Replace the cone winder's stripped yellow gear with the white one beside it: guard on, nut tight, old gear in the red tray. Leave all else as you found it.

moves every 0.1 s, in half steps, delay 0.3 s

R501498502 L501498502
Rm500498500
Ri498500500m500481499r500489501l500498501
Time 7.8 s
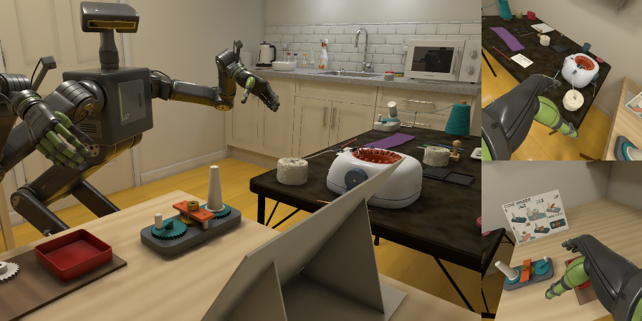C518 R418558446571568519527498404096t515488623i521606624m504606625r487607622l472604602e332585481 L521552561506565424403486480096t515512623i521394624m504394625r487393622l472396602e487563654

Ri496500500m500456485r500458494l502476507
Ri495500500m502445462r502437467l506446496
Rm502460457r503450448l507440468
Ri498500500m502483470l505462455
Rl501489465
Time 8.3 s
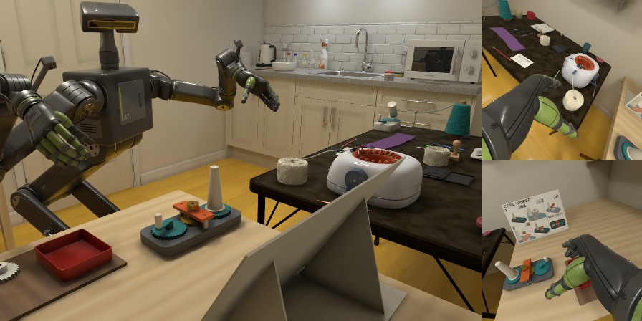C518 R418558446571568519527498404080t515488623i517606624m504560608r488561613l474576609e332585481 L521552561506565424403486480096t515512623i521394624m504394625r487393622l472396602e487563654

Rm500499494l500500486
Rm500500495r500501495l500501494
B502502505
B508508518
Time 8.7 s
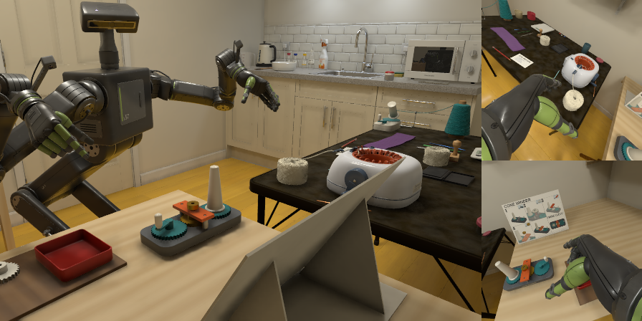C518 R418558446571568519527498404071t515488623i515605624m506543578r490539571l478538563e332585481 L521552561506565424403486480096t515512623i521394624m504394625r487393622l472396602e487563654

B515516534
B521524549
B526530560
B528532567
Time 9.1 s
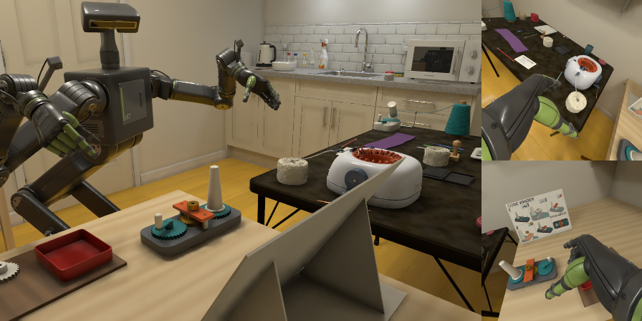C518 R428558450570568522532498405072t515488623i515606624m506543574r490540566l479539560e342585481 L525551569510565424404486475096t515512623i521394624m504394625r487393622l472396602e487563661

B528532567
B526530562
B523526553
B517519540
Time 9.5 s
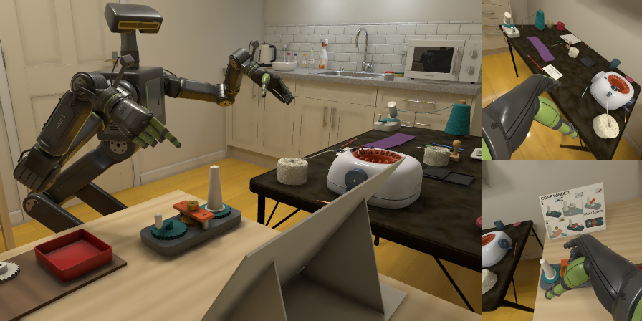C518 R475558475563568537552498414072t515488623i515606624m506543574r490540566l479539560e378585484 L544552612526565428412485455096t515512623i521394624m504394625r487393622l472396602e486563689

B510511524
hold
hold
hold
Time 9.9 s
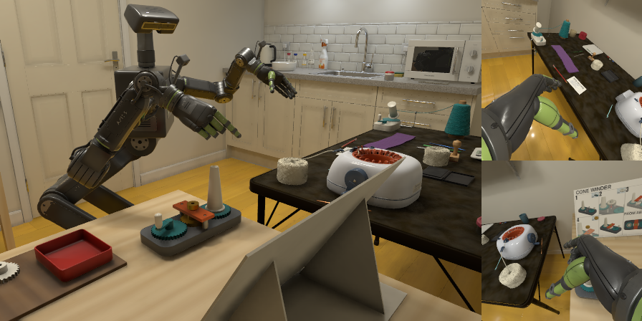C518 R495558490559568543560498420072t515488623i515606624m506543574r490540566l479539560e401585490 L549552634533564431417485446096t515512623i521394624m504394625r487393622l472396602e483563707

hold
L502502506
hold
hold
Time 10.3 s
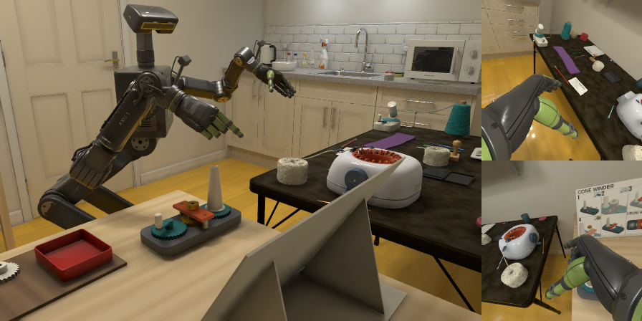C518 R493558489559568543560498420072t515488623i515606624m506543574r490540566l479539560e401585490 L548552632533565431417486446096t515512623i521394624m504394625r487393622l472396602e483563707

hold
R498496481493492504500t500503501i500497501
R498496460485484507500t500512501i500489501
R499494439479476512500i500489501
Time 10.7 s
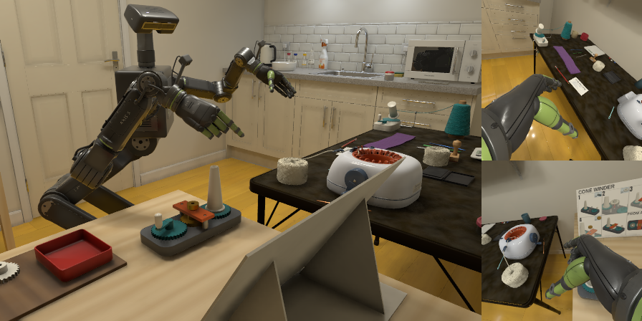C518 R494558489559569543561498421071t515488623i515605624m506543574r490540566l479539560e401585490 L548552633533565431417486446096t515512623i521394624m504394625r487393622l472396602e483563707

R497494427474472516500t500512500i500487500
R495494424471470516500t500511500i500487500
R493498425471470516500t500513500i500487500
R487506436471470516500t500513500i500488500
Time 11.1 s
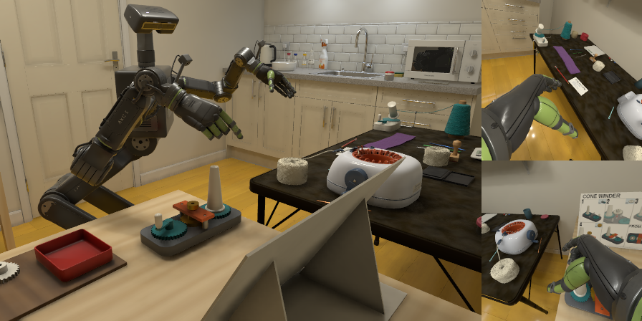C518 R493558474544580540575492434050t515502624i515590625m506543574r490540566l479539560e404580486 L548552633533565431417486446096t515512623i521394624m504394625r487393622l472396602e483563707

R480516450470468514500t500507500i500494500r500500499l500501499
R469528466470468514500t501523496i502478496m500500497r500500497l501501498
R461540480471470516500t500502500i500499500m501500500r499500500l501500500
R452550492470470517500t500506499i500494499m500500501r500500501e470510511
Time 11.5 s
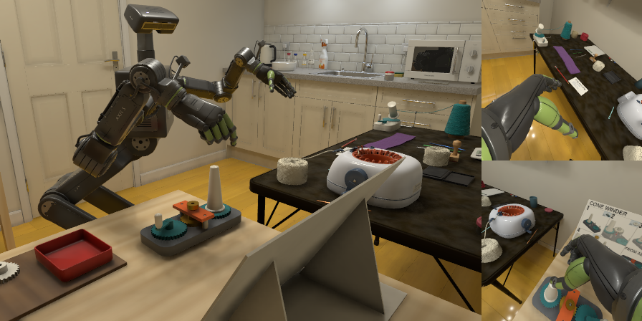C518 R490560462528591532588490453030t515515624i515577625m506543574r490540566l478539560e408573482 L548552633533565431417486446096t515512623i521394624m504394625r487393622l472396602e483563707

R449556498471470516500t499492502i498510502l500500501
R447558502471470516500t500495501
R450556502473470514500
R460544502479476512500t500498500
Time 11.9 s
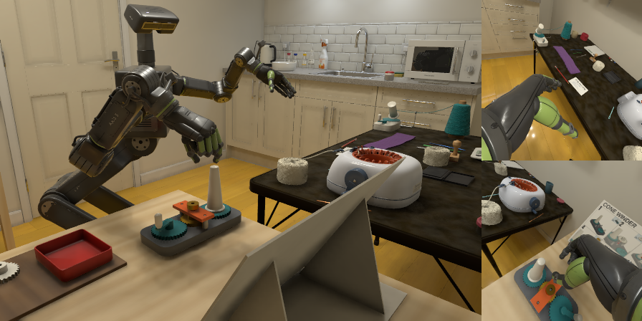C518 R478573458509599514598494479022t515521624i515573625m506543574r490540566l479539560e403575485 L548552633533565431417486446096t515512623i521394624m504394625r487393622l472396602e483563708

R471530503485484510500
R486514501491492505500
hold
hold
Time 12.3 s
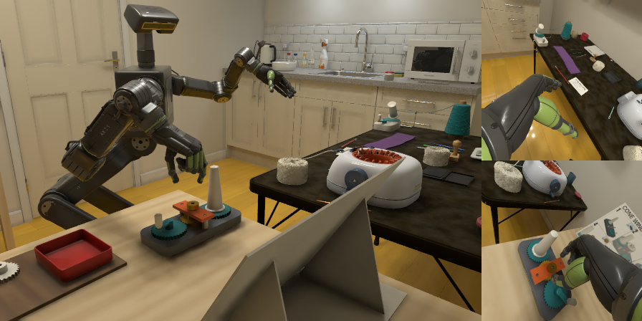C518 R470581457501600501600499494027t515518625i515576626m506543574r490540566l479539560e397579488 L548552633533565431417486446096t515512623i521394624m504394625r487393622l472396602e483563708

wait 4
R501496504
hold
R500496503
hold
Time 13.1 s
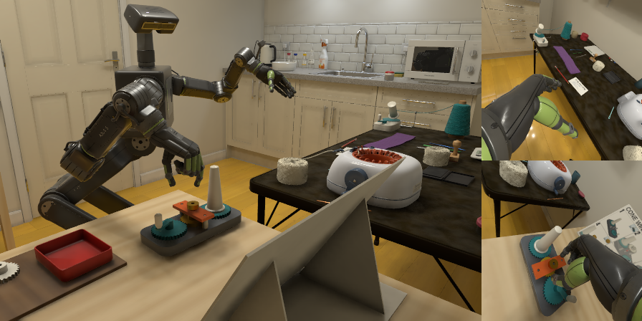C518 R469582457500600500600500495027t515518625i515576626m506543574r490540566l479539560e397579489 L548552633533565431417486446096t515512623i521394624m504394625r487393622l472396602e483563707

hold
R503502500500512500500
R506508501500528500500
R507514499500542500500
R509516498500550500500
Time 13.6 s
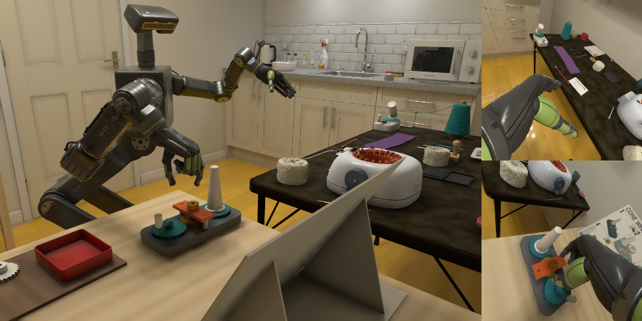C518 R469582457500600500600500492027t515518625i515576626m506543574r490540566l479539560e396580489 L548552633533565431417486446096t515512623i521394624m504394625r487393622l472396602e483563707

R512518498500556500500e486504509
R512518498500556500500
R509518498500556500500
R509520498500556500500
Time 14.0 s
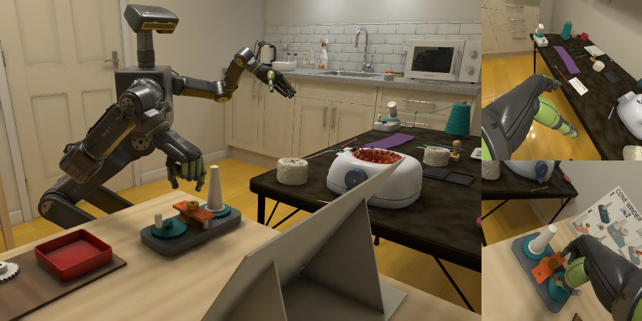C518 R471586457500600500590500457027t515518625i515576626m506543574r490540566l479539560e394582491 L548552633533565431417486446096t515512623i521394624m504394625r487393622l472396602e483563707

R507524499500556500500
R506526501500552500500
R504522502500542500500
R501516502500530500500
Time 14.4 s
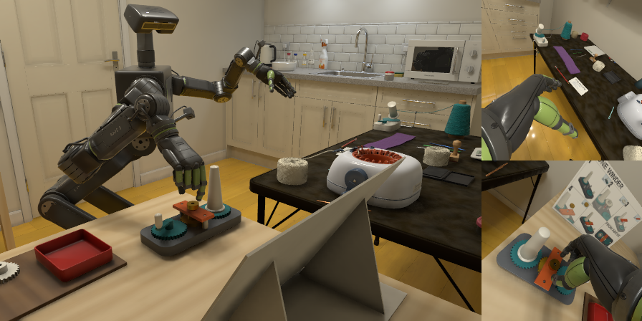C518 R473591456500600500565500424027t515518625i515576626m506543574r490540566l479539560e394582491 L548552633533565431417486446096t515512623i521394624m504394625r487393622l472396602e483563707

R501508502500516500500
hold
hold
R498498501
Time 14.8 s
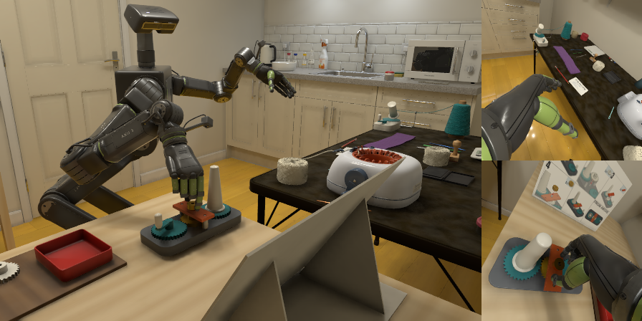C518 R474595456500600500546500411027t515518625i515576626m506543574r490540566l479539560e395583491 L548552633533565431417486446096t515512623i521394624m504394625r487393622l472396602e483563707

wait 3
R501498502t500506500i500494500
R503498500
Rt500506500i500493500
R501498502500498500500t500505500i500493500
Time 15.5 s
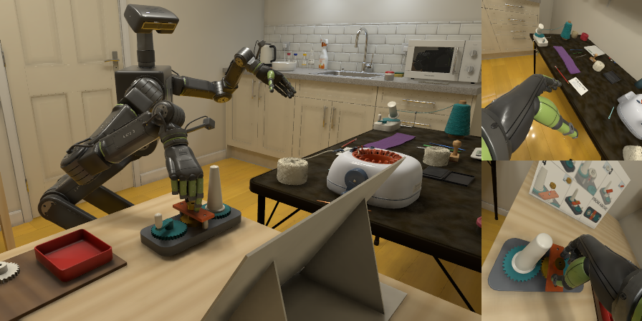C518 R474595456500600500546500411023t515521625i515574626m506543574r490540566l479539560e395583491 L548552633533565431417486446096t515512623i521394624m504394625r487393622l472396602e483563707

Rt500504500
Rt500505499i501493498m500500499r500500499
Rt501512496i502485495m500500497r500500497l500500498
R498498501500498500500t500501500i500497499m500500501r499500500l500499500
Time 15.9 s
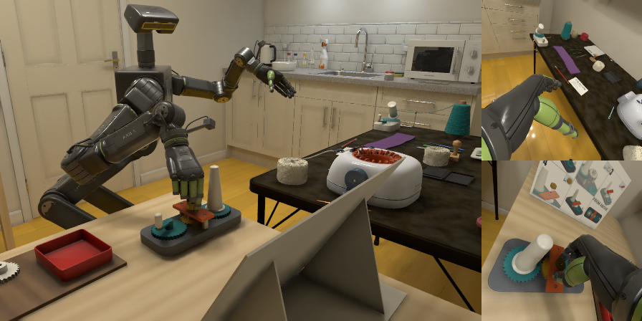C518 R474595456500600500547500411014t515527624i515568626m506543574r490540566l479539560e396583491 L548552633533565431417486446096t515512623i521394624m504394625r487393622l472396602e483563707

R500498503500492500500t500503499i501494499m500500501r500500501
R500496503500486500500t501512497i502486497m500500499r500501499l500500499
R498496501500476500500t502521494i504477493m500500497r500500497l501500497e487498506
R500498503500464500500t502523492i504475491m500500497r500500497l501501497
R498498504500438500500t501520493i503478492m500500497r500500497l501501497
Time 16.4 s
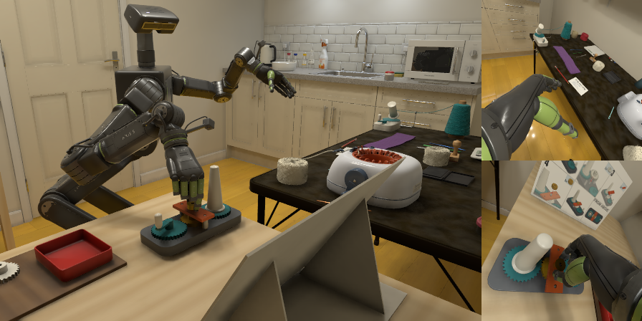C518 R474595456500600500550500413013t515527624i515568626m506543574r490540566l479538559e395583491 L548552633533565431417486446096t515512623i521394624m504394625r487393622l472396602e483563708

R498498504500414500500t500517495i502480494m500500497r500500497
R498496504499404498500t500514496i502482494m500500497l500500498
R498496504499400498500t500512497i502483495m500500497r500500497l500500498
R500496503500400500500t500509498i502486497m500500497l500501498
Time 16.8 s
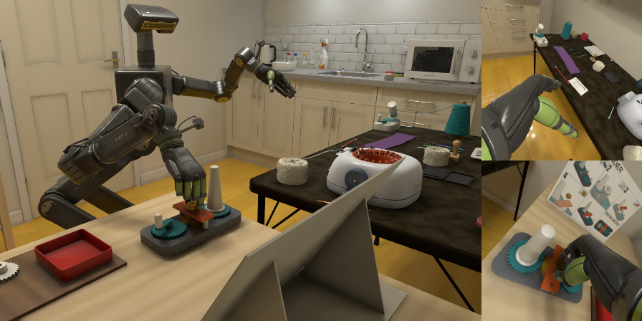C518 R474596456500600501578501437011t516529624i515567626m506543570r490540561l479540555e392583493 L548552633533565431417486446096t515512623i521394624m504394625r487393622l472396602e483563708

R500496503500400500500t501508498i502488497m500500497r500501497l500501498
R498498504500400500500t501507499i502490498m500500497
R498498504499400498500t500505499i501492498m500501498r500501499l500501499
R500496503499400498500t501504499i501494498m500501500r500501500l500501500
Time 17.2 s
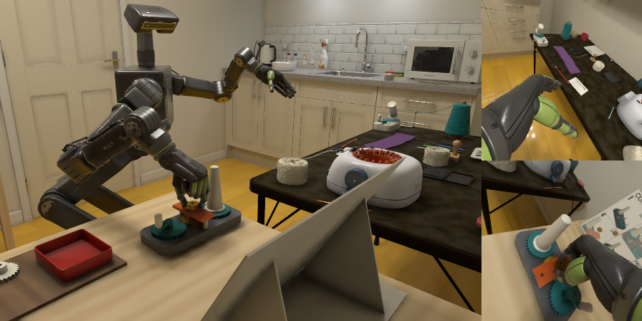C518 R474595456500600500600500505012t515528624i515567626m506544566r490540558l479540553e396579489 L548552633533565431417486446096t515512623i521394624m504394625r487393622l472396602e483563708

R500498503500406500500t501503499i501496499m500500502r500501502l500500501
R500498503500442500500m500500503r500500503l501499502
R500496503500480500500t500509498i501493499m500500503l501499502
Rt500515497i502488497m500500501
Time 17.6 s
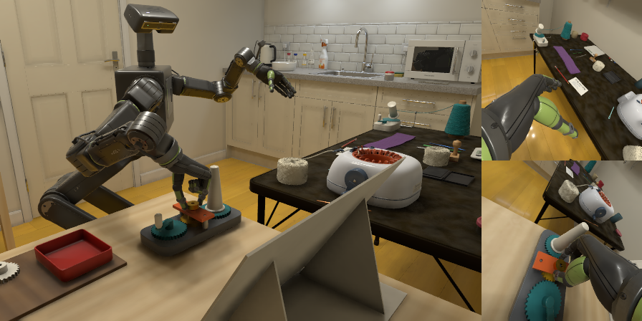C518 R473595456500600500570500571014t515526624i515566625m506544564r490542557l478541552e408570481 L548552633533565431417486446096t515512623i521394624m504394625r487393622l472396602e483563708

Rt500513497i501490497m500500499r499501498l500501499
Rt500510498i501493498m500500497l500501498
Rt499507499i500495499r500501497
Rm500501499
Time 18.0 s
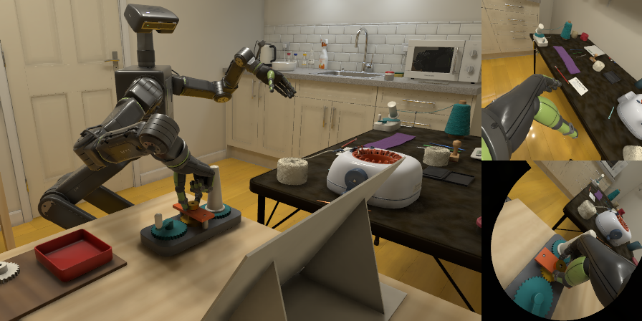C518 R473595456500600501557499582013t516527624i515565625m507544566r490542559l479541554e410568481 L548552633533565431417486446096t515512623i521394624m504394625r487393622l472396602e483563708

Rt500509498i501494499
Rt500506499i501495499
R500498500t500502500i500498500m500499500
R502498499t500499500i500501500m500499500
Rt500497500i500503500
R500500500497502500500t500495500i500505500
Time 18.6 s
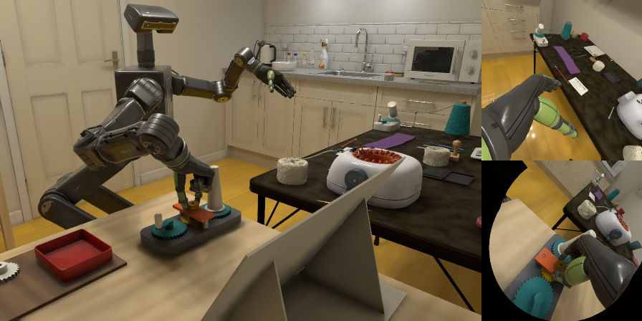C518 R473595456500600501557499582014t516526625i515566626m507545564r490543557l478541552e410568481 L548552633533565431417486446096t515512623i521394624m504394625r487393622l472396602e483563708

R500500500498510501500t499495499i499506499m500500504r500499502l500499502
R500498503500522500500t500497500i500504500m500500506r500498506l500498505e481508505
R498496504500556500500t499499500m500500506
R497498503500592500500m500500506l500500503
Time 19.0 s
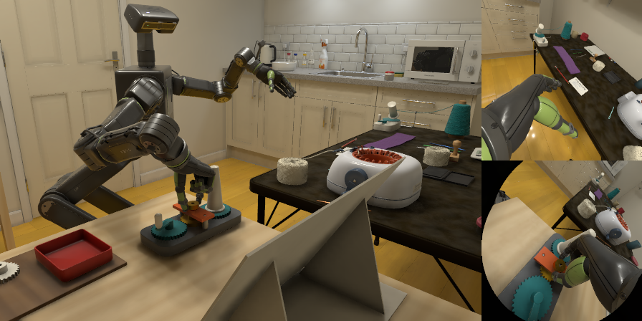C518 R473595455500600500560500580021t516521625i515571626m507544565r490542557l478541552e410569481 L548552633533565431417486446096t515512623i521394624m504394625r487393622l472396602e483563708

R498498501500608500500t500501500r500500502l500500503
R500496503500612500500r500500502e436538542
R500496503502612499500r500500502
R503498503502612499500r500500502l501500501
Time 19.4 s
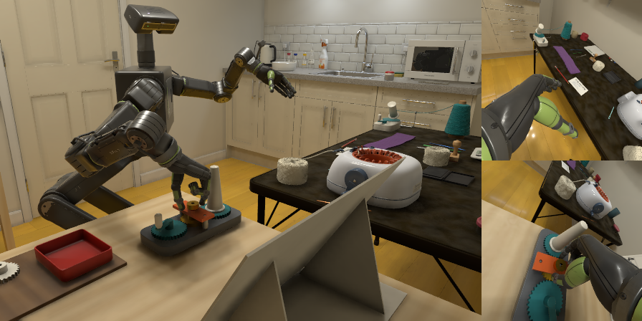C518 R473595456499600500594501534023t515520625i515573626m507544573r490541563l478540557e399577487 L548552633533565431417486446096t515512623i521394624m504394625r487393622l472396602e483563707

R503498503502612499500
R504498502500612500500
R503500500500612500500
R503498500500612500500
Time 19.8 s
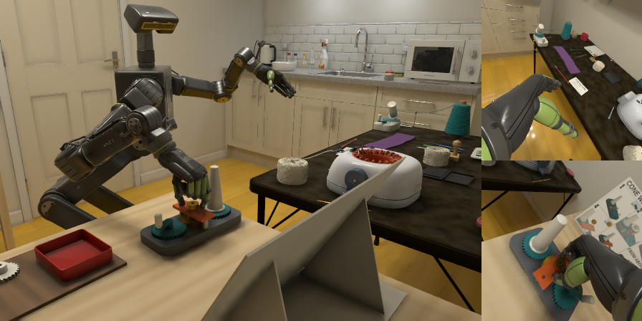C518 R473595456500600500583500444022t515521625i515573626m507544574r490540566l479539559e390581493 L548552633533565431417486446096t515512623i521394624m504394625r487393622l472396602e483563707

R503498500502612499500
R503496500500606500500e570468459
R500496500501568502500
Rm500500501
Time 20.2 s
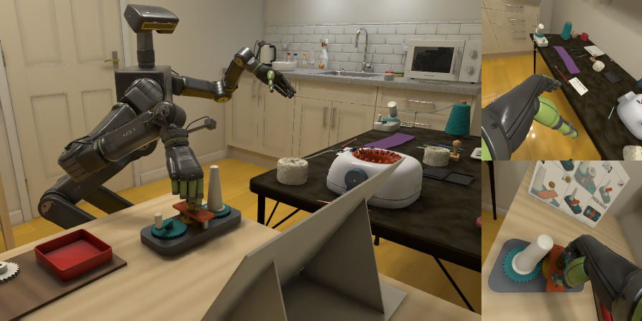C518 R474596456501600500525500403022t515521625i515573626m507544574r490541566l479539559e398579488 L548552633533565431417486446096t515512623i521394624m504394625r487393622l472396602e483563707

R498498501501504502500
hold
hold
Rt500506500i500494500
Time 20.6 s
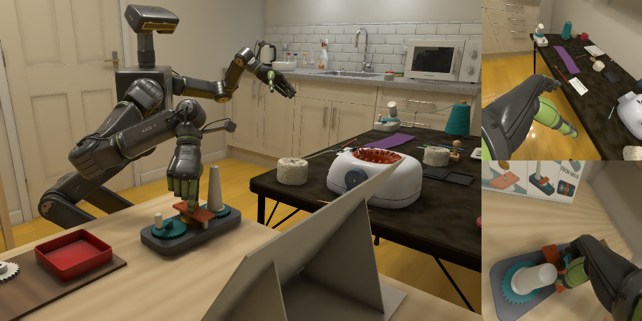C518 R474595456500600500495500400022t515521625i515573626m507544574r490540566l479539559e404576485 L548552633533565431417486446096t515512623i521394624m504394625r487393622l472396602e483563707

R501498502500498500500
Rt500502499i500498499
R498500501500498500500t500505499i500494499m500500499r500500499l500500499
R500498503500494500500t500509498i501489498m500500497r500500497l500500497
R500498503500482500500t501513497i502486497
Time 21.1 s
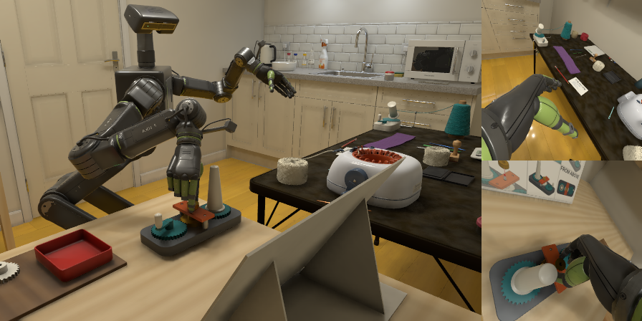C518 R474595456500600500495500400016t515526625i515570626m507544574r490541566l479539559e404576484 L548552633533565431417486446096t515512623i521394624m504394625r487393622l472396602e483563707

R500498503500444500500i502486496m500500497r500500497l501500497
R498498504500408500500t500510498i501487497m500500497r500500497l501501498e440522534
R497498503500392500500t500511498m500500497l501501498
R497496503499388498500t500511497m500500497r500500497l500500498
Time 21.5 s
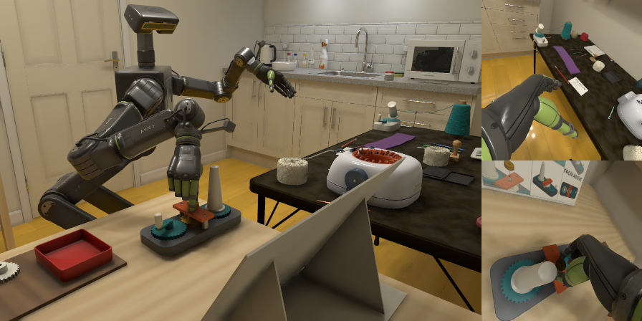C518 R474596456500600501515501401012t516528624i515567625m507544571r490540562l479539556e400578487 L549552633533565431417486446096t515512623i521394624m504394625r487393622l472396602e483563707

R497498503499388498500t500508498i502489497m500500497l500500498
R498498501499388498500t499505499i502491498m500500497r499501497l500500498
R498498501499386498500t499503499i502493498m500500497
R498496501499386498500t499502499i501494499m500501499r499502499l500501500
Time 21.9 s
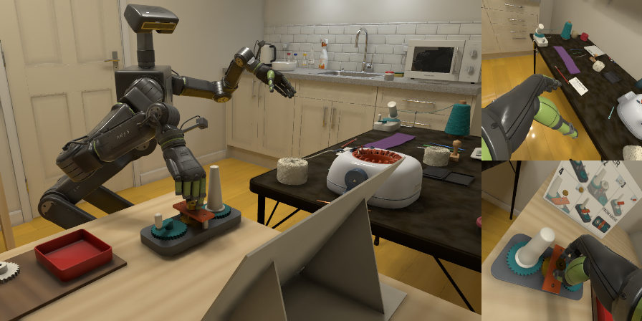C518 R474595456499600501576501436012t516529624i515568626m507544568r491540560l479540554e391581492 L548552633533565431417486446096t515512623i521394624m504394625r487393622l472396602e483563708

R498496501500386500500i500495499m500500501r500501501l500500501
R498498501500386500500t499504499i500493499m500500503r500500502l500500502
R501498502499386498500t500509498i502489497m500500501r500500501l500500501
R501496502499396498500t500510498i502488497m500501498r500501499l500501499
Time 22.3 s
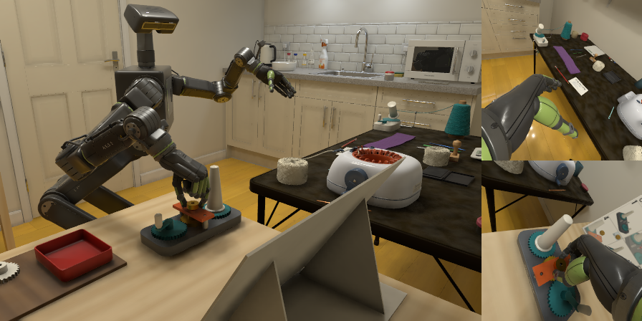C518 R473595456499600500597501524014t516527624i515568626m507544565r490542558l478541553e397577487 L548552633533565431417486446096t515512623i521394624m504394625r487393622l472396602e483563707

R500496500499434498500t499509498i501491498r500501498l500501498
Rt499511498i501491498m500500497r500501498
Rt499510498r500501498l500500498
R501498502500500500500t499508498i502492498m500500499
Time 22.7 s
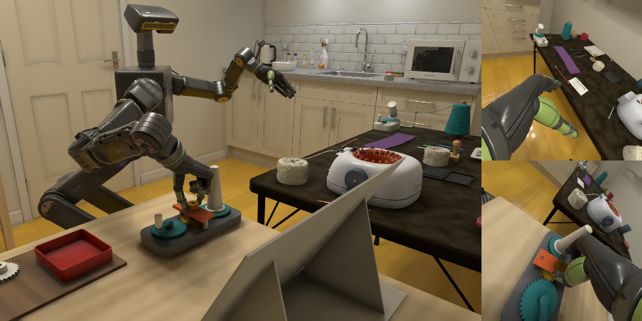C518 R473595456500600500561500579013t516527624i515566625m507545565r490542558l478541553e409568480 L548552633533565431417486446096t515512623i521394624m504394625r487393622l472396602e483563708

Rt499504499i501496499l501500500
Rt498503499m500500502r500499502l501500502
R500496503500502500500t499503499i500497499
R500496503500508500500t500502500i500499500m500500501r499500500l499500500
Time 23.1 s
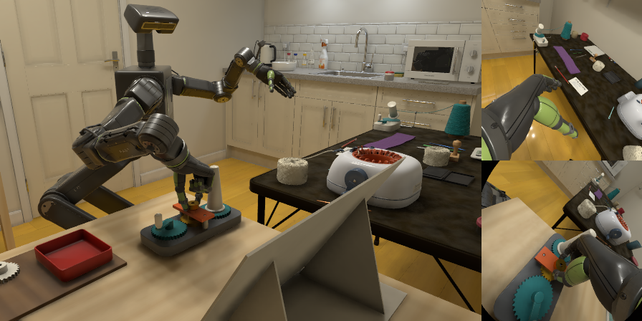C518 R473595456500600500557500582013t516527624i516567625m507545563r490543556l478541551e410567480 L548552633533565431417486446096t515512623i521394624m504394625r487393622l472396602e483563708

R501498502500522500500t501500500i500501500m500500498r500501498e484508505
R501498502500556500500t500498500i500503500m500500498
R498498501498592501500t500497500i500504500l500500499
R497498503500610500500e429546540
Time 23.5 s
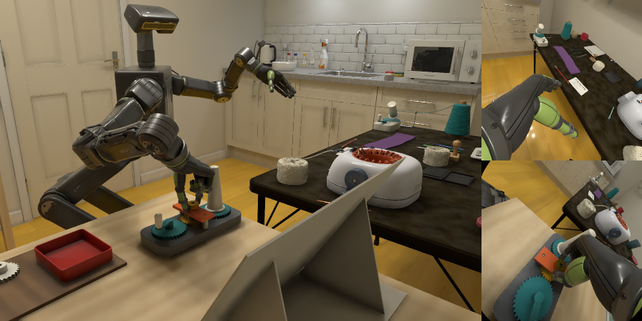C518 R473595456500600500561500579015t516526625i515567625m507544565r490543557l478541552e408568481 L548552633533565431417486446096t515512623i521394624m504394625r487393622l472396602e483563708

R498496504500612500500t500498500m500499504r500499502l501499502
R500498503500612500500m500499507r500498506l501499503e456540538
R503498503502612499500m499499507r500499504e480542532
R504498502502612499500m499500506r500497504l501498503
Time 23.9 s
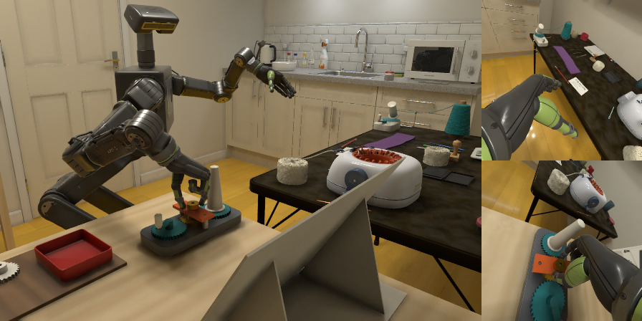C518 R473595456499600500597501524020t516523625i515571625m507544563r490543556l477541551e395577489 L548552633533565431417486446096t515512623i521394624m504394625r487393622l472396602e483563708

R503498500500612500500r500498503l501498503
R503498500500612500500r500499503l501499503
R503498500502612499500t499500500m500500502r500500502
R503498500500608500500r500500502l500500502e549468462
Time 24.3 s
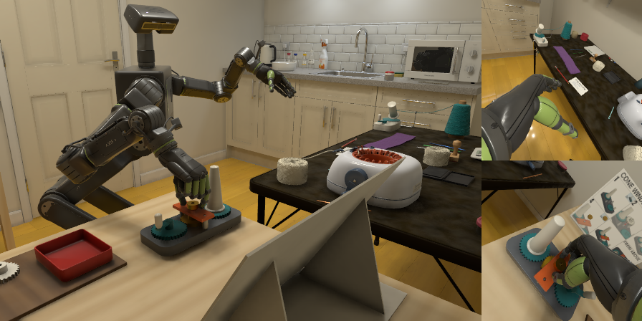C518 R474595456499600500577501436020t516522624i516572625m506543572r490540562l478539556e392583493 L548552633533565431417486446096t515512623i521394624m504394625r487393622l472396602e483563707

R503498500500602500500r500500502
R500496500500570500500
R500496500l500501501
R498498501500506503500
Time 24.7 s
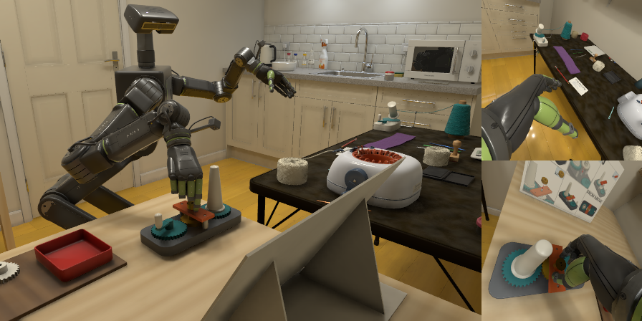C518 R474595456500600500517500401020t515522624i516572625m506543574r490540565l479538558e402578486 L548552633533565431417486446096t515512623i521394624m504394625r487393622l472396602e483563707

hold
hold
R501498502502498499500t500504500i499497500
Rt500505500i499495500
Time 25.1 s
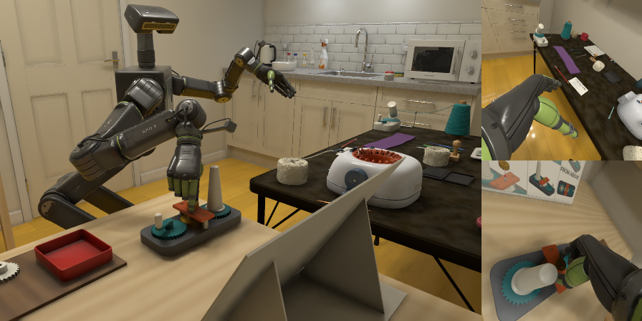C518 R474595456500600499494499400020t515522624i516572625m506543574r490540566l478539559e405577485 L548552633533565431417486446096t515512623i521394624m504394625r487393622l472396602e483563707

Rt500503500i500497500
R498498501500498500500t501507498i501493498m500501499r500501499l501500499
R500498503500492500500t501511497i502488497m500500497r500500497l501500497
R500498503500482500500t501507498i501493498m500500497e484500505
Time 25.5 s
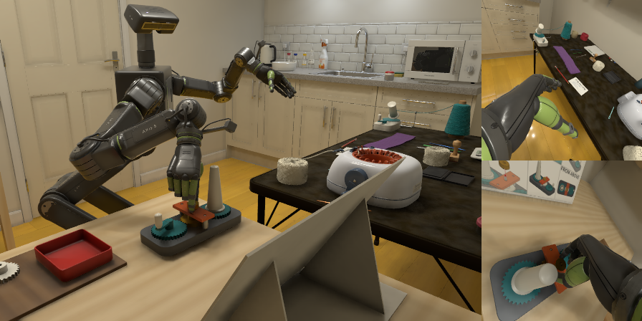C518 R474595456500600500495500400015t515526624i515569626m506543574r490540566l478539559e405577485 L548552633533565431417486446096t515512623i521394624m504394625r487393622l472396602e483563707

R500498503500446500500m500500497r500500497l501500497
R500496503500408500500t500506499i501493499m500500497r500500497l500500498
R497496503499390498500m500500497r500500497l500500498e439524537
R497496503499388498500i501491498m500500497r500500497l500500498
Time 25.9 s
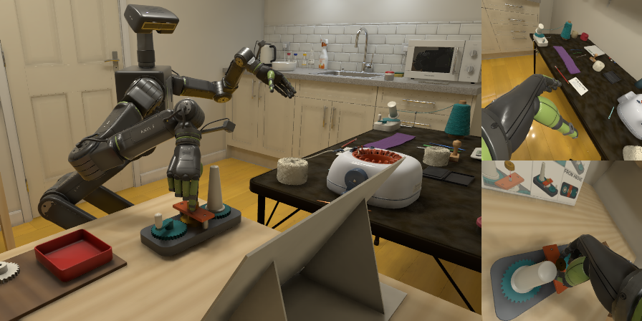C518 R474596456500600501515501401013t516528624i515568625m506543571r490540563l479539556e400578487 L548552633533565431417486446096t515512623i521394624m504394625r487393622l472396602e483563707

R497496503497388500500t500508498i501490497m500500497r500500497l500501498
R498498501499388498500t499509498i501488497m500500497l500501498
R498498501499386498500t500511497i502487497m500500497r499501498l500501498
R500496503499386498500m500501498
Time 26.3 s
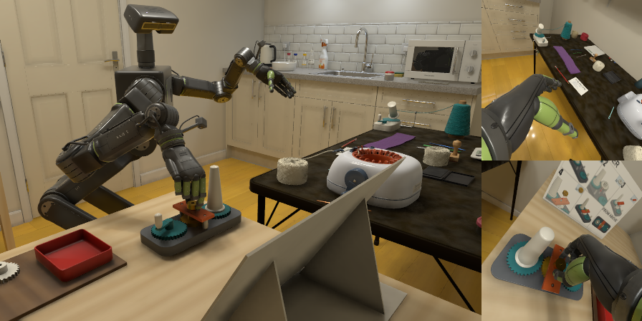C518 R474595456499600501583501444012t516528624i515568625m506543567r491540559l479540554e391581492 L548552633533565431417486446096t515512623i521394624m504394625r487393622l472396602e483563707

R500496503499386498500m500501498l500501499
R500498503500386500500m500501499r500501499l500501499
R500498503500386500500
R501496502499394498500
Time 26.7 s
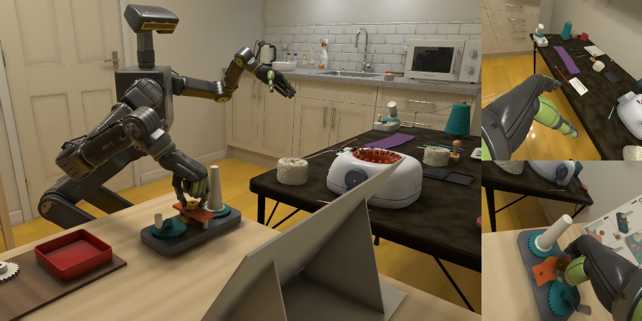C518 R473595456500600500599500514012t516528624i515567625m506544564r490541557l478541552e397577488 L548552633533565431417486446096t515512623i521394624m504394625r487393622l472396602e483563707

R501496502499434498500t500511497i502489497r500502499
hold
R500496503500496500500
hold
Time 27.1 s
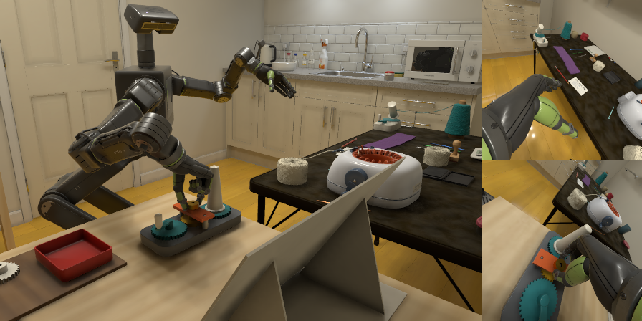C518 R473595455500600501558499581013t516527624i516566625m506545563r490542556l478542551e410568480 L549552633533565431417486446096t515512623i521394624m504394625r487393622l472396602e483563708

Rt500513497i501489497
R500496503500502500500t499508498i500493498
R500496503500508500500t500503499i500498499
R500498503500522500500t500499500i500501500
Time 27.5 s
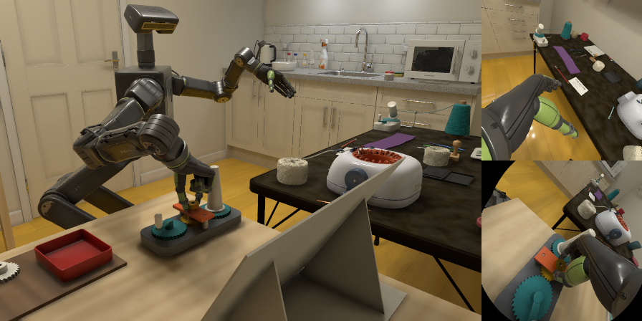C518 R473595455500600501557499582013t516527624i516566625m506545563r490543556l478542551e410567480 L548552633533565431417486446096t515512623i521394624m504394625r487393622l472396602e483563708

R500498503498556501500t501497500i501503500e458526519
R500498503498592501500t501498500
R498498501500610500500
R498496501500612500500t500499500i500501500m500499503r500498502l500499502
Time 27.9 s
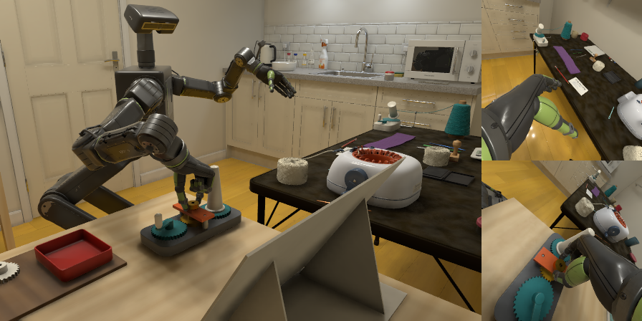C518 R474595456500600501567500574016t515525624i516567625m506545563r490543556l478542551e406570482 L548552633533565431417486446096t515512623i521394624m504394625r487393622l472396602e483563708

R500496503500612500500t499499500i499501500m500499507r500499504l500499503e447526536
R503498503502612499500i499501500r500499503e468532531
R503498503502612499500m500500504r500500502e494534521
R503498500500612500500t500499500r500500502l500500502
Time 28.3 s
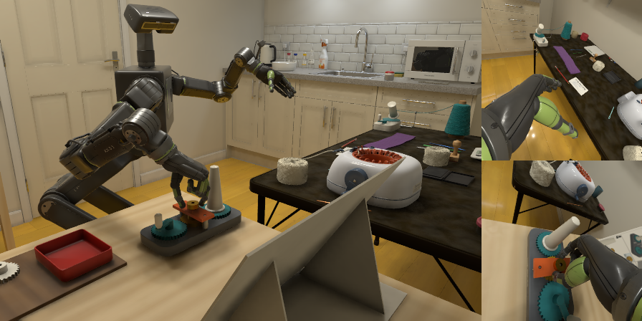C518 R473595456499600500600501504018t516523624i516570625m506544565r490542557l478541552e393579490 L548552633533565431417486446096t515512623i521394624m504394625r487393622l472396602e483563708

R503498500501612502500m500500502r500500503
R503498500500612500500m500500502r500500503
R503498500500610500500m500500502l500500502e546464462
R503498500500602500500m500500502r500500502
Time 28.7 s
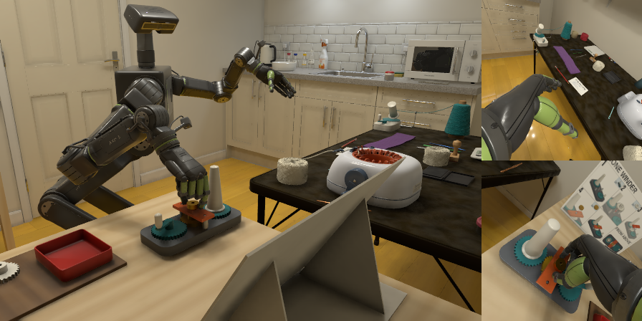C518 R474595456500600501562501422020t515522624i515571625m506543570r490541561l478541555e394583492 L548552633533565431417486446096t515512623i521394624m504394625r487393622l472396602e483563707

R500498500501568502500m500500502r500500502
R500496500501528502500r500499503l501498503
Rm500500501
Rl501499502
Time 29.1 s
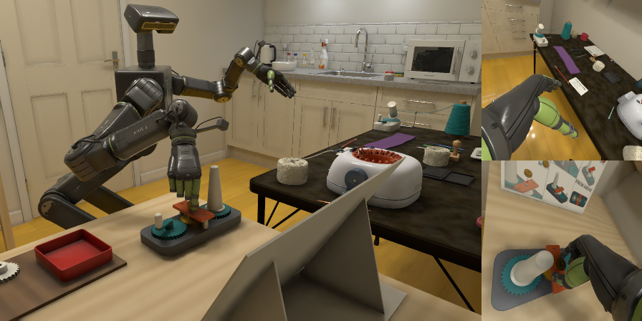C518 R474595456501600500498500400020t515522624i515571625m506543573r490541564l478541557e404577485 L549552633533565431417486446096t515512623i521394624m504394625r487393622l472396602e483563707

Rt500503500i500498500
Rt500504500i500496500
Rt500504500
Rt500501500i500499500
R500498503498498501500t500504499i500496499m500500499r500500499l500500499
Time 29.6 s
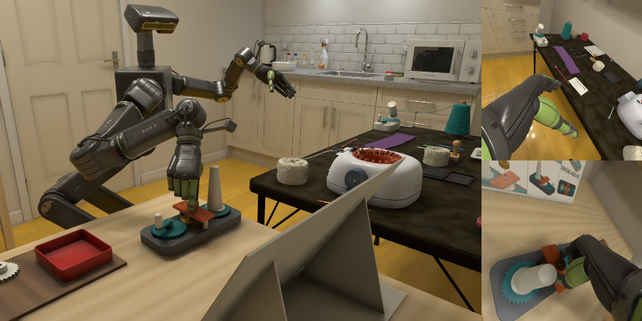C518 R474595456500600501495501400018t515524624i515570625m506543574r490540566l479539560e405577485 L548552633533565431417486446096t515512623i521394624m504394625r487393622l472396602e483563707

R500498503498494501500t501509498i501491498m500500497r500500497l500500497
R500498503499486498500t501512497i502487497l501500497
R498498501502454499500m500500497r500500497e463514518
R497498503500414500500t501511497i502487497m500500497r500500497l501501497
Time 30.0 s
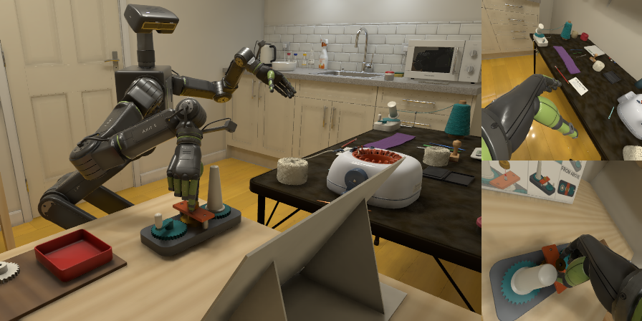C518 R474595456499600500497500400013t515527624i515569625m506543573r490540565l479539559e404577485 L548552633533565431417486446096t515512623i521394624m504394625r487393622l472396602e483563707

R498498504499392498500m500500497
R498498504499388498500t500511497m500500497r500500497l500500498e448518532
R497498503499388498500m500500497r500500497l500500498
R498496501500388500500
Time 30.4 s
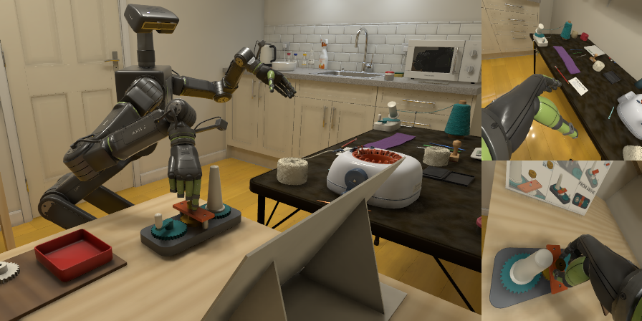C518 R474595456499600501550501413012t516529623i516568625m507543568r490540561l479540555e395581490 L548552633533565431417486446096t515512623i521394624m504394625r487393622l472396602e483563707

R498496501500388500500i501486496m500500497r500501498l500501498
R500498503499386498500
R500498503499386498500
R500496503500386500500m500501499r499501499l500501499
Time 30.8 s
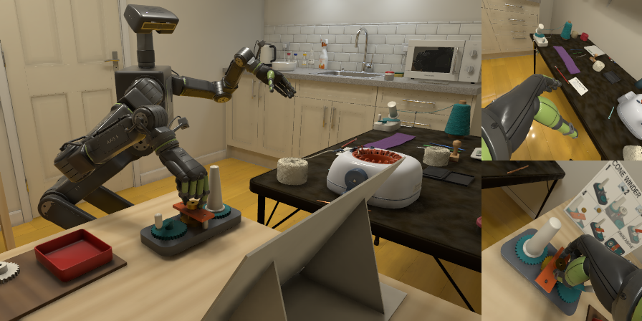C518 R474595456499600500595501468012t516529623i516568625m507543566r491540558l479540553e392580491 L548552633533565431417486446096t515512623i521394624m504394625r487393622l472396602e483563707

R500496503500388500500
R501498502499390498500
R500496503499424498500m500501499r500501499
R500496503500470500500
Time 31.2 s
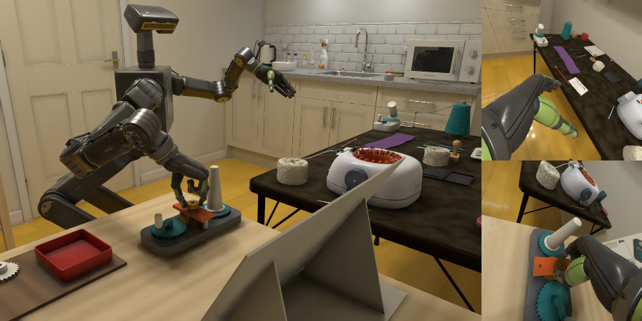C518 R473595456499600500587501550012t515528624i515567625m507544563r490541557l478541551e403572483 L548552633533565431417486446096t515512623i521394624m504394625r487393622l472396602e483563707

hold
R500496503500500500500t500513497i502489497r500501499
Rt500511498i502490498
R500498503500506500500t500505499i501496499
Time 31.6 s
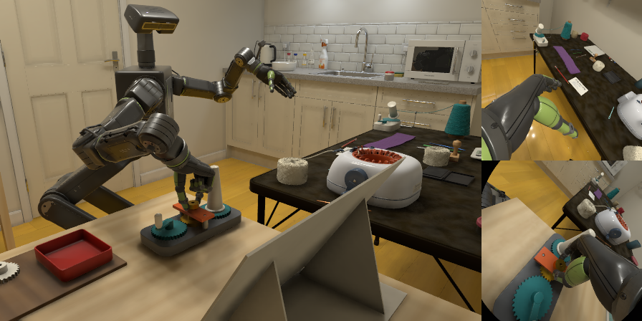C518 R473595456500600500557500582013t516527624i515566625m507545562r490542556l478541551e410567480 L548552633533565431417486446096t515512623i521394624m504394625r487393622l472396602e483563708

R500498503500518500500t500499500i500501500r500499500
R500498503498550501500t500498500i499503500e461522516
R500498503498588501500t501498500
R498498501500608500500i500502500
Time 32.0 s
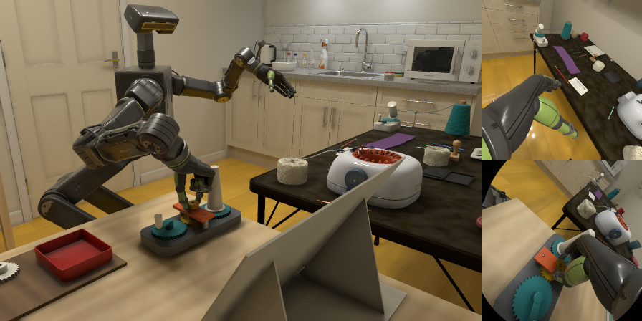C518 R473595456500600501560500580014t515526624i515566625m507545562r490543556l478541551e409568481 L548552633533565431417486446096t515512623i521394624m504394625r487393622l472396602e483563708

R498496501500612500500m500500501r500500501l500500501
R501496502500612500500t500499500i501501500m500499505r500498503l500499503
R501498502500612500500i500501500m500499506
R501498502502612499500m500499505r500498503l500500503e488532523
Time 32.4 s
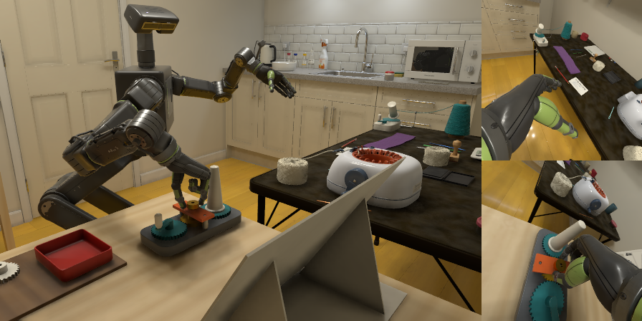C518 R473595456499600500596501528018t516524624i515569625m507545562r490542556l478541551e396577488 L548552633533565431417486446096t515512623i521394624m504394625r487393622l472396602e483563708

R503500503502612499500m500500503r500500502l500500502
R504500502500612500500t500499500m500500502r500500502
R503498500500612500500m500500502r500500502l500500501
R502496499500610500500m500500502r500500502l500500501e548468464
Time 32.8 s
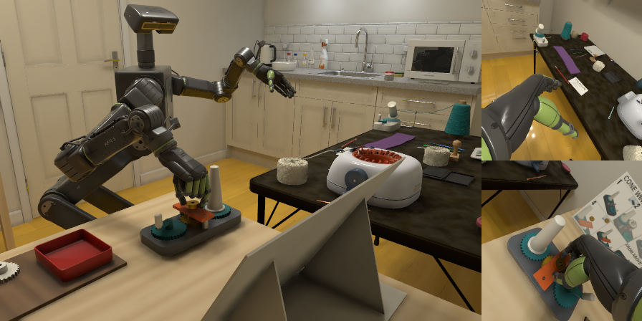C518 R474595456499600501585501448019t516523624i515571625m507544568r490540560l478541554e392583493 L548552633533565431417486446096t515512623i521394624m504394625r487393622l472396602e483563707

R503496500500606500500r500500502
R500496500498576501500m500500502r500500502l500500501
R500496500498536501500m500500502r500500503l501499503
hold
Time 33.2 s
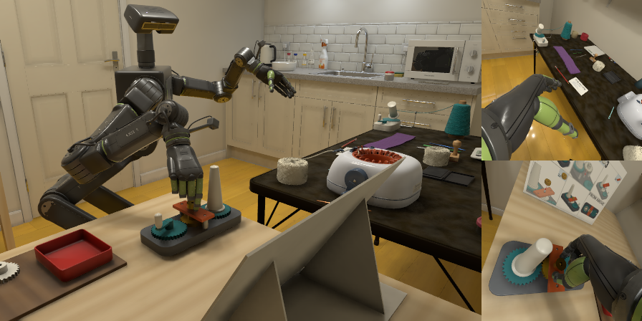C518 R474595456500600501520500402019t516523624i515571625m507544571r490540562l478541556e401578486 L548552633533565431417486446096t515512623i521394624m504394625r487393622l472396602e483563707

Rt499499500m500500502l501499502
Rt499500500
Rt499504500i500496500r500500501
R500500500502498499500t500504500
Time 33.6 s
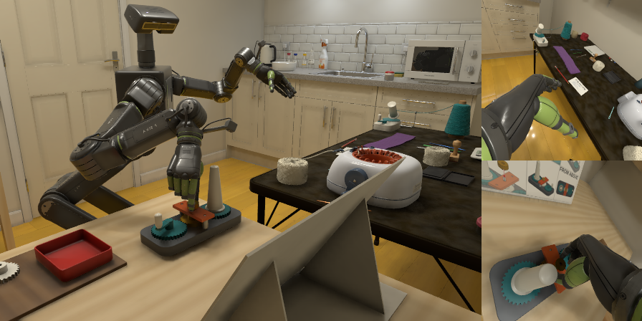C518 R474595456500600500494500400020t515522624i515571625m507543573r490540565l479539559e405577485 L548552633533565431417486446096t515512623i521394624m504394625r487393622l472396602e483563707

hold
R500498503501498502500r500501499
R500498503500494500500t501506499i501494499m500500498r500501498l500500498
R500498503500490500500t501511497i502488497m500500497r500500497
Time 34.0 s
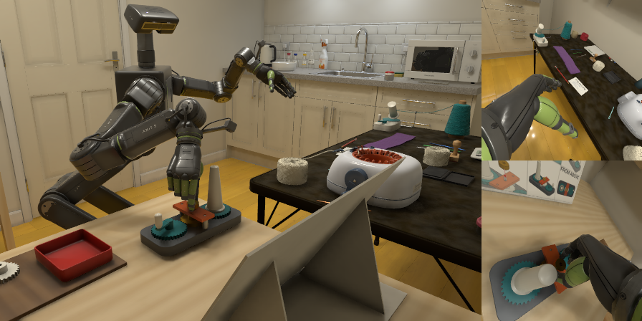C518 R474595456500600500495500400015t515526624i515569625m507543574r490540566l479539559e405577485 L548552633533565431417486446096t515512623i521394624m504394625r487393622l472396602e483563707

R500498503500462500500t501511497i502488497m500500497r500500497l501500497e470506511
R500498503500420500500t501512497i502486496m500500497r500500497
R497496503499396498500m500500497r500500497l501501498
R497496503499390498500m500500497r500500497l500500498e448520535
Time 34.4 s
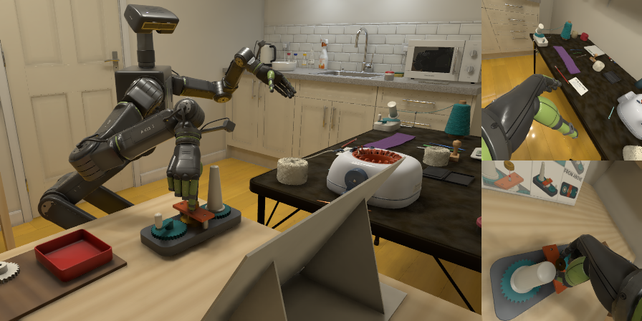C518 R474595456500600501509501400012t515528624i515568625m507543571r490540563l479539557e402578486 L548552633533565431417486446096t515512623i521394624m504394625r487393622l472396602e483563707

R497496503499388498500t500511497m500500497r500500497l500500498
R500496503499386498500m500500497r500500497l500500498
R500496503499386498500
R498496501499386498500m500500497r499501498l500501498
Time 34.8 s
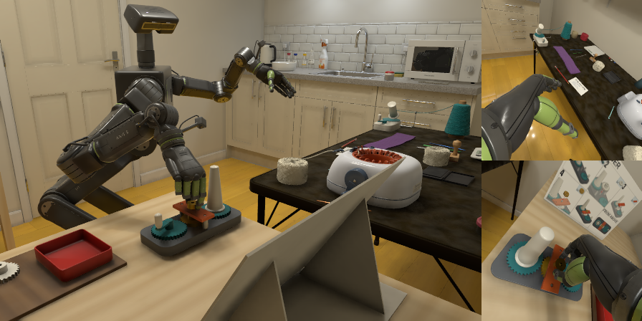C518 R474595456499600501584501446012t516529624i515568625m507543567r491540559l479540554e391582492 L548552633533565431417486446096t515512623i521394624m504394625r487393622l472396602e483563708

R498496501499386498500
R500496503499388498500
R500498503499388498500m500501499r500501499l500501499
R500498503500386500500
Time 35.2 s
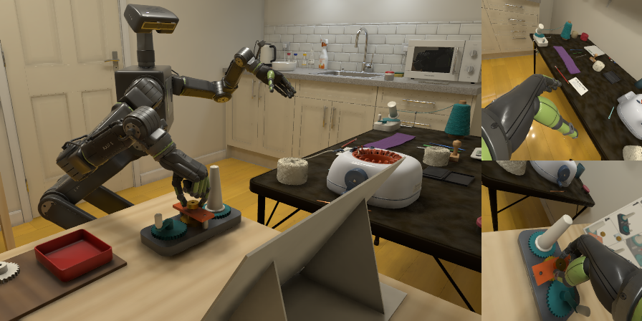C518 R473595456499600500596500527012t515529624i515568625m507544564r490541557l479541552e396578488 L548552633533565431417486446096t515512623i521394624m504394625r487393622l472396602e483563708

R501496502500416500500
R501496502500462500500t501512497r500502499
hold
hold
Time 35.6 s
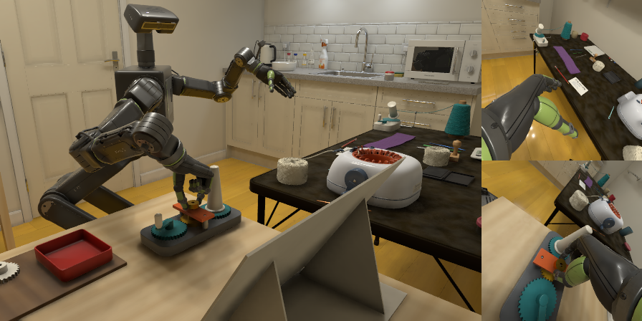C518 R473595455500600501558500581013t515527624i515566625m507544563r490542556l478542551e409568481 L549552633533565431417486446096t515512623i521394624m504394625r487393622l472396602e483563708

Ri502489497m500501500
R500496503499508498500t500506499i501495499
R500496503500522500500t500499500i500501500m500499500
R500498503500556500500t500498500i500502500m500499500e460528517
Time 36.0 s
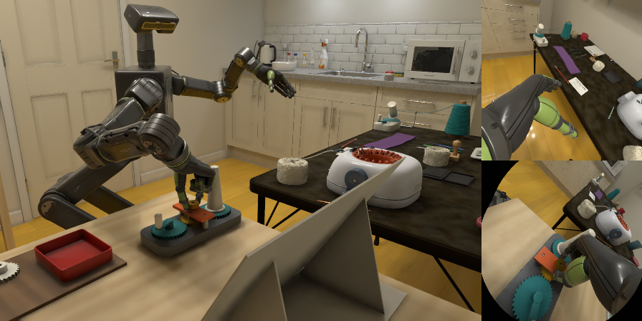C518 R473595455499600500557500582013t515527624i515566625m507545563r490543556l478542551e410567480 L548552633533565431417486446096t515512623i521394624m504394625r487393622l472396602e483563708

R500498503500592500500t501498500i500502500
R497498503500610500500i500502500
R498496501500612500500
R501496502500612500500e447526536
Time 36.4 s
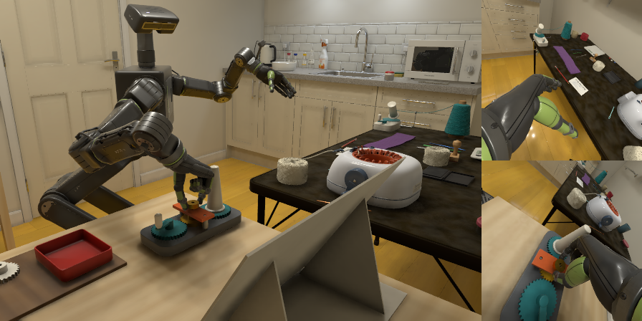C518 R474595456499600500585501553017t515525624i516569625m507544563r490543556l478542551e402573484 L548552633533565431417485446096t515512623i521394624m504394625r487393622l472396602e483563708

R501498502502612499500
R501498502502612499500e492532522
R503500503500612500500t500499500m500500501r500499501
R504498502501614502500
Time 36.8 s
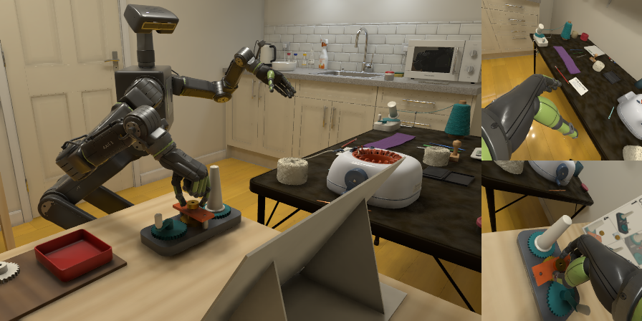C518 R473595456500600500593501463017t516525624i516570625m507544563r490543556l478542551e391580492 L548552633533565431417486446096t515512623i521394624m504394625r487393622l472396602e483563708

R503498500501612502500
R502496499500608500500e546466462
R502496499500602500500
R500498500500570500500
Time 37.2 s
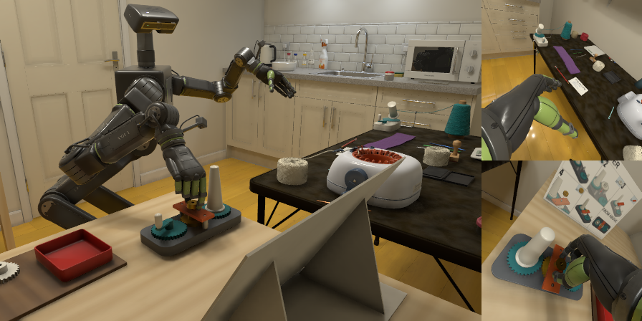C518 R474595456499600501545501410018t515524624i516570625m507544564r490542557l478542551e396582490 L548552633533565431417486446096t515512623i521394624m504394625r487393622l472396602e483563707

hold
R498498501500506500500
hold
hold
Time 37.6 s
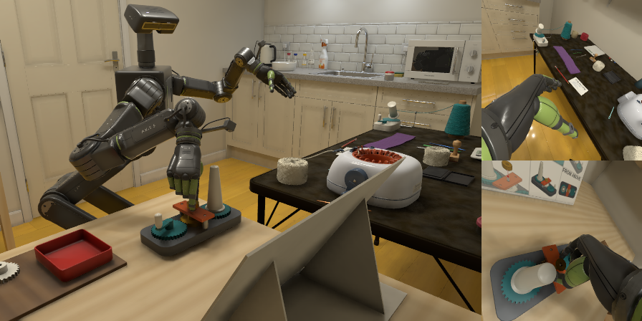C518 R474595456500600500495500400018t515524624i516570625m507544564r490542557l478542551e405577485 L549552633533565431417486446096t515512623i521394624m504394625r487393622l472396602e483563707

R501498502500498500500t499503500i499499500m500499508r500498507l501498507
R503498503i499497500m499499511r500498510l501497509
R501498502498498501500
R501496502498496501500t500501500i500499500m500501503r500500503
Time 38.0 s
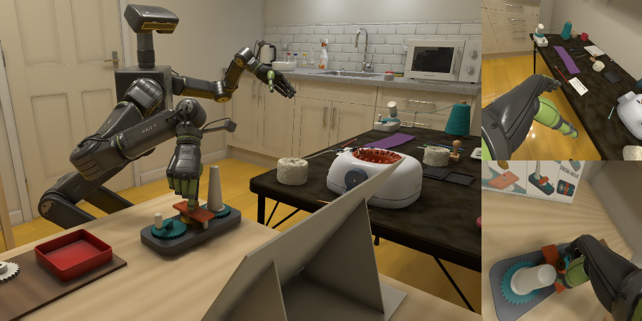C518 R474595456500600500495500400016t515525624i515570625m507543568r490541561l479540555e405577485 L548552633533565431417486446096t515512623i521394624m504394625r487393622l472396602e483563707

R500498503500492500500t501505499i501495499m500501499r500500499l500501499
R500498503500482500500t501510498i502490498m500500497r500500497l500500497
R498498501500446500500t501512497i502487497m500500497l501500497e461512519
R498498501500408500500t501512497i502487497m500500497r500500497l501500497
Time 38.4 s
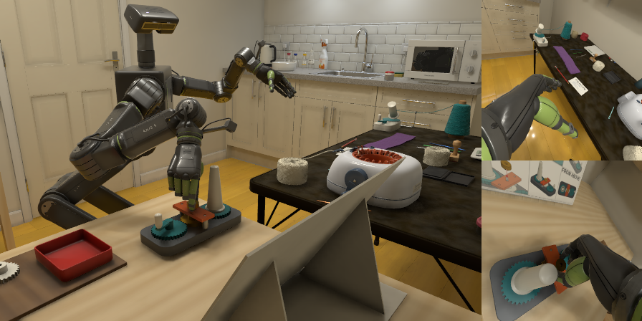C518 R474595456500600500498500400014t515527624i515569625m506543573r490540566l479539559e404577485 L548552633533565431417486446096t515512623i521394624m504394625r487393622l472396602e483563707

R497496503500392500500t500511497i501489497m500500497r500500497
R497496503499388498500t499512497i501488497m500500497l500500498
R496498501499386498500m500500497r500500497l500500498
R496496501499386498500i502488497m500500497l500500498
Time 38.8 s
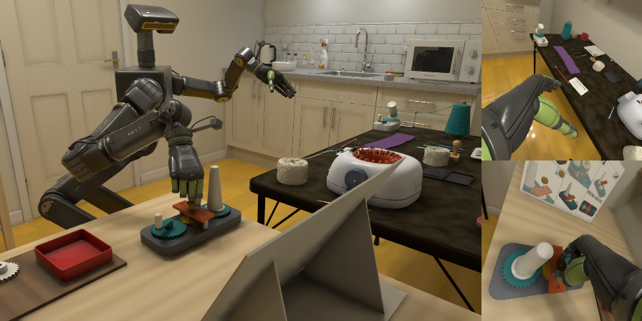C518 R474595456499600501553501415012t516529624i516567625m506543569r490540562l479539556e395581490 L548552633533565431417486446096t515512623i521394624m504394625r487393622l472396602e483563708

R497496500500388497500m500500497r500501497l500501498
R499496498500388497500
R500496500500386497500m500501498l500501498
R500498500499386498500m500501498r499501499
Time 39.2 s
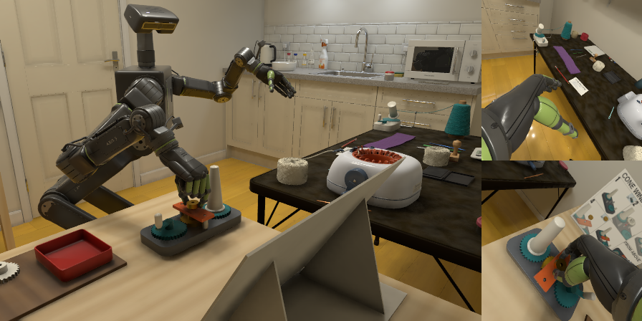C518 R474595456499600500600501493011t516529624i515567625m506543565r491540558l479540553e393581491 L548552633533565431417486446096t515512623i521394624m504394625r487393622l472396602e483563707

R503498500500386500500
R503496500500392500500
R503496500502432499500i501489497m500501500r500501499l500501500e547456475
hold
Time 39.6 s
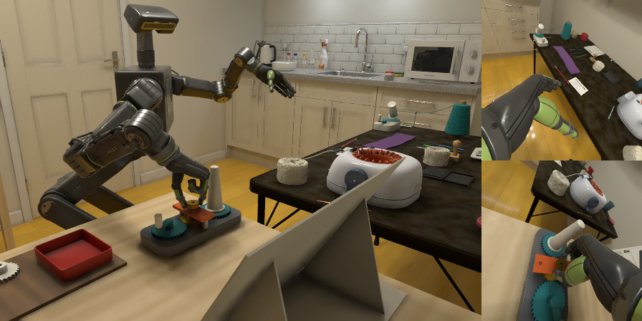C518 R473595456499600500579501561012t516529624i516567625m506544563r490541557l479540551e404572483 L548552633533565431417486446096t515512623i521394624m504394625r487393622l472396602e483563707

R501496502500496500500t497511497r500501499
hold
hold
R503496503500506500500t498508498i501493498
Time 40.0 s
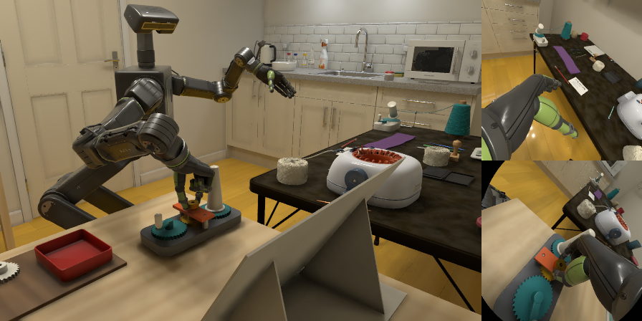C518 R473595455500600501557500582013t517528624i515567625m506545563r490542556l478541551e410567480 L548552633533565431417486446096t515512623i521394624m504394625r487393622l472396602e483563707

R503496503500520500500t499503499i500498499
R503496503498558501500t500499500i500501500
R503496503498594501500t501497500i500503500e438546532
R500498503500610500500t501498500i500503500
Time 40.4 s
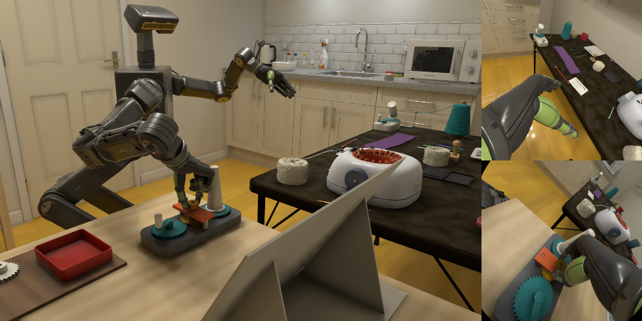C518 R473595456500600501562500578014t516527624i515567625m506545563r490542556l478541551e409568481 L548552633533565431417486446096t515512623i521394624m504394625r487393622l472396602e483563708

R500498503502612499500i500502500
R500496503502612499500t500498500m500499503r500499502l500499502
R501496502500612500500t499498500m500499506r500497503l500499504
R503498503500610500500i500501500m500500506r500498506l500499503e490526519
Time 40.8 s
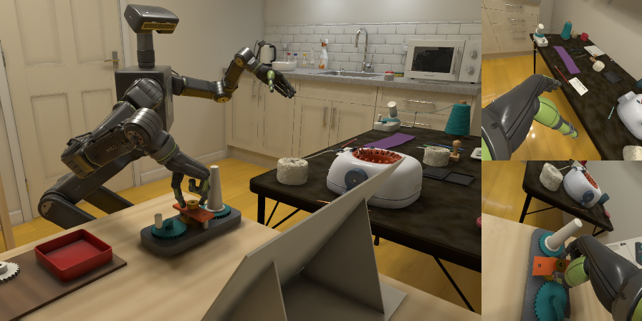C518 R474595456499600500600501504018t517525624i515570625m506545563r490542556l478541551e396578488 L548552633533565431417486446096t515512623i521394624m504394625r487393622l472396602e483563708

R503500503500610500500t499499500m500500506r500500504l501498503
R503500500502612499500t499499500m500500502r500499503l501499503
R503498500500612500500m500500502r500500502l501499503
R503496500500608500500m500500502r500500502e552468463
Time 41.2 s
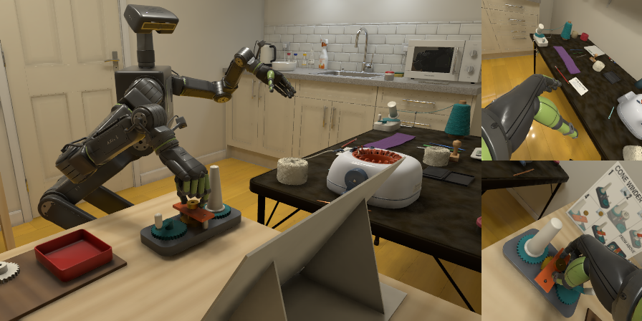C518 R474595456499600500577501437020t516523624i515571625m506545570r490540562l478540555e392583493 L548552633533565431417486446096t515512623i521394624m504394625r487393622l472396602e483563707

R503496500500602500500r500500502l500500502
R502498499500570500500m500500502r500500502
hold
R498498501501506502500m500499501
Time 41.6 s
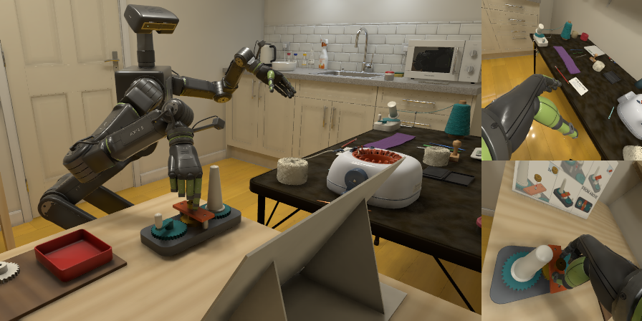C518 R474595456500600500509500400021t515522624i515571625m506544572r490540564l479539558e402578486 L548552633533565431417486446096t515512623i521394624m504394625r487393622l472396602e483563707

hold
Rr500500501
Rt500503500i500499500
Rt500504500i500497500
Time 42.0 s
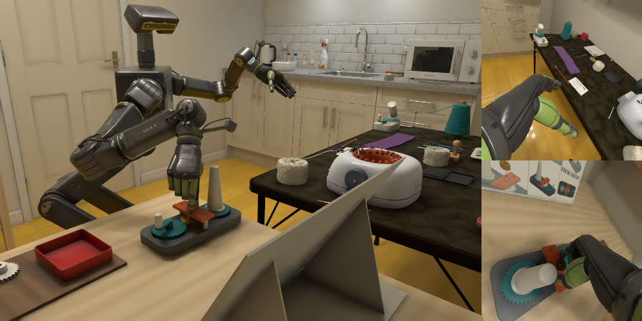C518 R474595456500600500496500400020t515522624i515571625m507543574r490540566l479539559e405577485 L548552633533565431417486446096t515512623i521394624m504394625r487393622l472396602e483563707

R500498500500498500500t500504500
Ri500497500
R500498503500498500500t500499500i500500501
R500496503500494500500t500504499i501497500r500500499
R498496501500486500500t500510498i501491498m500500497r500500497l500501498
R498498501500454500500t501514496i502486496l501500497e464510516
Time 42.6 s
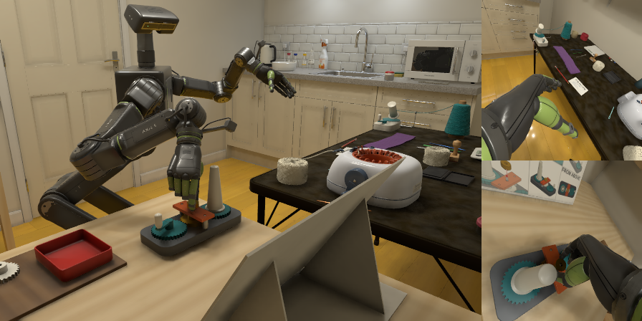C518 R474595456500600500497500400015t516526624i515569625m507543574r490540566l479539559e405577485 L548552633533565431417486446096t515512623i521394624m504394625r487393622l472396602e483563707

R500498503500414500500t500513497m500500497r500500497l501501497
R497498503499394498500t500513497m500500497r500500497l501501498
R497498503499388498500i501488497m500500497r500500497l500500498e453518531
R498496501497388500500m500500497r500500497l500500498
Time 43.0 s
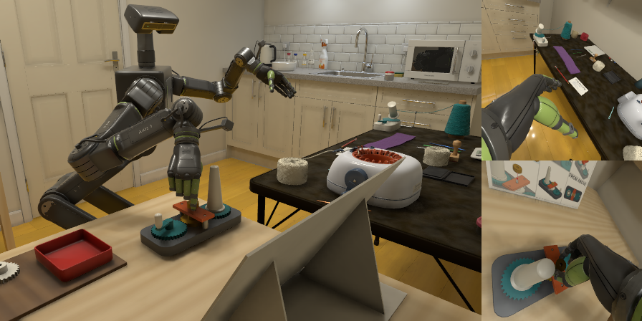C518 R474595456499600501532501405012t516528624i516567625m507543571r490540563l479539556e398580488 L548552633533565431417486446096t515512623i521394624m504394625r487393622l472396602e483563707

R498496501499388498500m500500497r500500497l500500498
R498498501499386498500
R498498501499386498500m500500497r500501498l500501498
R500496500500386500500
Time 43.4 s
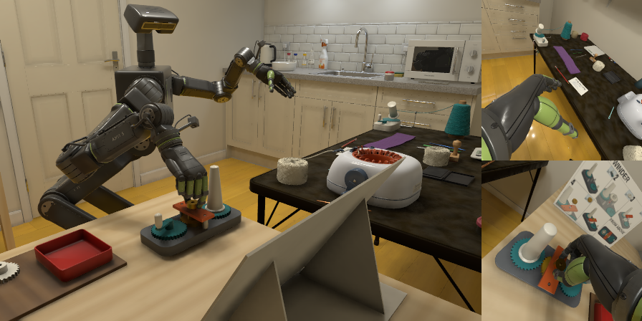C518 R474595456499600500591501459012t516529624i515568625m507543567r490540560l479540554e391581492 L548552633533565431417486446096t515512623i521394624m504394625r487393622l472396602e483563707

R501498502500386500500
R501498502500386500500m500501499r499501499l500501499
R501498502500390500500
R501496502500424500500
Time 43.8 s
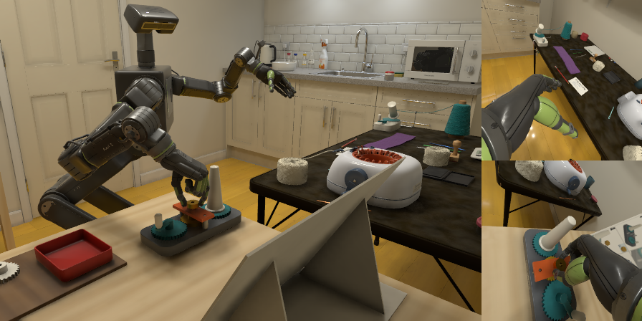C518 R473595456500600500591500541012t517529624i515567625m507543564r490541558l478541552e400575486 L548552633533565431417486446096t515512623i521394624m504394625r487393622l472396602e483563707

R503496503500468500500t498512497m500501499r500501499
hold
Rt498511497i502490498r500502499
Rt498510497i502492498
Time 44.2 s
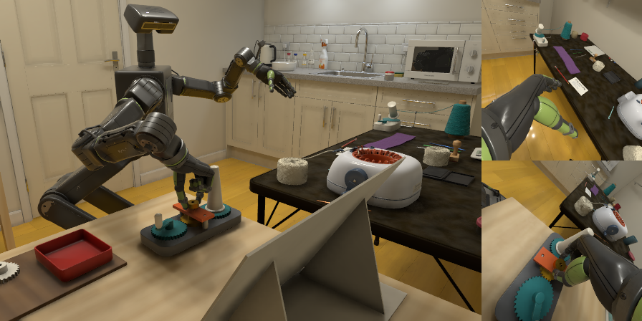C518 R473595455501600500557499582012t517528624i515567625m507545563r490541557l478542551e410568480 L548552633533565431417486446096t515512623i521394624m504394625r487393622l472396602e483563708

R501498502500506503500t499504499i500497499r499500500
R500498503500516503500t500499500i499501500r500499500
R501498504500550503500t500497500i499503500e463522515
R501498504500588503500i500503500
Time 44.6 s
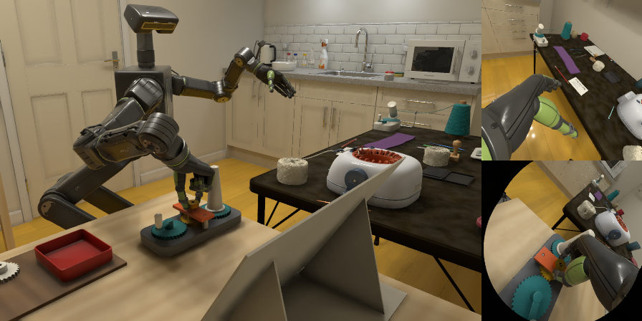C518 R473594455501600500557499582013t517527624i516567625m507545563r490543556l478542551e410568480 L548552633533565431417486446096t515512623i521394624m504394625r487393622l472396602e483563708

R498498504500606500500t501499500
R498496501500612500500t500498500i500501500m500500501r500500501
R498498501500612500500m500499505r500498503l500500503
R501498502500612500500t499498500m500499506r500498506l501498505
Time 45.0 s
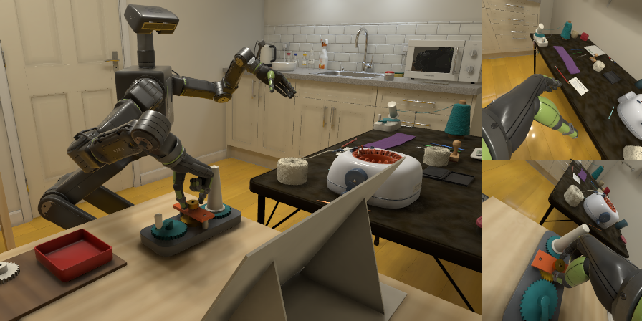C518 R474595456499600500588501548018t517524624i515570625m507545563r490542556l478542551e400575486 L548552633533565431417486446096t515512623i521394624m504394625r487393622l472396602e483563708

R503498503500612500500t499499500i500501500m500500506l500499503e482524522
R503498503502612499500m500500506l501498504e508522509
R504498502502612499500t499500500r500500502
R503500500500612500500m500499503r500500502l501499503
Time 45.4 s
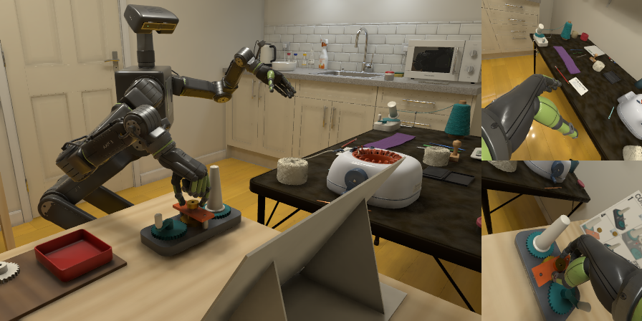C518 R474595456499600500595501467020t516522624i515571625m507544568r490540561l478541555e392582492 L548552633533565431417486446096t515512623i521394624m504394625r487393622l472396602e483563707

R503498500500610500500r500500502l500500502e546468465
R503496500500606500500m499500501r500500502
R502496499500576503500l500500501e549466468
R500498500500536503500m500500501r500500501
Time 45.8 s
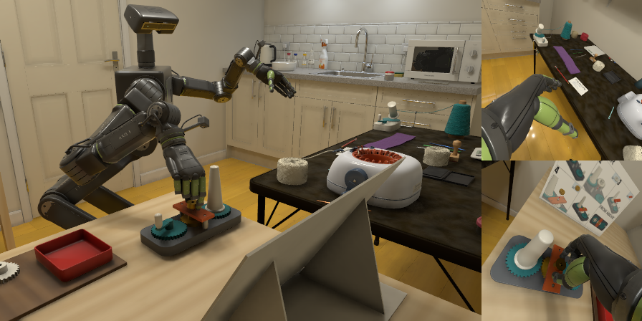C518 R474595456500600500540500408020t515522624i515572625m507543573r490540564l479539558e398581489 L548552633533565431417486446096t515512623i521394624m504394625r487393622l472396602e483563707

R498498501
R498498501500500500500
hold
Rt500501500
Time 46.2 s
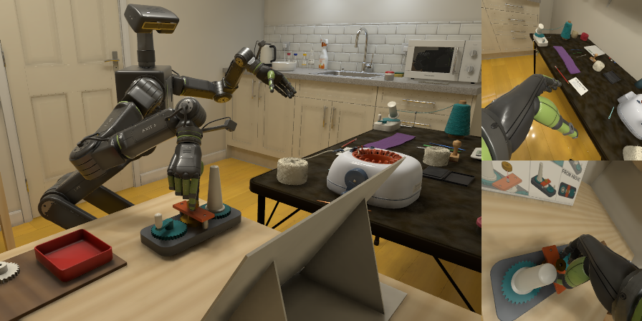C518 R474595456500600500495500400020t515522624i515572625m506543574r490540565l479539559e405576485 L549552633533565431417486446096t515512623i521394624m504394625r487393622l472396602e483563707

Rt500505500i500496500
hold
R498498501502498499500i500496500
Ri500498500
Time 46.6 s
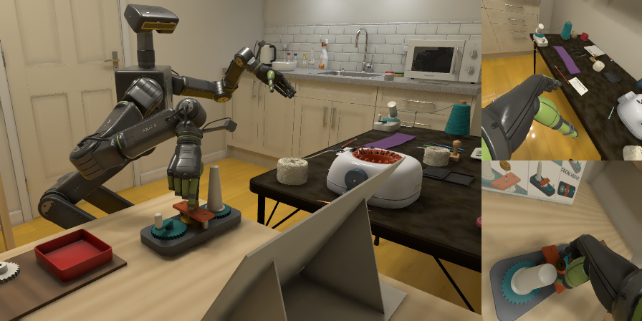C518 R474595456500600500496500400017t515525624i515570625m506543574r490540566l479539559e405576485 L548552633533565431417486446096t515512623i521394624m504394625r487393622l472396602e483563707

R500498503500496500500t500506499i501494499m500500498r500501499l500500499
R500498503498490501500t501512497i502489497m500500497r500500497l501500497
R500498503500460500500t501512496i502487496m500500497
R500498503500420500500t500513496i501486496m500500497r500500497l501501497e447522527
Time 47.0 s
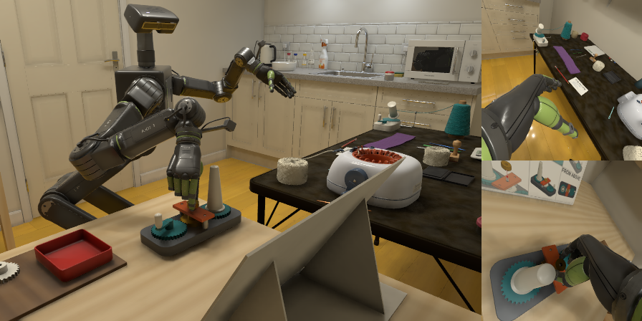C518 R474595456500600500498500400014t515527624i515569625m507543574r490540565l479539559e404577485 L548552633533565431417486446096t515512623i521394624m504394625r487393622l472396602e483563707

R497496503500396500500m500500497r500500497l501500498
R497496503499390498500m500500497l500500498
R498496501499388498500t500512497m500500497r500500497l500500498
R498496501499388498500
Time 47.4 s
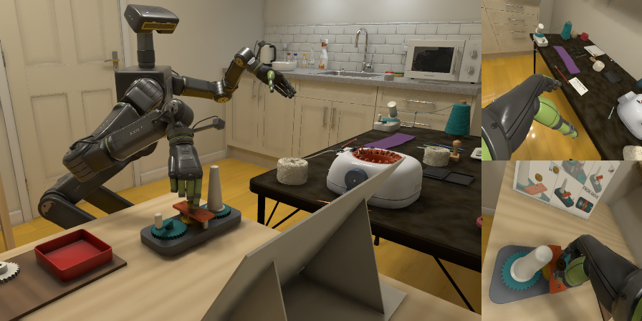C518 R474595456499600501547501412012t516529624i515568625m507543569r490540561l479540556e395581490 L548552633533565431417486446096t515512623i521394624m504394625r487393622l472396602e483563707

R498496501499388498500m500500497r500501497l500501498
R498496501499386498500
R498496501502386499500
R500496500502386499500m500501498r500501499l500501499
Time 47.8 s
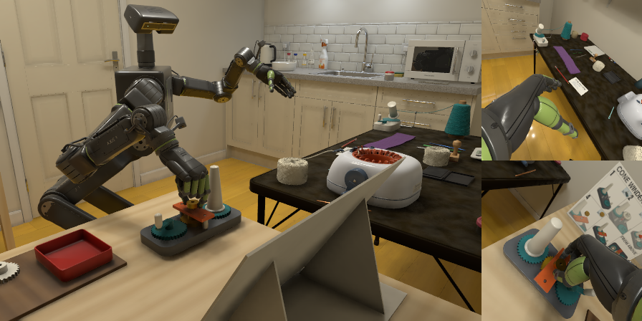C518 R474595456499600500599501485012t516529624i515567625m507543565r490540558l479540553e392581492 L548552633533565431417486446096t515512623i521394624m504394625r487393622l472396602e483563707

R501496502499386498500
R501496502499388498500
R501496502499416498500m500501499r499501499l500501499e551446471
R500496503500460500500
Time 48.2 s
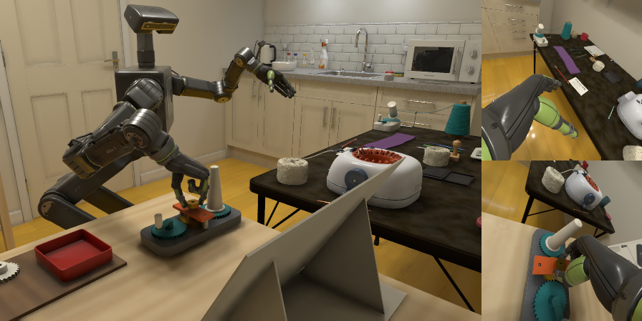C518 R473595456500600501583500556012t516528624i515567625m507544563r490541557l478541552e403573484 L548552633533565431417486446096t515512623i521394624m504394625r487393622l472396602e483563707

R500496503
hold
Rt499513497i502488497r500501500
R500496503498506501500t499506499i501494499
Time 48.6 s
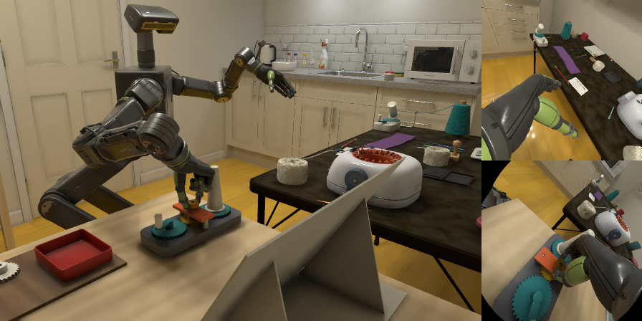C518 R473595455500600501556499583013t516528624i515567625m507545563r490542556l478542551e410566480 L548552633533565431417486446096t515512623i521394624m504394625r487393622l472396602e483563708

R500496503500514500500t500499500i500501500r500499500
R500498503500542500500t500498500i500502500r500499500
R500498503500580500500t501498500i500503500
R500498503500604500500
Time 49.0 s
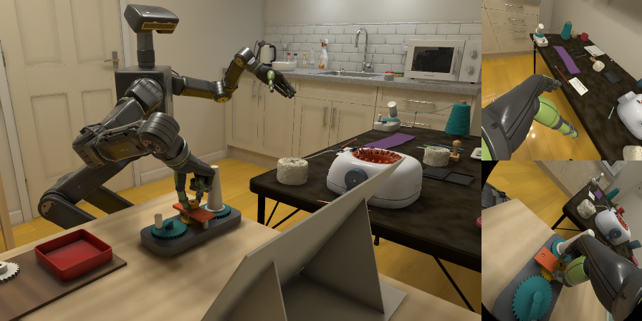C518 R473594456500600501563500578015t516526624i515568625m507545563r490542556l478542551e409567480 L548552633533565431417486446096t515512623i521394624m504394625r487393622l472396602e483563708

R500496503500612500500i500501500
R500496503500612500500t500498500m500499504r500500503l500498503e442530537
R501498502500612500500t499498500i500501500m500498507r500499503l500499503
R501498502500612500500t499498500m500498507l501498505e476520522
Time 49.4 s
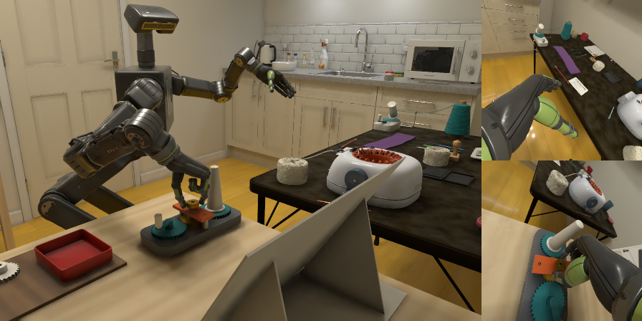C518 R474594456500600500597500523018t516525624i515570625m507545563r490542556l478542551e397578488 L548552633533565431417486446096t515512623i521394624m504394625r487393622l472396602e483563708

R503498503502612499500m500500505r500498503l501499504
R504498502502612499500m500500504r500498503l501499504
R503500500501612502500r500499503
R503498500501612502500m499500502r500500502l500500502
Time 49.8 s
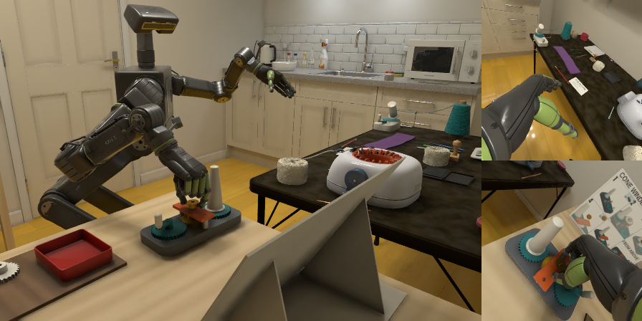C518 R474594456500600500582500443019t516523624i515571625m507543570r490540560l478540556e391582492 L548552633533565431417486446096t515512623i521394624m504394625r487393622l472396602e483563707

R503498500500612500500r500500502
R502496499500584500500m500501501r500500502
R500496500498540501500l501500501
Rm500500501r500501501
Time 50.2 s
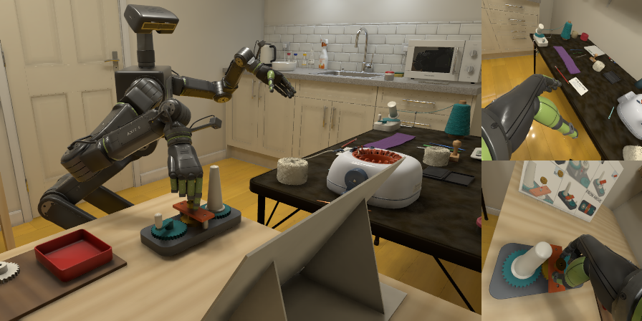C518 R474595456500600501514500401019t516523624i515571625m506543573r490539563l478539559e401578486 L548552633533565431417486446096t515512623i521394624m504394625r487393622l472396602e483563707

Rr500501501
R498498501501500502500r500501501
hold
Rt499504500i500496500
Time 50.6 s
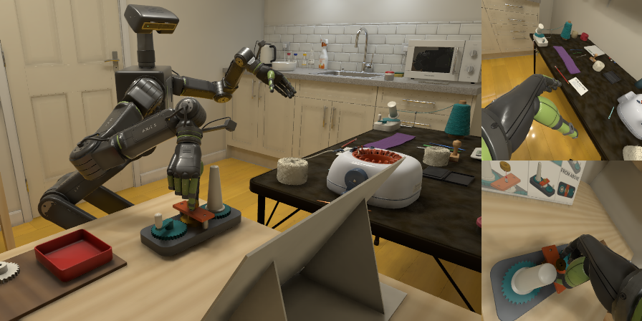C518 R474594456500600500496500400020t516523624i515571625m506543574r490540565l479540560e405577485 L548552633533565431417486446096t515512623i521394624m504394625r487393622l472396602e483563707

hold
R500498500500498500500
Ri500499500
R498498501500498500500t501506499i501494499m500500498r500500499l500500498
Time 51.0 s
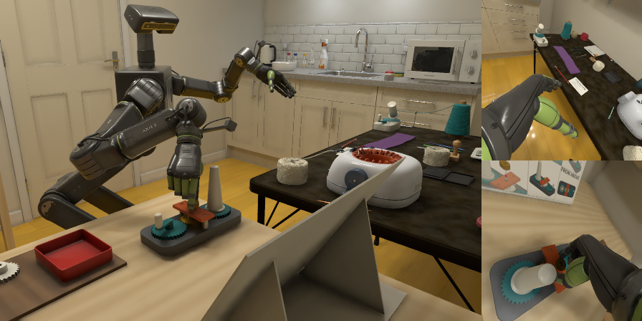C518 R474595456500600500496500400015t515526624i515569625m506543574r490540566l479540560e405576485 L548552633533565431417486446096t515512623i521394624m504394625r487393622l472396602e483563707

R500498503500492500500t501511497i501489497m500500497r500500497
R500498503500478500500t501512497i502488497m500500497l500500497
R500498503500442500500t501513497i502486497m500500497r500500497e458516521
R498496501500406500500m500500497r500500497l501501498
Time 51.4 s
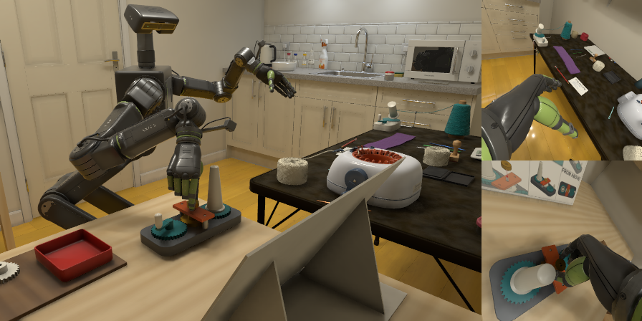C518 R474595456500600500499500400013t515528624i515568625m506543572r490540564l479540558e404577485 L548552633533565431417486446096t515512623i521394624m504394625r487393622l472396602e483563707

R497496503499390498500t500511497i501488497m500500497r500500497l501501498
R497498503500388497500t499512497m500500497r500500497l501501498
R497498503499388498500t499510497i501490497m500500497r500500497l500500498
R498496501499388498500t499508498i502492498m500500497l500500498
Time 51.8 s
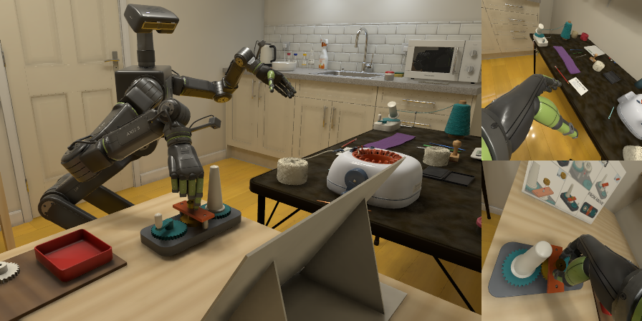C518 R474595456499600501556501417012t516528624i515567625m506543568r490540561l479540555e394581491 L548552633533565431417486446096t515512623i521394624m504394625r487393622l472396602e483563708

R497496500502388499500t498506498i501492498m500500497r500501498l500500498
R498496501502386499500t498508498i501490498m500501498l500501498
R500496500500386497500t499511497i502487497
R500496500500386497500t499512497i502486497m500501499r499501499
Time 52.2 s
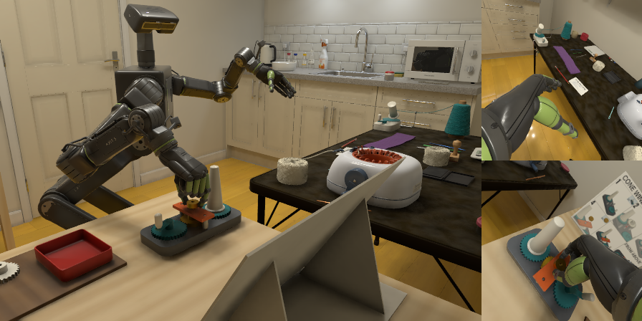C518 R474595456499600501599501485012t516528624i515568625m506543564r490540558l479541553e393581491 L548552633533565431417486446096t515512623i521394624m504394625r487393622l472396602e483563708

R501498502499386498500m500501499
R501496502500398500500r500501499e565440462
R501496502500438500500t499511497i502489497r500502499
Rt498509498i501491498
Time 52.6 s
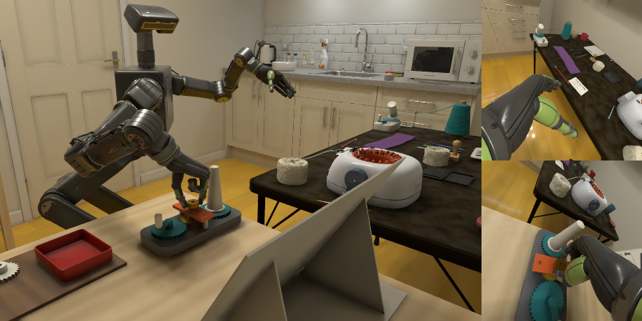C518 R473594455500600500570500571013t516528624i515567625m506545563r490542557l478542551e405572483 L548552633533565431417486446096t515512623i521394624m504394625r487393622l472396602e483563707

Rt498506499i501494499
Rt497505499i500495499m500500502r500500501
Rt498503499i500497499l500500501
R501498502501508502500t500501500i500499500m500499500r500499500l500500501
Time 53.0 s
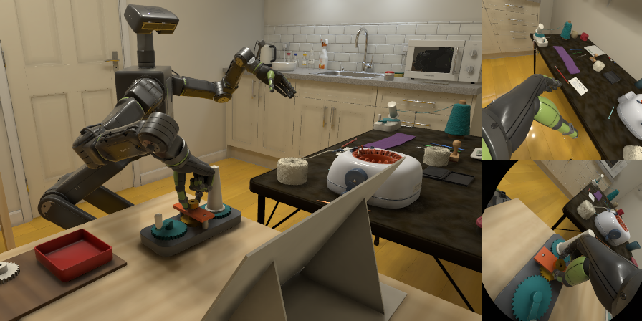C518 R473594455500600500557499582014t516527624i515567625m506545563r490543556l478542551e410567480 L548552633533565431417486446096t515512623i521394624m504394625r487393622l472396602e483563707

R501498502500524500500t500499500i500501500m500500499r500500499l500500499
R500498503498560501500t500497500i500503500l500500499
R500498503500594503500t500497500i500504500e437546533
R497496503501610502500i500503500
R497496503500612500500t500498500i500501500m500499502r500499502l500500501
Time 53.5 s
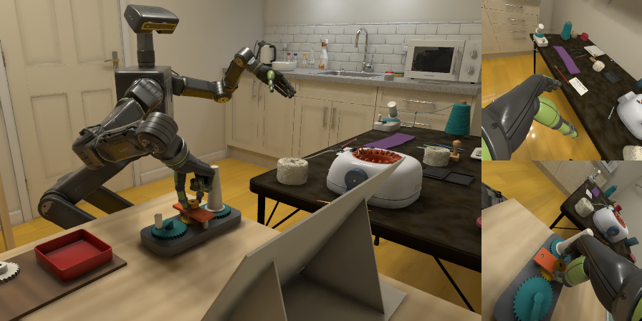C518 R474594455500600500574500568017t516525625i515569625m506545563r490543556l478542551e406571482 L548552633533565431417486446096t515512623i521394624m504394625r487393622l472396602e483563707

R500498503500612500500m500499506r500497503l501497503
R503498503500612500500r500498506l501499504
R504498502500612500500m500500506r500499504l501498504e492528519
R504498502502612499500m500500506l501500505
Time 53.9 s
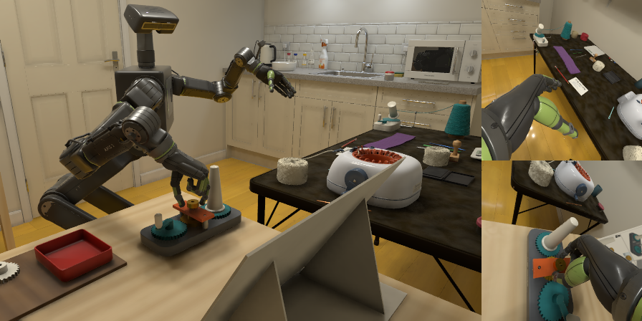C518 R473594456499600500600501492020t516522625i515572625m506544565r490541558l478541552e393580490 L548552633533565431417486446096t515512623i521394624m504394625r487393622l472396602e483563708

R503498500502614499500m500500502r500500502
R503498500501612502500m500500502r500500502l500500503
R503496500501608502500m500500502r500500502e551464461
R503498500498600501500r500500502
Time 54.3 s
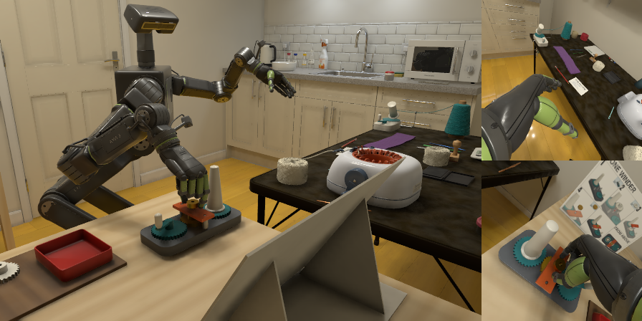C518 R474595456500600501561501421020t516522625i515572626m506544572r490540562l479539558e394583492 L548552633533565431417486446096t515512623i521394624m504394625r487393622l472396602e483563707

R500498500498566501500r500500502
Rr500500502
R498498501501504502500
hold
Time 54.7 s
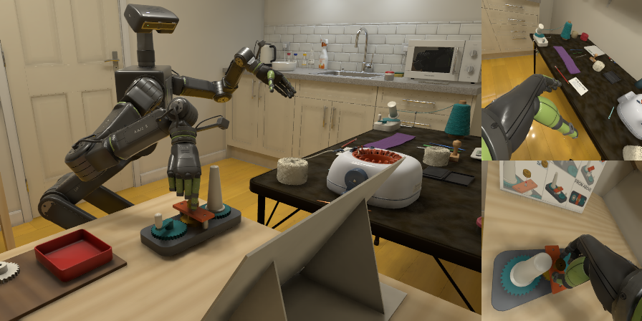C518 R474594456500600500498500400020t516522625i515572626m506543574r490540565l478539559e404577485 L549552633533565431417486446096t515512623i521394624m504394625r487393622l472396602e483563707

Rt500505500i500495500
Rt499505499i500496499
Rt499504500i500496500
R500498503500498500500t500503499i500496499
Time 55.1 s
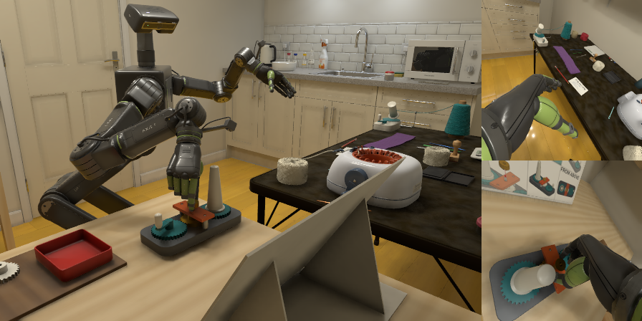C518 R474594456500600500496500400020t516522625i515571626m506543574r490540566l479539559e405577485 L548552633533565431417486446096t515512623i521394624m504394625r487393622l472396602e483563707

Rt501507498i501491498m500500497r500500497l500500498
R498498501500494500500t501505499i501494499l501500497
R498496501500484500500i501493499m500500497r500500497
R500496503500448500500t500505499m500500497r500500497l501501497e464512516
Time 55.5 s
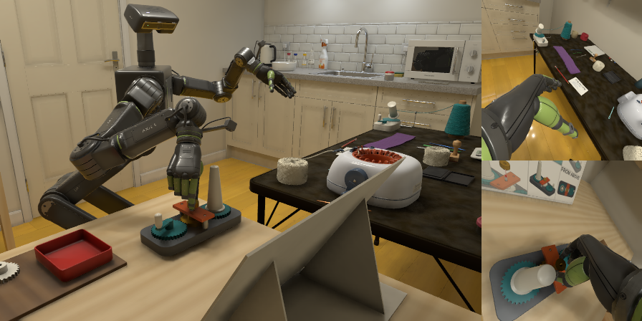C518 R474594456500600500496500400014t515527624i515569625m506543574r490540566l479539559e405577485 L548552633533565431417486446096t515512623i521394624m504394625r487393622l472396602e483563708

R500498503500410500500t499506499i501493499m500500497r500500497
R497498503499392498500t499507498i501492498m500500497r500500497l500500498
R497496503499388498500t499508498i501490497m500500497r500500497l500500498e453518531
R497496503499388498500t499509498m500500497l500500498
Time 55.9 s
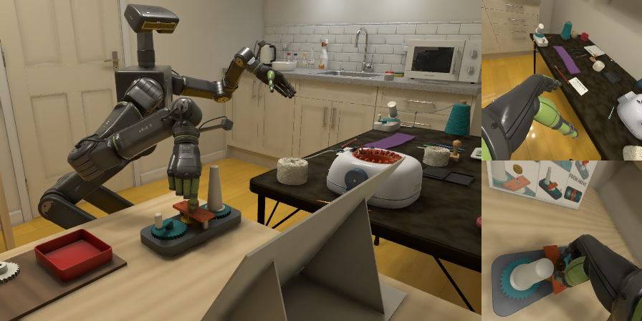C518 R474595456499600501524501403013t516527624i515567625m507544570r490540562l479540556e398579488 L549552633533565431417485446096t515512623i521394624m504394625r487393622l472396602e483563707

R498496501499388498500t499510498i502488497m500500497r499501498l500501498
R498496501500388497500t499512497i502486496m500500497
R498496501500386497500t499513497i502485496m500501498r500501499l500501499
R498496501500386497500t499512497i502486497m500501498r500501499l500501499
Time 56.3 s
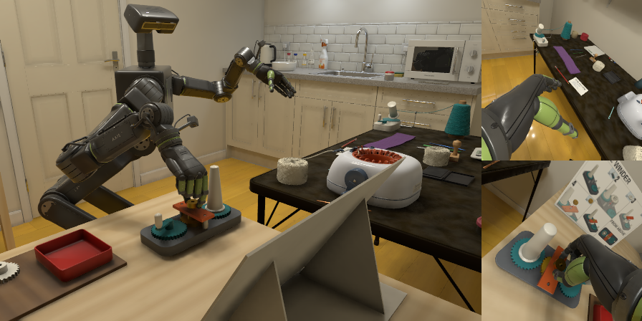C518 R474594456499600500588501452013t516528624i515567625m507544566r491540558l479540553e392581492 L548552633533565431417486446096t515512623i521394624m504394625r487393622l472396602e483563707

R500496500500386500500t499511497i502487497m500501499
R500498500500386500500t499509497i502488497r500501499l500501499
R501498502499392498500t499506499i501492498r500501499
R501496502499430498500t499505499i501493498
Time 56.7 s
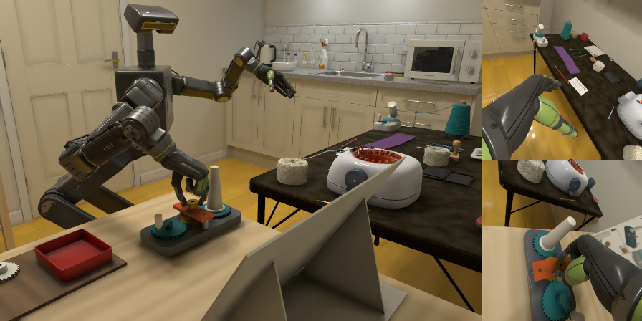C518 R473594456499600501590500543013t516528624i515567625m507545563r490541557l478541552e401575485 L548552633533565431417486446096t515512623i521394624m504394625r487393622l472396602e483563708

R501496502500474500500t499506499m500500501r500501500l501499501
Rt499508498
R498496501500500500500t498506499i500495499r500500501
Rt498504499i500497499m500499502r500500502l500500501
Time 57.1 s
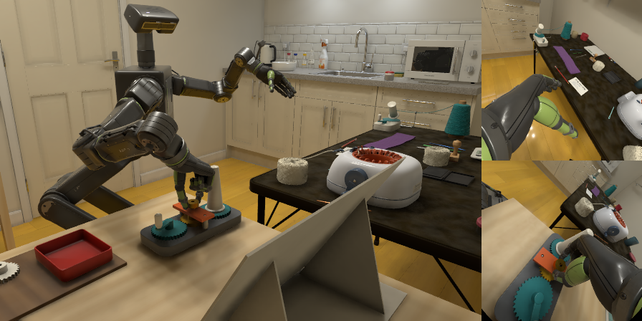C518 R473594455500600501557500582014t516527624i515567625m507545563r490542556l478542551e410567480 L549552633533565431417486446096t515512623i521394624m504394625r487393622l472396602e483563708

Rt498504499i500496499m500499503r500499502l500500502
Rl500499502
Rt499505499i501495499r500499501
R501498502t499504499
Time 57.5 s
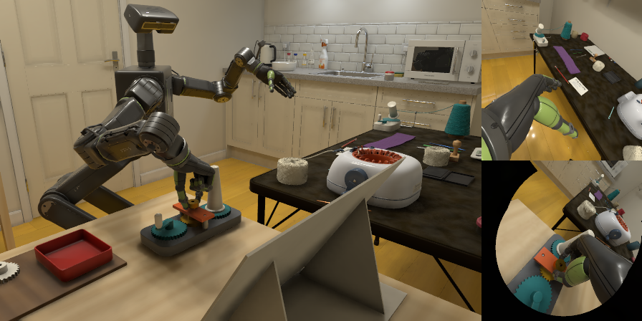C518 R473594455500600501557500582014t515527624i515567625m507544566r490542559l478541554e411567480 L548552633533565431417486446096t515512623i521394624m504394625r487393622l472396602e483563708

R501498502500506500500t499502500i500498500l500501500
R501496502500518500500t500499500i500501500r500501499
R500498503498550501500t500497500i500503500e463524515
R500498503498582501500t500497500i500503500
R497498503500598500500m500500499
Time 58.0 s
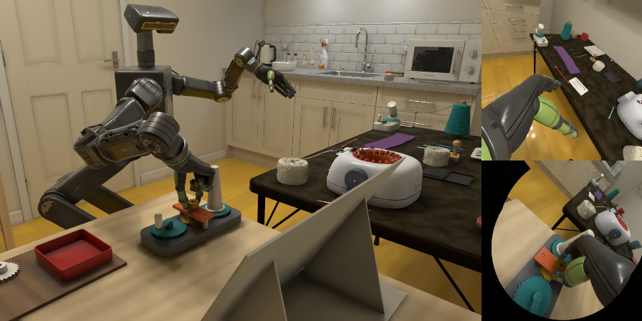C518 R473594455500600501560500580015t515526625i515568625m507544566r490541559l478541554e410568481 L548552633533565431417486446096t515512623i521394624m504394625r487393622l472396602e483563708

R500496503500602500500t500498500m500500503r500500502l500500501
R500496503500602500500i500501500m500500505r499500503l500500502e447530536
R501498502500602500500m500500506r500498506l501498503
R501498502502602499500m500500504l501498503
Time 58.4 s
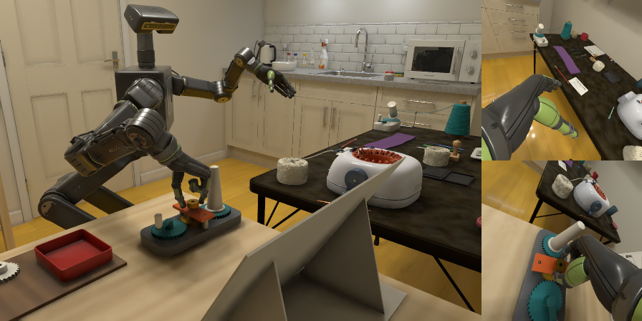C518 R473594456499600500595501532019t515523625i515571625m507544566r490542558l478541554e398577487 L548552633533565431417486446096t515512623i521394624m504394625r487393622l472396602e483563708

R503498503502602499500l501499503
R503498503500604500500m500500502r500500502l500500502
R501498502500598500500l500500502
R503496500500564500500
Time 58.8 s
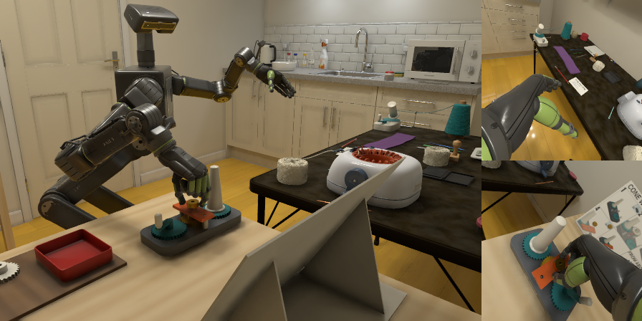C518 R474594456500600501586501449020t515522624i515572625m507544573r490540565l479539558e391581492 L548552633533565431417486446096t515512623i521394624m504394625r487393622l472396602e483563708

R502498499500526500500
R500498500
hold
Rt500505500i500495500
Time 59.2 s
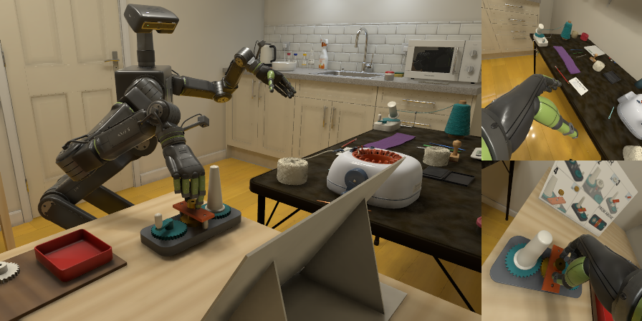C518 R474594456500600500553500415020t515522624i515572625m507544574r490540566l479539560e393580490 L548552633533565431417486446096t515512623i521394624m504394625r487393622l472396602e483563707

Rt500504499i500497499
R501498502500498500500t500503500i500497500
Rt500503499i500496499
R500498503500498500500t500508498i501491498m500500497r500500498l500500498
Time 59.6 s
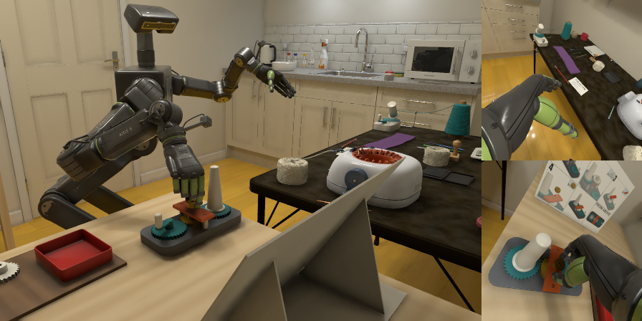C518 R474594456500600500553500415016t515525624i515569625m507544574r490540566l479539560e394580490 L548552633533565431417486446096t515512623i521394624m504394625r487393622l472396602e483563707

R500498503500494500500t501513497i502487497r500500497
R500498503500484500500i502487497m500500497l501500497
R500496503500452500500i502487497m500500497r500500497
R500496503500418500500m500500497r500500497l501501498
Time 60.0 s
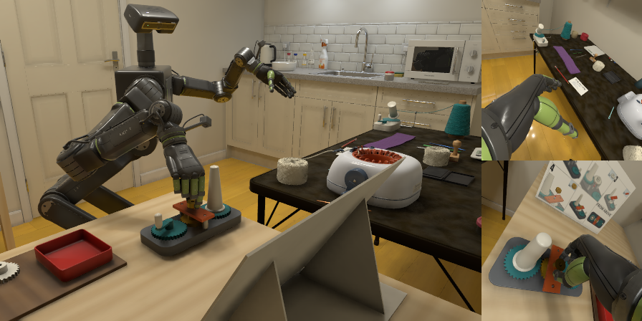C518 R474594456500600500556501417012t515528624i515567625m507544571r490540564l479539558e393580490 L548552633533565431417486446096t515512623i521394624m504394625r487393622l472396602e483563707

R498496501500402500500i502486496m500500497l500500498
R498494501499398498500m500500497r500500497l500500498
R500494503499398498500
R500494503499398498500m500500497r499501497l500501498
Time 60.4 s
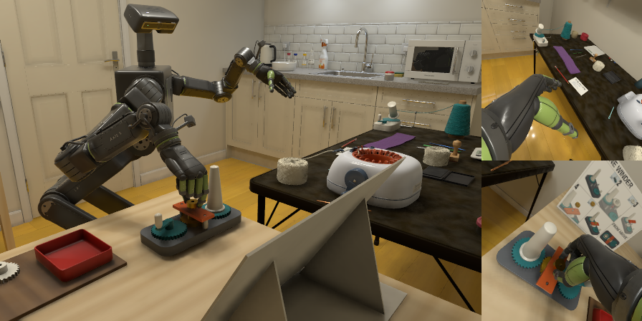C518 R474594456499600501589501455012t516528624i516567625m507544568r491540561l479540555e391580492 L548552633533565431417486446096t515512623i521394624m504394625r487393622l472396602e483563708

R500494503499396498500
R500496503499396498500
R500498503500398500500t501512497m500501498r500501498l500501498e559448462
R500498503500402500500
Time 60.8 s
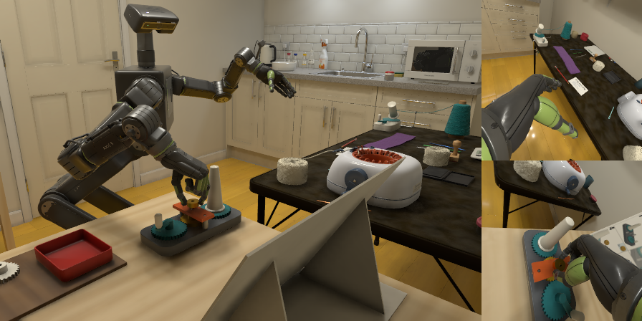C518 R474594456499600500596500529012t515528624i516567625m507544565r490541558l479541553e398576487 L548552633533565431417486446096t515512623i521394624m504394625r487393622l472396602e483563708

R500496503499436498500
R501496502499476498500i501488497r500502499
hold
hold
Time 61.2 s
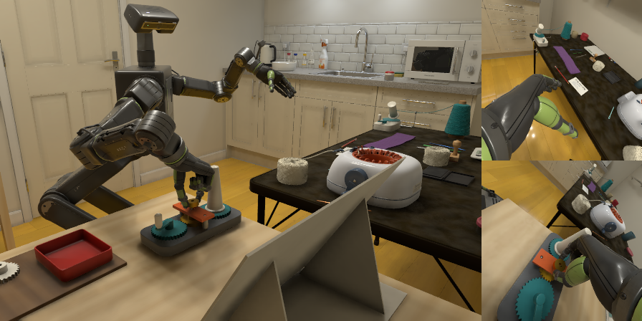C518 R473594456500600501559500581013t515527624i516566625m507545563r490542556l478541551e409567480 L549552633533565431417486446096t515512623i521394624m504394625r487393622l472396602e483563708

hold
R492480509t501511497i502490497
R482470520501502502500t501515496i502487496
R462492542501508502500i502486496
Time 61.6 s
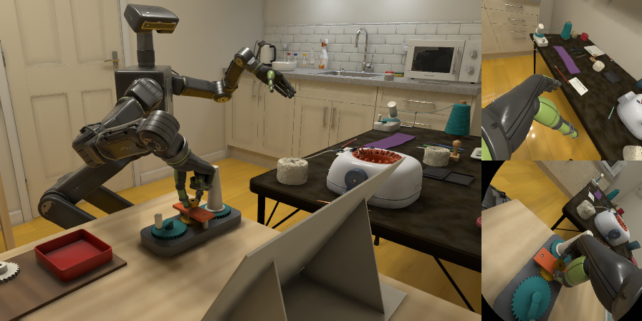C518 R474594456500600500557500582013t515527624i515566625m507545563r490543555l478542551e410566480 L548552633533565431417486446096t515512623i521394624m504394625r487393622l472396602e483563708

R441524561500512500500t501517496i502484496e425554538
R430538570500514500500e414562552
R430540570500514500500e417558560
R437540565503514500500e427550562
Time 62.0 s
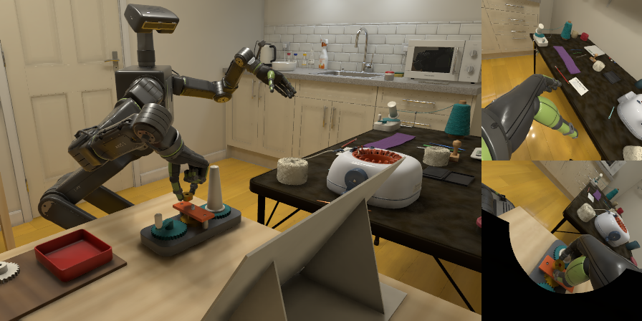C518 R466593464500600500561500579013t515528624i515566625m507545563r490543555l478542551e401573484 L549552633533565431417485446096t515512623i521394624m504394625r487393622l472396602e483563708

R443538557503512500500
R464536538
R482536520500502500500
R494536508
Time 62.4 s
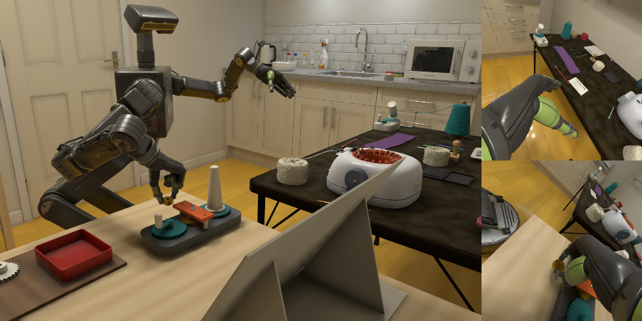C518 R452602477500600501569499573012t515528624i515566625m507545563r490543555l478542551e385584498 L548552633533565431417486446096t515512623i521394624m504394625r487393622l472396602e483563707

R500532503
R501516502
R501506502
hold
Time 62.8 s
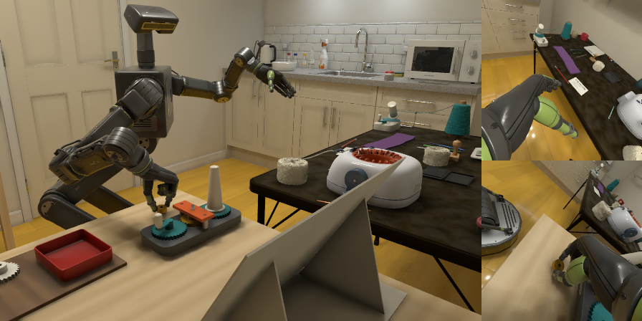C518 R449610480500600501569499572012t515528624i515566625m507545563r490543555l478542551e382588503 L548552633533565431417486446096t515512623i521394624m504394625r487393622l472396602e483563707

hold
R501498502
hold
hold
hold
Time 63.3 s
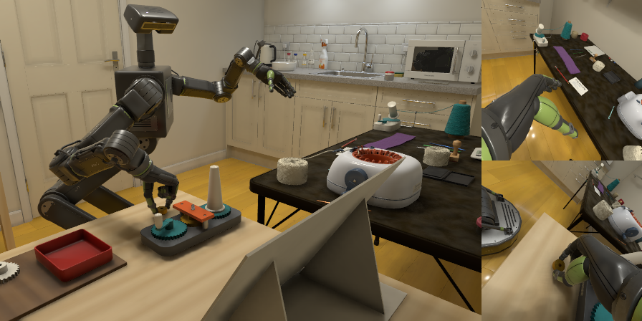C518 R449610480500600501569499572013t515528624i515566625m507545563r490543555l478542551e382588503 L548552633533565431417486446096t515512623i521394624m504394625r487393622l472396602e483563707

hold
R501498502
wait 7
R500502500t501514496i502486496
R500506500500502500500t501506499i501494499
R500506500t500499500i500501500
Rt500497500i500503500
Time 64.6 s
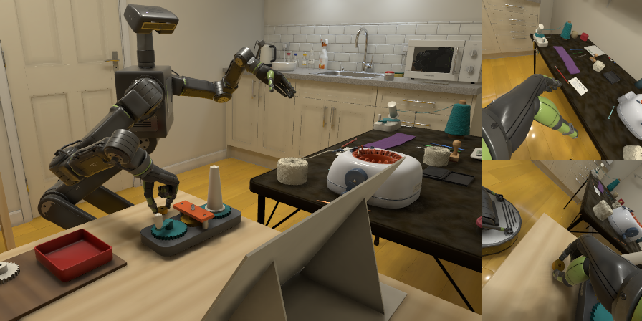C518 R449609480500600501569499572013t515528624i515566625m507545563r490543555l478542551e382588503 L548552633533565431417486446096t515512623i521394624m504394625r487393622l472396602e483563707

Rt500495500i500504500
R500496503t500486500i500514500m500499504r500498504l500500502
R501476502t500488500i500511500m500498507l500499503
R503456500499498498500t500493500m500498507r500498507l501498506
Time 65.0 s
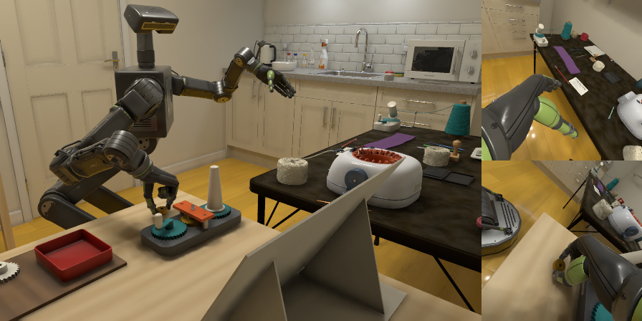C518 R449611480500600501570499571016t515525625i515569625m507545563r490543555l478542551e382588503 L548552633533565431417486446096t515512623i521394624m504394625r487393622l472396602e483563707

R511454491492500494500m499500506r500500504
R520460481486500486500m499501504r500500502l500500503
R528468472481500480500m500501503r500500502l500500502
R533474468475500476500
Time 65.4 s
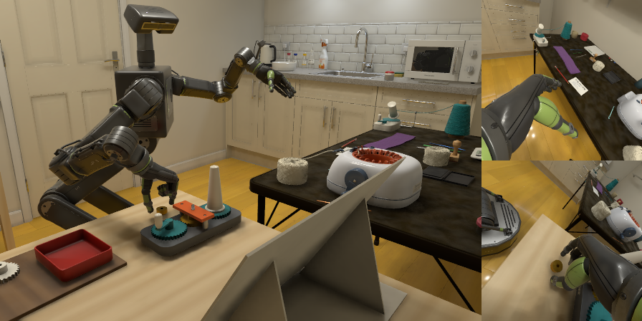C518 R450604479502600499570499572033t515514625i515580625m507543571r490541562l479540557e383586501 L548552633533565431417486446096t515512623i521394624m504394625r487393622l472396602e483563707

R535476467474500475500m500500501r500500502
R536478465475500476500r500500502l500500501
R535478464475502476500
R533478465475502476500r500499501
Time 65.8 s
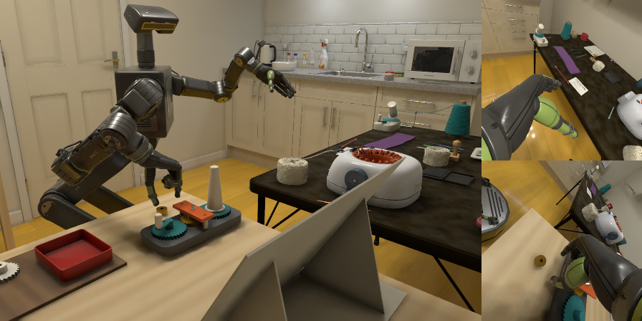C518 R457598472517597485570499572033t515514625i515580625m506544574r490541564l478540558e385588500 L548552633533565431417486446096t515512623i521394624m504394625r487393622l472396602e483563707

R535478467475500476500
R533480468477500478500
R525484474480502482500
R517488483487502487500
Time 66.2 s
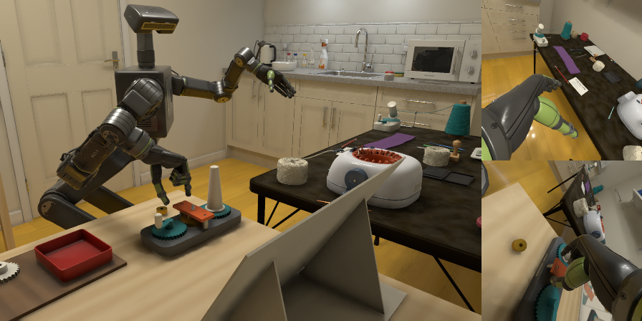C518 R465594464533589468570499571033t515514625i515580625m506543574r490540566l478540559e389591500 L548552633533565431417486446096t515512623i521394624m504394625r487393622l472396602e483563707

R509492492492500494500
hold
hold
hold
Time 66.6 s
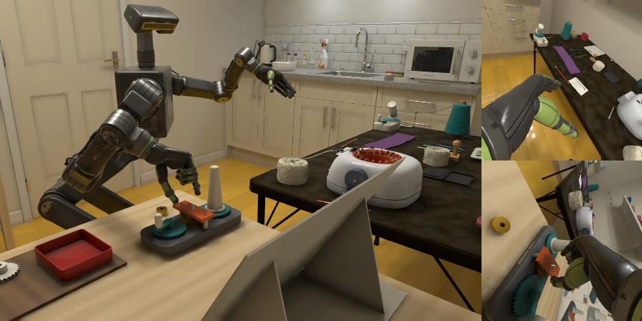C518 R470591458543579457570500571033t515514625i515580625m506543574r490540566l478540559e391593500 L548552633533565431417486446096t515512623i521394624m504394625r487393622l472396602e483563707

hold
R508518501
R515536496498502501500
R513542494
R509536495
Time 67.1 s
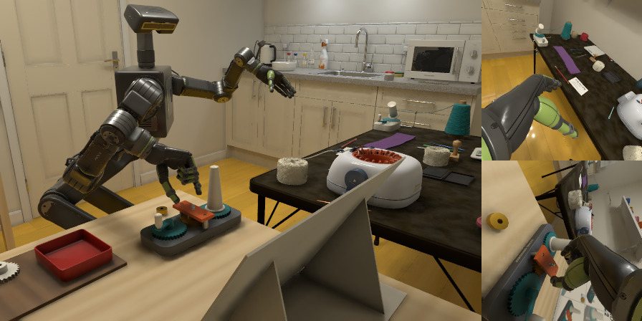C518 R471592458543579457570500571033t515514625i515580625m506543574r490540566l478540559e391593501 L548552633533565431417486446096t515512623i521394624m504394625r487393622l472396602e483563707

R506518498
R503504500
hold
hold
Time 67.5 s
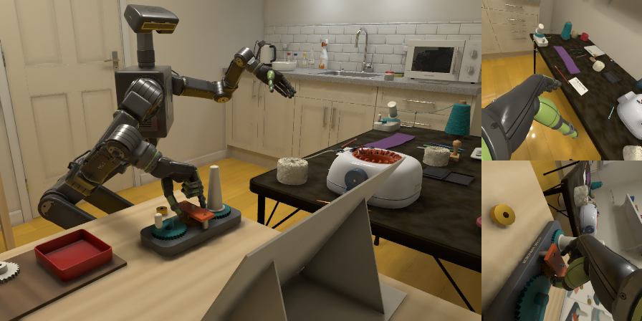C518 R473600456543579456571501571033t515514625i515580625m506543574r490540566l478540559e392596503 L548552633533565431417486446096t515512623i521394624m504394625r487393622l472396602e483563707

hold
Rt500505500i500495500
hold
Rt500505500i500495500
Rt500504500i500495500
Rt500505500i500495500
Ri500495500
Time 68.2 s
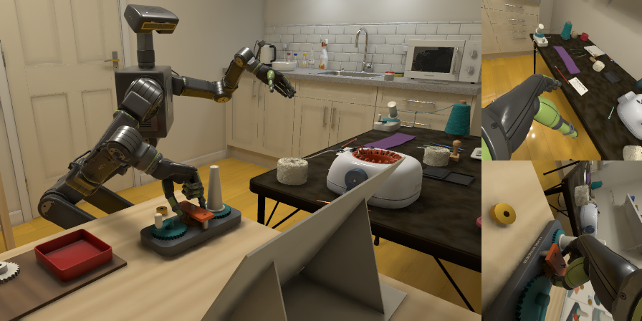C518 R473600456543579456571501571027t515518625i515576625m506543574r490540566l478540559e392596503 L548552633533565431417486446096t515512623i521394624m504394625r487393622l472396602e483563707

Ri500497499
Rt500509498i501491498m500500499r500500499l501500499
Rt501515496i502485496m500500497r500500497l501500497
Rt501518495i502483496
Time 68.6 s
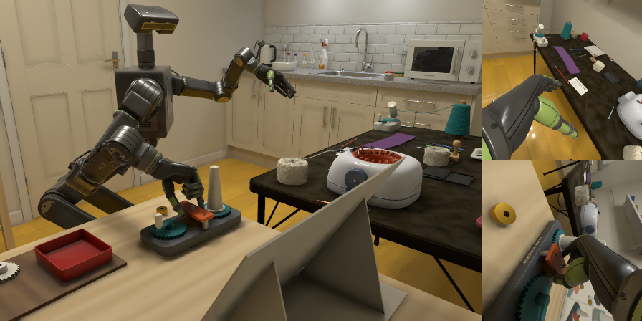C518 R473600456543579456571501571022t515520625i515573626m506543574r490540566l478540559e392596503 L548552633533565431417486446096t515512623i521394624m504394625r487393622l472396602e483563707

R500486503i502482496m500500497r500500497
R498464504t501517496m500500497r500500497l500500498
R484462518m500500497l501501498
R460482543501498502500m500500497r500500497l501501498
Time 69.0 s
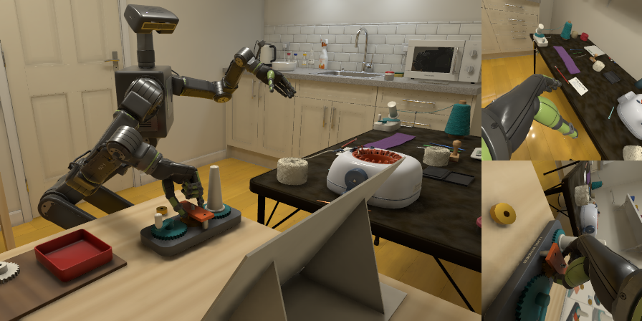C518 R473599456543579456571501571020t515522624i515572625m506543571r490540563l479540556e392596502 L548552633533565431417486446096t515512623i521394624m504394625r487393622l472396602e483563707

R441504561t502517496m500500497r500500497l500501498
R434514567
R434518567m500500497r500501498l500500498
R435520566500498497500
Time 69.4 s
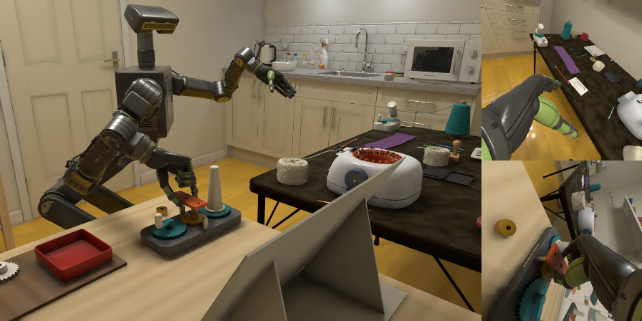C518 R466595464543579457570501571020t515522624i515572625m506544567r491540559l479541554e387597507 L548552633533565431417486446096t515512623i521394624m504394625r487393622l472396602e483563707

R444518558
R459512544m500501499r499501499l500501499
R476506527
hold
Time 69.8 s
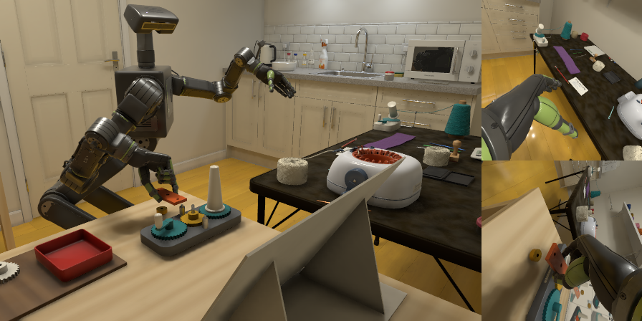C518 R451599479545578457570500572020t515522624i515572625m506544564r491541557l479541552e378603524 L548552633533565431417486446096t515512623i521394624m504394625r487393622l472396602e483563707

Rm500501499r500502499
hold
hold
hold
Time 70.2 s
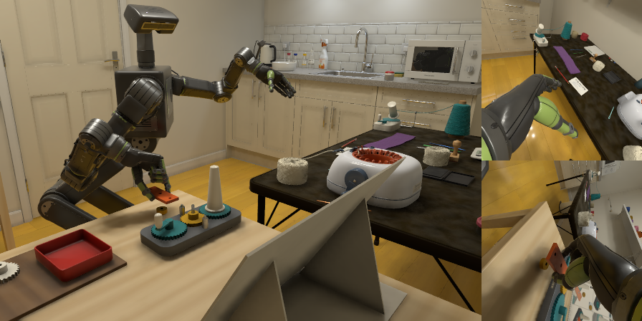C518 R449600481544579457570500572021t515522624i515572625m506545563r490542556l478542551e376603529 L548552633533565431417486446096t515512623i521394624m504394625r487393622l472396602e483563707

R502514499
R503528497
R503530497500498500500
R503526497
R503522500
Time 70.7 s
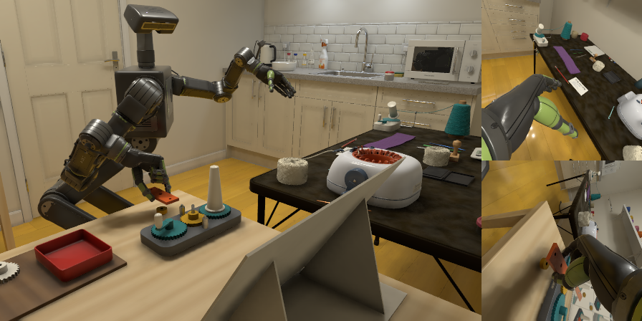C518 R449602481544579457570500572021t515522624i515572625m506545562r490543556l478542551e376605530 L548552633533565431417486446096t515512623i521394624m504394625r487393622l472396602e483563707

R501518502
R501510502
R501502502
hold
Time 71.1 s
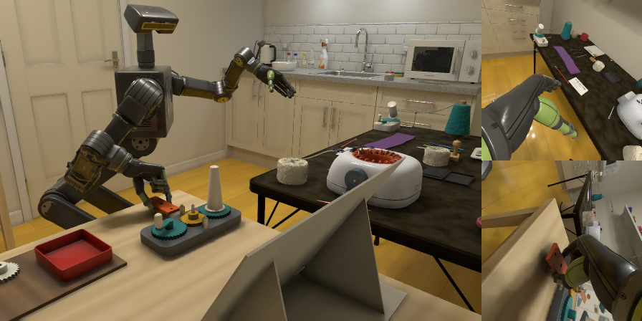C518 R449609480545579458569500572021t515522624i515572625m506545562r490543556l478542551e377606533 L548552633533565431417486446096t515512623i521394624m504394625r487393622l472396602e483563707

hold
R500500500502500499500t501508499i501491499
Rt501500500i500499500
Rt500498500i500502500
Rt500496500i500504500
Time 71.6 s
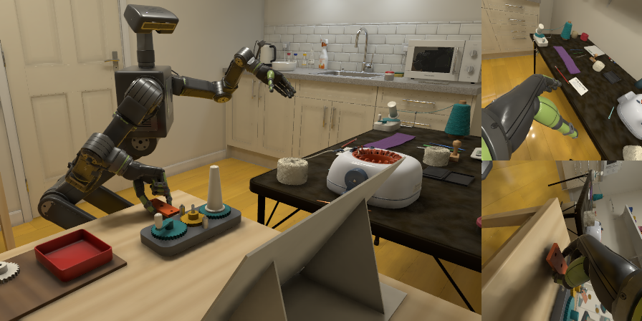C518 R449609480545579458569499572021t515522624i514572625m506545562r490543556l478542551e377606533 L548552633533565431417486446096t515512623i521394624m504394625r487393622l472396602e483563707

Rt500492500i500507500m500499503r500499502l500499501
R501494502i501506500m500499506r500497503l500499503
R501478504t501496500r500498506l500499503
R501460502498500501500m500500506r500499504l501498506
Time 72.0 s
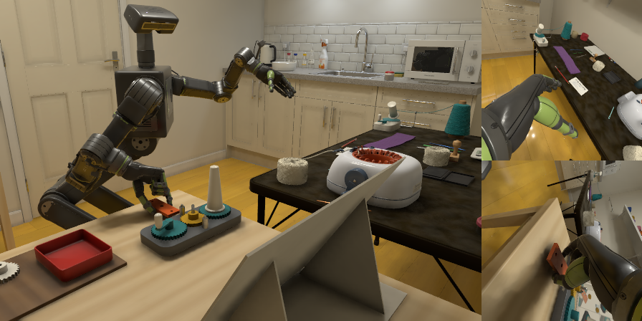C518 R449609480545579458569499572026t514519624i514575625m506545562r490543556l478542551e377606533 L548552633533565431417486446096t515512623i521394624m504394625r487393622l472396602e483563707

R520456481m500500506
R544462456m500499505r500500502l500499504
R560468441500502500500r500500502l500500502
R563468438m500500501r500500502
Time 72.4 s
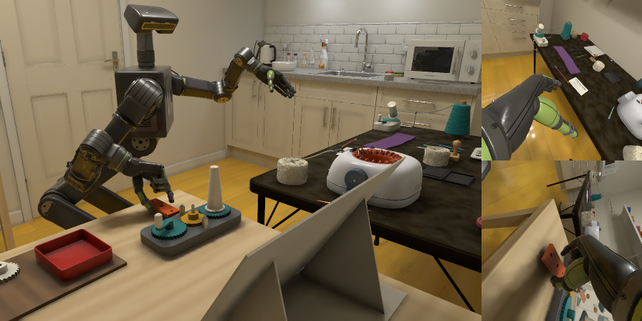C518 R449604480545579458569499572034t515514624i515580625m506544570r490540562l479539556e377604527 L548552633533565431417486446096t515512623i521394624m504394625r487393622l472396602e483563707

R562470439500502500500r500500502
R558470445500502500500r500500502
R546476455r500500502
R532482469
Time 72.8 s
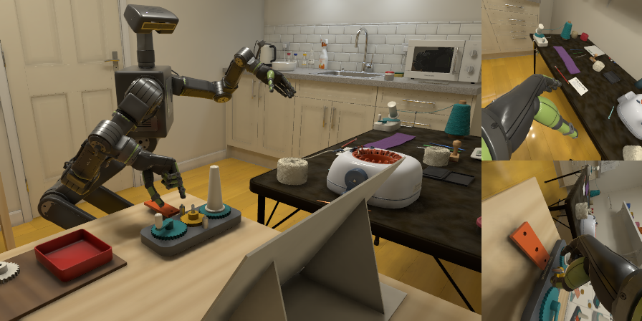C518 R462597467544579458570499572033t515513624i515581625m506543574r490540564l478539559e385598510 L548552633533565431417486446096t515512623i521394624m504394625r487393622l472396602e483563707

R517490486
hold
hold
hold
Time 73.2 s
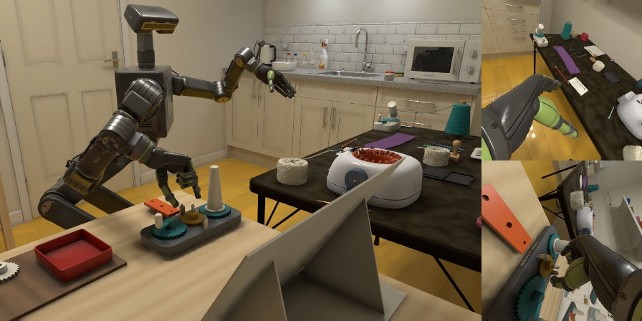C518 R471593458544579458570499571034t515513624i515581625m506544574r490540566l479539559e391594501 L548552633533565431417486446096t515512623i521394624m504394625r487393622l472396602e483563707

hold
R504518499498502501500t500505500i500495500
R507536496497502500500
R508540494t500505500i500495500
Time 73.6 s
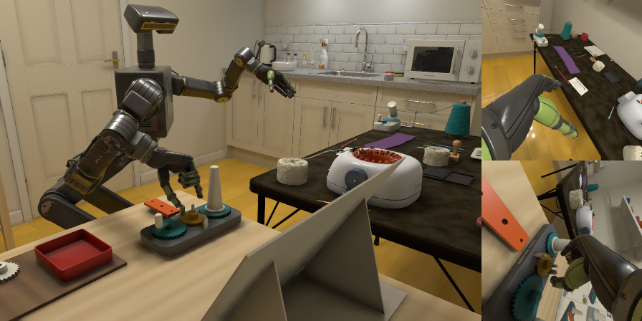C518 R471593458544579457570499571034t515513624i515581625m506544574r490540566l479539559e391594501 L548552633533565431417486446096t515512623i521394624m504394625r487393622l472396602e483563707

R506532495
R503518497t500508499i500492499m500500498r500500498l500500499
Rt500502500i500497500m500500501r499500500l501500500
R501498502t500508499i501491499m500500499r500500498l500500499
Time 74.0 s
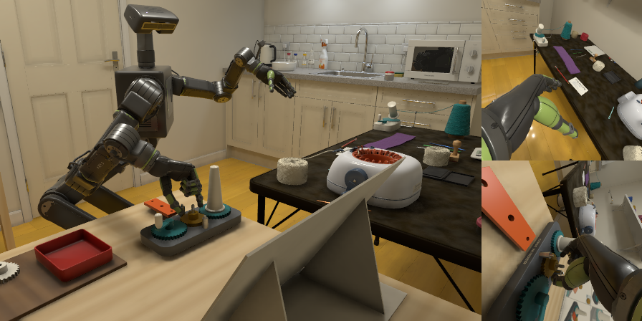C518 R472601457544579456571500571026t515519624i515575625m506544574r490540566l479539559e391597504 L548552633533565431417486446096t515512623i521394624m504394625r487393622l472396602e483563707

Rt500497500i500503500m500500501r500500501l500500501
hold
Rt500495501
hold
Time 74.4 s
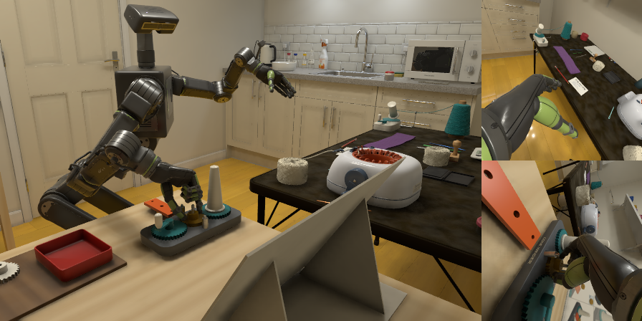C518 R473602456544578456571500571016t515525624i516569625m506544573r490540565l479539559e391597504 L548552633533565431417486446096t515512623i521394624m504394625r487393622l472396602e483563707

hold
Rt500506500i500496500
Rt500507500
Rt500506500
Rt500505500i500496500
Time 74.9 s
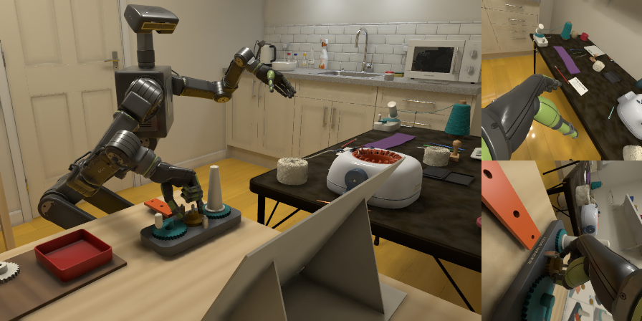C518 R473602456544578456571500571022t515521625i515573625m506544574r490540566l478539560e391597504 L548552633533565431417486446096t515512623i521394624m504394625r487393622l472396602e483563707

Rt500504500
Rt500504500i500496500
Rt500504500i500496500
Rt499500500i499500500
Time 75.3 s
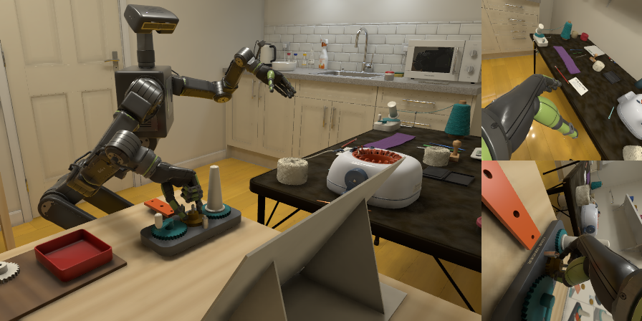C518 R473602456544578456571500571013t515528625i515569625m506544574r490540566l478539560e391597504 L548552633533565431417486446096t515512623i521394624m504394625r487393622l472396602e483563707

Rt500505499i500496499r500500499l500500499
Rt501509497i501491498m500500497r500500497l501500497
Rt501512496i502488497
Rm500500497r500500497l501501497
R500484503t501513496i502487496m500500497r500500497l501501497
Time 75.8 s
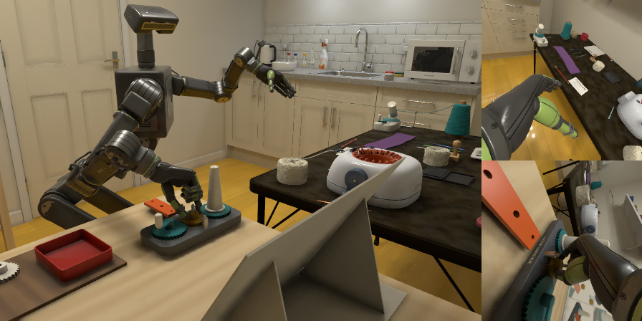C518 R473602456544578456571500571009t515531624i515567625m506544573r490540565l479539558e391597504 L548552633533565431417486446096t515512623i521394624m504394625r487393622l472396602e483563707

R500462503m500500497
R498442501m500500497r500500497l500500498
R497432500t501513496i501487496m500500497l500500498
R483432485501504502500t501514496i501486496m500500497r500501497l500500498
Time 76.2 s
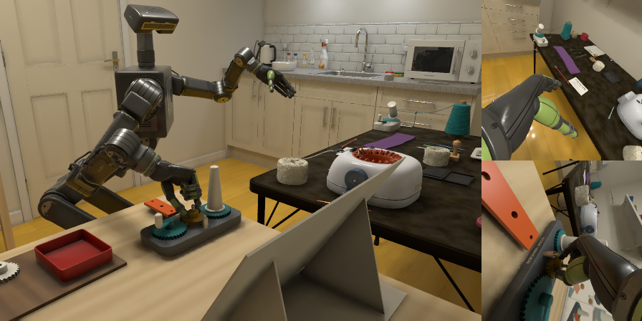C518 R472597456544578456571500571008t515531624i516566625m506544569r490540561l479540555e391596503 L548552633533565431417486446096t515512623i521394624m504394625r487393622l472396602e483563707

R460444463501510502500m500500497l500501498
R440458446500516500500m500500497r500501498
R429470439500518500500t501515496m500501498l500501499
R424482441498518501500i502485496r499501499l500501499
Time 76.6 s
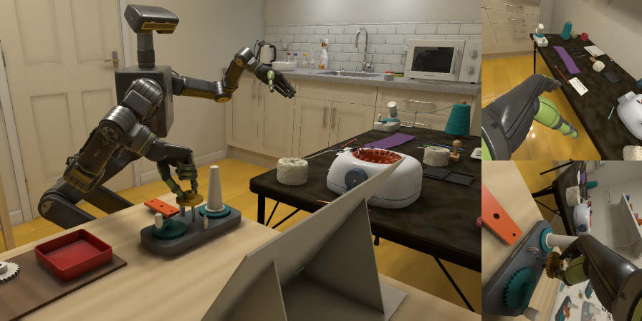C518 R466584451541579454574500567008t515531624i515566625m507544565r490541558l479541552e392590497 L548552633533565431417486446096t515512623i521394624m504394625r487393622l472396602e483563707

R420496444498520501500t501516495i503484495m500501499
R414504446500520500500r500501499
R411506451500518500500r500501499
R411512457498518501500
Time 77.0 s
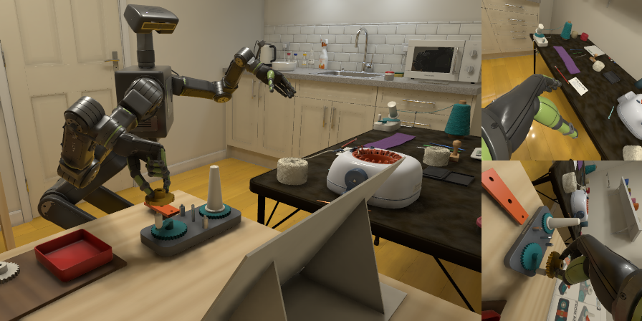C518 R452581439535579450582500557008t515532624i515566625m507545563r490542557l478542551e389587497 L548552633533565431417486446096t515512623i521394624m504394625r487393622l472396602e483563707

R410518462500518503500
R411528467500518503500
R414538474500518500500
R428540481500514500500
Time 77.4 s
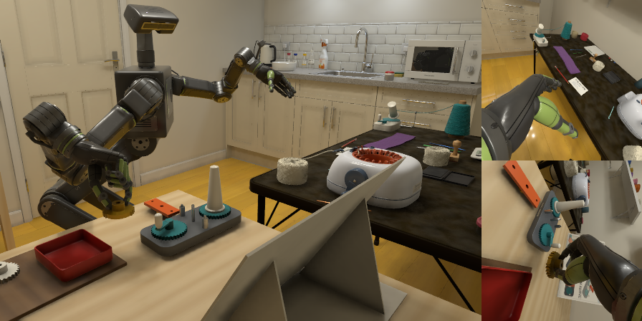C518 R429585427527579445590500544008t515532624i516566625m507545563r490543556l478542551e384586499 L548552633533565431417486446096t515512623i521394624m504394625r487393622l472396602e483563707

R447532486498510501500
R470518491498506501500
R487506497
hold
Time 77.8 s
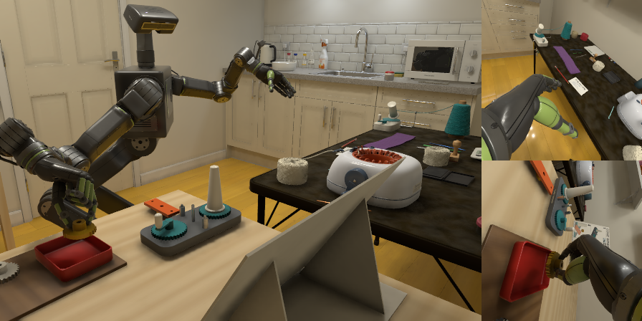C518 R415593423522579443593500536008t515532624i516566625m507545563r490543556l478542551e380587503 L548552633533565431417486446096t515512623i521394624m504394625r487393622l472396602e483563707

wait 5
R504496502
hold
hold
hold
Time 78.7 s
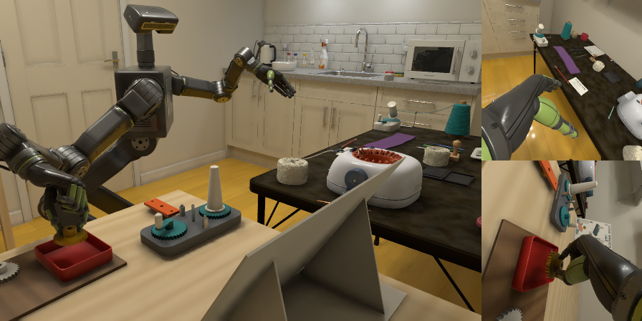C518 R414594423521579443594500535008t515532624i516566625m507545563r490543556l478542551e380587504 L548552633533565431417486446096t515512623i521394624m504394625r487393622l472396602e483563707

R504514502499500498500
R506532501
R503540500
R500536500
R501532502
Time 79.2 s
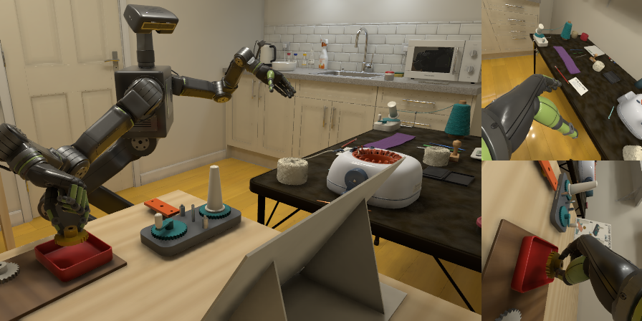C518 R414596423522579442594500535008t515532624i516566625m507545563r490543556l478542551e380589505 L548552633533565431417486446096t515512623i521394624m504394625r487393622l472396602e483563707

R503528503
R501516502
R501504502
hold
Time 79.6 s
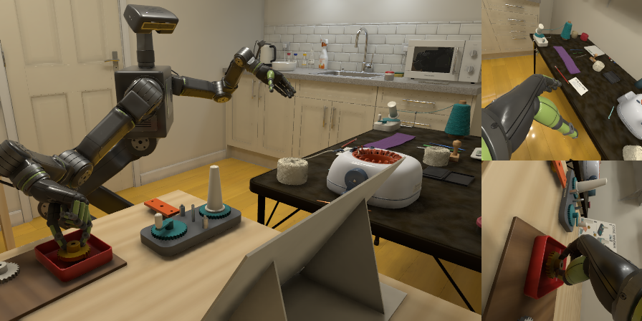C518 R414605422522579442594500535008t515532624i516566625m507545563r490543556l478542551e381592507 L548552633533565431417486446096t515512623i521394624m504394625r487393622l472396602e483563707

hold
Rt501508498i501492498
R501500502500502500500t501500500i500499500
Rt500498500i500502500
R501498502500500500500t500496500i500504500
Rt500489500i500509500m500499503r500499502l500499501
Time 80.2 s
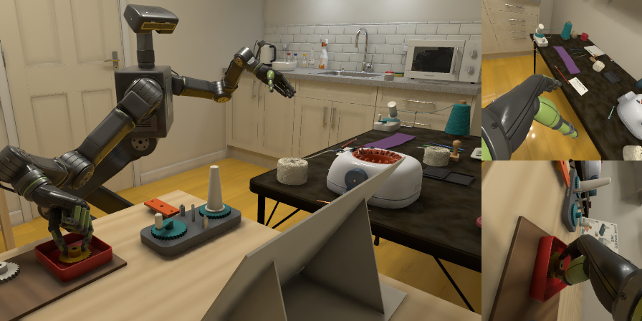C518 R414606422522579442594500535009t515531624i516566625m507545563r490543556l478542551e381593507 L548552633533565431417486446096t515512623i521394624m504394625r487393622l472396602e483563707

R501494502t501488500i500509500m500499507r500497503l501497503
R501474502t501489500i500504500m500498507r500498506l501498505
R501450502t501495500i500499500m500499507r500499504l500499503
R496442498500502500500t500501500m500500505r500500503l500500502
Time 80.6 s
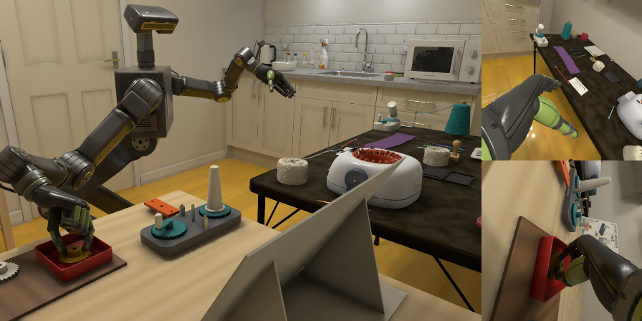C518 R414606422522579442594499535023t514521624i515575625m507544566r490541558l478540552e381593507 L548552633533565431417486446096t515512623i521394624m504394625r487393622l472396602e483563707

R488448495500508500500r500500502l500500502
R470470488500520500500r500500502
R455490483500530500500r500500502
R448502481500536500500m500500501r500500502l501500502
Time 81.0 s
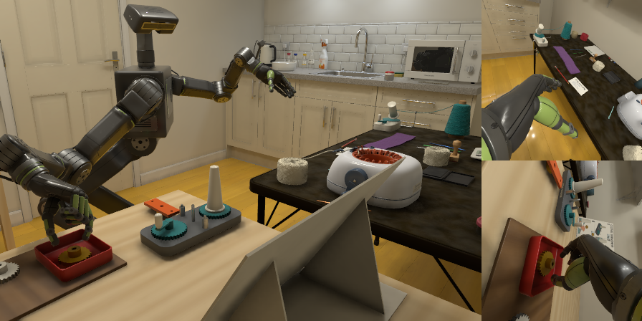C518 R413595422521579442595499532025t515518624i515574625m507543573r490540562l478539556e380588505 L548552633533565431417486446096t515512623i521394624m504394625r487393622l472396602e483563707

R445506480501536502500r500500502
R445506480500536503500r500500502
R444506479498536501500l500500501
R447504479498536501500
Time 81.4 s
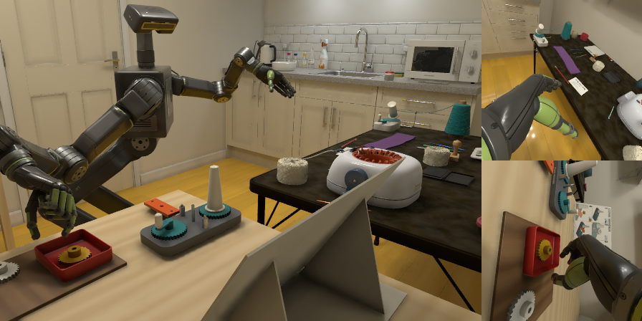C518 R401595417506579439600499508024t515519624i515574625m507543574r490540565l479539558e377588507 L548552633533565431417486446096t515512623i521394624m504394625r487393622l472396602e483563707

R448504481500534500500
R459504484500528500500
R471502490501520502500
R486500496
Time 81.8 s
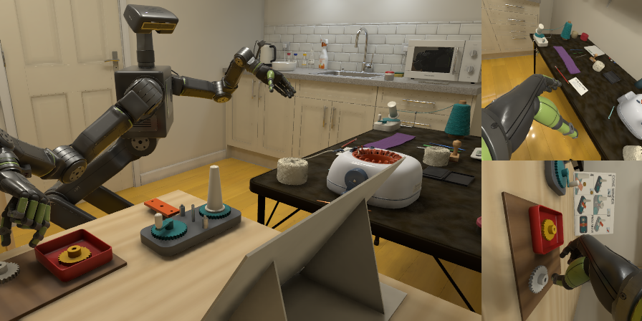C518 R390597413491579439599500485024t515519624i515574625m507543574r490540566l479539559e375589509 L548552633533565431417486446096t515512623i521394624m504394625r487393622l472396602e483563707

R497496500498502501500
hold
hold
R504498502
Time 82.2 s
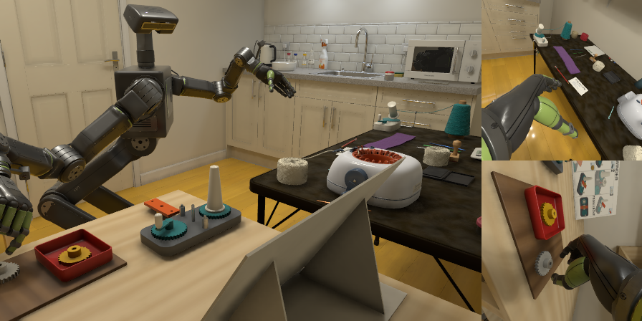C518 R384598410484579442596500473024t515519624i515574625m507543574r490540566l479539559e375588509 L548552633533565431417486446096t515512623i521394624m504394625r487393622l472396602e483563707

hold
hold
hold
R503516497
R506536492
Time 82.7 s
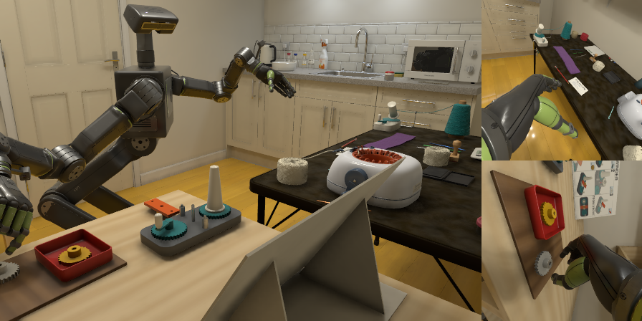C518 R384598410483579441596500473024t515519624i515574625m507543574r490540566l479539559e375588510 L548552633533565431417486446096t515512623i521394624m504394625r487393622l472396602e483563707

R505542491500502500500
R502534493
R500518497
hold
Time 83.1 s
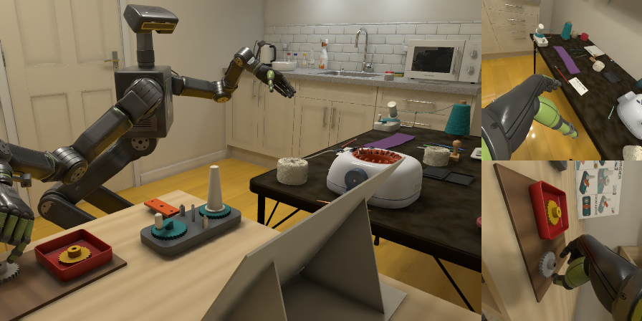C518 R385604409483579441596500473024t515519624i515574625m507543574r490540566l479539559e377591510 L548552633533565431417486446096t515512623i521394624m504394625r487393622l472396602e483563707

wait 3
Rt500505500i500496500
hold
Rt500505500i500496500
Rt500499500i500496500
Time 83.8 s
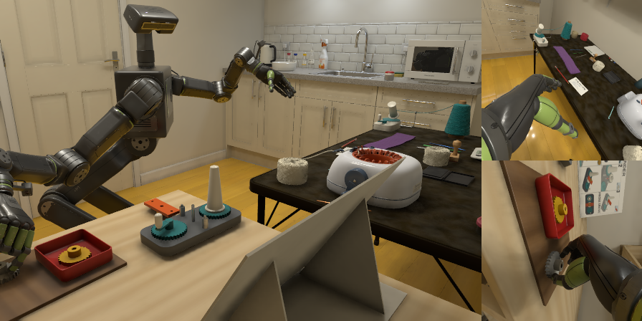C518 R385607408483579441596500472023t515520624i515573625m507543574r490540566l479539559e377591510 L548552633533565431417486446096t515512623i521394624m504394625r487393622l472396602e483563707

Ri500496500
Ri500496500
Ri500495500
Rt500502500i500499500
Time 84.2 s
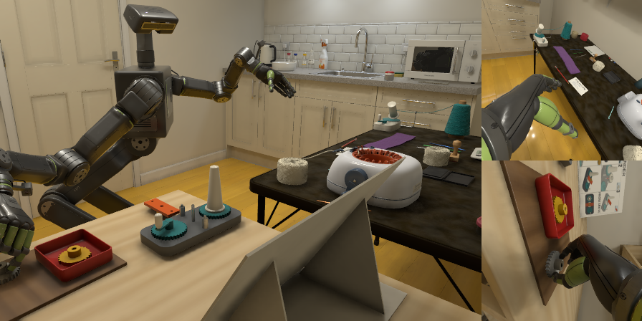C518 R385607408483579441596500472019t515521625i516567625m507543574r490540566l479539559e377591510 L548552633533565431417486446096t515512623i521394624m504394625r487393622l472396602e483563707

R501498502t500509498i500494498m500500499r500500499l500500499
Rt501515497i501489496m500500497r500500497l501500497
Rt501511498i501490497
Rt501509498i502490497m500500497r500500497l501501497
R501484502t501509498m500500497r500500497l501500498
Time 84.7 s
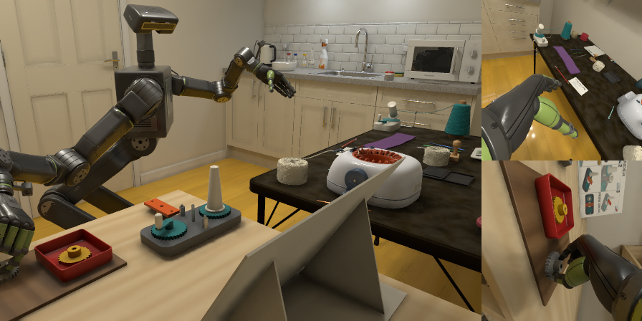C518 R385607408483579441596500472012t515527623i515563624m507543573r490540565l479539558e377591510 L548552633533565431417486446096t515512623i521394624m504394625r487393622l472396602e483563707

R503460503t501510498m500500497r500500497l500500498
R514444511500494500500i501489497m500500497r500500497l500500498
R537446526500482500500
R557454541500474500500t501512497i501488497m500500497r500501497l500501498
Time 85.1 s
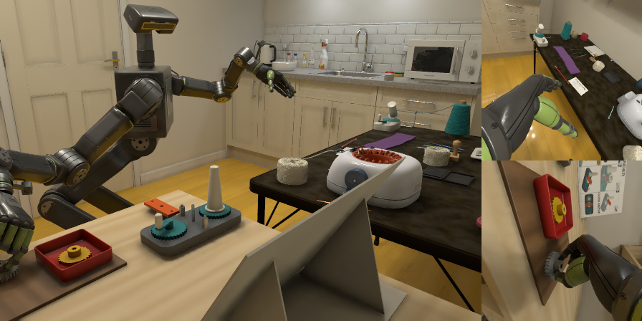C518 R385603408483579441596500472011t515527624i516563624m507544569r490540561l479539555e376590509 L548552633533565431417486446096t515512623i521394624m504394625r487393622l472396602e483563707

R573462551501468502500t501513497m500500497l500501498
R580466556501464502500t501515496i502486496m500500497e506508501
R582466557500462500500m500501497r499501499l500501499
R582466557500462497500t502516496i503484495l500501499
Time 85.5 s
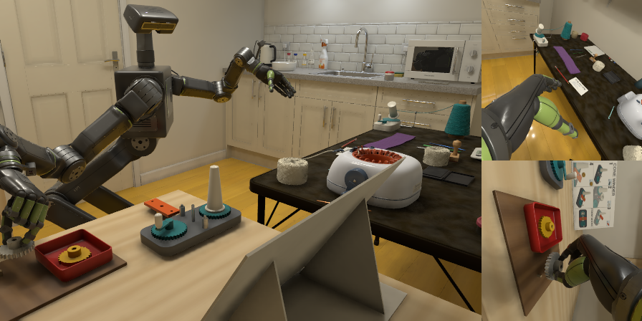C518 R399593418495579439600501493011t515527624i515562625m507544565r490541558l479541552e375589510 L548552633533565431417486446096t515512623i521394624m504394625r487393622l472396602e483563707

R582466557502464499500r500501499
R582466557500464500500
R582466557500462500500
R584472555502462499500t501516496r499501499
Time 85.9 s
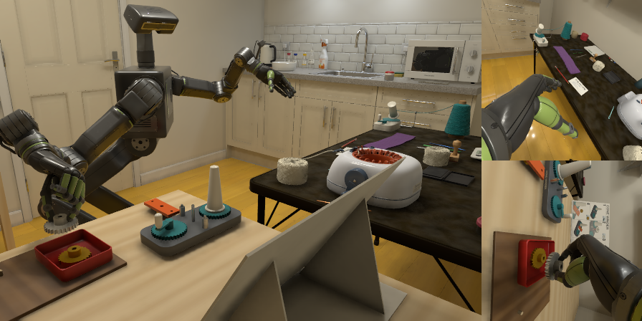C518 R414587428510579440599500517011t515528624i516562625m507545563r490541557l478542551e377590509 L548552633533565431417486446096t515512623i521394624m504394625r487393622l472396602e483563707

R586478551502462499500
R588488544502464499500
R591502542502464499500t501513496i501486495r500501500
R593512538502464499500t501511497i501488496
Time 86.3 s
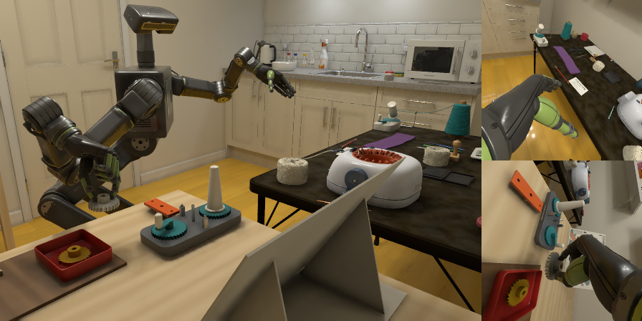C518 R433581440526580445590500543011t515528624i516562625m507545563r490542556l478542551e380589505 L548552633533565431417486446096t515512623i521394624m504394625r487393622l472396602e483563707

R594516537500464500500t501506498i501493498
R595518534500464500500t501509498i502492498
R593518535500464500500t501511497i502490497
R582516531502468499500t500513497i501488496
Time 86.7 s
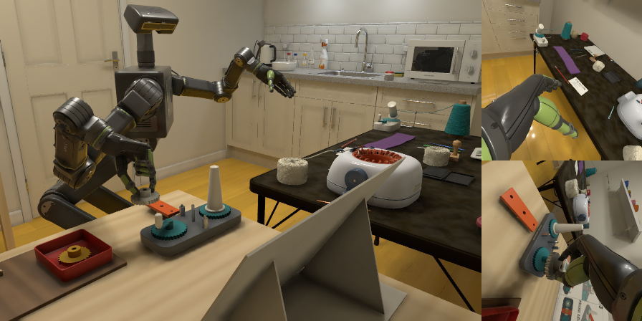C518 R456584450541580456573500568012t515527624i516562625m507545563r490543556l478542551e387590500 L548552633533565431417486446096t515512623i521394624m504394625r487393622l472396602e483563707

R561512525500476497500t501514496i501486495
R537506514499484498500t501516496i502485495
R515500506t501514497i502487496
Rt501509498i501492498
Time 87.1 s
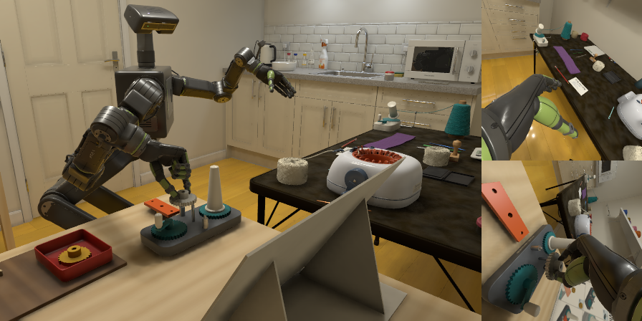C518 R471588456549580466558499581011t515527624i515562625m507545563r490543556l478542551e395589495 L548552633533565431417486446096t515512623i521394624m504394625r487393622l472396602e483563707

Rt501507498i501493498
hold
Rt500507499
Rm500500501
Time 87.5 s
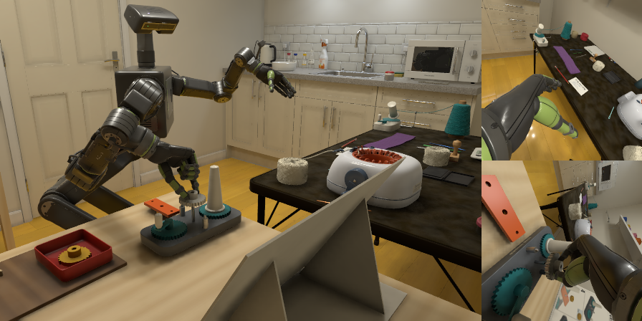C518 R473588456550580467556500583011t515527624i515563625m507545563r490543556l478542551e396589494 L548552633533565431417486446096t515512623i521394624m504394625r487393622l472396602e483563707

hold
hold
hold
hold
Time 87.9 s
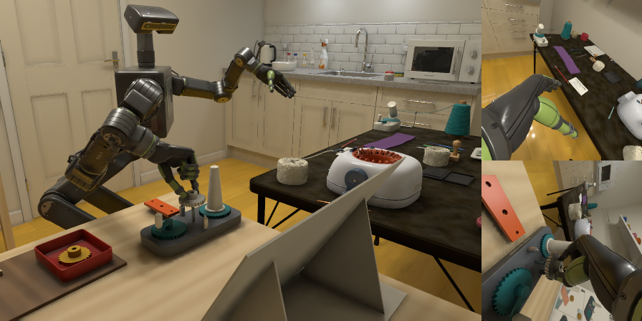C518 R473588456550580467556500583012t515527625i515562625m507545563r490543556l478542551e396589494 L548552633533565431417486446096t515512623i521394624m504394625r487393622l472396602e483563707

R498498501
hold
R500498503
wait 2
R501504504497498500500
R501510507
R501508507497498500500
hold
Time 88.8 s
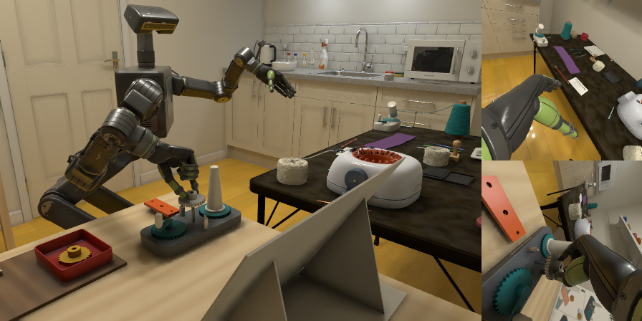C518 R473588456550580467556500583012t515527625i515562625m507545563r490543556l478542551e395589495 L548552633533565431417486446096t515512623i521394624m504394625r487393622l472396602e483563707

hold
hold
hold
R500500500
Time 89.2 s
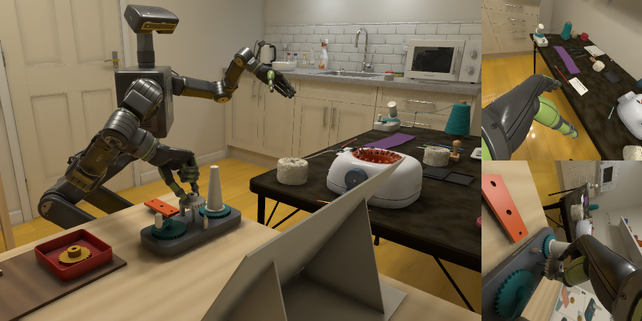C518 R473590457551579466554501584012t515527625i515562625m507545563r490543556l478542551e395590496 L548552633533565431417486446096t515512623i521394624m504394625r487393622l472396602e483563707

R500504500
R501506502497500500500
R501508502
R501508502
R501508502
R500508503
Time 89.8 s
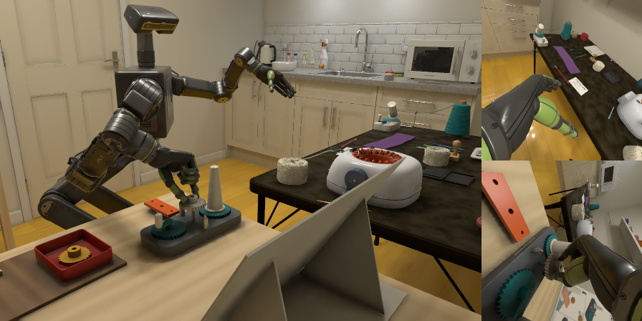C518 R473592457551579465554502584012t515527625i515562625m507545563r490543556l478542551e395591496 L548552633533565431417486446096t515512623i521394624m504394625r487393622l472396602e483563707

R498508501
R500508500
R501508502
R500508503
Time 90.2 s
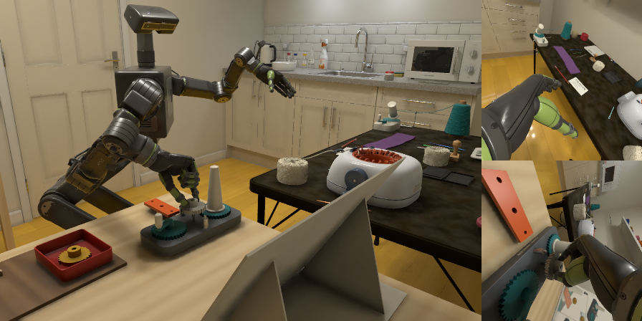C518 R473594457551579465554502584012t515527625i515562625m507545563r490543556l478542551e394592497 L548552633533565431417486446096t515512623i521394624m504394625r487393622l472396602e483563707

R500508503
R498508501
R500508500
R501508502
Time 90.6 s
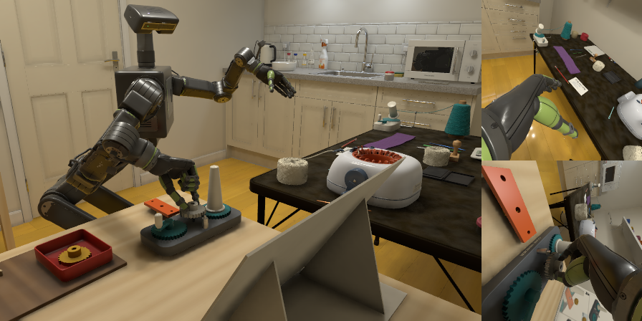C518 R473596457551579465554502584012t515527625i515562625m507545563r490543556l478542551e394593498 L548552633533565431417486446096t515512623i521394624m504394625r487393622l472396602e483563707

R500508503
R500508503
R500508503
R498508501
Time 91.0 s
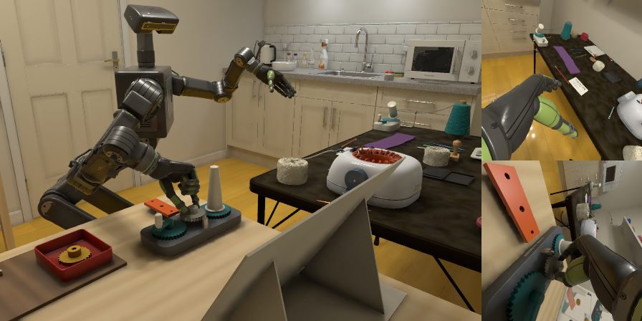C518 R473599457551579465554502584012t515527625i515563625m507545564r490543556l478542551e394594499 L548552633533565431417486446096t515512623i521394624m504394625r487393622l472396602e483563707

R500508500
R500508500
R500508503
R500506503
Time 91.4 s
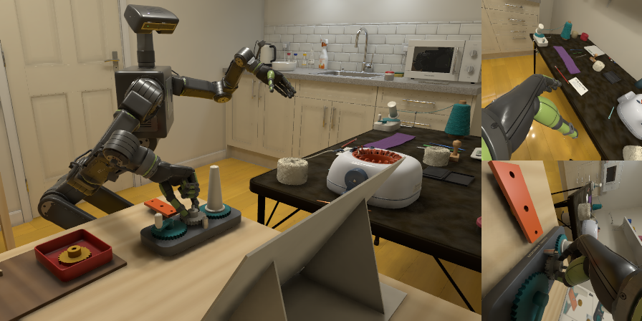C518 R473601457551579465554502584012t515527625i515563625m507545564r490543556l478542551e394594500 L548552633533565431417486446096t515512623i521394624m504394625r487393622l472396602e483563707

hold
Rt500509498i501492498
Rt501511497i502490497
R501498502t501513496i502488496m500500499
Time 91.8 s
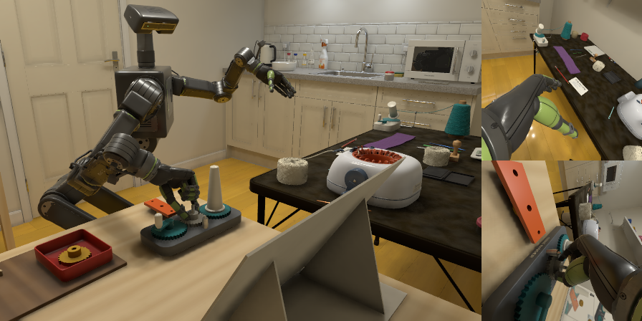C518 R473602457551578465555502584011t514527624i515563625m507545564r490543556l478542551e394595500 L548552633533565431417486446096t515512623i521394624m504394625r487393622l472396602e483563707

Rt501513496i502487496
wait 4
Rt501509498i501492498
R498498501500502500500t500502500i500498500
Rt500498500i500501500
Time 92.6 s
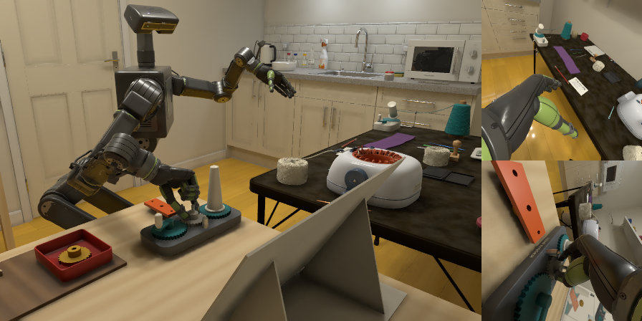C518 R473602457551579465554502584011t514527624i515562625m507545563r490543556l478542551e394595500 L548552633533565431417486446096t515512623i521394624m504394625r487393622l472396602e483563707

R501498502500500500500t500496500i500503500
Rt500493500i500507500m500500501r500500501l500500501
R501494502t500486500i500518500m500499505r500498503l500499504
R498474501t500490500i500520499m500499506r500497504l500499503
R497452505i500512499m499500506r500500504l501498505
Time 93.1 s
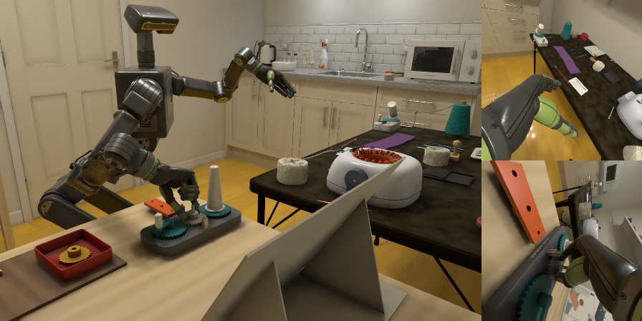C518 R473602457551579465555502584017t514523624i515566625m507545563r490543556l478542551e394595500 L548552633533565431417486446096t515512623i521394624m504394625r487393622l472396602e483563707

R481454524500506500500i500501500m499500506r500500504l500500503
R460472543502510499500t501499500m500500505l500500503
R441498561502514499500r500500502
R432516571503516500500m500500502r500500502
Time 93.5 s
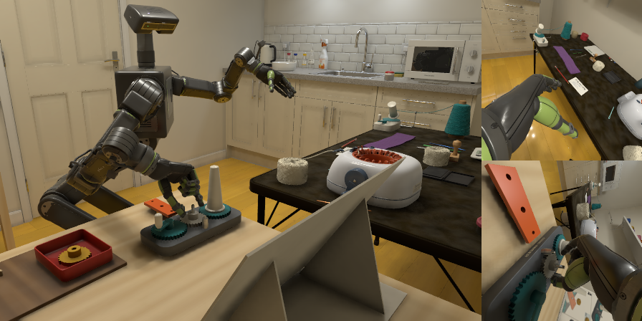C518 R472596458551579465555502583035t514513624i515584625m506544569r490541561l478540556e393593500 L548552633533565431417486446096t515512623i521394624m504394625r487393622l472396602e483563707

R428524577501516502500r500500502l501500501
R431522574500516500500
R446518560502514499500r500499501
R462514542503510500500r500499501l500499501
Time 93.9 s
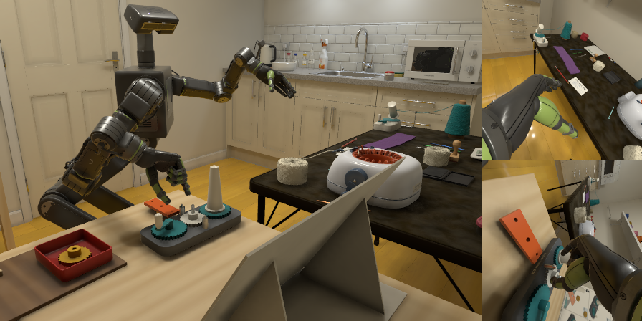C518 R459596471547579460564500577035t515513624i515581625m506543574r490541564l478540558e382601516 L548552633533565431417486446096t515512623i521394624m504394625r487393622l472396602e483563707

R479506522
hold
hold
R503500500l501500500
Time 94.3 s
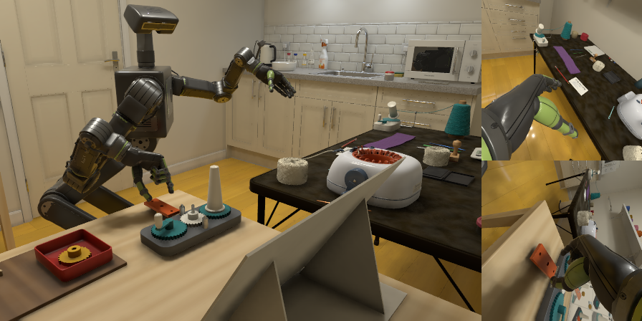C518 R447600482544579456571500570035t515513624i515581625m506543574r490540566l478539559e377605530 L548552633533565431417486446096t515512623i521394624m504394625r487393622l472396602e483563707

hold
hold
R505516496498498501500
R510534490
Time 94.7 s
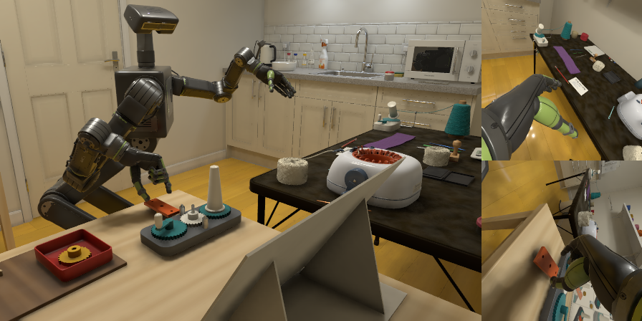C518 R447600482544579457571500571035t515513624i515581625m506543574r490540566l479539559e377605530 L548552633533565431417486446096t515512623i521394624m504394625r487393622l472396602e483563707

R510540490500498503500
R508534494
R506518498
hold
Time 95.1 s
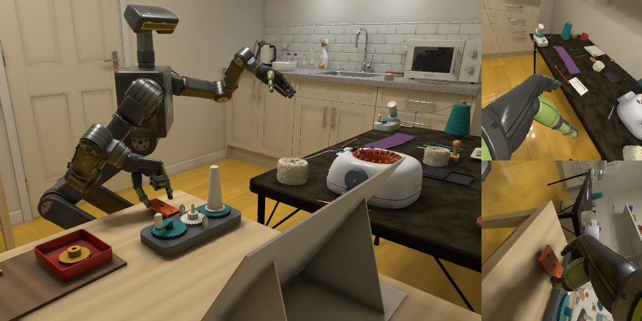C518 R449606481543579457570501572035t515513624i515581625m506543574r490540566l479539559e378606531 L548552633533565431417486446096t515512623i521394624m504394625r487393622l472396602e483563707

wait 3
Rt500505500i500495500
hold
Rt500505500i500495500
Rt500504500i500495500
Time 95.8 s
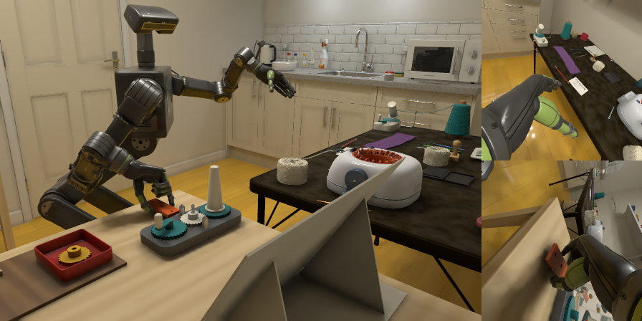C518 R449609480543579457570501572033t515513624i515580625m506543574r490540566l479539559e378607532 L548552633533565431417486446096t515512623i521394624m504394625r487393622l472396602e483563707

Rt500503500i500495500
Rt500503500i500495500
Rt500504500i500495500
Rt500502500i500498500
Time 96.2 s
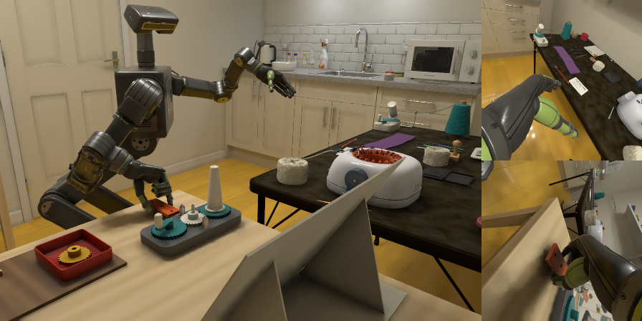C518 R449609480543579457570501572024t515519624i515573625m506543574r490540566l479539559e378607532 L548552633533565431417486446096t515512623i521394624m504394625r487393622l472396602e483563707

Rt500508498i501492498m500500498r500500499l500500499
Rt501515497i502485496m500500497r500500497l500500497
R504488505t501517497i502483496m500500497
R512466511t501517496m500500497r500500497l501501497
R526450507t501517496m500500497r500500497
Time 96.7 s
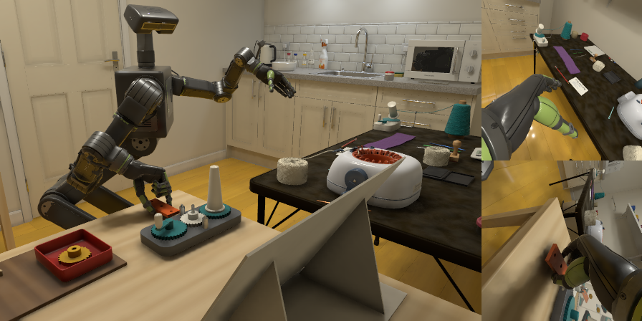C518 R449609480543579457570501572021t515521624i515571625m506544572r490540565l479539558e378607532 L548552633533565431417486446096t515512623i521394624m504394625r487393622l472396602e483563707

R548446492m500500497l501501498
R562454465i502483496m500500497r500500497l500500498
R563468438
R558478422502502499500m500500497r500501497l500500498
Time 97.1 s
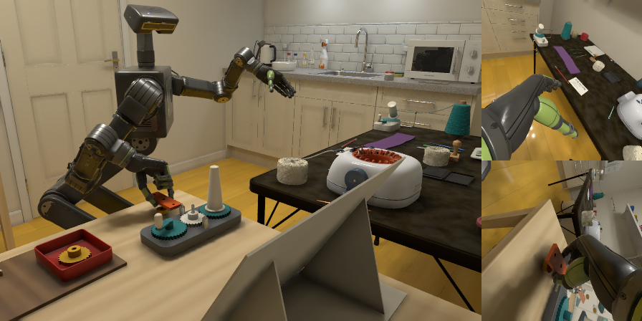C518 R455600480543579457570501572021t515521624i515571625m506544569r490540561l479540555e380604524 L548552633533565431417486446096t515512623i521394624m504394625r487393622l472396602e483563707

R555480419
R548482430m500500497l500501498
R540484441
R528492462t497515497m500501498r500501499
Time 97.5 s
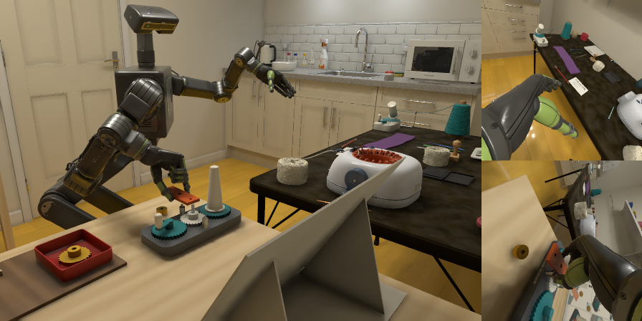C518 R466595468542580458570500572020t517522624i516571625m506544566r490540558l479540553e389598506 L548552633533565431417486446096t515512623i521394624m504394625r487393622l472396602e483563707

R514500479
hold
Rt496515497r499501499l500501500
hold
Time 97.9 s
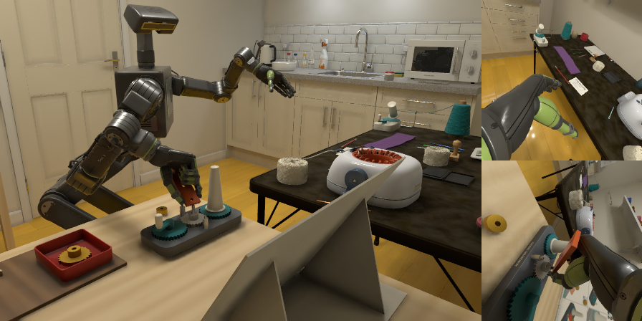C518 R473592458542580458570500571020t519522624i516571625m506544563r490541557l478541551e394594499 L548552633533564431417486446096t515512623i521394624m504394625r487393622l472396602e483563707

hold
hold
hold
hold
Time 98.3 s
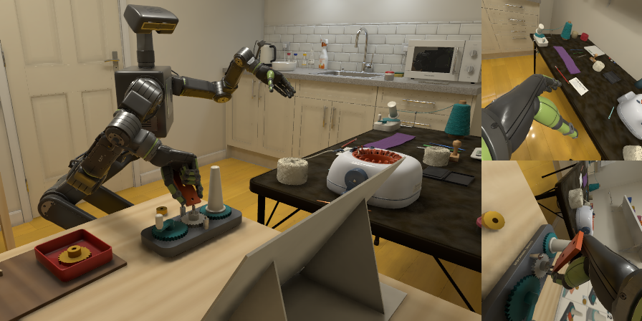C518 R473592458543580457570500571021t517522624i516571625m506545563r490542556l478542551e394594499 L548552633533564431417486446096t515512623i521394624m504394625r487393622l472396602e483563707

hold
hold
hold
R502504499
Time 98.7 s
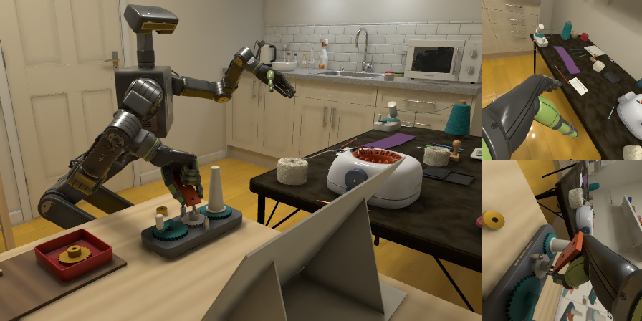C518 R473592457543580457570501571021t516522624i516571625m506545563r490542556l478542551e394594499 L548552633533565431417486446096t515512623i521394624m504394625r487393622l472396602e483563707

R498500501
R490490510
R481484521499500498500
R470486530496500495500t502516496r500501500
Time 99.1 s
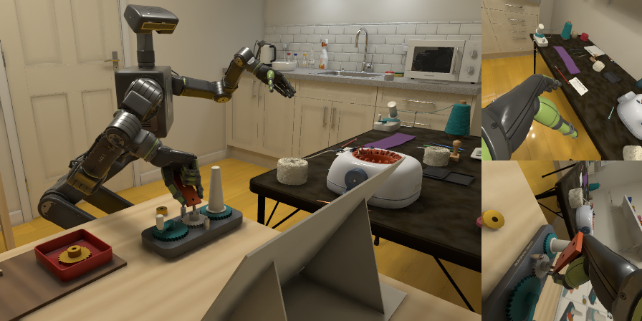C518 R473592457543580457570501571021t515522624i516571625m506545563r490542556l478542551e394594499 L548552633533565431417486446096t515512623i521394624m504394625r487393622l472396602e483563707

R461494537491500492500
R451506545487500487500
R448520547483500483500
R452538542482500481500
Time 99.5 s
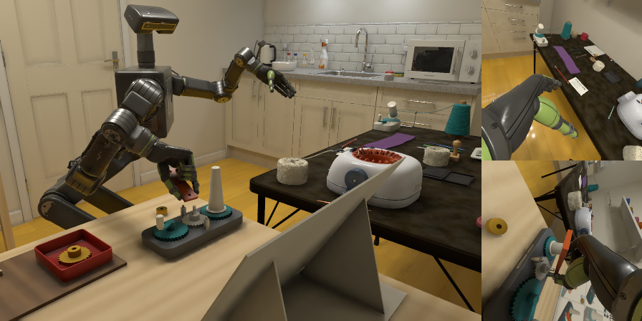C518 R468590461545578456570500571021t513521624i515571625m506545563r490543556l478542551e390597505 L548552633533565431417486446096t515512623i521394624m504394625r487393622l472396602e483563707

R461548534483500483500
R475548526487500487500
R485542517491500492500t503516497
R494536508
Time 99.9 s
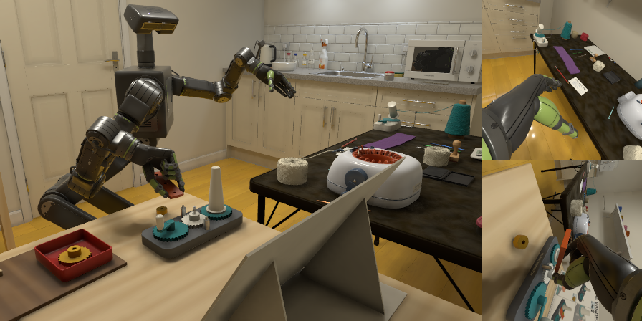C518 R458595470554565446571500571021t514521624i515571625m506545563r490543556l478542551e385609527 L548552633533565431417486446096t515512623i521394624m504394625r487393622l472396602e483563707

R497530503
R500526500
R501522502
R501512502
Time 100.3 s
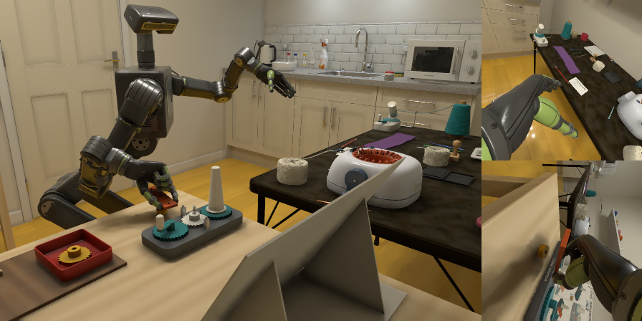C518 R455604473557559443571500571021t515521624i515571625m506545563r490543556l478542551e385613537 L548552633533565431417486446096t515512623i521394624m504394625r487393622l472396602e483563707

hold
hold
hold
hold
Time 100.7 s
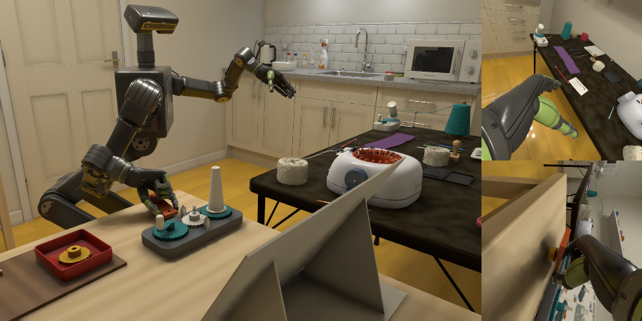C518 R455608473557559443571500571021t515521624i515570625m506545563r490543556l478542551e386614539 L548552633533565431417486446096t515512623i521394624m504394625r487393622l472396602e483563707

R501500502497500497500
R500500500492500494500
R500502500492500494500
R503500500495500494500
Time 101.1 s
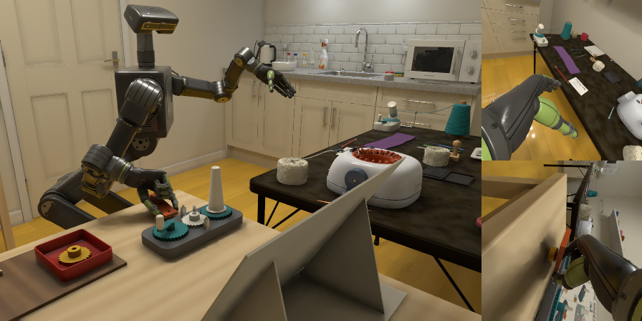C518 R455608473558558443571500571021t515521624i515570625m506545563r490543556l478542551e386614539 L548552633533565431417486446096t515512623i521394624m504394625r487393622l472396602e483563707

hold
hold
hold
Rt501509498i501491498
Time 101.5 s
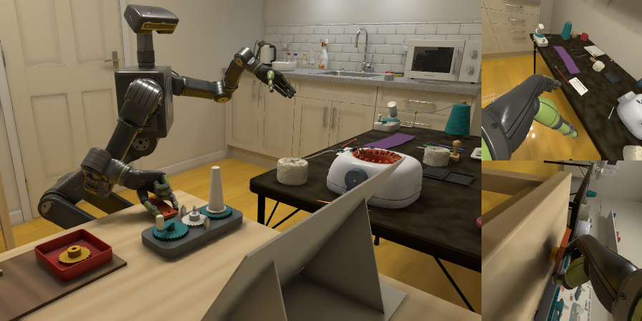C518 R455608473560553440571500571021t515521624i515570625m506545563r490543556l478542551e387616542 L548552633533565431417486446096t515512623i521394624m504394625r487393622l472396602e483563707

Rt499500500i500499500
Rt500498500i500502500
Rt500496500i500504500
Rt500492500i500509500m500499503r500499502l500499501
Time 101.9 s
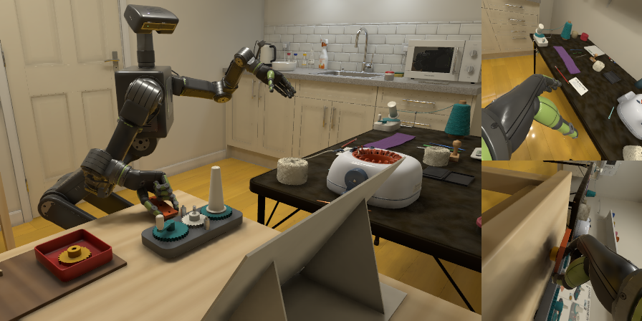C518 R455608473560553440571500571022t515520624i515571625m506545563r490543556l478542551e387616542 L548552633533565431417486446096t515512623i521394624m504394625r487393622l472396602e483563707

R500498503t500493500i500508500m500499506r500500504l501498505
R494484508503500503500t500497500m500500506r500500504l500499503e499498496
R489470514508502506500m500500506r500499503l501498504e490492488
R484470521514502514500m500500506r500497504l501498503
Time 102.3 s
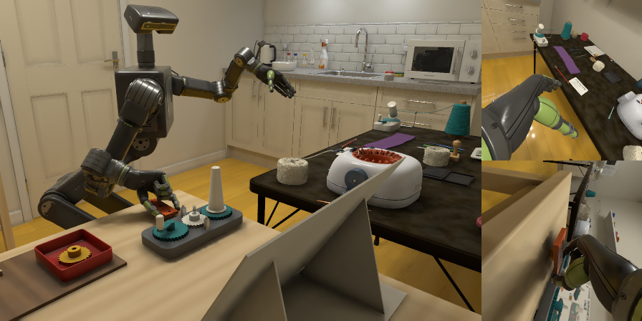C518 R455608473560553440571500571031t515514624i515578626m506544564r490542557l478542552e387615542 L548552633533565431417486446096t515512623i521394624m504394625r487393622l472396602e483563707

R481474524521500519500r500498504l501499504
R479476525523498522500r500499503l500500502
R482480525523498522500r500500502l500500502
R486484521518500519500r500500502
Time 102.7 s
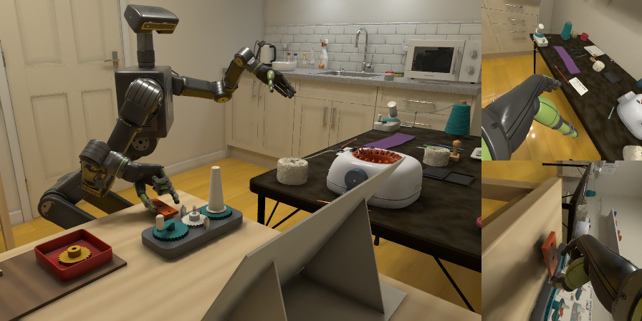C518 R452604476555562444571500570034t515513624i515581625m506543573r490540563l479539557e382612537 L548552633533565431417486446096t515512623i521394624m504394625r487393622l472396602e483563707

R491488515513500513500
R495492507
R500496503501500502500
R501498502
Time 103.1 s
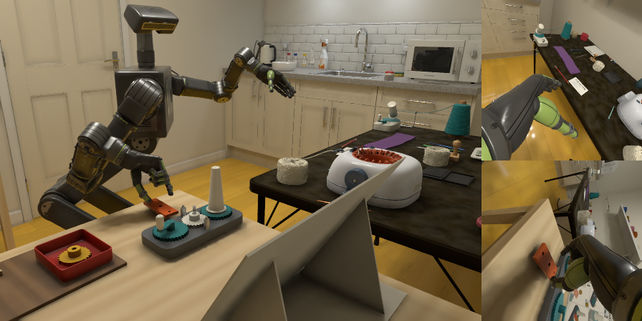C518 R448600481545577455571500571034t515513624i515581625m506544574r490540566l478539560e377605530 L548552633533565431417486446096t515512623i521394624m504394625r487393622l472396602e483563707

hold
hold
R502518496500504503500
R502534493500510503500
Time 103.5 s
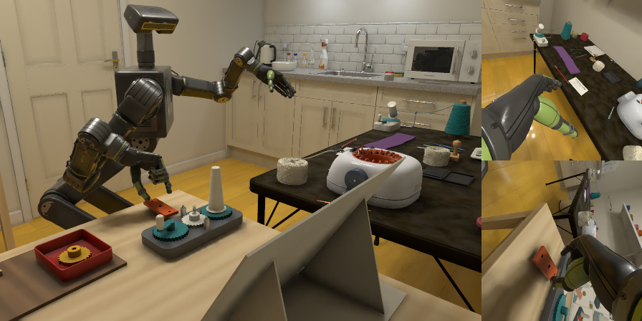C518 R447600482544579457571500571034t515513624i515581625m506544574r490540566l478539560e377605530 L548552633533565431417486446096t515512623i521394624m504394625r487393622l472396602e483563707

R505538493
R508532494
R505520496
hold
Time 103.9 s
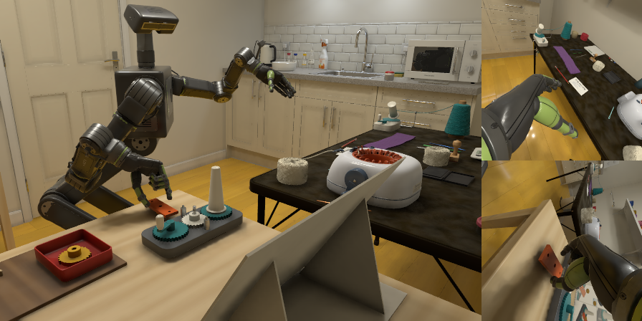C518 R448606481541579455574500567034t515513624i515581625m506544574r490540566l478539560e378607533 L548552633533565431417486446096t515512623i521394624m504394625r487393622l472396602e483563707

hold
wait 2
Rt500505500i500495500
hold
Rt500505500i500495500
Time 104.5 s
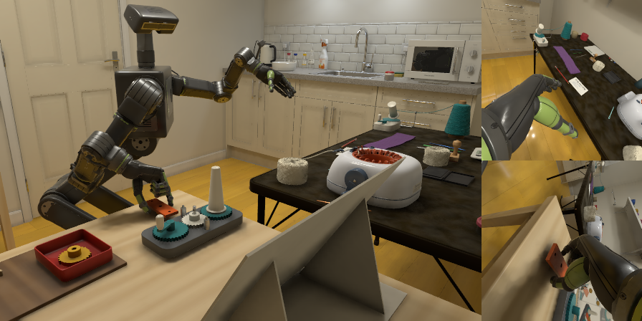C518 R448609480541579455574500567034t515513624i515581625m506544574r490540566l478539560e378608534 L548552633533565431417486446096t515512623i521394624m504394625r487393622l472396602e483563707

Rt500504500i500495500
Rt500503500i500495500
Rt500503500i500495500
Rt500504500i500498500
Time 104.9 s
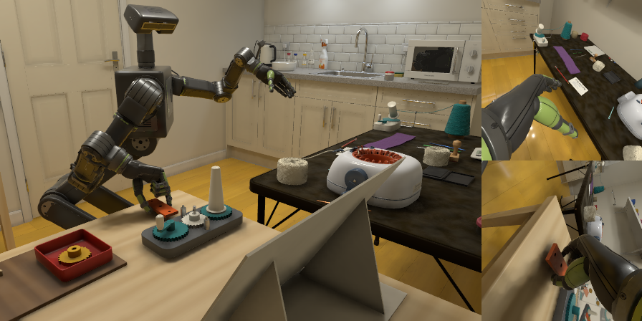C518 R448609480541579455574500568025t515519624i515574626m506544574r490540566l478539560e378608534 L548552633533565431417486446096t515512623i521394624m504394625r487393622l472396602e483563707

Rt500503499i500496499
Rt500509499i501490498m500500498r500501498l501501498
Rt501515497i502483496m500500497r500500497
R501486502t501517497i502483496m500500497r500500497l501500497
R500462503t501518496i502483496m500500497r500500497l501500497
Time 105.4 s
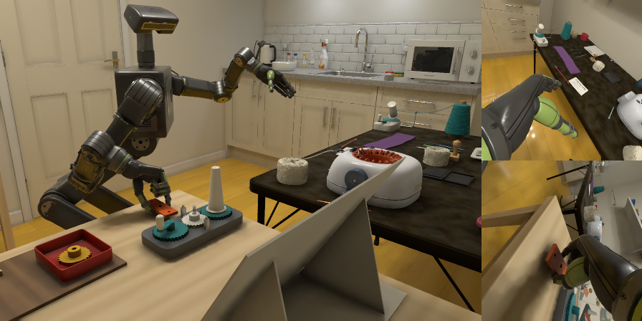C518 R448609480541579455574500568023t515520624i515572625m506544574r490540566l479539560e378608534 L548552633533565431417486446096t515512623i521394624m504394625r487393622l472396602e483563707

R500436503m500500497r500500497
R502414499500498500500m500500497r500500497l500500498
R517416486500496500500m500500497r500500497l500500498
R541438464500496500500
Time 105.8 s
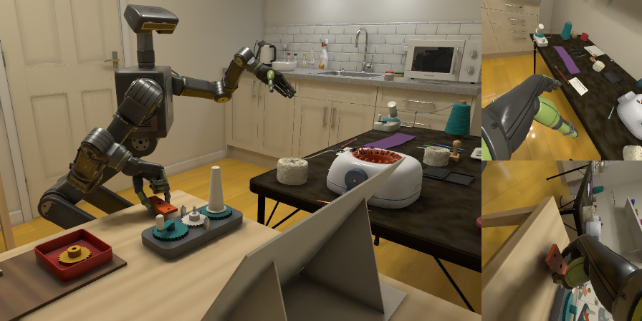C518 R448603480541579455574500567021t515521624i516571625m506544570r490540562l479539556e377605530 L548552633533565431417486446096t515512623i521394624m504394625r487393622l472396602e483563707

R558470445502496499500m500500497r500501497l500501498
R569496436
R572510436500498500500
R572514436m500501498r500501499l500501499
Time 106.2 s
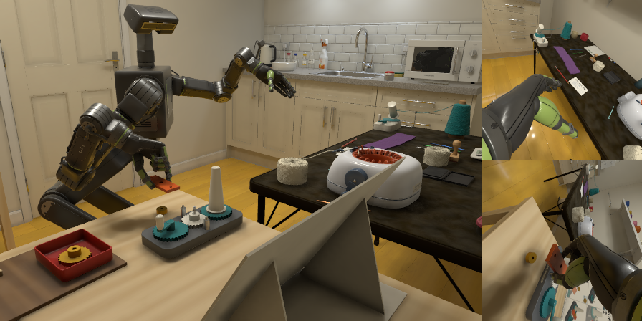C518 R455588473542580457572500570021t515521624i515571625m506544566r490540559l479540553e380597513 L548552633533565431417486446096t515512623i521394624m504394625r487393622l472396602e483563707

R561514445497498500500
R545510458
R528506474t502517496r499501499l500501499
hold
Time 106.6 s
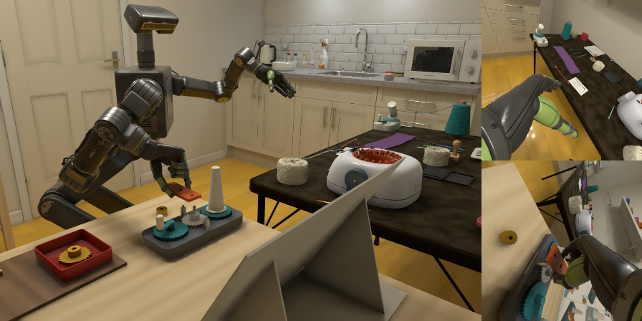C518 R470591459543580458571500571021t515521624i515571625m506545563r490542557l478541552e390593501 L548552633533565431417486446096t515512623i521394624m504394625r487393622l472396602e483563707

hold
hold
hold
hold
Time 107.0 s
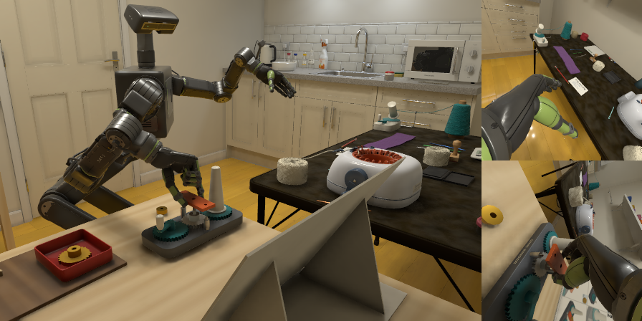C518 R474592456543579457571500571021t516521624i515571625m506545563r490542556l478542551e392592499 L548552633533565431417486446096t515512623i521394624m504394625r487393622l472396602e483563707

R502504499500498497500
R502508496499498496500
R502506496
hold
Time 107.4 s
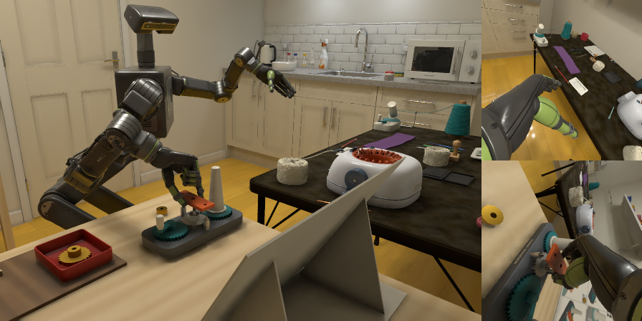C518 R474593456544579457570500571021t516521624i515571625m506545563r490542556l478542551e392593499 L548552633533565431417486446096t515512623i521394624m504394625r487393622l472396602e483563707

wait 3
R500500503
R501502502498498501500
R500506500
R500508500
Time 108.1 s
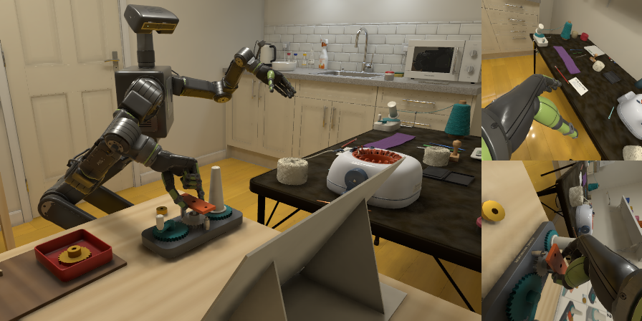C518 R474594455545578457570499571021t516521624i515571625m506545563r490542556l478542551e392593500 L548552633533565431417486446096t515512623i521394624m504394625r487393622l472396602e483563707

R501508502
R501506502
R500506503
R500508503
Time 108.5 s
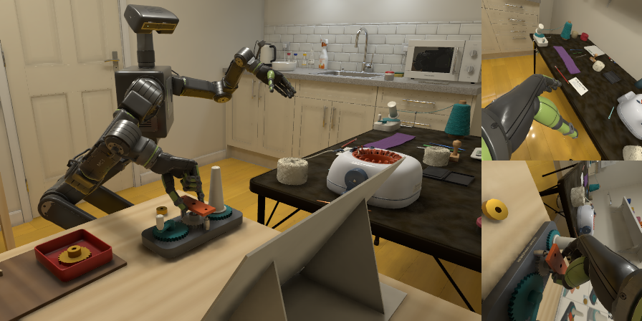C518 R474596455545578457569500572021t516521624i515571625m506545563r490542556l478542551e392594500 L548552633533565431417486446096t515512623i521394624m504394625r487393622l472396602e483563707

R501508502
R500508500
R500508500
R501508502
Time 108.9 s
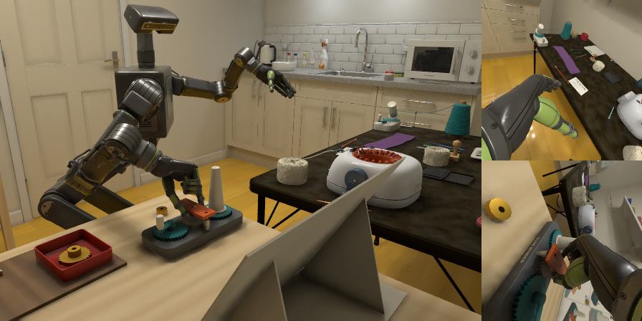C518 R474598455545578457569500572021t516521624i515571625m506545563r490542556l478542551e392595501 L548552633533565431417486446096t515512623i521394624m504394625r487393622l472396602e483563707

R500504503
hold
R501498502
hold
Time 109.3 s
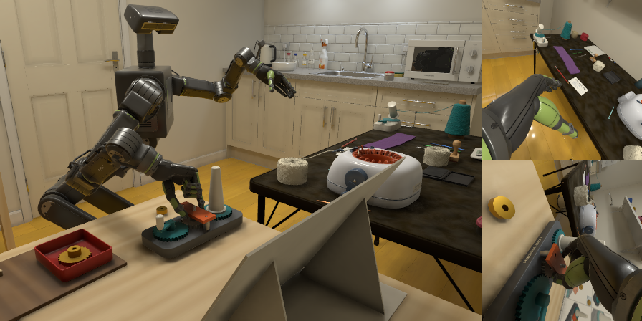C518 R474600455545578457569500572021t515521624i515571625m506545563r490542556l478542551e392595502 L548552633533565431417486446096t515512623i521394624m504394625r487393622l472396602e483563707

hold
hold
hold
hold
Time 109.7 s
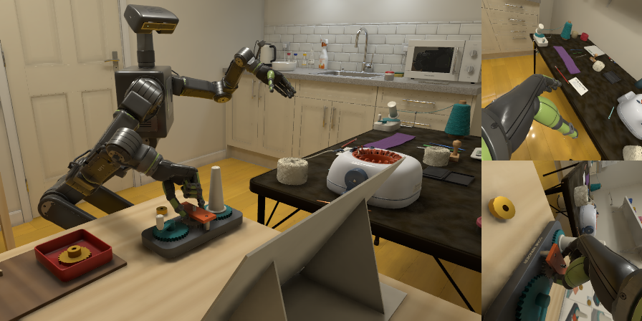C518 R474600455545578457569500572022t515521624i515572625m506545563r490542556l478542551e392595502 L548552633533565431417486446096t515512623i521394624m504394625r487393622l472396602e483563707

Rt501509498i501491498
Rt499500500i500499500
Rt500498500i500502500
Rt500496500i500504500
Rt500493500i500508500m500499503r500499502l500499501
R500494503m500500506r501497503l501498505
R495478507501502502500t500497500m500500506r500499506l500499503
R489464512505502506500i500501500m500500506r500499504l501499505
R475474526514500514500m500499505r500500503l501499504
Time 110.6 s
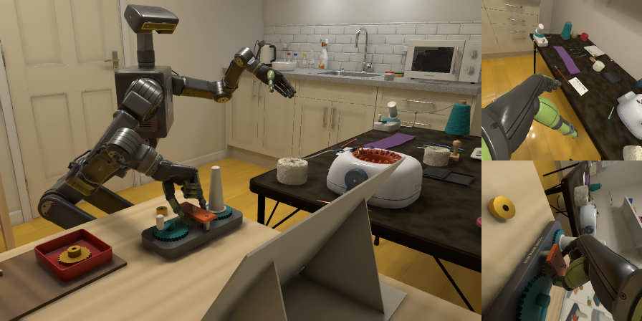C518 R474599455545579457569500572033t515514624i515580626m506544567r490540559l478540554e392595502 L548552633533565431417486446096t515512623i521394624m504394625r487393622l472396602e483563707

R462494539523500522500m500499504r500500502
R457506545527500527500r500500502l500499502
R455510547527500527500r500500502
R454510545527500527500r500500502l500500501
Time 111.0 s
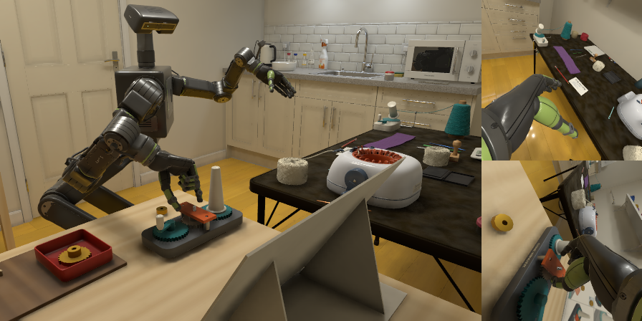C518 R468596460536586465570500571033t515514624i515580626m506543573r490540563l479539558e390591499 L548552633533565431417486446096t515512623i521394624m504394625r487393622l472396602e483563707

R454512545527500527500r500500502
R455512547526500528500
R457510545526500528500m500500501
R465508536521500522500
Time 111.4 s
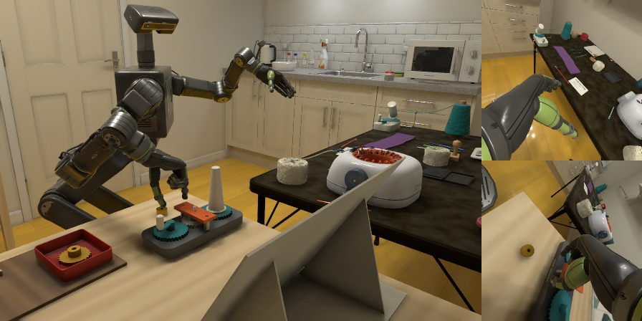C518 R458599471518597483570500571033t515514624i515580626m506543574r490540565l478539559e386588500 L548552633533565431417486446096t515512623i521394624m504394625r487393622l472396602e483563707

R476506525515500516500
R489502514509500508500
hold
hold
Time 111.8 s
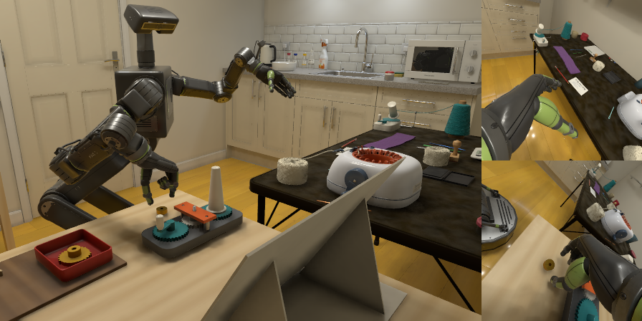C518 R449601479500600499570500571033t515514624i515580626m506543575r490540566l478539559e383586500 L548552633533565431417486446096t515512623i521394624m504394625r487393622l472396602e483563707

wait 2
R503518503t500502500i500498500
R504536505t501508499i501492499m500500498r500500499l501500499
R504542505t500503500i500497500m500501500r500501500l501500500
R503534503t500509499i500492499m500500498r500501499l500500499
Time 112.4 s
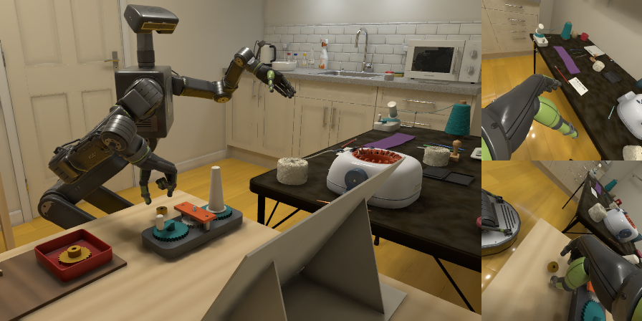C518 R449602479500600500570500571033t515514624i515580626m506543575r490540566l478539559e382586501 L548552633533565431417486446096t515512623i521394624m504394625r487393622l472396602e483563707

R501520502t499499500i499501500m500500501r500500501l500500501
hold
Rt500496501
hold
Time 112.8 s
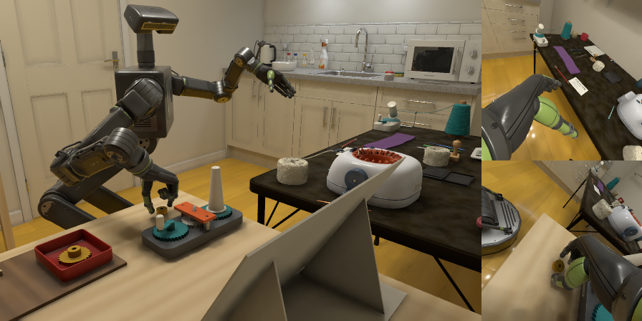C518 R449610480500600500570500571022t515521624i515573625m506544573r490541565l479539559e382589504 L548552633533565431417486446096t515512623i521394624m504394625r487393622l472396602e483563707

hold
Rt500506500i500496500
hold
Rt500506500i500496500
Rt500504500i500496500
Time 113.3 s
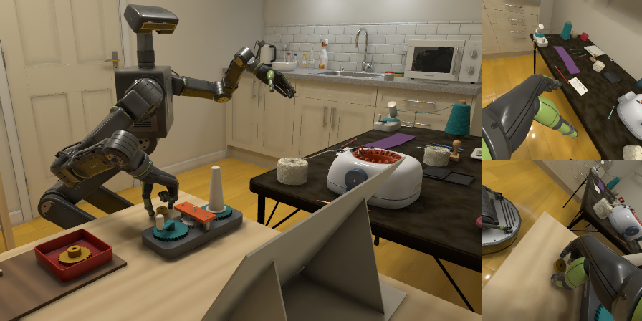C518 R449611480500600500570500571025t515519624i515575625m506543574r490540566l479539560e382589504 L548552633533565431417486446096t515512623i521394624m504394625r487393622l472396602e483563707

Rt500504500i500496500
Rt500504500i500496500
Rt500504500i500496500
Rt500499500i500496500
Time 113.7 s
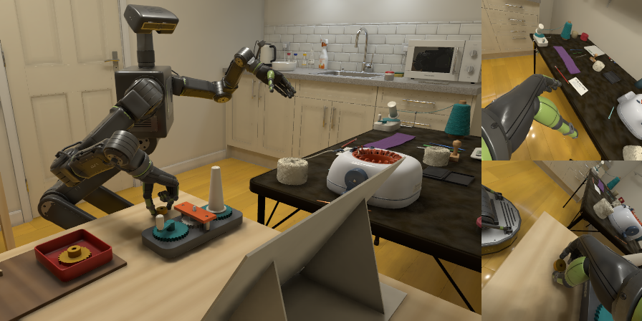C518 R449611480500600500570500571016t515525624i515570625m506543574r490540566l479539560e382589504 L548552633533565431417486446096t515512623i521394624m504394625r487393622l472396602e483563707

Rt500503499r500500499l500500499
Rt501509498i501492498m500500497r500500497l500500498
Rt501516496i502488496l501500497
Ri502488496m500500497r500500497
R503484497t501515496i502487496m500500497r500500497l501501497
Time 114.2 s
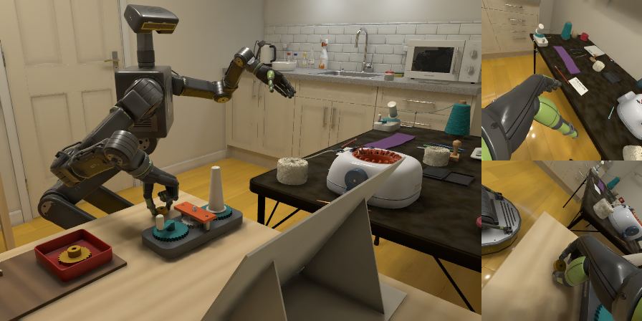C518 R449610480500600500570500571013t515527624i515567625m507543574r490540565l479539559e382589503 L548552633533565431417486446096t515512623i521394624m504394625r487393622l472396602e483563707

R506462492500498500500m500500497r500500497
R516440479500494500500m500500497r500500497l500500498
R530426460501492502500m500500497r500500497l500500498
R544426443501490502500
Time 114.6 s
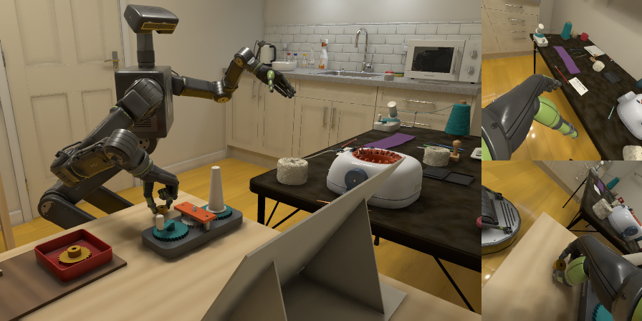C518 R450607479500600500570500571012t515528624i515567625m507544569r490540561l479540555e383588502 L548552633533565431417486446096t515512623i521394624m504394625r487393622l472396602e483563707

R556438436500488500500m500500497r500501497l500501498
R566454436500486500500e574434439
R573466438497486500500m500500497l500501498e576432448
R568484447497488500500
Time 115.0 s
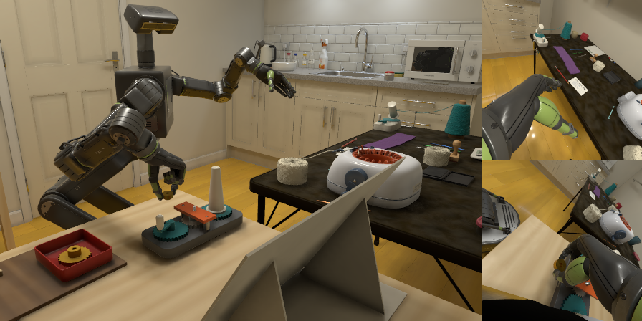C518 R459593467500600501564499576012t515528624i515567625m507544566r490540558l479540553e395577488 L548552633533565431417486446096t515512623i521394624m504394625r487393622l472396602e483563707

R552502463497492500500m500501498r499501499l500501499
R532510479497494500500
R514504491
R502498499499500498500m500501500r500502499
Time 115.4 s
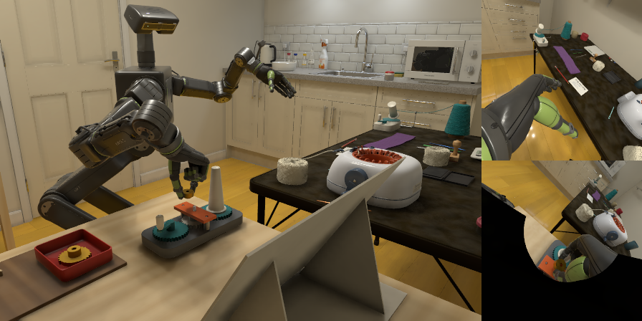C518 R473590455499600500557500582012t515528624i515567625m507544563r490541556l478542551e410565480 L549552633533565431417486446096t515512623i521394624m504394625r487393622l472396602e483563707

hold
hold
hold
R498506501
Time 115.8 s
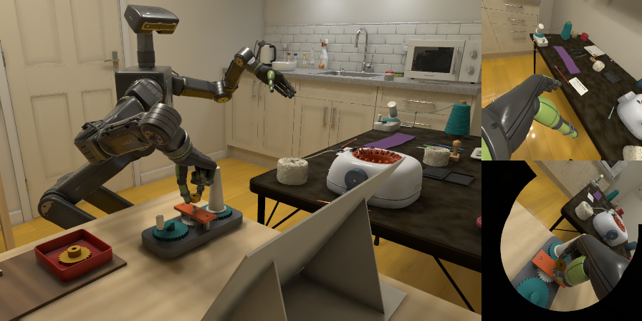C518 R474590454500600500557500582013t515528624i515567625m507545563r490543556l478542551e412564479 L548552633533565431417486446096t515512623i521394624m504394625r487393622l472396602e483563707

R497510500
R499506498
hold
R498498501499500498500
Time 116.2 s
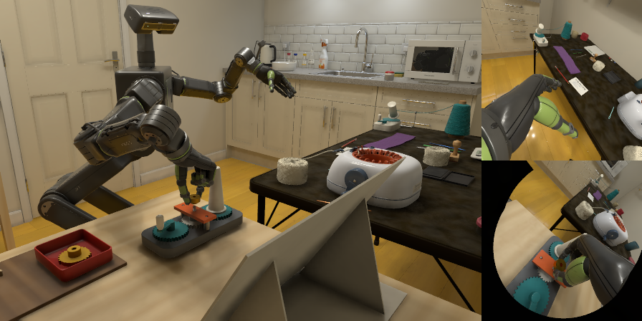C518 R474591454500600500557500582013t515528624i515567625m507545563r490543556l478542551e411564479 L548552633533565431417486446096t515512623i521394624m504394625r487393622l472396602e483563707

hold
hold
hold
R500498503
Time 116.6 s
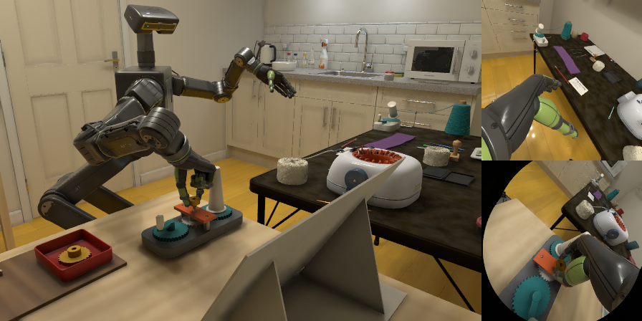C518 R474592454500600499557500582013t515528624i515567625m507545563r490543556l478542551e411565479 L548552633533565431417486446096t515512623i521394624m504394625r487393622l472396602e483563707

R500502503
R501506502501500502500
R501506502
R500506503
R498506501t502515496
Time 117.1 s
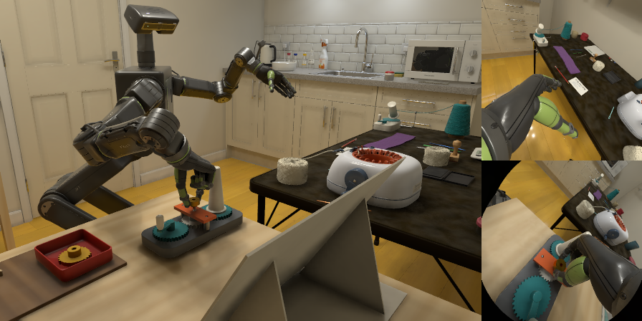C518 R474593454500600500557500582013t515528624i515567625m507545563r490543556l478542551e411565479 L548552633533565431417486446096t515512623i521394624m504394625r487393622l472396602e483563707

R498504501
hold
hold
R498500501500516500500
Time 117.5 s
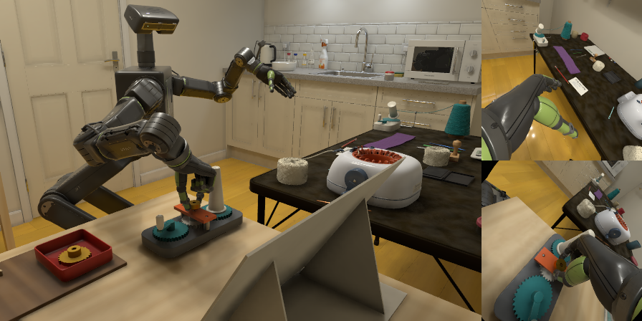C518 R474594454500600500557500582013t515528624i515567625m507545563r490543556l478542551e411565479 L548552633533565431417486446096t515512623i521394624m504394625r487393622l472396602e483563707

R498498504500536500500
R498498504500568500500e451536522
R498498504500594500500
R498498504500608500500t504514497
R500498503500610500500e450558543
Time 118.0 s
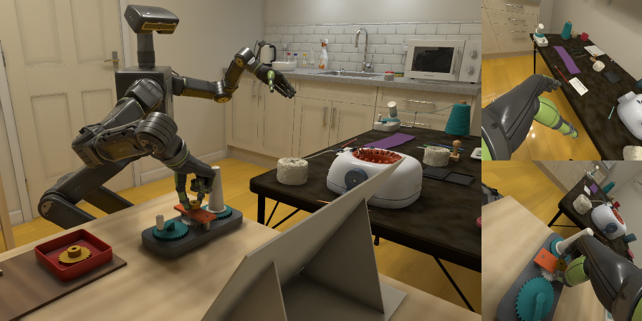C518 R474594454500600500577500564013t514528624i515567625m507545563r490543556l478542551e405570482 L549552633533565431417485446096t515512623i521394624m504394625r487393622l472396602e483563707

R500498503502610499500
R501500502502610499500
R501500502500612500500
R501500502500612500500
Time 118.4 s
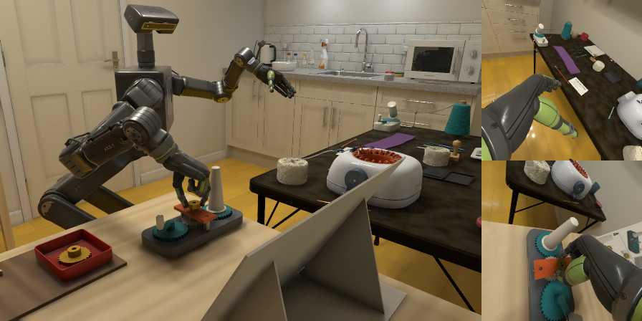C518 R474594455499600500600501500012t514529624i515568625m507545563r490543556l478542551e394580490 L548552633533565431417486446096t515512623i521394624m504394625r487393622l472396602e483563708

R501500502500610500500
R503500500500608500500
R502498499500608500500e551468464
R502498499500602500500
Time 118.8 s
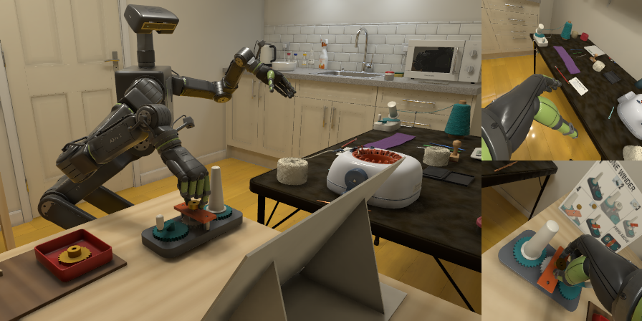C518 R475595455500600501560501420012t516530624i515568625m507545563r490543556l478542551e394581491 L548552633533565431417486446096t515512623i521394624m504394625r487393622l472396602e483563707

R500498500498566501500e541470474
hold
R498498501500504500500
hold
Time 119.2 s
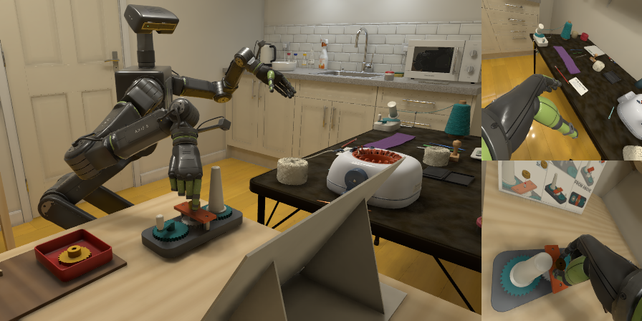C518 R475594454500600500497500400012t516529625i515567625m507545563r490543556l478542551e404575484 L549552633533565431417486446096t515512623i521394624m504394625r487393622l472396602e483563707

Rt500511497i501488498
R498498501500492500500t500504499i500496499
R497498503500480500500t500499500i500501500
R497498503500446500500t500497500i500503500
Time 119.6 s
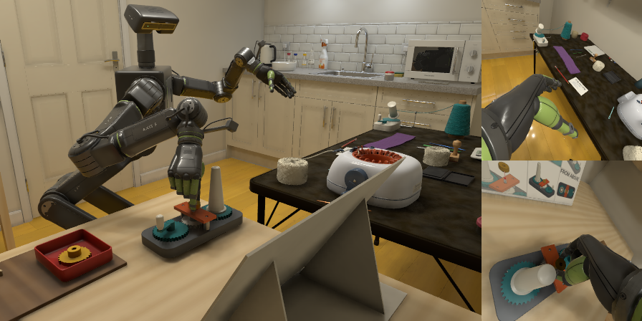C518 R475594454500600500495500400012t517529625i515567625m507545563r490543556l478542551e405574484 L548552633533565431417486446096t515512623i521394624m504394625r487393622l472396602e483563707

R497498503500410500500t499496500i500504500e441524532
R497498503500392500500
R497496503499388498500t499496500i500501500m500500501r500499501l500500501
R498496501497388497500i500499500m500499505r500498504l500498504
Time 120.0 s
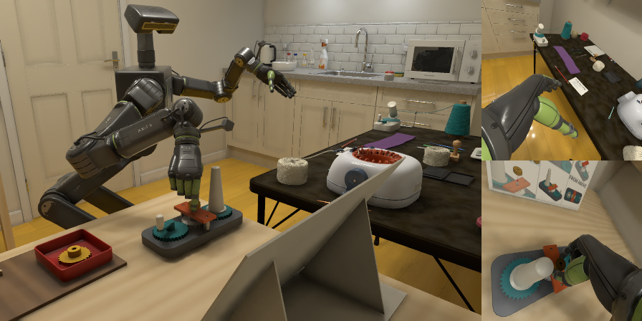C518 R475595454499600501534501406017t517526625i515571625m507545563r490543556l478542551e397578488 L548552633533565431417485446096t515512623i521394624m504394625r487393622l472396602e483563707

R500496500497388497500m500498507l500499503
R500496500499388498500m500499505l500500503
R501496502499388498500r500500502l501500502
R500496503499388498500
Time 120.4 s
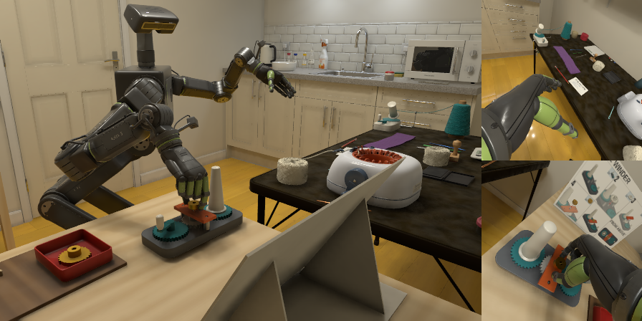C518 R474595454500600500588501452021t516522625i515572625m507544566r490541558l478541553e391580492 L548552633533565431417486446096t515512623i521394624m504394625r487393622l472396602e483563707

R500498503497386500500r500500502
R501498502497386500500l500499501
R501498502499392498500t499500500m500500502r500500502
R500496500500430500500m500500504r500499503l500499502
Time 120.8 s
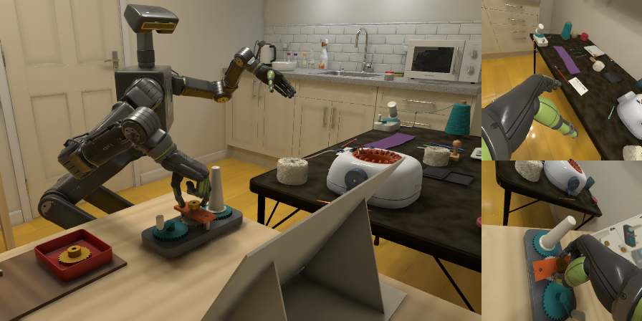C518 R474595454500600500590500543021t516522625i515571625m507544569r490541561l479540556e401574485 L548552633533565431417486446096t515512623i521394624m504394625r487393622l472396602e483563707

R500496500500474500500m500500502r500499503l501499502
Rm500500502r500500502l501500502
Rm500500502r500500502
Rl500500501
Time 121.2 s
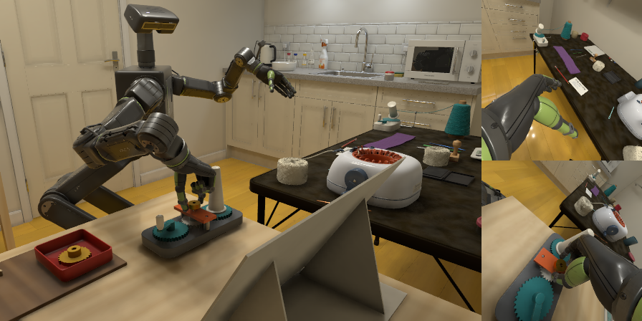C518 R474594454500600500557500582020t515522625i515571625m507544572r490540564l478539558e411566480 L549552633533565431417486446096t515512623i521394624m504394625r487393622l472396602e483563708

hold
hold
Rt500502500i500499500
Rt500507499i501495499m500500499r500500499l500500499
R500498503498502501500t500505500i500496500m499500500r499500500l501500500
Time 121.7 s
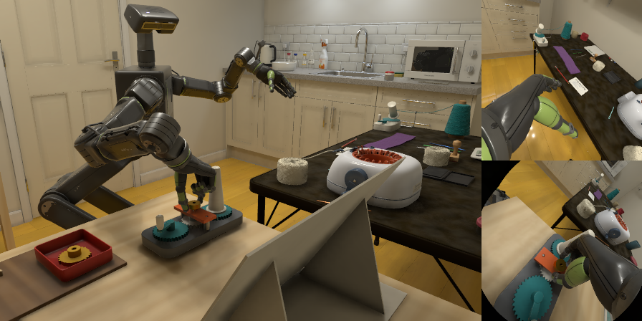C518 R474594454500600500557500582020t515522625i515571625m507544574r490540566l479539559e411566480 L548552633533565431417486446096t515512623i521394624m504394625r487393622l472396602e483563708

Rt500504499i500497500r499500500
R500498503500506500500t500507498i500493499m500500498r500500498l500500499e493498501
R500498500500518500500t501513497i502488497m500500497r500500497l500500497e483502504
R498498501500556500500m500500497l501500497
R500498503500592500500t501513497i501487497m500500497r500500497l501501497
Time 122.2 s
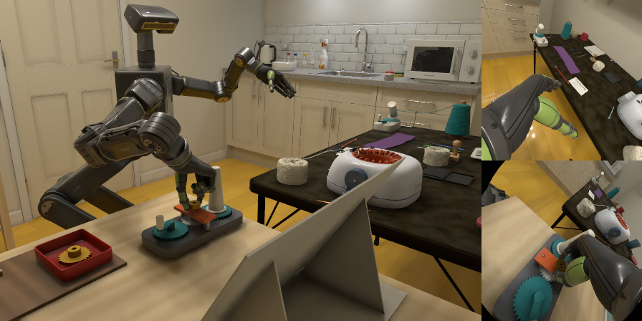C518 R474594454500600500559500581014t515527624i515568625m506543573r490540565l479539559e410566480 L548552633533565431417486446096t515512623i521394624m504394625r487393622l472396602e483563708

R500498503500608500500t502513497m500500497r500500497
R498498501500612500500m500500497l500500498
R498498501502614499500t502511497i501488497m500500497r500501497l500500498e458550540
R500498500502614499500t501508498i501490497m500500497l500501498
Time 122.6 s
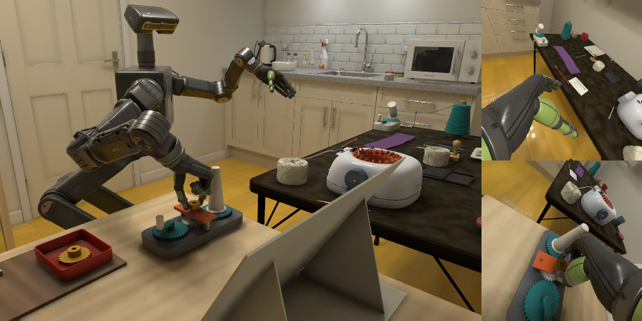C518 R474595454499600500589501545012t514528624i516567625m506543569r490540562l479540555e399574485 L548552633533565431417486446096t515512623i521394624m504394625r487393622l472396602e483563707

R500500500500612500500t501505499i501492498m500500497r500501497l500501498
R500500500500612500500t500503500i501494499m500501498r500501498
R500498500500614500500t500504499i501493499r500501499
R500498500500614500500t500506499i501490498r500502499l500501500
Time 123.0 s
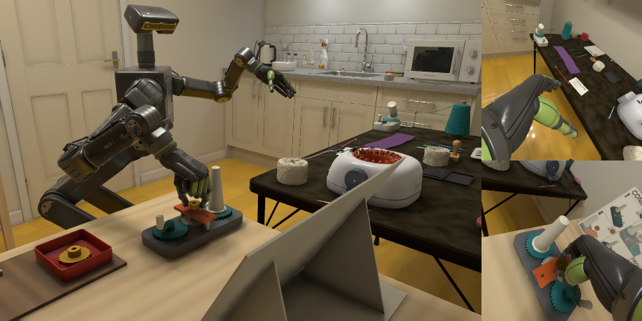C518 R475595454500600500593500463012t516529624i515568625m506544565r490541559l478540553e392582492 L548552633533565431417486446096t515512623i521394624m504394625r487393622l472396602e483563707

R500500500500608500500t500505499i501492498e549470465
R500500500502600499500t499503499i500494498r500501500
R498498501500570500500t499502499i500496499m500500502r500499501l501499501
R498498501500530500500t499504499i500494499r500499502
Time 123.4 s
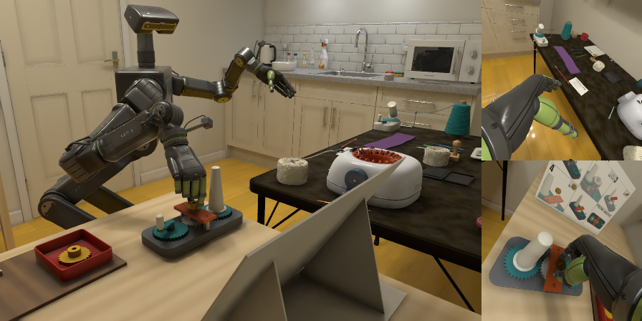C518 R475595454500600500526500404013t516528624i515568625m506544564r490543557l478541552e399579487 L549552633533565431417486446096t515512623i521394624m504394625r487393622l472396602e483563707

Rt500509498i501490498
Rt501513497i502486497m500500499r500501500l500501500
Rt501512497i502488497r500501499l500501499
R498498501501494502500t500505499i500495499r500500499
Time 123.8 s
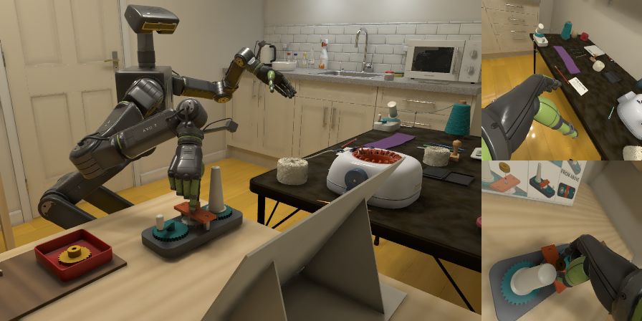C518 R475595454501600499495499400014t515527624i515568625m506544566r490542558l479540553e405576484 L549552633533565431417486446096t515512623i521394624m504394625r487393622l472396602e483563707

R498498501501484502500t500499500i500501500m500500501r500499500l500499500e487498503
R498498501500454500500t500497500i500503500r500499501
R497498503500416500500t499496500i500504500
R497498503500394500500i500502500e439526537
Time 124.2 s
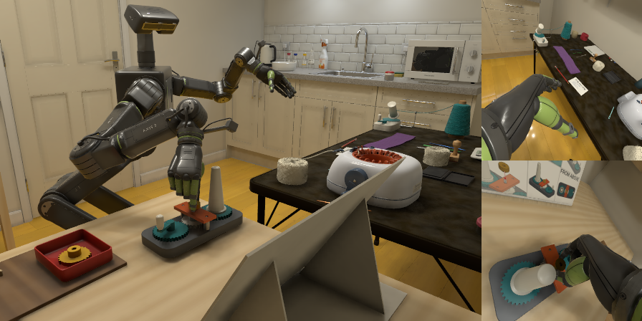C518 R475595454500600500498500400013t516527624i515567625m506544564r490542558l478541552e404575484 L549552633533565431417486446096t515512623i521394624m504394625r487393622l472396602e483563707

R497496503499388498500
R498496501499388498500t500499500m500499504r500500502l501499502
R500496500499388498500t500499500m500499505r500498503
R500496500499388498500r500499503l501499502
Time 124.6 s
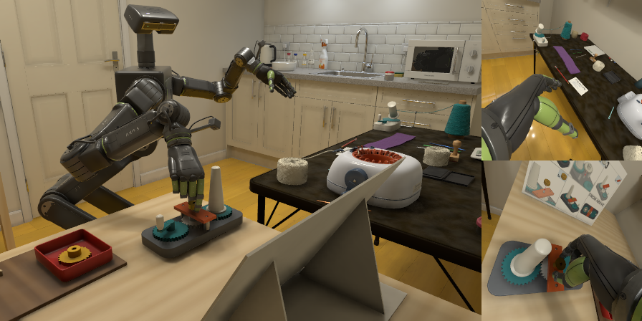C518 R474595454499600501557501418019t515524624i515571625m506544566r490542559l478540553e393580491 L548552633533565431417486446096t515512623i521394624m504394625r487393622l472396602e483563707

R501496502499386498500l500500502
R500496503499386498500
R500496503499388498500r500500501
R501498502499388498500m500500502r500500502l500500502
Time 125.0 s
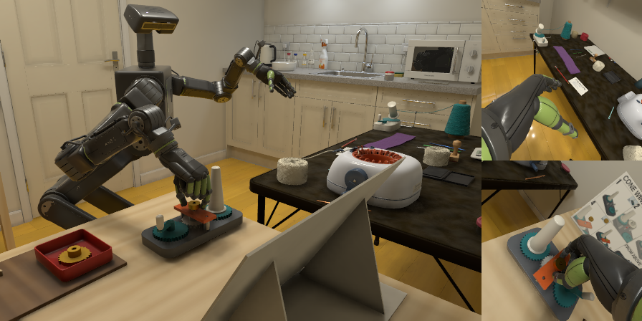C518 R474595454499600500599501487020t515523624i515572625m506543570r490540562l479539555e394578489 L548552633533565431417486446096t515512623i521394624m504394625r487393622l472396602e483563707

R501498502500388500500
R500496500500420500500t500499500m500500502r500500502
R500496500499466498500m500500502r500500502l500500502
hold
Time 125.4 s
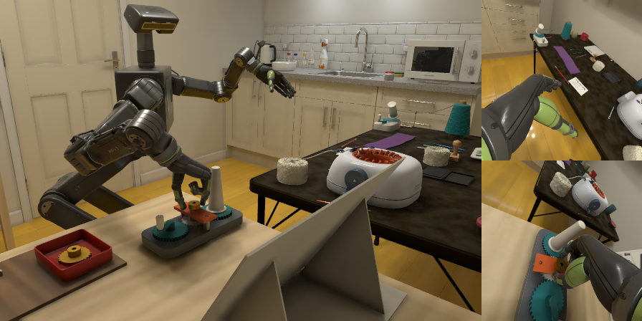C518 R474595454500600500576500565019t515523624i515571625m506543571r490540563l478539557e408569481 L548552633533565431417486446096t515512623i521394624m504394625r487393622l472396602e483563707

hold
Rt500502500i499498500l501500501
R501498502500502503500i500497500l501500500
Rt501507499i501493499m500500499r500500499l500500499
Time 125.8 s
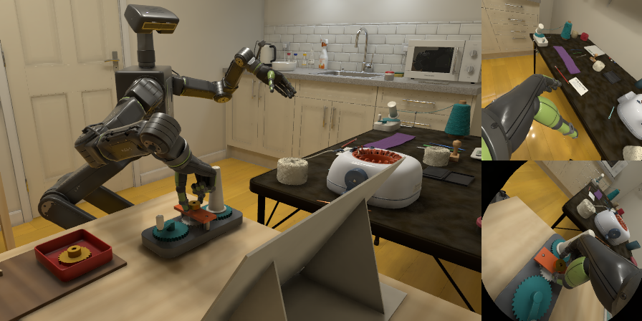C518 R474594454501600500557500582020t515522624i515571625m506543574r490540565l478539559e411566480 L548552633533565431417486446096t515512623i521394624m504394625r487393622l472396602e483563708

R498498501500502500500t500502500i500497500m500500501r500500501l500499500
R498498501500508500500t500506499i500493499m500500499r500500499l500500499
R498498501500518500500t501510498i501488497m500500497r500500497l501500497e481504505
R498498501500554500500t501513497i502487496
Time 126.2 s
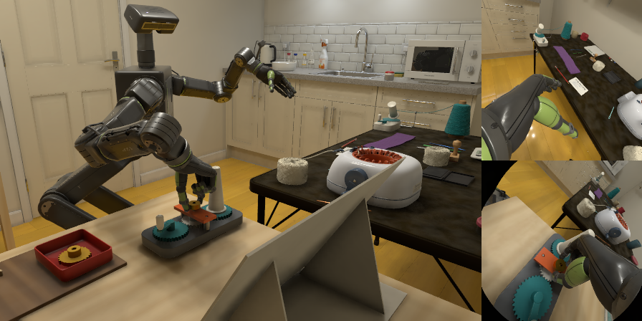C518 R474594454499600500557501582015t515526624i516568625m506543573r490540565l479539559e411566480 L548552633533565431417486446096t515512623i521394624m504394625r487393622l472396602e483563708

R498498501500592500500t502514497i502486496m500500497r500500497
R498498501500610500500m500500497r500500497l501500498
R498498501500614500500t502512497m500500497l500501498
R500498500499614498500m500500497r499500497l500500498
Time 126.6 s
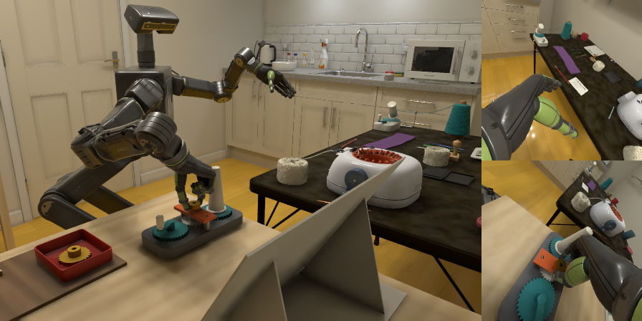C518 R474595454499600500584501554012t515528624i516567625m506543570r491540562l479539556e403572483 L548552633533565431417485446096t515512623i521394624m504394625r487393622l472396602e483563707

R500498500499614498500t501510498i501487497m500500497r499500497l500500498e471542534
R498498501500614500500t501509498i501488497m500500497l500501498
R500500500500614500500t501508498i501489497r500501498l500501498
R500500500500614500500t501505499i501491498m500501498
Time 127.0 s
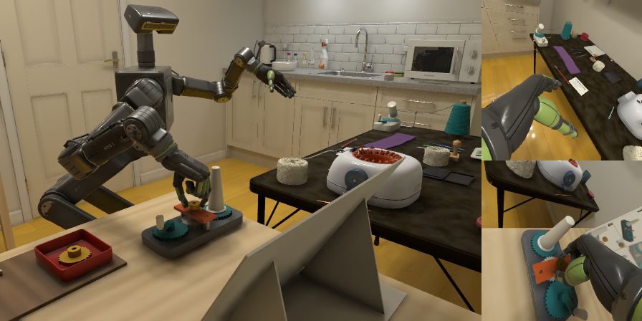C518 R475595454499600500597501474012t515528624i516567625m507543566r490540559l479539554e393581491 L548552633533565431417486446096t515512623i521394624m504394625r487393622l472396602e483563707

R500498500500614500500t500504499i500493498r500502499l500501499
R500498500500608500500t500503499m500501500l500501500e546466465
R500500500500600500500t500505499i500492498r500501500
R498498501498570501500t500508498i501490498
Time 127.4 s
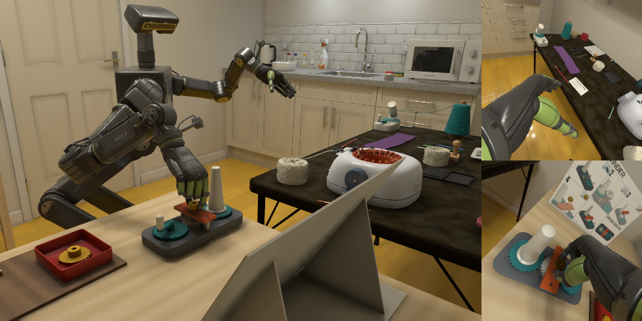C518 R475595454500600500554501416013t516528624i516568625m507544564r490541557l478540552e397581489 L548552633533565431417486446096t515512623i521394624m504394625r487393622l472396602e483563707

R497496503498530501500t500513497i501487497r500501500
R497498503i502486496m500501499r500501499l500500499
Rt500512497i502487497
R498496501500500500500t500510497i502489497
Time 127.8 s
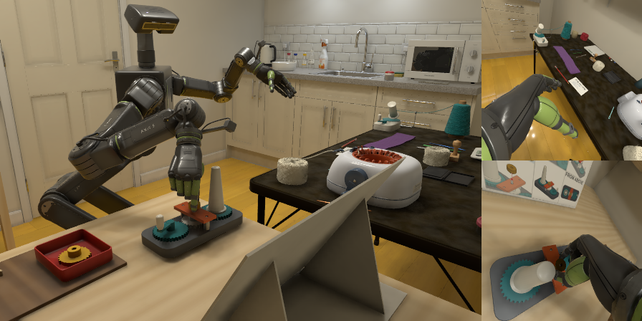C518 R475595454500600499496499400013t516527624i515567625m507544564r490542557l478541552e405576484 L549552633533565431417485446096t515512623i521394624m504394625r487393622l472396602e483563707

Ri501489497
hold
hold
hold
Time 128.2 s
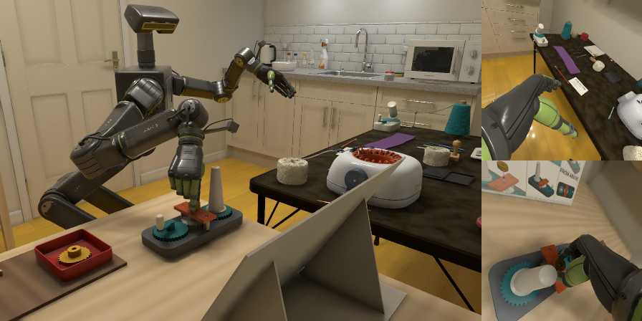C518 R475595454499600499494499400014t516527624i516567625m506545563r490543556l478541551e406575484 L548552633533565431417486446096t515512623i521394624m504394625r487393622l472396602e483563707

R498498501500500500500
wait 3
R498498501500490500500t500506499i501494499
R497498503502476499500t500501500i500499500
R497498503502442499500t500498500i500502500
R498498504500408500500t499497500i500503500e441526532
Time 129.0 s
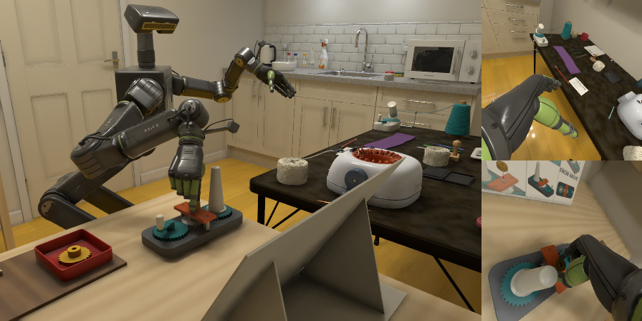C518 R475595454499600499497499400014t516527624i515566625m507545563r490543556l478541551e405576484 L549552633533565431417485446096t515512623i521394624m504394625r487393622l472396602e483563707

R498498504500390500500
R497496503500388500500
R498496501499388498500
R501496502499386498500
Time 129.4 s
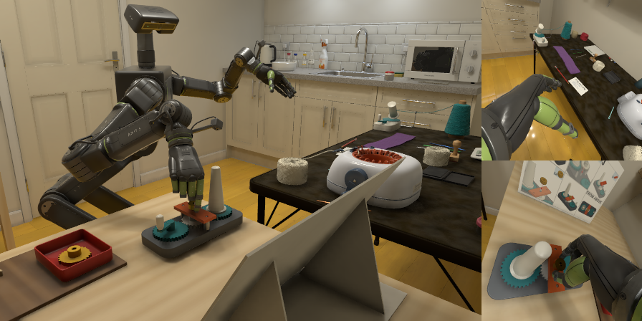C518 R475595454499600501553501415019t516524624i515570625m506545563r490543556l478541551e395580490 L548552633533565431417486446096t515512623i521394624m504394625r487393622l472396602e483563707

R498498501499388498500
R498496501499388498500
R501498502499386498500
R501498502500386500500
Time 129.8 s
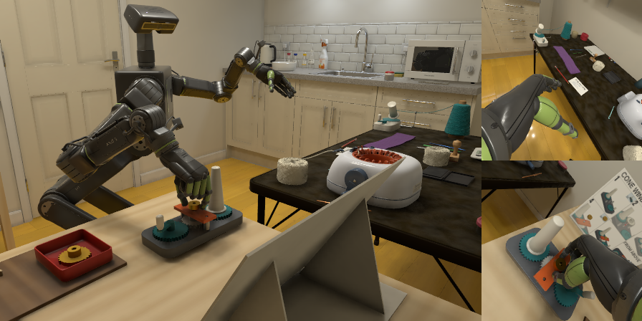C518 R474595454499600500599501483019t516524624i515571626m507545563r490543556l478541551e394580490 L548552633533565431417486446096t515512623i521394624m504394625r487393622l472396602e483563707

R501498502500388500500
R501496502499396498500m500499503r500499502l500499501
R501496502499434498500t500499500i500501500m500498506r500500504l501497503
R498496501m500498507r500499504l501498505
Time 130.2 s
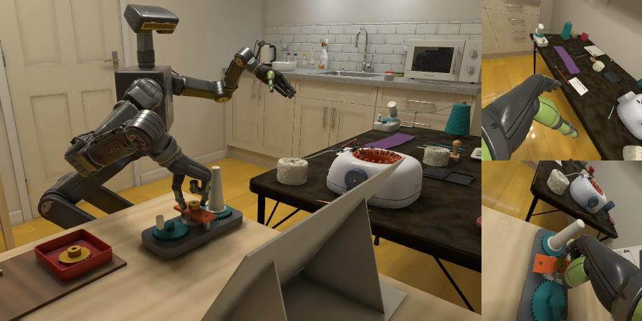C518 R474595454499600500572500569019t516524624i515570625m507545563r490543556l478541551e406571482 L548552633533565431417486446096t515512623i521394624m504394625r487393622l472396602e483563707

Rm500500506r500497504
R498498501500500500500m500500505r500498504
Rm500500502r500498503l500500502
Rm500500502r500500502
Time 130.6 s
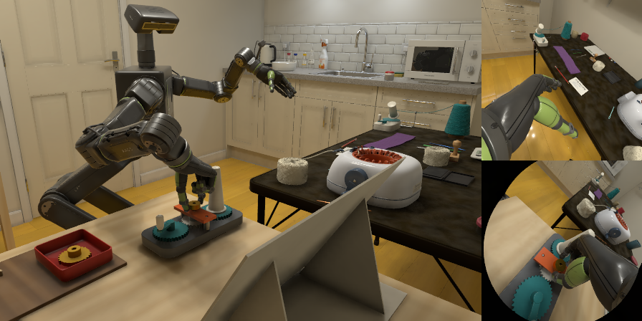C518 R474595454500600500557500582019t516523624i515571625m507543571r490540561l479539556e412567480 L548552633533565431417486446096t515512623i521394624m504394625r487393622l472396602e483563708

Rt500504500i500495500r500500503l500500503
Rt500503500i500496499
Rt500503500i500496500
R500498500500502500500t499503499i500496499
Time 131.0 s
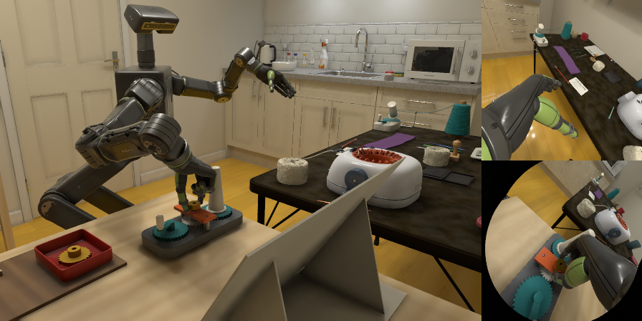C518 R474595454500600500557500582018t516524624i515570626m507543573r490540564l478539558e412567480 L548552633533565431417486446096t515512623i521394624m504394625r487393622l472396602e483563708

R500498500500504500500t500508498i501491498m500500498r500501498l501501498e494494499
R500498503500508500500t500506499i501492498m500500497r500500497
R500496503498518501500m500500497l501501497
R498498501498554501500t500506499m500500497r500500497
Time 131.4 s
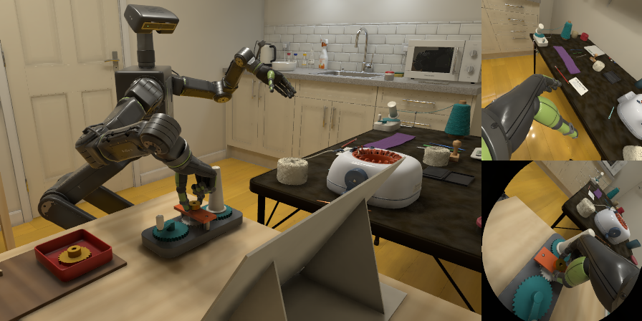C518 R474595454500600500559500581013t516527624i515567625m507543573r490540565l479539558e411566480 L548552633533565431417486446096t515512623i521394624m504394625r487393622l472396602e483563708

R498498501500592500500t501507499m500500497r500500497l500500498
R498498501499610498500t501508498i500492498m500500497r500500497l500500498e432554540
R498498501499612498500t502509498i501490498m500500497r500500497l500500498
R498498501500612500500t501510498i501488497m500500497r500500497l500501498
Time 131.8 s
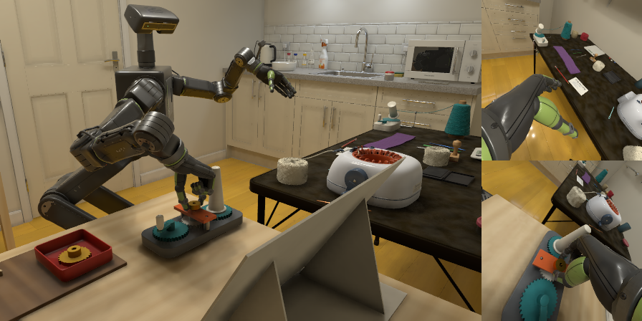C518 R474595454499600500590501544013t515527624i516567625m507544569r491540561l479540555e404573483 L548552633533565431417486446096t515512623i521394624m504394625r487393622l472396602e483563707

R500498500502612499500i501486496m500500497l500501498
R500498500500612500500t501511497i502485496m500500497r499501498l500501498e486530521
R500498500500612500500t501511497m500501498l500501498
R500498500500608500500t501510497i502487496
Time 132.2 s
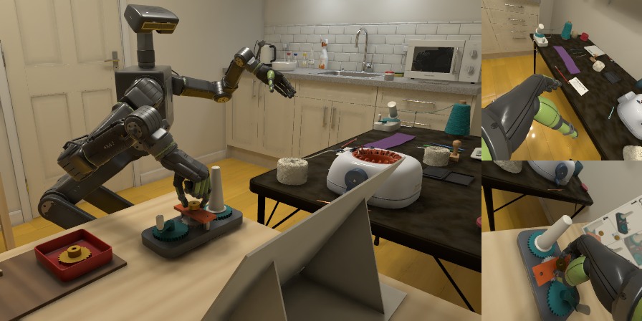C518 R475595454499600500593500464012t516528624i515567625m507544565r491540558l479541553e393580491 L548552633533565431417486446096t515512623i521394624m504394625r487393622l472396602e483563707

R500498500500602500500m500501499r500501499
R500498500500604500500e543470467
R501498502500608500500
R498498501500578500500t500512497i501487497r500502499
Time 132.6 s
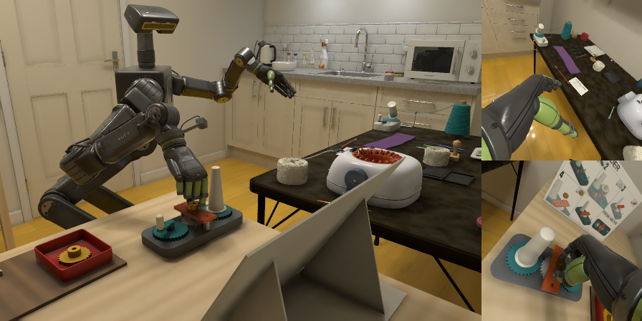C518 R475595454500600500548500412013t516528624i516567625m507545563r490541557l478542551e397582490 L548552633533565431417486446096t515512623i521394624m504394625r487393622l472396602e483563707

R498496501500534500500
R498496501500508500500
hold
Rt501511498i502488497
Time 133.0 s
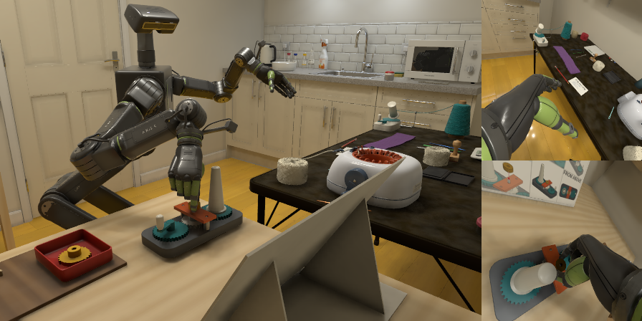C518 R475595454500600499495499400013t516527624i515566625m507545563r490543556l478542551e406577484 L549552633533565431417485446096t515512623i521394624m504394625r487393622l472396602e483563707

R497498503500494500500t501505499i501495499
R497498503500484500500t500499500i500501500
R500498503501454502500t500498500i500503500e467512514
R500498503501416502500t499497500i500503500
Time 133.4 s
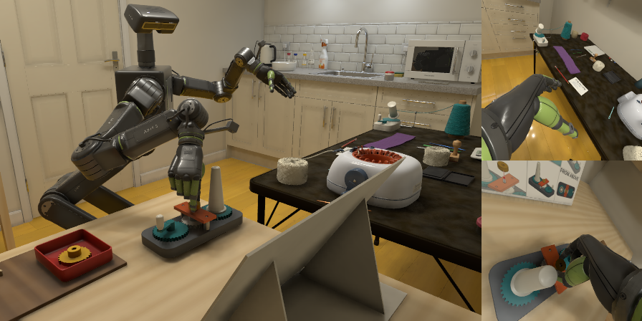C518 R475595454500600499496499400014t516527624i516566625m507545563r490543556l478542551e405577485 L549552633533565431417485446096t515512623i521394624m504394625r487393622l472396602e483563707

R497498503500394500500i500502500e438524535
R497496503499388498500
R498496501499386498500
R498496501499386498500m500500501
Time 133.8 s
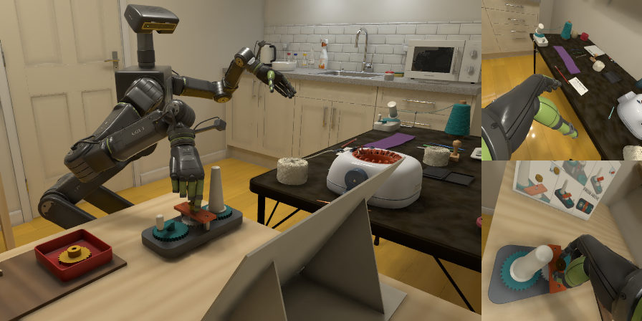C518 R475595454499600500548501412018t516524624i515570625m507545563r490543556l478542551e396580489 L548552633533565431417486446096t515512623i521394624m504394625r487393622l472396602e483563707

R498496501500388497500
R500496500500388497500
R500498500499388498500
R501498502499388498500
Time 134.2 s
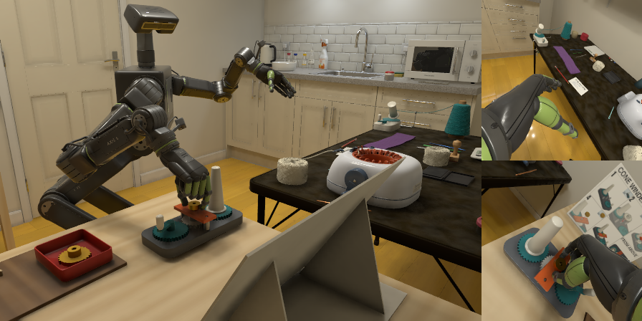C518 R474595454499600500597501477019t516523624i515571625m507545563r490543556l478542551e393580491 L548552633533565431417486446096t515512623i521394624m504394625r487393622l472396602e483563707

R501498502500386500500m500499502r500499502l500499501
R501496502498388501500m500499503r500500503l500500502
R501496502499422498500t500499500m500499506r500499504l500499503
R500496503499466498500i500501500m500500506
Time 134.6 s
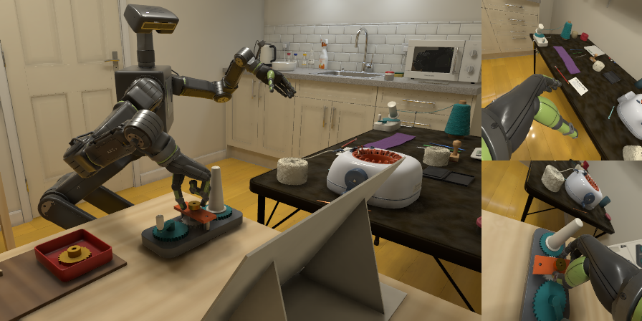C518 R474595454499600500582500557019t516523624i515571625m507545564r490543556l478542551e405572483 L548552633533565431417486446096t515512623i521394624m504394625r487393622l472396602e483563707

R497498503t499499500m500500506r500497504l501498505
R498498501r500498504
Rt500502500i500498500m499500503r500499505l501499505
Rt500502500
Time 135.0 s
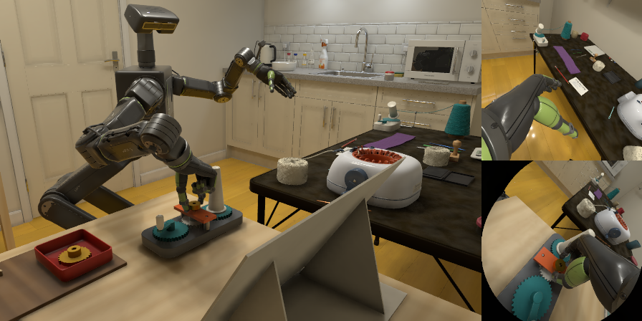C518 R474595454500600500557500582020t516523624i515571625m507544571r490541561l478540555e412567480 L548552633533565431417486446096t515512623i521394624m504394625r487393622l472396602e483563708

R500498500500502500500t500501500i500499500m500500501
Rt500502500i500498500
R498498501500502500500t500507499i500492499m500500499r500500499l500500498
R500498503500506500500t499500500i500499500m500500501r500500501l500500499
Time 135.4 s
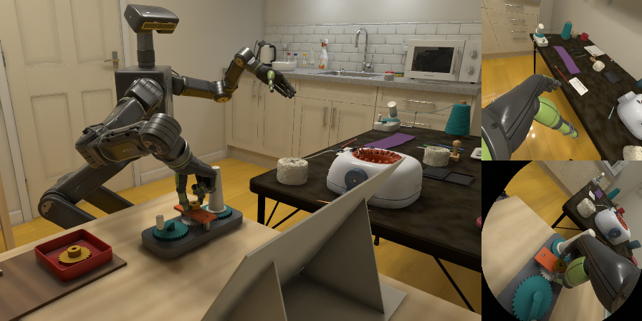C518 R474595454500600500557500582018t515524624i515570625m506543574r490540566l479539560e412567480 L548552633533565431417486446096t515512623i521394624m504394625r487393622l472396602e483563708

R500498503500512500500t500504499i500495499m500500499r499500500
R498498501500542500500t501509498i501490498m500500497r500500498l500501498e468518511
R498498501500582500500t501513497i501487497r500500497
R498498501500606500500t502512497m500500497r500500497l501500497
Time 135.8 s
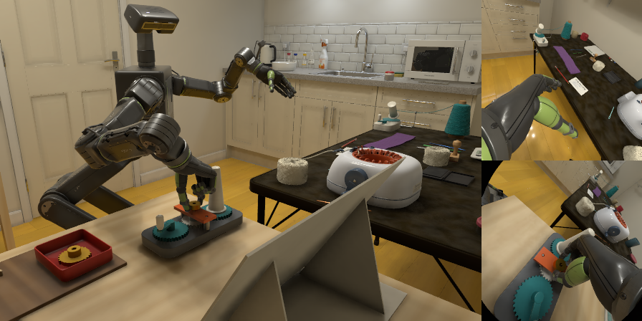C518 R474595454500600500561500579015t515526624i515568625m506543574r490540566l479539559e411568480 L548552633533565431417486446096t515512623i521394624m504394625r487393622l472396602e483563708

R498496501500612500500t503513497i502486496m500500497r500500497l501501498
R498498501500614500500m500500497r500500497l501501498
R500498503500614500500t502512497m500500497r500500497l500500498
R500498503500612500500m500500497r500500497l500500498e481526524
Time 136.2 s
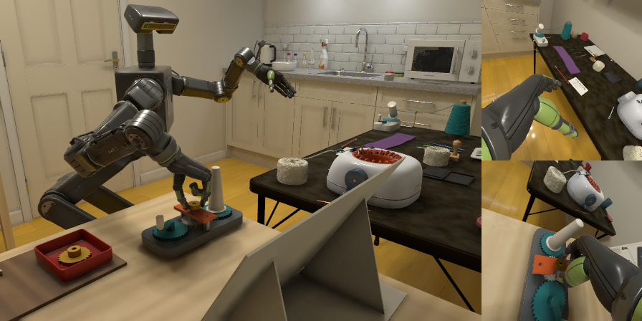C518 R475595454499600500598501521012t515528624i515567625m506543569r490540562l479540556e398577487 L548552633533565431417486446096t515512623i521394624m504394625r487393622l472396602e483563708

R501498502500612500500e504524512
R501498502500610500500i501487496m500500497r500501498l500501498
R501498502500604500500
R501498502500602500500e536470468
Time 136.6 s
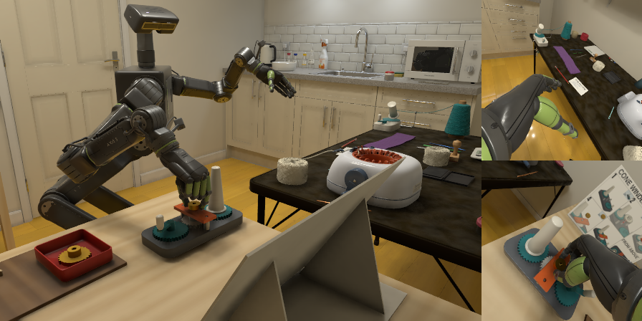C518 R475595454499600500581501441012t515528624i516567625m506543566r490540559l479541553e393583492 L548552633533565431417486446096t515512623i521394624m504394625r487393622l472396602e483563707

R501498502500606500500t503512497i502486496m500501499r500501499l500501499
R500498500500590500500
R500496500500548500500t502508498i501490498m500501499r500501499
Rt502507499i501492499r499501499
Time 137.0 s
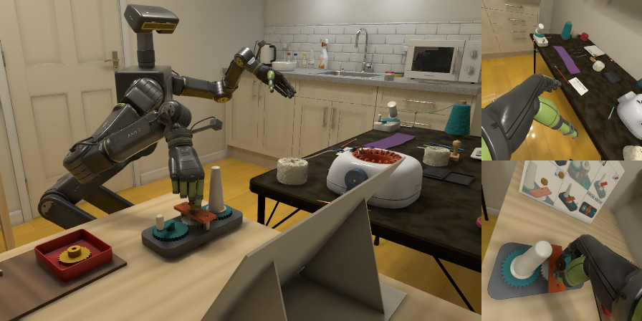C518 R475595454500600500516500401012t515528624i515567625m506544563r490541557l478542552e401579487 L548552633533565431417486446096t515512623i521394624m504394625r487393622l472396602e483563707

Rt501505499i500495499
R498498501500500500500m500500501r500501500l500499501
R501498502500496500500t501503499i500497499
R501498502500490500500t500501500i500499500m500500499r501500500l500501500
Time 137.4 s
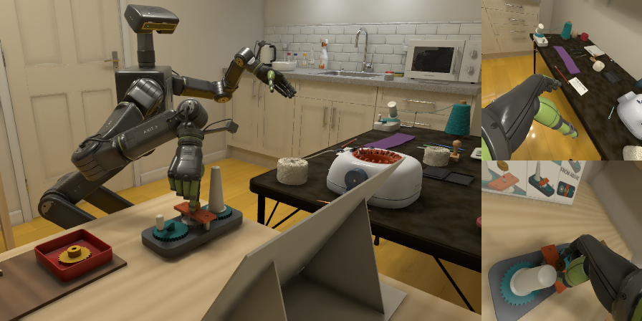C518 R475595454500600500495500400014t515527624i515567625m506545563r490542556l478542551e406577484 L548552633533565431417486446096t515512623i521394624m504394625r487393622l472396602e483563707

R500498503500466500500t500498500i500502500m500500499r500499500l500501499e472504510
R500498503500428500500t500496500i500504500
R497498503500400500500t500497500
R496496501499388498500m500500502r500500501l500499501
R496496501499386498500t500499500m500499506r500498503l500499503e462510523
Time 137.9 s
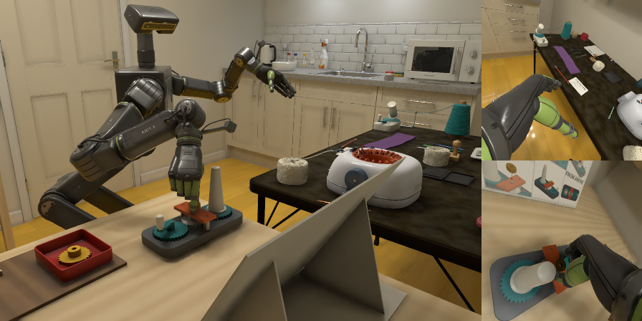C518 R475595454499600500523501403017t515525624i515570625m506545562r490542556l478542551e400579487 L548552633533565431417485446096t515512623i521394624m504394625r487393622l472396602e483563707

R498498501499388498500m500498507r500499506l501498505
R498498501499388498500m500499507r500499504l501499503
R500496500499388498500m500500506r500500503l501498504
R501496502499388498500r500500502
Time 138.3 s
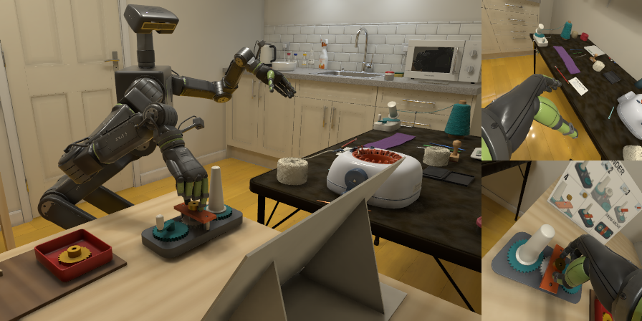C518 R474595454499600500582501443020t515523624i515572625m506544566r490540559l478541553e392581492 L548552633533565431417486446096t515512623i521394624m504394625r487393622l472396602e483563707

R501498502499388498500r500500502l501499503
R500498503500386500500r500500502l500500502
R501498502500386500500m500500501r500500502
R501496502499408498500r500500502l500500501
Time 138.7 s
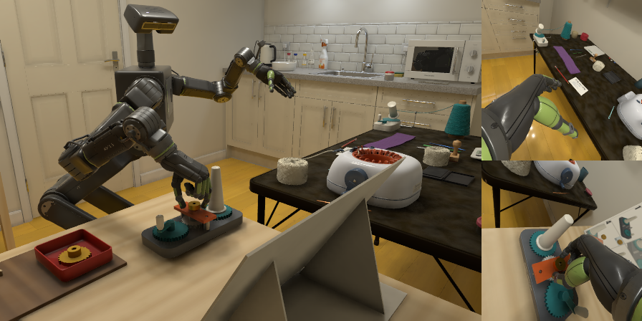C518 R474595454499600500598501522020t515522624i515572625m507543573r490540563l479539558e400576486 L548552633533565431417486446096t515512623i521394624m504394625r487393622l472396602e483563707

R500496500499454498500
hold
hold
hold
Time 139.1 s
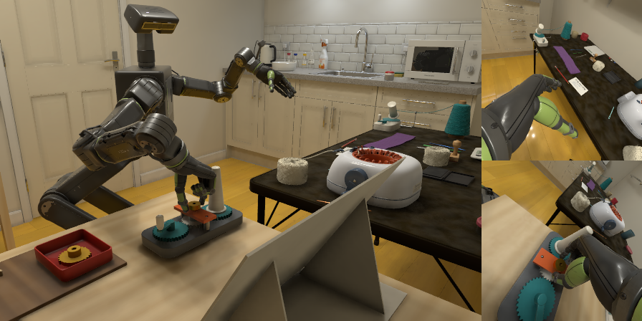C518 R474595454500600500558500582020t515522624i515572625m507543574r490540566l479539560e412567480 L549552633533565431417486446096t515512623i521394624m504394625r487393622l472396602e483563708

Rt500504500i500495500
R500498503
Rt500501500i500499500
R498498501500502500500t501504499i501496499m500500499r500500499l500500499
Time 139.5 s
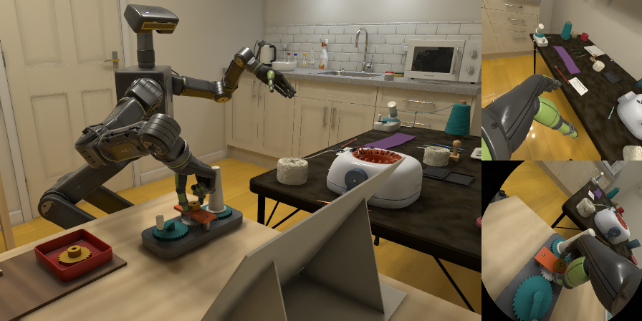C518 R474595454500600500558500582017t515524624i515570625m507543574r490540566l479539560e412567480 L548552633533565431417486446096t515512623i521394624m504394625r487393622l472396602e483563708

R498498501500508500500t501510498i502490498m500500497r500500497l500500498
R500498503500518500500t501514497i502486497l501500497
R500498503500554500500m500500497r500500497e461528516
R498498501500592500500t501513497i501487497m500500497r500500497l501501497
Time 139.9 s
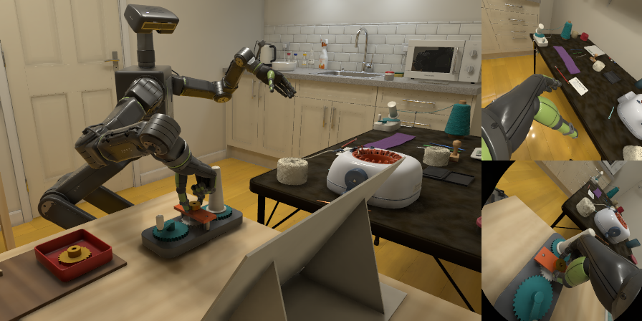C518 R474595454500600500560500580013t515527624i516568625m507543573r490540565l478539559e411567480 L548552633533565431417486446096t515512623i521394624m504394625r487393622l472396602e483563708

R498496501500610500500m500500497r500500497
R498498501500612500500t502512497m500500497r500500497l500500498e436540539
R500498500500612500500t502509498i501489497m500500497r500500497l500500498
R500498500500612500500t502506499i501492498m500500497l500500498
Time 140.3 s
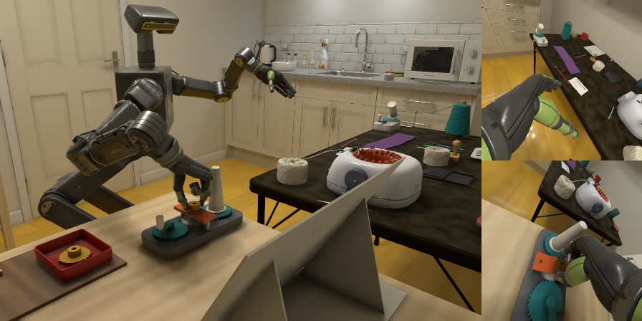C518 R474595454499600500597501524012t514528624i516567626m507543568r490540560l479540555e400576486 L548552633533565431417486446096t515512623i521394624m504394625r487393622l472396602e483563708

R501498502500614500500t501504499i500494498m500500497r499501498l500501498e485524520
R501498502500614500500t501502500i500495499m500501499r499502499l500501499
R500498500500612500500r499502500l500501500
R500498500500612500500t501507498i501491498
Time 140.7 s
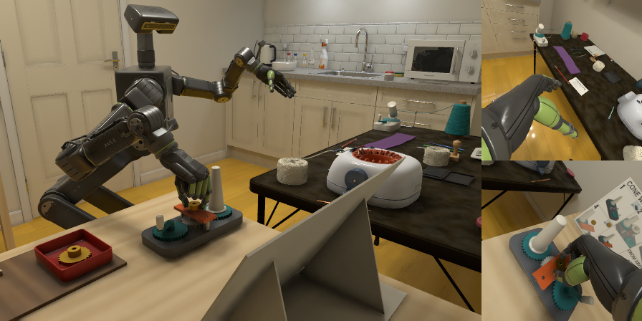C518 R475595454499600500583501444013t515528624i515568625m507543565r490540558l479540552e392581492 L548552633533565431417486446096t515512623i521394624m504394625r487393622l472396602e483563707

R501498502500614500500m500501499r500501500l500501500
R503498500500606500500t500506498i501492498r500501499l500501499
R500498500499566498500t500507499i501491498
R498496501500524500500t501511497i501488497m500500499
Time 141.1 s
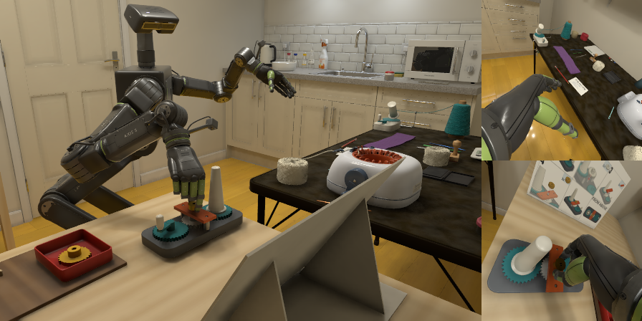C518 R475595454500600500515500401013t515528624i515568625m507545564r490542558l478541552e400579487 L548552633533565431417486446096t515512623i521394624m504394625r487393622l472396602e483563707

Rt503513497i502487497r500501499
Rt502513497l500500499
Rt501509498i501491498r500500499
R501498502500492500500t500503499i500497499r500499500l501500500e492496499
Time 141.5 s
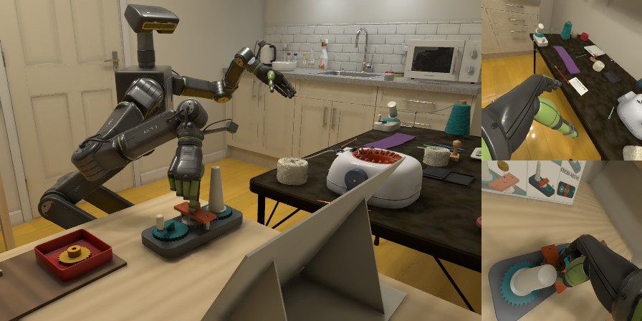C518 R475595454500600500495500400013t515528624i515566625m507545563r490543557l478542552e406577485 L548552633533565431417486446096t515512623i521394624m504394625r487393622l472396602e483563707

R501498502500478500500t499499500i499501500l500500501e481500505
R500498503500442500500t500497500i500503500r500500501
R497498503500408500500t499497500i500503500
R497498503499392498500t500497500e441526535
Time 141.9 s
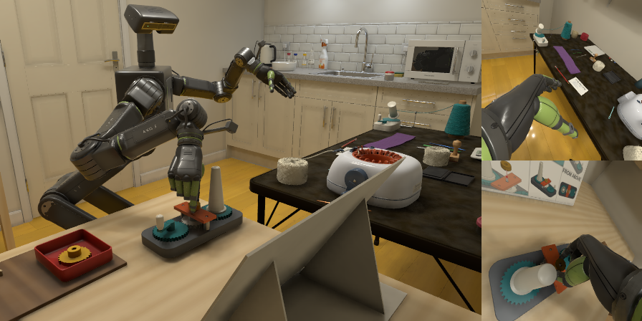C518 R475595454499600500508500400015t515526624i515568625m507545563r490542557l478542552e404577485 L548552633533565431417486446096t515512623i521394624m504394625r487393622l472396602e483563707

R497496503499388498500m500500501r500500501
R498496501499388498500m500499505r500498503l501498503
R498496501499388498500t500499500m500499507r500498503l501499503
R498498501499388498500r500498503l500500503
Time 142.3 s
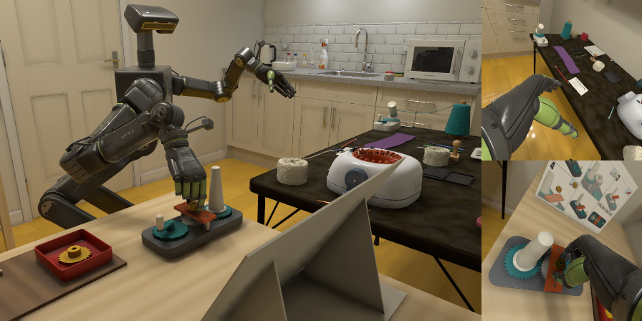C518 R475595454499600500570501428019t515523624i515571625m507545563r490543557l478542552e393581491 L548552633533565431417486446096t515512623i521394624m504394625r487393622l472396602e483563707

R500498500499388498500m500500504r500499503l500500502
R500498500499388498500
R501496502500386500500m500500502r500500502l500500501
R501498502500386500500r500500502l500500501
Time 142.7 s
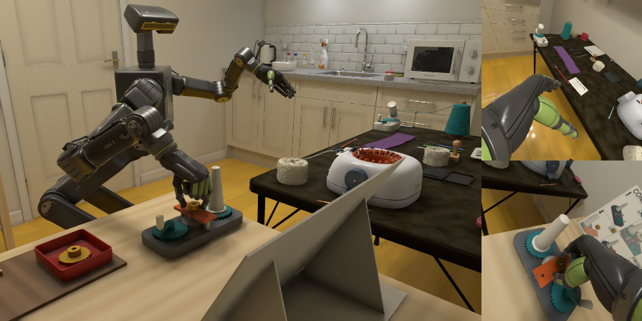C518 R474595454499600500600501503019t515523624i515571625m507544570r490540561l478541556e396579489 L548552633533565431417486446096t515512623i521394624m504394625r487393622l472396602e483563707

R501498502499396498500m499500502r500500502l500500502
R498496501499434498500i500501500r500500502
R498496501r500500502l501500501
Rm500500501l501499502
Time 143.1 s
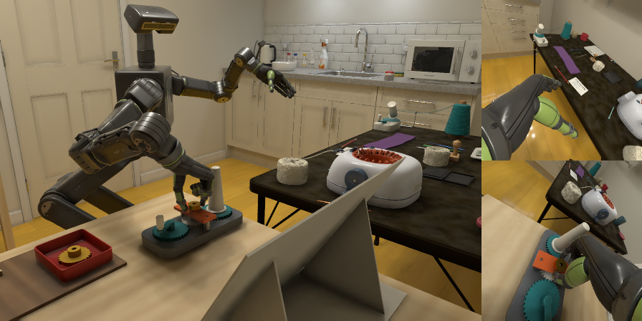C518 R474595454500600500566500576019t515523624i515571625m507543572r490540564l478540557e410569481 L548552633533565431417486446096t515512623i521394624m504394625r487393622l472396602e483563707

Rl501499501
R501498502500500500500t500499500
hold
hold
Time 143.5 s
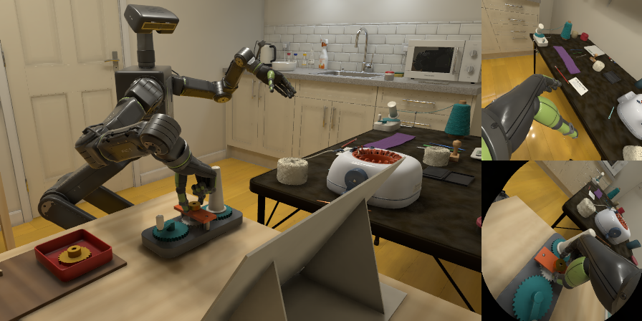C518 R474595454500600500557500582020t515523624i515572625m506543574r490540566l479540559e412567480 L548552633533565431417486446096t515512623i521394624m504394625r487393622l472396602e483563708

R498498501i500499500
hold
hold
hold
R498498501
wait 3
Rt500504500i500495500
R500496503500502500500
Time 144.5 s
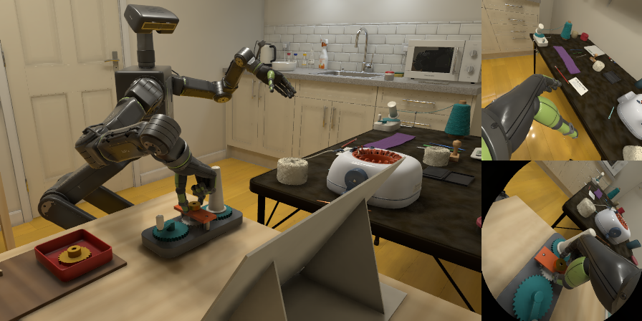C518 R474595454500600500557500582020t515522624i515572625m506543574r490540566l479540559e412567480 L548552633533565431417486446096t515512623i521394624m504394625r487393622l472396602e483563708

Rt500504500
R498498501500502500500i500497499
R498498501500506500500t501506499i501492498m500500498r500501498l500500499
R500498503500518500500t501511497i502487496m500500497r500500497l500500497e484506505
R500498503500554500500t501511497i502487496m500500497r500500497
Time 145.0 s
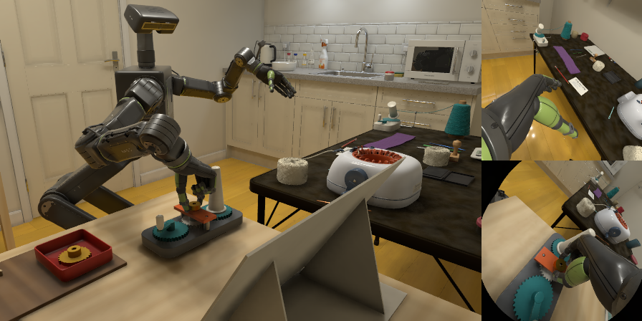C518 R474595454500600500558500581015t515526624i515568626m506543574r490540566l479540559e411567480 L548552633533565431417486446096t515512623i521394624m504394625r487393622l472396602e483563708

R498496501500592500500t501512497i501486497m500500497r500500497l501501498
R497496503500610500500i501487497m500500497r500500497l501501498e431552538
R498496501500612500500t502512497m500500497r500500497l501501498
R498496501500612500500i502486496m500500497r500500497l500500498
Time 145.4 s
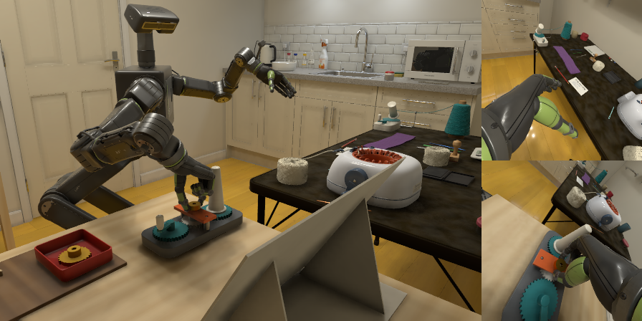C518 R474595454499600500585501553012t514528624i516567625m506543570r490540563l479540556e404573484 L549552633533565431417485446096t515512623i521394624m504394625r487393622l472396602e483563708

R498498501500614500500t502510497m500500497r500501497l500500498
R498498501500614500500t502509498i502487497m500500497l500500498e482520520
R500498500498612501500m500500497r500501498l500501498
R500498500498612501500i501486496m500501498
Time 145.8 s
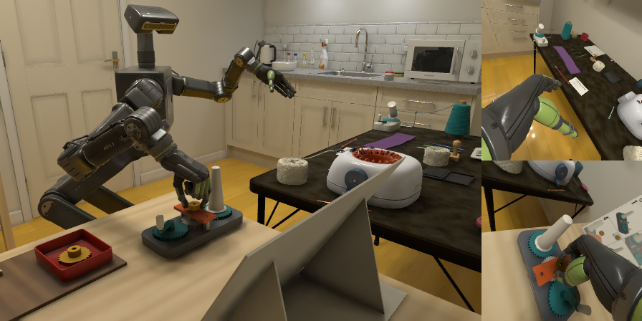C518 R475595454500600501593501463012t515529623i516568625m506544566r490540559l479541553e392580491 L548552633533565431417486446096t515512623i521394624m504394625r487393622l472396602e483563707

R500498500500614500500m500501498r499501499l500501499
R500498500500614500500
R498498501501606502500t500509498i502488497m500501499r500501499l500500499
R498496501500566500500
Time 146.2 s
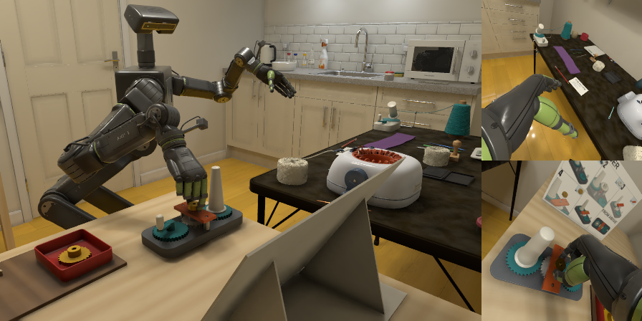C518 R475595454500600500544500410013t516528624i515567625m506544563r490541557l478542552e396581489 L548552633533565431417486446096t515512623i521394624m504394625r487393622l472396602e483563707

R498496501498524501500
hold
Ri501490497r499501499
Rt499507498i500493498
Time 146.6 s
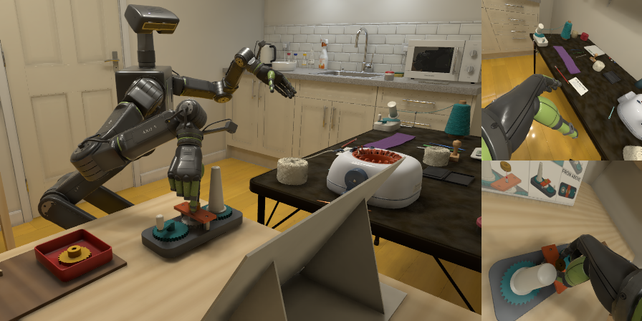C518 R475595454500600499495499400014t516527624i516566625m506545562r490542556l478542551e405577485 L549552633533565431417485446096t515512623i521394624m504394625r487393622l472396602e483563707

R497498503500492500500t500502500i500497500r500500501
R497498503500478500500t500499500i500501500r501499501
R498498504503442500500t500497500i500503500e457514520
R498498504503406500500t500497500
R497496503499390498500
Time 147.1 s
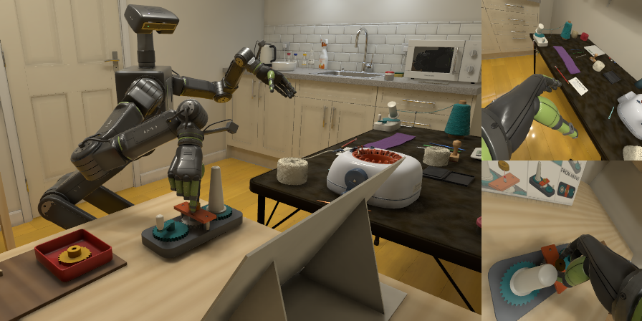C518 R475595454500600499502499400015t516526624i516567626m506545562r490542556l478542551e404578485 L549552633533565431417485446096t515512623i521394624m504394625r487393622l472396602e483563707

R498496501499386498500i501500500
R498496501499386498500
R498498501499388498500
R498498501499388498500
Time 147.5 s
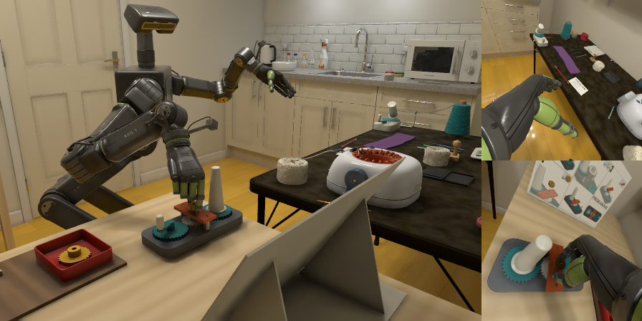C518 R474595454499600501570501429020t516523624i516571625m506545562r491542557l478542551e394582491 L548552633533565431417486446096t515512623i521394624m504394625r487393622l472396602e483563707

R500496500499388498500
R501496502500388497500
R501498502499386498500i500498499
R501498502499386498500
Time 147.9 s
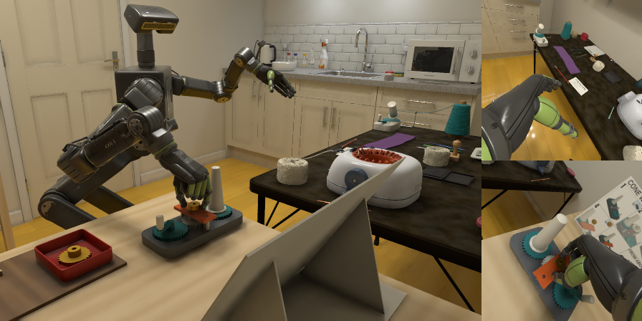C518 R474595454499600500600501494020t516523624i516571626m506545562r491542557l478542551e396579489 L548552633533565431417486446096t515512623i521394624m504394625r487393622l472396602e483563707

R501496502500396500500t500499500i499500500m500499502r500500502l500499501e568438463
R498496501500436500500
R498498501499476498500t499499500m500499505r500498503l500499503
R498498501i499501500m500500506r500498503
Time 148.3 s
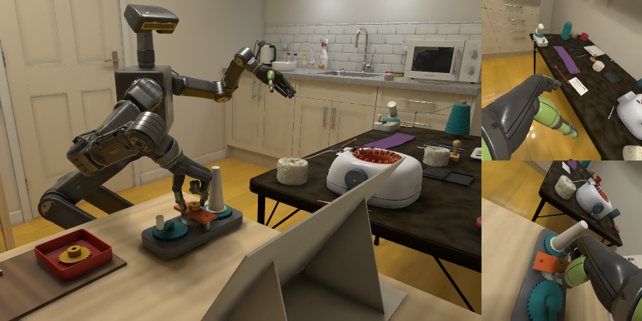C518 R474595454500600500565500576019t516523624i516570625m506545563r491542557l478541551e409568481 L548552633533565431417486446096t515512623i521394624m504394625r487393622l472396602e483563708

Rm500500506r500498503l501499506
Rt500505500i500496500m500500507r499500506l501499506
Rt500505499m500500504
R501498502498502501500t500504500m500500503
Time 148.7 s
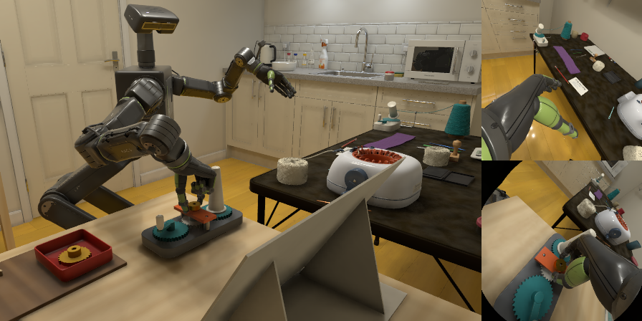C518 R474595454500600500557500582020t515522624i515571625m506544569r491540560l478540554e411566480 L548552633533565431417486446096t515512623i521394624m504394625r487393622l472396602e483563708

Rt500503499i500497499m500500501
R498498501500502500500t500508498i501492498m500500498r500501498l500500498
R498498501500508500500t501513497i502487497m500500497r500500497
R500496503500518500500m500500497r500500497l501500497
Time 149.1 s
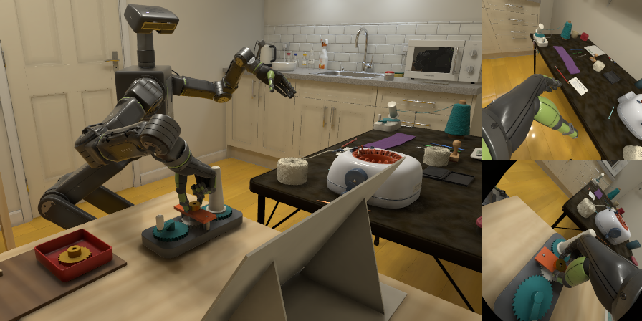C518 R474595454500600500557501582015t516526624i515568625m506544574r490540566l479539559e411566480 L548552633533565431417486446096t515512623i521394624m504394625r487393622l472396602e483563708

R500498503500554500500t501512497i501487496m500500497r500500497
R498498501500592500500t501513497m500500497r500500497l501501498e437546531
R498496501500610500500t501509498i500492498m500500497r500500497l500500498
R500498500500612500500t501506499i501493499m500500497r500500497l500500498
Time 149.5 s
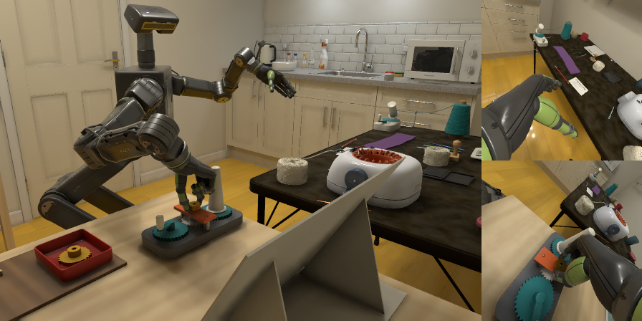C518 R474595454499600500572501569012t515528624i516566625m506544570r490540562l479539556e408570482 L549552633533565431417486446096t515512623i521394624m504394625r487393622l472396602e483563708

R500498500500614500500t501507498i501490498m500500497l500500498
R500498500500614500500t500509498i501488497m500500497r500501497l500501498
R500498500500612500500t500510497i501487496m500500497l500501498e489530522
R500500500500612500500t501511497i502486496m500501498l500501498
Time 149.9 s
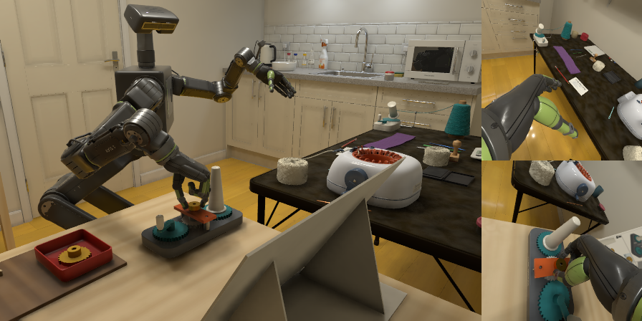C518 R474595454499600500600501504013t516528624i516568625m507544567r490540559l479540554e394579490 L548552633533565431417486446096t515512623i521394624m504394625r487393622l472396602e483563708

R500498500500608500500m500501498r500501499
R500498500500602500500t500512497l500501499
R500498500500602500500r500502499e543472467
R500498500500606500500
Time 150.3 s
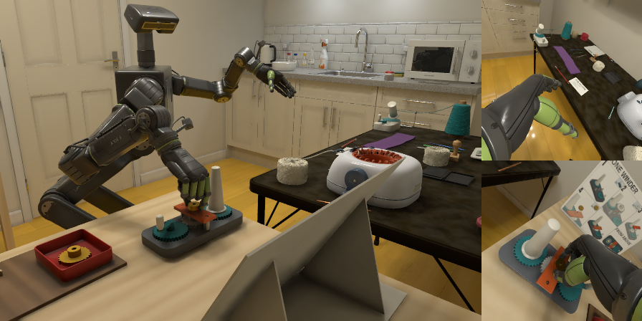C518 R475595454499600500563500423013t516528624i516567625m507545563r490541557l478541551e395583491 L548552633533565431417486446096t515512623i521394624m504394625r487393622l472396602e483563707

R498498501500580500500t500509498i500490498
R498496501500536500500t500507498i500492498r499501500
Rt500505499i500494499m500500501r499500500
Rt500506499i500493499r500500501
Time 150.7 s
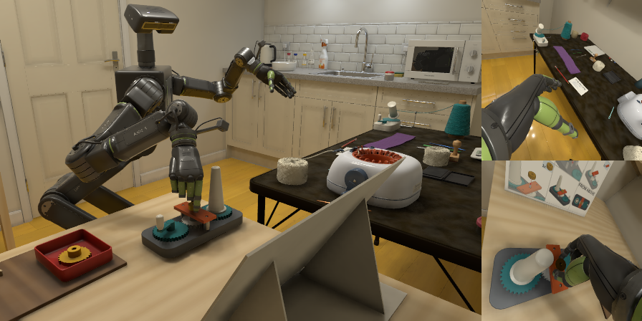C518 R475595454500600500503500400013t516528624i516567625m507545562r490543556l478542551e405578485 L549552633533565431417486446096t515512623i521394624m504394625r487393622l472396602e483563707

Rt500507498i501493498
R498498501500494500500t500503499i500497499r500501500
R498498501500484500500t500499500i500501500m500500499r500500499
R497498503500454500500t500498500i500503500e465508513
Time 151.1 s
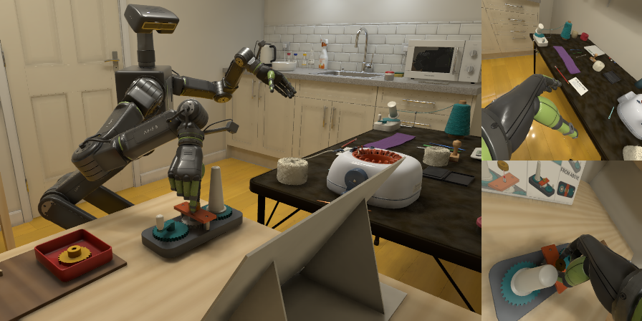C518 R475595454500600500495500400014t516527624i515567625m507545563r490543556l478542551e406577485 L549552633533565431417486446096t515512623i521394624m504394625r487393622l472396602e483563707

R497498503501416502500t499497500i500503500
R497498503500392500500
R498496501499388498500
R498496501499388498500t500499500m500500501r500500501l500500501e467506519
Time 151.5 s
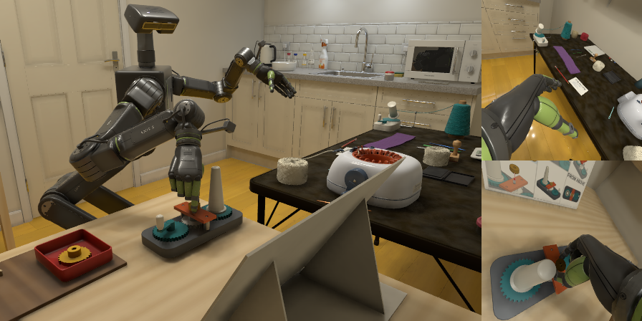C518 R475595454499600501529501404017t516525624i515570625m507545562r490543556l478542551e399579488 L548552633533565431417485446096t515512623i521394624m504394625r487393622l472396602e483563707

R498496501499388498500m500499504r500499502l500499502
R498498501499388498500m500499505r500500503l501498503
R501498502499388498500r500499502
R501498502500386500500r500499502
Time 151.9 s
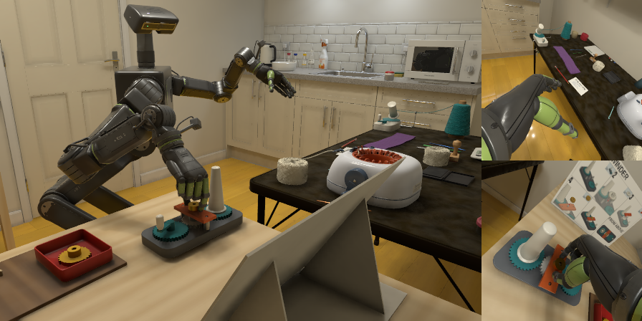C518 R474595454499600500590501457019t516523624i515571625m507544564r490543557l478542552e392581492 L548552633533565431417486446096t515512623i521394624m504394625r487393622l472396602e483563707

R500496503500386500500l500500501
R500496503500388500500m500500502r500500502l500500502
R501498502499390498500t500499500r500500502
R500496500500420497500m500500504l501499502
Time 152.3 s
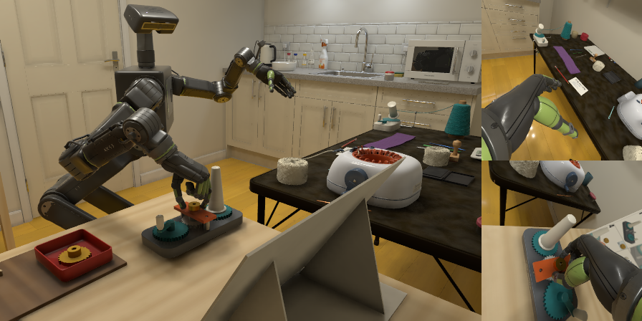C518 R474595454499600500592501539019t516523624i515571625m507544567r490541560l478540554e401575485 L548552633533565431417486446096t515512623i521394624m504394625r487393622l472396602e483563707

R500496500500466500500i500501500m500500504r500500502l501499503
Rm500500502
Rm500500502r500500502
Rt500501500i500498500m500500502r500499503l500500502
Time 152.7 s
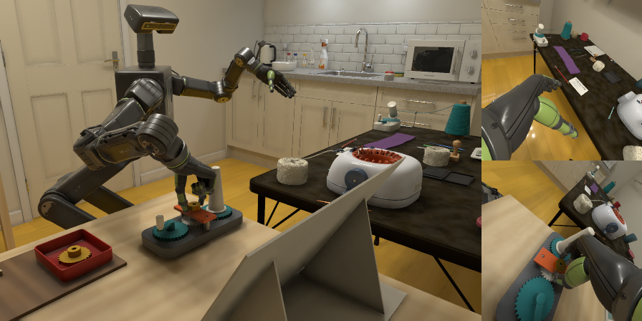C518 R474595454500600500557500582020t515522624i515571625m507544571r490541562l479539557e412567480 L549552633533565431417486446096t515512623i521394624m504394625r487393622l472396602e483563708

Rt500504500i500496500
Ri500496500
Rt500501500i500499500
R500498503500502500500t500503499i500496499l500500499
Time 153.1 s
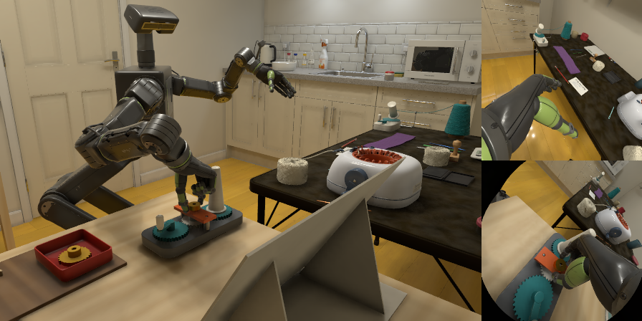C518 R474595454499600500557501582019t515523624i515571625m507543573r490541565l479539559e412567480 L548552633533565431417486446096t515512623i521394624m504394625r487393622l472396602e483563708

R498498501500506500500t500508498i501491498m500500497r500500498l500500498
R500498500499512498500t501512497i502487497r500500497l501500497
R501498502499542498500t500510498i501489497m500500497e469522512
R500498503500582500500i501489497m500500497r500500497l501501497
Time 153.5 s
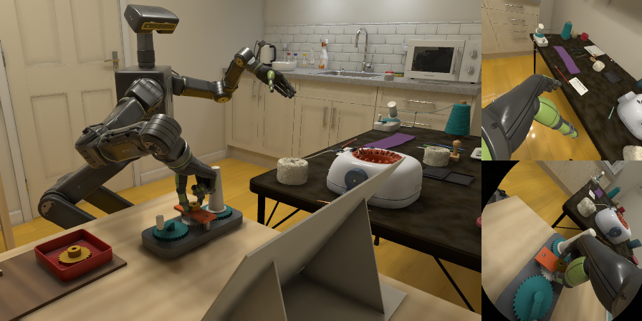C518 R474595454499600500559501581014t515527623i515568625m507544573r490540565l479539559e411567480 L548552633533565431417486446096t515512623i521394624m504394625r487393622l472396602e483563708

R498498501500606500500t501511498i501489497m500500497r500500497
R500498500502612499500i501488497m500500497l500500498e435546540
R500498500500614500500m500500497r500500497l500500498
R500498500500614500500t501511497m500500497l500500498
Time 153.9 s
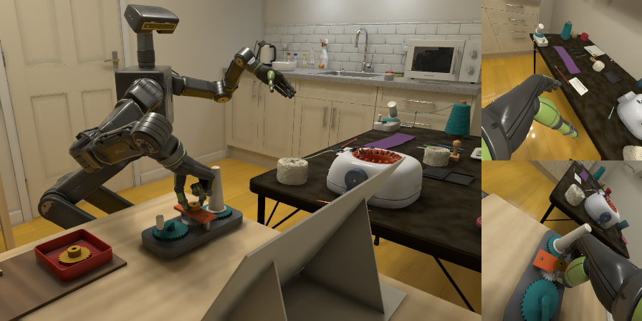C518 R474595454499600499591501541012t515528624i516567625m507544569r490540561l479540555e401575485 L548552633533565431417486446096t515512623i521394624m504394625r487393622l472396602e483563708

R500498500499612498500m500500497r500501497l500501498e476524525
R500498500500612500500
R500498500500614500500m500501498r499501498l500501499
R500498500500614500500
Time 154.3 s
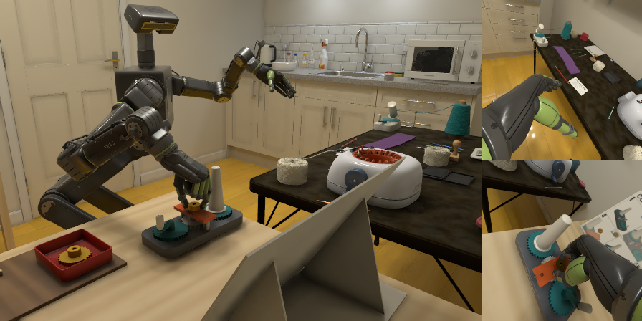C518 R475595454499600500595501469012t516528624i515567625m507544566r491540559l479540553e392581492 L548552633533565431417486446096t515512623i521394624m504394625r487393622l472396602e483563707

R500498500500614500500
R500498500500612500500r500502499l500501499
R499498498499580498500
R497498500500534500500
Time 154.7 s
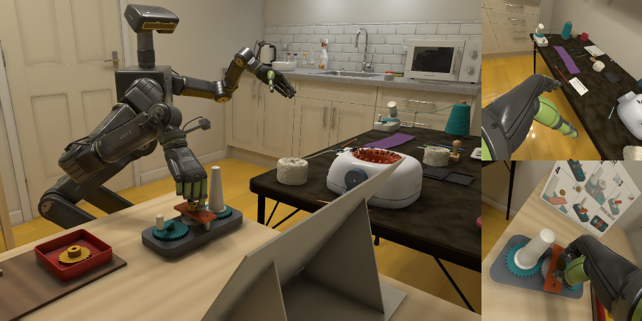C518 R475595454500600500541500409013t516528624i515567625m507545563r490541557l479541552e399580488 L548552633533565431417486446096t515512623i521394624m504394625r487393622l472396602e483563707

hold
hold
R498498501500500500500
hold
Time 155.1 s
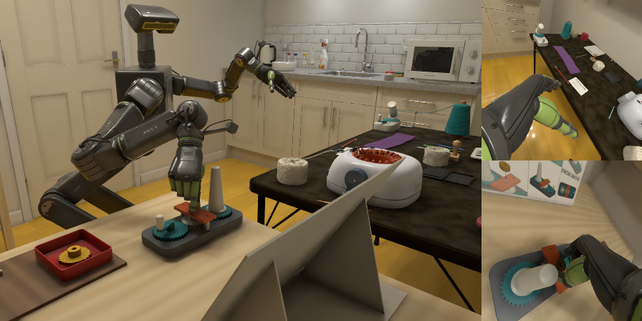C518 R475595454500600500495500400013t516527624i515566625m507545563r490543556l478542551e406577485 L549552633533565431417486446096t515512623i521394624m504394625r487393622l472396602e483563707

hold
hold
R498498501500490500500t499509498i501491498
R497498503500476500500t500503499i501497499
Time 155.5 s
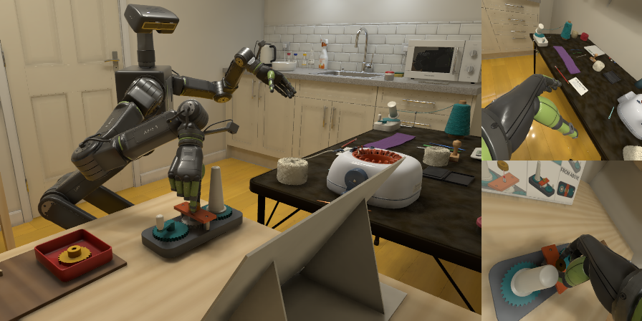C518 R475595454500600499495499400013t516527624i515566625m507545563r490543556l478542551e406577485 L549552633533565431417485446096t515512623i521394624m504394625r487393622l472396602e483563707

R497498503501442502500t500499500i500501500
R497498503501406502500t500497500i500503500
R497498503500388500500e438522535
R497496503499386498500
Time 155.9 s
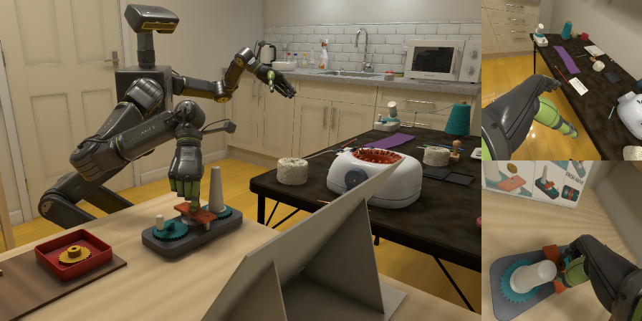C518 R475596454499600500524501403015t517526624i515568625m507545563r490543556l478542551e402579487 L549552633533565431417485446096t515512623i521394624m504394625r487393622l472396602e483563707

R498496501499386498500
R498496501500386497500
R501496502500386497500
R501496502499388496500
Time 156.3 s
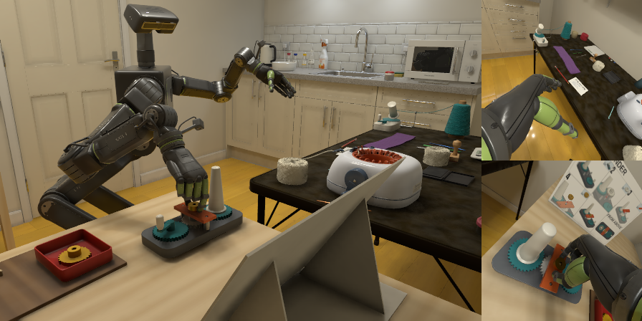C518 R474596454498600500589502454018t517524624i515571625m507545563r490543556l478542551e393582492 L548552633533565431417486446096t515512623i521394624m504394625r487393622l472396602e483563707

R500496500497388497500
R498496501499388498500
R501496502500388500500t499499500m500500502r500499501l500499501
R501498502500394500500
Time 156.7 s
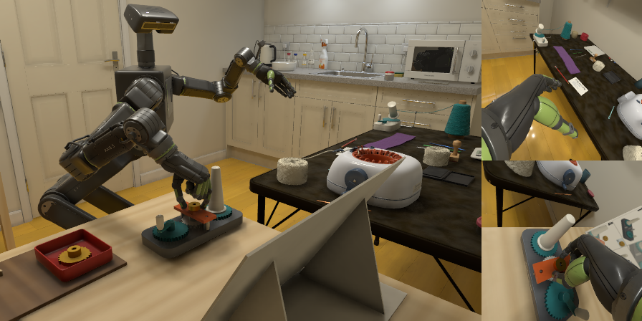C518 R474596454499600500597501525018t517524624i515570625m507545563r490543556l478542551e399577487 L548552633533565431417486446096t515512623i521394624m504394625r487393622l472396602e483563707

R500498500499434498500m500499504r500499504l501499504
R498496501499476498500t499499500i500501500m500499506l501499503
Rm500500506r500497504l501498503
Rm500500506r500499505l500499504
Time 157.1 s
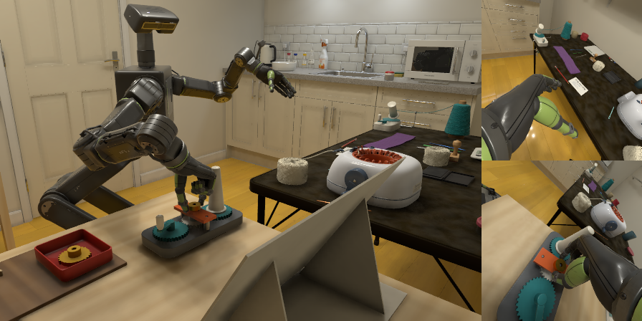C518 R474595454500600500557500582018t516523624i515570625m507544567r490542559l478540553e411567480 L549552633533565431417485446096t515512623i521394624m504394625r487393622l472396602e483563708

Rr500499505
Rr500501503l500500503
Rr500500502
Rl501500501
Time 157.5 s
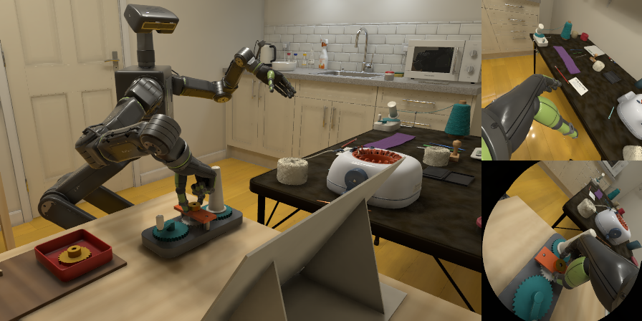C518 R474595454500600500557500582019t515523624i515571625m507544573r490540564l478539558e412567480 L548552633533565431417486446096t515512623i521394624m504394625r487393622l472396602e483563708

Rt500503500i500496500
R501498502l500500501
R501498502500502500500t500503500i500496500
Rt500501500i500499500
R498498501500502500500t500506499i501494499m499500499r500500498l500500498
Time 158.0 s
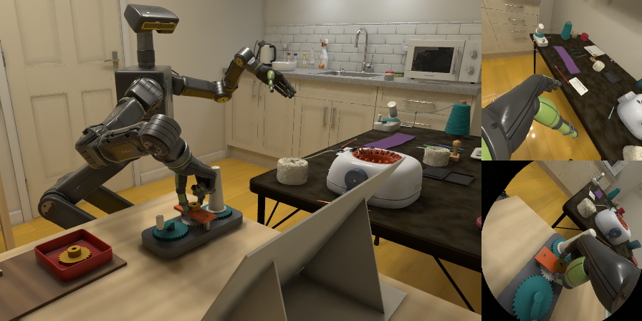C518 R474595454500600500557500582016t515525624i515569625m507544574r490540566l479539559e412567480 L548552633533565431417486446096t515512623i521394624m504394625r487393622l472396602e483563708

R498498501500506500500t501511498i502489497m500500497r500500497l501500497
R500498503500518500500t501511497i502488496e485506504
R500498503500556500500t501512497i501486496m500500497r500500497l501501497
R498498501500592500500m500500497r500500497
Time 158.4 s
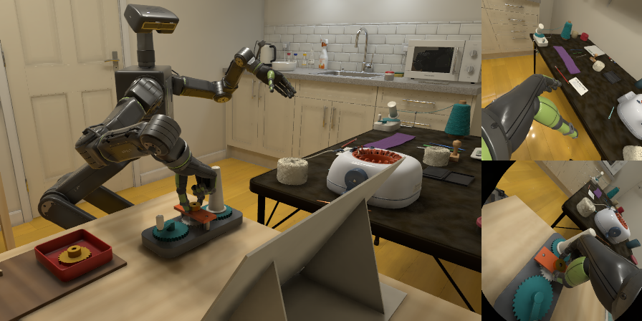C518 R474595454500600500559500581013t515527624i516567625m506544572r490540564l479539558e411567480 L548552633533565431417486446096t515512623i521394624m504394625r487393622l472396602e483563708

R498498501500608500500t502513497i501488497m500500497l501501498e434552539
R498498501500612500500m500500497r500500497l500500498
R498498501500614500500m500500497l500500498
R500498500500614500500
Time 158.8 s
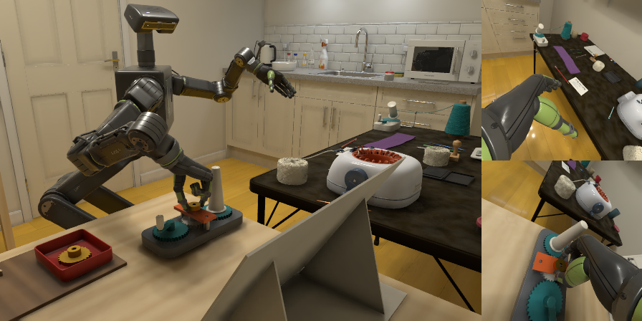C518 R475596454499600500594501535012t514528624i515567625m507544568r490540561l479540555e400576486 L548552633533565431417486446096t515512623i521394624m504394625r487393622l472396602e483563708

R501498502500612500500t503511497m500500497r500501498l500501498
R501498502500612500500
R501498502500614500500
R501498502500614500500m500501499r499501499l500501499
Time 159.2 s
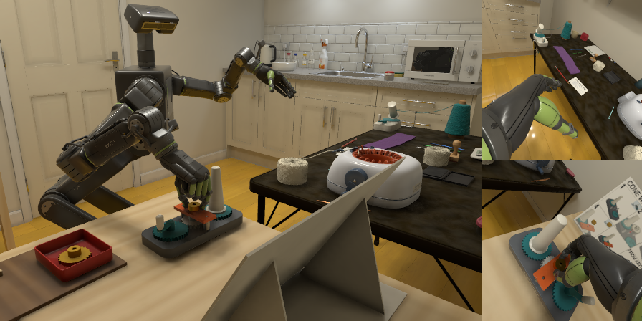C518 R475596454499600500589501454012t515528624i516567625m507544565r491540558l479540553e392581492 L548552633533565431417486446096t515512623i521394624m504394625r487393622l472396602e483563708

R501500502502614499500e553472464
R501498502502606499500
R500498500500566500500r500502499
R500498500498524501500
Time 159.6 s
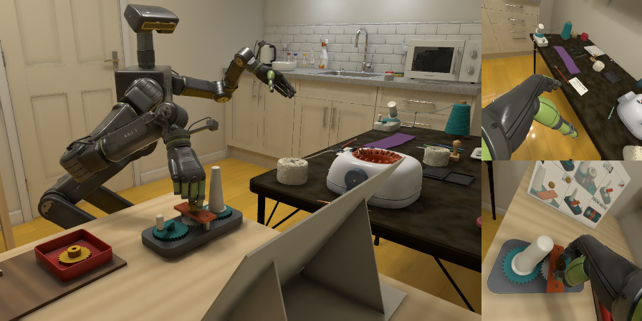C518 R475596454500600500524500403013t515528624i516567625m507545563r490541557l478542551e399578487 L548552633533565431417486446096t515512623i521394624m504394625r487393622l472396602e483563707

Rt502509498i501489497
hold
Rt501507498i501492498
R500498503501492502500t500503500i500497500
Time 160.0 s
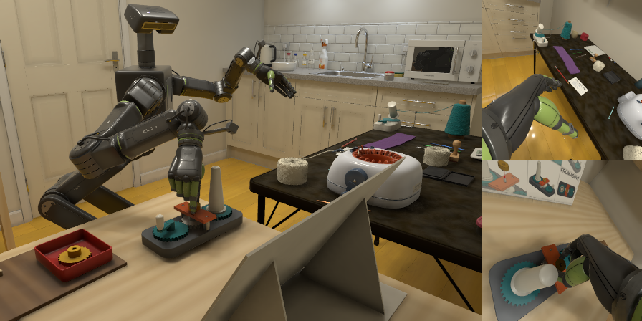C518 R475596454500600499495499400013t515528624i515567625m507545563r490543556l478542551e405576484 L548552633533565431417486446096t515512623i521394624m504394625r487393622l472396602e483563707

R500498503500478500500t500499500i500501500
R500498503500442500500t500497500i500503500
R497498503500408500500e438524532
R497498503500392500500t500499500
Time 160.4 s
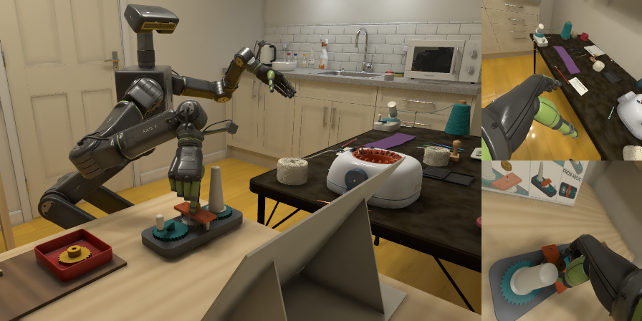C518 R475596454500600500502500400015t515527624i515568625m507545563r490543556l478542551e404576485 L548552633533565431417486446096t515512623i521394624m504394625r487393622l472396602e483563707

R497496503499388498500t500499500m500499504r500499502l500499501
R498496501499388498500t500499500m500499505
R498496501499388498500m500499505l500499501
R500496500499388498500t500499500r500500502l500500502
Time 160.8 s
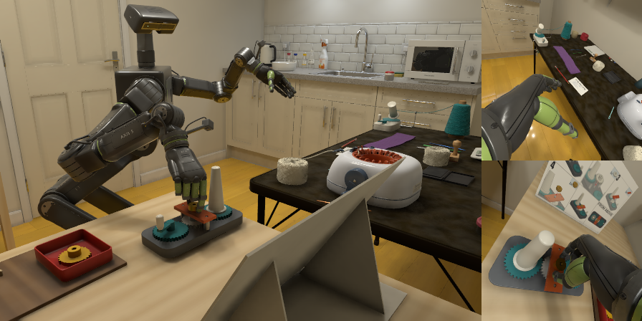C518 R475596454499600500570501429018t515524624i515570625m507544564r490543556l478541551e393581491 L548552633533565431417486446096t515512623i521394624m504394625r487393622l472396602e483563707

R500496500499388498500
R498498501500386500500t500499500i500501500m500500503r500500503l501498503
R500498503500386500500m500500503r500500503l501498503
R501498502499386498500m500500503
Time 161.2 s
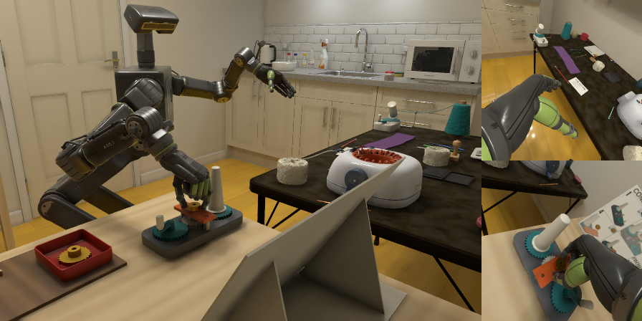C518 R474596454499600500600501503018t515523624i515571625m507543569r490542559l478541553e395578489 L548552633533565431417486446096t515512623i521394624m504394625r487393622l472396602e483563707

R501498502499396498500m500500502r500500502l500500502e571442463
R501496502500436500500m500500502r500500502
R500496500500476500500l500500502
R498498501r500500502
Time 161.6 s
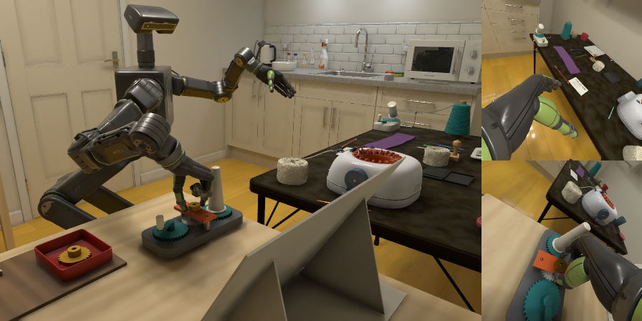C518 R474596454500600500565500576019t515523624i515572625m507543572r490542562l479539556e409568481 L548552633533565431417486446096t515512623i521394624m504394625r487393622l472396602e483563708

Rl501500502
Rm500500501r500499501
hold
Rr500499501
hold
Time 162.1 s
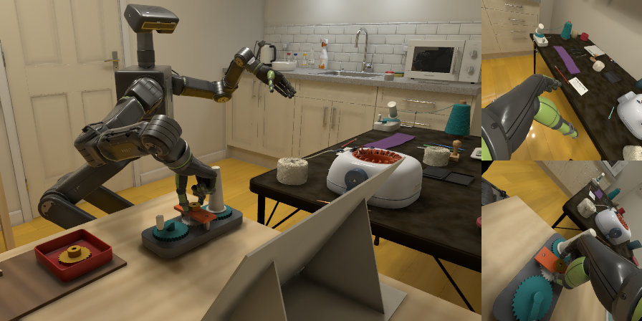C518 R474596454500600500557500582019t515523624i515572625m507543574r490541565l479539559e411566480 L548552633533565431417486446096t515512623i521394624m504394625r487393622l472396602e483563708

R498498501t500503500i500496500r500499501
hold
R498498501500502500500i500496500
Rt500503500i500497500
Rt500503500i500495499
R500498503499502498500t501512497i502486496m500500498r500500497l500501498
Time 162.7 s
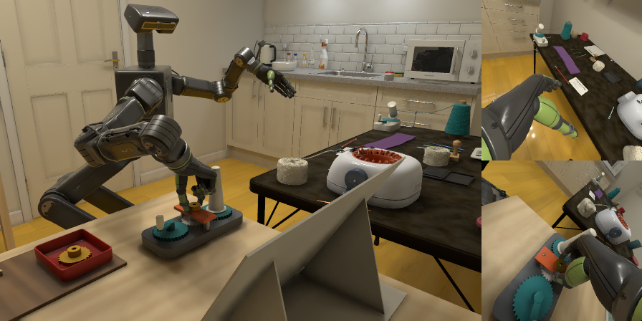C518 R474596454500600500557500582015t515526624i515569625m507543574r490540566l479539559e411566480 L548552633533565431417486446096t515512623i521394624m504394625r487393622l472396602e483563708

Rt502521493i503478492m500500497l500500497
R498498501500508500500t502523492i503478492m500500497r500500497
R498496501500518500500t502523492i504477492m500500497r500500497l501500498
R500496503500530500500m500500497r500500497l501501498
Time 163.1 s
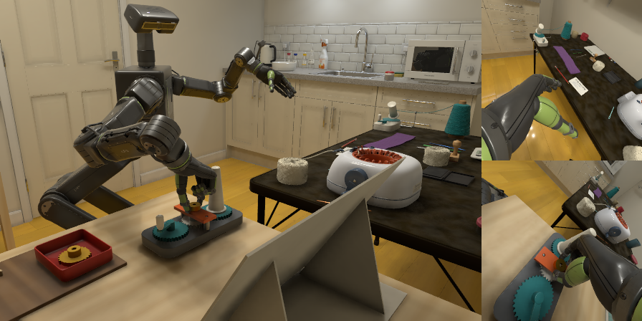C518 R474596454500600500558500581012t515528624i515566625m507543572r490540564l479539558e410566480 L548552633533565431417486446096t515512623i521394624m504394625r487393622l472396602e483563708

R500496503500542500500m500500497r500500497l501501498e469518512
R498496501500554500500m500500497r500500497l500500498
R498496501500558500500
R500496503500550500500t506522493m500500497r500501497l500500498
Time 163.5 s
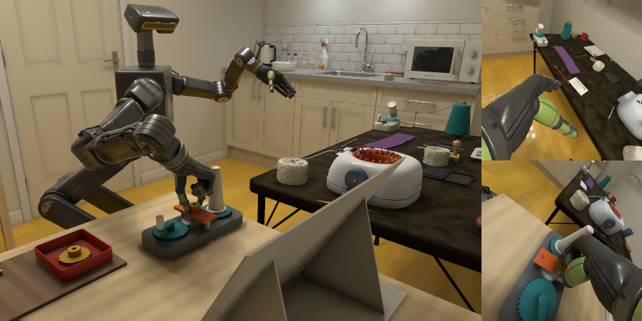C518 R474596454500600500574500567011t513528623i517566625m507543569r490540560l479540555e406570482 L548552633533565431417486446096t515512623i521394624m504394625r487393622l472396602e483563708

R500496500500536500500
R500496500500528500500
R498496501500528500500t507521493i501478492m500501498r499501499l500501499
R500498503500498500500
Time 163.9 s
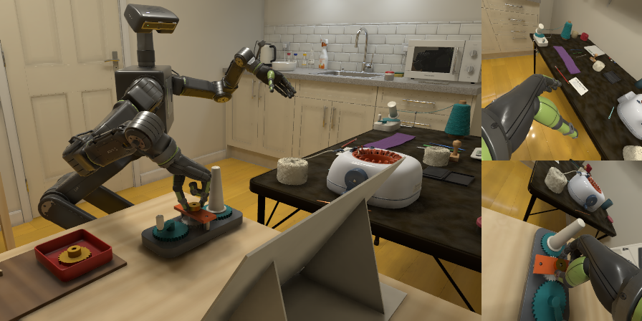C518 R474596454500600500594500534011t513528623i517566625m507543565r491541557l479540552e400575486 L548552633533565431417486446096t515512623i521394624m504394625r487393622l472396602e483563708

Ri502479493r499501499l500501499
hold
hold
hold
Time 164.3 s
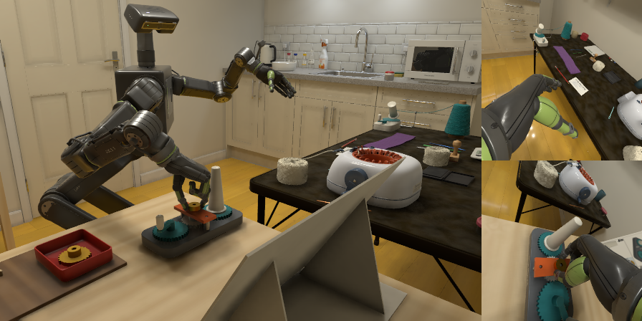C518 R475596454500600500595500532012t515528624i515566625m507544563r490542556l478541551e399575486 L548552633533565431417486446096t515512623i521394624m504394625r487393622l472396602e483563708

Rt504519494i502481494m500501499r500501500l500501500
R498496501500502500500t502509498i501491498
Rt500499500i500501500m500499500r500499500l500499500
Rt500497500i500502500m500499501r500499500l500499500
Rt500496500i500504500
Rt501494500i500505500m500500504r500500503l501499502
Ri500505500m500500506r500499504l501499505
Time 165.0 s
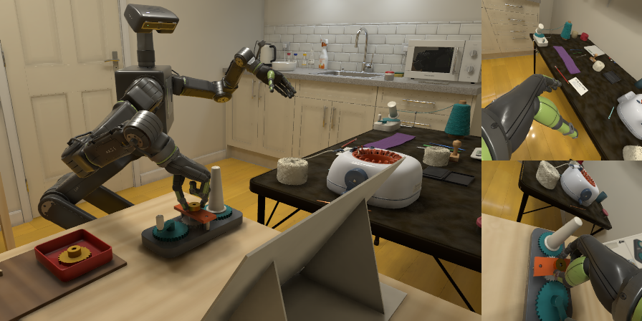C518 R474596454500600500595500532014t514527624i516568625m507544563r490542556l478541551e399575486 L548552633533565431417486446096t515512623i521394624m504394625r487393622l472396602e483563708

Ri499502500m500500506r500501505
R501498502t500499501m499500506r500499505
Ri500499500m499500505r500499504l500500502
Rr500499503
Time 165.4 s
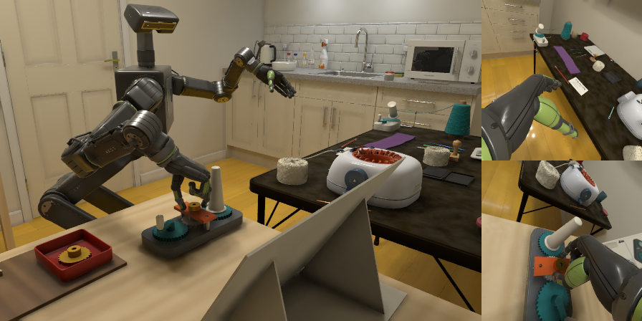C518 R474596454500600500595500532022t515521624i516574625m507544568r490541559l478540555e399575486 L548552633533565431417486446096t515512623i521394624m504394625r487393622l472396602e483563708

Rm500500502r500500502l500500502
Rr500500502
hold
R501496502l501500501
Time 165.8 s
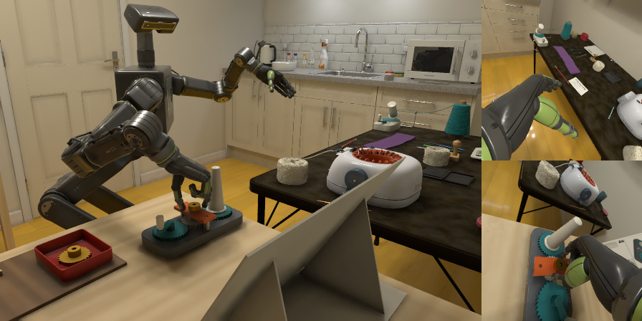C518 R474596454500600500595500532023t515521625i515573625m506543574r490540565l478540558e399575486 L548552633533565431417486446096t515512623i521394624m504394625r487393622l472396602e483563708

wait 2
R500498503l500499501
Rt500506500i500496500
hold
R498496501500502500500t500506500i500496500
Ri500496500
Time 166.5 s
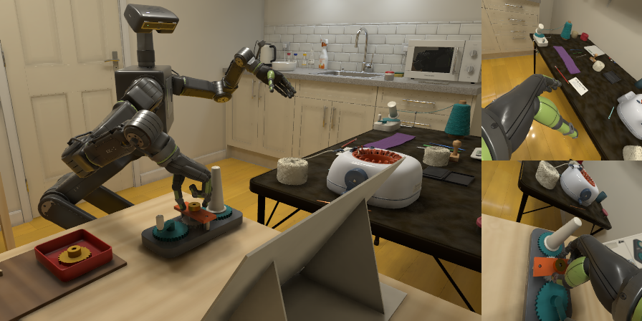C518 R475595454500600500595500532019t515524625i515571625m506543574r490540566l478539560e399575486 L548552633533565431417486446096t515512623i521394624m504394625r487393622l472396602e483563708

Rt500502499i500498500
R501498502t501510497i501491498m500500499r500500498l501501499
R501498502500506500500t501519494i502482495m500500497r500500497l501500497
R501496502499514498500t502525492i503477492r500500497l501500497
R501496502499524498500m500500497r500500497l501500497
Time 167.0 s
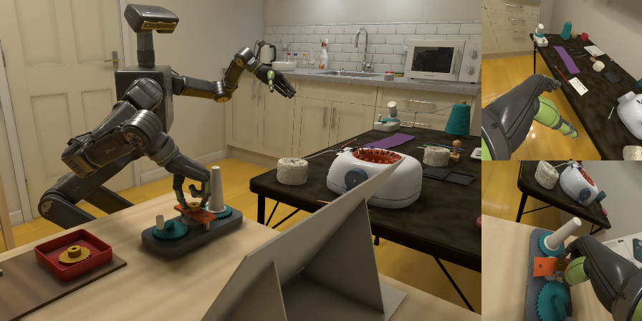C518 R474595454500600500595500531014t515527624i516569625m506543574r490540566l478539560e399576486 L548552633533565431417486446096t515512623i521394624m504394625r487393622l472396602e483563708

R501496502500536500500t503525492i503477492m500500497r500500497l501500497
R501496502500548500500t504524492i503478493m500500497r500500497
R501498502500558500500t506523492i502480493m500500497r500500497l500500498
R500496500500556500500t507521494i501483495m500500497r500501497l500500498
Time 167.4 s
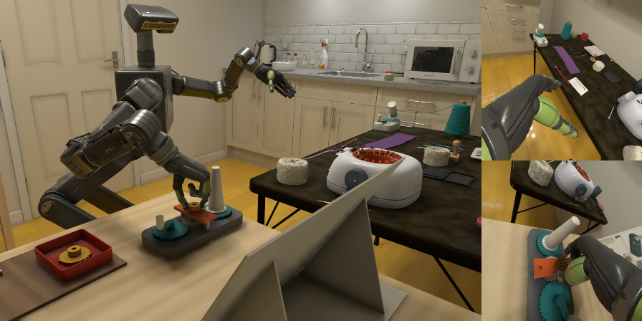C518 R474595454500600500598500518011t513528624i516566625m506544570r490540562l479539556e396578488 L548552633533565431417486446096t515512623i521394624m504394625r487393622l472396602e483563708

R502496499500542500500t508518495i501485495m500500497l500501498e484500508
R500498500500500500500t506516496i501487496m500500497r500501498e500500500
Rl500501499
R500498500m500501498r499501499l500501499
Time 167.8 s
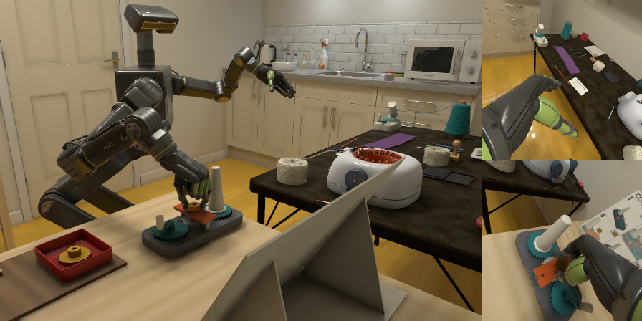C518 R475595455500600500598500480011t513529624i516566625m506544566r490540558l479539553e392580491 L548552633533565431417486446096t515512623i521394624m504394625r487393622l472396602e483563708

hold
hold
Rr500501499l500501499
Rt502507498i500494498
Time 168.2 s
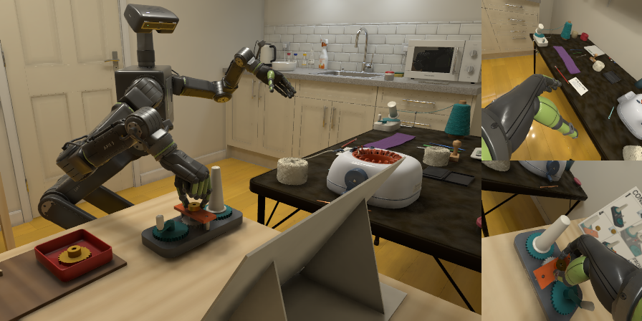C518 R475595455500600501599500484012t515529624i517566625m506545563r490541557l478541552e393580491 L548552633533565431417486446096t515512623i521394624m504394625r487393622l472396602e483563707

Rt500499500i500501500r500499500l500499500
Rt500497500i500502500r500499501l500499501
Rt500496500i500504500
Rt501492500i500506500m500499503r500500502l501500502
Rt500494500i499506500m500499507r500501504l500500503
Rt500497500i499502500m500498507r500500504l500499503
Rm500500506l501497503
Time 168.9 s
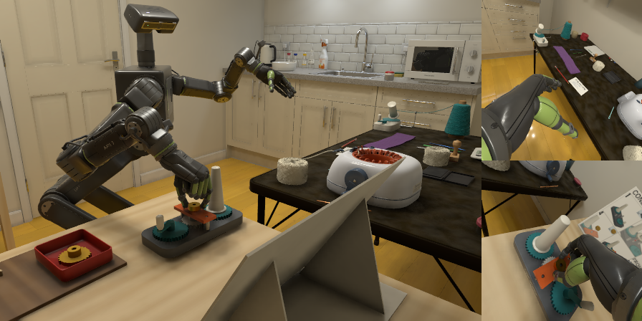C518 R475595455500600501599500484019t515524624i517571625m506544564r490541557l478541552e393580491 L548552633533565431417486446096t515512623i521394624m504394625r487393622l472396602e483563707

Rm500500504r500500502l501498503
Rm500501503r500500502l501499503
R500496503t500497500i499503500r500500502
R500482503500498500500r500500502
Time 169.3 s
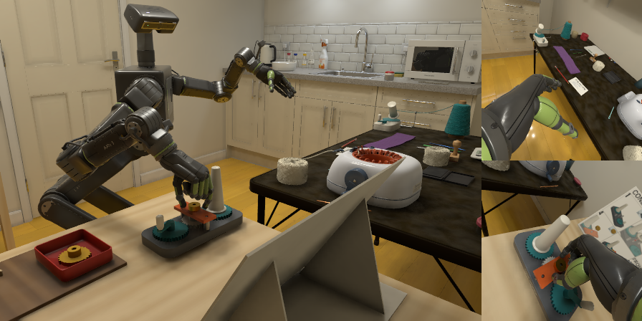C518 R475595455500600501599500484023t515520624i516573625m506543571r490541561l478539556e393580491 L548552633533565431417486446096t515512623i521394624m504394625r487393622l472396602e483563708

R498466501500492500500m500500501r500500502l500501501
R491452502498488501500r500500502
R485446504498486501500l500501501
R481456505498488501500r500499501l500500501
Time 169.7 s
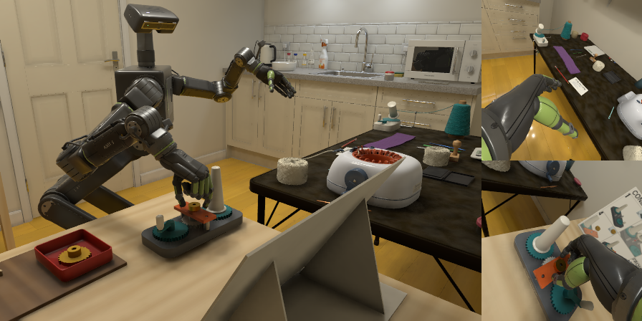C518 R475593455500600501599500485027t515518624i515576625m506544574r490541564l479538558e394579490 L548552633533565431417486446096t515512623i521394624m504394625r487393622l472396602e483563708

R483470504500490500500
R490484503
R497494503
hold
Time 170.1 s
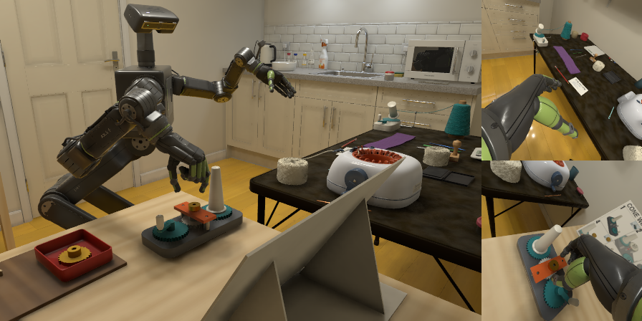C518 R471584455500600500600500494027t515518624i515576625m506543574r490540566l478539560e395576488 L548552633533565431417486446096t515512623i521394624m504394625r487393622l472396602e483563708

hold
hold
R486488509499500493500
R473478517499500483500
R458470524497500474500
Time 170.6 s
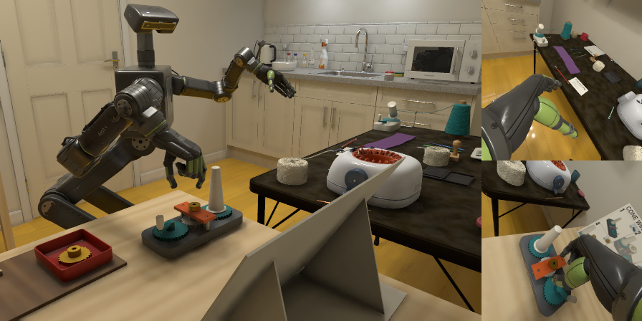C518 R471583455500600500600500495027t515518624i515576625m506543574r490540566l478539560e395576488 L548552633533565431417486446096t515512623i521394624m504394625r487393622l472396602e483563708

R449466529497500468500
R447464533499500467500
R450466530499500470500
R461472524498500476500
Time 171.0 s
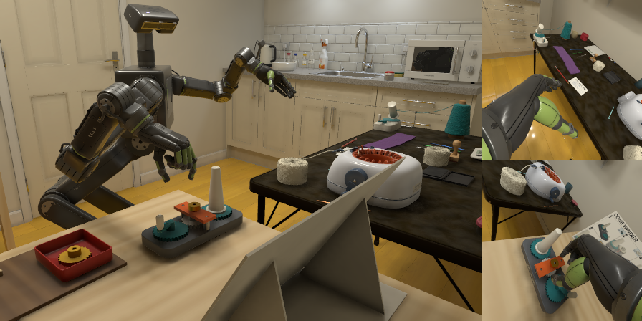C518 R463577460518598499598482496027t515518624i515576625m506543574r490540566l478539560e390584495 L548552633533565431417486446096t515512623i521394624m504394625r487393622l472396602e483563708

R473480517499498483500
R488490510501498492500
R498496504
hold
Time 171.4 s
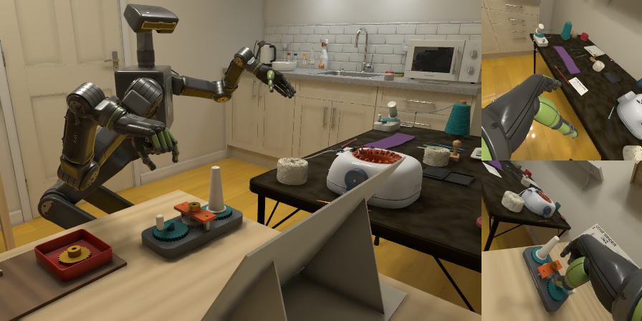C518 R455571465536593497593464496027t515518624i515576625m506543574r490540566l478539560e387592502 L548552633533565431417486446096t515512623i521394624m504394625r487393622l472396602e483563707

hold
hold
hold
hold
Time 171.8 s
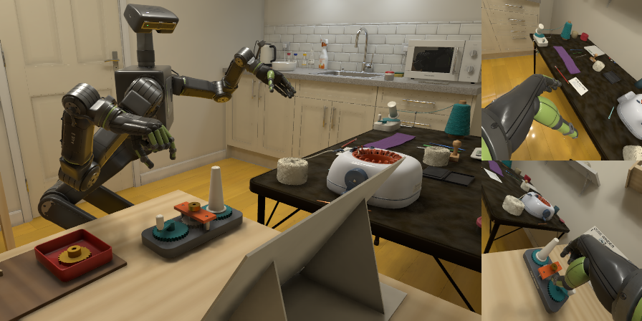C518 R454571465537593498593463496027t515518624i515576625m506543574r490540566l478539560e387592502 L548552633533565431417486446096t515512623i521394624m504394625r487393622l472396602e483563707

hold
hold
hold
hold
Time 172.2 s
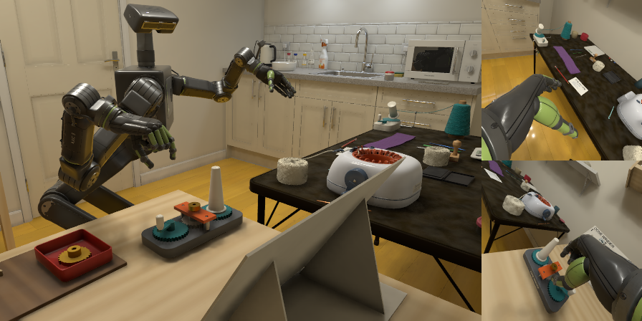C518 R454571465537593498593463496027t515518624i515576625m506543574r490540566l478539560e387592502 L548552633533565431417486446096t515512623i521394624m504394625r487393622l472396602e483563707

hold
hold
hold
hold
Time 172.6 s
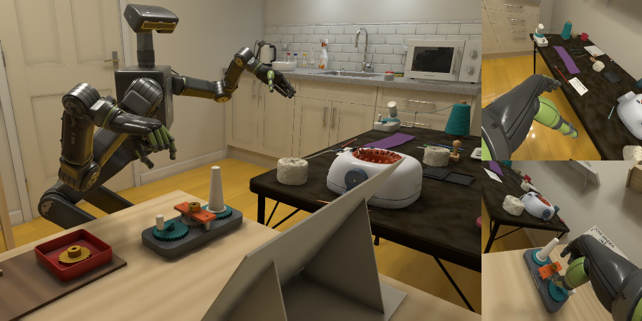C518 R454571465537593498593463496027t515518624i515576625m506543574r490540566l478539560e387592502 L548552633533565431417486446096t515512623i521394624m504394625r487393622l472396602e483563707

done
